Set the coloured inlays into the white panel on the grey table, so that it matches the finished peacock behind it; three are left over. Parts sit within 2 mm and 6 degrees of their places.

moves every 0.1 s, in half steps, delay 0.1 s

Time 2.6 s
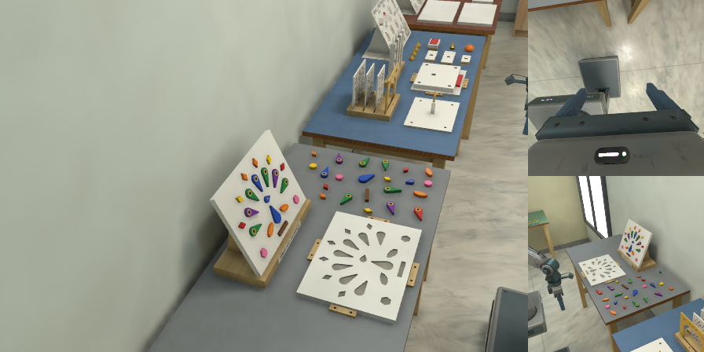C536 R712746641500600500543500590110e750648572

hold
R500494500
R500480500e500482500
R500464500e500464500
R500456500e498454501
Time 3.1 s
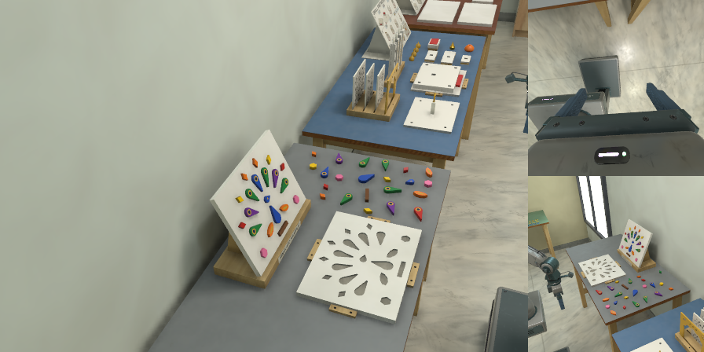C536 R712741641500600500543500590110e750644572

R500462500e496456501
R500474500e499468503
Re499486503
R500498500
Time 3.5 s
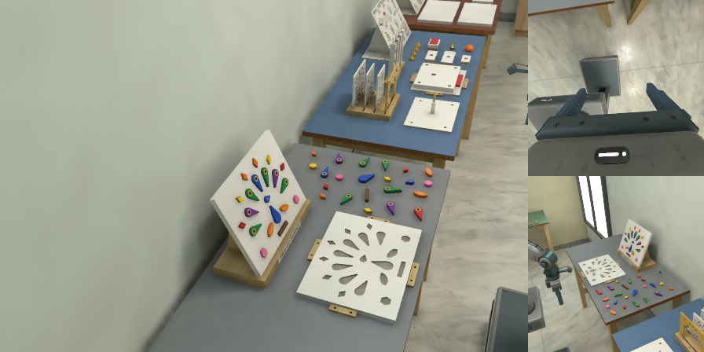C536 R712736641500600500543500590110e749638573

hold
R500498500
hold
B502500502
B511500512
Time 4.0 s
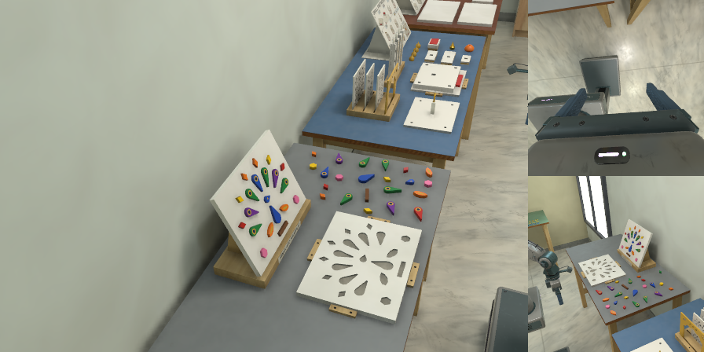C536 R712736641500600500543500590110e749638572

B524501529
B538502547
R494502500 B550503559
B558503566
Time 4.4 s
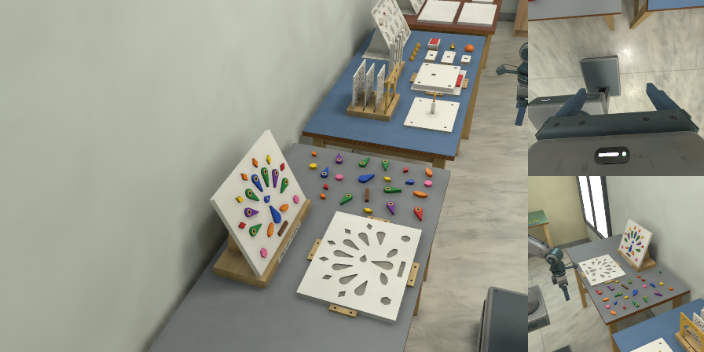C536 R695736641500600500535500594110e736638577

B563504572
B563504574
R499498498 B560504570
B552503559
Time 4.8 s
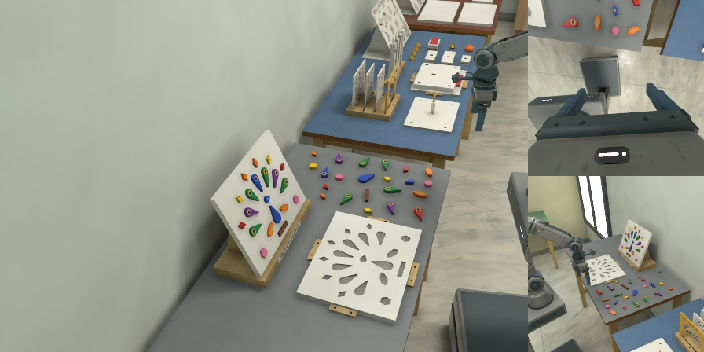C536 R656736635500600500515500599110e709638581

B541502547
B528501531
B514501515
R505500502
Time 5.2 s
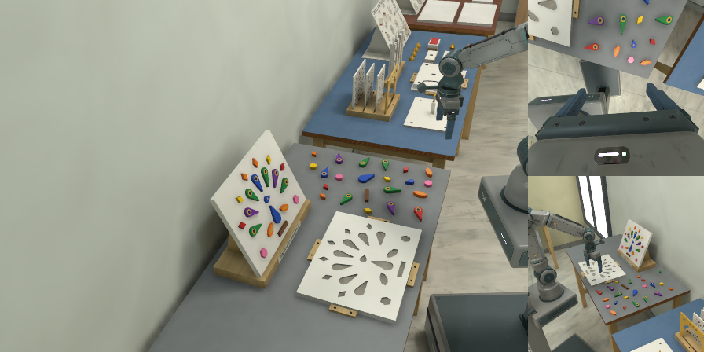C536 R633736627500600500502500600110e696638580

hold
hold
hold
hold
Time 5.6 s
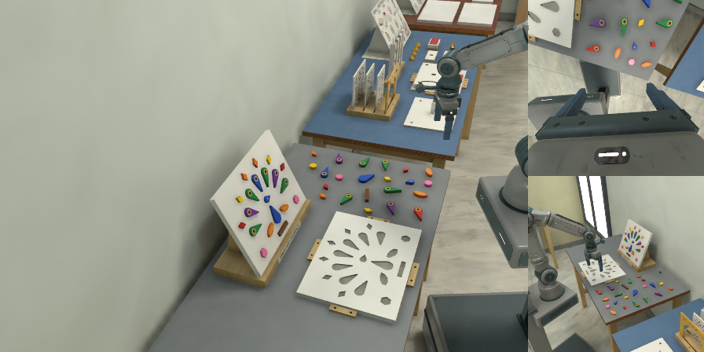C536 R634736627500600500502500600110e696638580

hold
R489512511500494500460 B500500500
R477526524500488500460
R461542539500482500460
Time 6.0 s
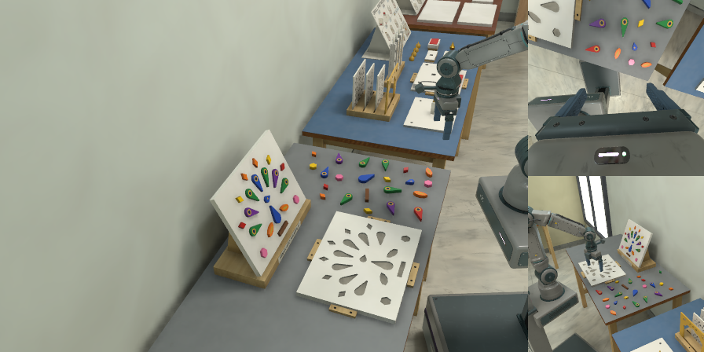C536 R633737629500600500500500600083e691638581

R455552550500478500475
R446562555500476500500
R444566560500474500500
R442568561501474502500
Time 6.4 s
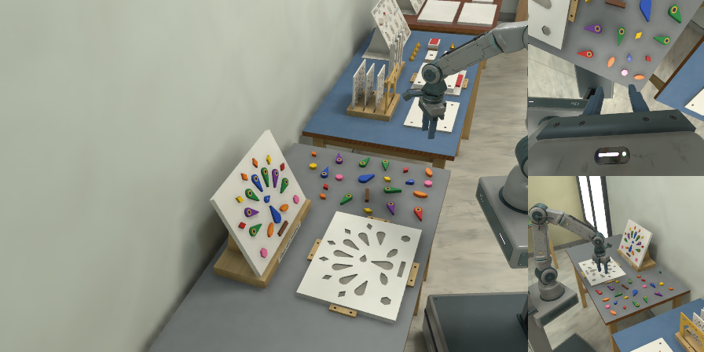C536 R623748639500600499484501599045e668641587

R442568561503476501500
R442566561503476501500
R442566561501476502500
R442566561501476502500
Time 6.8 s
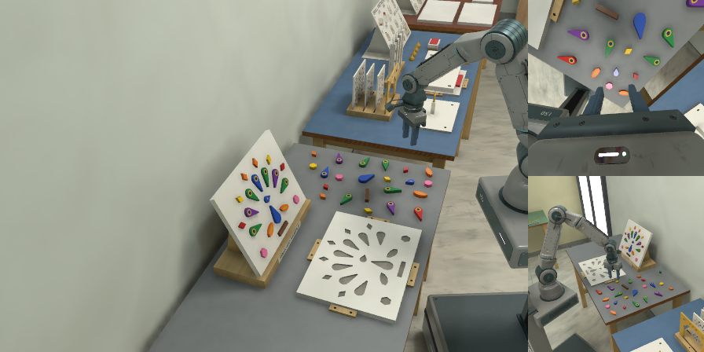C536 R610764653500600500465500594045e648650597

R442568561501474502500
R440568560500474500500
R440566560500476500500
R440566560501476502500
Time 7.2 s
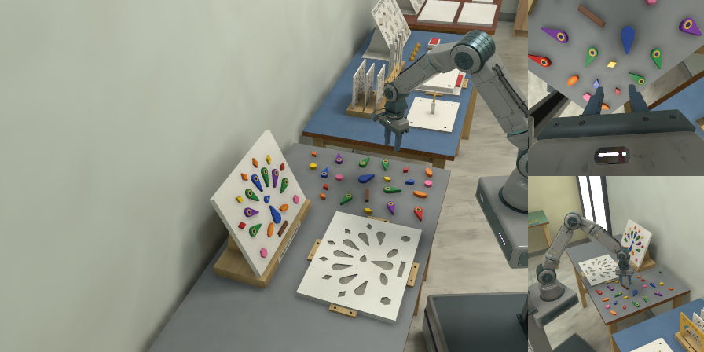C536 R599776664501600500450501587045e635664609

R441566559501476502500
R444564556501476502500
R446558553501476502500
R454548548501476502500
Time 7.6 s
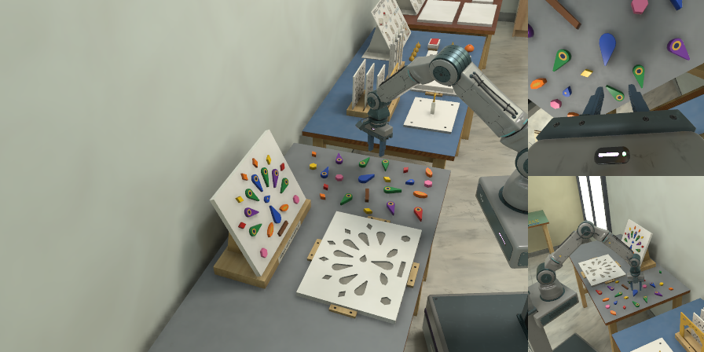C536 R586791678501600500435501576045e626679621

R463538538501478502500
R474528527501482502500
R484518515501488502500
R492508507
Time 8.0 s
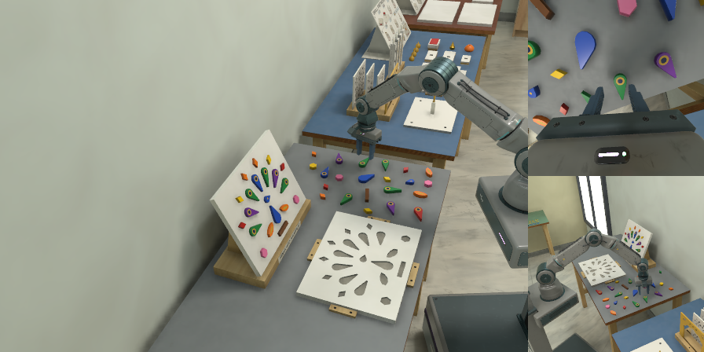C536 R581797684500600500426500567045e624688627

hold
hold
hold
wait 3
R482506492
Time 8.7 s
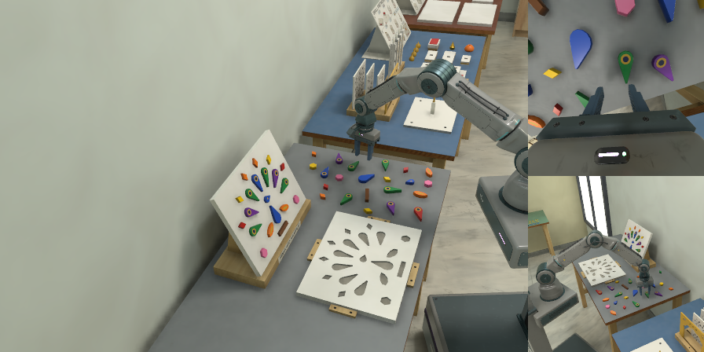C536 R580798684500600500425500566045e624689627

R464510484
R450516476e469528482
R448514477
R460512481
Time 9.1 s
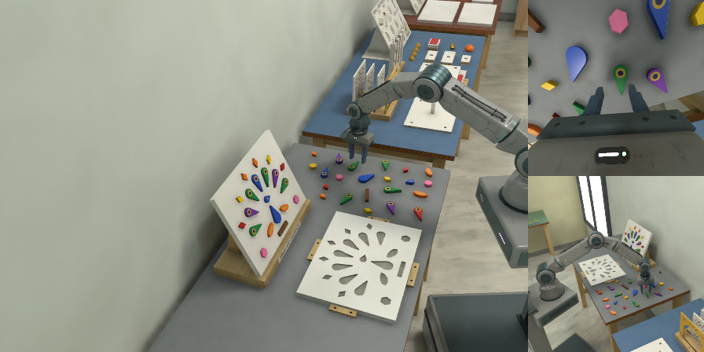C536 R571800680500600500425500566045e619694624

R474508489
hold
R495502498
hold
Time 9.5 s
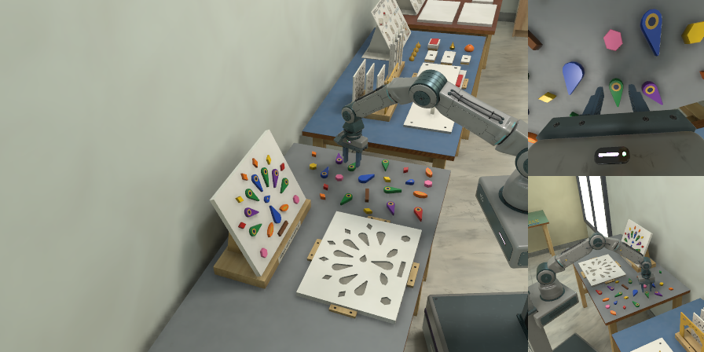C536 R568802679500600500425500566045e617696624

R500500500
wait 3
R500506500
R500514500500502500500
R500520500
R500520500
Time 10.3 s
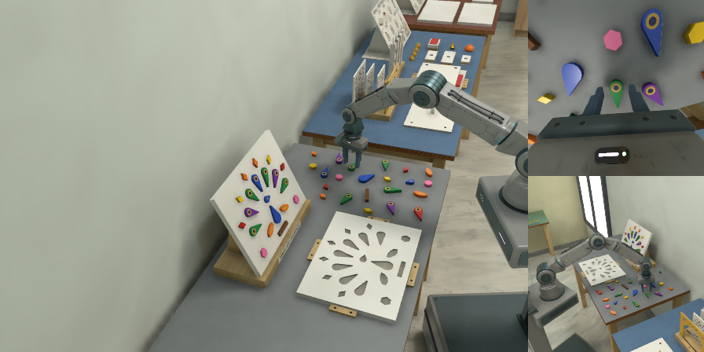C536 R568803679500600500425500567045e617697624

R502514499
R500510500
hold
R500502500
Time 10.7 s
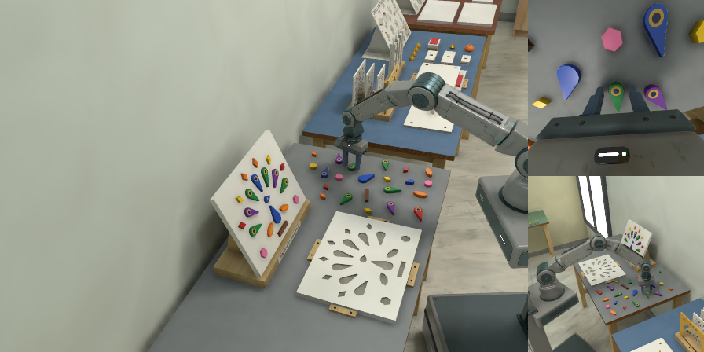C536 R568806679500600500426500567045e616699625

hold
R502500499500500500478
R500500500
hold
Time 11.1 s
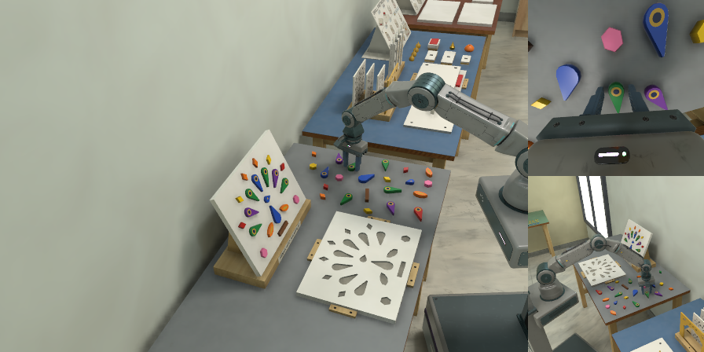C536 R568806679500600500426500567028e616699625

hold
R500492500
R500482500500500500493
R499470485500500500504
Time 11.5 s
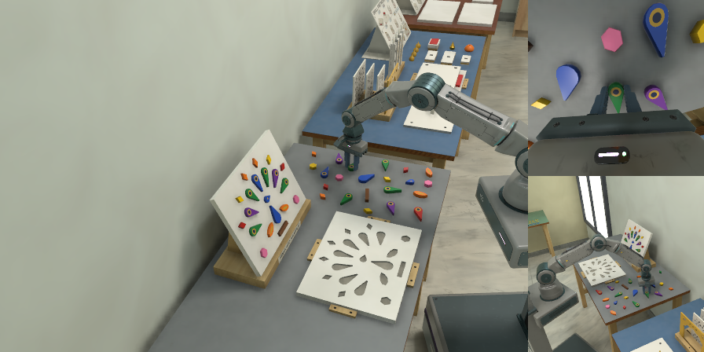C536 R568805679500600500426500567028e617698624

R497464465
R495462438502498499500
R493466415
R491472398499498498500
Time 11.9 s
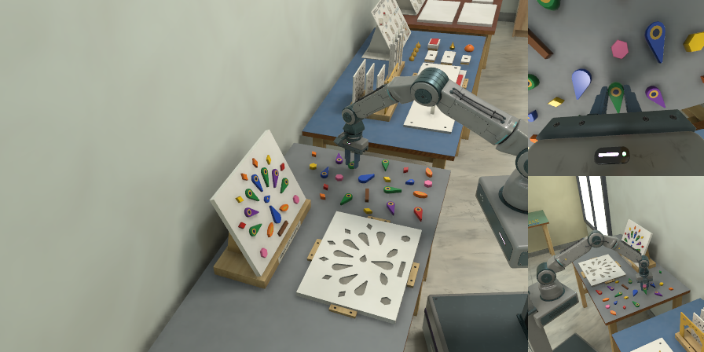C536 R567798668500600501425499566028e617688616

R490480392499498498500
R490488390
R489494388500498500500e497468431
R489496388e496474433
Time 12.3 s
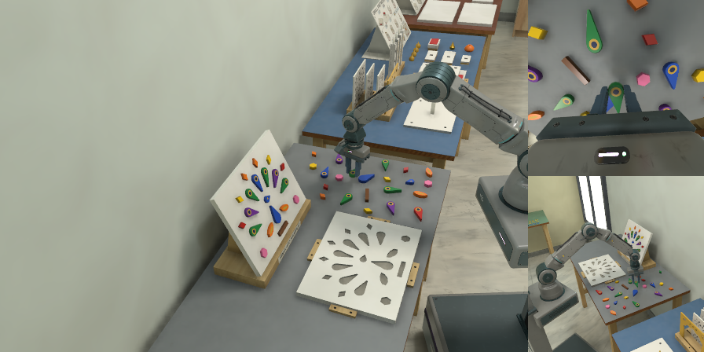C536 R564795645500600501424500565028e617680603

R491498388e498478434
R492500390500498500500e499482436
R491500388497496499500e499484436
R489500388e500486438
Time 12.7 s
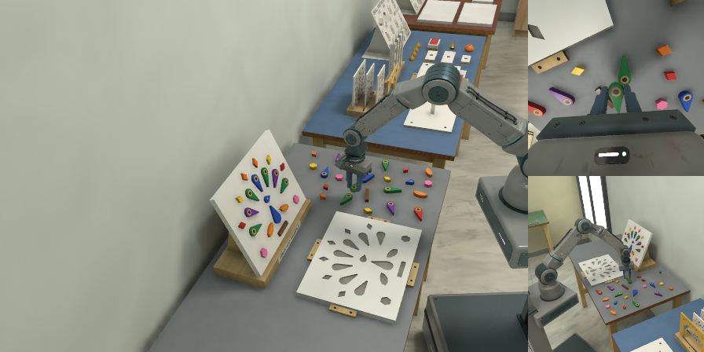C536 R562795622500600500423500564028e616675589

R489500388500498500500
R492500390500498500500
R489498388
R490500390500498500500
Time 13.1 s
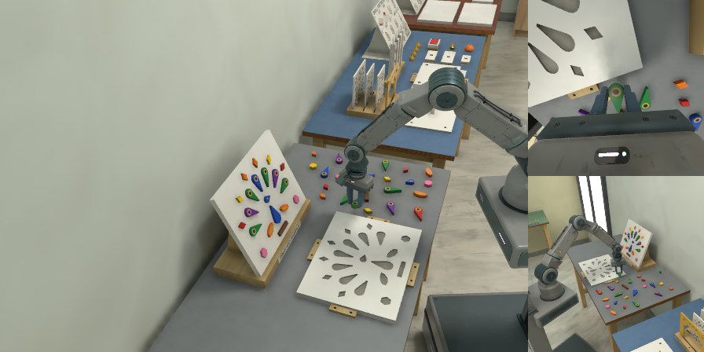C536 R560795599500600500422500563028e617673576

R489500388500498500500
R491500388500498500500
R492500390
R490500390500498500500e507508435
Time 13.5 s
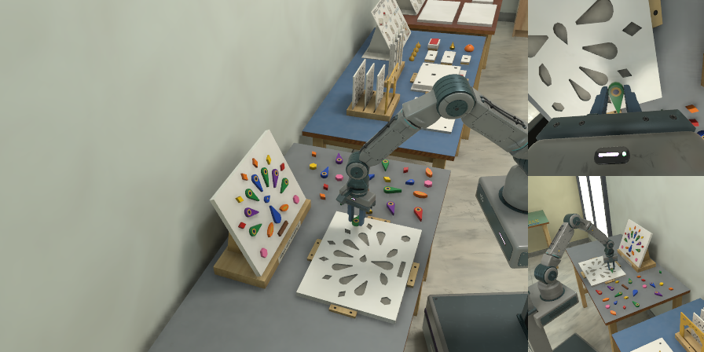C536 R558795579500600500422500562028e618674564

R490500390e507512435
R491500388500498500500e508514437
R491500388498498501500e507514441
R490500390498498501500
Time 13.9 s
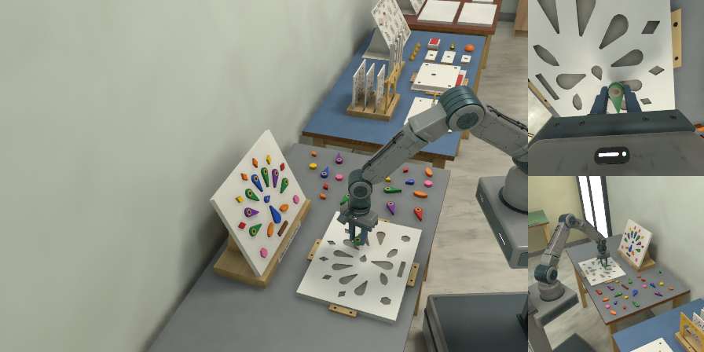C536 R555795553500600500421500561028e619676550

R490500390500498500500
R490500392500498500500
R492500396500498500500
R492506407498498501500
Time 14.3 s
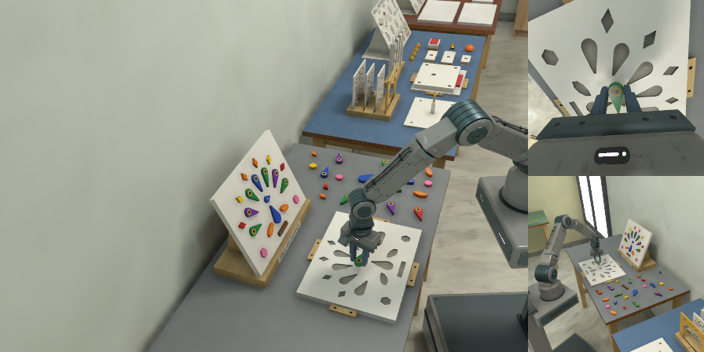C536 R553795533500600500420500560028e620681539

R493514421
R495518442500498500500
R498518462500498500500
R498514479
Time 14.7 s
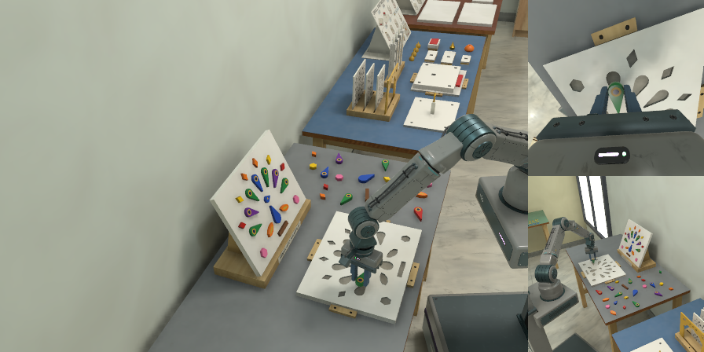C536 R552798518500600500419500559028e620687533

hold
hold
hold
hold
hold
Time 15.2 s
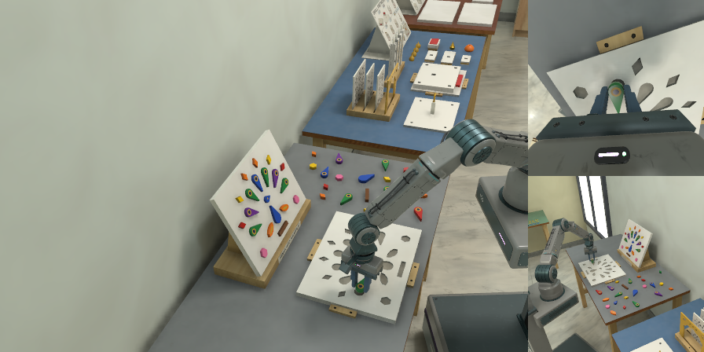C536 R551799517500600500419500559028e620687533

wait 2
R496506501
R495512504
R497512503495500504500
R499508503490500508500
R501506502492500507500
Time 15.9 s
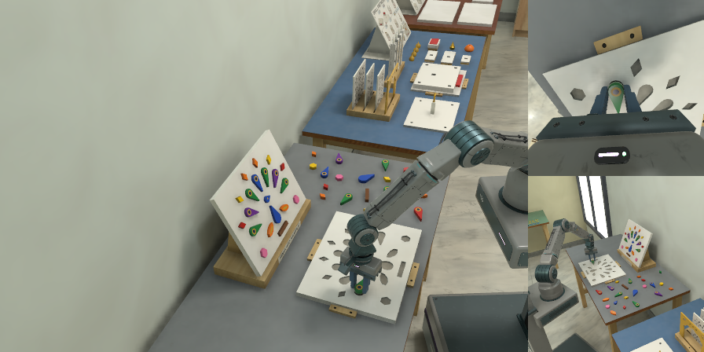C536 R551801517497600497419500559028e619687534

R501508502
R500510500502500499500
R501508502505500496500
R501506502507500495500
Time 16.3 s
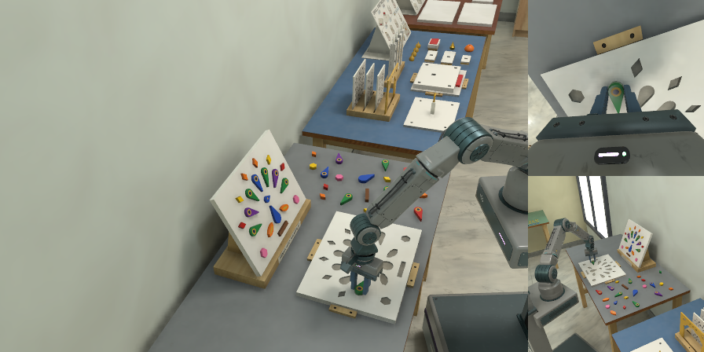C536 R551803517497600496419499559028e618688534

R500506500507500495500
hold
R500502500
R501500502
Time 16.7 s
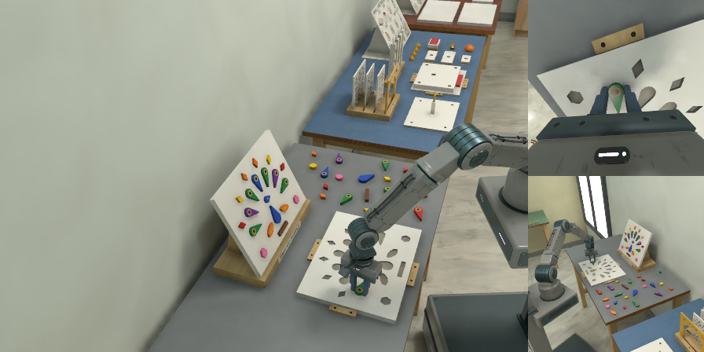C536 R551804517499600500419500559028e618690533

R501500502502500499500
hold
hold
R500500500500500500510
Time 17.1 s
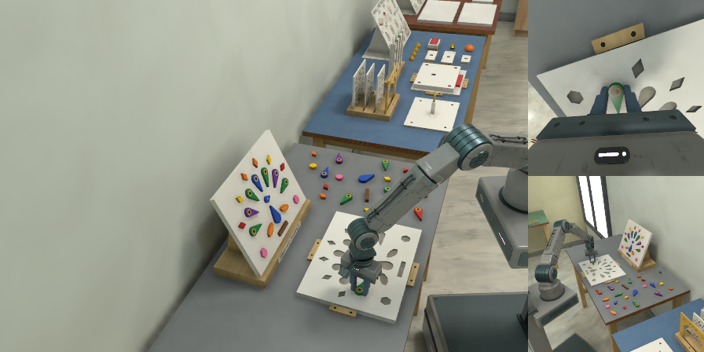C536 R551804517500600501419499559029e618690532

R500500500500500500508
hold
hold
R500498500
R501488502
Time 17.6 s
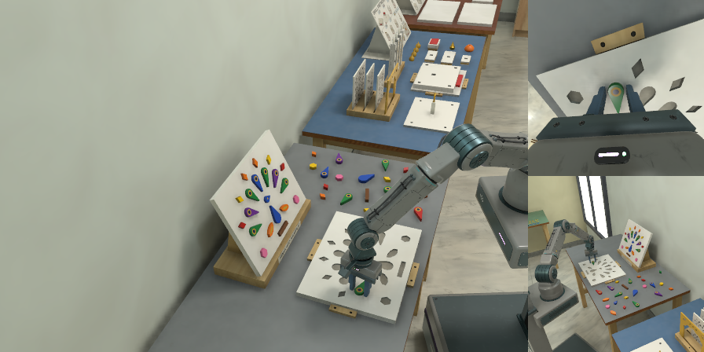C536 R551804517500600501419499559036e618691532

R500476506500498500500e509484501
R506466526500488500500e510470513
R510466548500478500497e510460531
R516474575500472500500e504454548
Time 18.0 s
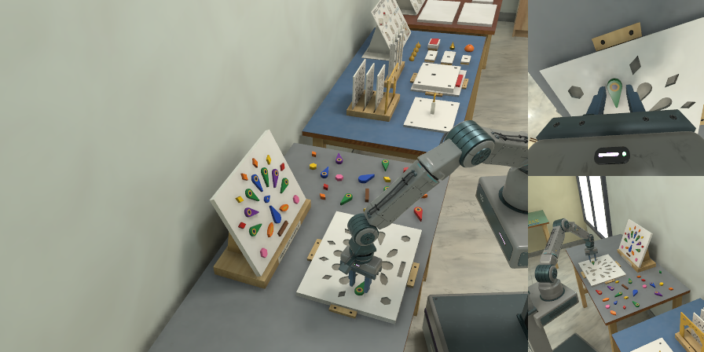C536 R552799521500600501416499555035e620685535

R522486595499468498500e501456558
R524494607499466498500
R524500611500466500500
R524500613500468500500
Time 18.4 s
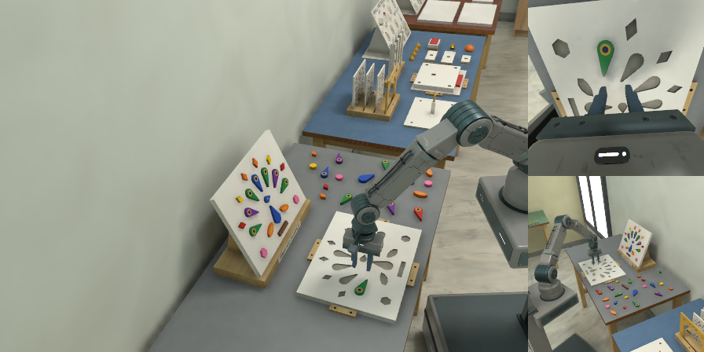C536 R557796543500600500405500531033e620676548

R526500612500468500500
R526498612500466500500
R524498613500466500500
R524498613499466498500e502484572
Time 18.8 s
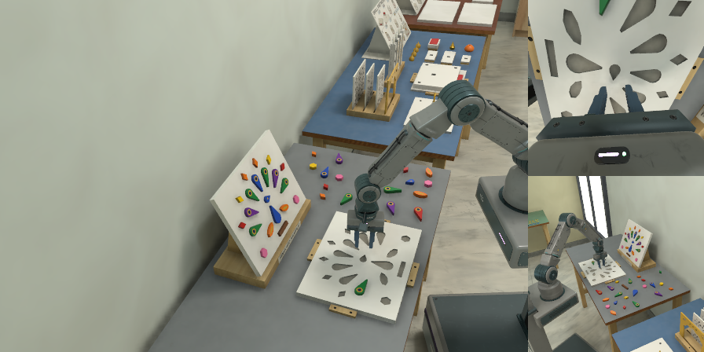C536 R562796563499600500401499510033e620671565

R526500612499468498500
R525500610500468500500
R526500612500466500500
R525506608500466500500
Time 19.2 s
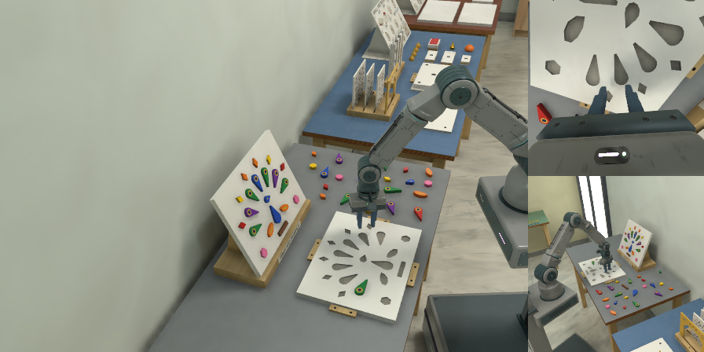C536 R568796589500600500401500484033e621668580

R522510601500468500500
R518516585500468500500
R516518569500470500500
R511520550500478500500
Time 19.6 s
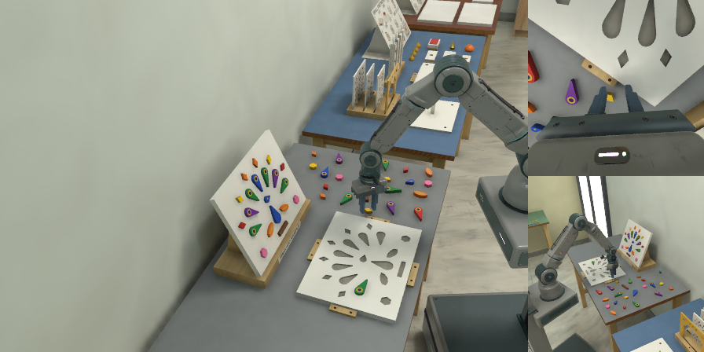C536 R572799606500600500407500464033e622670595

R505516530500486500500
R503510514
hold
hold
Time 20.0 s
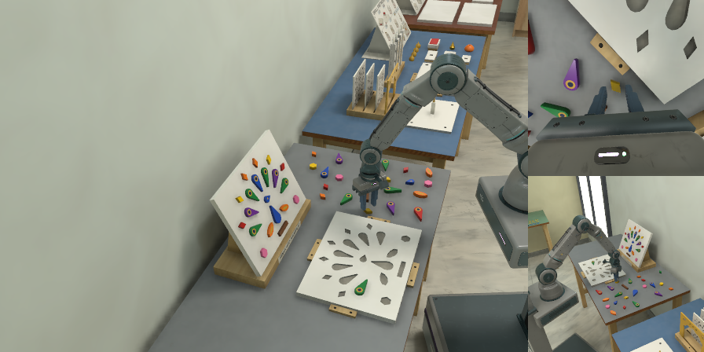C536 R573801611500600500410500456033e622671598

R500500500
R500500500500498500500
hold
hold
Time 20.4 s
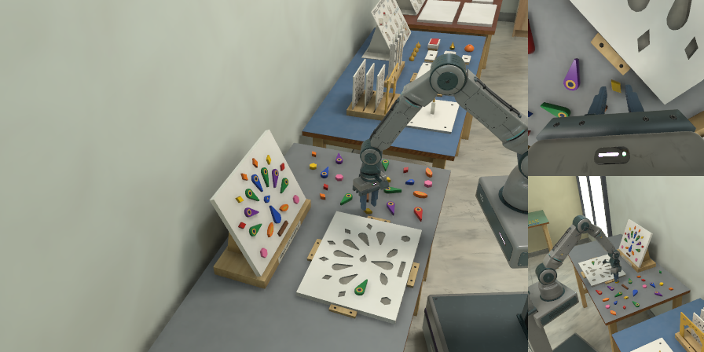C536 R573801611500600500411500455033e622671598

R498508501503498501500
R499516503
R501520502500498500500
R499518503500498500500
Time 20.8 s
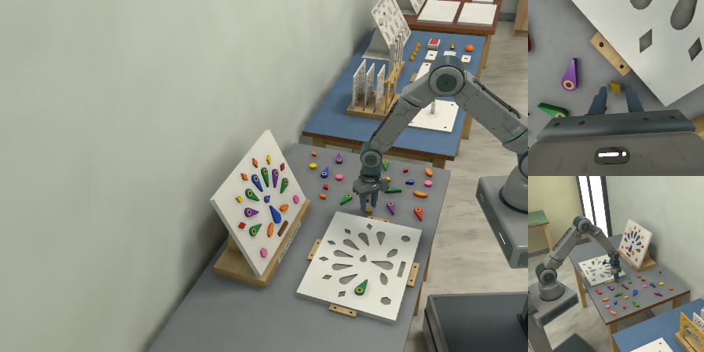C536 R573804612500600501411500454033e620673599

R498514501
R499510498
R502506499
hold
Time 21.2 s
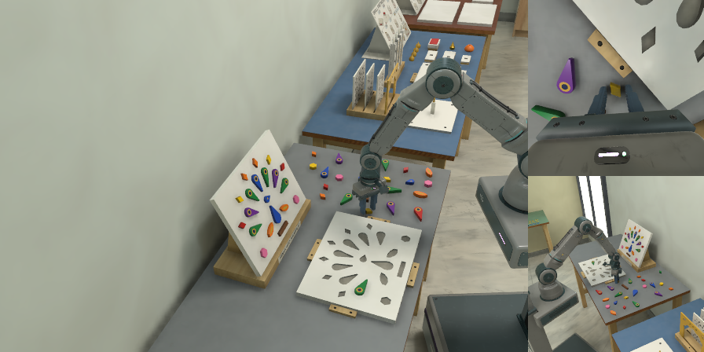C536 R573806612500600501412500453033e619674599

hold
R500498500500500500478
hold
R500500500
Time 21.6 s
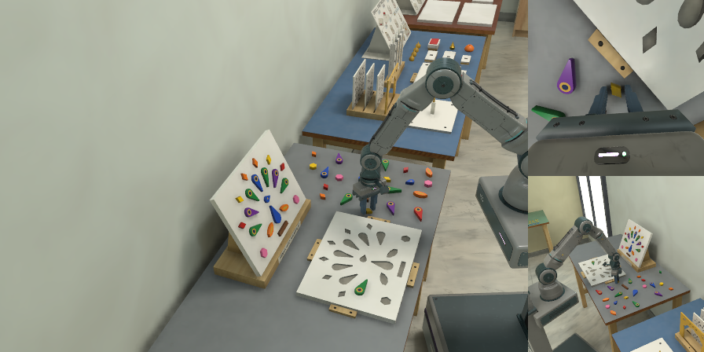C536 R573806612500600501412500453017e619674599

hold
R500498500
R500488500500500500493
R496476495500502500504
R486468480500512500500
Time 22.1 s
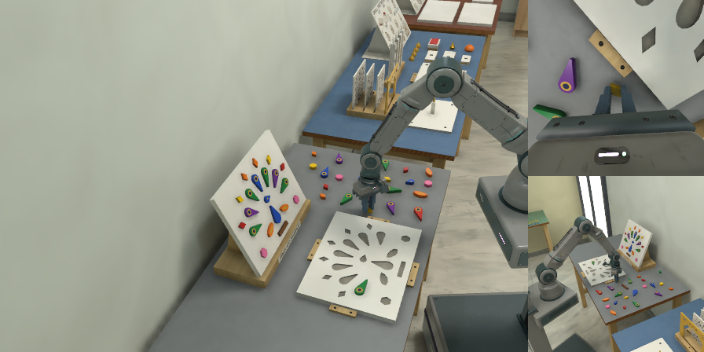C536 R573804612500600501411500454017e620673598

R470464462500524500500e501486457
R456466442500534500500e492494441
R445470429500538500500e486502435
R440482422500538500500
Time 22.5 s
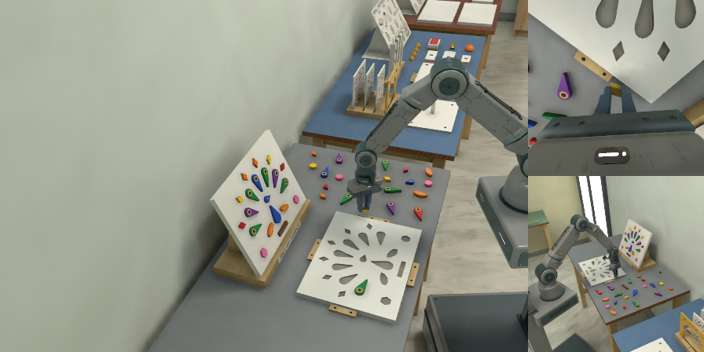C536 R563796599500600501403500477017e619671588

R442492422500538500500
R450506431500536500500
R460514447500534500500
R471520464500526500500
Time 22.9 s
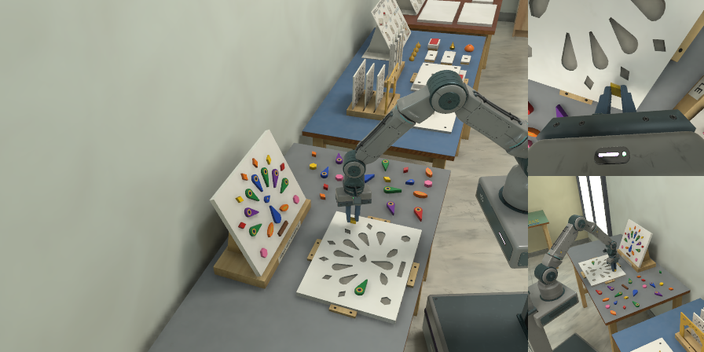C536 R553798586500600501400500502017e614676577

R481518479500518500500
R491510488
hold
hold
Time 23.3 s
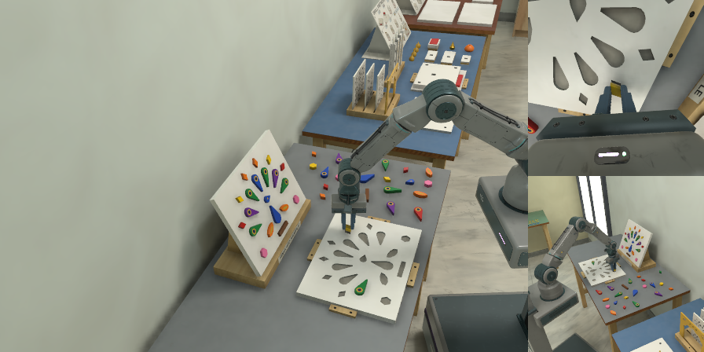C536 R551800584500600500400500508017e612679574

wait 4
R500506500501502502500
R498512501
R498514501
R498510501
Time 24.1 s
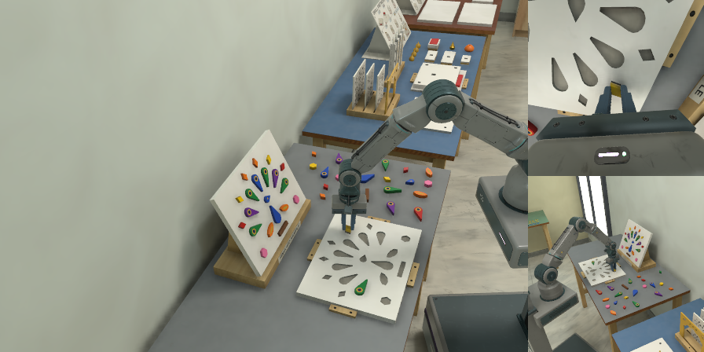C536 R551801584500600501400500508017e612680574

R500508500
R502508499
R500508500
R500506500
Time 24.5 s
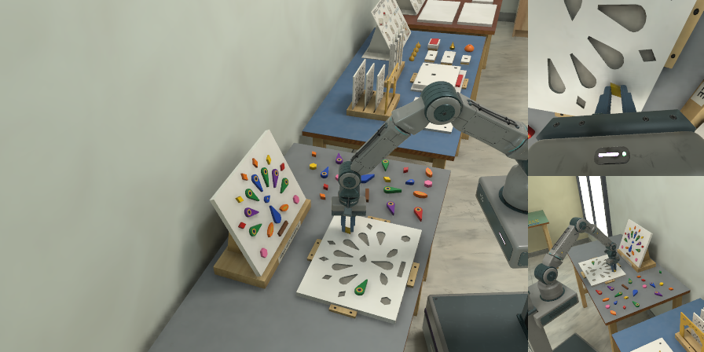C536 R551803584500600501400500508017e611681574

hold
hold
R500502500498500501510
R500502500498500501508
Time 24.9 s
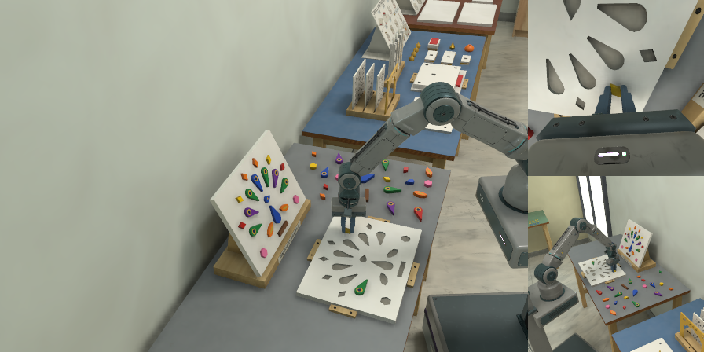C536 R551804584499600500400499508027e611681575

hold
hold
R501492502
R501482502
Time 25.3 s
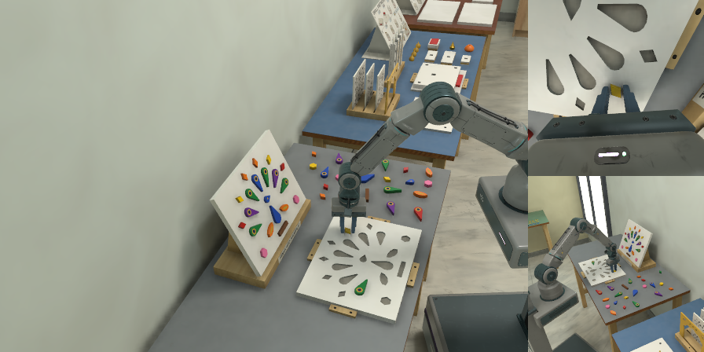C536 R551803584499600500400499508025e611681575

R501470515500502500500
R503466535
R502468561500504500509
R502482583500506500500e506496536
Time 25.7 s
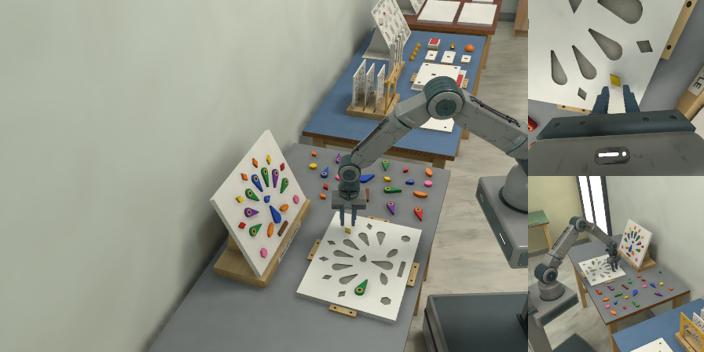C536 R552797593499600500401499511034e614677579

R499492597500506500500
R495498605499504498500
R491500609500506500500
R486502608502506499500
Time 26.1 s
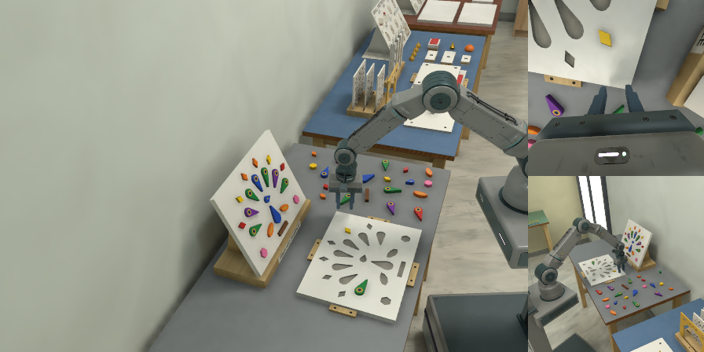C536 R551796614500600500401500515034e613680590

R480500604502506499500
R474500604500504500500
R471504603500504500500
R468508596500506500500
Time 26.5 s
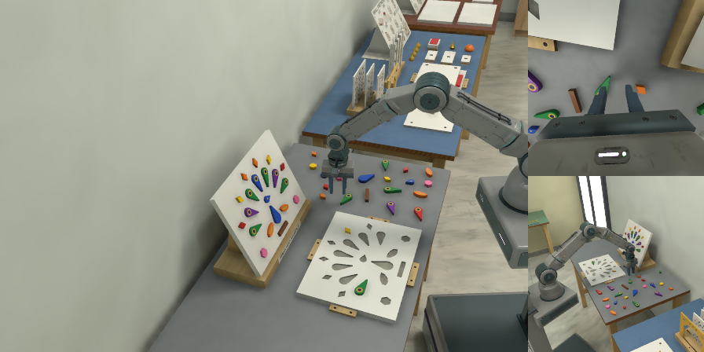C536 R546797636500600500402500518034e611688602

R468514583500506500500
R469518570500506500500
R477520552
R485520534501502502500
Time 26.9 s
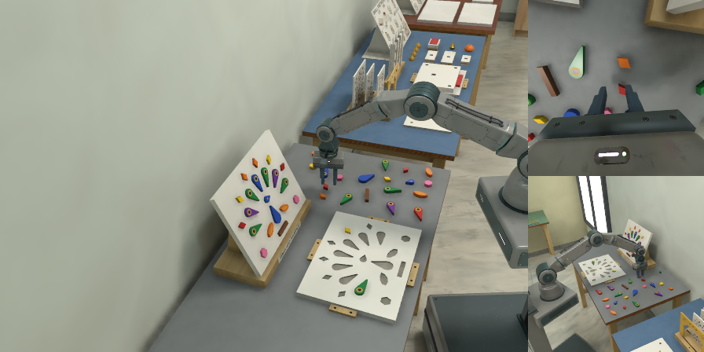C536 R541800648501600500402501521034e608701610

R491514516501502502500
R497506508
hold
hold
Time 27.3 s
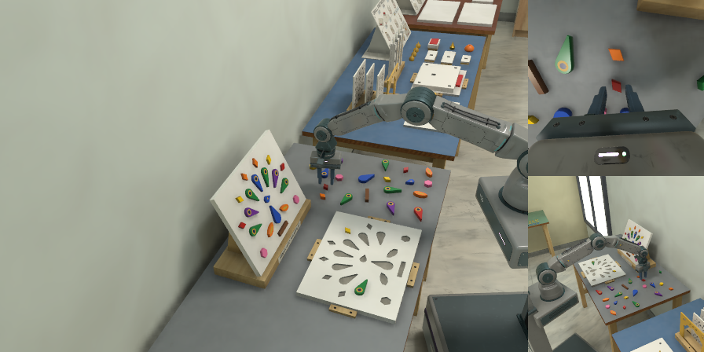C536 R540801651500600500402500522034e608704612

hold
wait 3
R498508501
R497514499
R498520501
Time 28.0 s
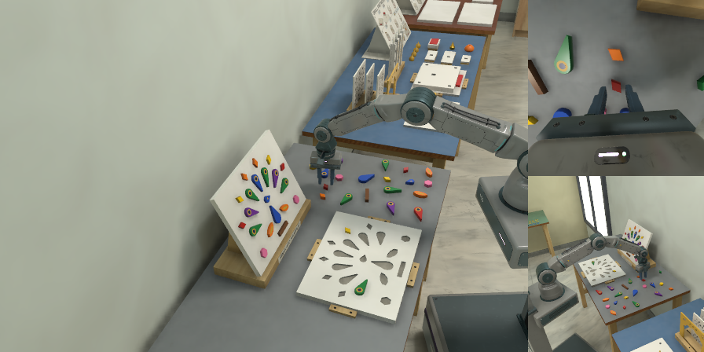C536 R539803651500600500402500522034e607705612

R498518501
R500514500
R500510500
hold
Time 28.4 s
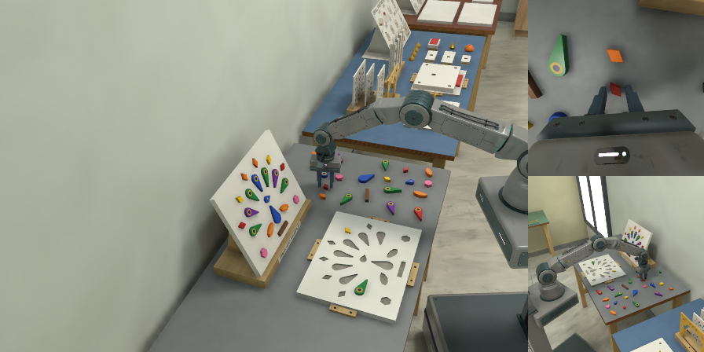C536 R539806651500600500402500522034e607707612

hold
R500498500501500502478
hold
R499500498500500500500
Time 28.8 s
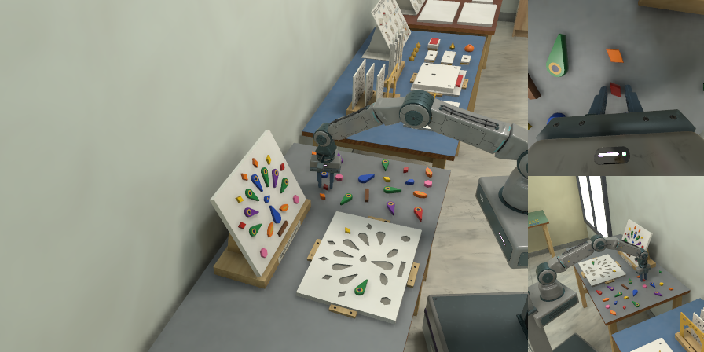C536 R539806651499600500402499522017e607706612

hold
R500498500
R502488499500500500493e497492493
R502476495500502500504
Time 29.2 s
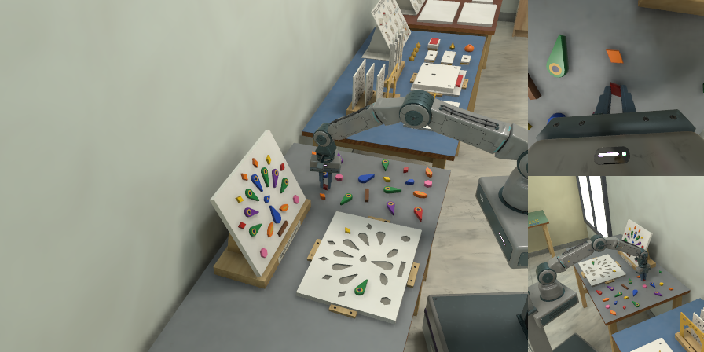C536 R539805651500600500403500522017e607706612

R507466474500508500500
R515464449500516500500
R520464424500524500500
R523468405500526500500
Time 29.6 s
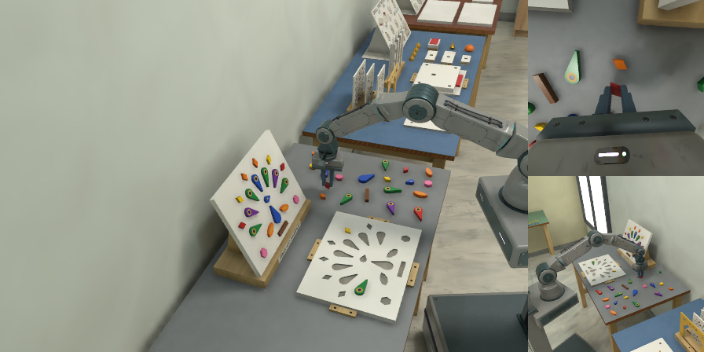C536 R542798641499600500405499532017e608695605

R525476392499528498500
R524484386499528498500
R521492383499526498500
R518496381500526500500e509468417
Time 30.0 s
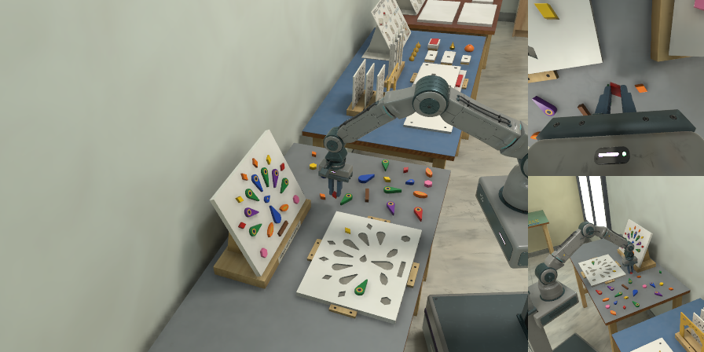C536 R547795615500600500415500552017e611684590

R515498383500528500500
R512500382500528500500
R508500383499526498500
R506500382499526498500
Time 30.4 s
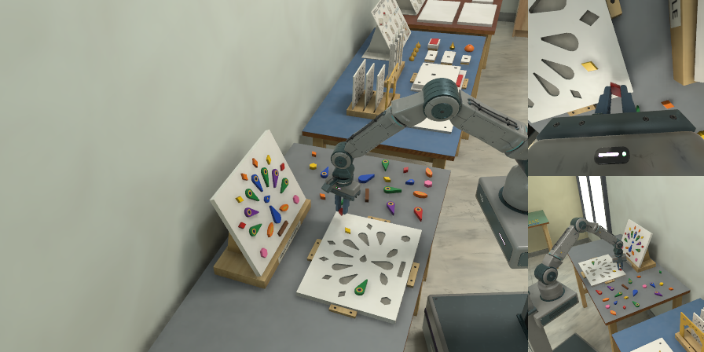C536 R548795594499600500425499566017e612679574

R501500382499526498500
R499500380500528500500
R495500382500528500500
R493500383500526500500e509514419
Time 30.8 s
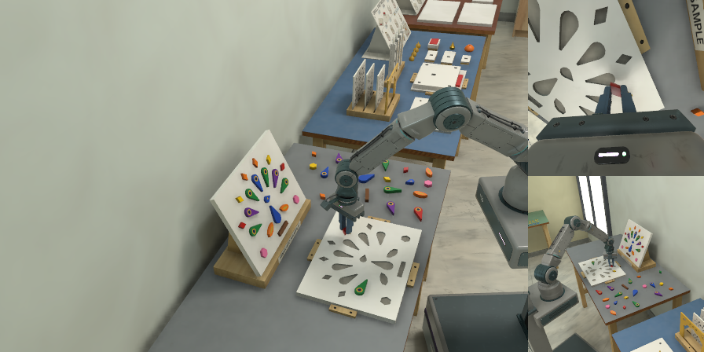C536 R548795566500600500441500581017e614680558

R489500382500526500500
R486500381500526500500
R483500384500528500500
R481502385500528500500
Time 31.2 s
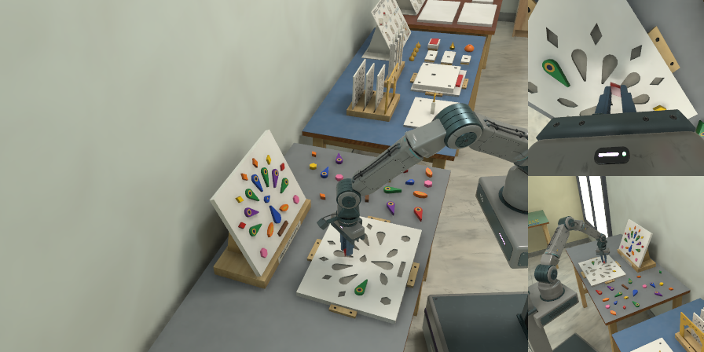C536 R545795545500600500456500590017e616685543

R478506388500526500500
R477510395498526501500
R479514412498526501500
R481518430500524500500
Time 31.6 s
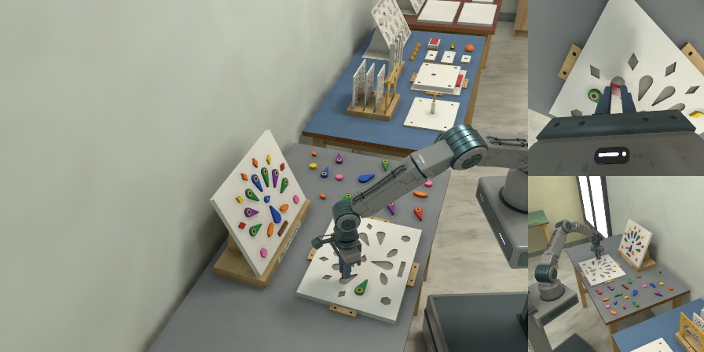C536 R540796523500600500474500597017e616694533

R488520451500518500500
R492518469499512503500
R495510487499506503500
hold
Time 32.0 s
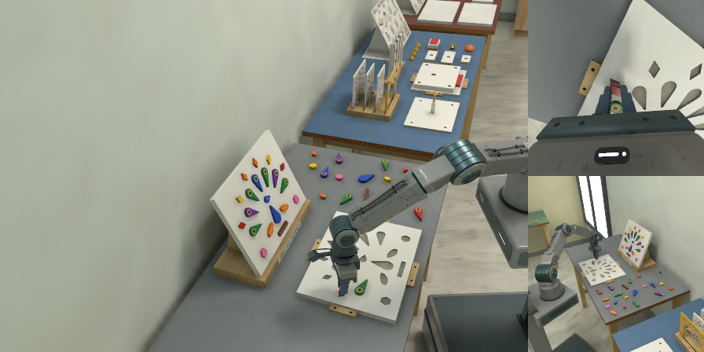C536 R538800516500600500483500599017e615701529

hold
hold
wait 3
R500506500500502500500
R498510501
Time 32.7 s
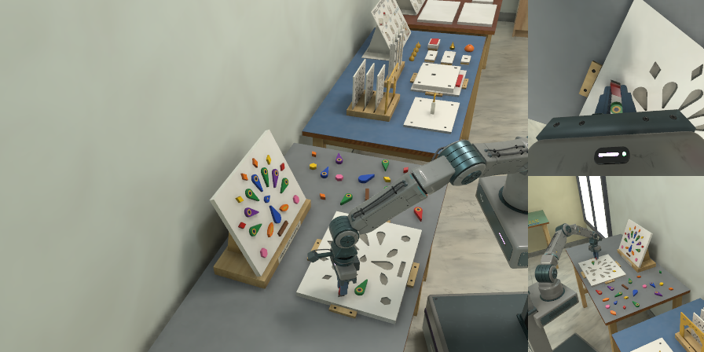C536 R538800516500600500483500599017e615701529

R498512501
R498510501
R501510502
R501508502
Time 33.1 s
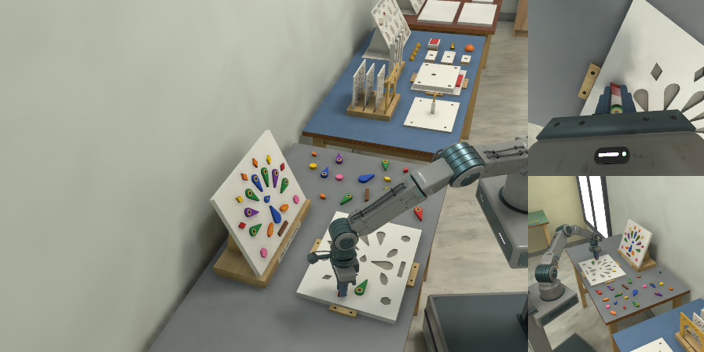C536 R538802516500600500484500599017e614702529

R501508502
R500506500
hold
hold
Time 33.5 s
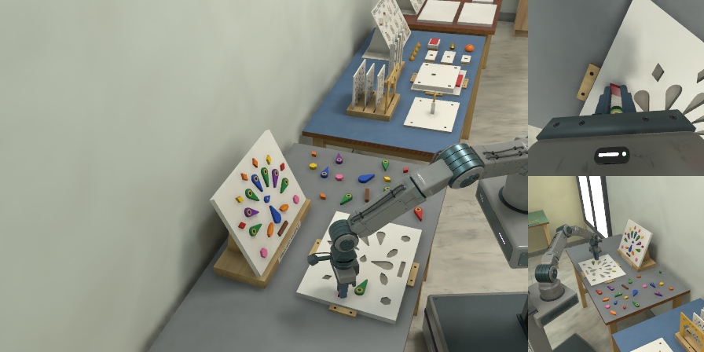C536 R538803516500600500484500599017e614703529

R500502500500500500510
R500502500500500500508
hold
hold
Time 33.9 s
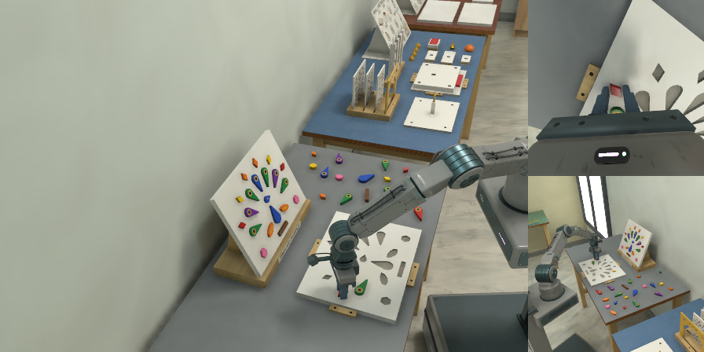C536 R538804516500600500484500599025e614703529

R500492500
R499482503
R502470516500496500500
R504464539500492500500e507466512
R506468566500488500519
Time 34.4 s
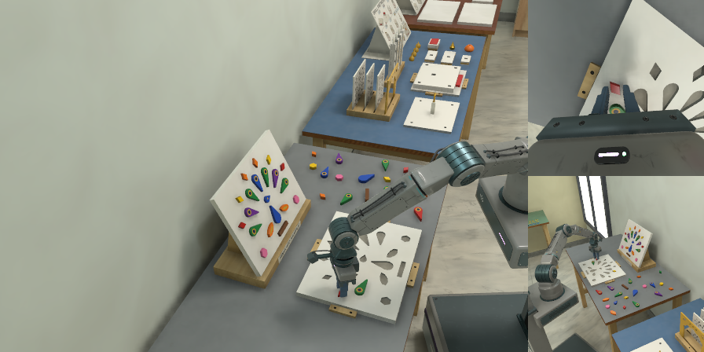C536 R538799520500600500482500598025e615698531

R509482589500484500500
R509492606500482500500
R511498616502482499500
R511498618502482499500
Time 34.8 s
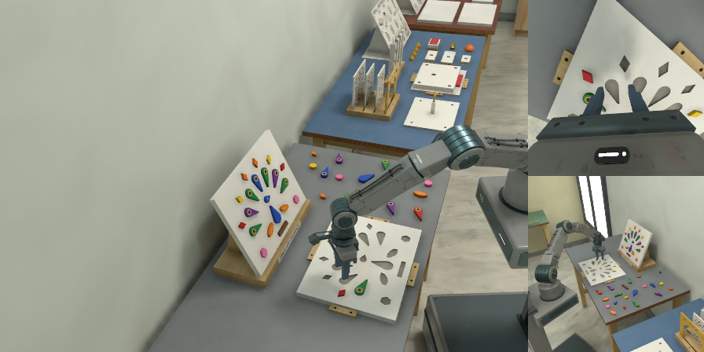C536 R540796540499600500470500595044e614690540

R513500617499482498500
R512500620499482498500e490476562
R512500620500482500500e491480559
R511500618500482500500
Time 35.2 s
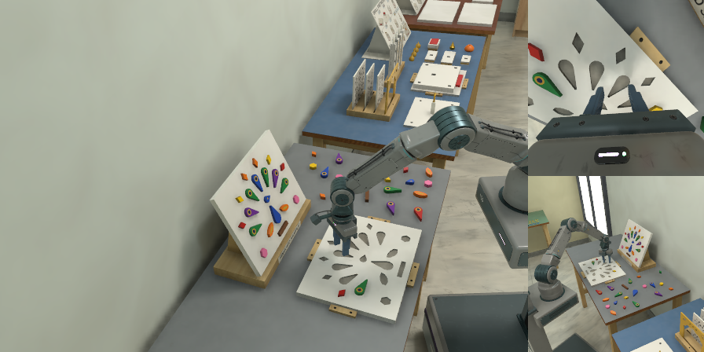C536 R543796565500600500458500591044e612685553

R511500618500482500500
R512498620500484500500
R514500619500484500500
R511500618500482500500
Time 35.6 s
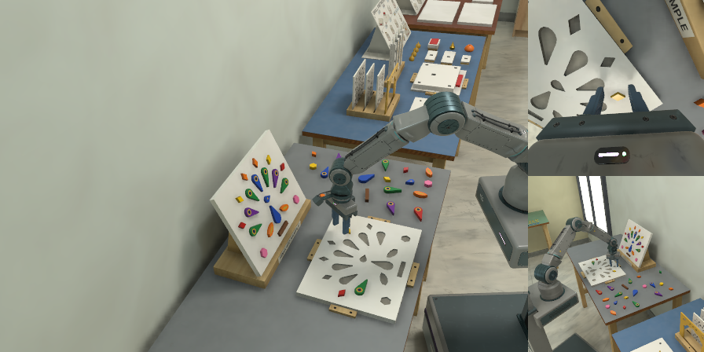C536 R546796589500600500447500585044e611682569

R511500618500482500500
R511498618502482499500e497506565
R511498618500482500500e499508565
R511500618500482500500
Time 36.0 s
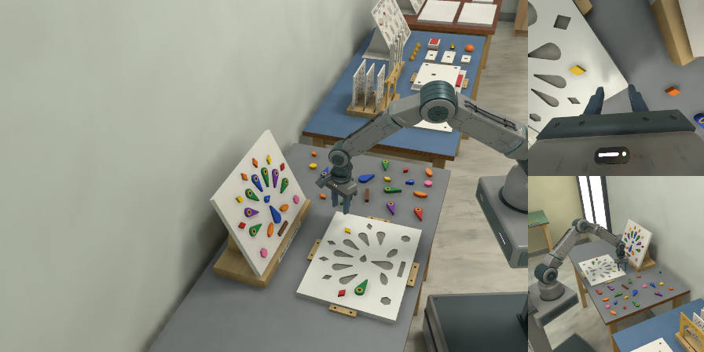C536 R548796610500600500437500578044e610683583

R512502620500484500500
R511502618500482500500
R511500618500482500500
R512502615501482502500
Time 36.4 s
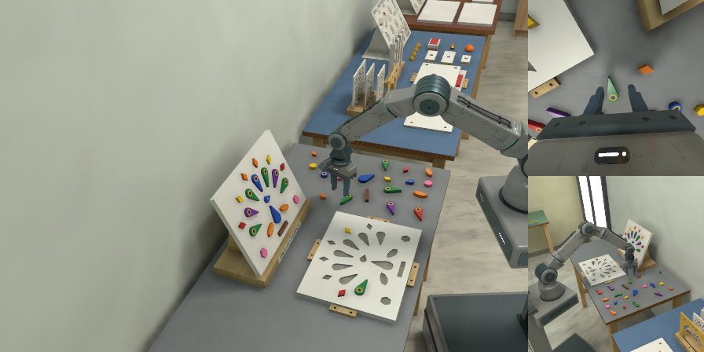C536 R551796638500600500427500568044e611687599

R513506611501482502500
R510512599500484500500
R508518583500484500500
R505522562500486500500
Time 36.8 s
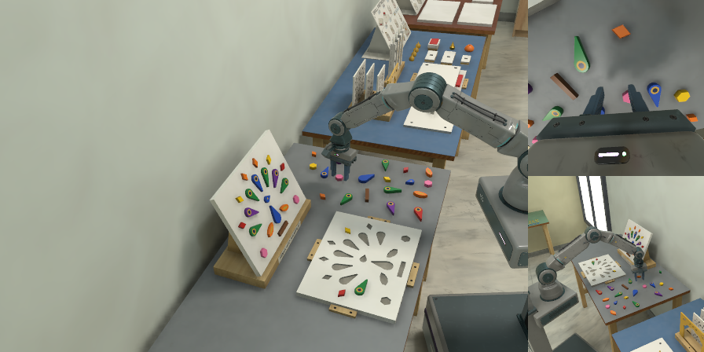C536 R553798657500600500420500560044e612694613

R505518541501490502500
R502514521
R501506508502498499500
hold
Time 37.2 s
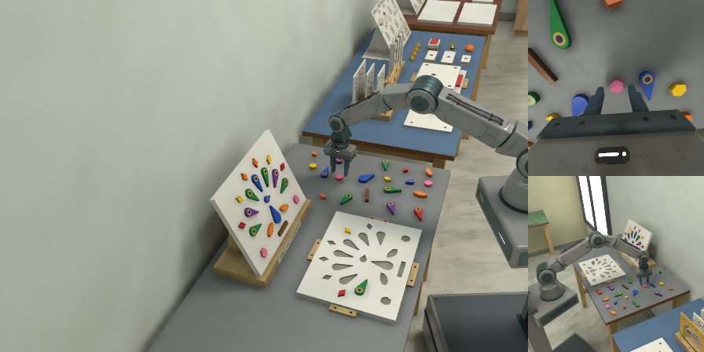C536 R554801664500600500416500554044e612697617

hold
hold
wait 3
R497508499
R497516499499500503500
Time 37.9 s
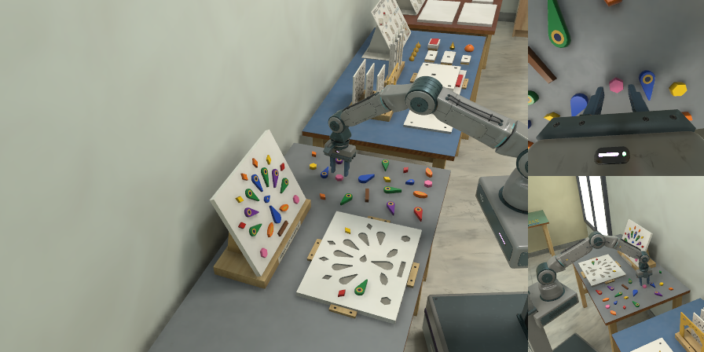C536 R554802664500600500416500554044e612698617

R497520499
R500516500
R500514500
R500510500
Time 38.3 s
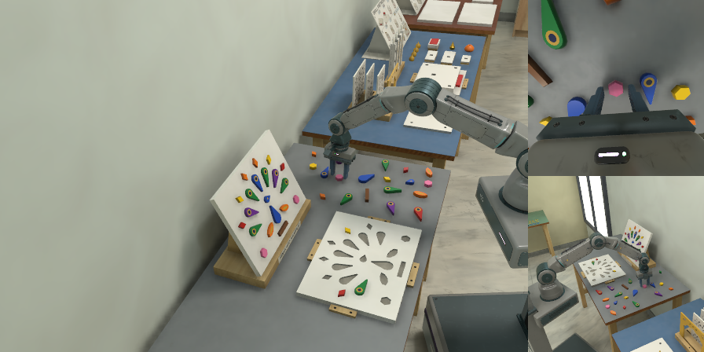C536 R554805664499600500416499554044e612700618

hold
hold
R500500500500500500477
hold
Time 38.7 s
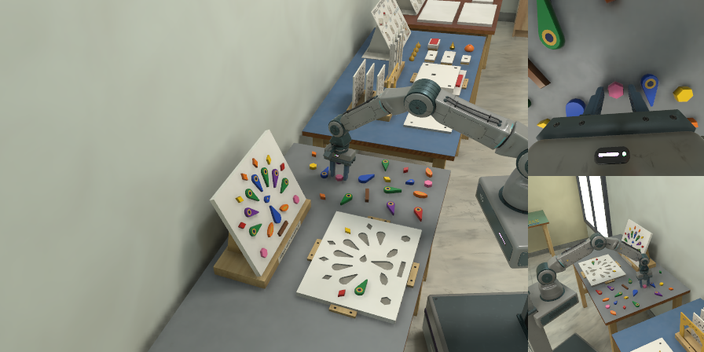C536 R554806664499600500416499554027e612700618

hold
hold
R500498500500500500493
R499488498500500500504
R500476494e499484487
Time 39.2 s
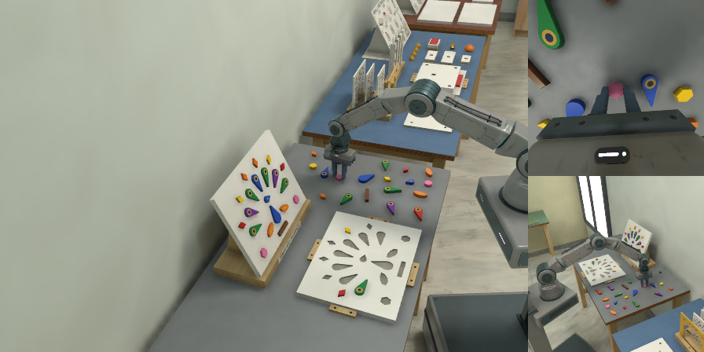C536 R554805664499600500416499554027e612700618

R503468475500498500500
R507464450
R508464422500498500500
R509468402499496498500
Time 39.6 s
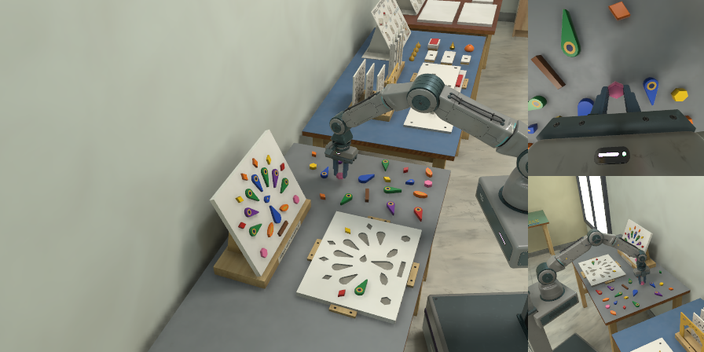C536 R555798652499600500415499553027e613691611

R511476391
R512484386
R514492385500498500500
R513496384500496500500e507464429
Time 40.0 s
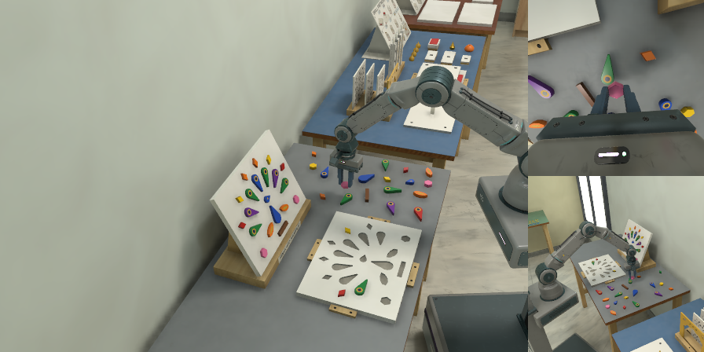C536 R557795632499600500414499552027e615680598

R514498385500496500500
R513500384500496500500
R514500385
R514500385499498498500
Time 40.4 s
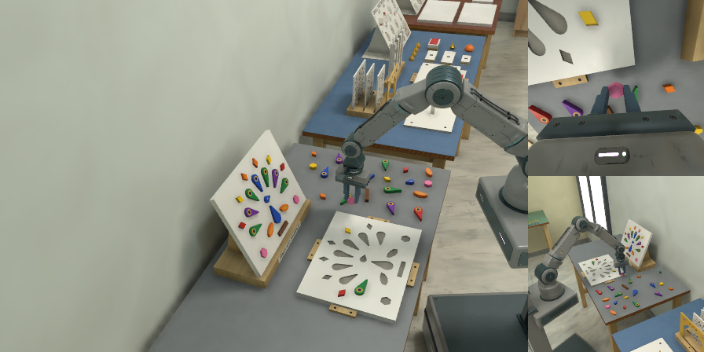C536 R559795608499600500413499549027e617674584

R511498384499496498500
R513500384
R514500385500496500500
R512500386e513494428
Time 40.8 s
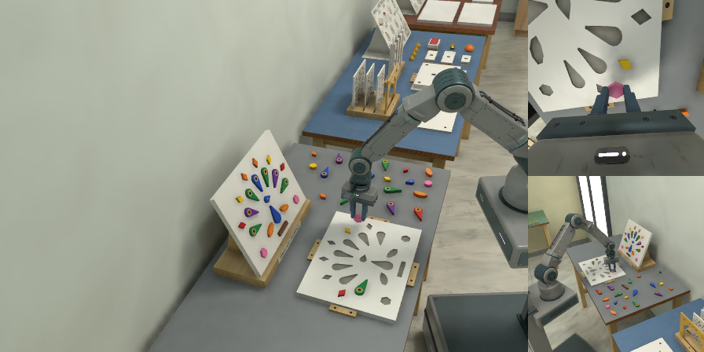C536 R561795584500600500412500547027e619671571

R512500386500498500500
R511500384500498500500
R514500385500496500500
R514500385
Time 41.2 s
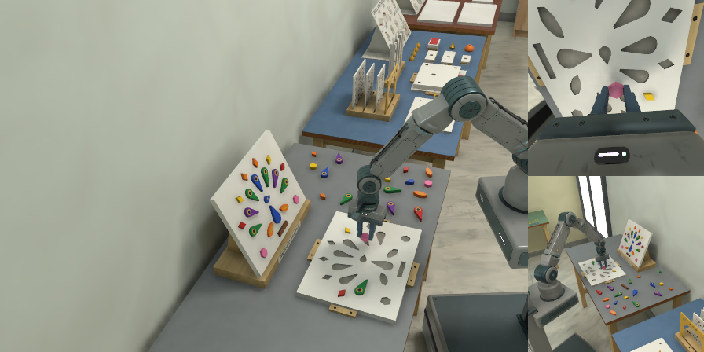C536 R564795560500600500411500546027e622671557

R514500385500496500500
R514500385
R512500386499496498500
R512500386
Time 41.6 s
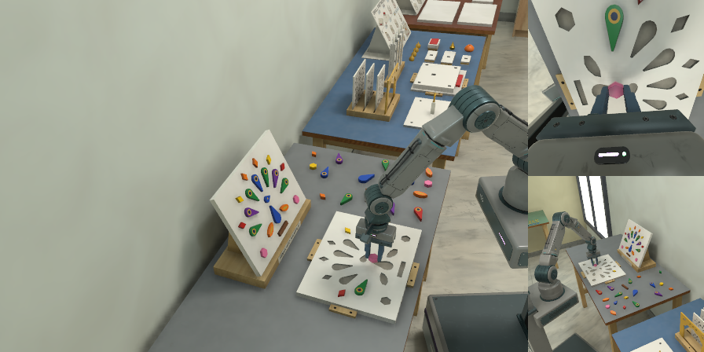C536 R566795533500600500410500543027e625672544

R511504389500496500500e519518437
R513508394e517522438
R510516410498498501500e510526449
R507518429498498501500e505524462
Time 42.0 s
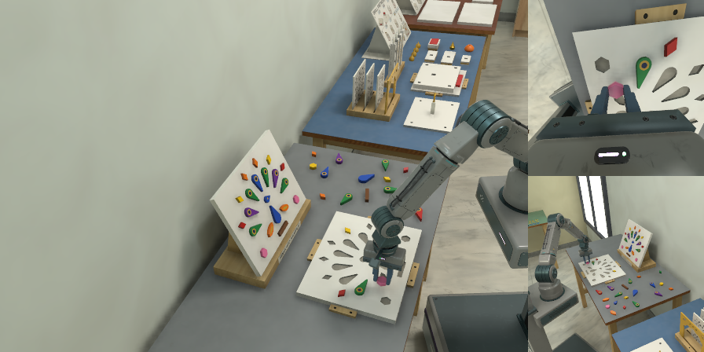C536 R568796515500600500409500542027e628677532

R505520453
R505516468500498500500
R503510486
hold
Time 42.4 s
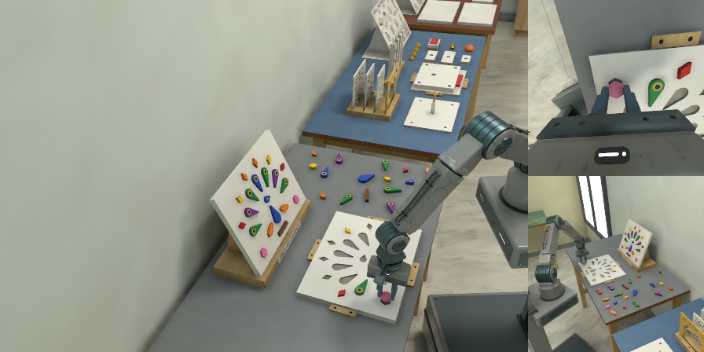C536 R569800507500600500409500541027e628680528

hold
hold
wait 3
R498506501
R497512499
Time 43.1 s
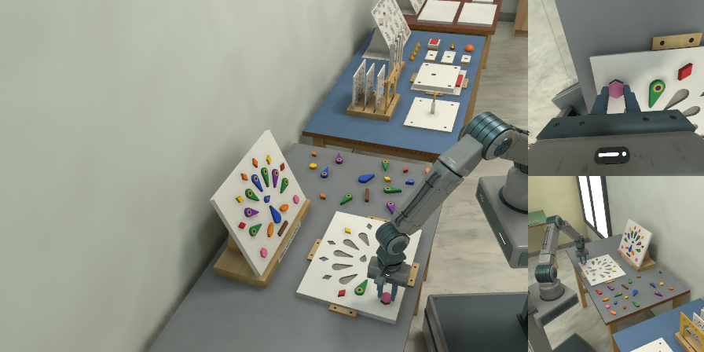C536 R569800507500600500409500541027e628680528

R498514501
R500510500
R500508500
R500508500
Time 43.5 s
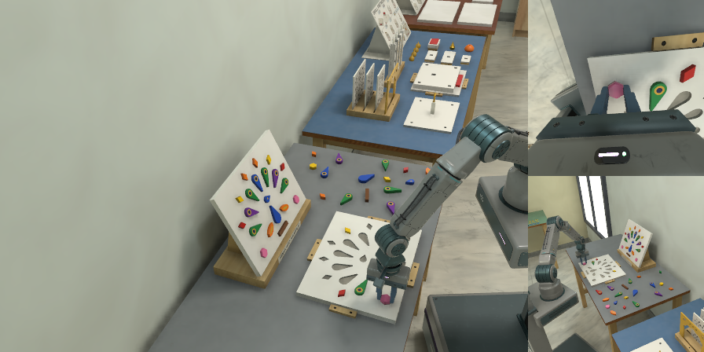C536 R569803507500600500409500541027e627682528

R500506500
R500504500
hold
R500502500
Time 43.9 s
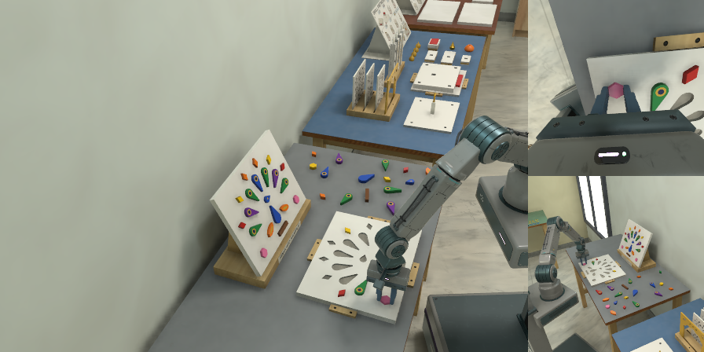C536 R569803507500600500409500541027e627682528

hold
hold
R500502500500500500510
R500502500500500500507
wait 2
R500494500
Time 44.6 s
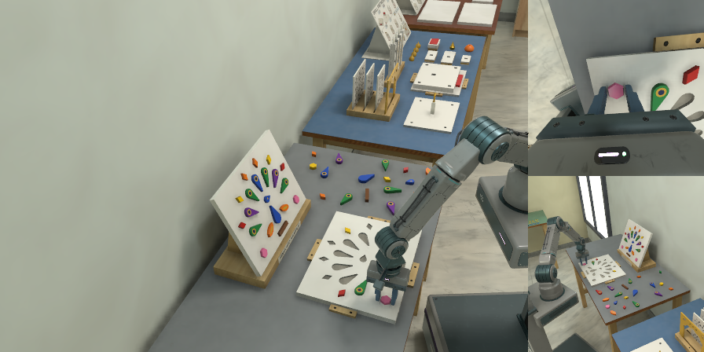C536 R569804507500600500409500541034e627683527

R501482502
R506470515500508500500
R516464535500520500500
R526470561500532500505
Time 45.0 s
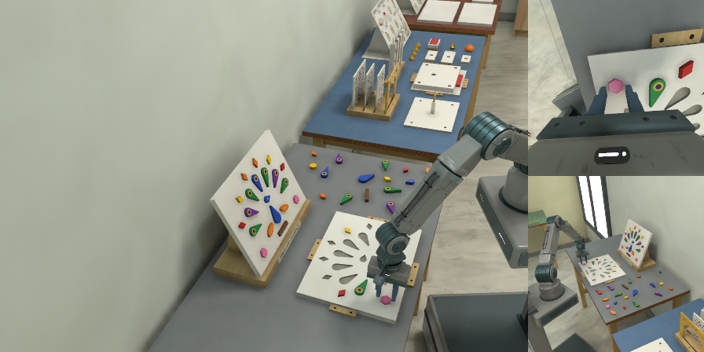C536 R570799510500600500411500546034e629678529

R534482583500538500500
R542492597500540500500
R545498605500540500500
R546498609500540500500
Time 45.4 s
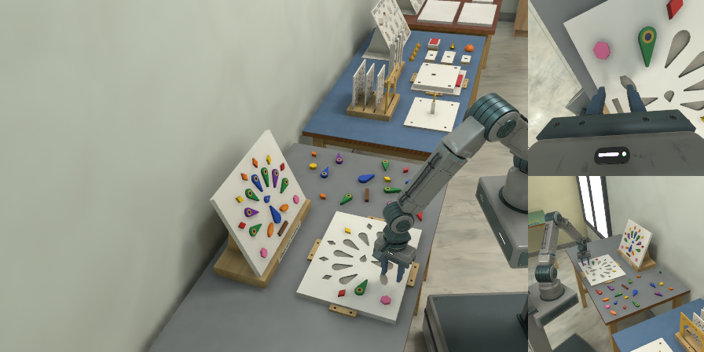C536 R580796532499600500430500572039e632669537

R546498609502540499500e511470539
R548498608502542499500e509472539
R547500606500540500500e505476545
R546500609500540500500
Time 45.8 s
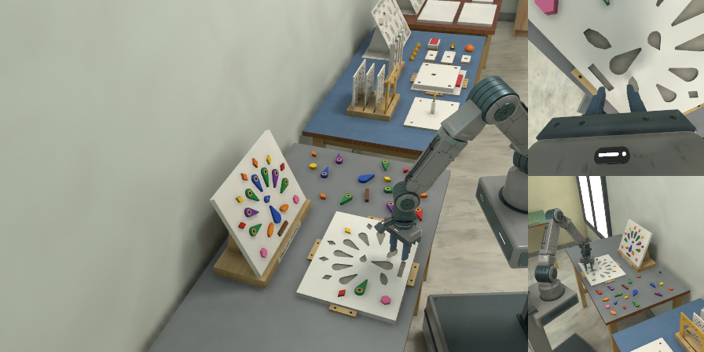C536 R588796551499600500451500587039e634663547

R546500609500540500500
R548500608501542497500
R548500608501540497500
R546500609500540500500
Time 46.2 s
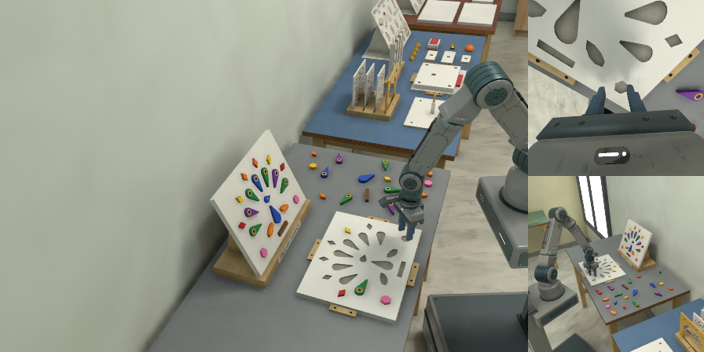C536 R598796573500600500478500598039e634659559

R546498609500540500500
R548500608500540500500
R547500606500540500500
R548500608502540499500
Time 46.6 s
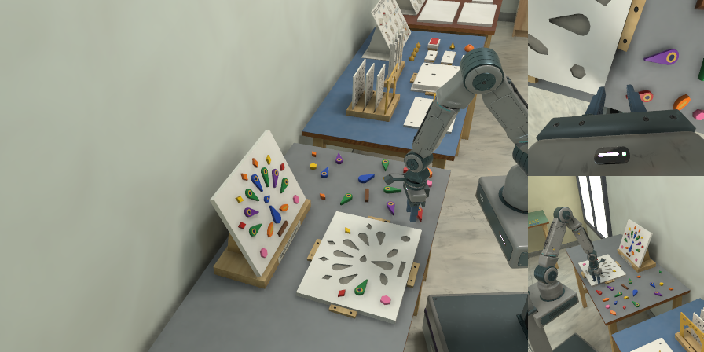C536 R609796598499600500510500599039e634656575

R546500609502540499500e502500561
R547502604500542500500e502504561
R545508600500542500500e500508566
R540514592499540498500e497514565
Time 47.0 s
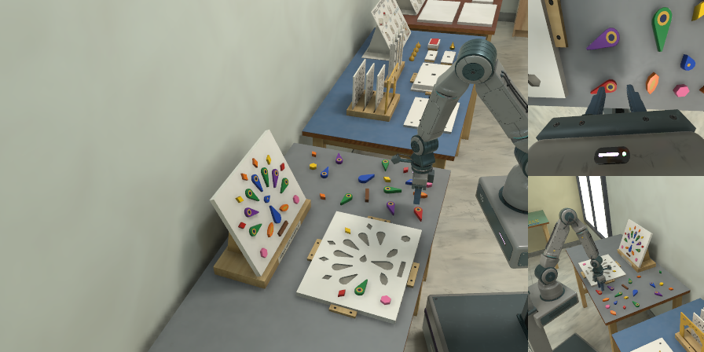C536 R618797617499600500536500593039e635657589

R532518578499538498500e493518559
R524520557500532500500
R516518537502522499500
R510514520502512499500
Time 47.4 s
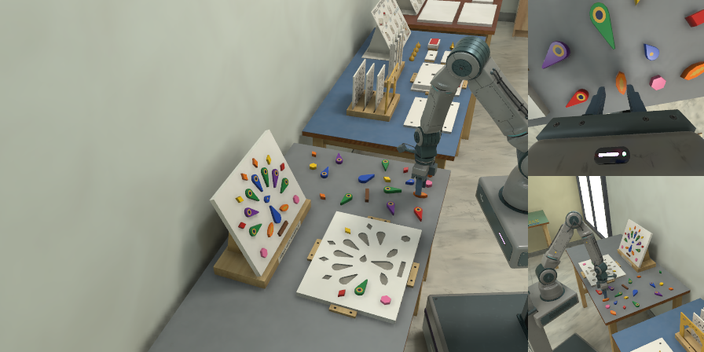C536 R624801630500600500557500582039e634660599

R503506507
R501502502500502500500
hold
hold
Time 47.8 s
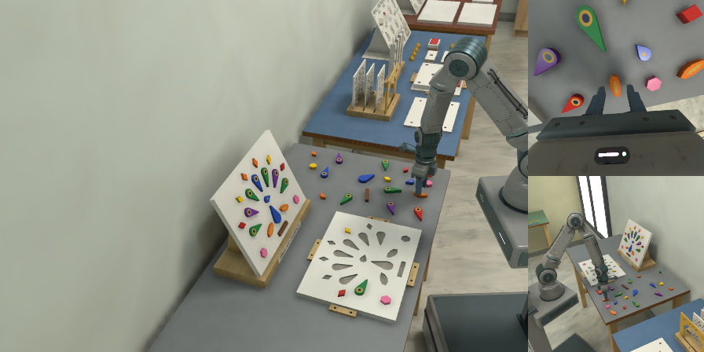C536 R624802630500600500558500581039e633661600

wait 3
R500506500
R498514501
R498520501
R500520500
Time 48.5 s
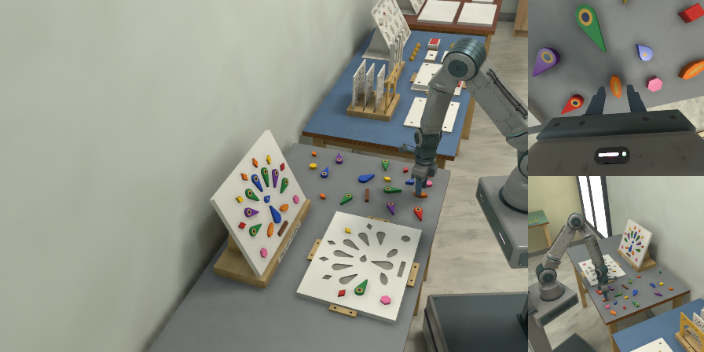C536 R624804630500600500558500582039e632663603

R500516500
R500510500
R500504500501500502500
R500502500
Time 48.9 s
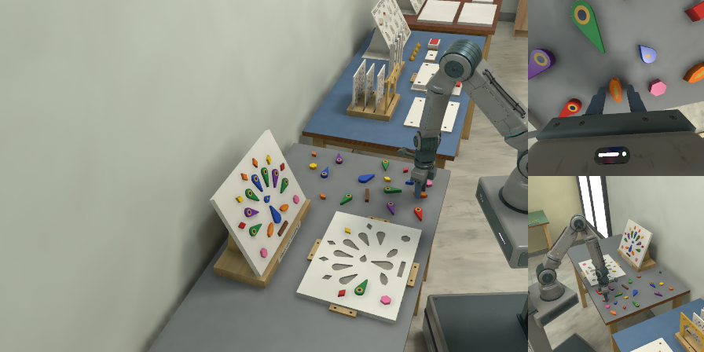C536 R624807630500600500558500582039e632664605

R500500500
R499500498500500500477
hold
hold
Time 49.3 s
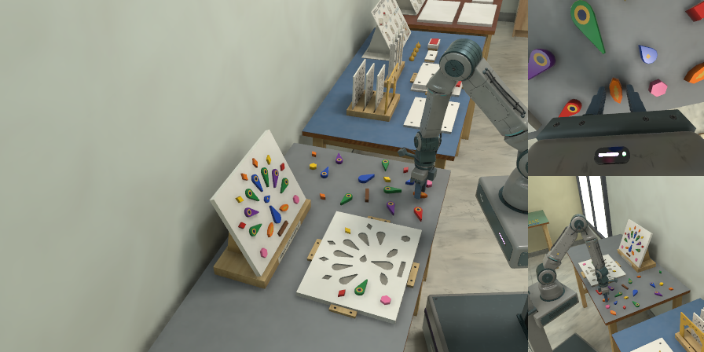C536 R624807630500600500558500581021e632664606

hold
R500498500
R500488500500498500493
R499476496500496500504
R492468484500486500500
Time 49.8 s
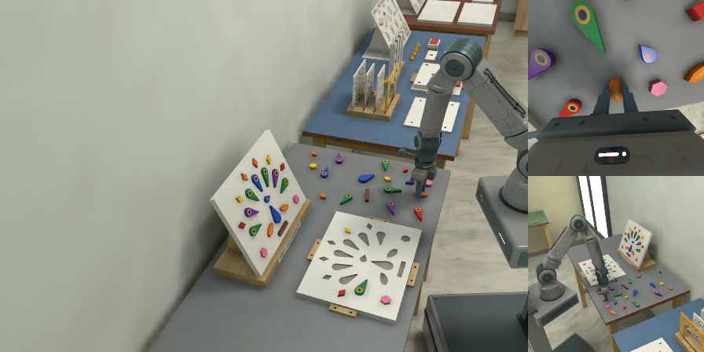C536 R624805630499600500557500582021e633662603

R483464468500476500500
R474466450500466500500
R469470437500462500500
R464476428499460498500
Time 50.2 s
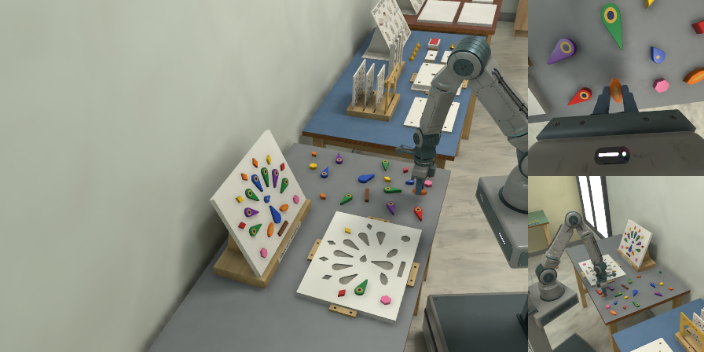C536 R620798623499600500541500591021e635657592

R462480425499458498500
R462490425500458500500
R462496425500460500500
R462500425500460500500
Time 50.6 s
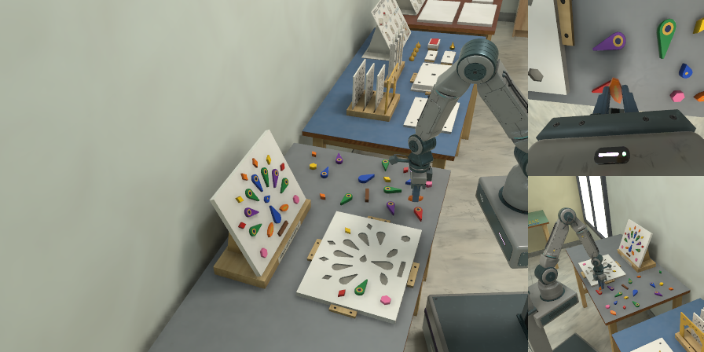C536 R611795606500600500509500600021e635656580

R462500423500460500500e496504450
R462500425498460501500e496504452
R462500425498460501500e495506455
R462500425500460500500
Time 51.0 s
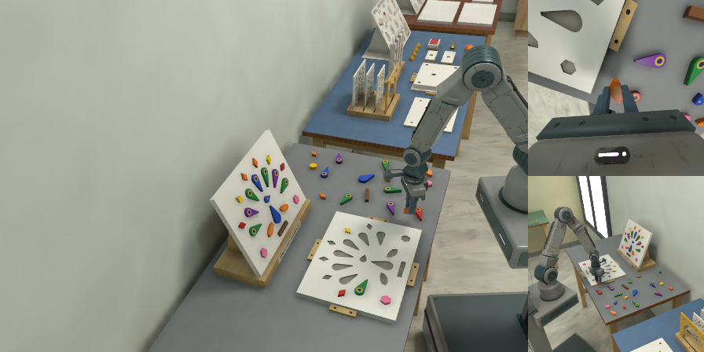C536 R603795590500600500480500598021e634657570

R462500425500460500500
R462500425498460501500
R462500425498458501500
R462500425500458500500
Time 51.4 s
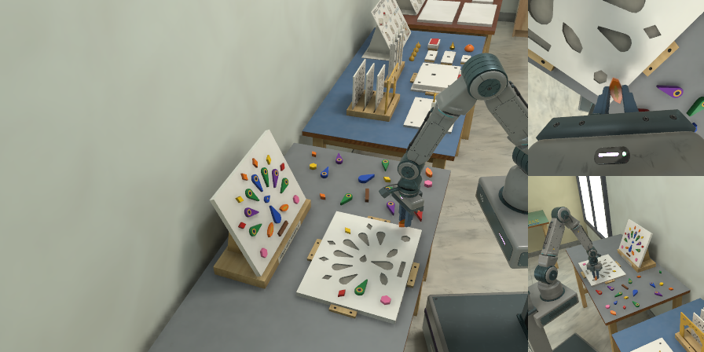C536 R596795576500600500456500590021e633658562

R463500422501460502500
R462500425501460502500
R463500426500460500500
R462500425500460500500
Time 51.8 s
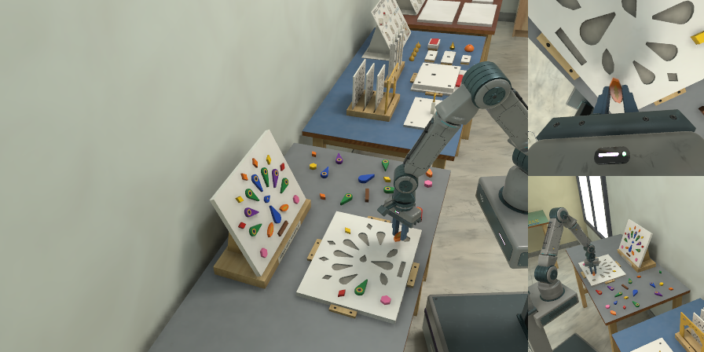C536 R588795561500600500432499573021e632661554

R462500423498460501500
R462500425498460501500
R465502426500460500500
R466504428500460500500e489526466
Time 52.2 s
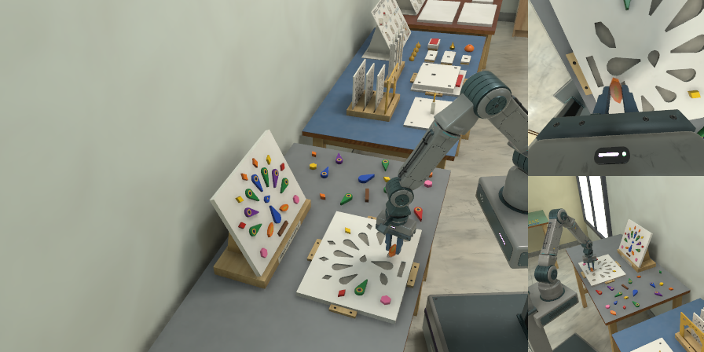C536 R579795543500600500412500548021e630665549

R467508431500460500500
R471514442500462500500
R476520454500464500500
R483520468498472501500
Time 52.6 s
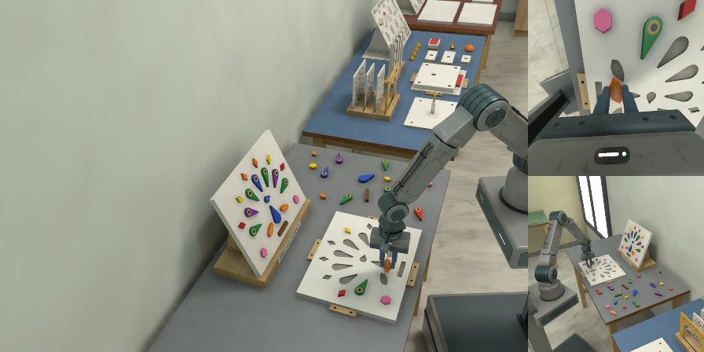C536 R574797532500600501403500525021e627671543

R490516480498482501500
R496510491
R499504496500496500500
hold
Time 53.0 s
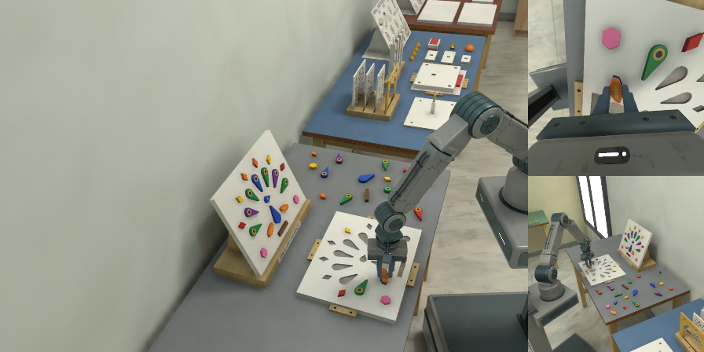C536 R571800528500600500401500513021e625674543

hold
hold
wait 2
R498504501
R499510503501502502500
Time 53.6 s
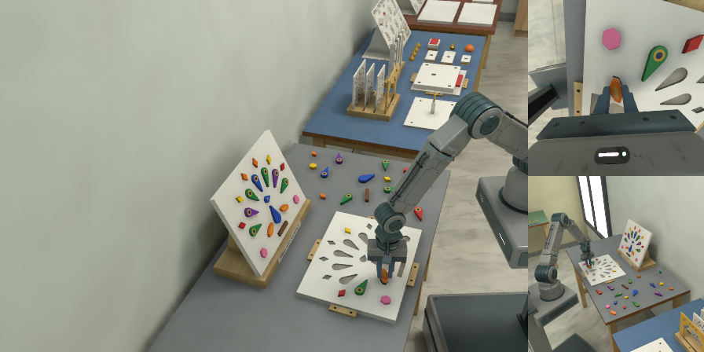C536 R571801528500600500401500513021e625674543

R499512503
R500510500
R500510500
R500508500
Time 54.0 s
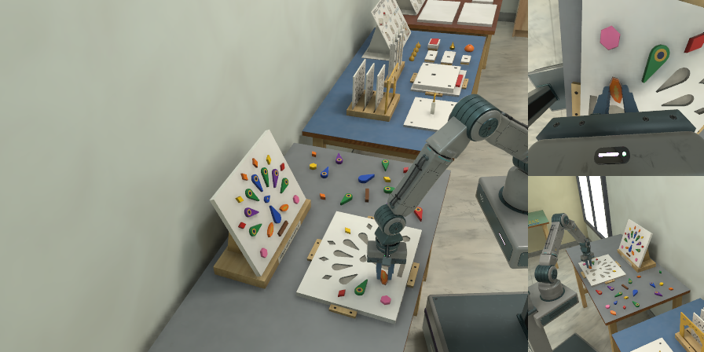C536 R571803528499600500401499514021e624675542

R500506500
R500504500
hold
hold
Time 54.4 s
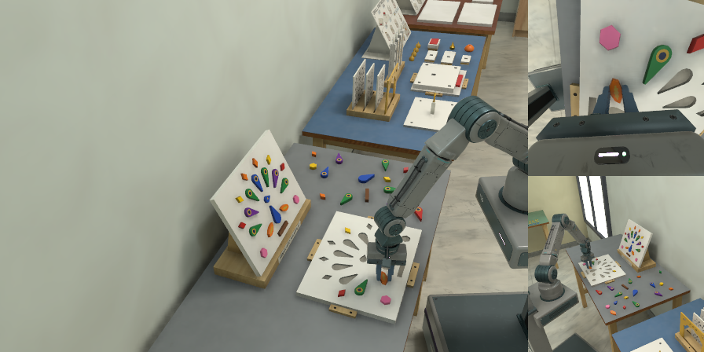C536 R571804528499600500401499514021e623676542

hold
R500500500500500500510
R500500500500500500507
hold
hold
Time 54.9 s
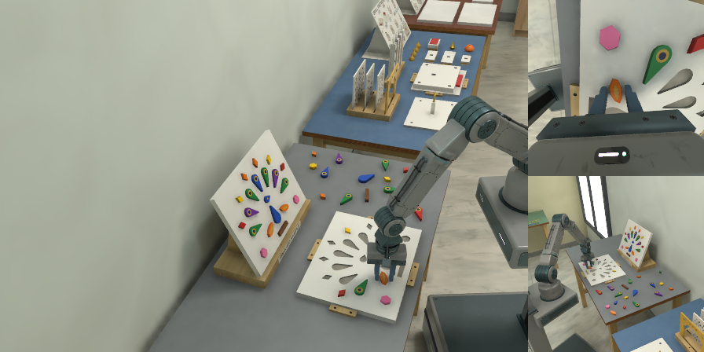C536 R571804528499600500401499514028e623676542

R501494502
R501484502
R497472514500502500500
R494464534500508500500
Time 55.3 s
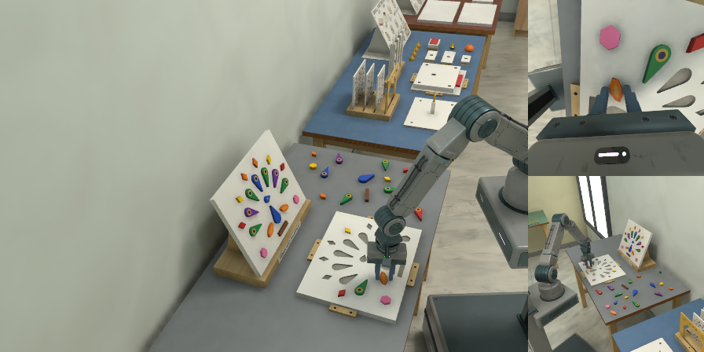C536 R571802529499600500401499514028e625674543

R492468563500512500517
R490480585500514500500
R486492602500516500500
R484498609499516498500e485494551
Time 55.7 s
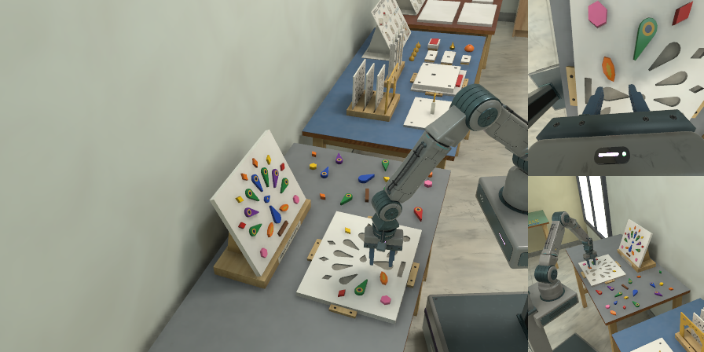C536 R569796545499600500403499524045e624670552

R485500611499516498500
R487500610500516500500
R486500613500516500500
R486500613500516500500
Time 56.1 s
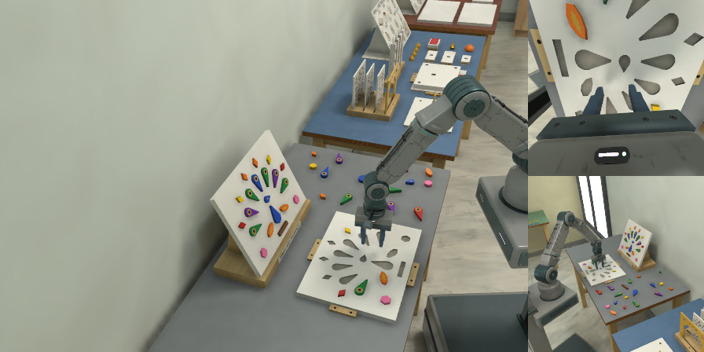C536 R567796565500600500406500533045e621669564

R485500611500516500500
R485500611500516500500
R487500610500516500500
R487500610502516499500
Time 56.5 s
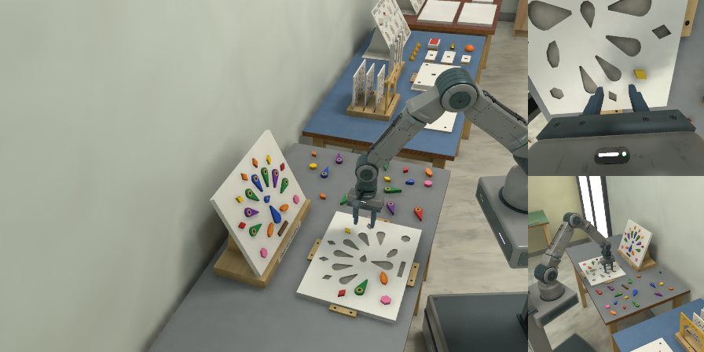C536 R564796588500600500410500544045e619671576

R485500611502516499500e489518549
R485500611500516500500e487520550
R486502608500516500500
R487508606501516502500
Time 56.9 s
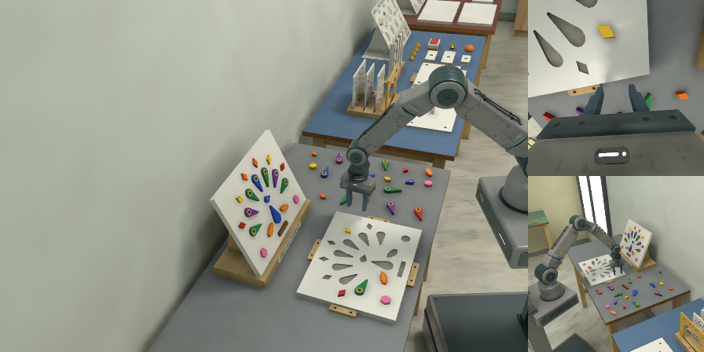C536 R561796614500600500417500555045e616675587

R487514593501516502500
R490518579500514500500
R493520559500512500500
R495518538500510500500
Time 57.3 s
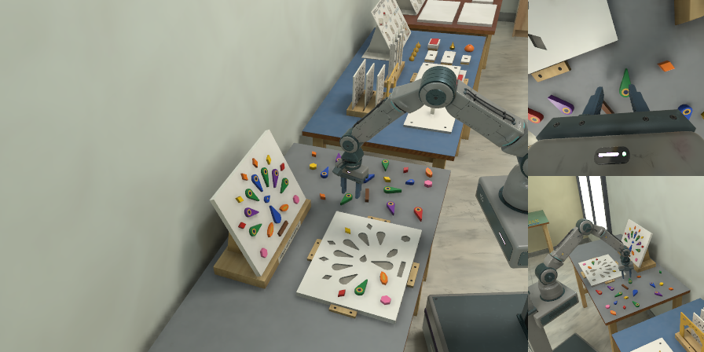C536 R559800631500600500423500563045e613681597

R497514520
hold
R501502502
hold
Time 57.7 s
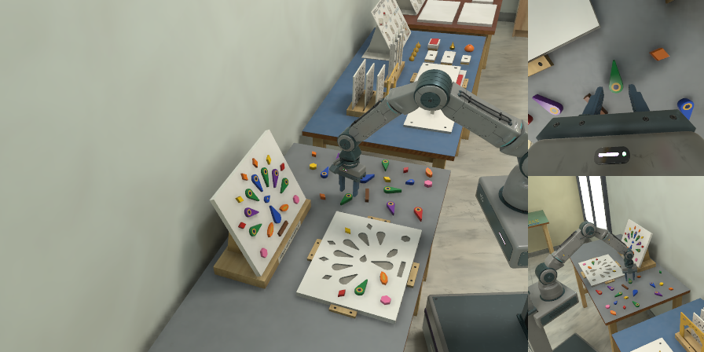C536 R559802633500600500424500565045e613683599

hold
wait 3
R498508501
R497516499501502502500
R499520498
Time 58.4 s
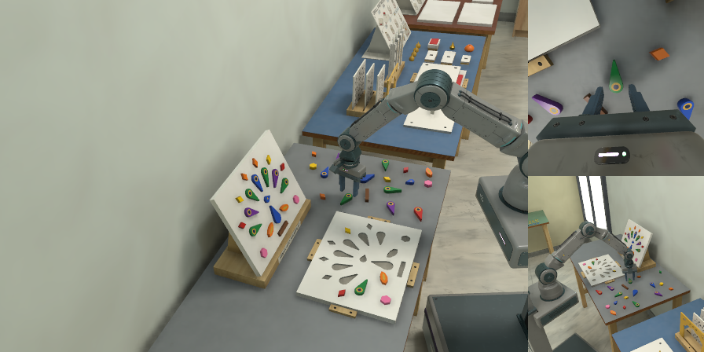C536 R559803633500600500424500565045e612684599

R500518500
R500514500
R500510500
hold
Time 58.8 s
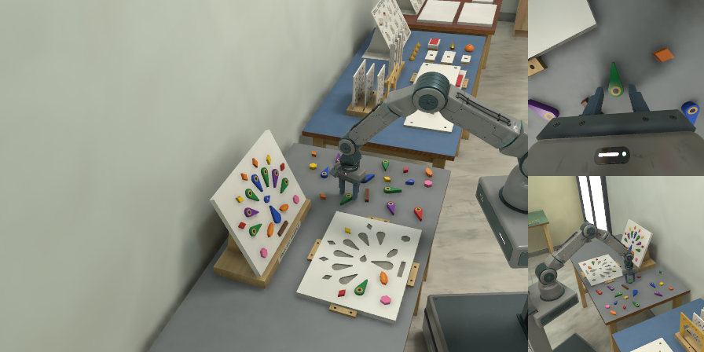C536 R559806633499600500425500566045e611686599

hold
R500500500500500500477
hold
hold
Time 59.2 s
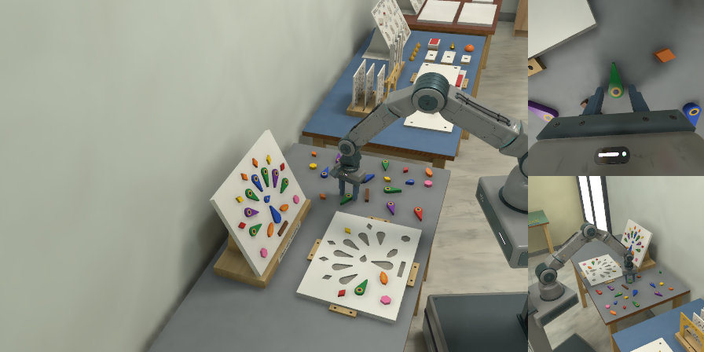C536 R559806633499600500425500566028e611686599

hold
R500498500
R500488500500500500493
R500476496500498500504
R508466477500492500500
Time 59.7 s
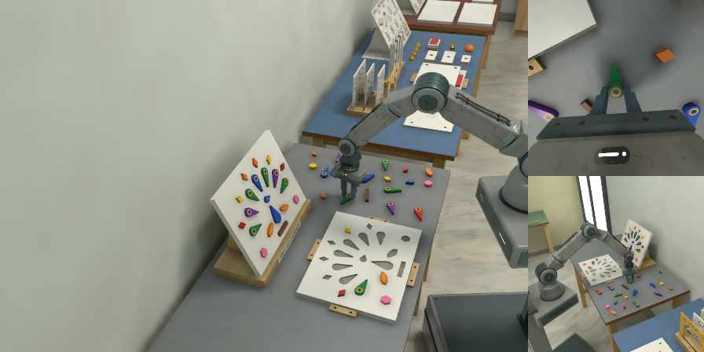C536 R559804633499600500424499566028e612685599

R517464455500484500500
R526464430502480499500
R533468412501478497500e527450447
R537476402499478498500e528454444
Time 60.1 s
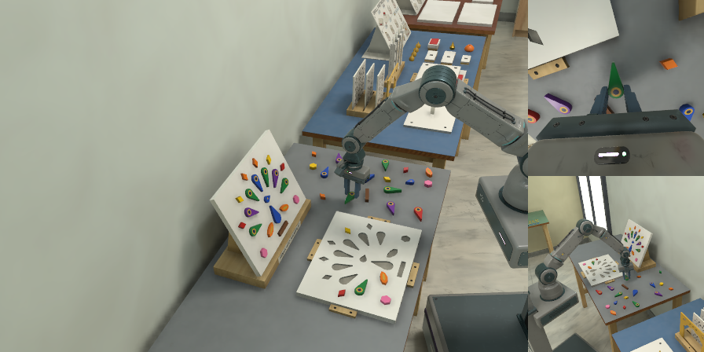C536 R562798623499600501418499557028e617675591

R538484399499476498500e527460447
R539492397500476500500e524464450
R538496398500476500500e522470451
R536504400499478498500
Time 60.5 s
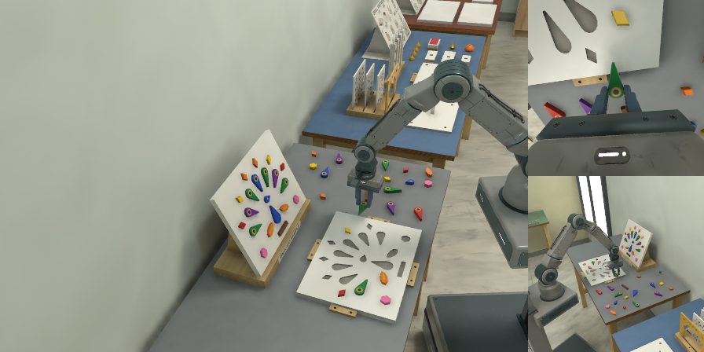C536 R570795601499600501409499542028e622667580

R535508407499478498500
R531516419499478498500
R524518435498480501500
R517520455498484501500
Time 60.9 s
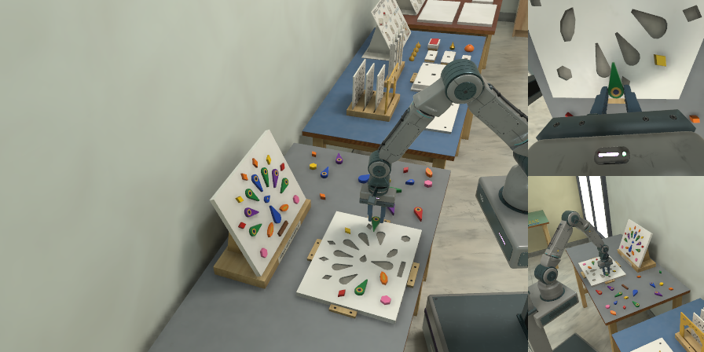C536 R577797583500600500404500527028e624666573

R511516474500488500500
R506510487
hold
hold
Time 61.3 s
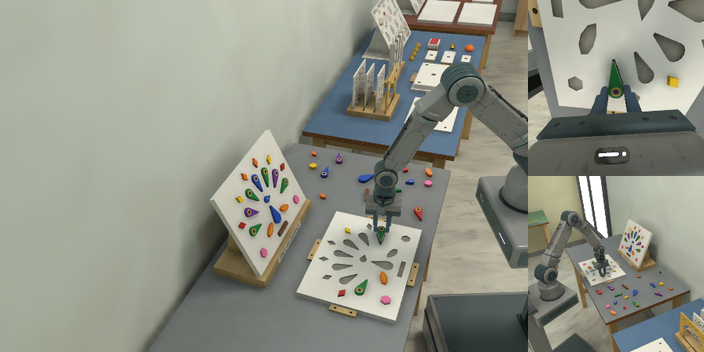C536 R579800578500600500402500521028e623666571

hold
hold
hold
hold
R500504500506500500500
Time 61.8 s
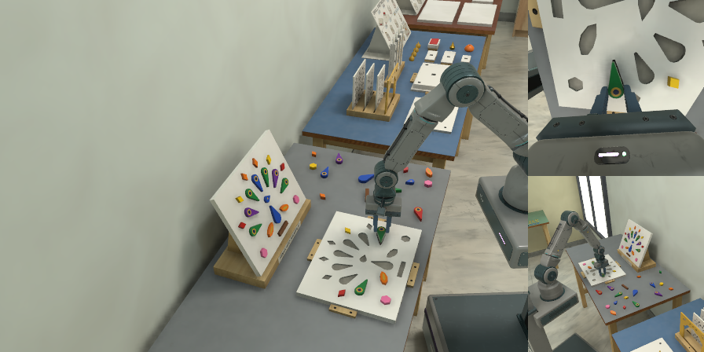C536 R578800578500600500402500521028e623666572

R500508500512502498500
R499512496510500498500
R499510498
R498508501498500501500
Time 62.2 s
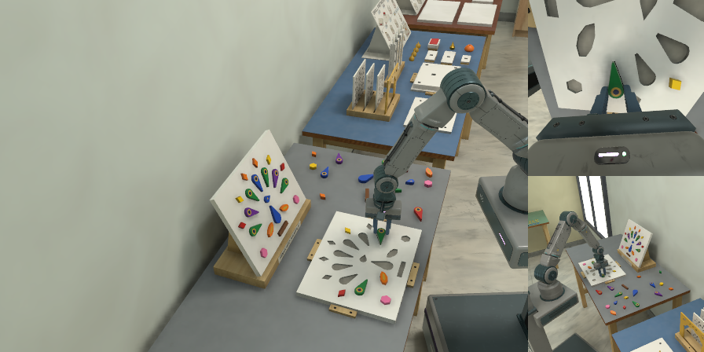C536 R578802578501600506402500521028e622668566

R500508500494500502500
R500508500490500502500
R500506500490500502500
R500504500
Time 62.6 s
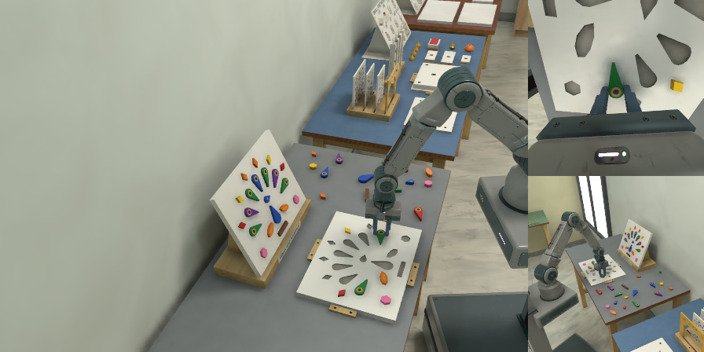C536 R578804578500600501402500521028e621669571

hold
hold
hold
R500500500500500500510
R500500500500500500508
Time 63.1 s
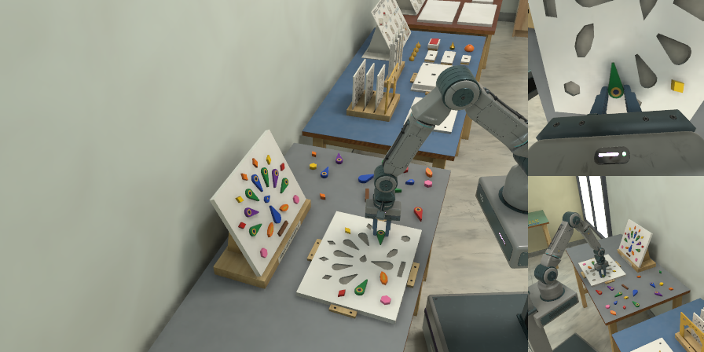C536 R578804578500600500402500521028e621669572

hold
hold
R501498502
R501488502
R500478506
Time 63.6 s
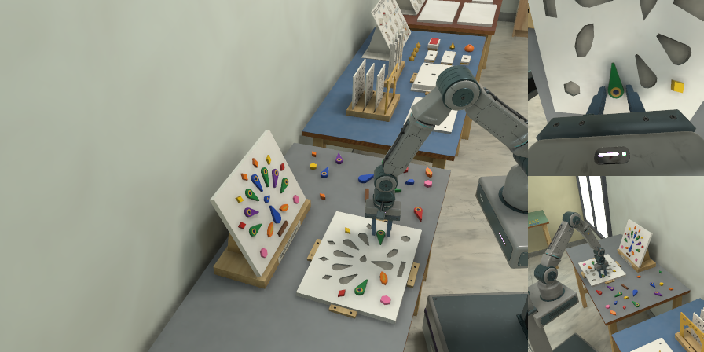C536 R578804578500600500402500521036e621668572

R498468522
R496466546500500500494
R496474572
R496486589500498500500e504496548
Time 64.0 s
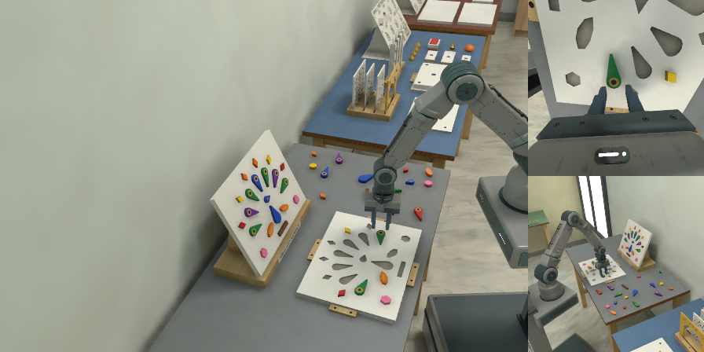C536 R578797586500600500402500521030e625665577

R496496600e499504554
R495500605500498500500e497510559
R494500607500498500500
R494500605500498500500
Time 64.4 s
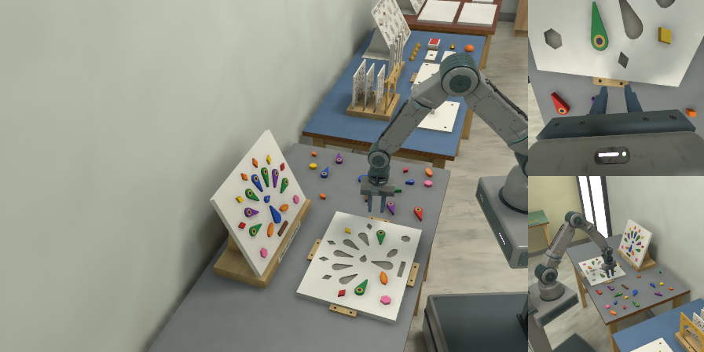C536 R577796608500600500402500520030e624666589

R494504601
R496510596500498500500
R498516582
R497520565
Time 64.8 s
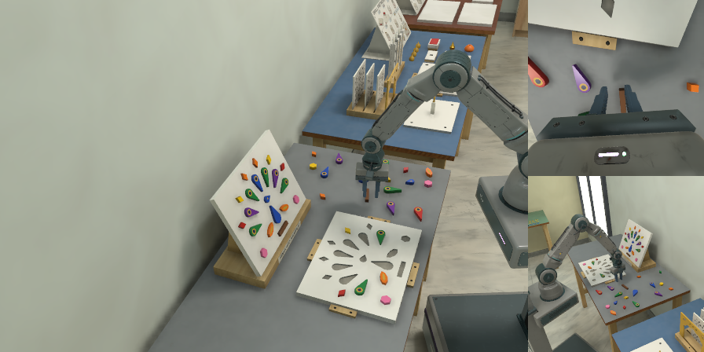C536 R577798627500600499402500518030e624670602

R496520545502498499500
R498518529
R499510515
hold
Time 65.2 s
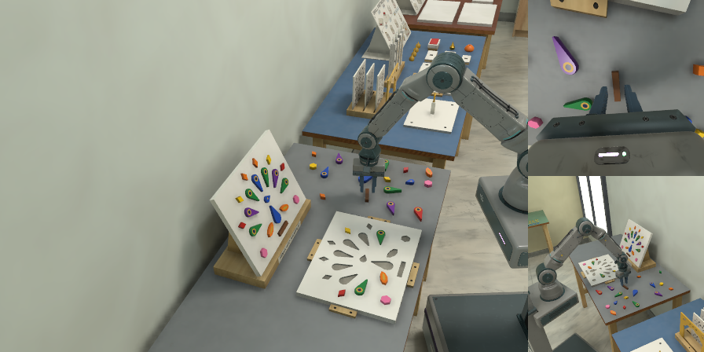C536 R576802634501600500402501517030e622674606

hold
hold
hold
hold
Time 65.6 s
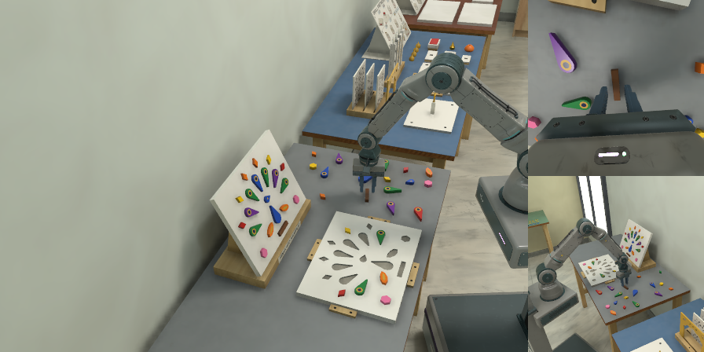C536 R576802634500600500402500517030e622674606

hold
R499508498
R499516498501502502500
R500520500
R500518500
R500514500
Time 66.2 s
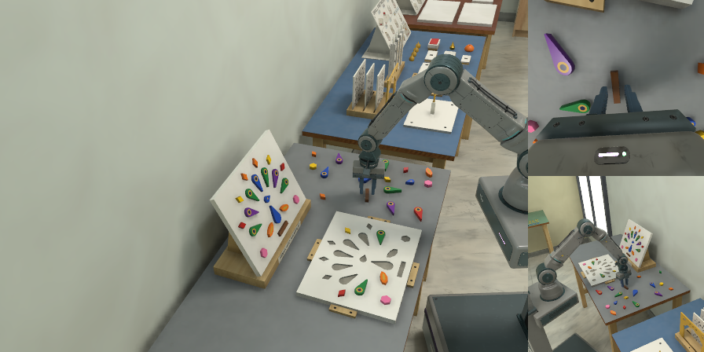C536 R576805634500600501402499518030e621676607

R500510500
hold
hold
R500500500498500501478
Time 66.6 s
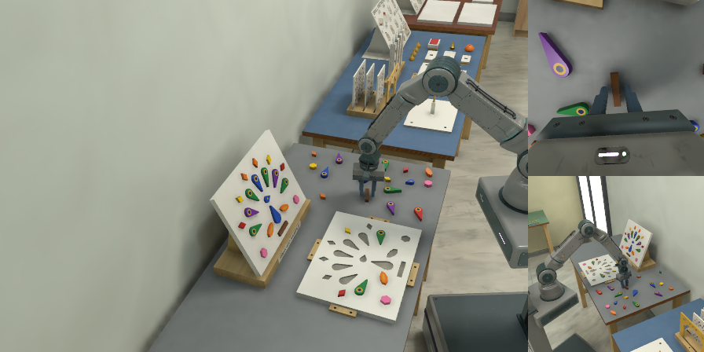C536 R576806634500600501402500518030e620677607

hold
R500500500500500500500
hold
R500498500
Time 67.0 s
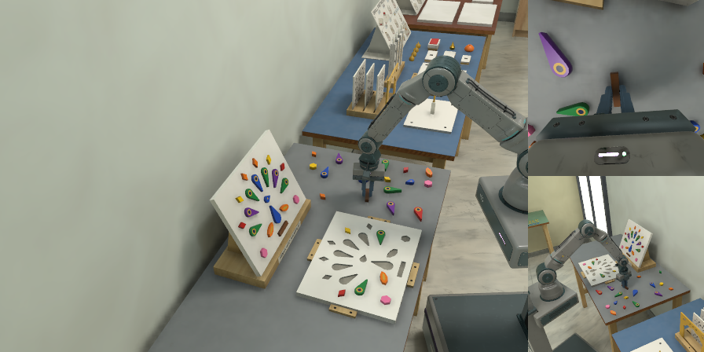C536 R576806634499600500402499518013e620677608

R500488500500500500495
R502476495500500500504
R503466475500502500500
R507464450500504500500
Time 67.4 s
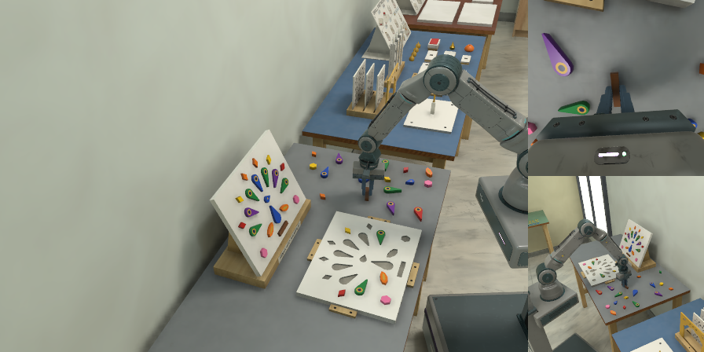C536 R576803633499600500402499518013e622674606

R508464422500506500500e511462440
R512470403499508498500
R514476392499508498500
R514484387500506500500
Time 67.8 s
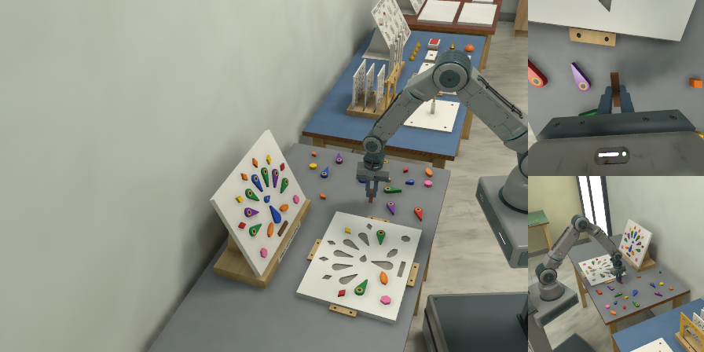C536 R578796614500600500403500524013e625666593

R515492385500506500500
R515498385499508498500
R514500385499508498500
R514498385500506500500
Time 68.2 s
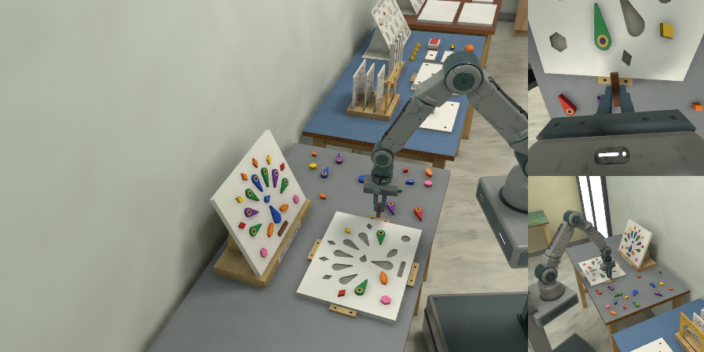C536 R581795593500600500404500528013e627663578

R515498385500506500500e513494422
R515500385500508500500
R515500385499508498500
R514500387500506500500
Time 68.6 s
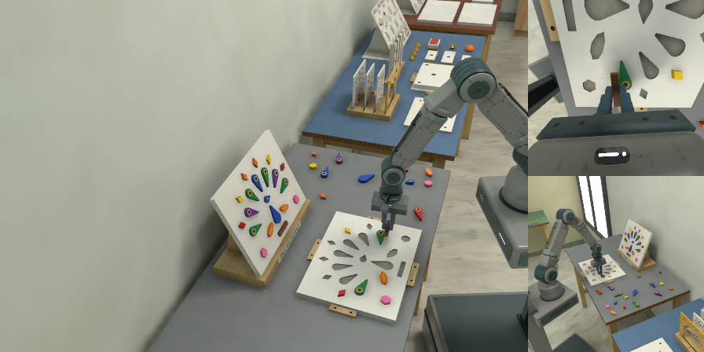C536 R583795569500600501406500533013e630662563

R514504392498506501500
R512510397498508501500
R511516412500508500500
R509520428500506500500
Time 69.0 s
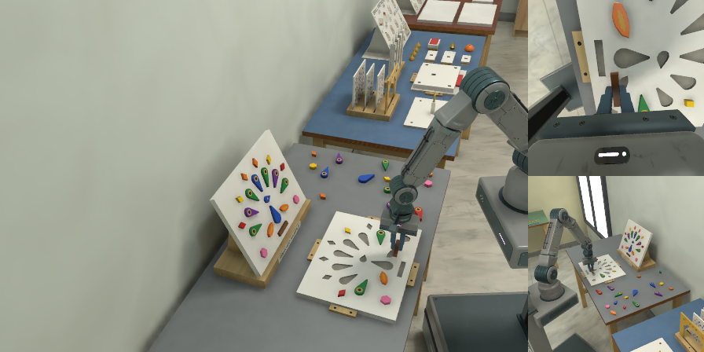C536 R586796547500600500407500538013e632663550

R507518450
R504516471499502498500
R503510486499502498500
hold
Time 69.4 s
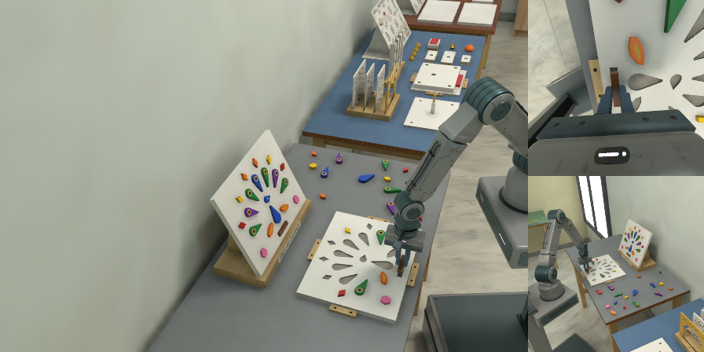C536 R587800538501600500408500540013e631666545

hold
hold
hold
hold
hold
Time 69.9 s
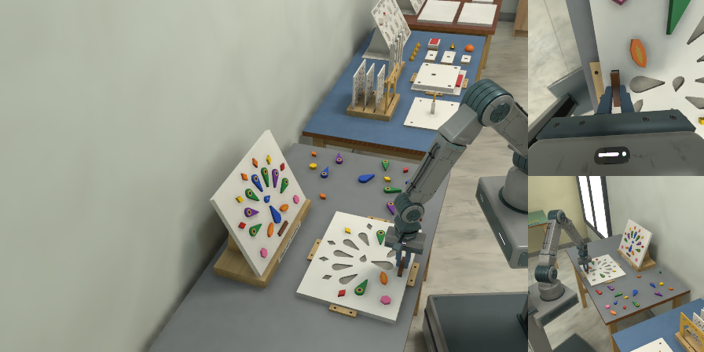C536 R587800538500600500409500541013e631666545

R498506501501500502500
R498512501
R498514501
R498510501
R498508501
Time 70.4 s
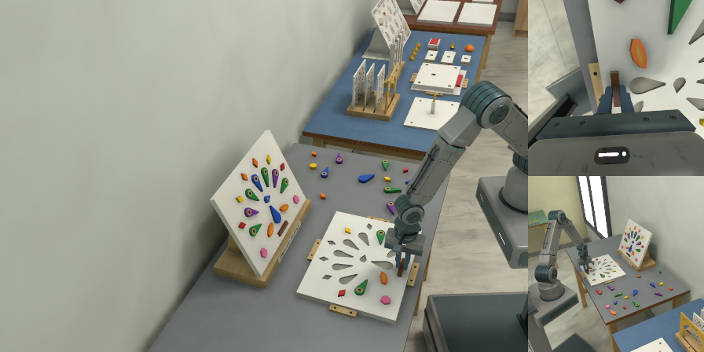C536 R587802538500600500409500541013e630668544

R500508500
R500508500
hold
R500502500
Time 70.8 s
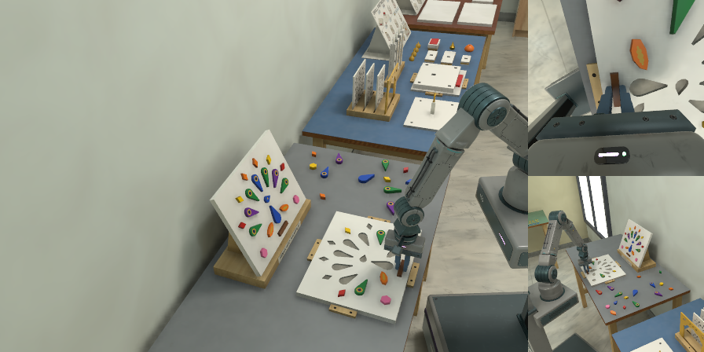C536 R587804538500600500409500541013e629669544

hold
hold
R500502500500500500510
R500502500500500500507
hold
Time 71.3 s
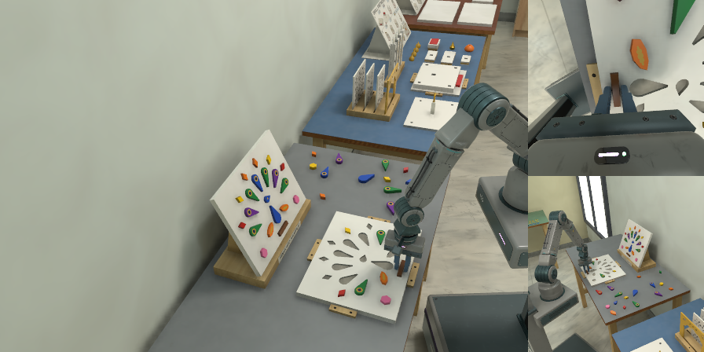C536 R587804538500600500409500541020e629669544

hold
R501492502
R501482502
R505470513
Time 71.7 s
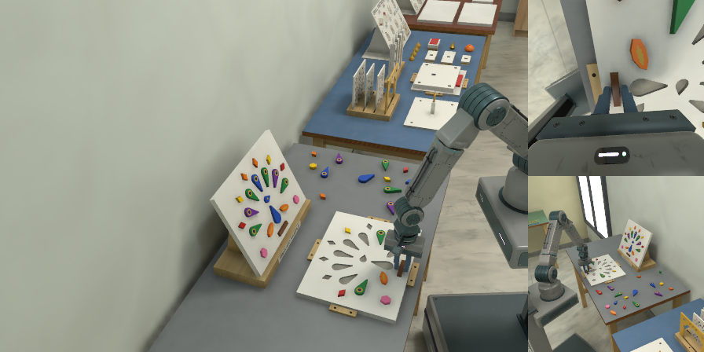C536 R587802538500600500409500541020e630668545

R515464533500498500500e524468518
R526470561500496500524
R535482581500496500500
R541494594500496500500
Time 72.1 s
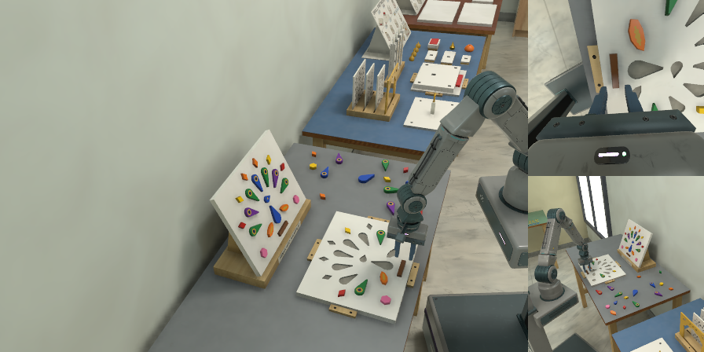C536 R592797548499600500408499539044e633661552

R543498599500496500500
R544498603500496500500
R547498604500494500500
R547500604
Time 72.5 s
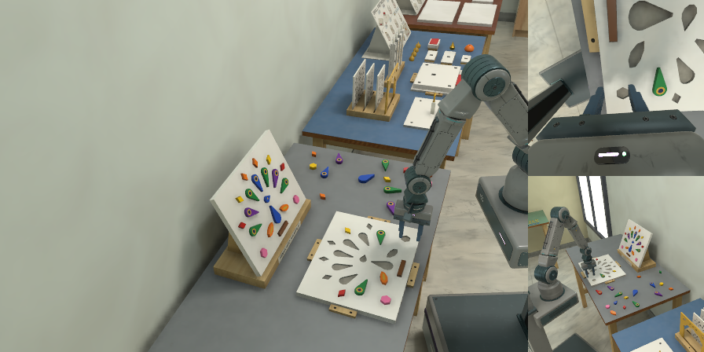C536 R601796569499600500407499535044e635657567

R547500604501496497500
R545500605501494497500
R544500603500494500500
R547500604500496500500
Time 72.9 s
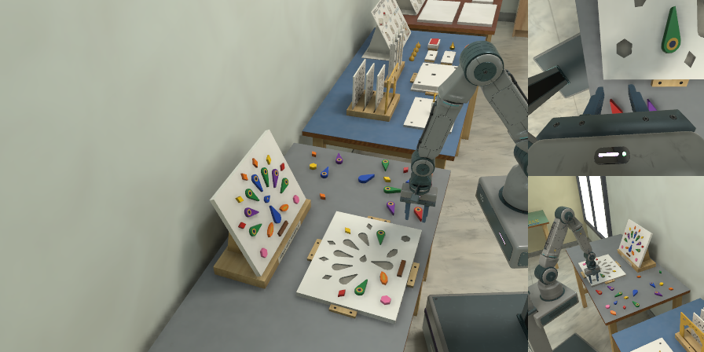C536 R610797591500600500405500532044e637655583

R547500604500496500500
R545500605500496500500
R544500603502496499500e528500566
R547500604502496499500e531502563
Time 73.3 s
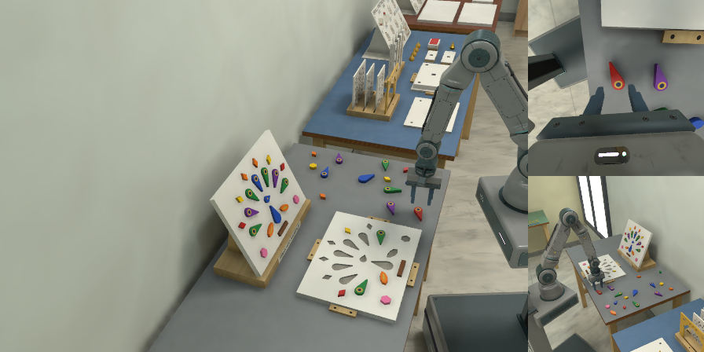C536 R621797615500600500404500529044e643654600

R546500602500494500500e534502566
R544502603500494500500e535506568
R543506599
R538514586502496499500
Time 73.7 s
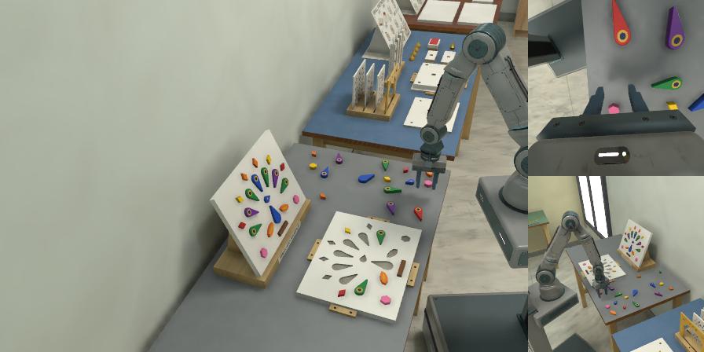C536 R630797633500600500403500526044e650655614

R532518571500496500500
R524520555500496500500
R516518537
R510514520502498499500
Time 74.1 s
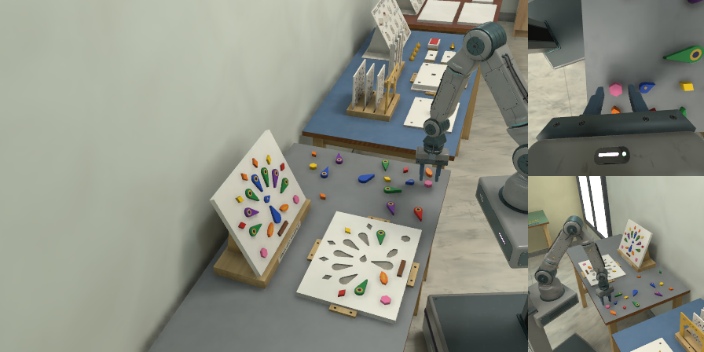C536 R635801645500600500403500523044e654659624

hold
hold
hold
hold
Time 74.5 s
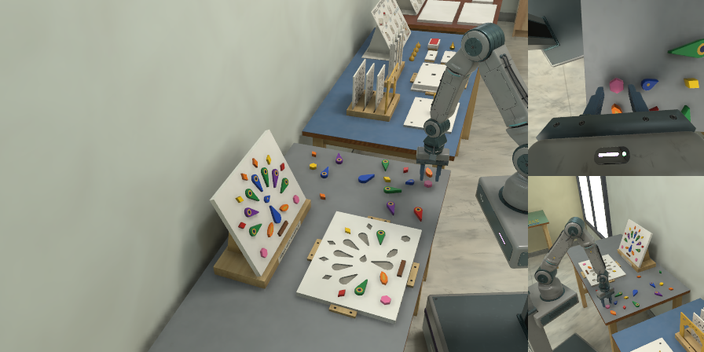C536 R636802646500600500403500523044e653660625

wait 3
R498508501
R498516501500502500500
R498520501
R500520500
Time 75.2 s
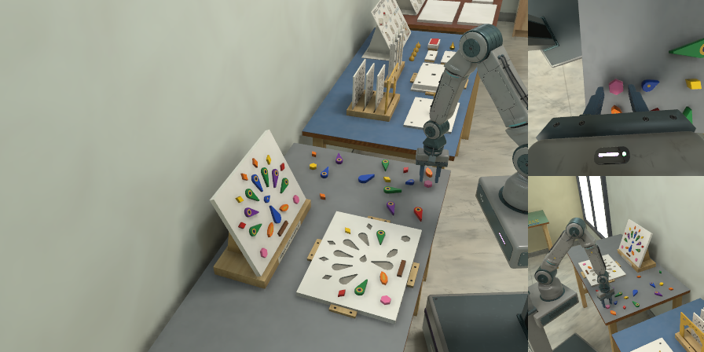C536 R635804646500600500403500524044e651662626

R500514500
R500510500
hold
hold
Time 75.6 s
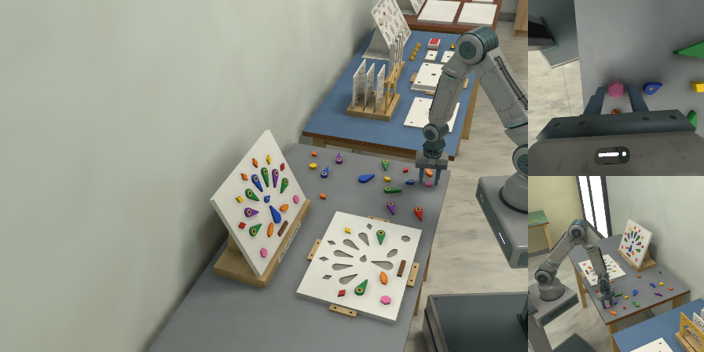C536 R636807646500600500403500523044e650664628

hold
R500500500500500500477
hold
hold
hold
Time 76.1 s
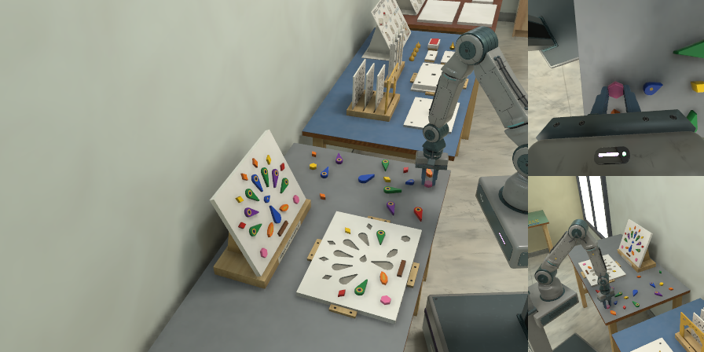C536 R636807646500600500403500523027e650664628

R499494498
R499482498500500500493
R493472488500502500504
R485464467500504500500
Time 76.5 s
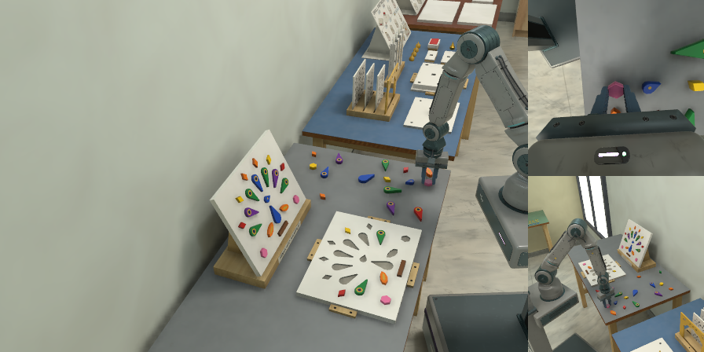C536 R635803644500600500403500524027e651661625

R471464442500504500500
R462466423500504500500
R456474408498506501500
R451480401498508501500
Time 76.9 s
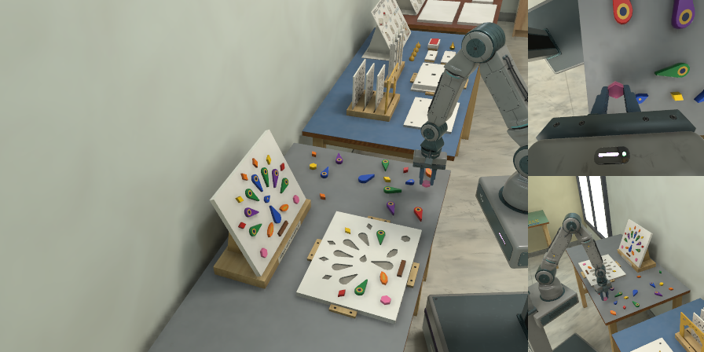C536 R626796628500600500404499528027e649655612

R450486399500506500500
R450492397499506498500
R451498397499506498500
R450500399500506500500
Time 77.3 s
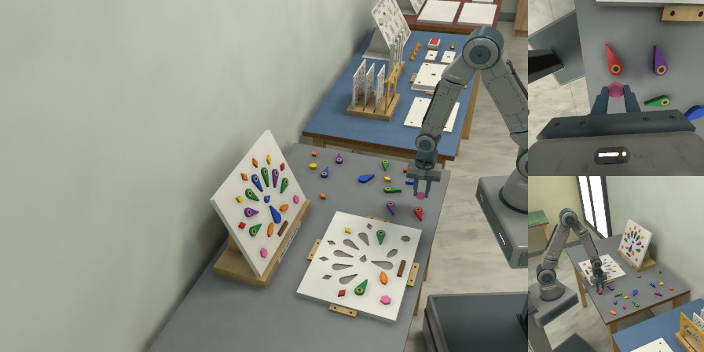C536 R616795607500600500405500532027e642653596

R450502399500506500500
R450500397498506501500e474506422
R450502399498506501500e477508423
R454506404500506500500
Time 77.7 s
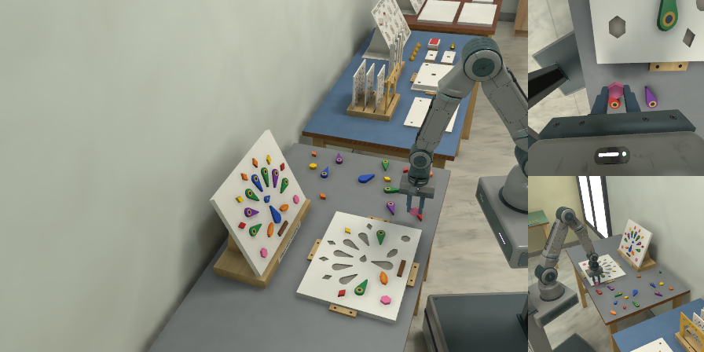C536 R605795586500600500407500537027e637655580

R459512415500506500500
R466518428500506500500
R473520446
R483518466499502503500
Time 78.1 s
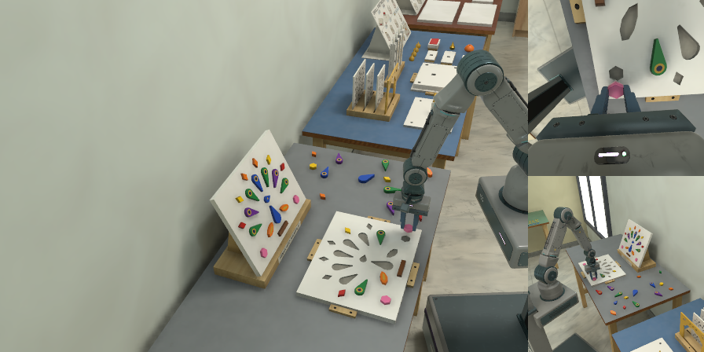C536 R599798573501600501408500540027e632659568

R491514482498502501500
R497506493
R499502498500500500500
hold
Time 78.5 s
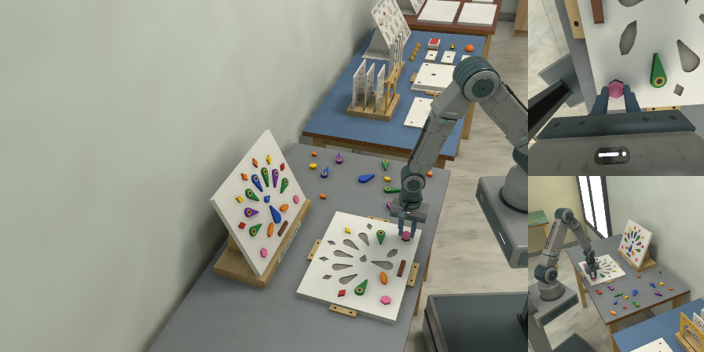C536 R598800571500600500409500541027e630660567

hold
hold
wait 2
R500504500
R498510501
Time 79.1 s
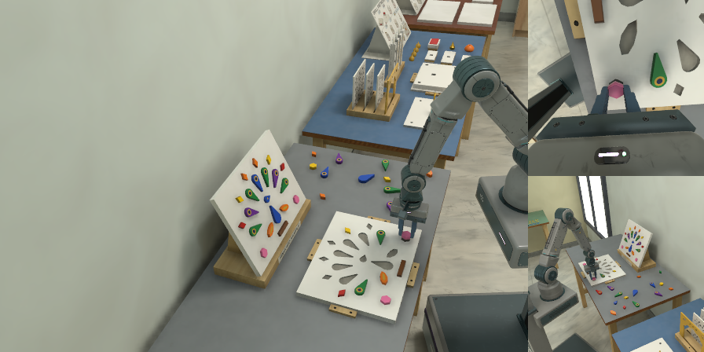C536 R598800571500600500409500541027e630660567

R498512501
R498512501
R500510500
R500508500
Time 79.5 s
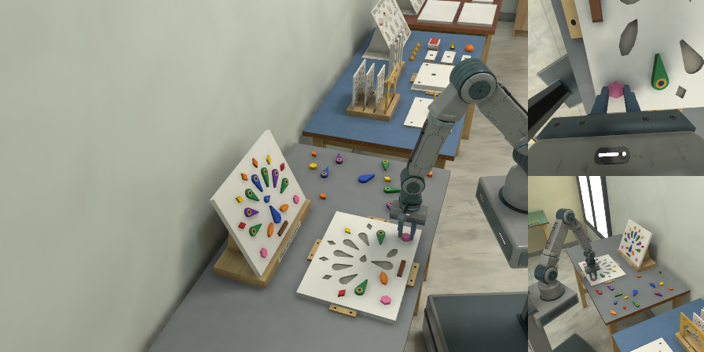C536 R597803571500600500409500541027e628662568

R500506500
R500504500
hold
R500502500
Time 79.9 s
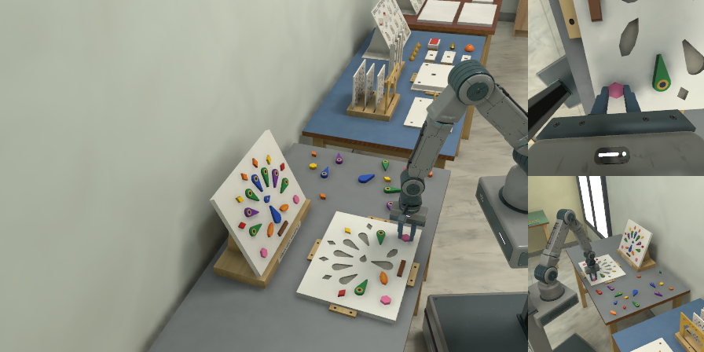C536 R597804571500600500409500541027e627663568

hold
hold
R500500500500500500510
R500500500500500500508
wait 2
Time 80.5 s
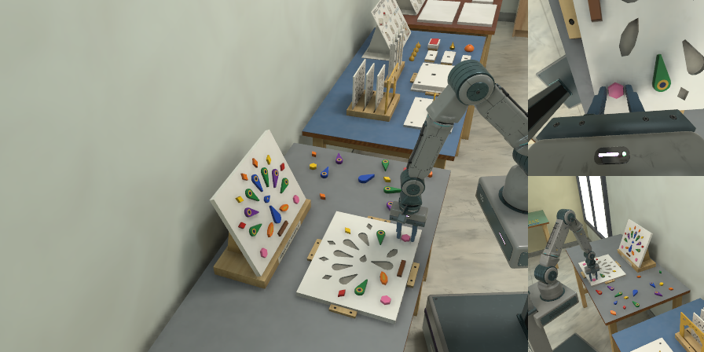C536 R597804571500600500409500541035e627663568

R501494502
R501484502
R503472514
R507464534500498500500
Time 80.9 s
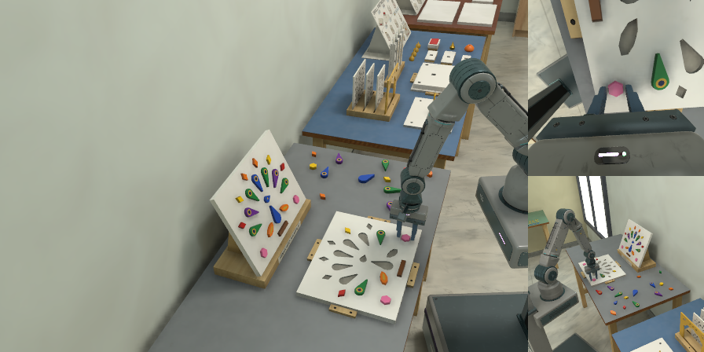C536 R598801572500600500409500541035e629661568

R512468560500496500500
R516480580500496500500
R519492593500494500500
R522498601500494500500
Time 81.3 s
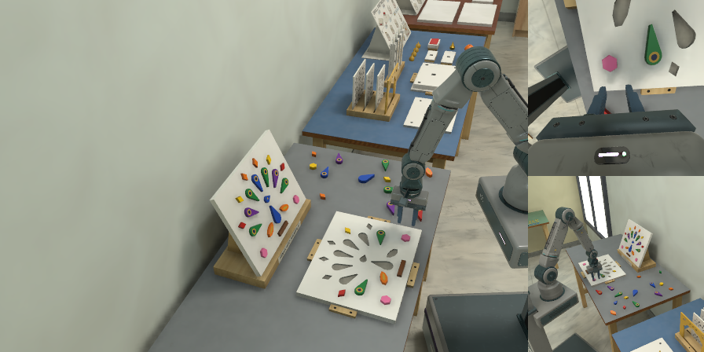C536 R601796587500600500407500538035e634657579

R523500605500494500500
R523500605500496500500
R521500605500496500500
R523500605500494500500e516504563
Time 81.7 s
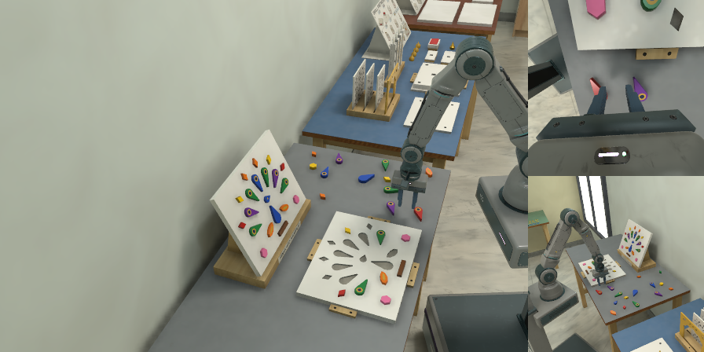C536 R607796611500600500406500534035e637657595

R523500605500494500500
R523500605502496499500
R521500605502496499500
R521500605500494500500
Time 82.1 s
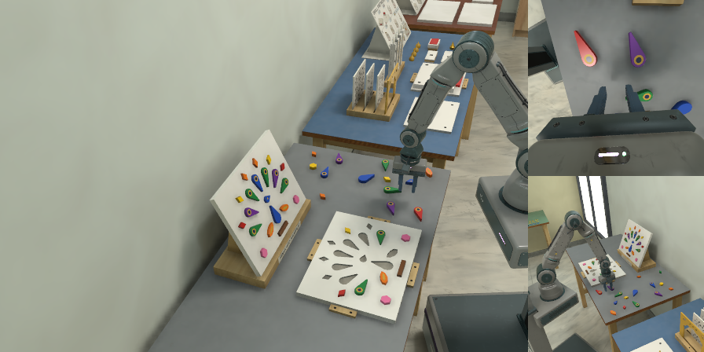C536 R611796630500600500405500531035e640658608

R521500605500494500500
R524500607500496500500
R523502603500494500500
R521508599
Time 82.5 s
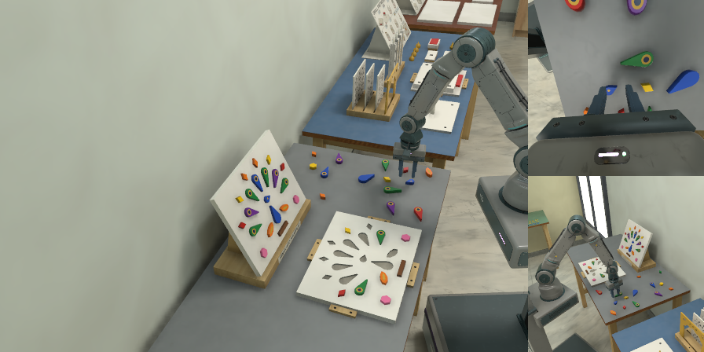C536 R616796652500600499404500527035e646662621

R519514587503496501500
R515518573503494501500
R512520553
R507518536500498500500
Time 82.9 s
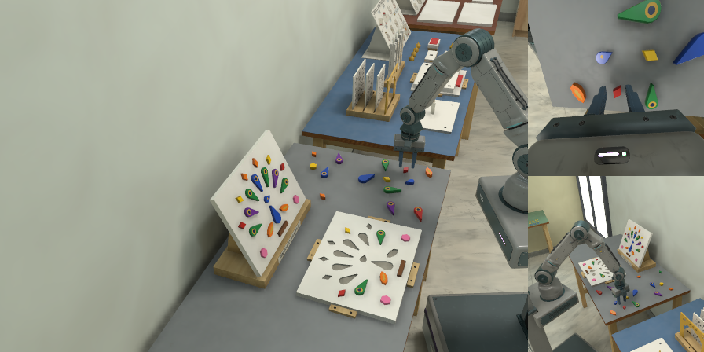C536 R620800668500600500403500523035e649667631

R503514520
hold
hold
hold
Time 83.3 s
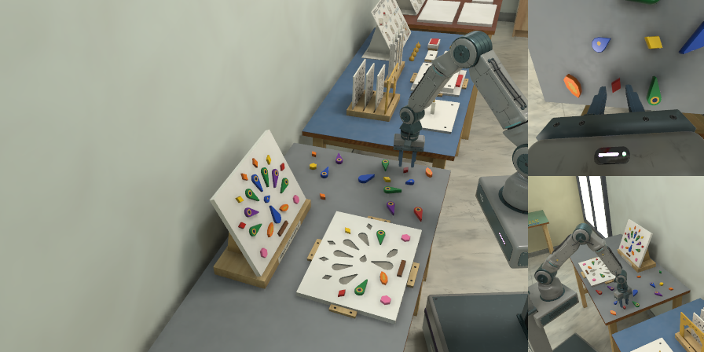C536 R620802670500600500403500523035e649669633

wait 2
R502500499500498500500
hold
R500500500
hold
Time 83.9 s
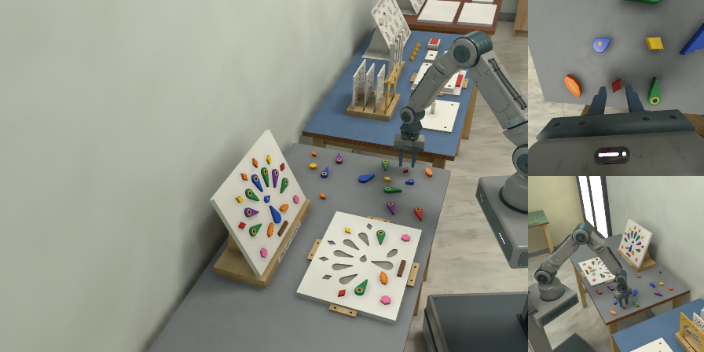C536 R620802670500600500402500522035e649669633

hold
R500508500500502500500
R500516500
R500520500500502500500
R500518500
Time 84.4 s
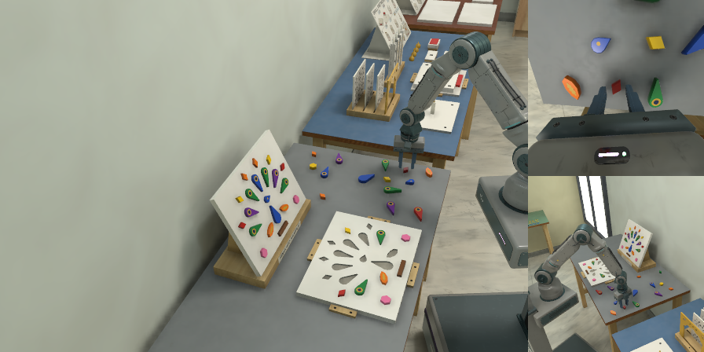C536 R620804670500600500403500523035e648671634

R500514500e490510502
R500510500e491506499
hold
hold
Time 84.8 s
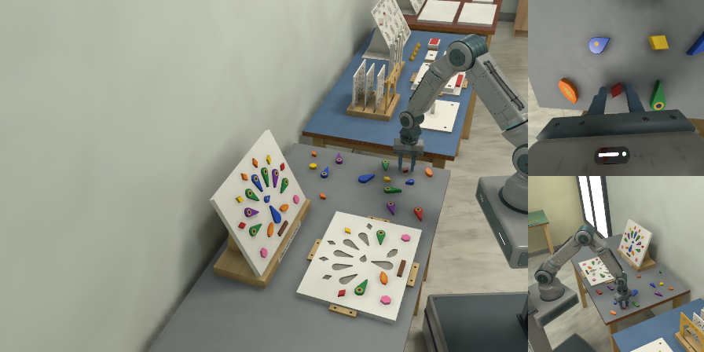C536 R620806670500600500403500523035e646672635

R500500500500500500477
hold
hold
hold
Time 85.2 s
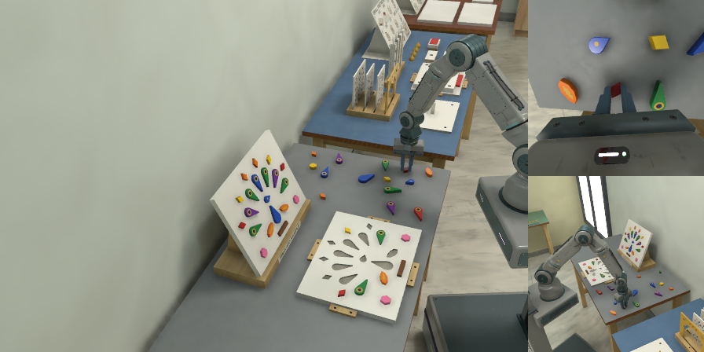C536 R620807670500600500403500523017e646672635

R500498500
R499488498500500500493
R496476495500498500504
R488466479500492500500
R475464458500484500500
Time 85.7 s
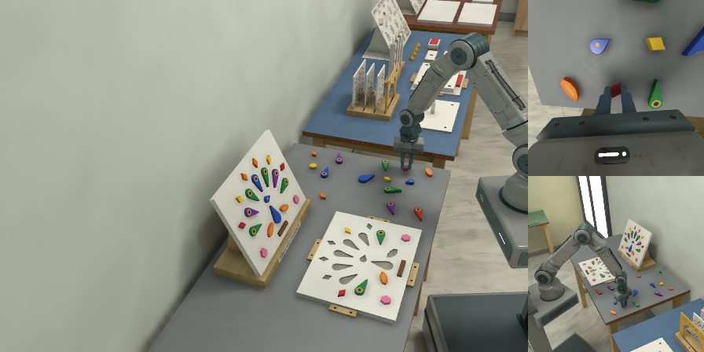C536 R618801667500600500402500520017e647669632

R461466433500478500500
R451470418500476500500
R445476408500476500500
R444482404500476500500
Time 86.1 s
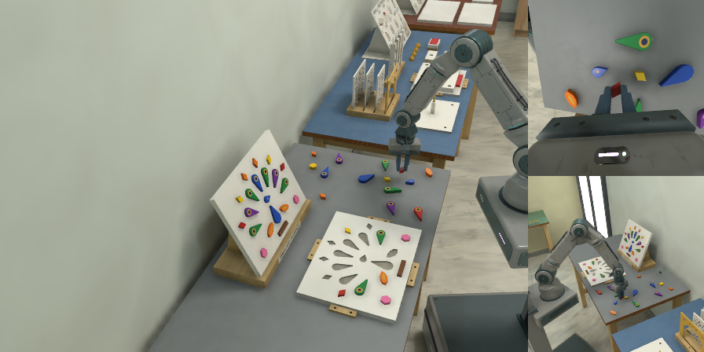C536 R608796651500600501400500503017e644663622

R443490402500476500500
R443498402499476498500
R442500405500474500500
R443500402498474501500
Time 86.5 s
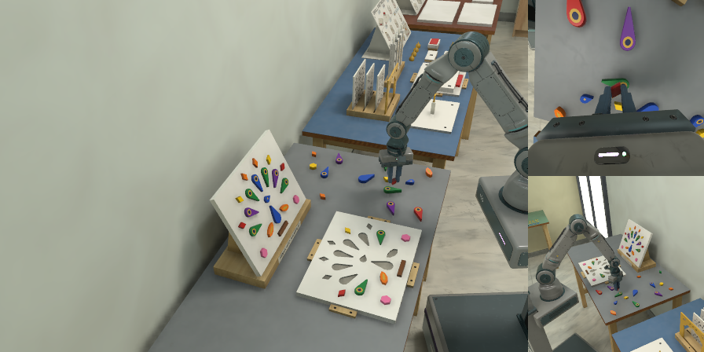C536 R597795633500600501401500487017e638662611

R443498402498476501500e466502446
R443500402500476500500
R441500403500476500500
R444502404500476500500
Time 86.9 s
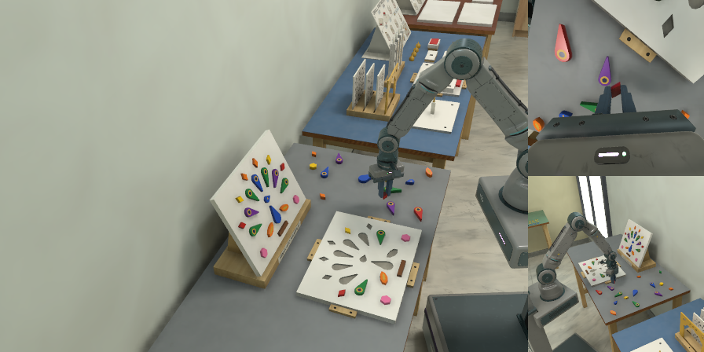C536 R584795610500600500405500468017e631663600

R447504407500474500500
R449510412500474500500
R456514425500476500500
R465520438498480501500
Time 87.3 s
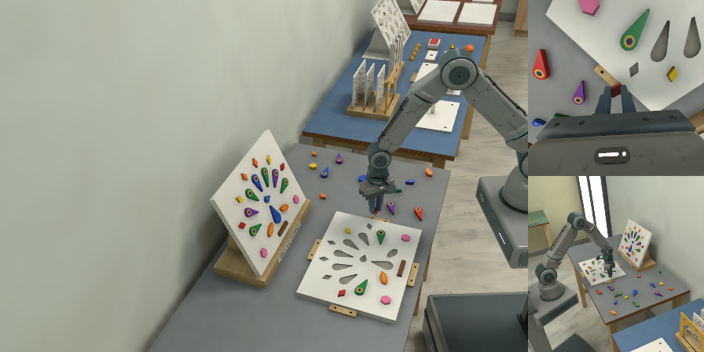C536 R575797595500600501411501454017e624667592

R475520458498484501500
R484516474500488500500
R493508488
hold
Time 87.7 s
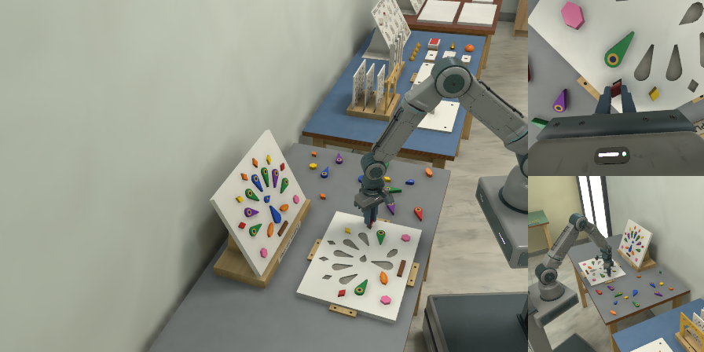C536 R571800589500600500416501446017e621670589

hold
R501500502
hold
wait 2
R498506501
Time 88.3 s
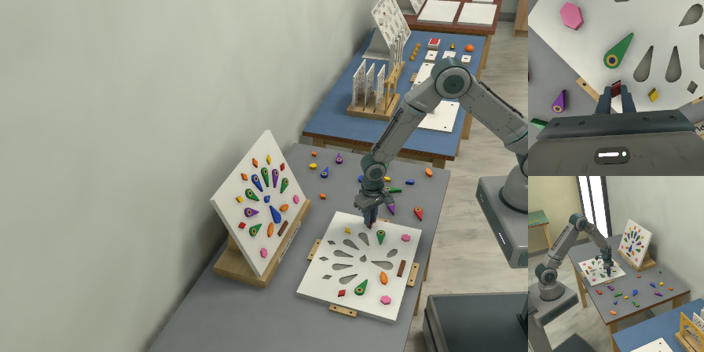C536 R571800589500600500416500446017e621670589

R498512501
R498514501
R500510500501500502500
R500508500
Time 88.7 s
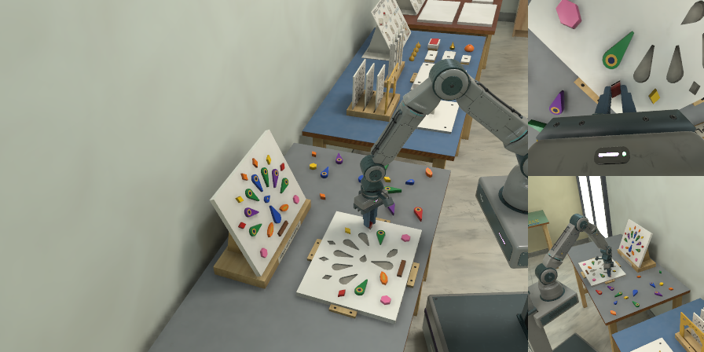C536 R570802589500600500416500446017e620671589

R502508499
R500508500
R501506502
hold
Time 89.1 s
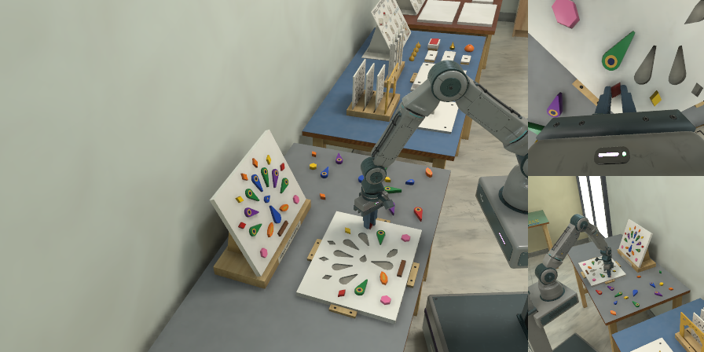C536 R570804589499600501416500446017e619672589

hold
R500502500500500500510
R500502500500500500508
hold
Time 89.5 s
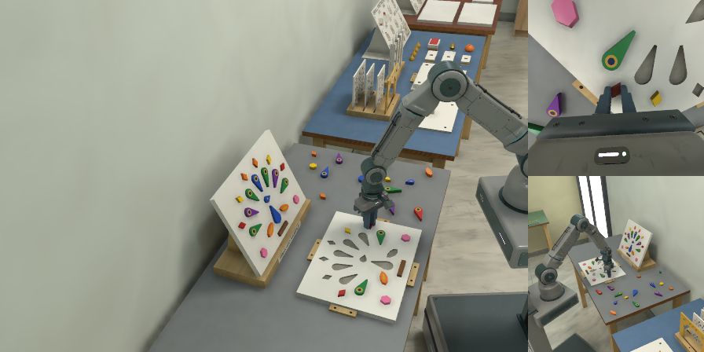C536 R571804589499600500416500446025e619672589

hold
R500492500
R501482502
R506470515500504500500
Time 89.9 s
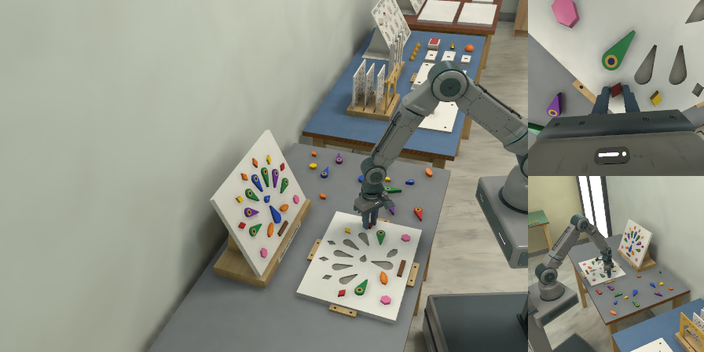C536 R571802589499600501416500446025e620671589

R512466536500512500500
R520468563500518500520
R528480588499520498500
R533492603499522498500
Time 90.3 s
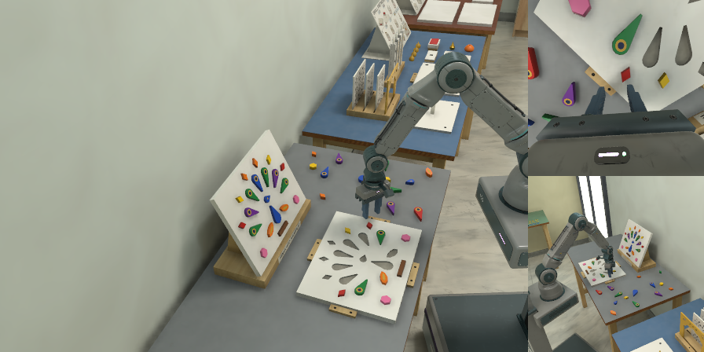C536 R575796601500600501410500455045e625667595

R536498610500522500500e522496552
R537500612500522500500e522498552
R538500614500524500500e524502555
R538500616500524500500e525504559
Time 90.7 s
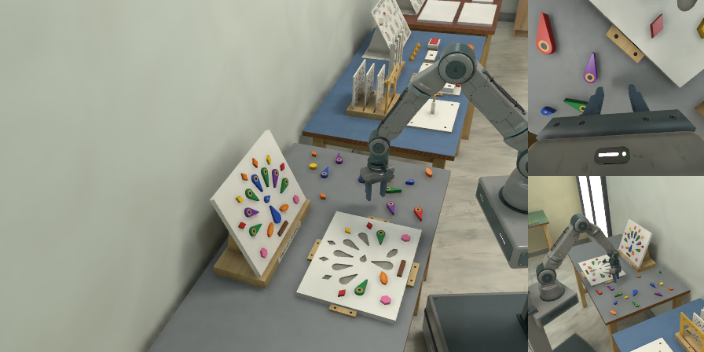C536 R583796627500600500404500473045e630666607

R536500615500522500500e524506557
R538500614500522500500
R538502614500522500500
R538500614500524500500
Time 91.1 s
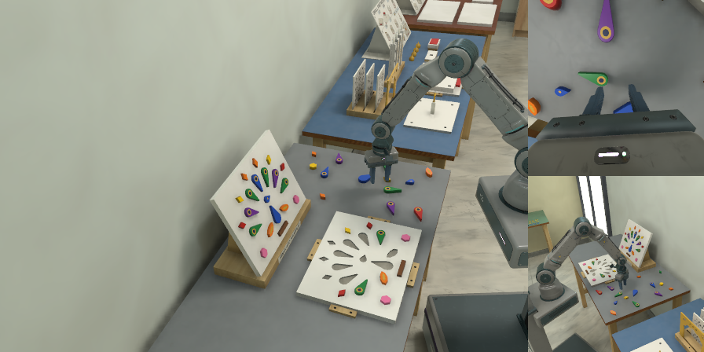C536 R591796650500600500401500488045e635668619

R538500614500524500500
R536502610502522499500
R535506607502522499500
R530514595500522500500
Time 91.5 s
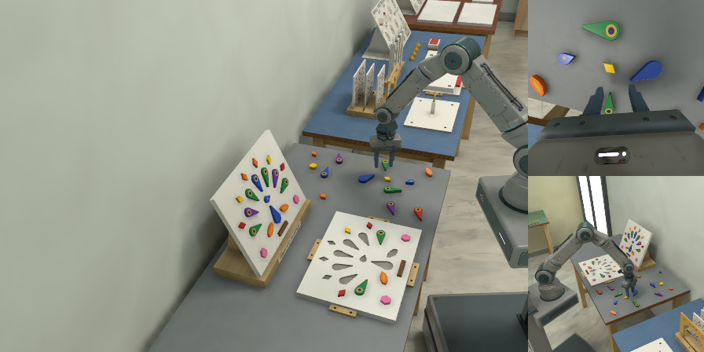C536 R598797670500600500400500503045e640673630

R527518582500522500500
R521520560500518500500
R513518538502512499500
R506514521502508499500
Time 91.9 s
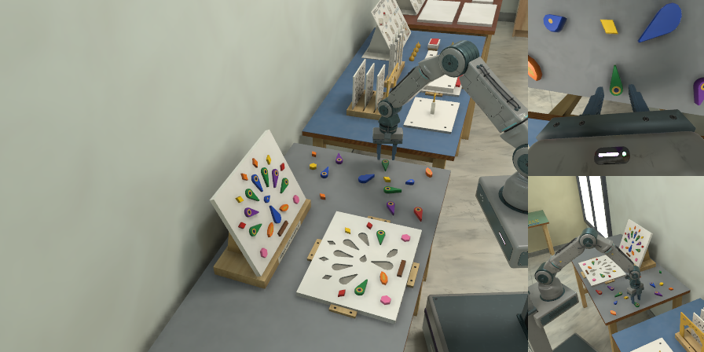C536 R603801684501600500401501516045e642679638

hold
hold
hold
hold
R500500500
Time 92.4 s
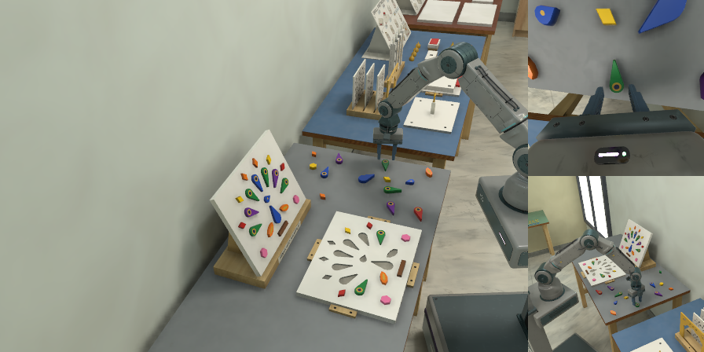C536 R603802684501600500402501517045e641680638

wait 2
R500508500499500503500
R497516499e494510502
R497520499
R497518499
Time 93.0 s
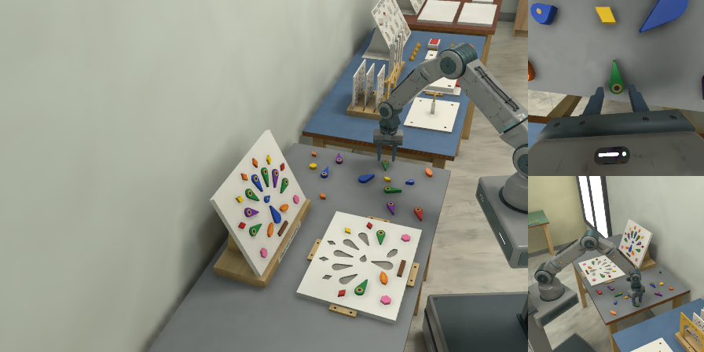C536 R603805684500600500402500517045e640681638

R500514500
R502510499
hold
R500502500
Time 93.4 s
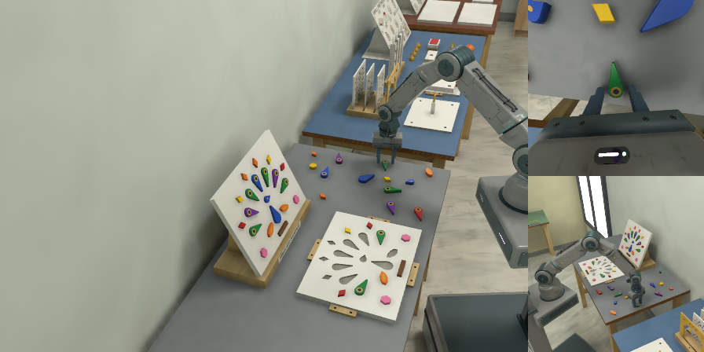C536 R603806684499600500402500517045e640683639

hold
R500500500500500500478
hold
hold
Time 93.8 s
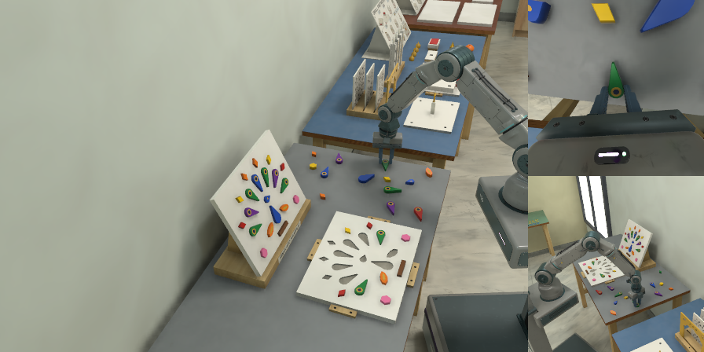C536 R603806684499600500402499517028e640683639

hold
R500494500500500500493
R500482500500498500504
R495470487500496500500
R486464469500490500500
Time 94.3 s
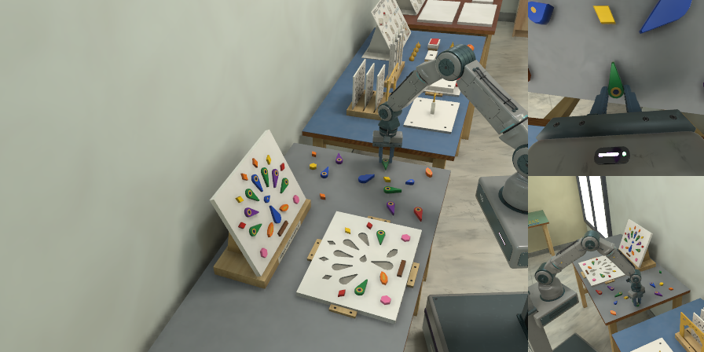C536 R602803684499600500401499516028e641680638

R474464444500484500500
R464466424500482500500
R459472411500480500500
R456480403499480498500
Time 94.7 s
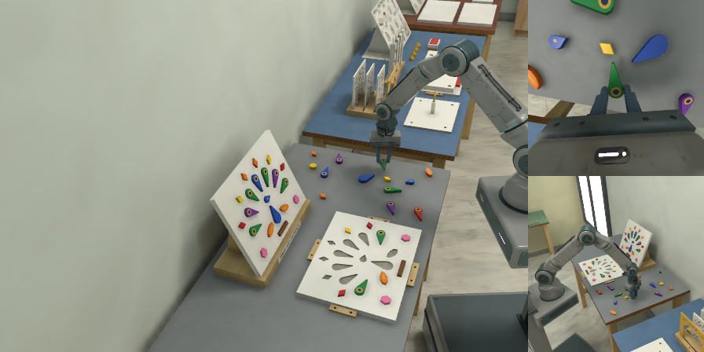C536 R596796669499600500400499504028e639673629

R455488401499480498500
R454494402500480500500
R455498401500480500500
R454498402500480500500
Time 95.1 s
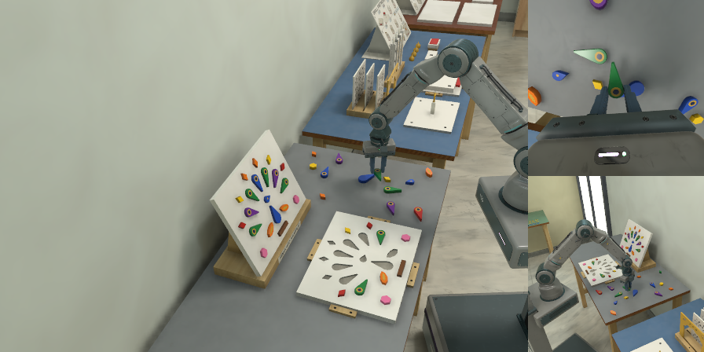C536 R585795647500600500401500488028e634670619

R455500400500480500500e471494447
R455500401500480500500e470496445
R455500401500480500500
R455500401500480500500
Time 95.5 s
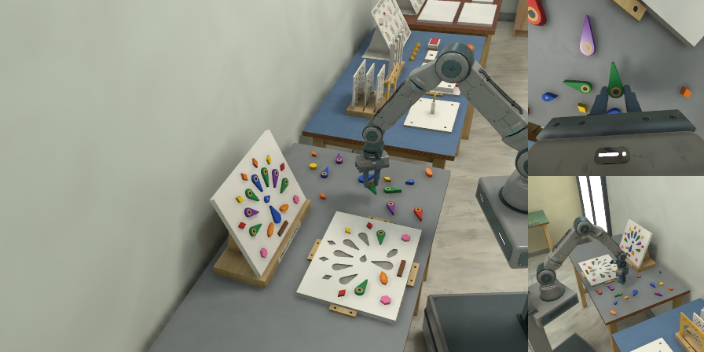C536 R576795629500600500403500475028e628669608

R455500401500480500500
R455500400498480501500
R455500400498480501500
R455500401500480500500
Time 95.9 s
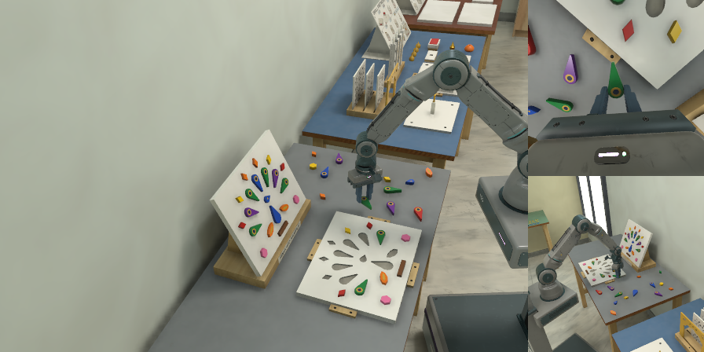C536 R566795606500600500408500460028e623670599

R454500402500480500500
R454500402500480500500
R457502405500480500500
R458506407500480500500
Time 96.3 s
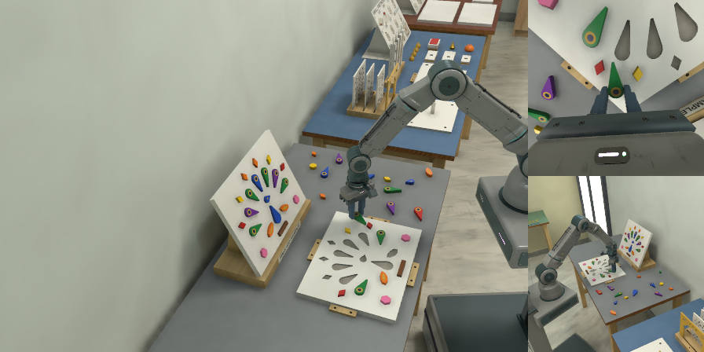C536 R556795586500600500415500447028e618673589

R463512416500482500500
R468518429500482500500e476526460
R478518448501484502500
R484518465499488503500
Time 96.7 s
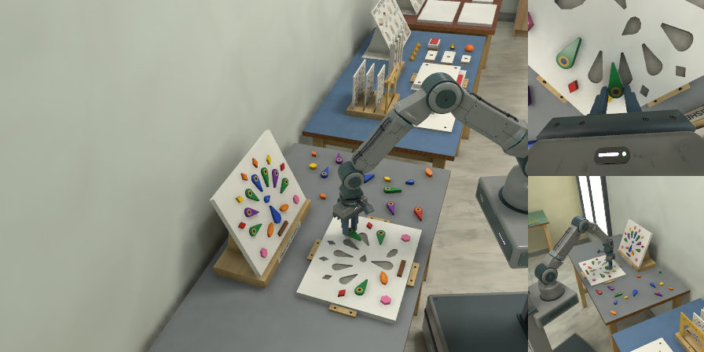C536 R550799573500600501422500437028e613679581

R491514482498492501500
hold
R500500500500500500500
hold
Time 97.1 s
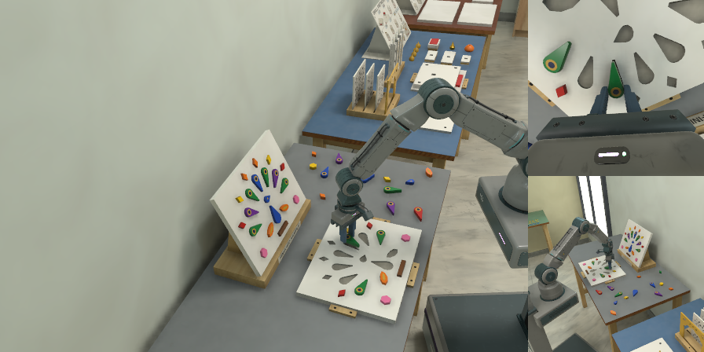C536 R549800571500600500424500436028e612681581

hold
hold
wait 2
R500506500506502504500
R500510500511502506500
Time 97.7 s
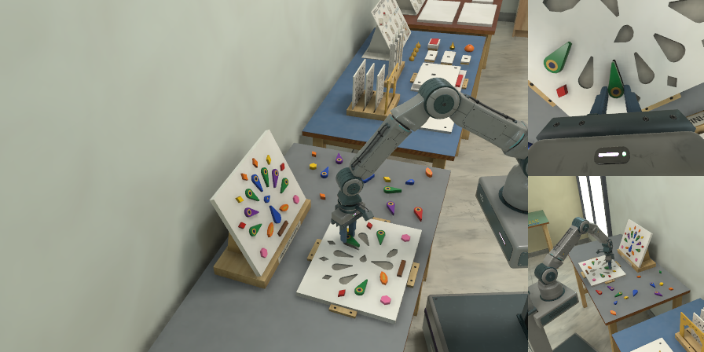C536 R549801572498600503423500436028e612680580

R501512497509502507500
R499510498
R500508500497500499500
R500508500494500496500
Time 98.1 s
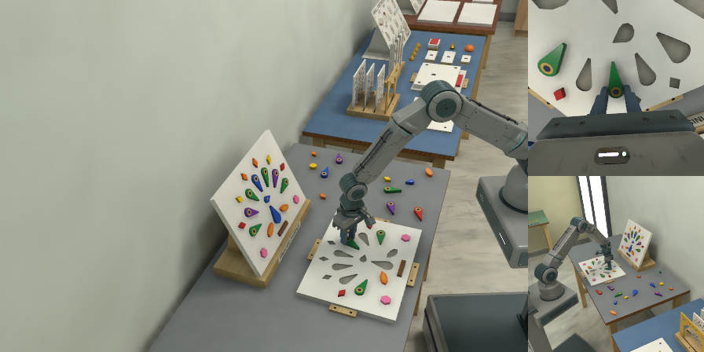C536 R549803571497600504423500437028e611681577

R500508500493500494500
R500508500493500494500
hold
hold
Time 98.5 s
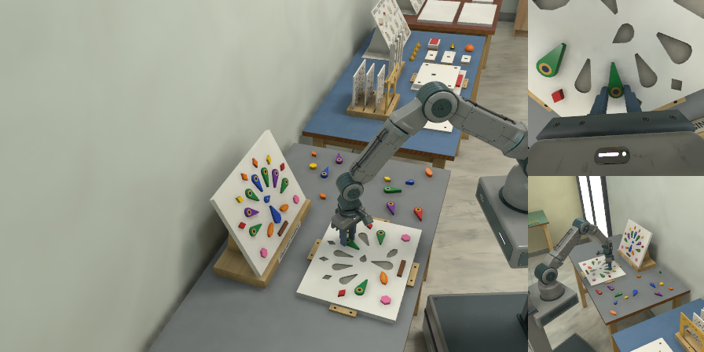C536 R549804571500600501423500437028e610683580

hold
R500500500500500500510
R500500500500500500508
hold
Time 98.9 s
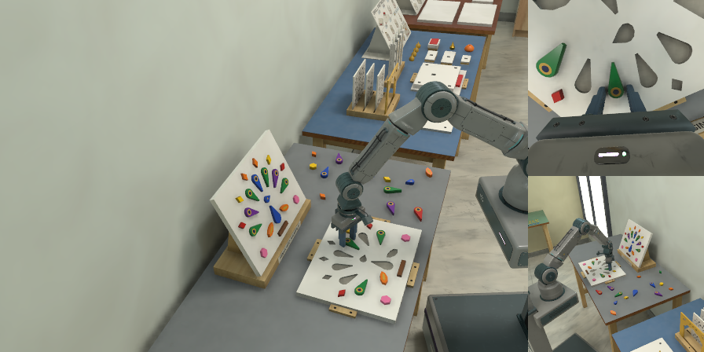C536 R549804571500600501423500437036e610683580

hold
R500494500
R501484502
R507472512500502500500
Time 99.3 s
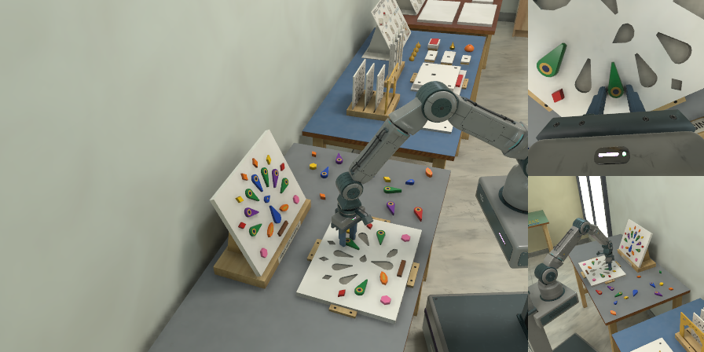C536 R549803571500600501423500437036e610682580

R519464533500506500500
R533468558500510500497
R544480580500514500500
R551492594500514500500
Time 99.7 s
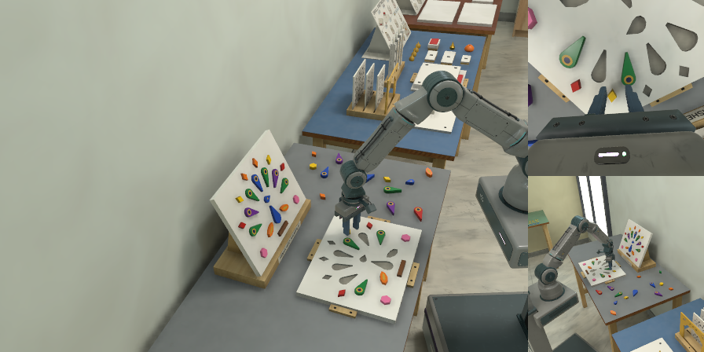C536 R557797584500600501418500443033e616675586

R558498600499514498500
R559498602499514498500
R557500602500514500500
R557500602500514500500e531482548
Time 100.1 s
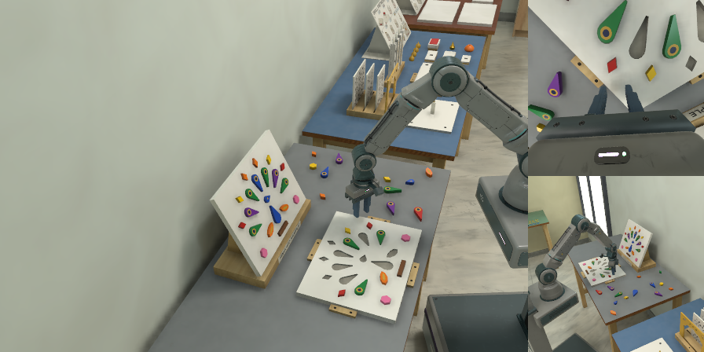C536 R569796605500600500413500451033e622670597

R559500602500514500500
R559500602500516500500
R559500602500514500500
R557500604500514500500
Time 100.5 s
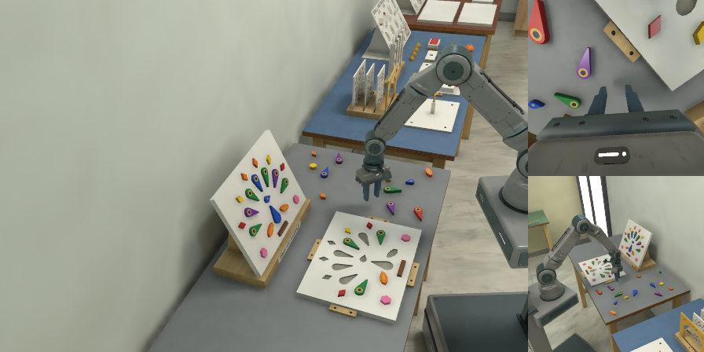C536 R581796626500600500408500461033e629667608

R557498602500514500500
R558502600500514500500
R555508597500514500500
R548514586501514497500
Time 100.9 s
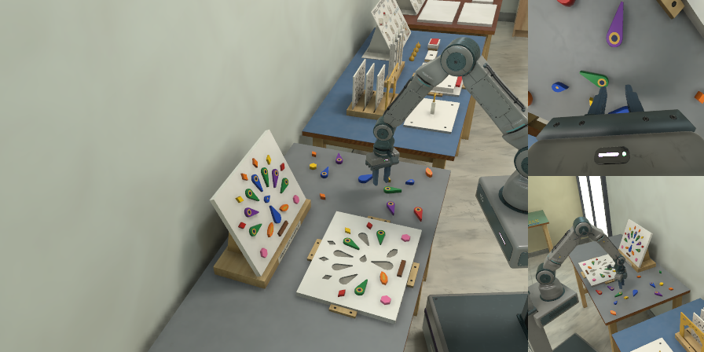C536 R593797646500600500404500470033e637667620

R541518572501514497500
R531520552500512500500
R521518537500508500500e501514519
R512514519500504500500
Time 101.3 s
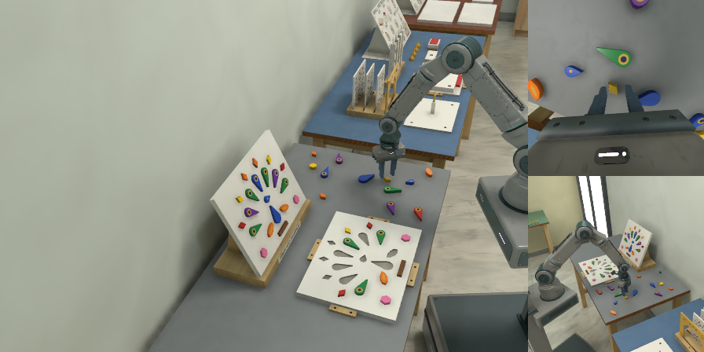C536 R599801656500600500403500477033e639671627

R502506506
hold
hold
hold
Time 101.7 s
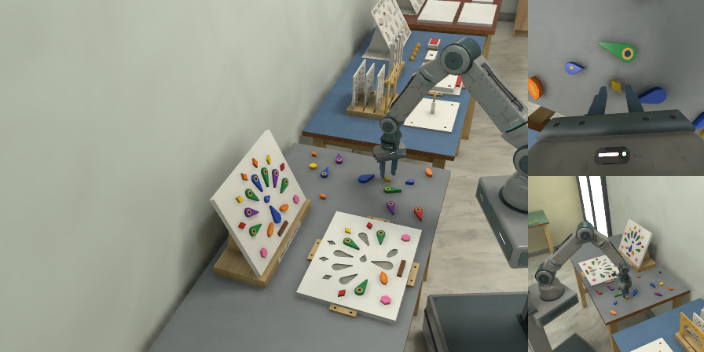C536 R599802657500600500403500478033e639671627

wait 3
R500508500
R500516500501502502500
R500520500
R500518500
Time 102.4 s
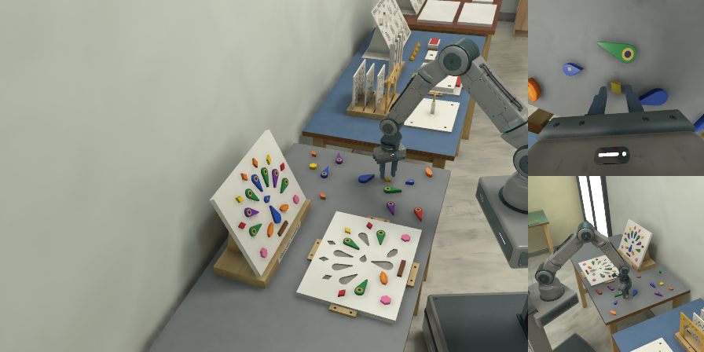C536 R599804656500600500402500479033e638673628

R500514500
R500510500
hold
hold
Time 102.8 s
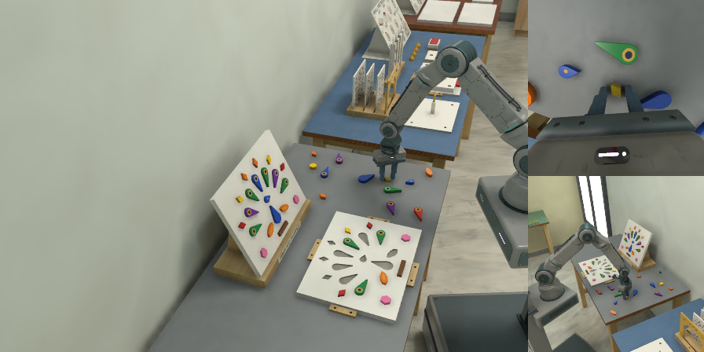C536 R599806657500600500402500479033e637674629

R500500500500500500478
hold
hold
hold
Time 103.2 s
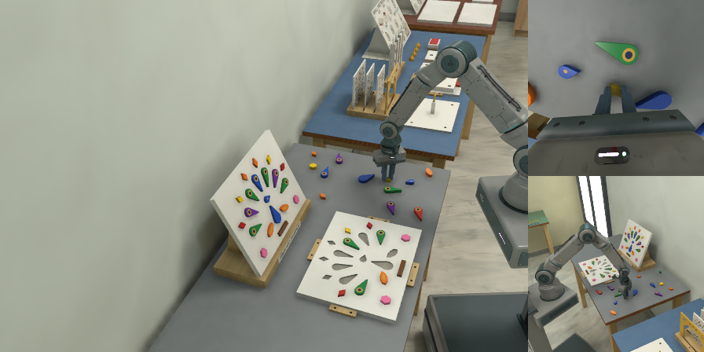C536 R599806657500600500402500479017e637674629

R500498500
R499488498500500500493
R498476494500502500504
R489466478500514500500
R479464461500526500500
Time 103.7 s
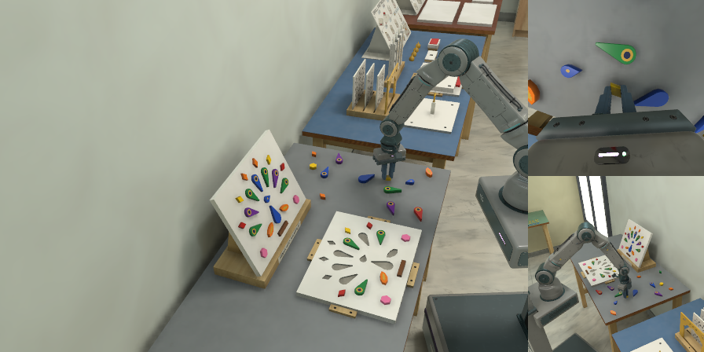C536 R598801654499600500401499485017e638671626

R465466438499534498500
R456470425499538498500
R452476414500542500500
R450480410500542500500
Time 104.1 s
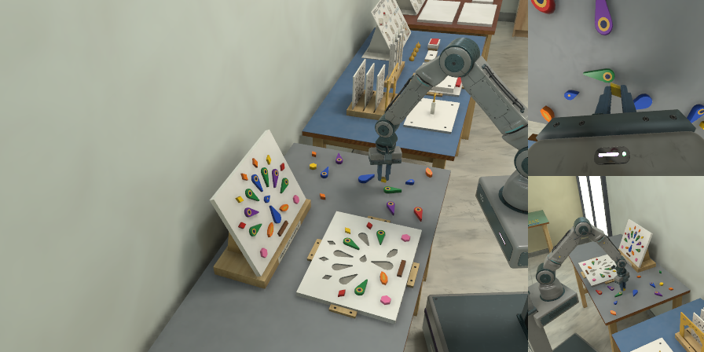C536 R590796640500600500400500509017e634667613

R449488408500540500500
R448496409500540500500
R450500410500540500500
R450500410500540500500
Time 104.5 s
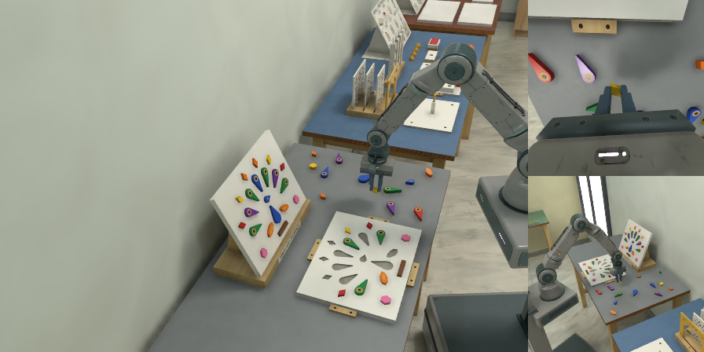C536 R578795619500600500409500541017e627666599

R449500408500542500500e468512422
R449500408500542500500
R449500408500540500500
R450500410500540500500
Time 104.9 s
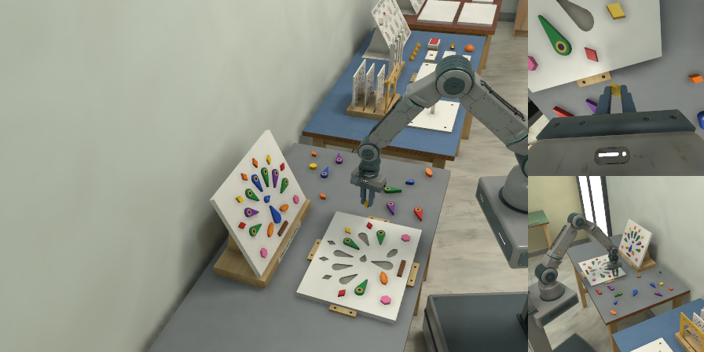C536 R568795603500600500422500563017e621669584

R448500411500542500500
R449502408500542500500
R449500408500540500500
R450500410500540500500
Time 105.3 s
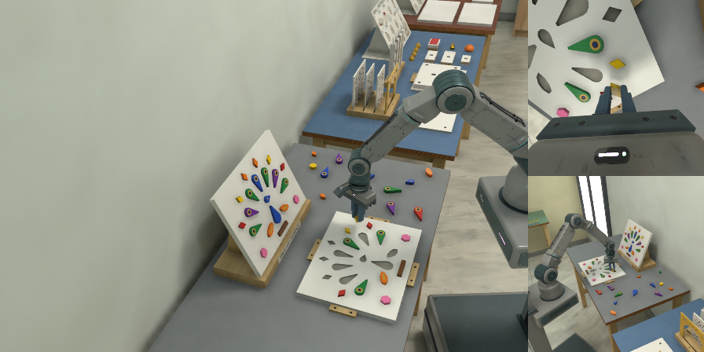C536 R558795584500600500444500583017e617673569

R448500411500540500500
R450500410499542503500
R450502410499542503500
R450500410500540500500
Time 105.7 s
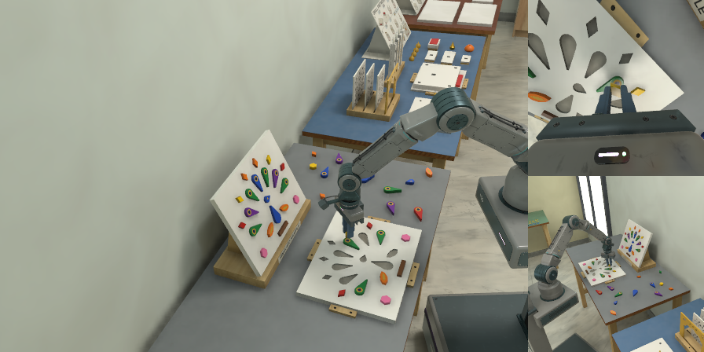C536 R547795566500600500471500596017e614680557

R449500408500540500500e488550436
R449502408500540500500
R453504411498542501500
R454510419498540501500
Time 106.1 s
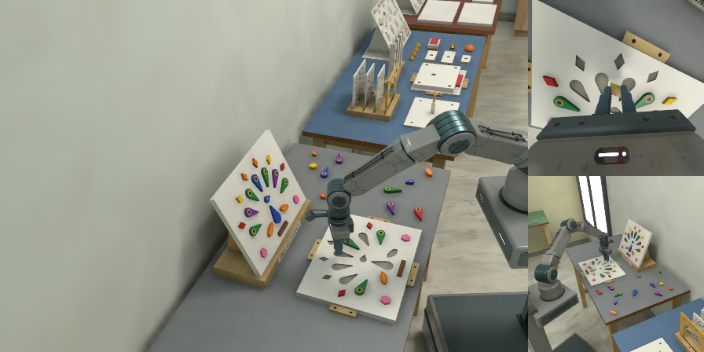C536 R535795545500600500504500600017e612691545

R461516432501538502500
R468520444501536502500
R479520461498528501500
R487518477498520501500
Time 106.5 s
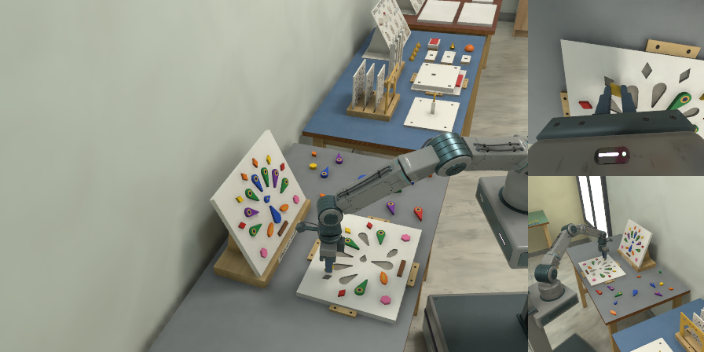C536 R529799534500600500526500597017e609703539

R494510490
hold
R500498500500500500500
hold
hold
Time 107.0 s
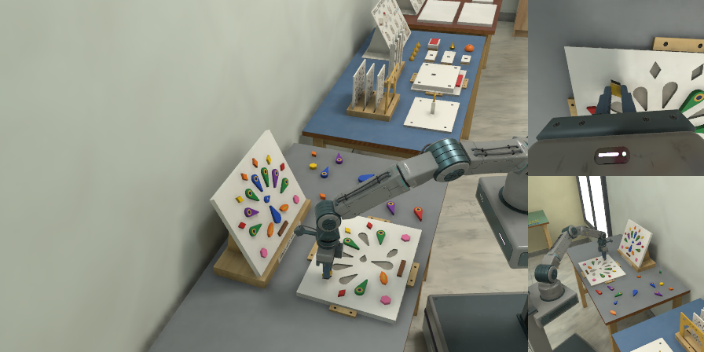C536 R529800534500600500529500596017e608704539

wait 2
R499506503
R499512503
R498514501
R500510500
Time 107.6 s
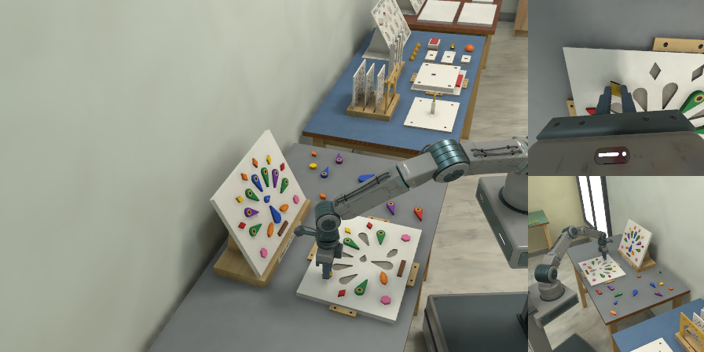C536 R528801534500600500529500596017e608706539

R500508500
R501508502
R500506500
R500504500
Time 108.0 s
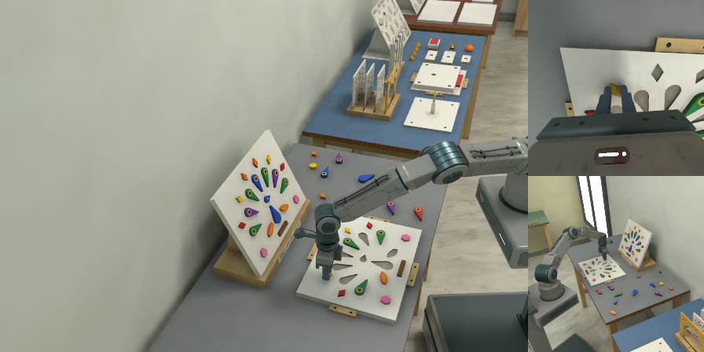C536 R528803534500600500528500596017e608707539

hold
hold
hold
R501500502500502500510
R501500502500502500508
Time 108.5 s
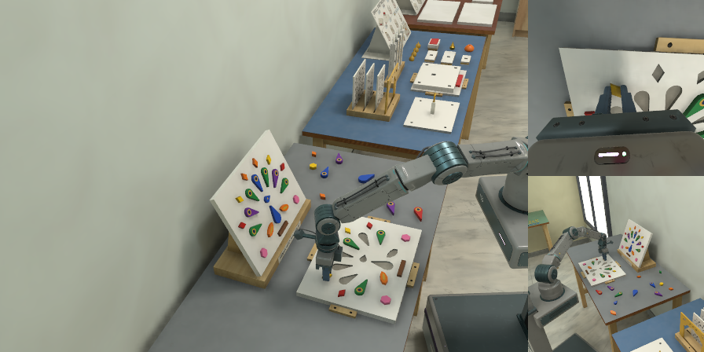C536 R528803534500600500529500596025e608707539

R500500500
hold
R500494500
R501484502
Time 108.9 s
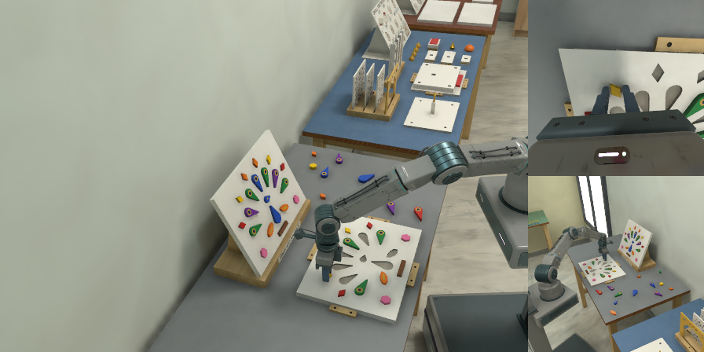C536 R528803534500600500529500596025e608707539

R509472512500506500500
R522464528500516500500
R538468549500526500520
R553482570500532500500
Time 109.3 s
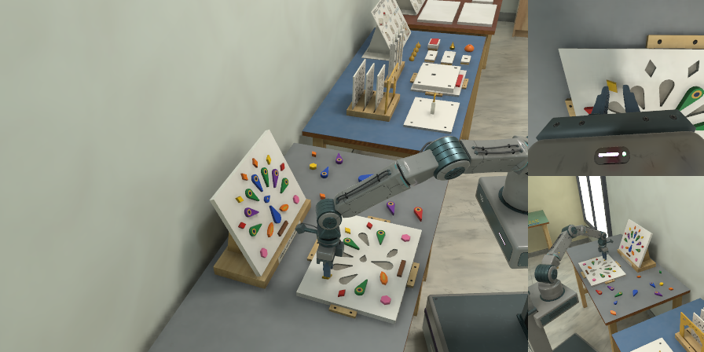C536 R533797539500600500539500592025e611698539

R563494581500534500500e526440507
R566498588502536499500e526444511
R569498589502536499500e522448517
R570500591500536500500e518452525
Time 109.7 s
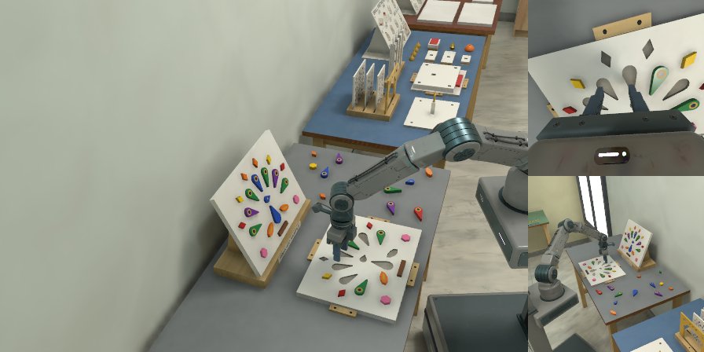C536 R544796554500600500558500581045e616686542

R570500591500534500500
R569498589500534500500
R568498592499536498500
R570500591499536498500
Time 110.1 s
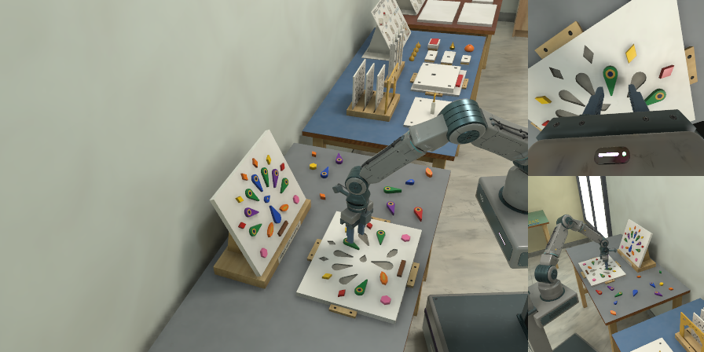C536 R561796575499600500579501562045e619677549

R570500591502536499500
R569498589502534499500
R569498589500534500500
R570500591499534498500
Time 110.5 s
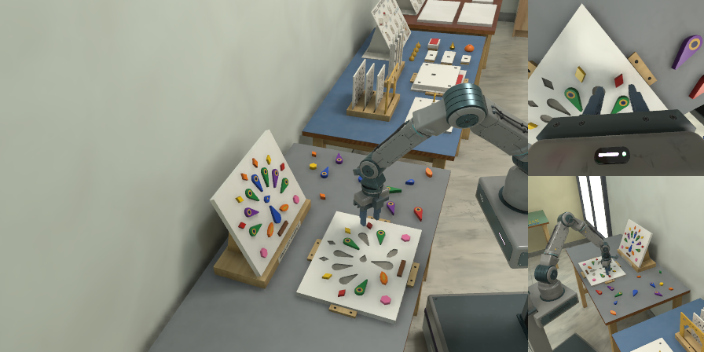C536 R575796593499600500592501540045e621671559

R569502589499536498500
R565508584500536500500e498494544
R557512575500534500500e494500541
R548518563500532500500
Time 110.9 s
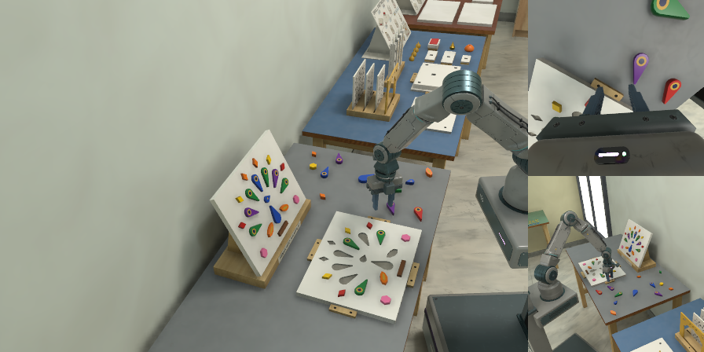C536 R587798609499600499598501519045e621669568

R538520548500526500500
R525518531502520499500
R515512516501512497500
R505506507
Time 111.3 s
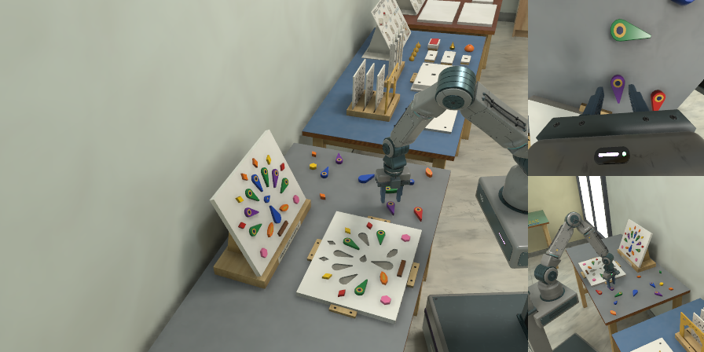C536 R594801617499600500600501501045e619671574

hold
R500500500
hold
hold
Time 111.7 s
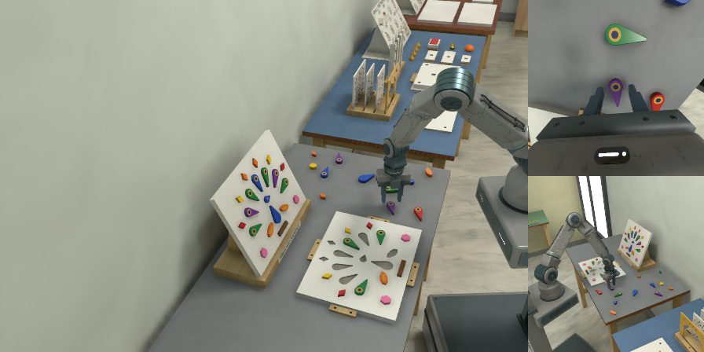C536 R595802618500600500600500500045e619671574

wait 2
R500508500
R498516501
R498520501
R500520500499500503500
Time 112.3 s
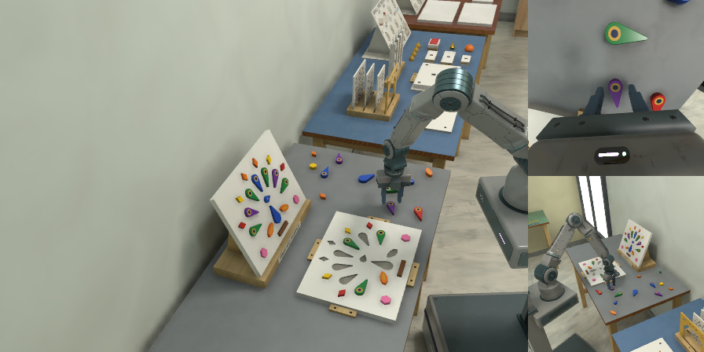C536 R594804618500600500600500500045e618672575

R502516499
R501510502500500500500
hold
hold
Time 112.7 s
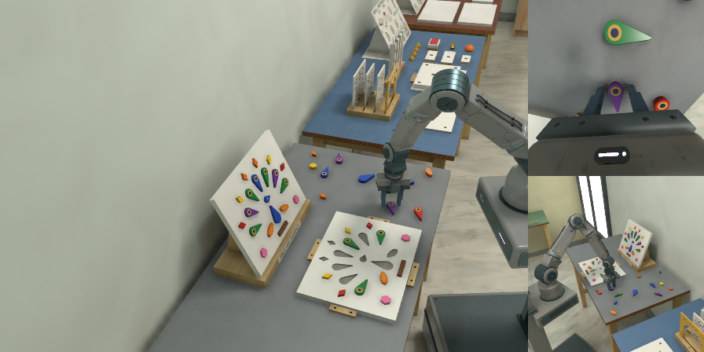C536 R595807618500600499600500501045e616674577

hold
R500500500500500500478
hold
hold
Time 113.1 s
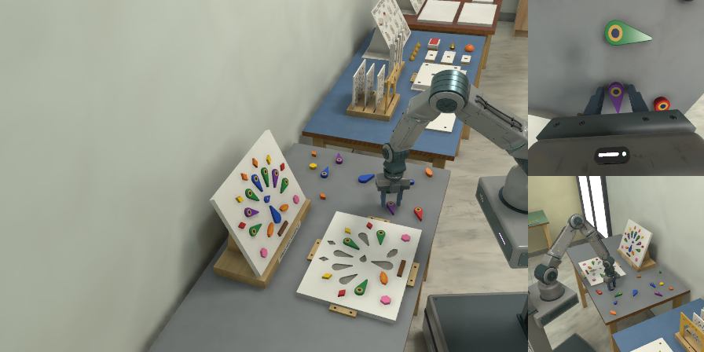C536 R594807618500600500600500501028e616674577

hold
R502494499
R502482499500500500493
R495470491500492500504
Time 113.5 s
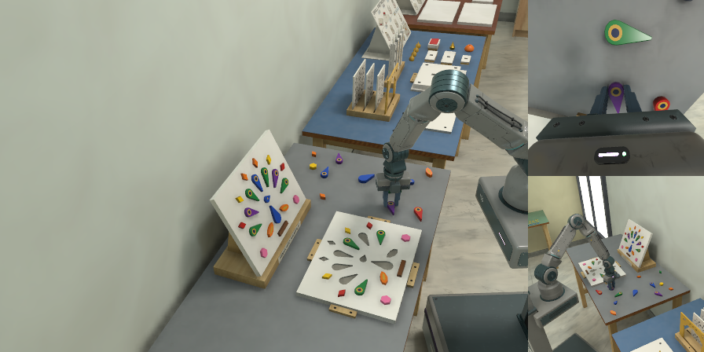C536 R595804618500600500600500501028e617673576

R488464479500480500500
R477464464500470500500
R470468450500464500500
R464472441500460500500
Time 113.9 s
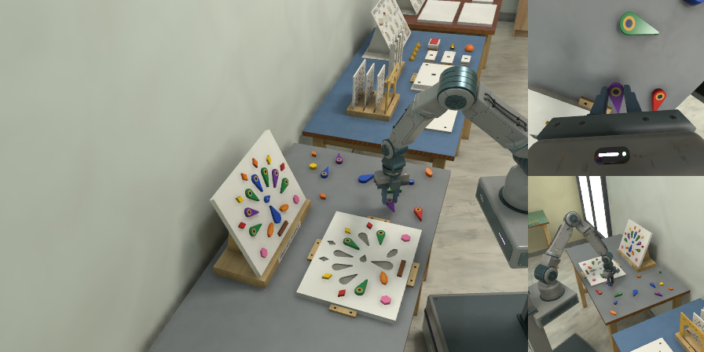C536 R590798611500600499598500519028e622668570

R462478435500458500500
R461484433500460500500
R461492433500460500500
R461498433500460500500
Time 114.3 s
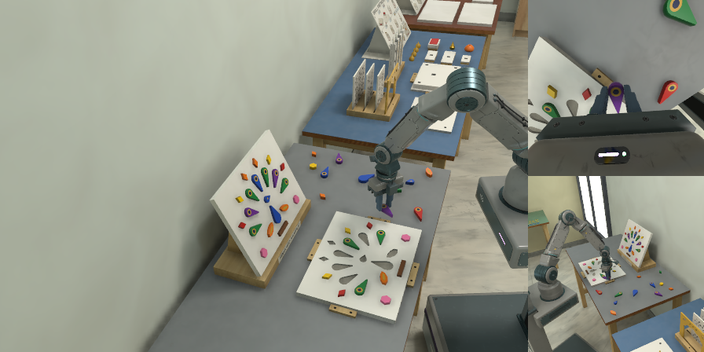C536 R581795596500600500586500550028e624667563

R460500436498460501500
R460500434498460501500
R462500435500460500500
R461502433500460500500e495514465
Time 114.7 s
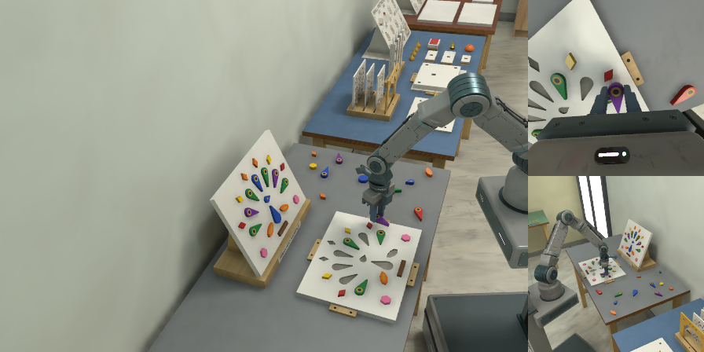C536 R573795582500600499569500573028e624669557

R461502433500460500500
R461500433500458500500
R461500433500458500500
R461500433499460503500
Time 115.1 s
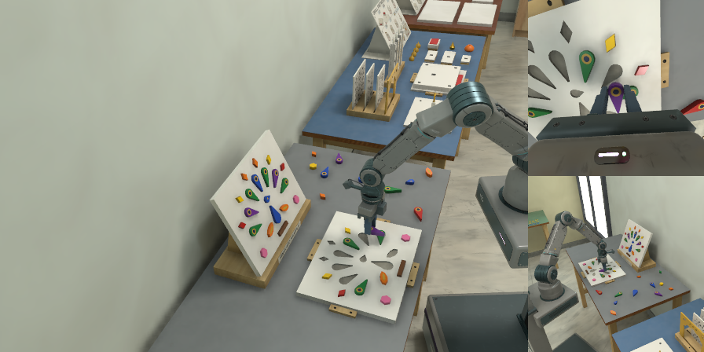C536 R566795571500600500547500588028e622672551

R462500435499460503500
R462500435500460500500
R461500433500460500500
R461500433500460500500
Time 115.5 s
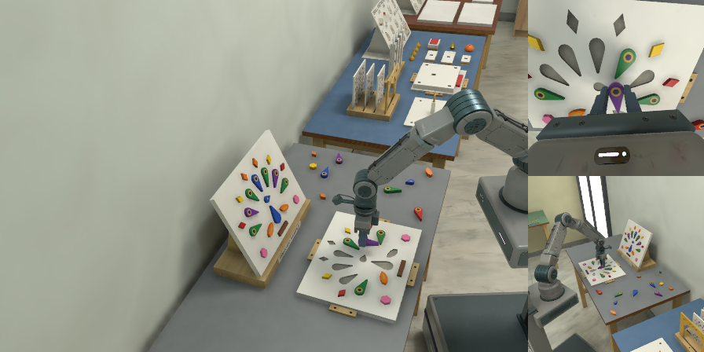C536 R558795557500600500520500598028e621676547

R462500435500460500500
R461500433500460500500
R461500433500460500500
R462502435498460501500
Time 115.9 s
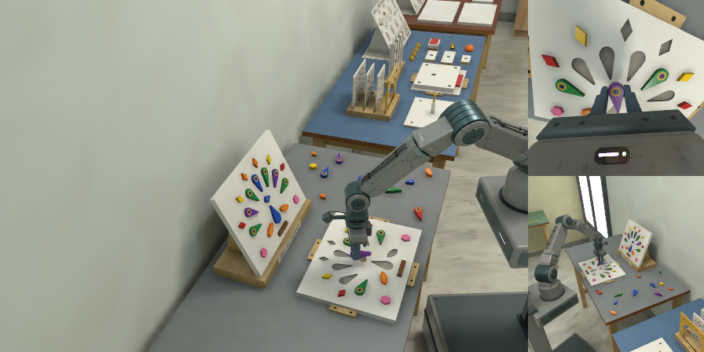C536 R549795542500600500488500599028e618681543

R464506439498460501500
R466512446500460500500
R471518453501462502500
R481520467501468502500
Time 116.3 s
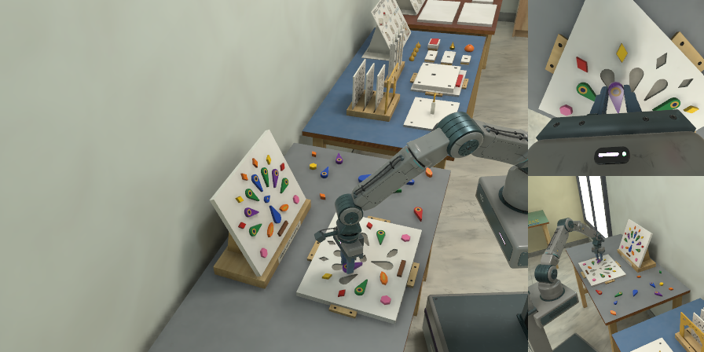C536 R542798531500600500461500592028e614689541

R487518477498478501500
R493512488498486501500
R499508496500494500500
hold
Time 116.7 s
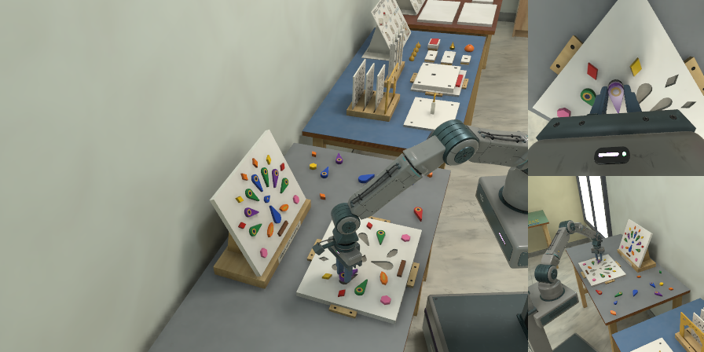C536 R541800529500600500453500588028e613692541

hold
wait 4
R498504501496500506500
R498508501494500511500
R501510502495500510500
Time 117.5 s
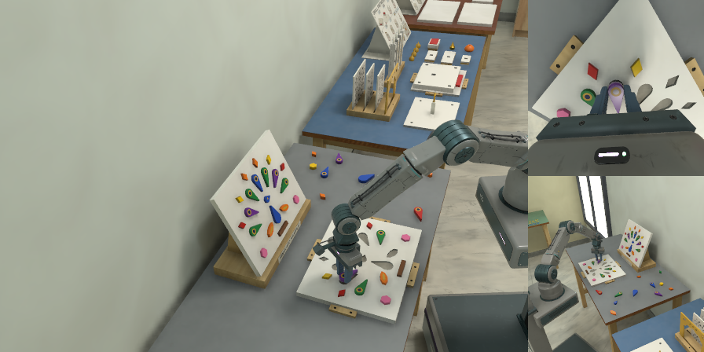C536 R541801529496600498453500588028e613691541

R503510501
R500510500501500497500
R501508502503500492500
R501508502505500492500
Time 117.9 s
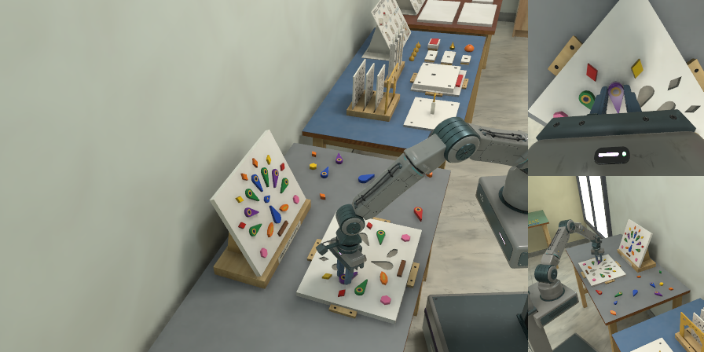C536 R541802529496600498453500588028e613692541

R501508502504500494500e497520486
R500504500503500497500e498514488
hold
hold
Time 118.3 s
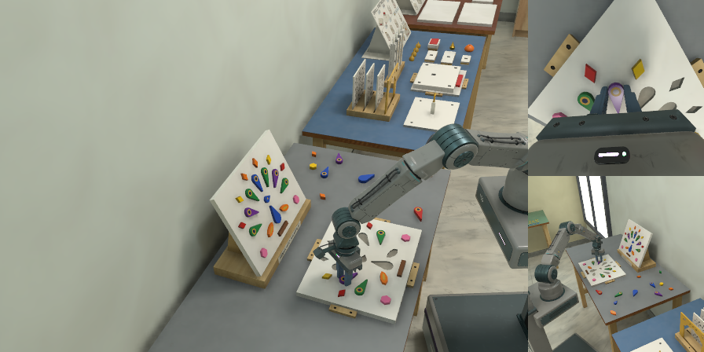C536 R541804529500600500453499588028e612695539

hold
R501500502500500500510
R501500502500500500508
hold
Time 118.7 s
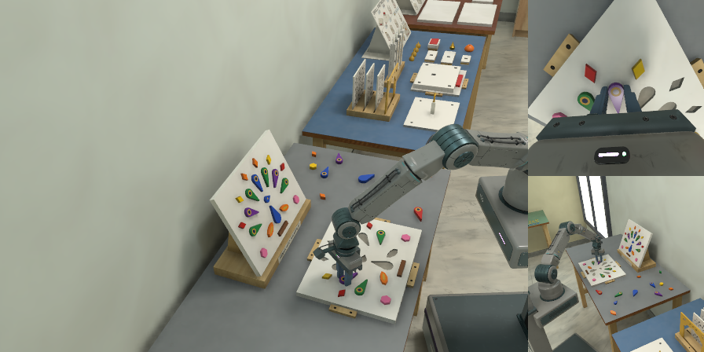C536 R541804529500600500453499588036e612694539

hold
R500498500
R500488500
R501476504500502500500
R514466520500512500500
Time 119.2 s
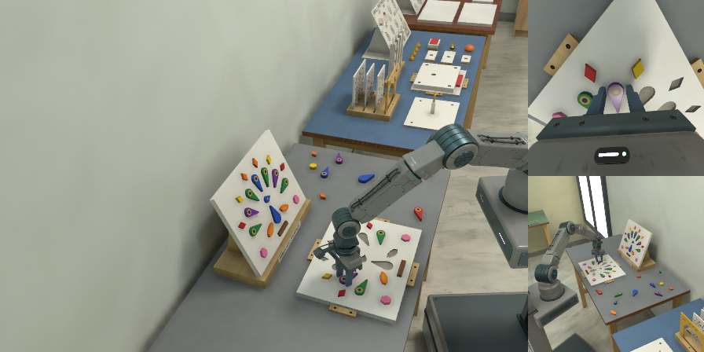C536 R541801529500600500454499589036e613693540

R529466540500522500503
R545476562500530500500
R556490579500534500500
R562498589500536500500
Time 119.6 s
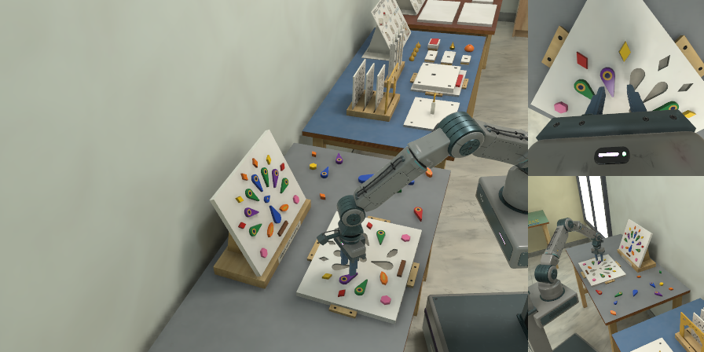C536 R548797538499600500468499595039e618682543

R566498593500536500500
R568498592499536498500
R568498592499534498500
R568500592500534500500
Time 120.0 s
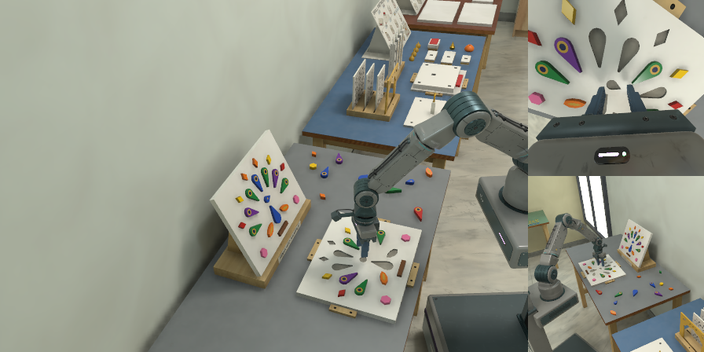C536 R562797557500600500494500600039e622673551

R568500592500536500500e517470534
R567500594502536499500
R566498593501534497500
R567498594499534498500
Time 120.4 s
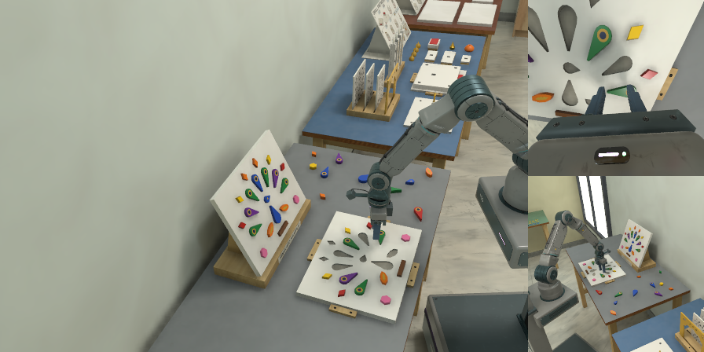C536 R576797576499600500519500598039e625666559

R567500594500536500500
R568500594500536500500
R568500592500534500500
R566498593500534500500
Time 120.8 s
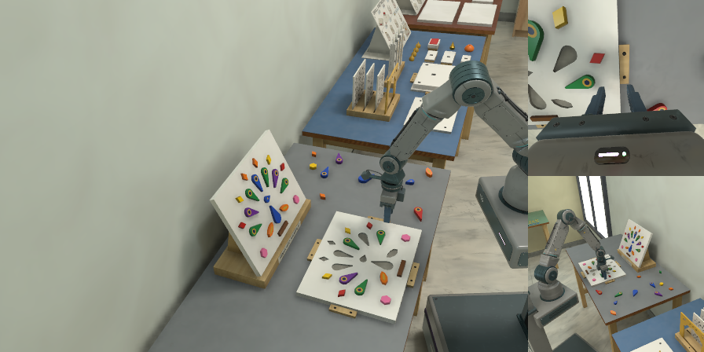C536 R590797595499600500543501590039e628662572

R568500592502534499500
R568500592502536499500
R568500592499536498500
R567500594499536498500
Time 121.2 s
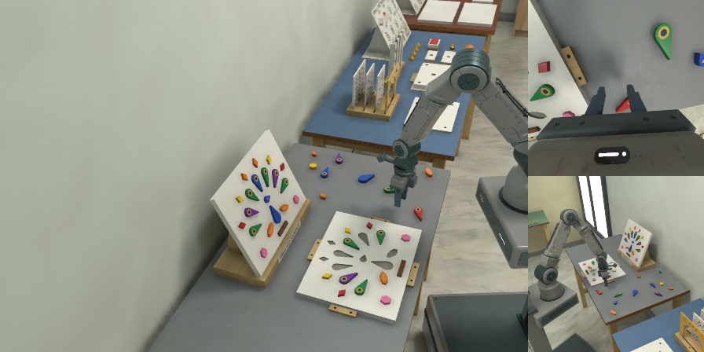C536 R604797614499600500564500577039e631660585

R568500592500534500500
R568500592500534500500e514500559
R568500592500534500500
R566500593500536500500
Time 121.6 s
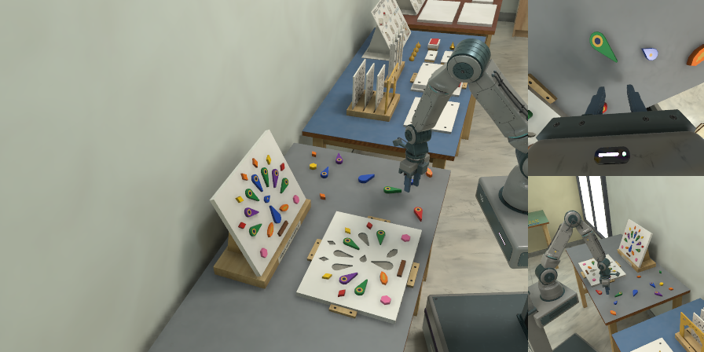C536 R620797635499600500583501556039e634660598

R566500593500536500500
R564504589500534500500
R562510583500534500500
R553516572502534499500
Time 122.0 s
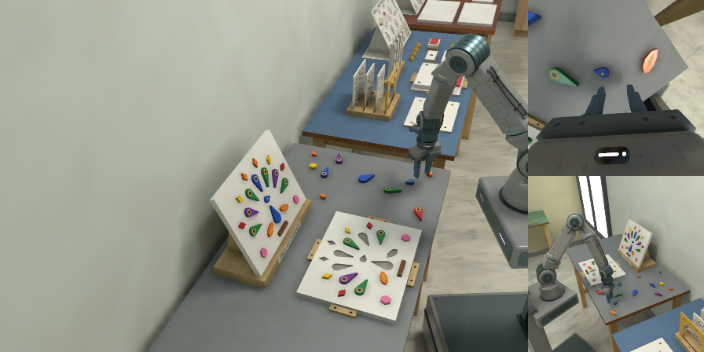C536 R632797651499600499593501536039e637662611

R542520559502532499500
R528520539500524500500
R518516525500516500500
R509510512
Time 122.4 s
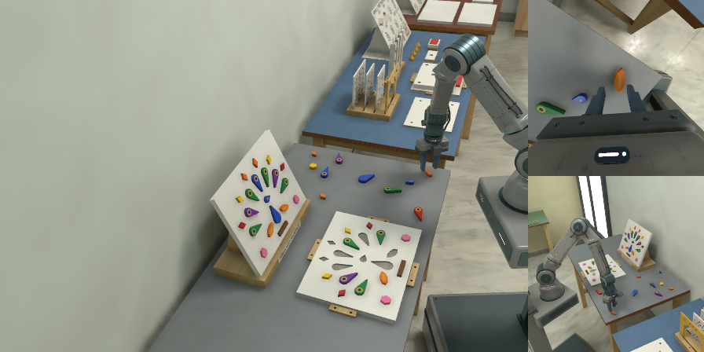C536 R640801662499600500599501517039e638666619

hold
hold
hold
hold
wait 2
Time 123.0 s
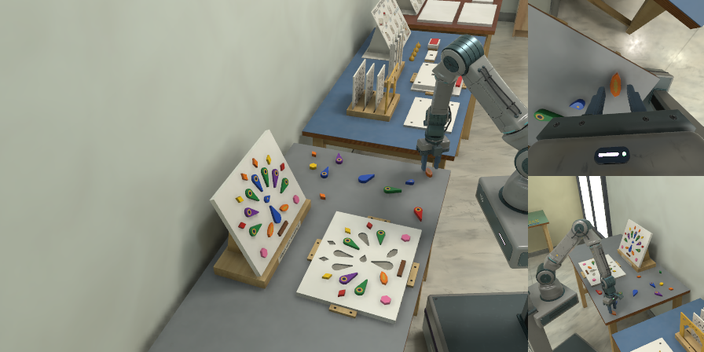C536 R640802663499600500599501515039e638667619

R499508498
R499514498
R500520500
R499518503
R500514500
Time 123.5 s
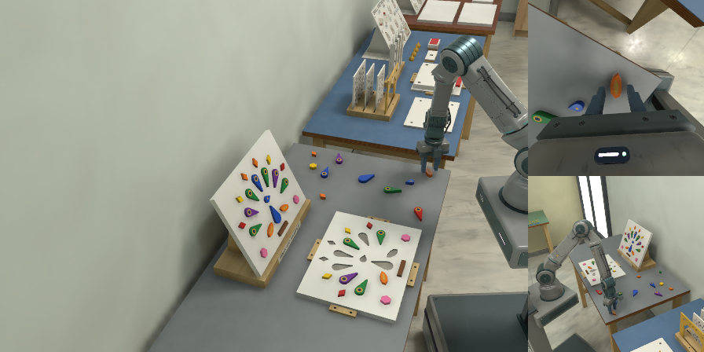C536 R640805663499600500599501515039e637669622

R499510498
hold
hold
hold
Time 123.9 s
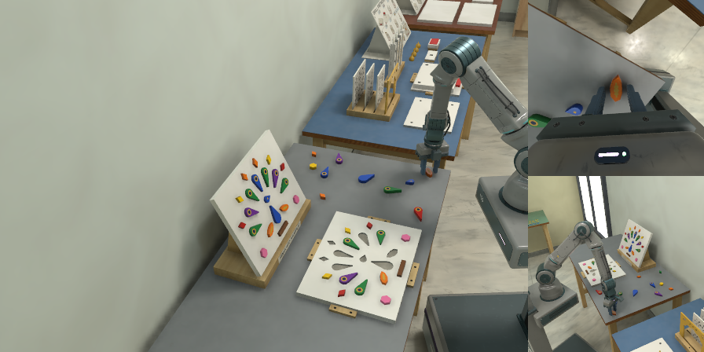C536 R640807663499600500599501515039e637670623

R500500500500500500477
hold
hold
hold
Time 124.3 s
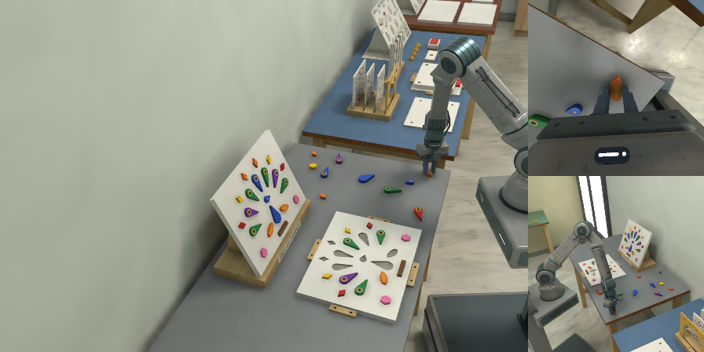C536 R640807663499600500599501515021e637670623

R500492500
R500482500500500500493
R496472491500494500504
R489466478500480500500
R479464463500470500500
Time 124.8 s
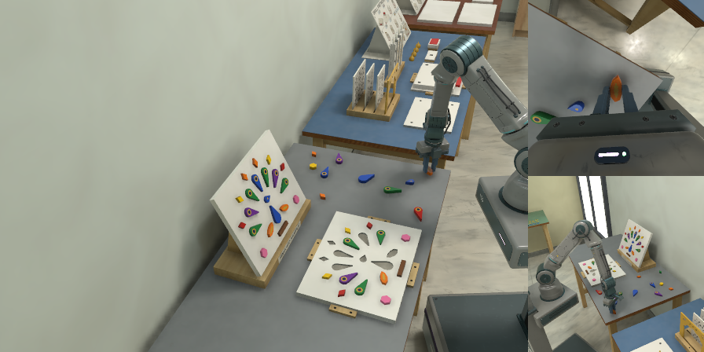C536 R640803662499600500598501518021e638666618

R473466448500464500500
R467472438500462500500
R465478432500460500500
R464486430497460499500e496482452
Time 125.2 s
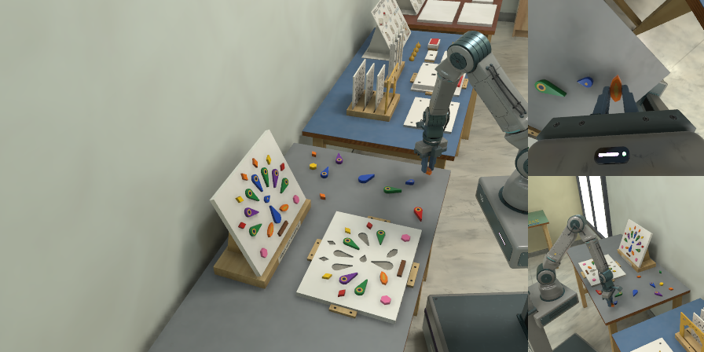C536 R633796649499600500589501546021e640659608

R464494430497460499500e492486458
R464500430500460500500e494490462
R465500432501460502500
R464500430500462500500
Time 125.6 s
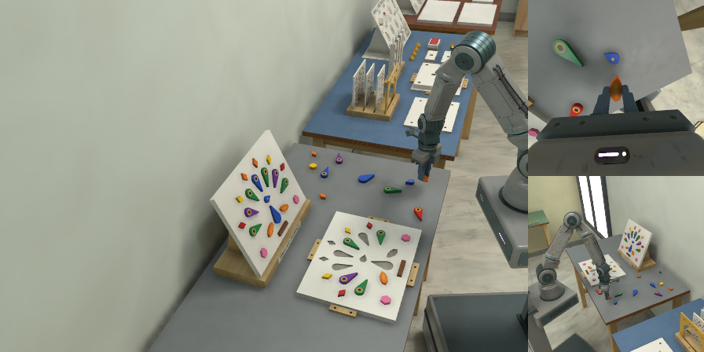C536 R625795635499600500572501570021e639657600

R464500430500462500500
R464502430500460500500
R465500432498460501500
R465498432498460501500
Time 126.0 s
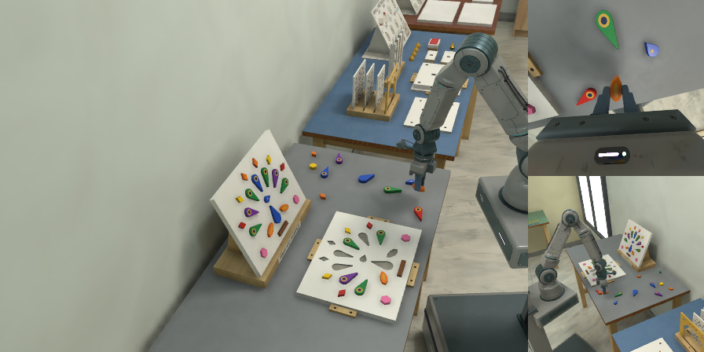C536 R618795620499600500549501587021e637656592

R464498430500462500500
R464500430500462500500
R464500430500460500500
R465500432500460500500
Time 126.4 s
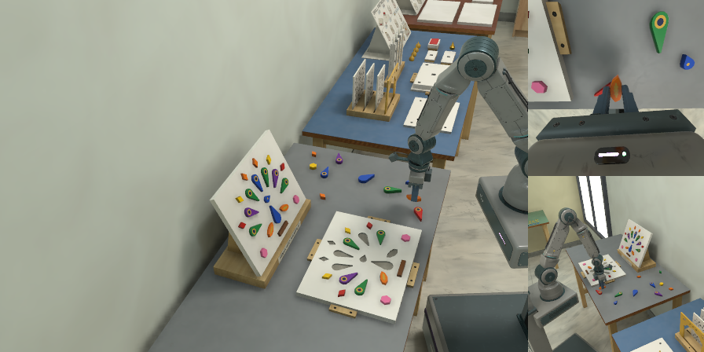C536 R611795606500600499523501597021e636656584

R465500432500462500500
R464500430500462500500
R464500430498460501500
R464500430498460501500
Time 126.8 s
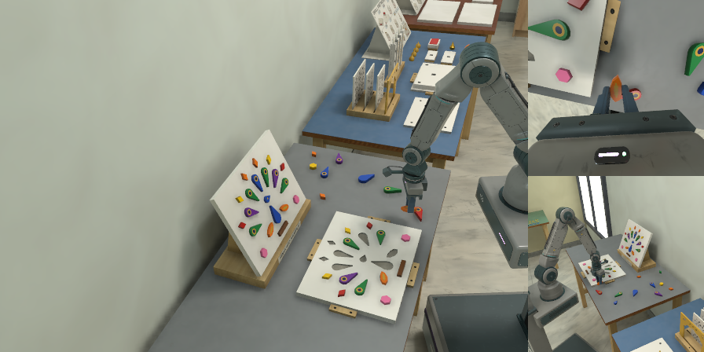C536 R603795592500600499495501600021e635656576

R465500432500460500500
R464500430500460500500
R464500430500462500500
R465500432501462502500
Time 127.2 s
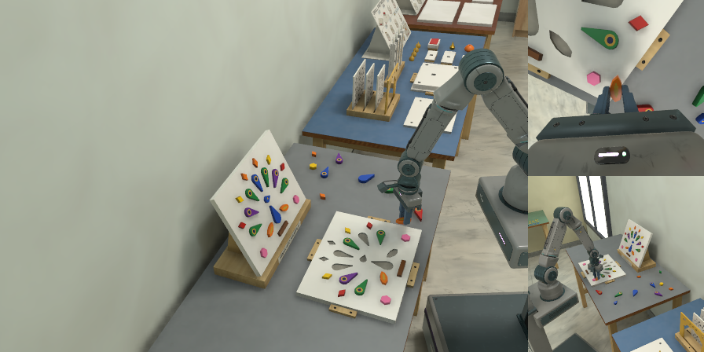C536 R596795578500600500467501595021e633658568

R465500432501460502500
R467502431500460500500e491514461
R467506436500460500500
R469512443500462500500
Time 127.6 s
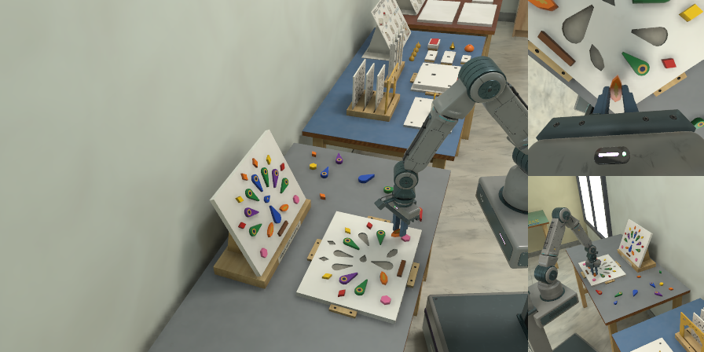C536 R589795566500600500445500583021e631661560

R475518452500464500500
R481520462498470501500
R489518476498478501500
R493512488500486500500
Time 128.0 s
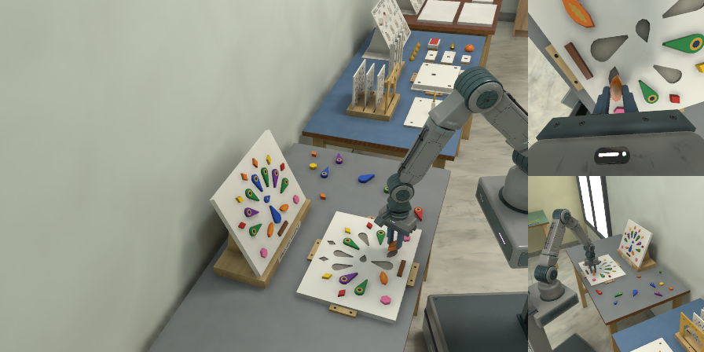C536 R584799556500600500426500567021e627665558

hold
R499502498
hold
hold
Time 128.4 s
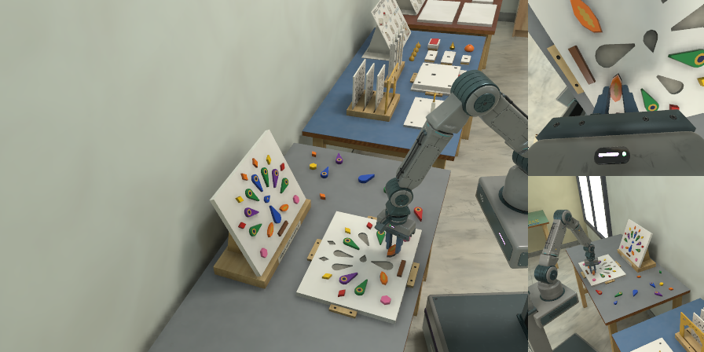C536 R584800555500600500424500565021e627665557

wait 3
R498506501
R498512501
R498512501
R500510500
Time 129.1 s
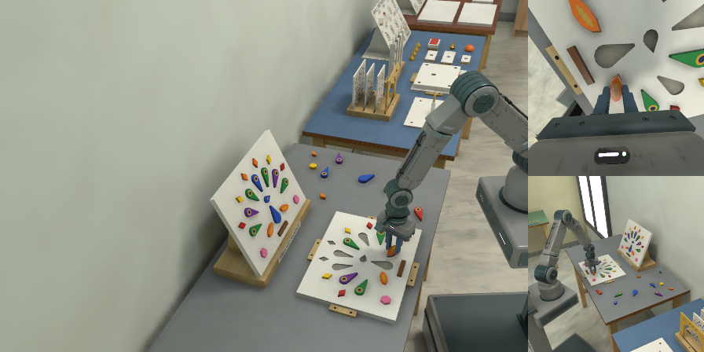C536 R583802555500600500424500565021e626667557

R501508502
R501510502
R500508500
R499506498
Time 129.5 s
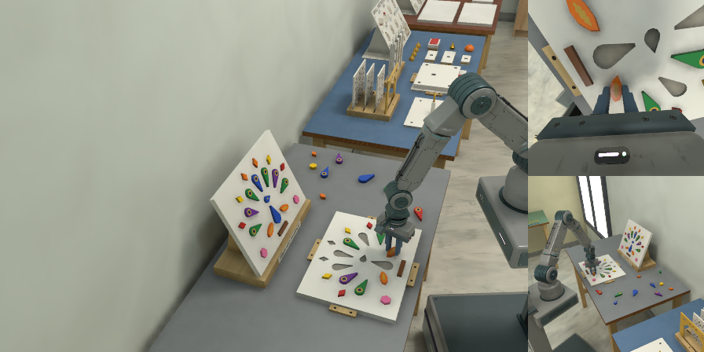C536 R584804556500600500424500565021e624668557

hold
R500502500
hold
hold
R500502500500502500510
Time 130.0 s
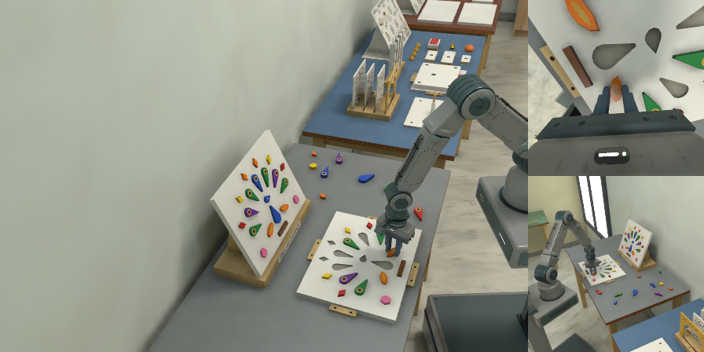C536 R584804556500600500424500565021e624668557

R500502500500502500507
R500500500500500500500
hold
R500494500
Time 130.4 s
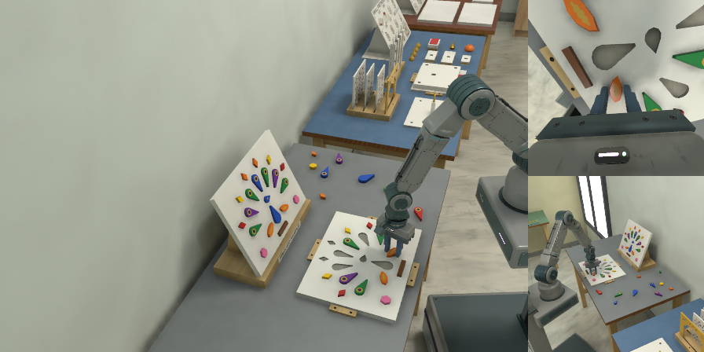C536 R583804556500600500424500565028e624668557

R501484502
R505472513500504500500
R512464532500510500500
R520468557500516500510
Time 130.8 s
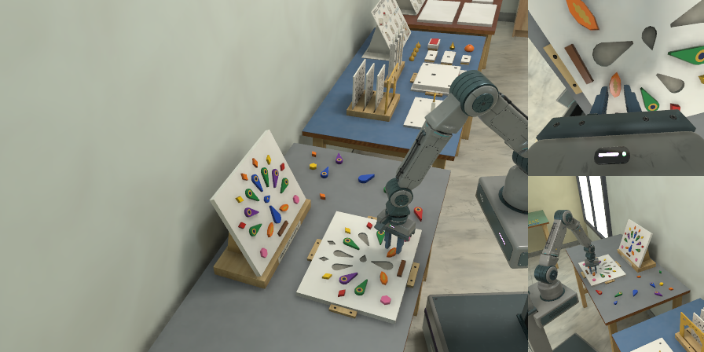C536 R585799558500600500426500568028e628664559

R530480578500518500500
R536492593500520500500
R538498599500520500500
R539500601500520500500
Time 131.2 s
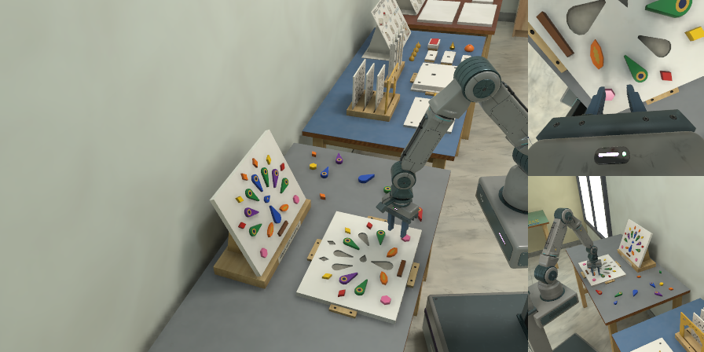C536 R593796579500600500438500578038e631660570

R537500601500520500500
R537500601500520500500
R539500601500520500500
R539500601502520499500
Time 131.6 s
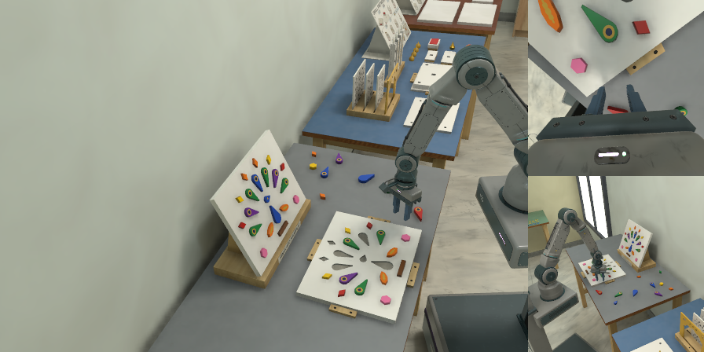C536 R600797597499600500448500585038e633658584

R539500601502520499500e512498553
R538500599500520500500e513500555
R539500601500520500500e517502560
R539500601500520500500
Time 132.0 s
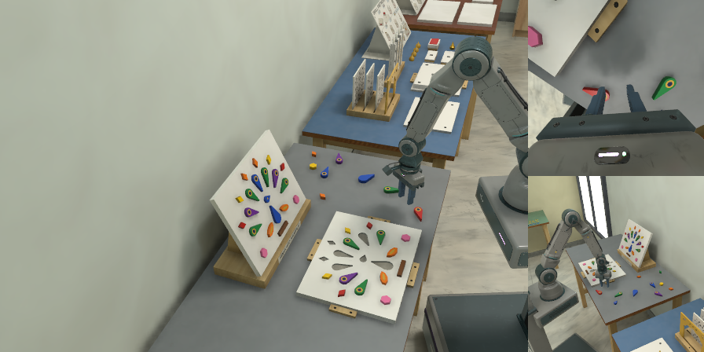C536 R608797617499600500461500592038e636658596

R539500601500520500500
R538502599500520500500
R537508595500520500500
R532514584502520499500
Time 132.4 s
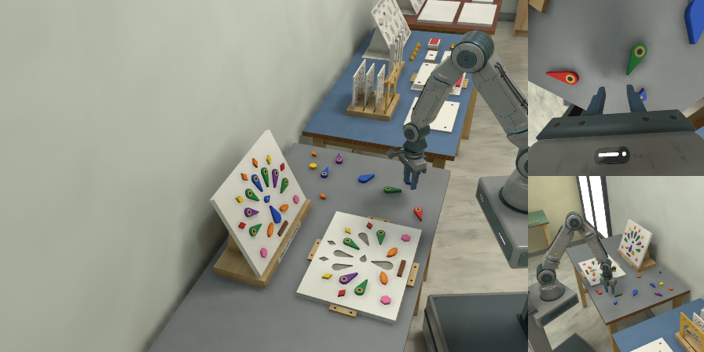C536 R617798640499600500476500597038e640659609

R527518571502520499500
R518518553500516500500
R514518535500512500500
R507514519
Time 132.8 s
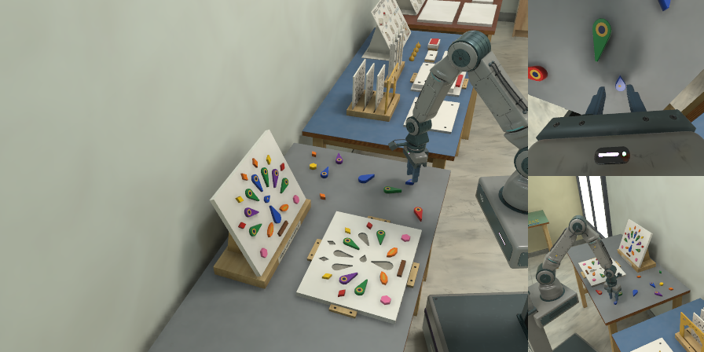C536 R621801649499600500486500599038e641663617

hold
R501502502
hold
hold
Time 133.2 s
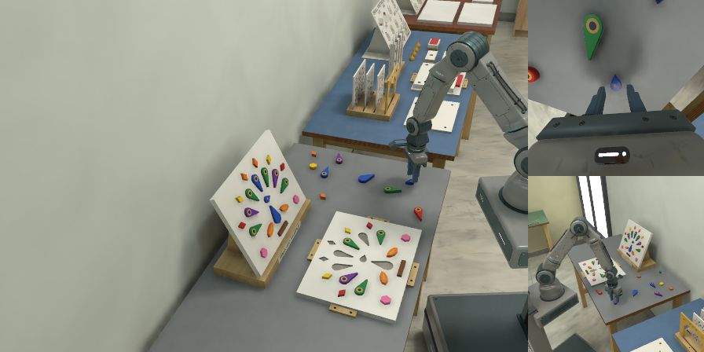C536 R621802650500600500487500599038e640664618

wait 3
R497506499
R497514499
R498520501
R500520500
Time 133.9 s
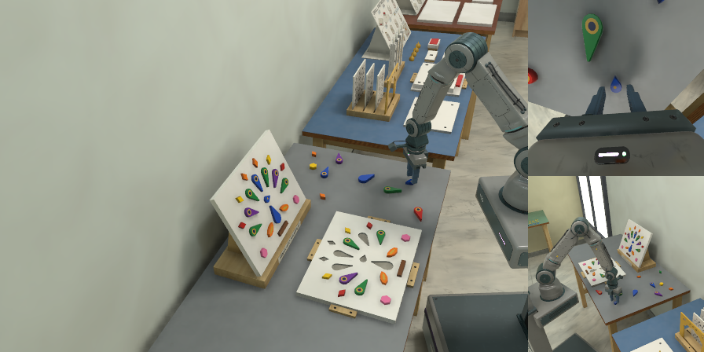C536 R621805650500600500487500599038e639666619

R500514500500502500500
R499508498
R500504500500500500500
hold
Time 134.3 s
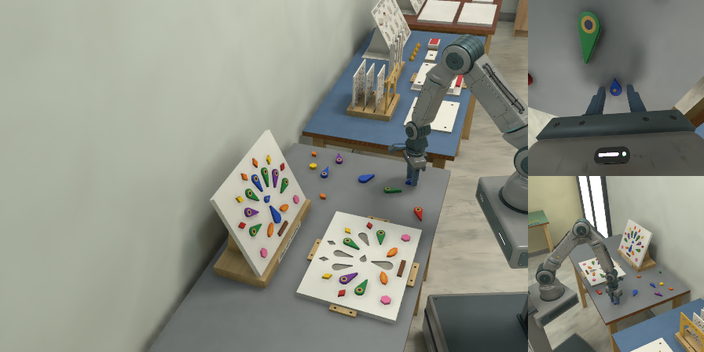C536 R621806650500600500487500599038e638667621

hold
R500500500500500500478
hold
hold
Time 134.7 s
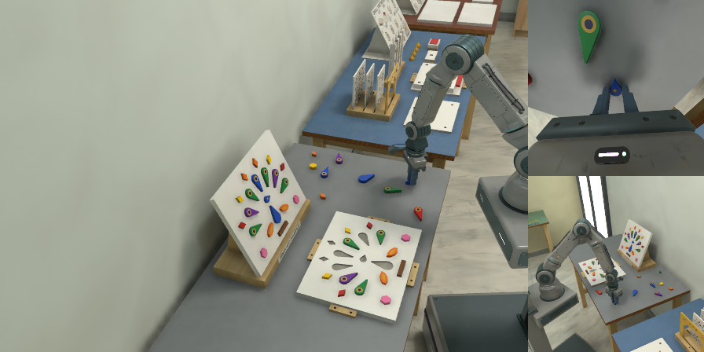C536 R621806650500600500487500599022e638667621

hold
R500498500500500500493
R500488500500500500504
R497478497500502500500
R490468485500514500500
R481464469500526500500
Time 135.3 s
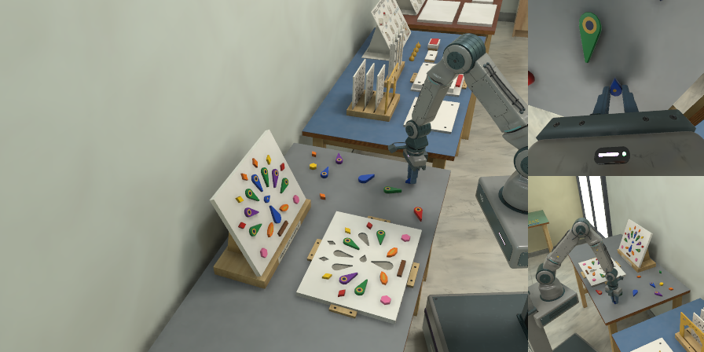C536 R620804650500600500488500599022e639664618

R473464453500532500500
R467468442499536498500
R460476436499538498500
R459484432500540500500e476492426
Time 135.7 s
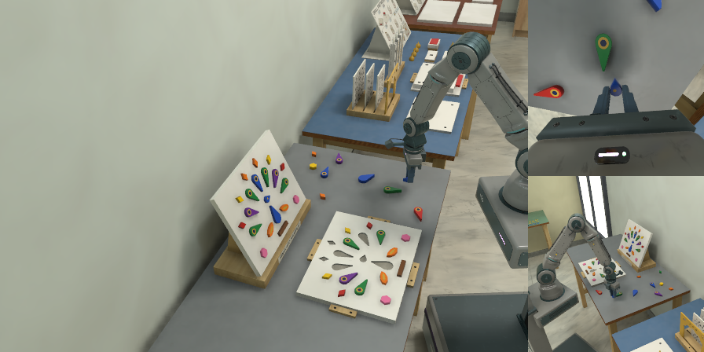C536 R613796638500600500516500599022e636660604

R458490430500540500500
R458496430500538500500
R458500430500538500500
R459500432500538500500
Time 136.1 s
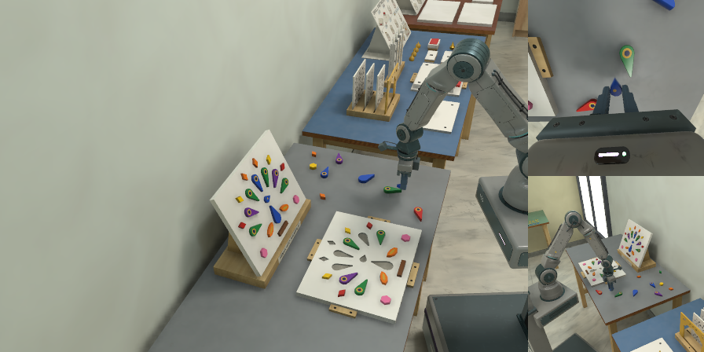C536 R604795624500600500543500590022e631660590

R459500432500538500500
R458500430500538500500
R460500430500540500500
R458500430501540502500
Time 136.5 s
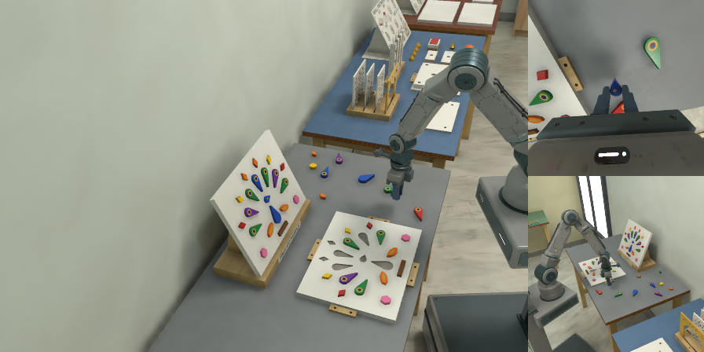C536 R597795611500600500563500577022e628662576

R459500432499538503500
R459500432498538501500
R458500430500540500500
R460500430500540500500
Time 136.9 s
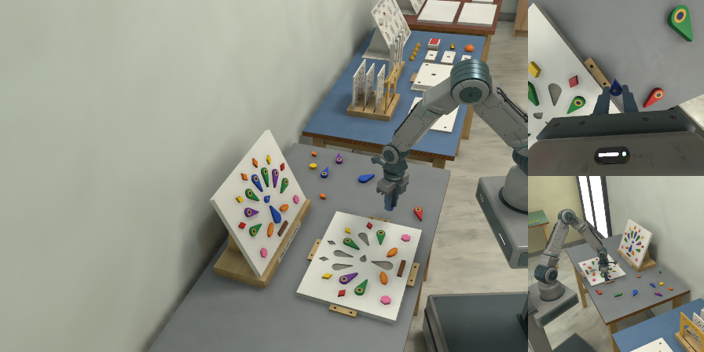C536 R587795596500600500585500553022e626664563

R458500430500538500500
R459500432500538500500
R459502432500538500500
R460500430500540500500
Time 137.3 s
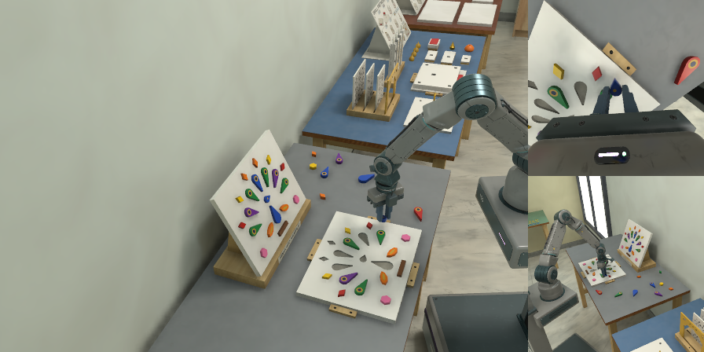C536 R578795581500600500596500528022e626669550

R459500432498540501500
R458500430499538503500e502530439
R458500430501538502500
R460500430500538500500
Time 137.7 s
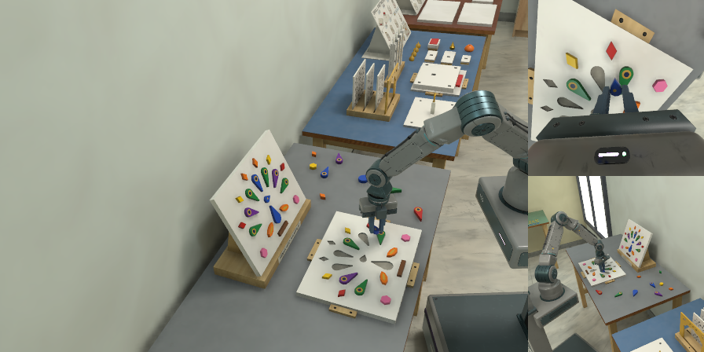C536 R571795569500600500600500504022e626675538

R460504434500540500500
R462510440500540500500
R469516448500538500500
R475520456498534501500
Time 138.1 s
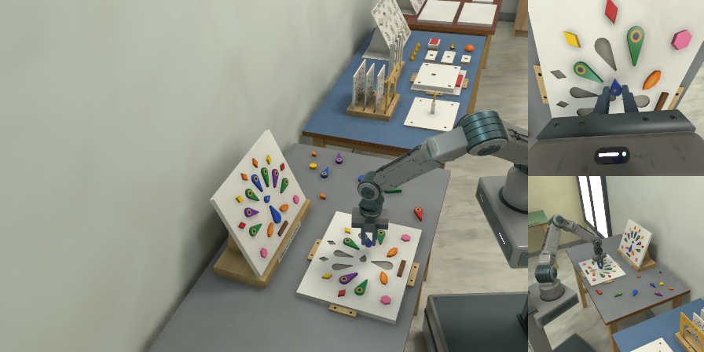C536 R562797554500600500596500472022e626683528

R482520470498526501500
R489516483500518500500
R495510493
R499504498
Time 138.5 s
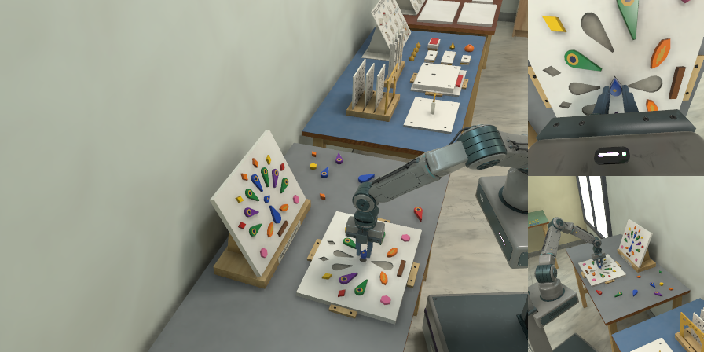C536 R559800550500600500591500459022e624688526

hold
hold
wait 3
R498504501506502498500
R498508501511504496500
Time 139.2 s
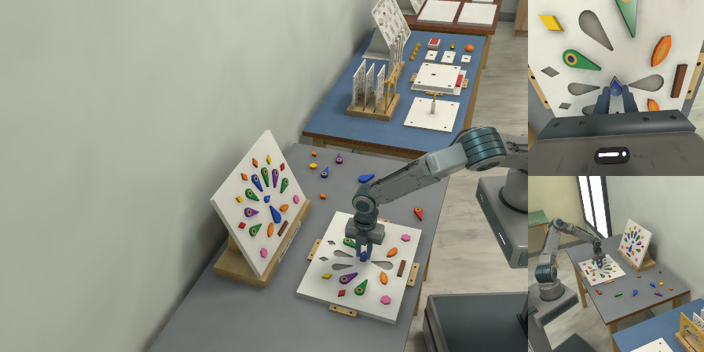C536 R559800550501600501591500459022e624688525

R499510498511502496500
R500510500
R499508503499500503500
R501510502493500503500
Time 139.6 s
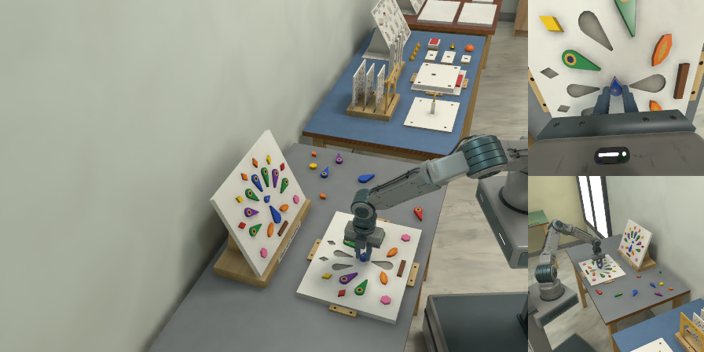C536 R559802550503600506591500458022e624692523

R500508500491500504500
R500508500491500504500
hold
hold
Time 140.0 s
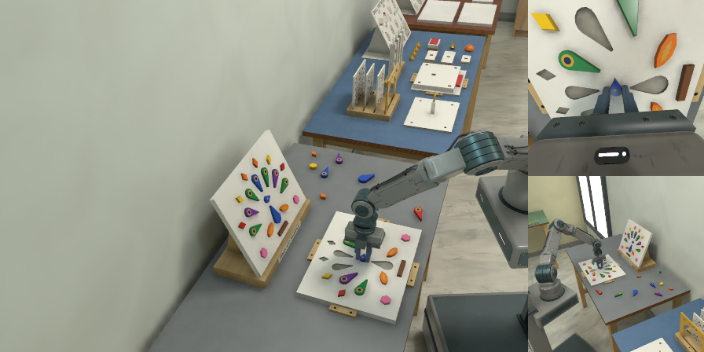C536 R559804550500600500591500458022e623690526

hold
R500502500500500500510
R500502500500500500508
R500500500
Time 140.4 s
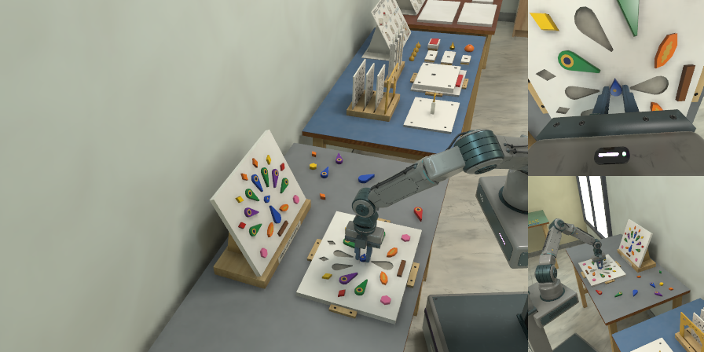C536 R559804550500600500591500458032e623690525

hold
R500492500
R501482502
R501472515500504500500
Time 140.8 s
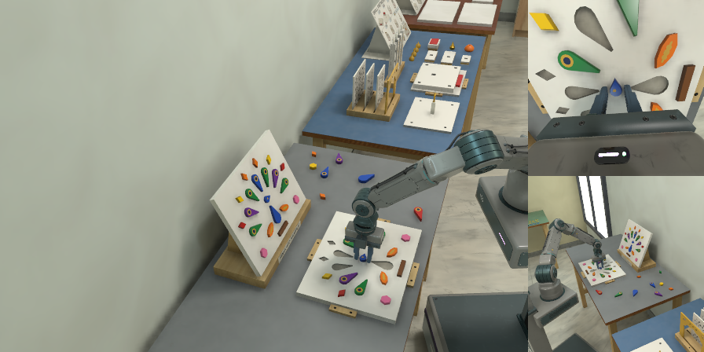C536 R559803550500600500591500458030e624689526

R506466538500510500500
R509468567500516500524
R514480591500518500500e490482534
R514492604500520500500e480490542
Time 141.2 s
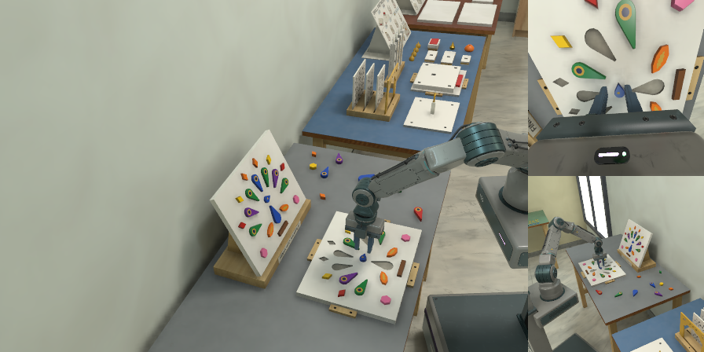C536 R561796562500600500586500450054e623684531

R515498612500520500500e474492549
R517500616500520500500e472494556
R518500618500520500500e471498558
R518500618500520500500e472502560
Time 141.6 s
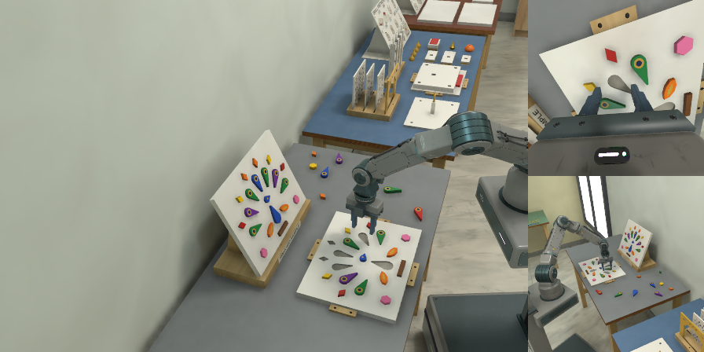C536 R564796585500600500578500438054e618683542

R517500616500520500500
R519500617500522500500
R519500615500520500500
R517500616500520500500
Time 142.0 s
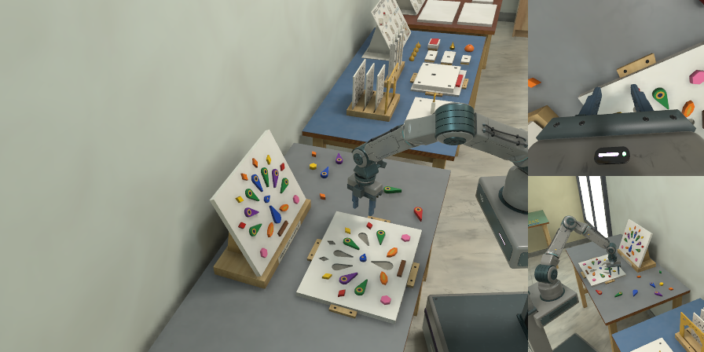C536 R568796606499600499569500428054e612684555

R517500616500520500500
R517500616500520500500e477522567
R517500616502520499500
R518502613502520499500
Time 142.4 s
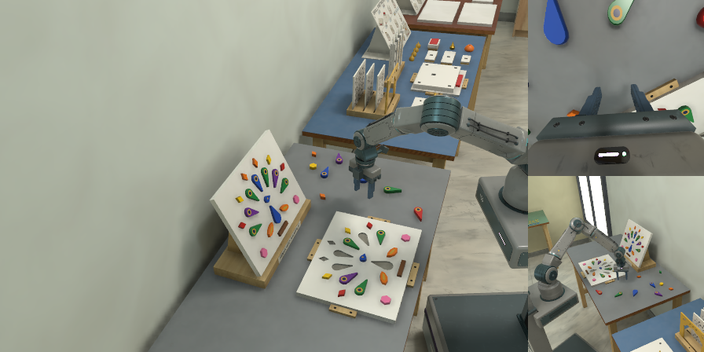C536 R572796630500600499558500419054e608688570

R517506609500520500500
R517514599500520500500
R512518581500520500500
R508520559501516502500
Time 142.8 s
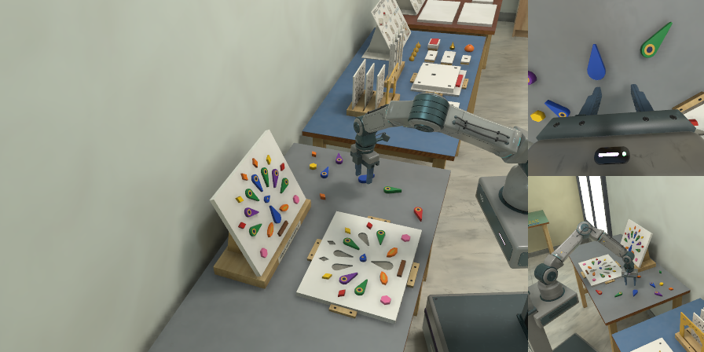C536 R575798652500600499546499411054e605694585

R505518541501512502500
R504514522
R501506508
hold
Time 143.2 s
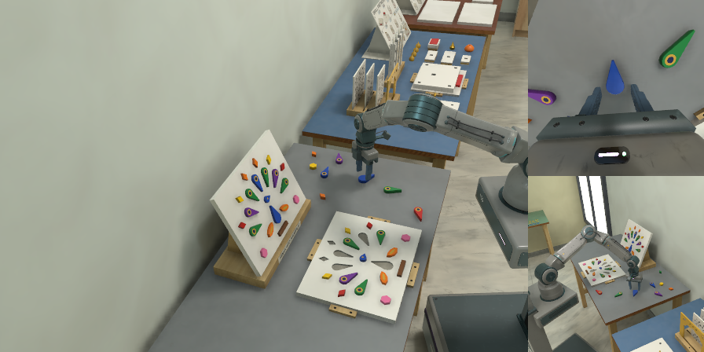C536 R576801659499600499540500408054e604697589

hold
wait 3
R500500500500502500500
hold
hold
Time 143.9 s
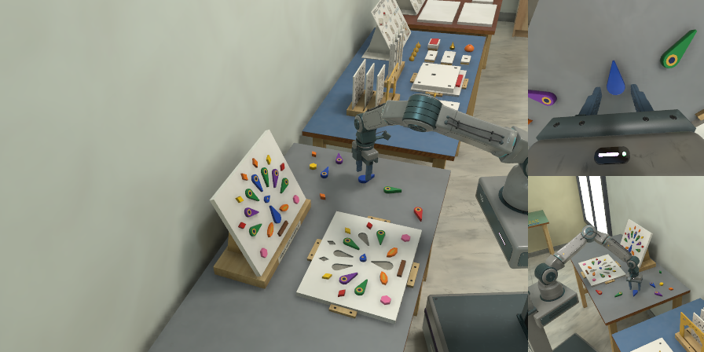C536 R576802659499600500539500408054e604697589

R500508500
R500516500
R500520500
R500518500
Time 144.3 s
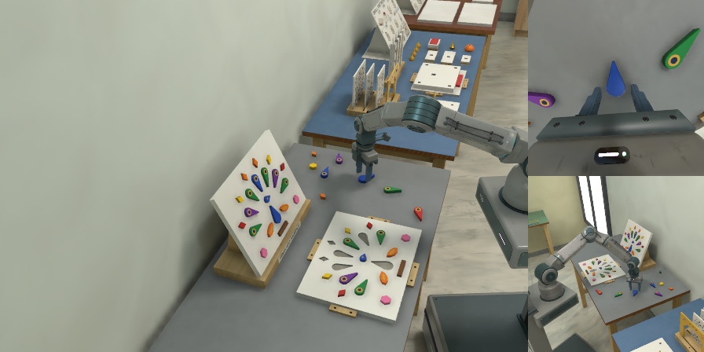C536 R576805659499600499539500408054e603698590

R500514500
R500510500e494512496
Re495508493
R500502500502500499500
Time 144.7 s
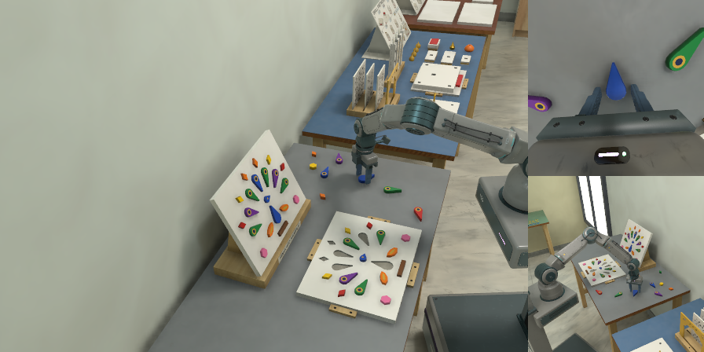C536 R576806659499600500539500408054e602700590

hold
R500500500500500500477
R500498500
hold
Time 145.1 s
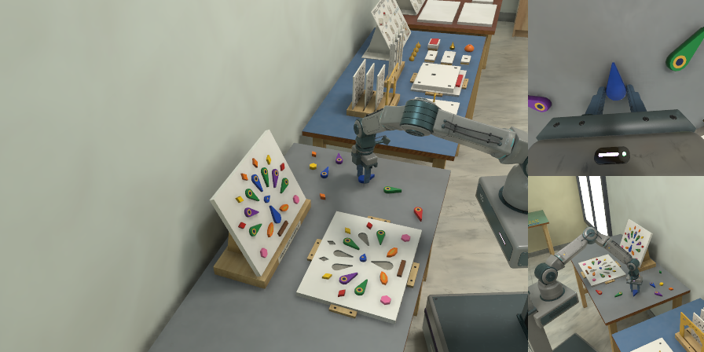C536 R576806659500600500539500408036e602700589

hold
R500498500
R500488500500500500493
R500476496500498500504
R502468482500488500500
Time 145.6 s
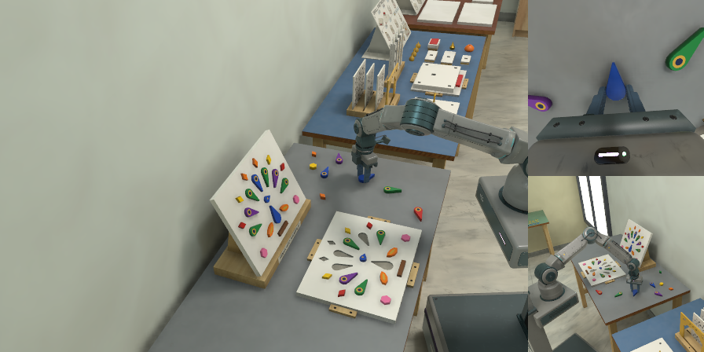C536 R576804659499600500539500408036e603699589

R500464468500474500500
R500464451500466500500
R501468437499462498500
R500476429499460498500
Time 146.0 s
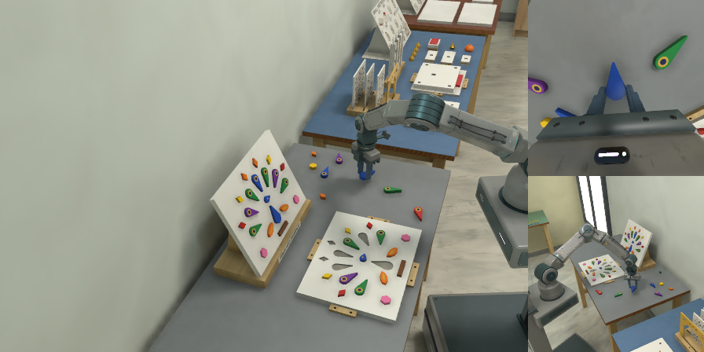C536 R577798652499600500555500417036e606690582

R501484425500460500500
R501492425500460500500
R502496426500460500500
R502500426499460498500
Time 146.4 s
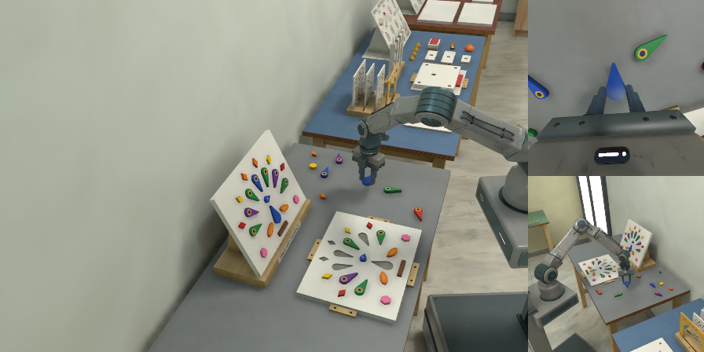C536 R576795636499600500577501436036e610682573

R502500426499460498500e518478457
R501500425500460500500e518480457
R501498425500460500500
R501498425500460500500
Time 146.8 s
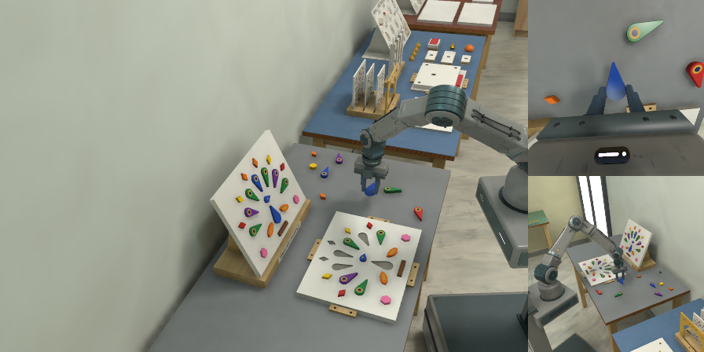C536 R577795621500600500592500461036e614678565

R501500425500460500500
R501500425500460500500
R503500426499460498500
R502500426499460498500
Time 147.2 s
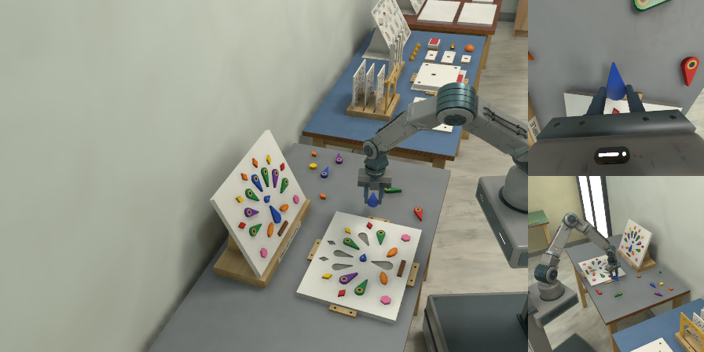C536 R577795603500600500600500492036e619673558

R501500425498460501500
R501498425498460501500
R501500425500460500500
R502500426500460500500
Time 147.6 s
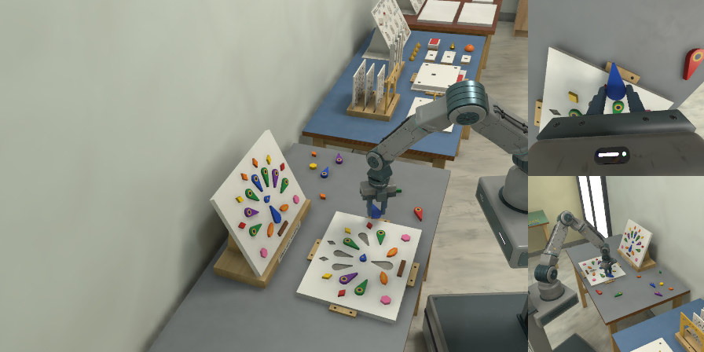C536 R577795588500600500598500521036e623670553

R502500426500460500500e519494467
R502500426500460500500
R501500425500460500500
R501500425500460500500
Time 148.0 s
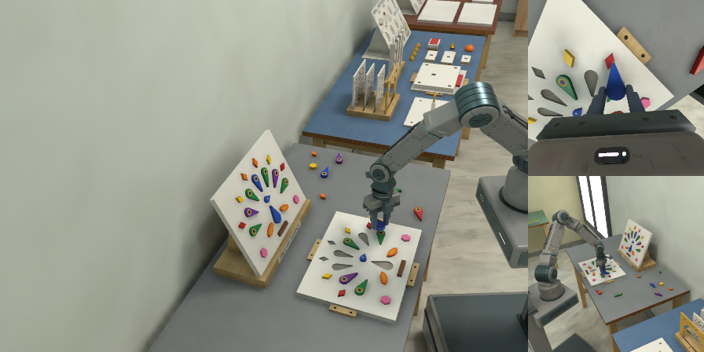C536 R577795574500600500589500545036e627669546

R501498425500460500500
R501498425500460500500
R501500425500460500500
R502506428499462498500
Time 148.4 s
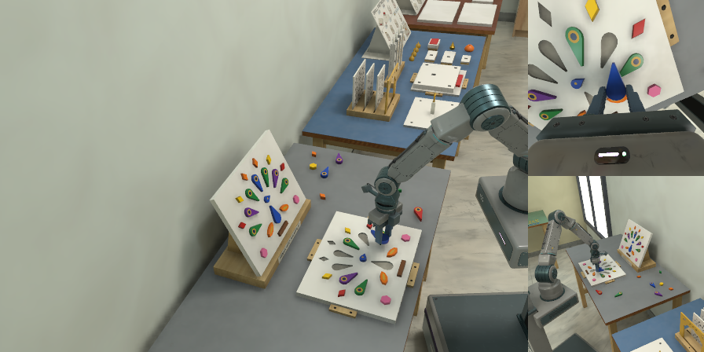C536 R577795557500600500570500571036e631668541

R502510433499462498500
R501514442498462501500
R502518454498464501500
R501520470500472500500
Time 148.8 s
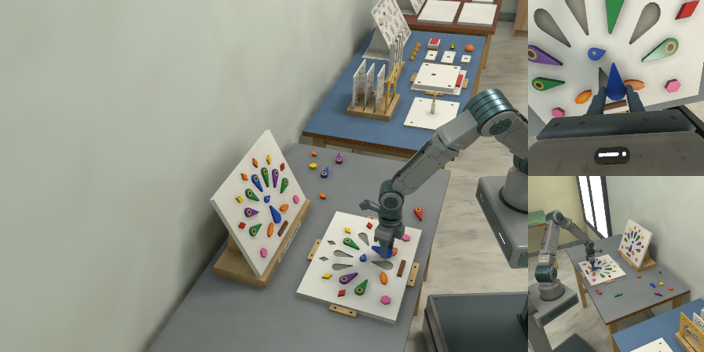C536 R577798545500600500548500587036e631670538

R499518481500482500500
R500510489
hold
R500498500500500500500
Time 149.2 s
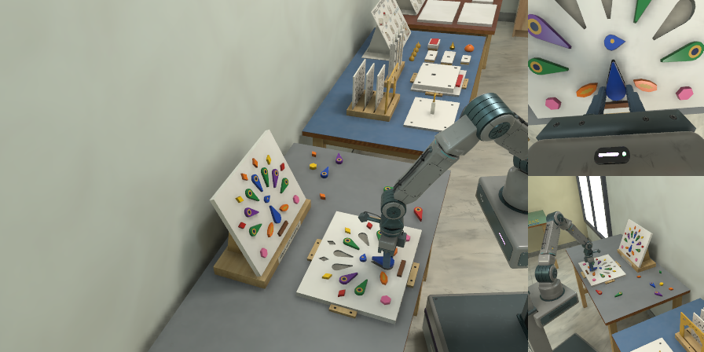C536 R577800542500600500541500591036e630672537

hold
hold
R501500502
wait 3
R498504501498498494500
R499508503496498489500
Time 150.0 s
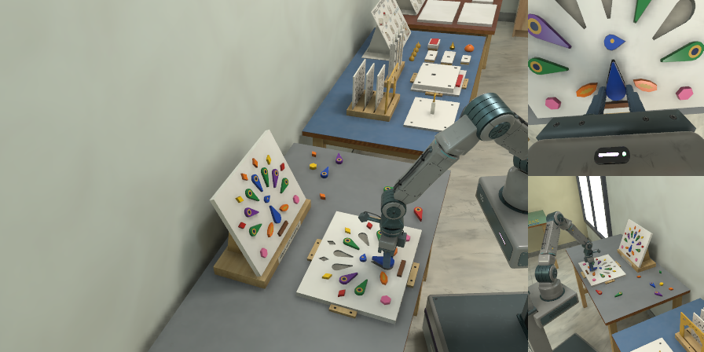C536 R577800542500600500541500591036e629672537

R497512503495498491500
R498512501
R500510500501500502500
R500508500504500505500
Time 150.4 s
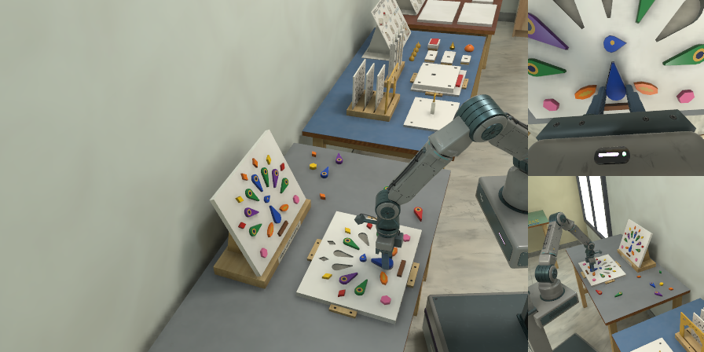C536 R577803542505600497540501592036e626674539

R501508502505500507500
R501506502504500509500
hold
hold
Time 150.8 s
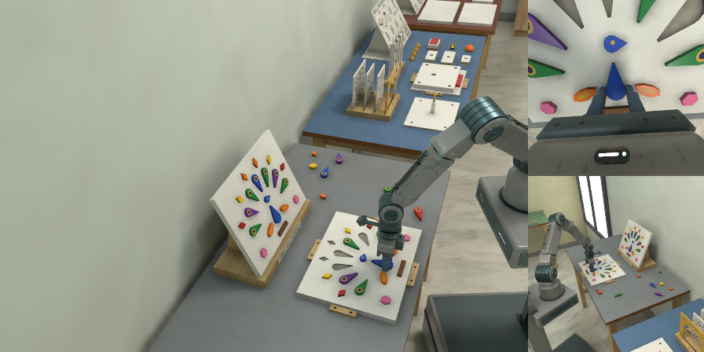C536 R576804542500600500540500592036e627674537

hold
R501500502500500500510
R501500502500500500508
R500500500
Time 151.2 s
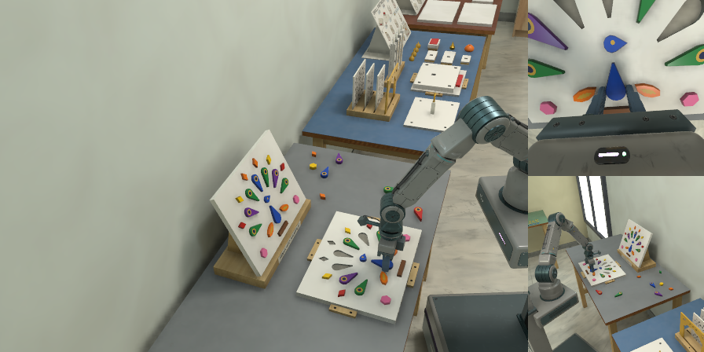C536 R577804543500600500540501592045e627674537

hold
R500494500
R501482502
R503472514
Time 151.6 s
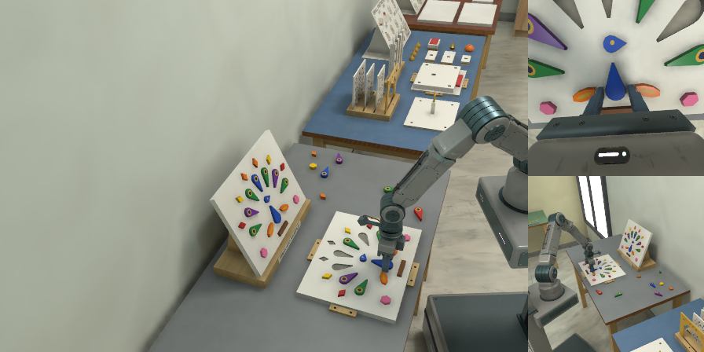C536 R576803543500600500540500592044e628673537

R508466538500496500500e515474518
R513470566500494500500
R516480590500494500500
R519492604500494500500
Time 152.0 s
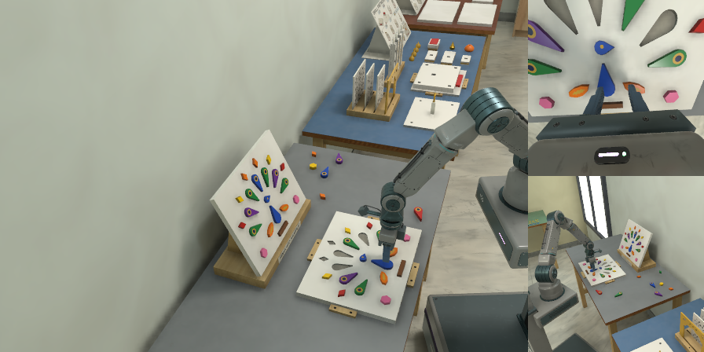C536 R579797552499600500537501593044e630667544

R522498614500494500500
R523500615502494499500
R522498618502494499500
R522500618499494498500
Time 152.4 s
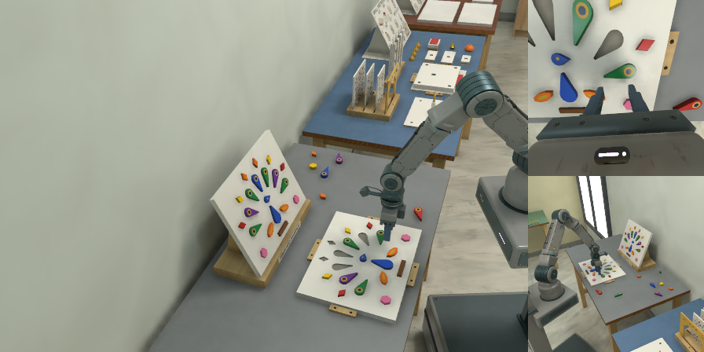C536 R583797575499600500533500594044e628664560

R522500618499494498500
R524500617500494500500
R523498615500494500500e497500570
R521500616500494500500
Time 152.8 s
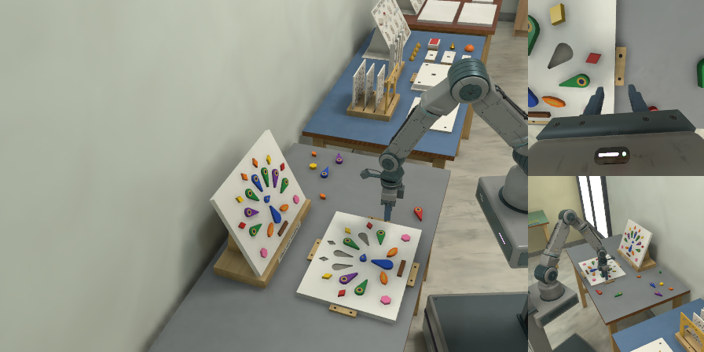C536 R588796599500600500529501596044e626663576

R521500616502494499500
R522502614502494499500
R521506610500494500500
R519514598500494500500
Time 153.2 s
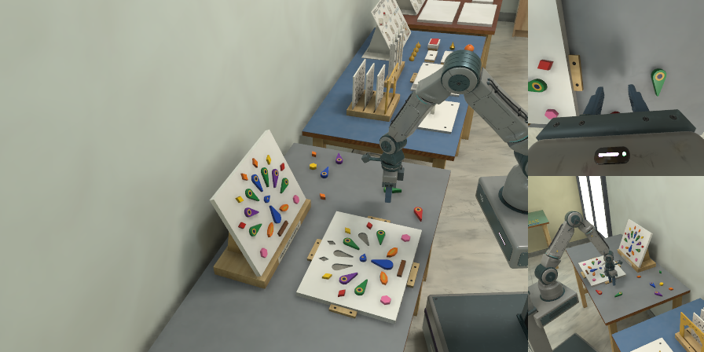C536 R593797626500600500524500597044e626665591

R517520583500494500500
R513520561501494502500
R508518542
R504512522
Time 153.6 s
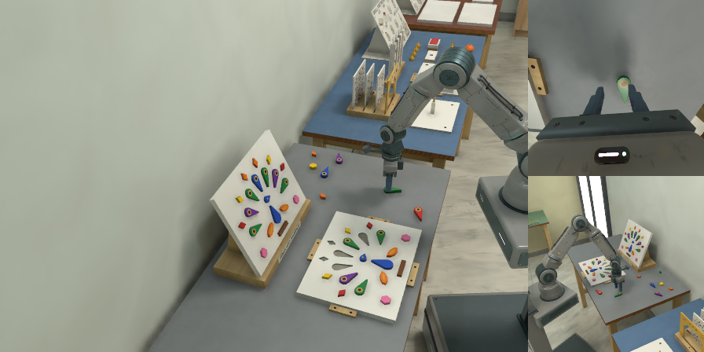C536 R596800639500600500521500598044e626668602

R500506506
hold
R500500500
hold
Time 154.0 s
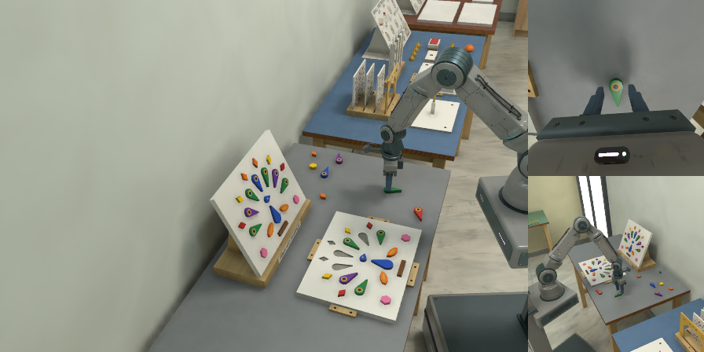C536 R597802640499600500521500598044e626669603

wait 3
R500508500
R500516500
R500520500
R498518501502500499500
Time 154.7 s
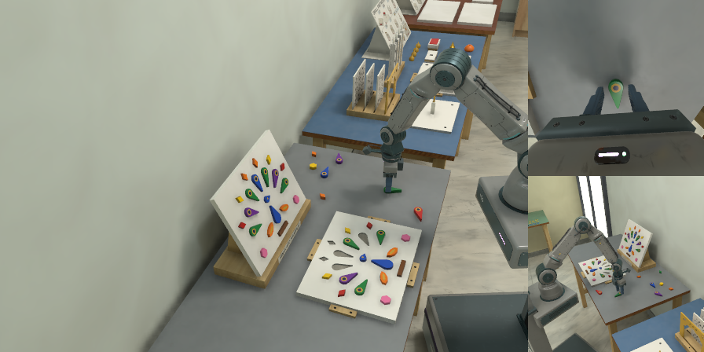C536 R597805640500600500521500598044e625671604

R500514500
R500510500
hold
hold
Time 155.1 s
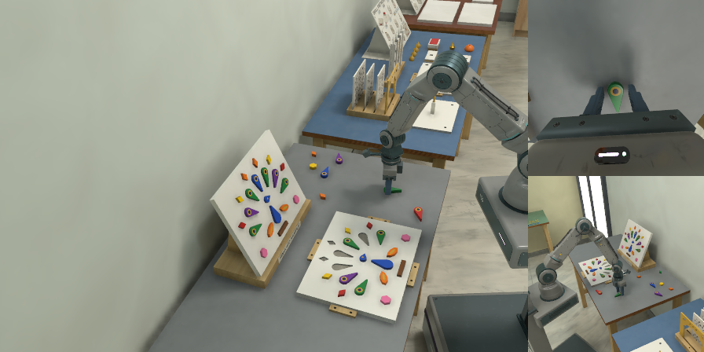C536 R597806641500600501521499598044e623672605

R499500498500500500479
hold
R500500500
hold
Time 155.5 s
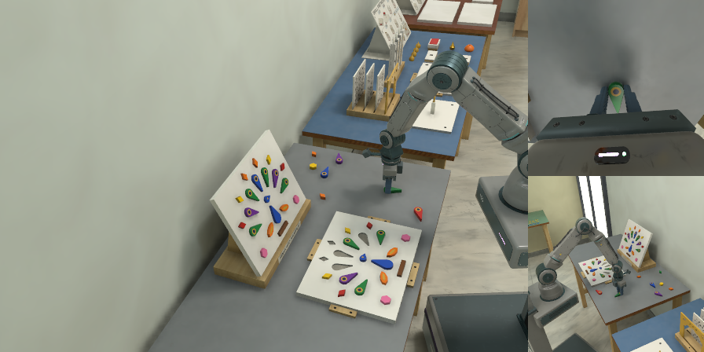C536 R596807640500600501521499598028e623672605

R500498500
R500488500500500500493
R498476494500500500504
R488468479500498500500
R476464460500496500500
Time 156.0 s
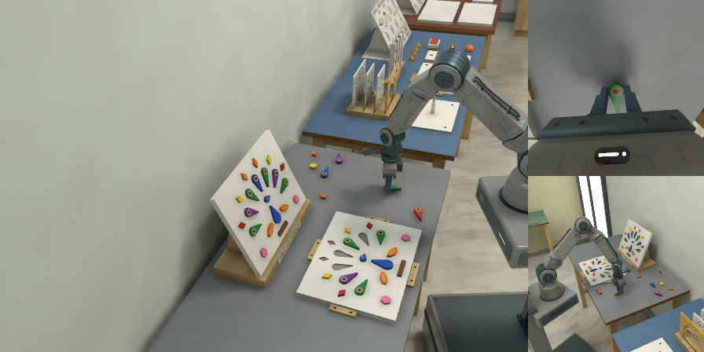C536 R596803639500600500520500598028e625670602

R461464438500494500500
R453470422500494500500
R447476413500494500500
R446482409499494498500
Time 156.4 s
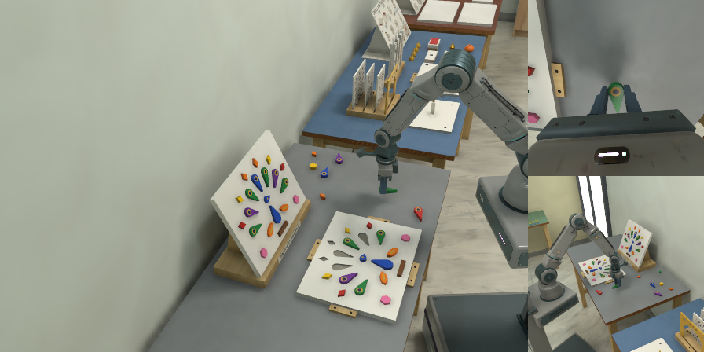C536 R586796624500600501516499599028e624666590

R445488408500494500500e487504432
R444496406500494500500e486510435
R444500406498494501500e485514439
R445502408498494501500e485516444
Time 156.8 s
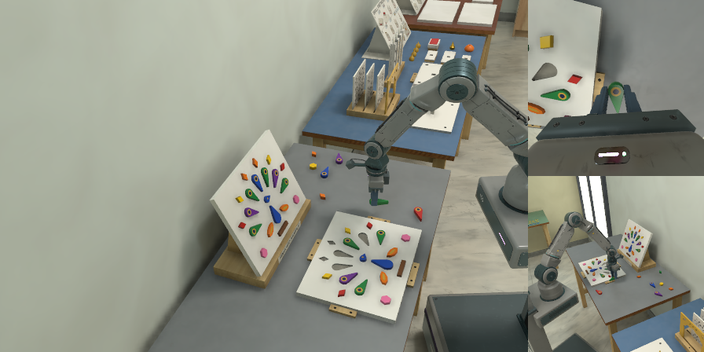C536 R573795603500600500511500599028e622668576

R443500408500494500500
R444500406500494500500
R444500406500494500500
R445500408498494501500
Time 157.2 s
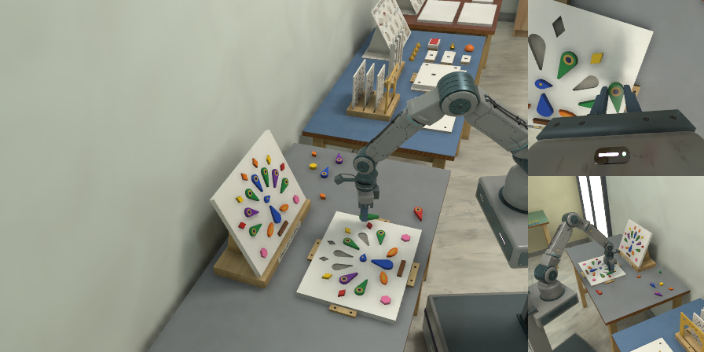C536 R561795584501600500507500600028e619672564

R445500408498492501500
R445500408
R444500406501494502500
R445502408501494502500
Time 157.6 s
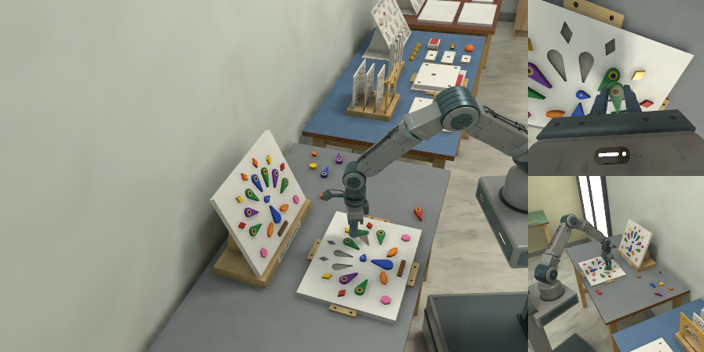C536 R551795567500600500503500600028e616678555

R446506411500494500500
R449510419498494501500
R457514429498494501500
R465518443500494500500
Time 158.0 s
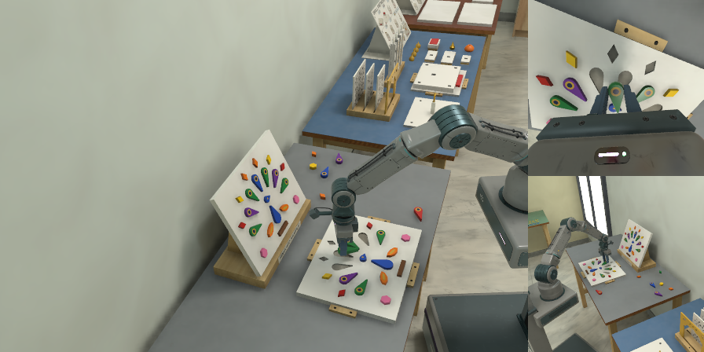C536 R541796550500600500499500600028e612688547

R476520460
R485518473
R494510490499498503500
R499502496
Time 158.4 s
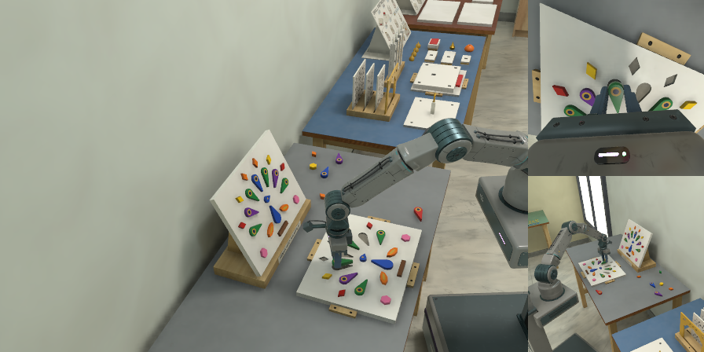C536 R537800544500600500497500600028e610693545

hold
hold
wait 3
R498504501500500506500
R498508501500502511500
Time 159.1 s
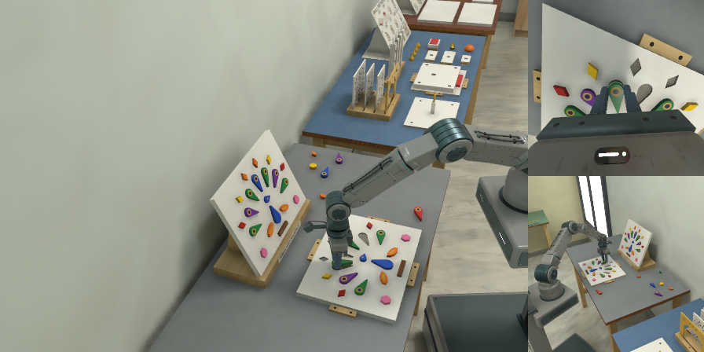C536 R537800544498600500496500600028e611693545

R502510499500502511500
R502508499
R502510499499498498500
R501510502500500494500
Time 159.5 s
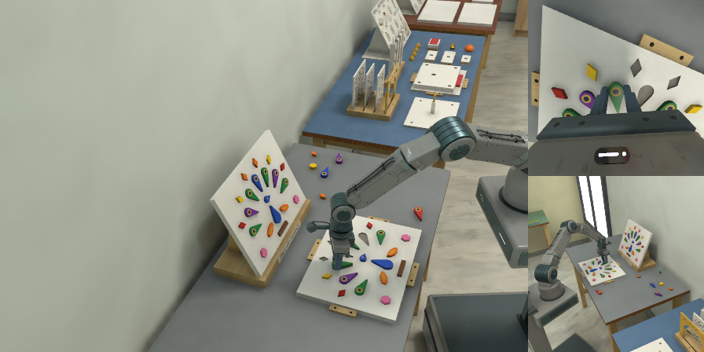C536 R537802544494600500497500600028e611692544

R501508502501500491500
R500506500501500491500
hold
hold
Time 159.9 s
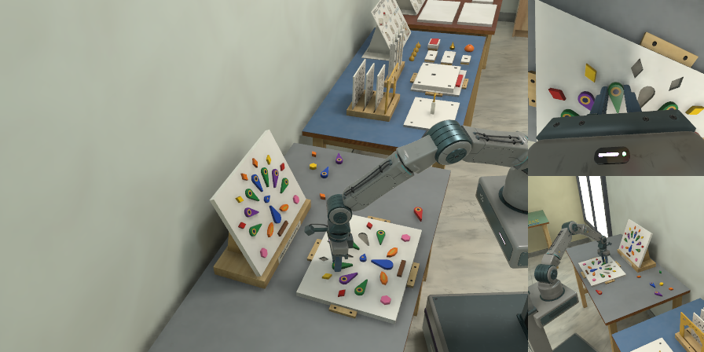C536 R537804544500600500497500600028e610695545

hold
R500500500500500500510
R500500500500500500508
hold
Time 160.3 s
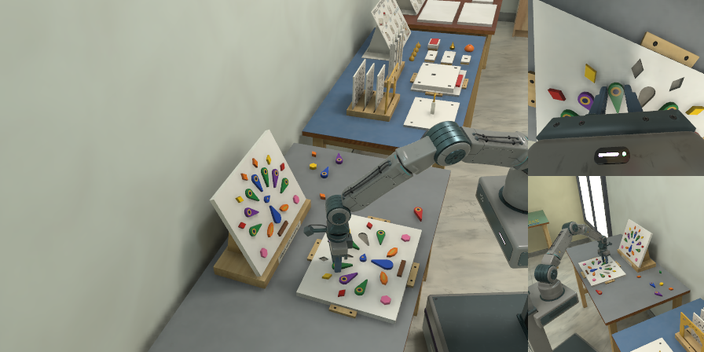C536 R537804544500600500497500600036e610695545

hold
R501494502
R501482502
R506472510500508500500e510482498
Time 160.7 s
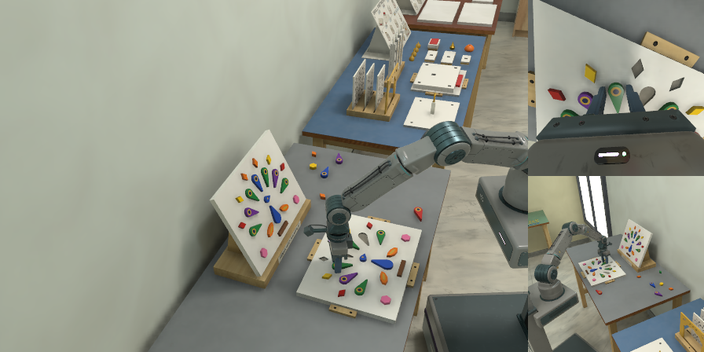C536 R537803544500600500497500600036e610694545

R515464528500520500500e515470501
R528470549500528500497
R535478568500534500500
R541492583499538498500
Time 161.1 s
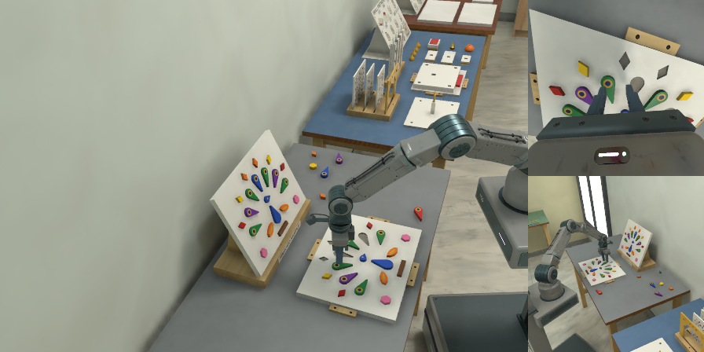C536 R542796553499600500515500599033e614687547

R541498589499538498500
R540500592500538500500
R536498593502538499500
R532498595502538499500
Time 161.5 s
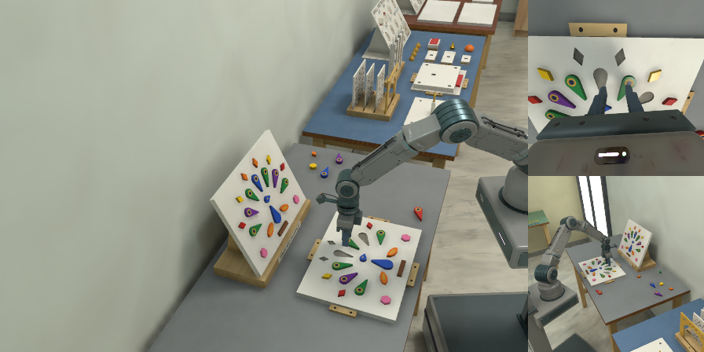C536 R550796569500600500538500592033e615680554

R529500596500538500500
R525500598500538500500
R519500600500538500500e492500535
R512500598500538500500
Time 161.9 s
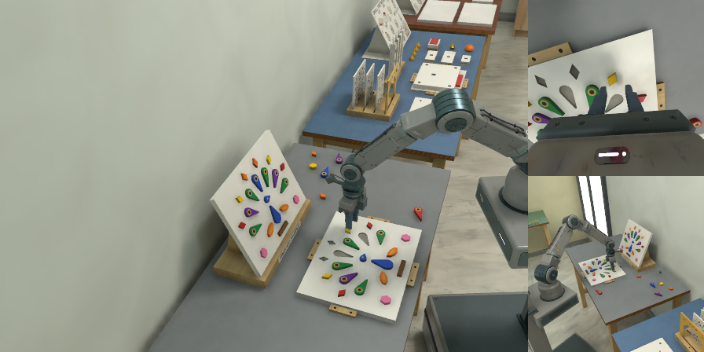C536 R555796589500600500562500579033e614679562

R504500599500538500500
R494500601500538500500
R483502599500538500500
R470500593500538500500
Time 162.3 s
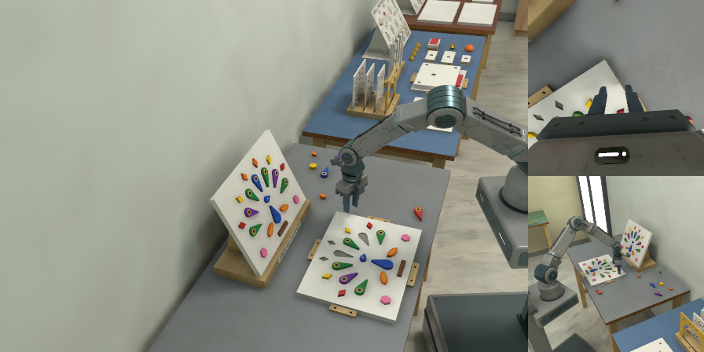C536 R555796612500600500583500556033e610683571

R457500588500538500500
R447502580500538500500
R439508571500538500500
R438514556500536500500
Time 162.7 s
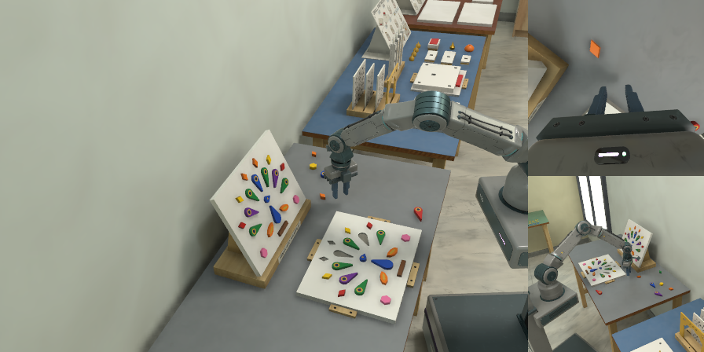C536 R547796627500600500594500535033e604694581

R444520543501534502500
R458522529501530502500
R470518518501522502500
R482512509501512502500
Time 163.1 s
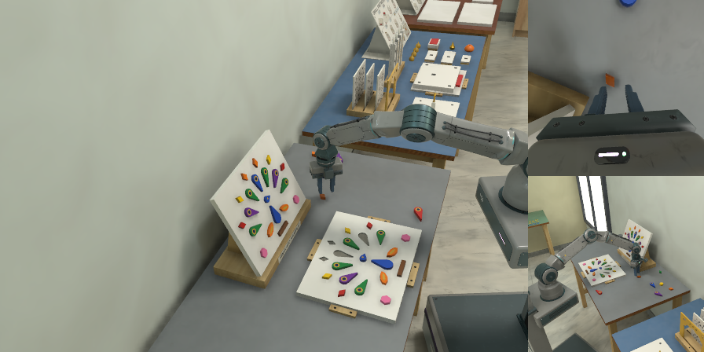C536 R536801636500600500599500511033e600707587

R493506503
R498502501500502500500
hold
hold
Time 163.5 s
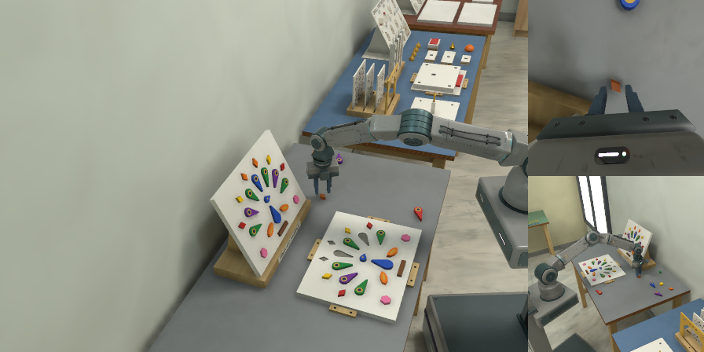C536 R535801636500600500600500508033e600708588

hold
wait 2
R500508500
R500516500
R500520500
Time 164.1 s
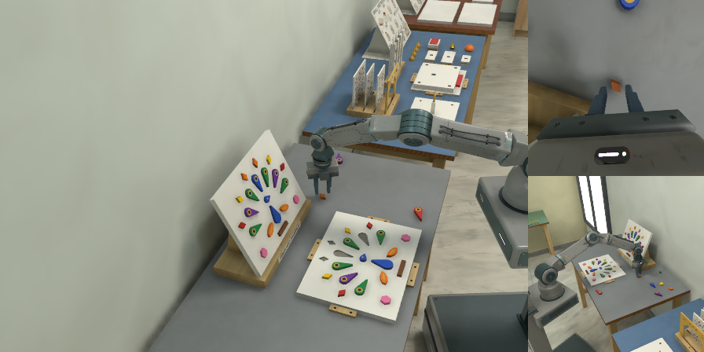C536 R535803636500600500600500508033e600709588

R500518500
R500514500
R500510500
hold
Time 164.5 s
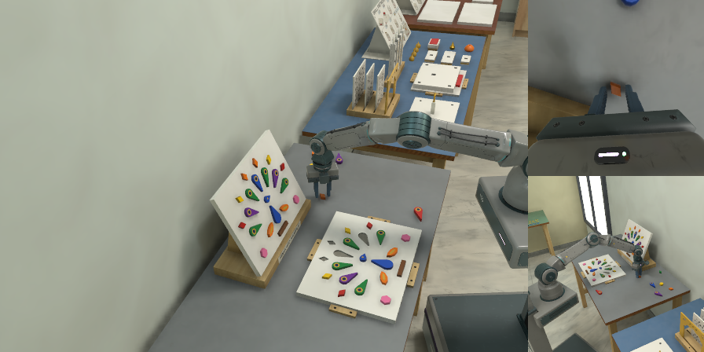C536 R535806636500600500600500508033e599711588

hold
R500500500500498500478
hold
hold
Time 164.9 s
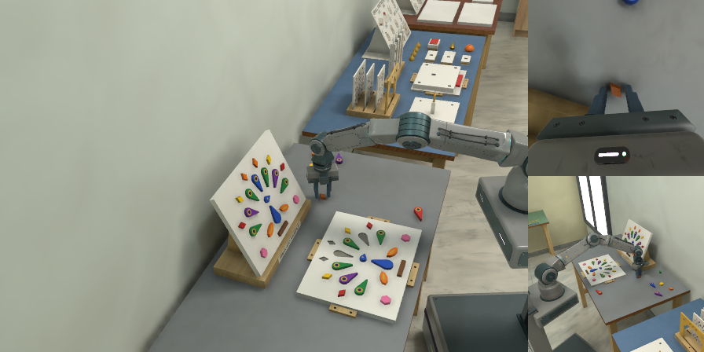C536 R535806636500600500600500509017e599711589

hold
R500498500
R502488499500500500493
R506476498500500500504
R521466488500494500500
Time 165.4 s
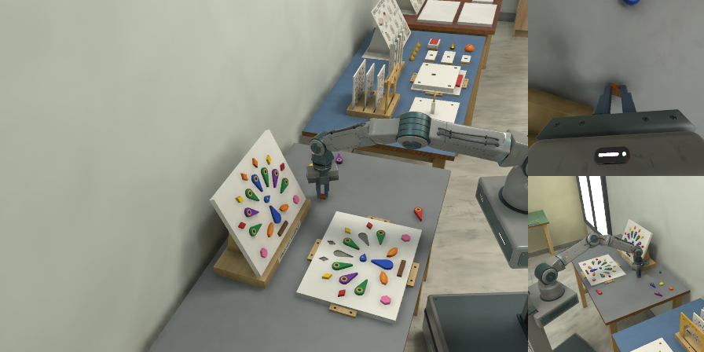C536 R535804636500600500600500509017e600709588

R540464471500486500500e515438460
R558462450500480500500
R568468433502478499500
R566476415502478499500
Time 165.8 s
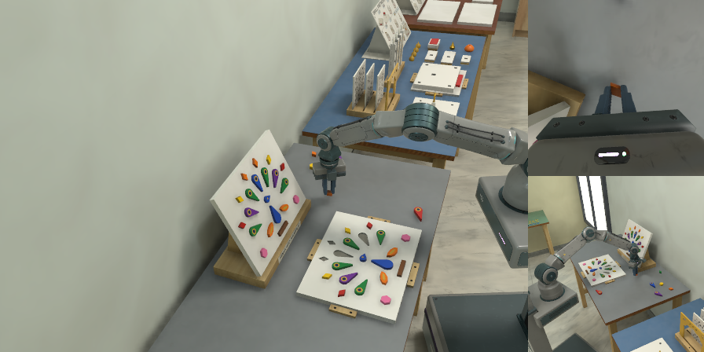C536 R546797627499600500598501521017e604694578

R554482402499478498500
R533490391499476498500
R514498387499476498500
R494500384499478498500
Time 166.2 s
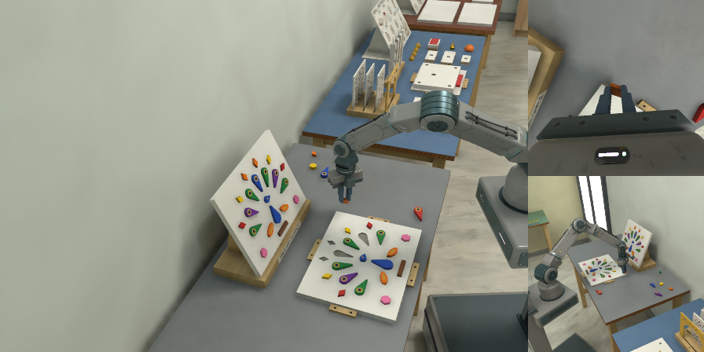C536 R553795605500600500593500537017e611683565

R480500388500478500500e510502438
R468500390500478500500
R458502392500478500500
R449500395500478500500
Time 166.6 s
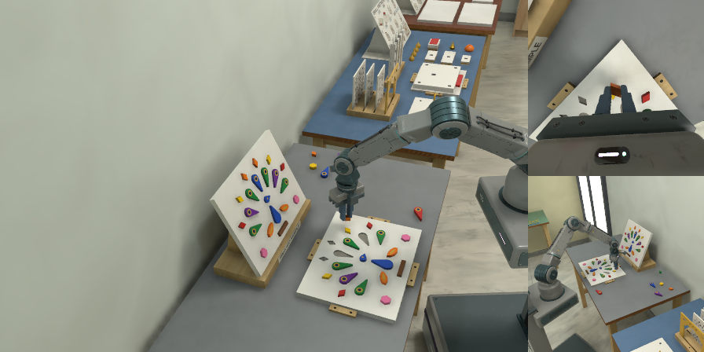C536 R548795585500600500587500549017e612685553

R446502399500476500500
R442504406498476501500
R443510415498478501500
R448516428498480501500
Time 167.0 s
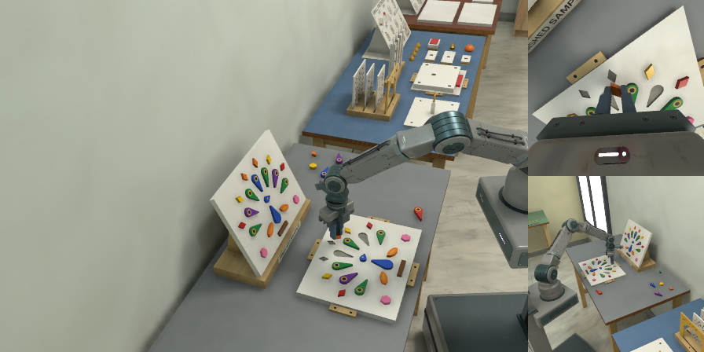C536 R535795563500600500576500565017e610693547

R458520441500480500500
R471520460500484500500
R482516475498490501500
R491508488
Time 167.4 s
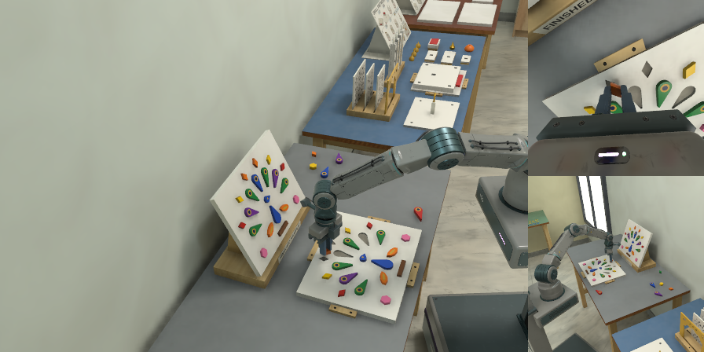C536 R528799554500600500568500573017e607702546

hold
hold
R501500502
hold
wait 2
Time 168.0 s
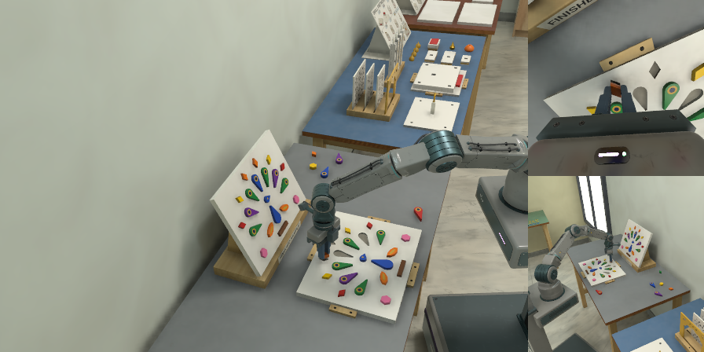C536 R528800553500600499568500573017e606702546

R500506500503498501500
R499512503
R499514503
R499510503
R500508500
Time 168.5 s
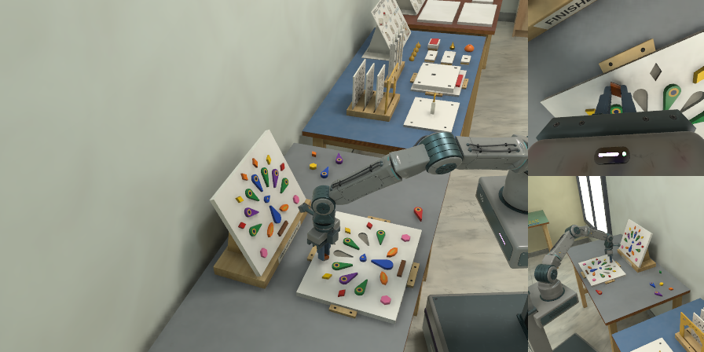C536 R528802554500600501568500574017e606703545

R502508499
R502512499
hold
hold
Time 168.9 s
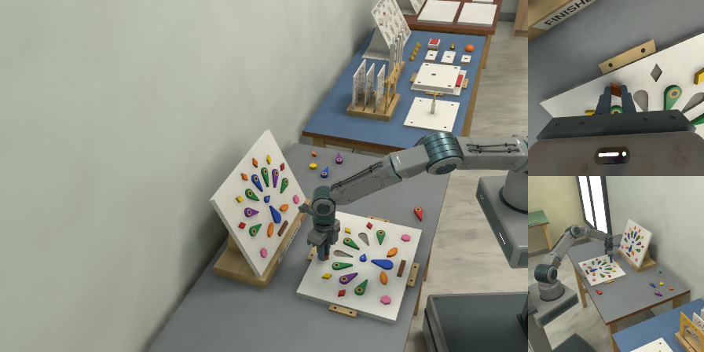C536 R528802554499600501568500574017e606703545

R500504500
R500496500
R502494499
R502494499
R501500497500502500500
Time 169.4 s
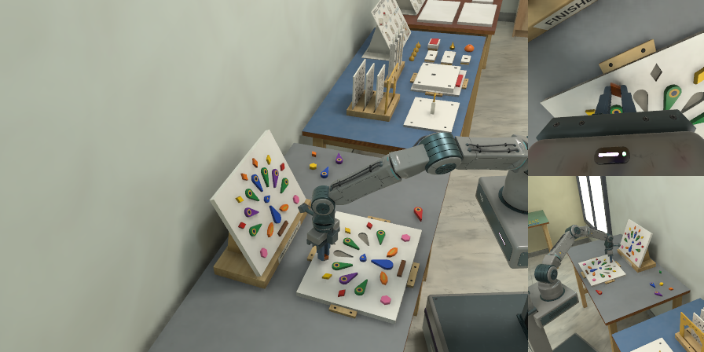C536 R528801554500600501568500574017e606703545

R499506498
R500508500
R500508500
R500508500
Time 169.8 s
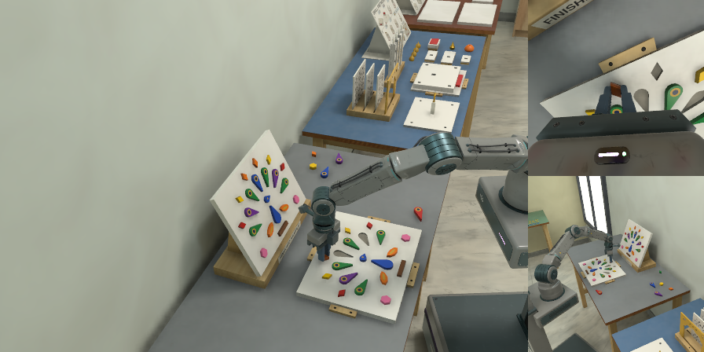C536 R528803553500600501568500573017e606704545

R500506500
hold
hold
R500500500500500500510
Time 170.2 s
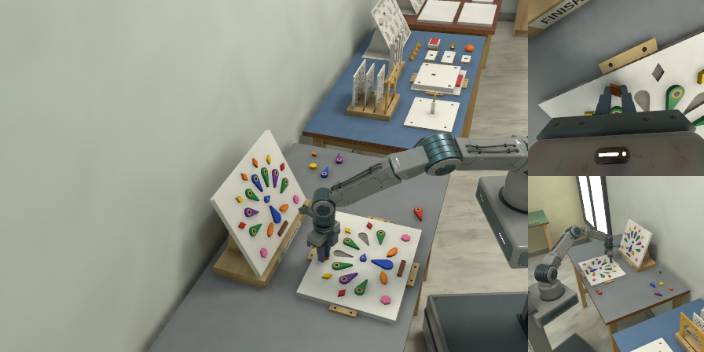C536 R528803553500600501568500573017e606704545

R500500500500500500508
hold
hold
R501498502
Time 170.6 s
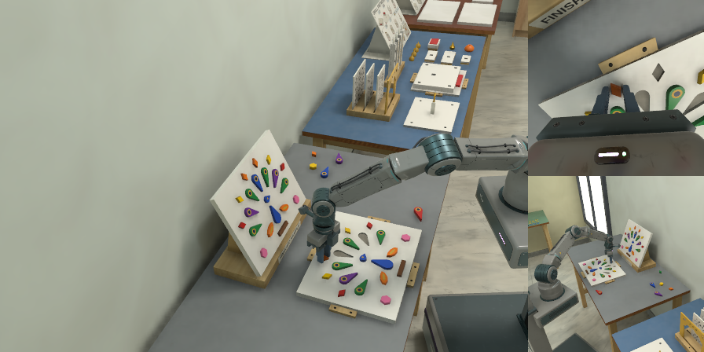C536 R528803553500600501568500573025e606704545

R501488502
R502478506500496500500
R510468520500486500500e508472505
R520464540500474500520e512456515
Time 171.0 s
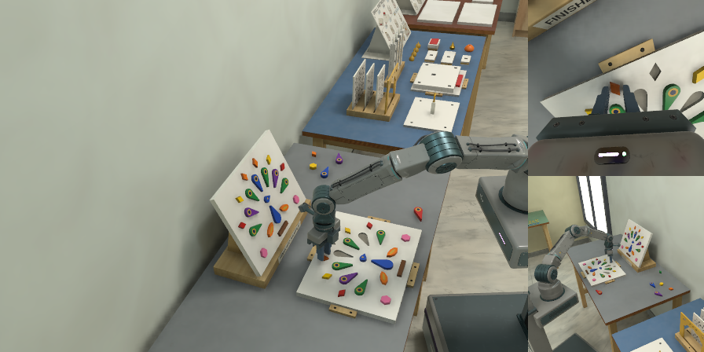C536 R529800555500600501565500576025e607701546

R528474562500466500500e510452526
R537488578500462500500
R542498587499460498500
R544498590499458498500
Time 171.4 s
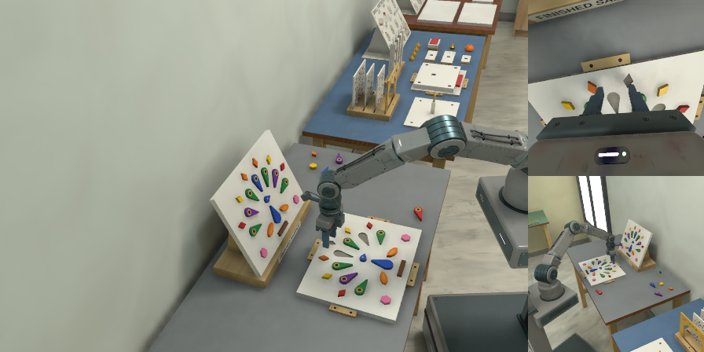C536 R537796572500600500540500592045e609691553

R544498592500460500500
R546500592500460500500
R546500592500460500500
R544500592502460499500
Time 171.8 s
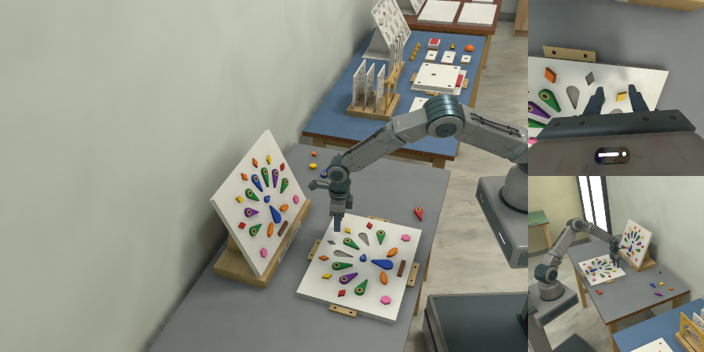C536 R547796591499600500512500599045e611683566

R544500592500460500500
R544500590500458500500e510480560
R545498594499460498500
R544498592502460499500
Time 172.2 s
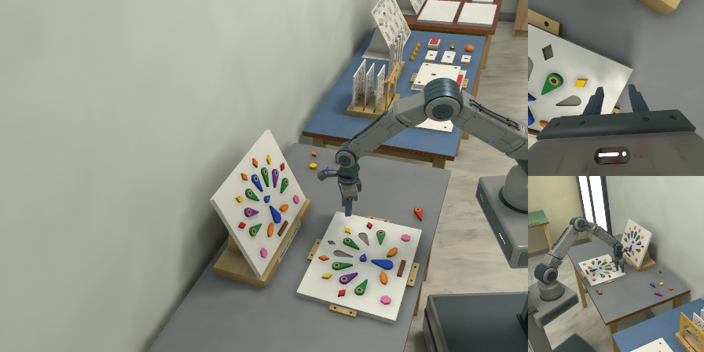C536 R556796610500600500483500599045e613678579

R544500592500460500500
R544500590500458500500
R544500592500460500500
R546500592500460500500
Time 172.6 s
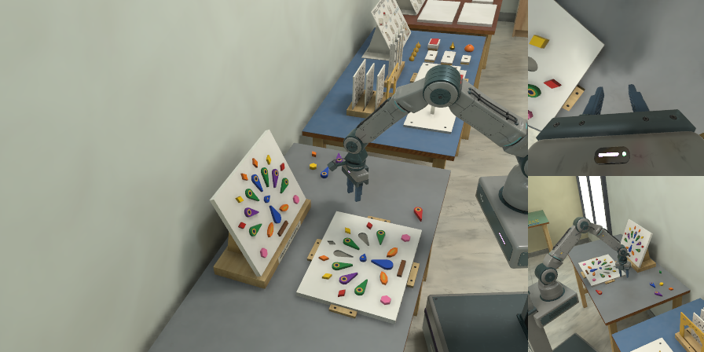C536 R564796626499600500458500591045e617676594

R546500592500460500500
R544498592502460499500
R544498592502460499500
R544500590500460500500
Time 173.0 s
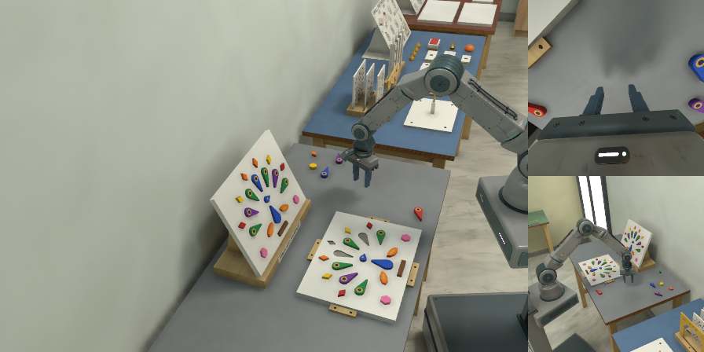C536 R574796645500600500434499575045e622675608

R543500589500460500500
R541500583500460500500
R534500571500460500500e522508547
R527504558500464500500
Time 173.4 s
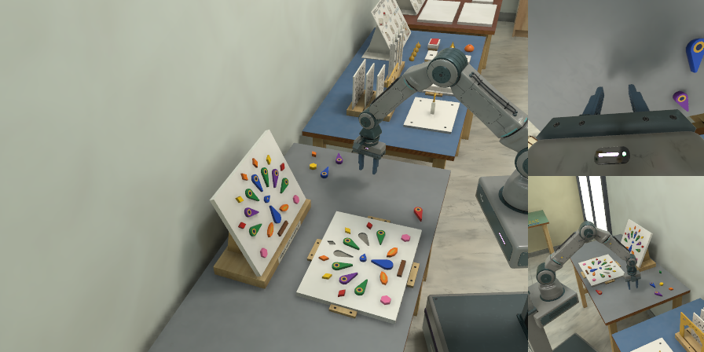C536 R583796663500600500413500550045e628676620

R519510538500472500500
R513512523500482500500
R506508510
R501504504500498500500
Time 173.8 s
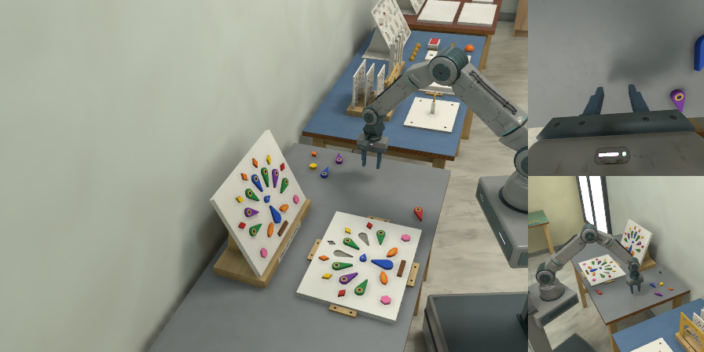C536 R585798668500600500408500540045e630678625

hold
R500500500
B501500500
B508500500
B521500500
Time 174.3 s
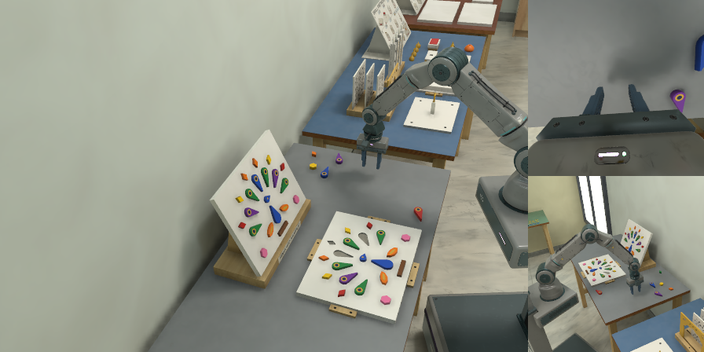C536 R585798668500600500408500540045e629678625

B537500499
B550500499
B558500499
B561500499
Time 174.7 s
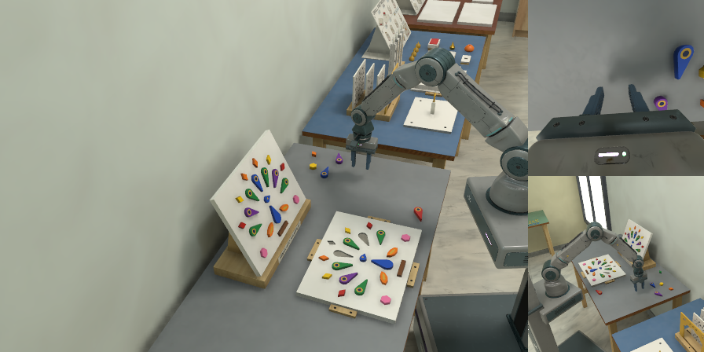C536 R569798668500600500408500540045e611678626

B560500499
B554500499
B544500499
B530500499
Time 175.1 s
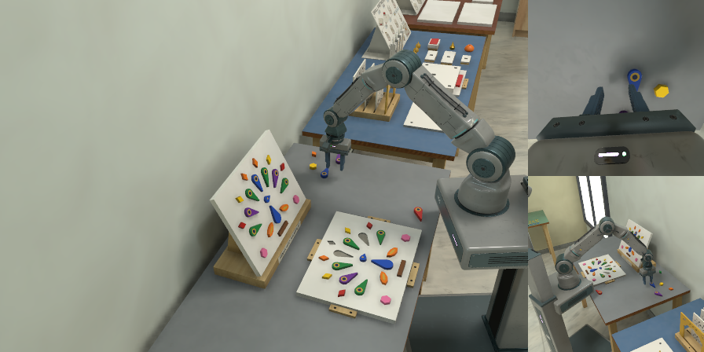C536 R543799669500600500409500540045e589678626

B515500500
hold
hold
hold
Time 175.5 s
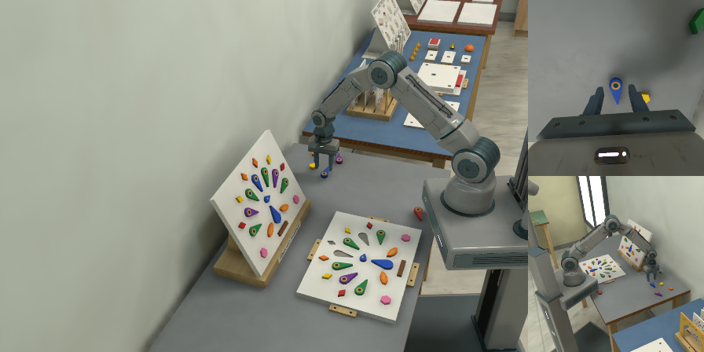C536 R540798669500600500409500541045e585678626

hold
hold
hold
R499514503
R499528503
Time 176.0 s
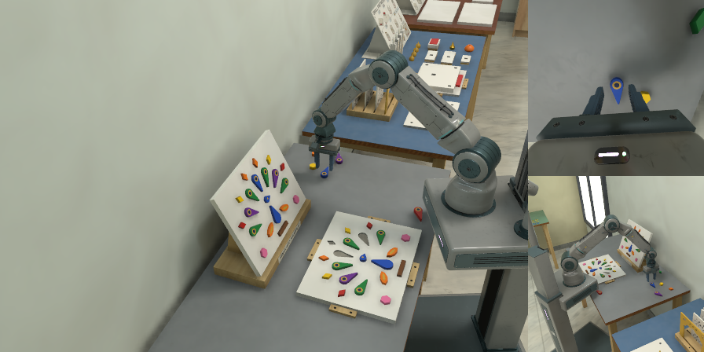C536 R540798669500600500409500540045e585679627

R499534503500502500500
R499530503
R500524500
R500518500
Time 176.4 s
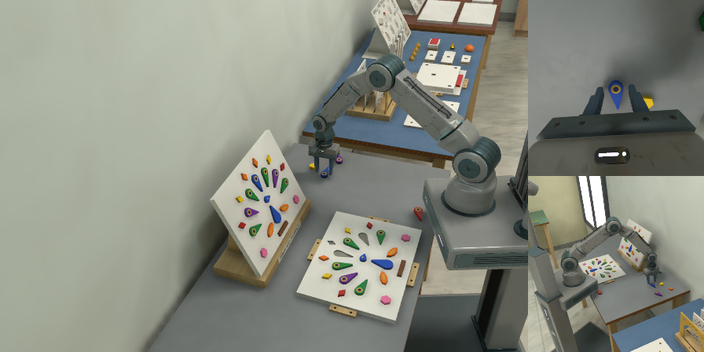C536 R540805670500600500409500541045e583683628

hold
hold
hold
R500500500500500500478
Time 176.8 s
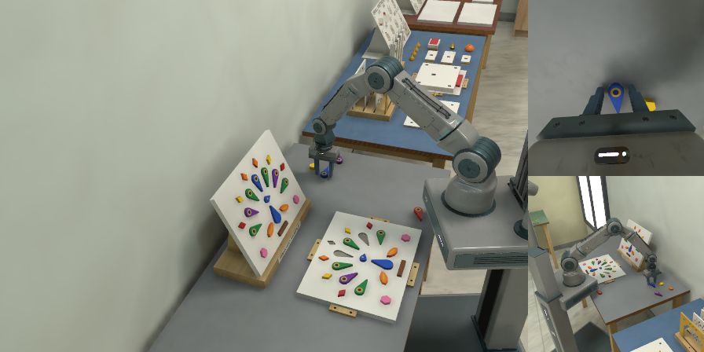C536 R540807670500600500409500541045e582683629

hold
hold
hold
R500494500
R501482497500500500493
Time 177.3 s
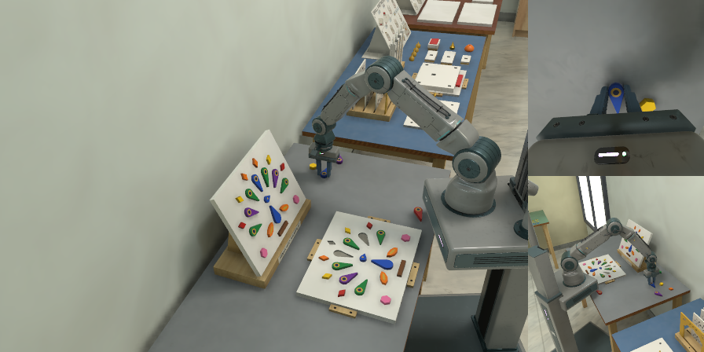C536 R540806670500600500409500541028e582683629

R506470487500506500504
R511464468500518500500
R519464443500530500500
R525466420500536500500
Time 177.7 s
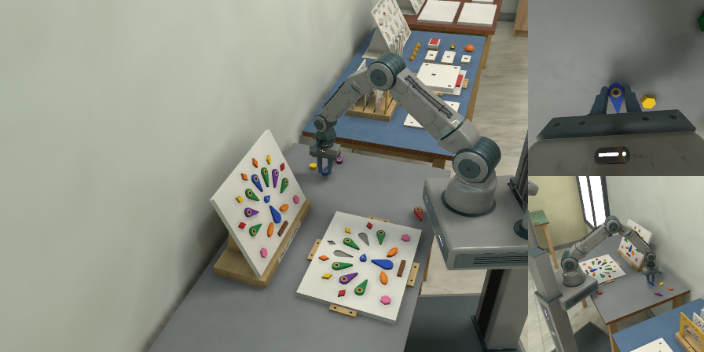C536 R541801665499600500413499549028e584676623

R528472406500540500500
R527478397499540498500
R524486394499540498500
R521494393499538498500
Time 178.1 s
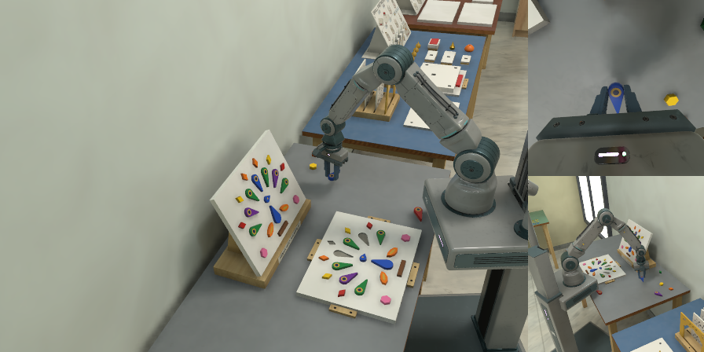C536 R546795646499600500430499571028e586666609

R516498393499538498500
R512500392499538498500e493480421
R509498391500540500500
R505500391500540500500
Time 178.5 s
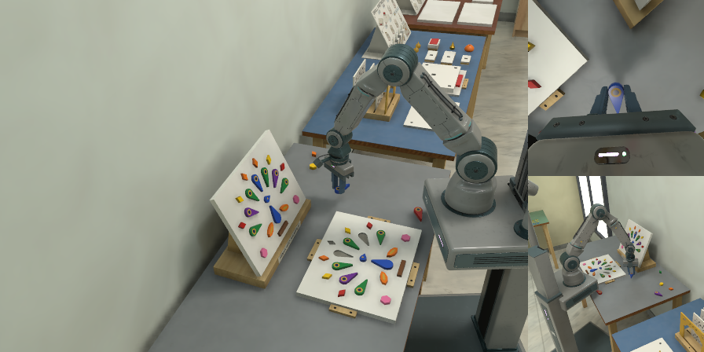C536 R549795623500600500452500588028e585661593

R501500392500538500500
R498500394499538498500
R494500391499538498500
R490498392500540500500
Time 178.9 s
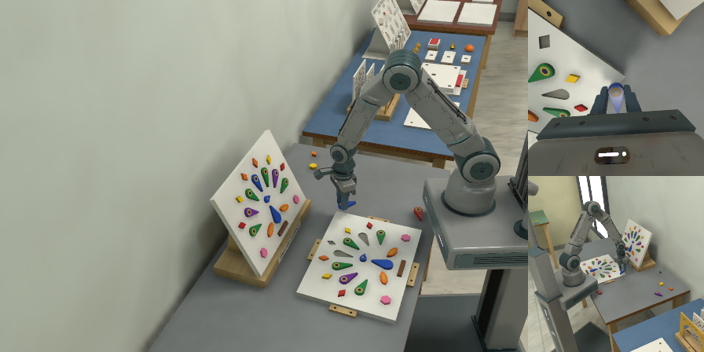C536 R549795601500600500479500598028e585659577

R486500392500540500500
R482500393498538501500
R479500397498538501500
R477500402500540500500
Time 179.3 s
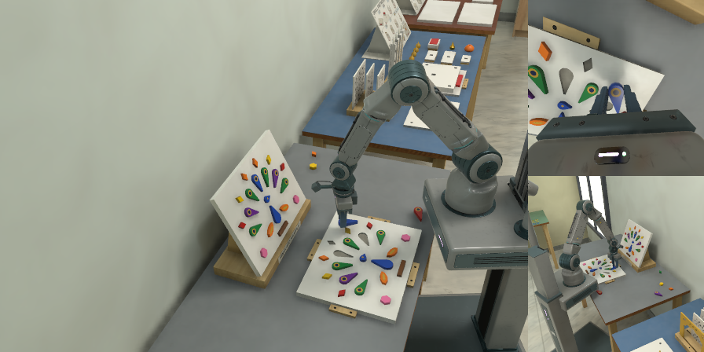C536 R545795576500600500510500600028e586660561

R476506411500538500500e505520419
R479514424500536500500
R484520446500530500500
R489518466498522501500
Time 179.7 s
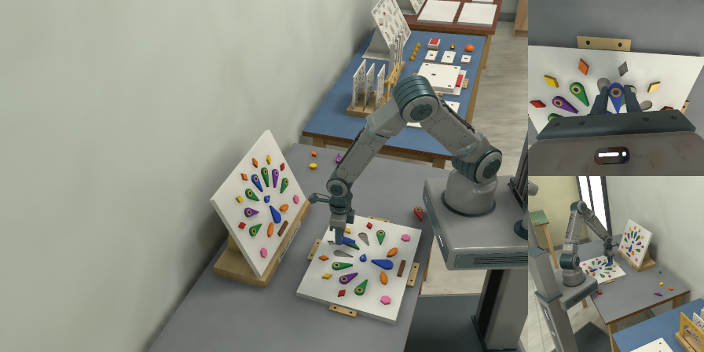C536 R541797561500600500533500595028e586665546

R493514481498514501500
R497506493
hold
hold
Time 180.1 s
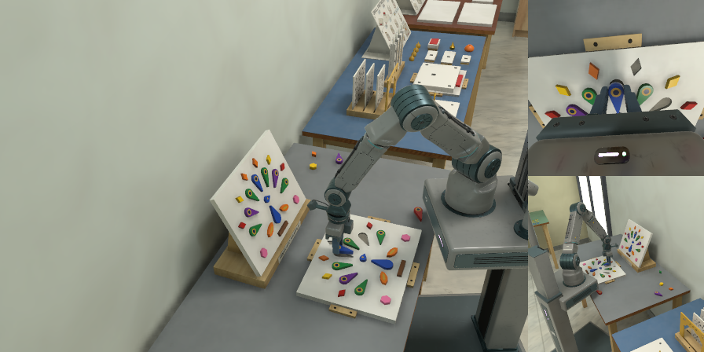C536 R540799558500600499541500591028e585667545

hold
hold
hold
hold
R500508500505500507500
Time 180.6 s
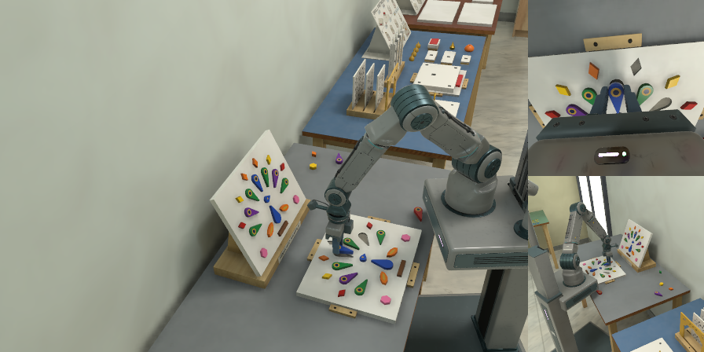C536 R540799558500600499540501591028e585667545

R501514502507500512500
R503516501
R503512501501500504500
R502510499499500498500
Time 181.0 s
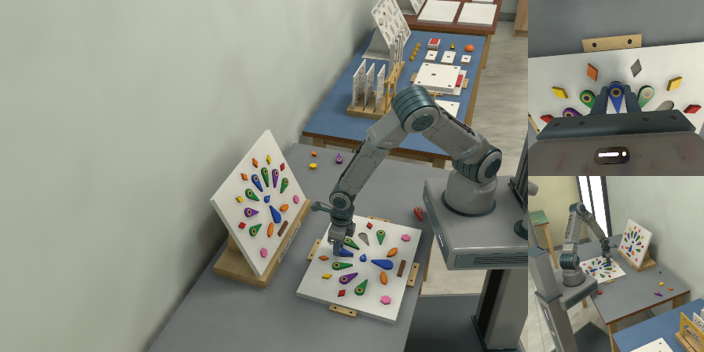C536 R540802558495600503540500591028e585667544

R502508499498500494500
R500508500497500493500
R500508500497502493500
R500504500498500494500
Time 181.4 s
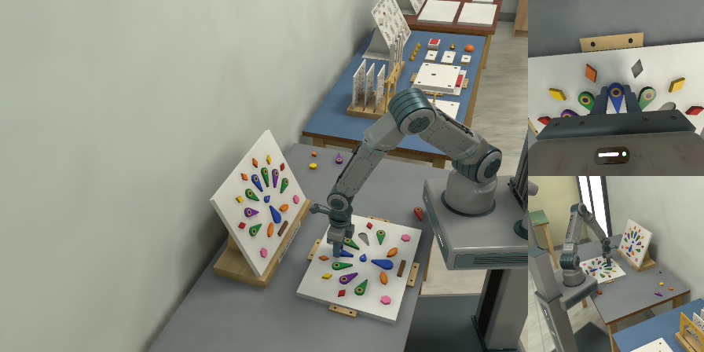C536 R540804558500600501541499591028e583669544

hold
hold
R502500499500500500510
R500500500500502500508
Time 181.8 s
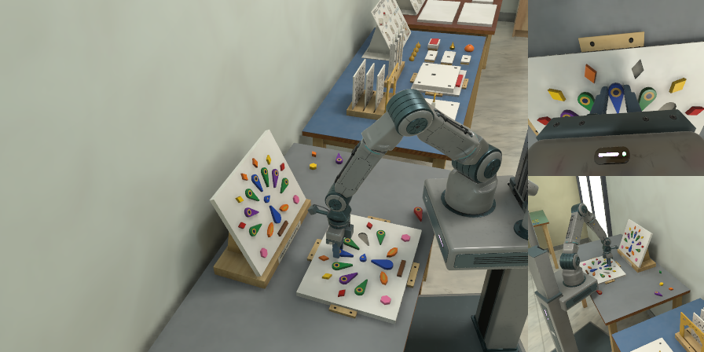C536 R540804558500600500541500591038e582670544

hold
hold
R500498500
R501488502
R502476506500496500500
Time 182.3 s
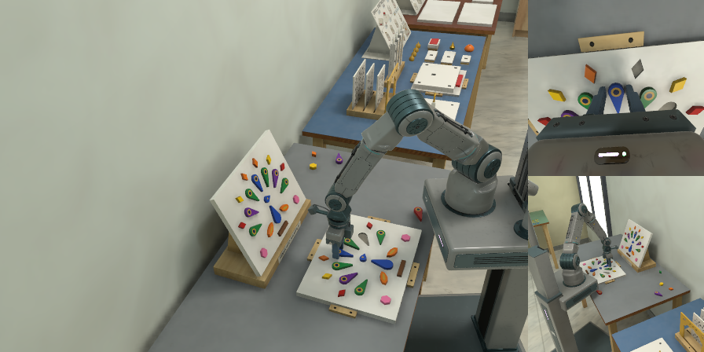C536 R540804558500600500541500591036e583669544

R506468526500486500500
R509466550500474500497
R514474580500466500500
R516484601500462500500
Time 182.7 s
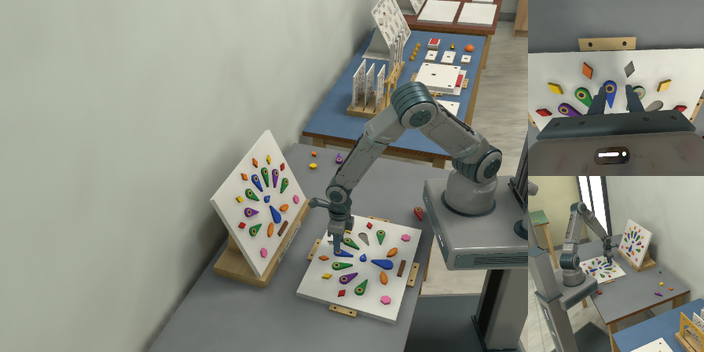C536 R541797565500600500529500596033e585663552

R516494614499460498500
R515498616499460498500
R512500620500460500500
R510500620500460500500
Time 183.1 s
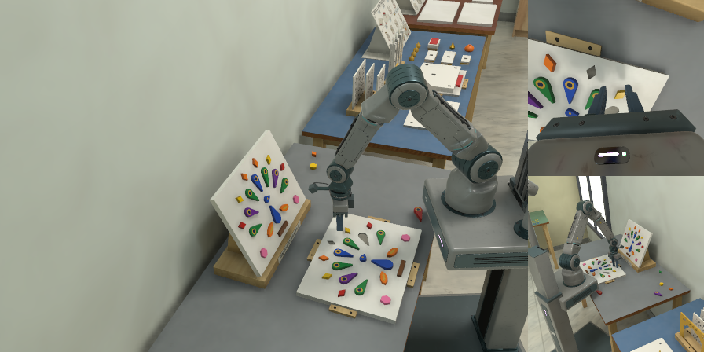C536 R545796588500600500501500600033e583661571

R508500621500460500500e494504584
R506500620500460500500
R501500620500460500500
R499500620500460500500
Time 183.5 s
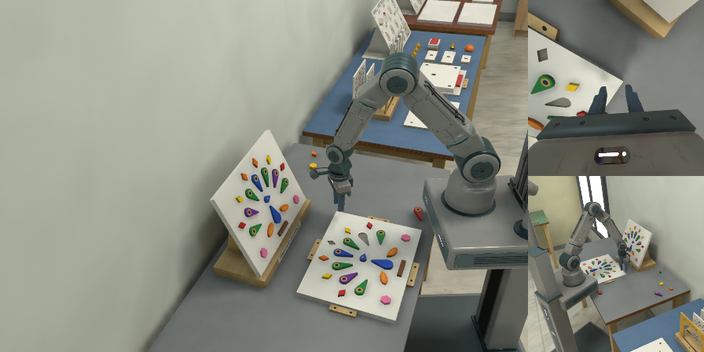C536 R547796613500600500473500596033e583662589

R495502620500460500500
R492500619500460500500
R490500619500460500500
R490500619501460502500
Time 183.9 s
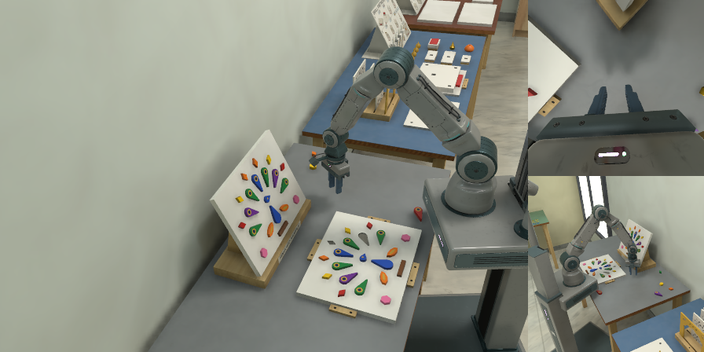C536 R546796641500600500443500582033e584667607

R486500619501460502500
R483500618503460501500e503540568
R482502619502460499500e499546565
R479502617500460500500e503550568
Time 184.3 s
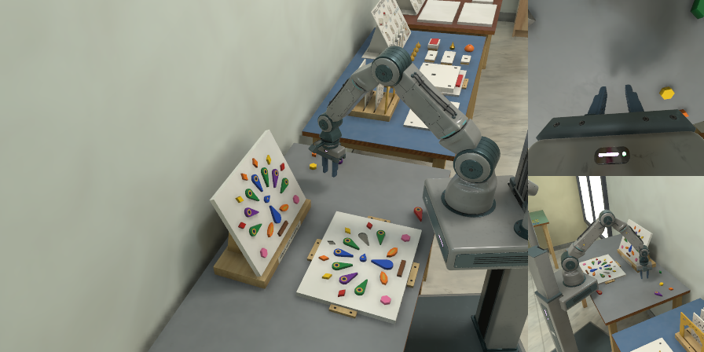C536 R543796666500600500422500562033e585675622

R474500617500460500500
R472502616501460502500
R470506610501460502500
R474510604501462502500
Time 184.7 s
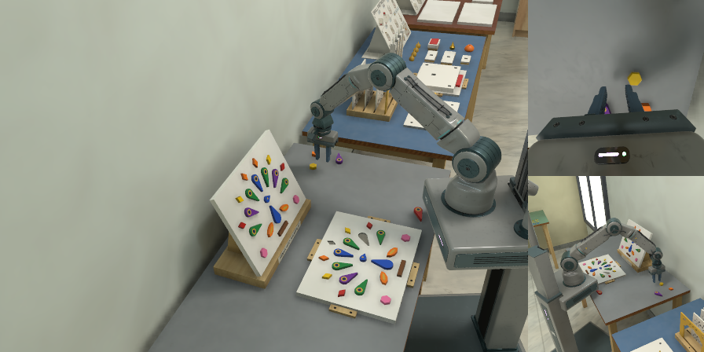C536 R538796687500600500409500541033e585688636

R476516588500462500500
R478520571501466502500
R483520550503474501500
R489516532503482501500
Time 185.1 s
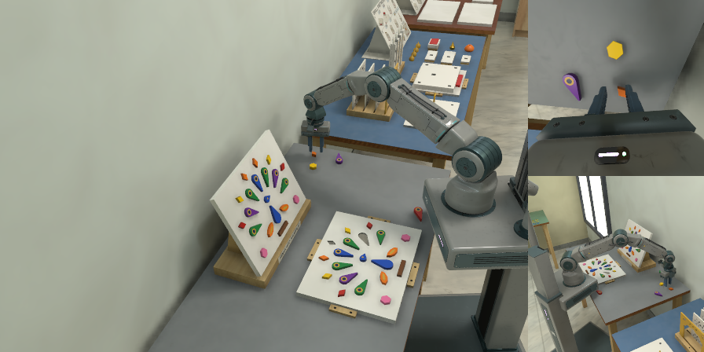C536 R534800704500600500401500516033e585704645

R494510513
R498504505500496500500
R500500500
hold
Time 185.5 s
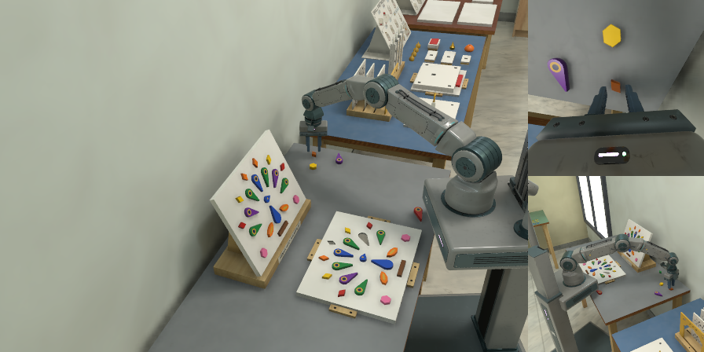C536 R533801707500600500400500510033e585707647

hold
hold
hold
R500506500500502500500
R500514500
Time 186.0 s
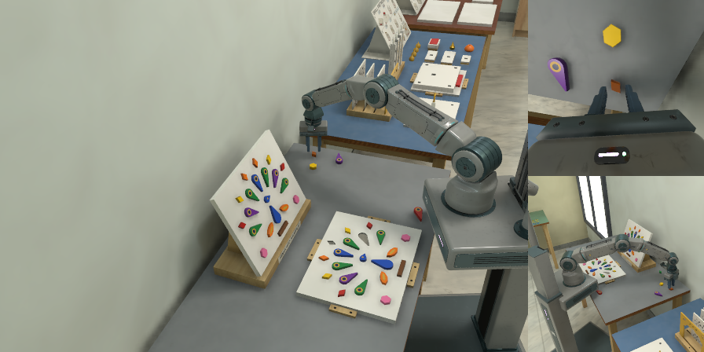C536 R533802707500600500401500510033e585707647

R502520499
R502520499501502502500
R500514500
R500510500
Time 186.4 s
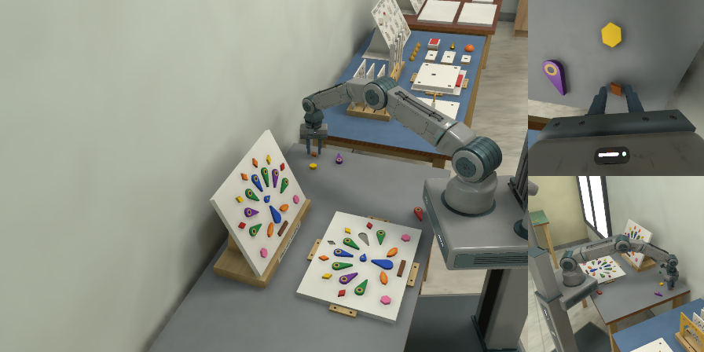C536 R533806707500600501401499511033e585709647

hold
hold
hold
R500500500500500500478
hold
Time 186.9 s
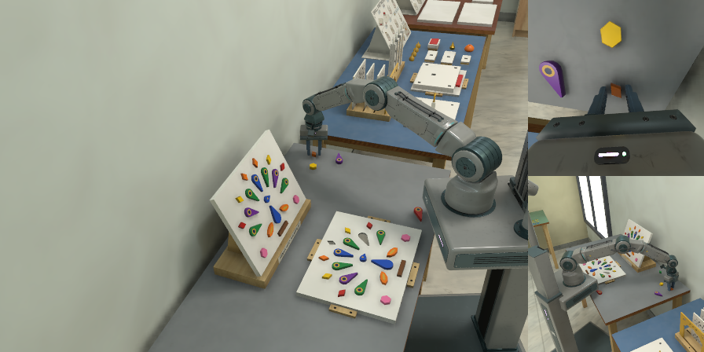C536 R533806707500600501401499511021e585709647

hold
hold
R500492500
R500482500500500500493
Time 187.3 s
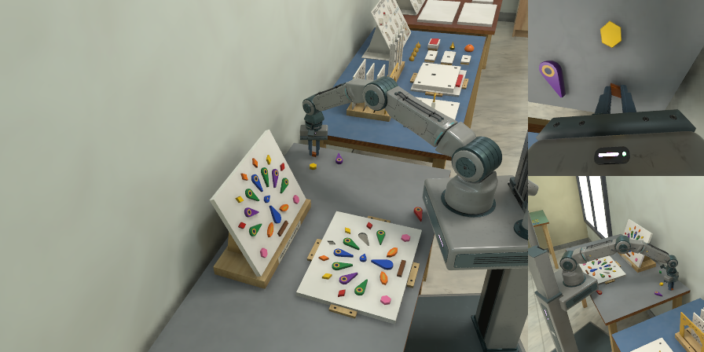C536 R533806707500600501401500511017e585709647

R503470486500498500504
R508464465500494500500
R513462439500492500500
R518466418499490498500
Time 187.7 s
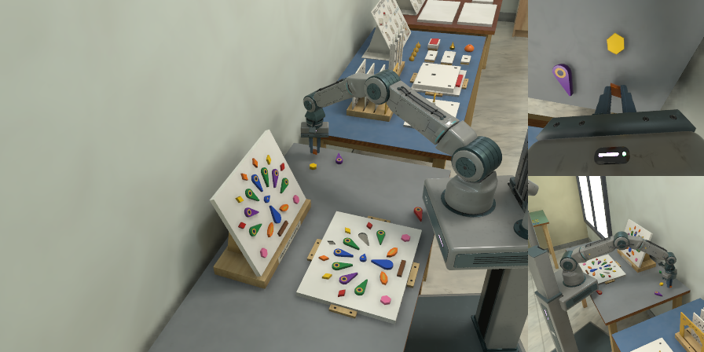C536 R535798698499600501400499507017e586698644

R520472402499490498500
R521480393500490500500e507418446
R523488393498490501500e505430447
R520496391497488499500e504442449
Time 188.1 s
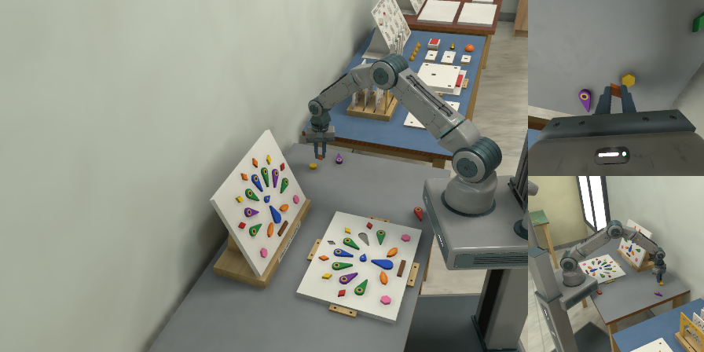C536 R538795679499600501400499501017e588681633

R518498392499490498500
R518500390499490498500
R518498390500490500500
R516500391500490500500
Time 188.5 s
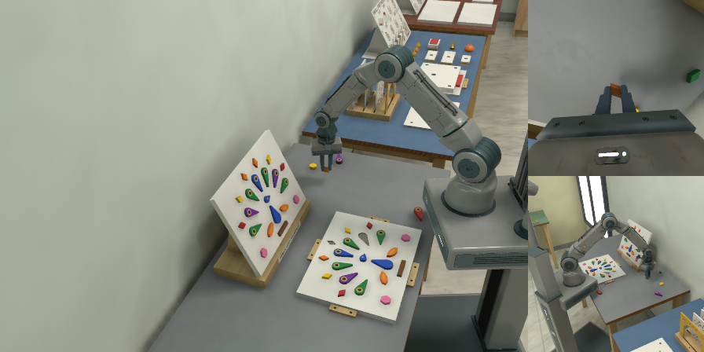C536 R542795654499600501400499492017e589671622

R514498392500490500500
R511500391499488498500
R509500391499488498500
R509500389500490500500
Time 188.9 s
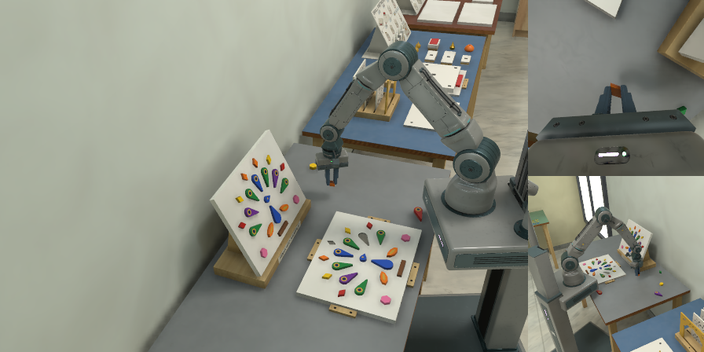C536 R544795631500600501401500484017e588665611

R507498390500490500500
R504498389498490501500
R501500390497490499500e491488437
R498500389499490498500e489490432
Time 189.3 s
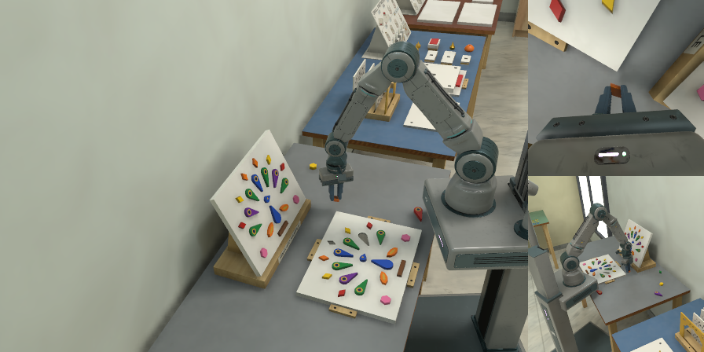C536 R545795612499600500402499478017e587661599

R493500389500490500500e487494434
R488500391500490500500
R483502395500490500500
R478506399500490500500
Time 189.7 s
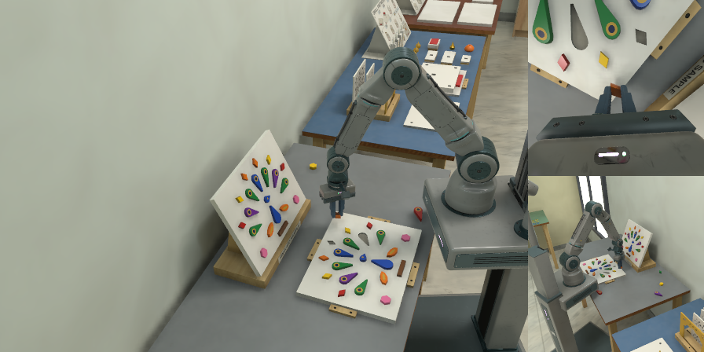C536 R542795589500600501404500471017e585660586

R476512411500490500500
R476518426498490501500
R479520446498492501500
R484518465500494500500
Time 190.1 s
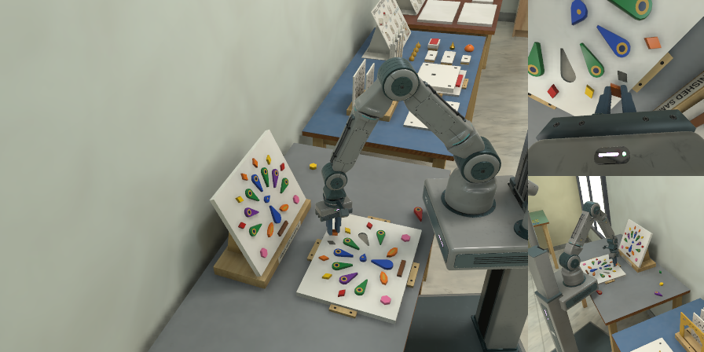C536 R537798573500600500406500465017e580663577

R491514482500496500500
hold
hold
R500498500
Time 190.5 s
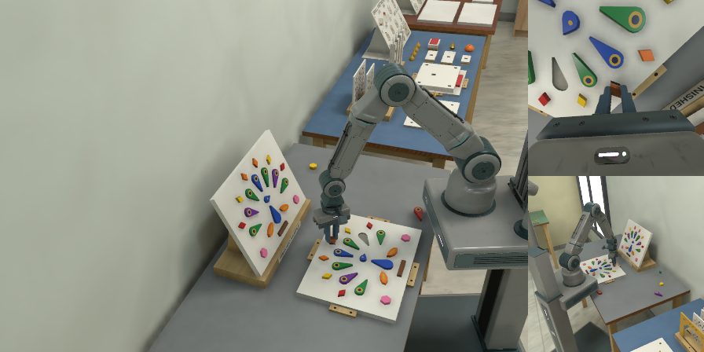C536 R536800571500600500407500463017e578665576

hold
hold
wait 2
R500506500
R500510500500502500500
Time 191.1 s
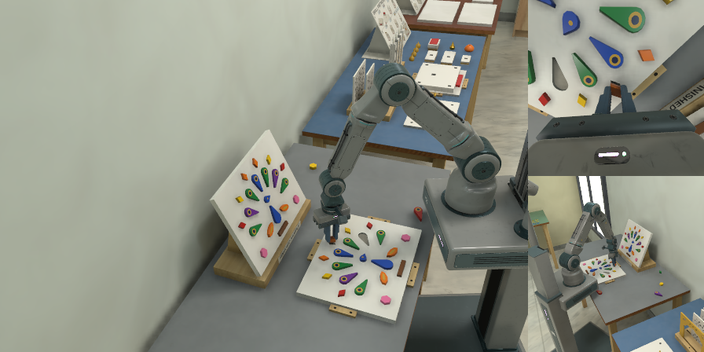C536 R536800571500600500407500463017e578665575

R500512500
R500510500
R500510500
R500508500
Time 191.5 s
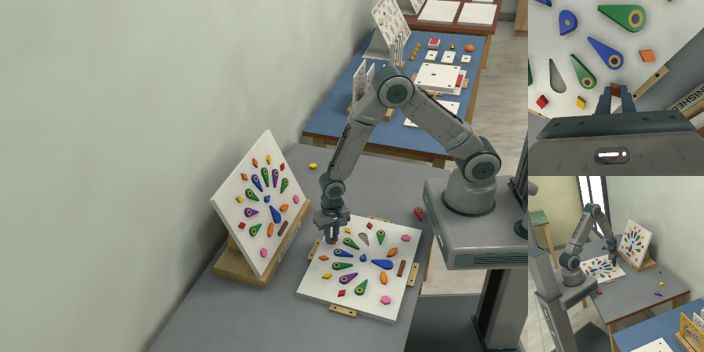C536 R536802571500600500407500464017e577667575

R500506500
R500506500
hold
hold
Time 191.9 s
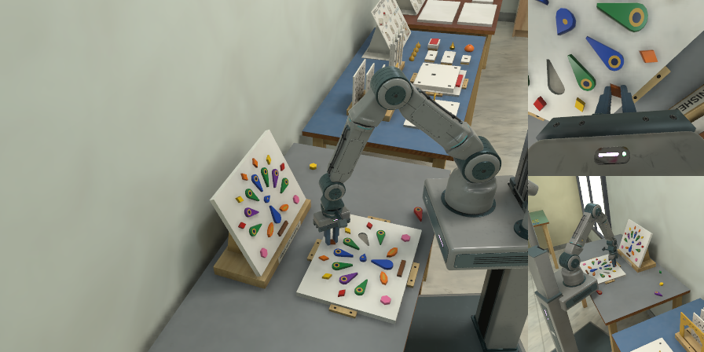C536 R536804571500600500407500464017e576668575

hold
R500500500500500500510
R500500500500500500508
hold
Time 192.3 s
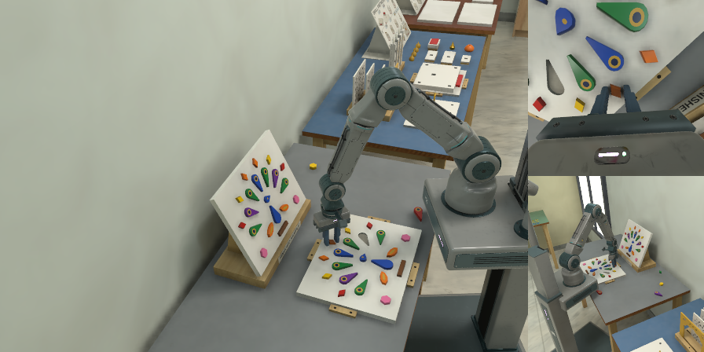C536 R536804571500600500407500464025e576668575

hold
R501494502
R501482502
R503470514500502500500
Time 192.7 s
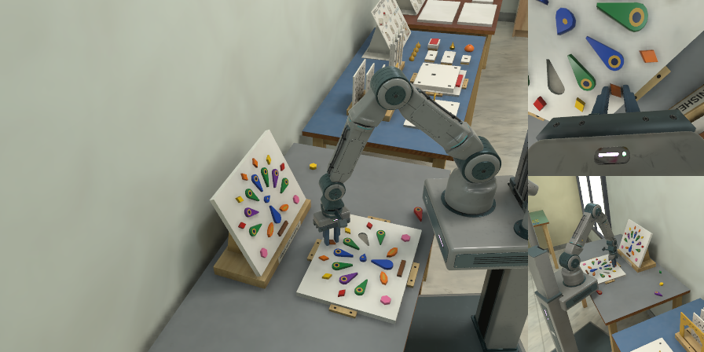C536 R536802571500600500407500464025e577667575

R506464536500506500500
R510470565500508500520
R516482590499510498500
R517492605499510498500e515492556
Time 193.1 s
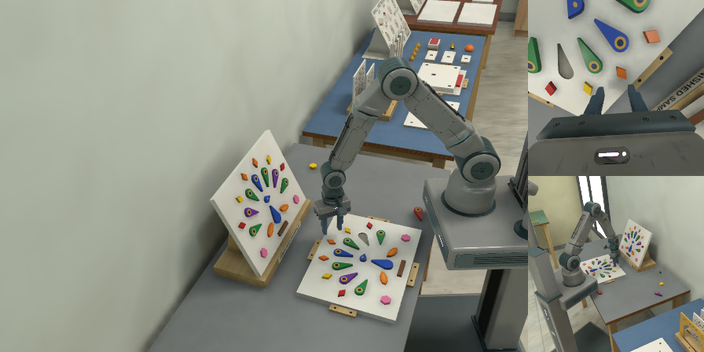C536 R539796586500600500405500470045e582662583

R518498613500510500500
R519500615500512500500
R519500617500512500500
R519500617500510500500
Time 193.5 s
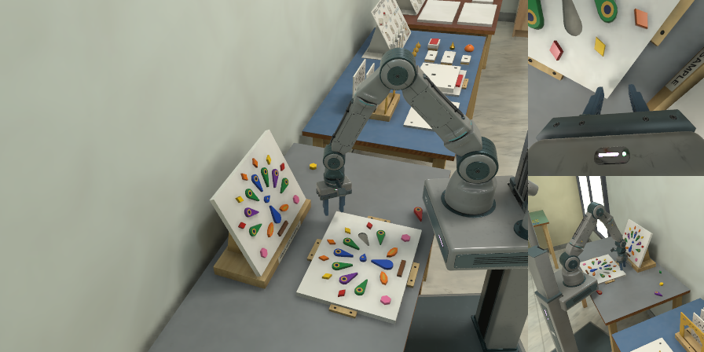C536 R542796606500600500403500477045e585662596

R519500615500510500500
R519500615500512500500
R519500617502512499500
R519500617503510501500
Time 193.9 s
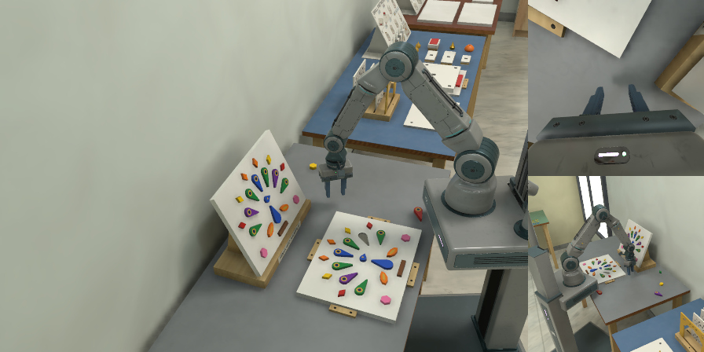C536 R547796630500600500401500484045e589664610

R519500615501510502500e517516556
R519500615500512500500
R519500615500512500500
R519500615500512500500
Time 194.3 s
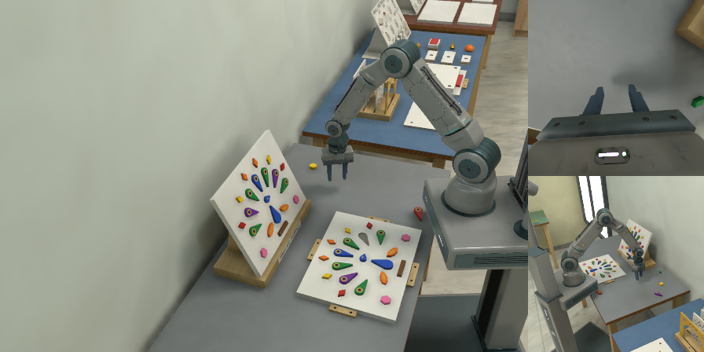C536 R551796654500600500400500492045e593668622

R519500617500510500500
R518504613502510499500
R518508609502512499500
R516514597500512500500
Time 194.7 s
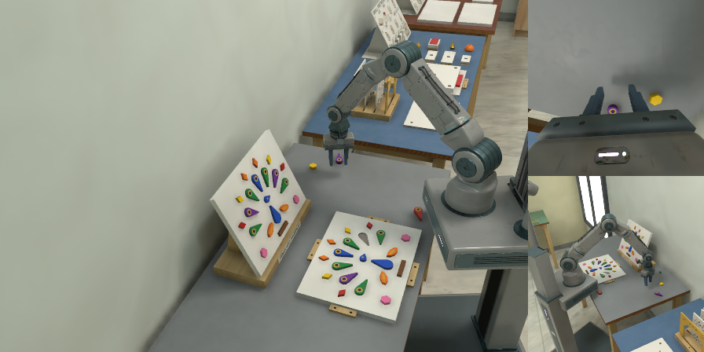C536 R555797680500600500400500501045e596675634

R513518583501510502500
R510520560501508502500
R506518538502506499500
R504512522502504499500
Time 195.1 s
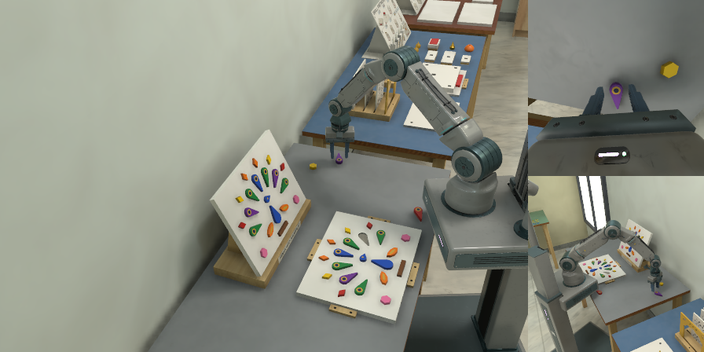C536 R557801691500600500400500507045e597682642

R501506508
hold
hold
hold
hold
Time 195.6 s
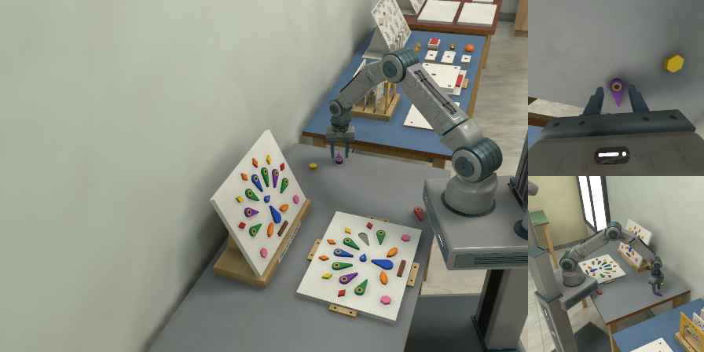C536 R558801692500600501400500507045e597683642

R500500500
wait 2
R498508501
R498516501498500501500
R498520501
R500520500
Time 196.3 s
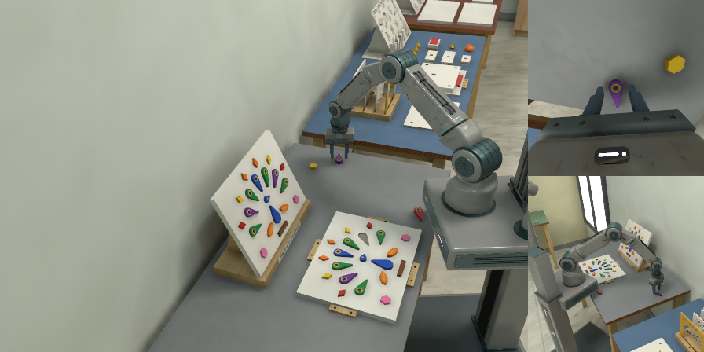C536 R557804692500600500400500507045e597685643

R501514497
R501510497
hold
hold
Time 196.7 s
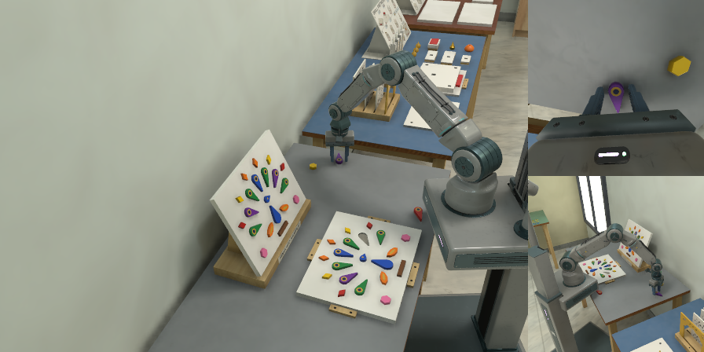C536 R557806692500600500400500507045e596686644

R500500500500500500478
hold
hold
hold
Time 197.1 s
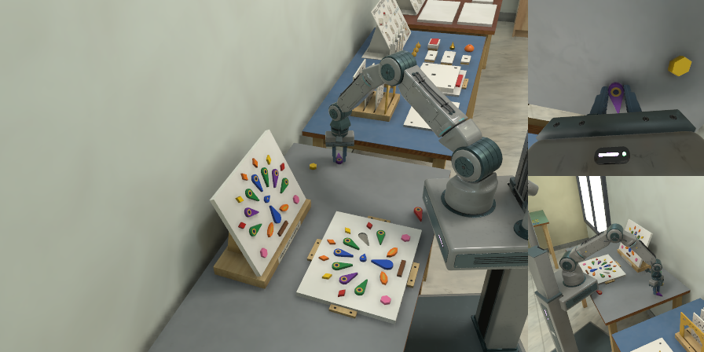C536 R557806692500600500400500507028e596686644

R500498500
R500488500500502500493
R499476498500504500504
R501466487500514500500e498472477
R503464473500526500500
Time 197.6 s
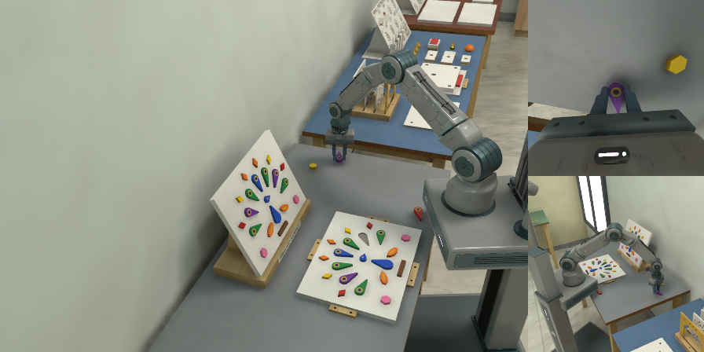C536 R557802691500600500401500511028e597683642

R501464459500534500500
R504468449500538500500
R504476443500540500500
R502484439499542498500
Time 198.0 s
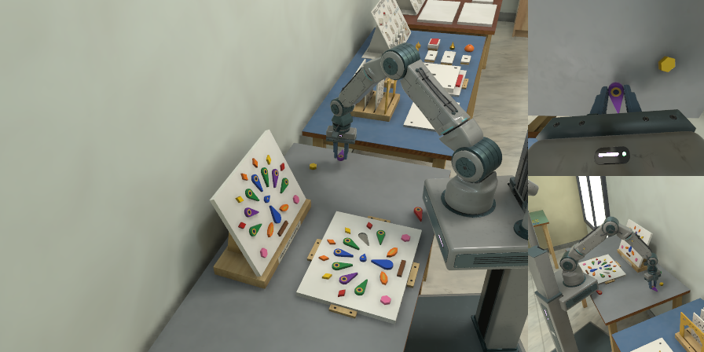C536 R558796681499600500407499537028e596674633

R504492438499542498500
R504498438500540500500
R505500440500540500500
R504500438499540498500
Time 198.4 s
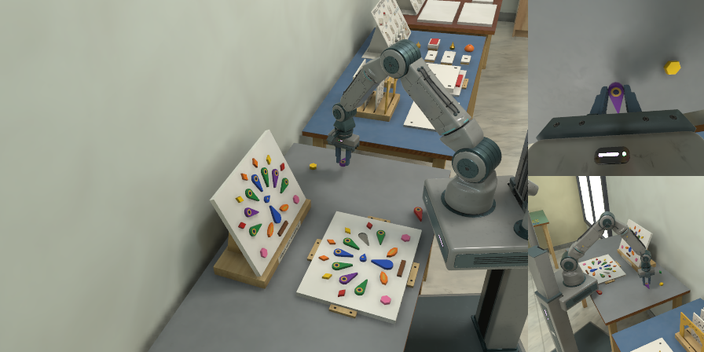C536 R558795669499600500422499563028e593669625

R504500438499542498500
R504500438500540500500
R505498440500540500500
R504500438499540498500
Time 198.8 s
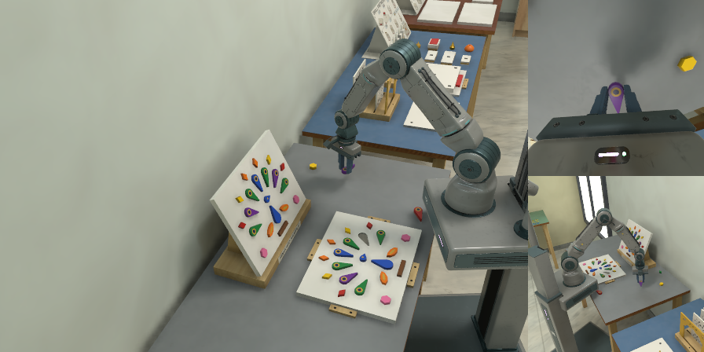C536 R559795654500600500447500585028e591665616

R504500438499542498500
R504500438500542500500
R505498440500540500500
R504498438500540500500e489488450
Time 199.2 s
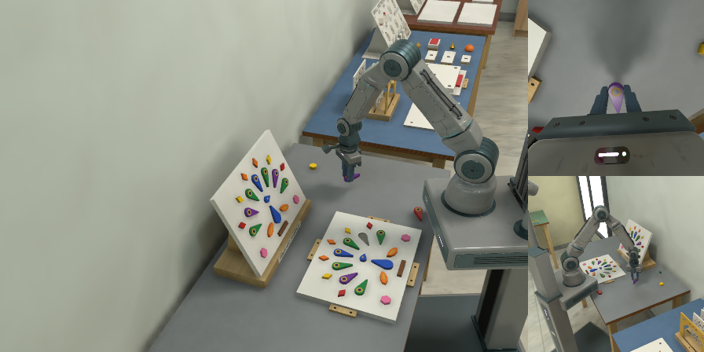C536 R560795642500600500474500597028e589662607

R504500438500540500500e489490449
R504500438500540500500
R505500440500540500500
R502500439500542500500
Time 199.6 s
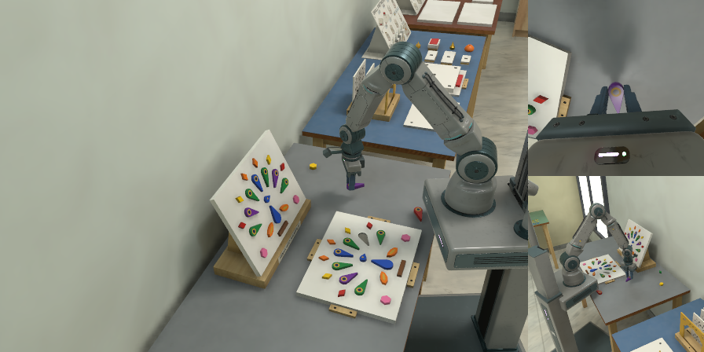C536 R561795629500600500503500600028e587660597

R504500438499542498500
R504500438499540498500
R505498440500540500500
R502498439500540500500
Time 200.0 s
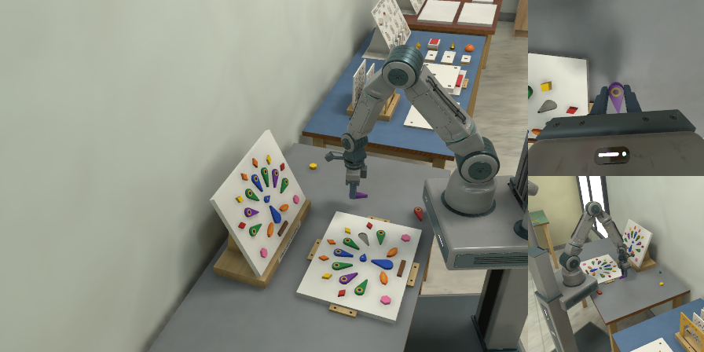C536 R561795616500600500532500595028e587659587

R504500438500540500500
R504500438500540500500
R504500438498542501500
R504500438498542501500
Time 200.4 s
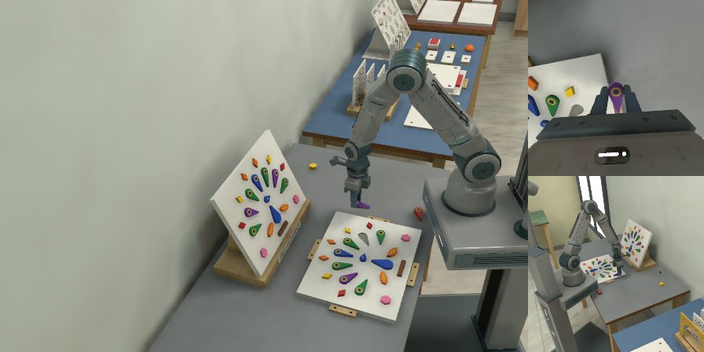C536 R562795605500600500555500583028e587657577

R504500438500540500500
R502500439500540500500
R504500438500540500500
R503500441500540500500
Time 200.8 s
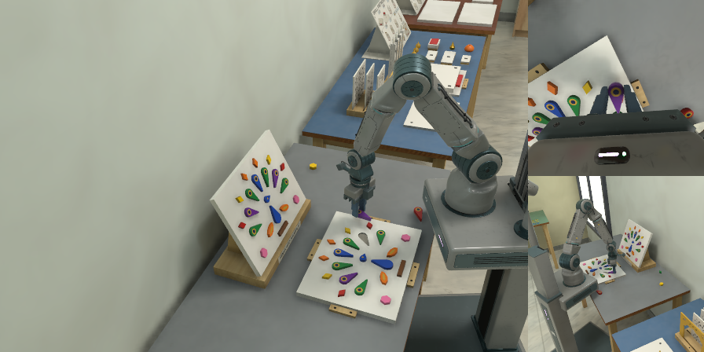C536 R562795591500600500579500561028e589657567

R504504443500540500500
R504508445500540500500
R504514454500540500500
R503518463498536501500
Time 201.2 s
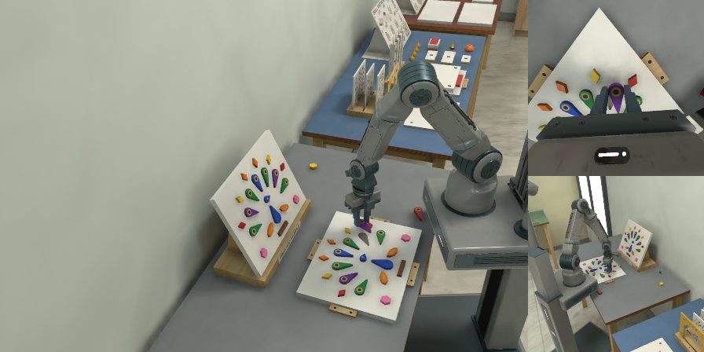C536 R563797581500600500592500539028e590658557

R503520473498528501500e489516476
R501516485500518500500e489514483
R501510491500510500500
hold
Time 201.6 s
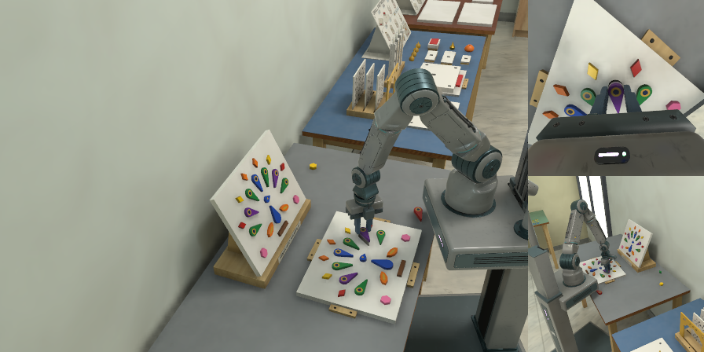C536 R563800577500600499597500524028e588661554

hold
hold
hold
hold
hold
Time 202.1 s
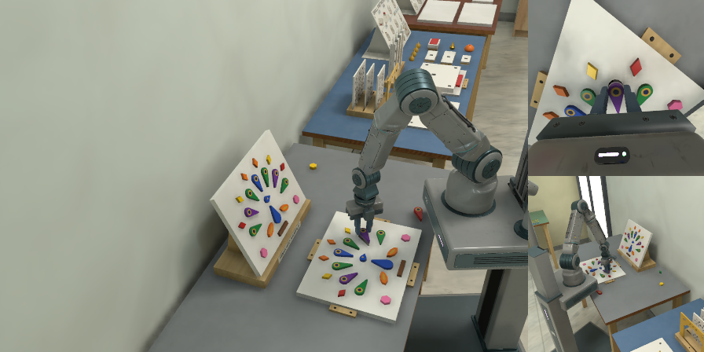C536 R563800577500600499597500524028e588661554

R498504501507500502500
R498508501514500503500
R499510498
R501510497
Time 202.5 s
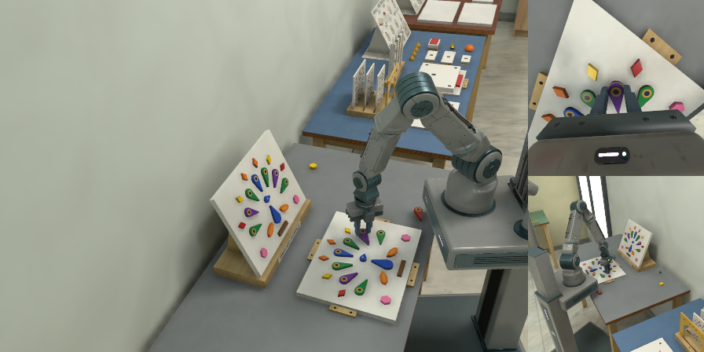C536 R563802577499600506597500524028e588662550

R500510500497500499500
R500510500493500498500
R500508500491500499500
R500506500491500499500
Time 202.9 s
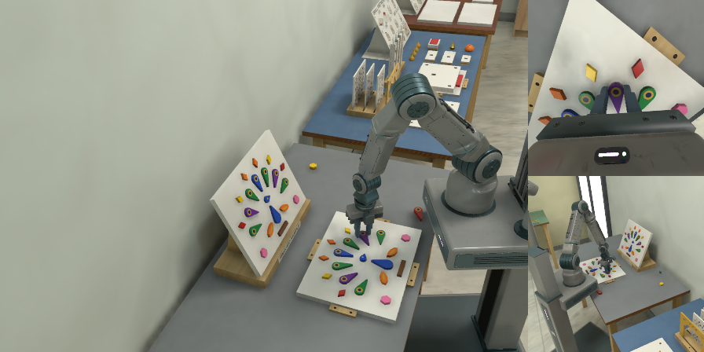C536 R563804577499600502597500524028e585663555

hold
hold
hold
R500500500500500500510
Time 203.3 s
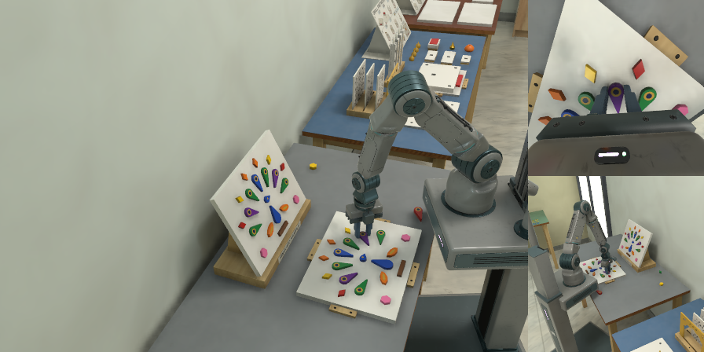C536 R563804577499600500597501524028e584663556

R500500500499500498508
hold
R500500500500500500500
R500494500
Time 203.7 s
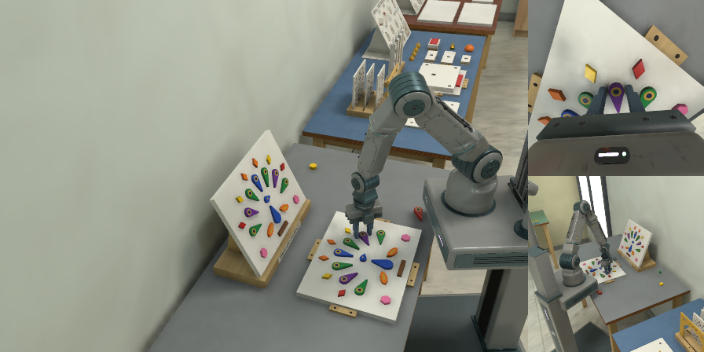C536 R563804577500600500597500524036e584663556

R502484499
R502466499500500500525
R500450500
R498436501
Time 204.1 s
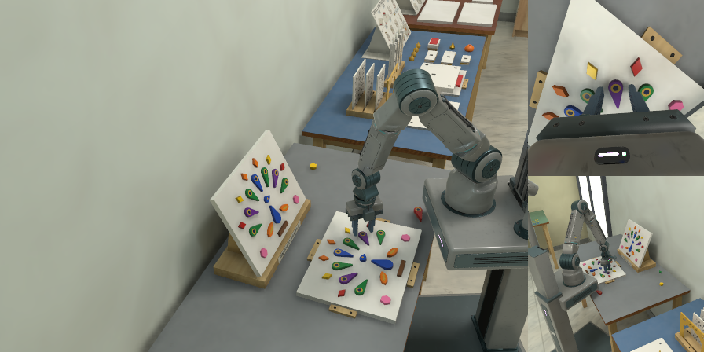C536 R563798577500600500597500524061e590659553

R500430500
R500428500
R500432500
R498442501
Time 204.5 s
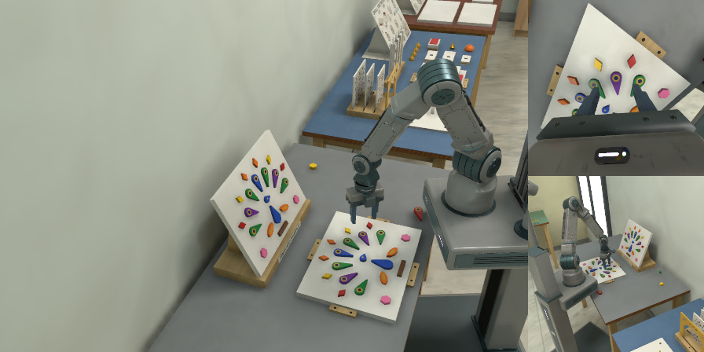C536 R563783577500600499597500524061e604651551

R498454501
R500468500
R500480500
R500490500
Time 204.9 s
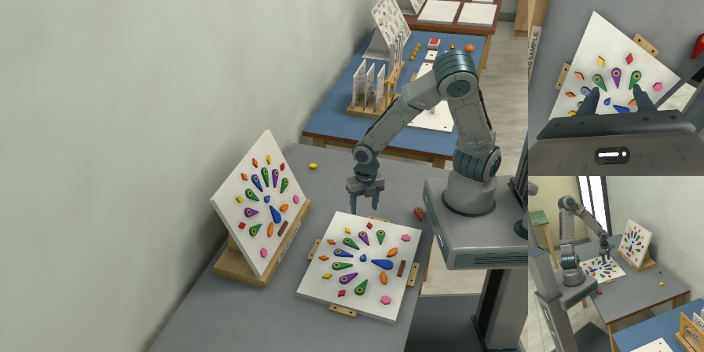C536 R563776577500600500597500524061e611648551

hold
hold
R500500500
hold
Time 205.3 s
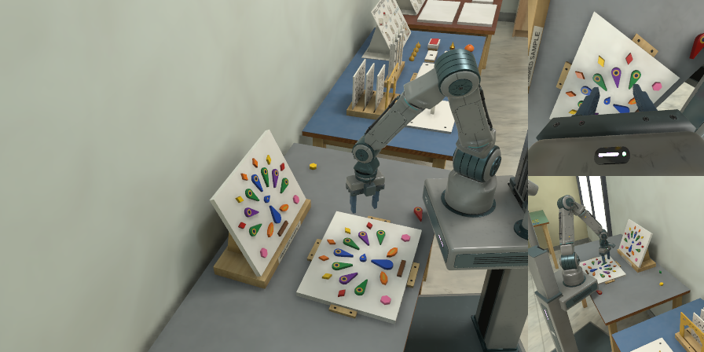C536 R563775577500600500597500524061e611648551

hold
hold
hold
hold
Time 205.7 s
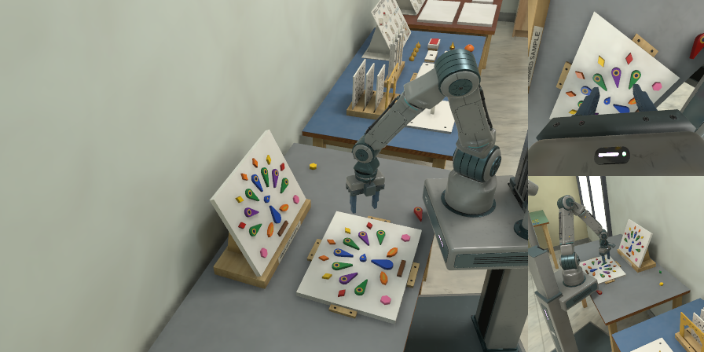C536 R563775577500600500597500524061e611648551

done
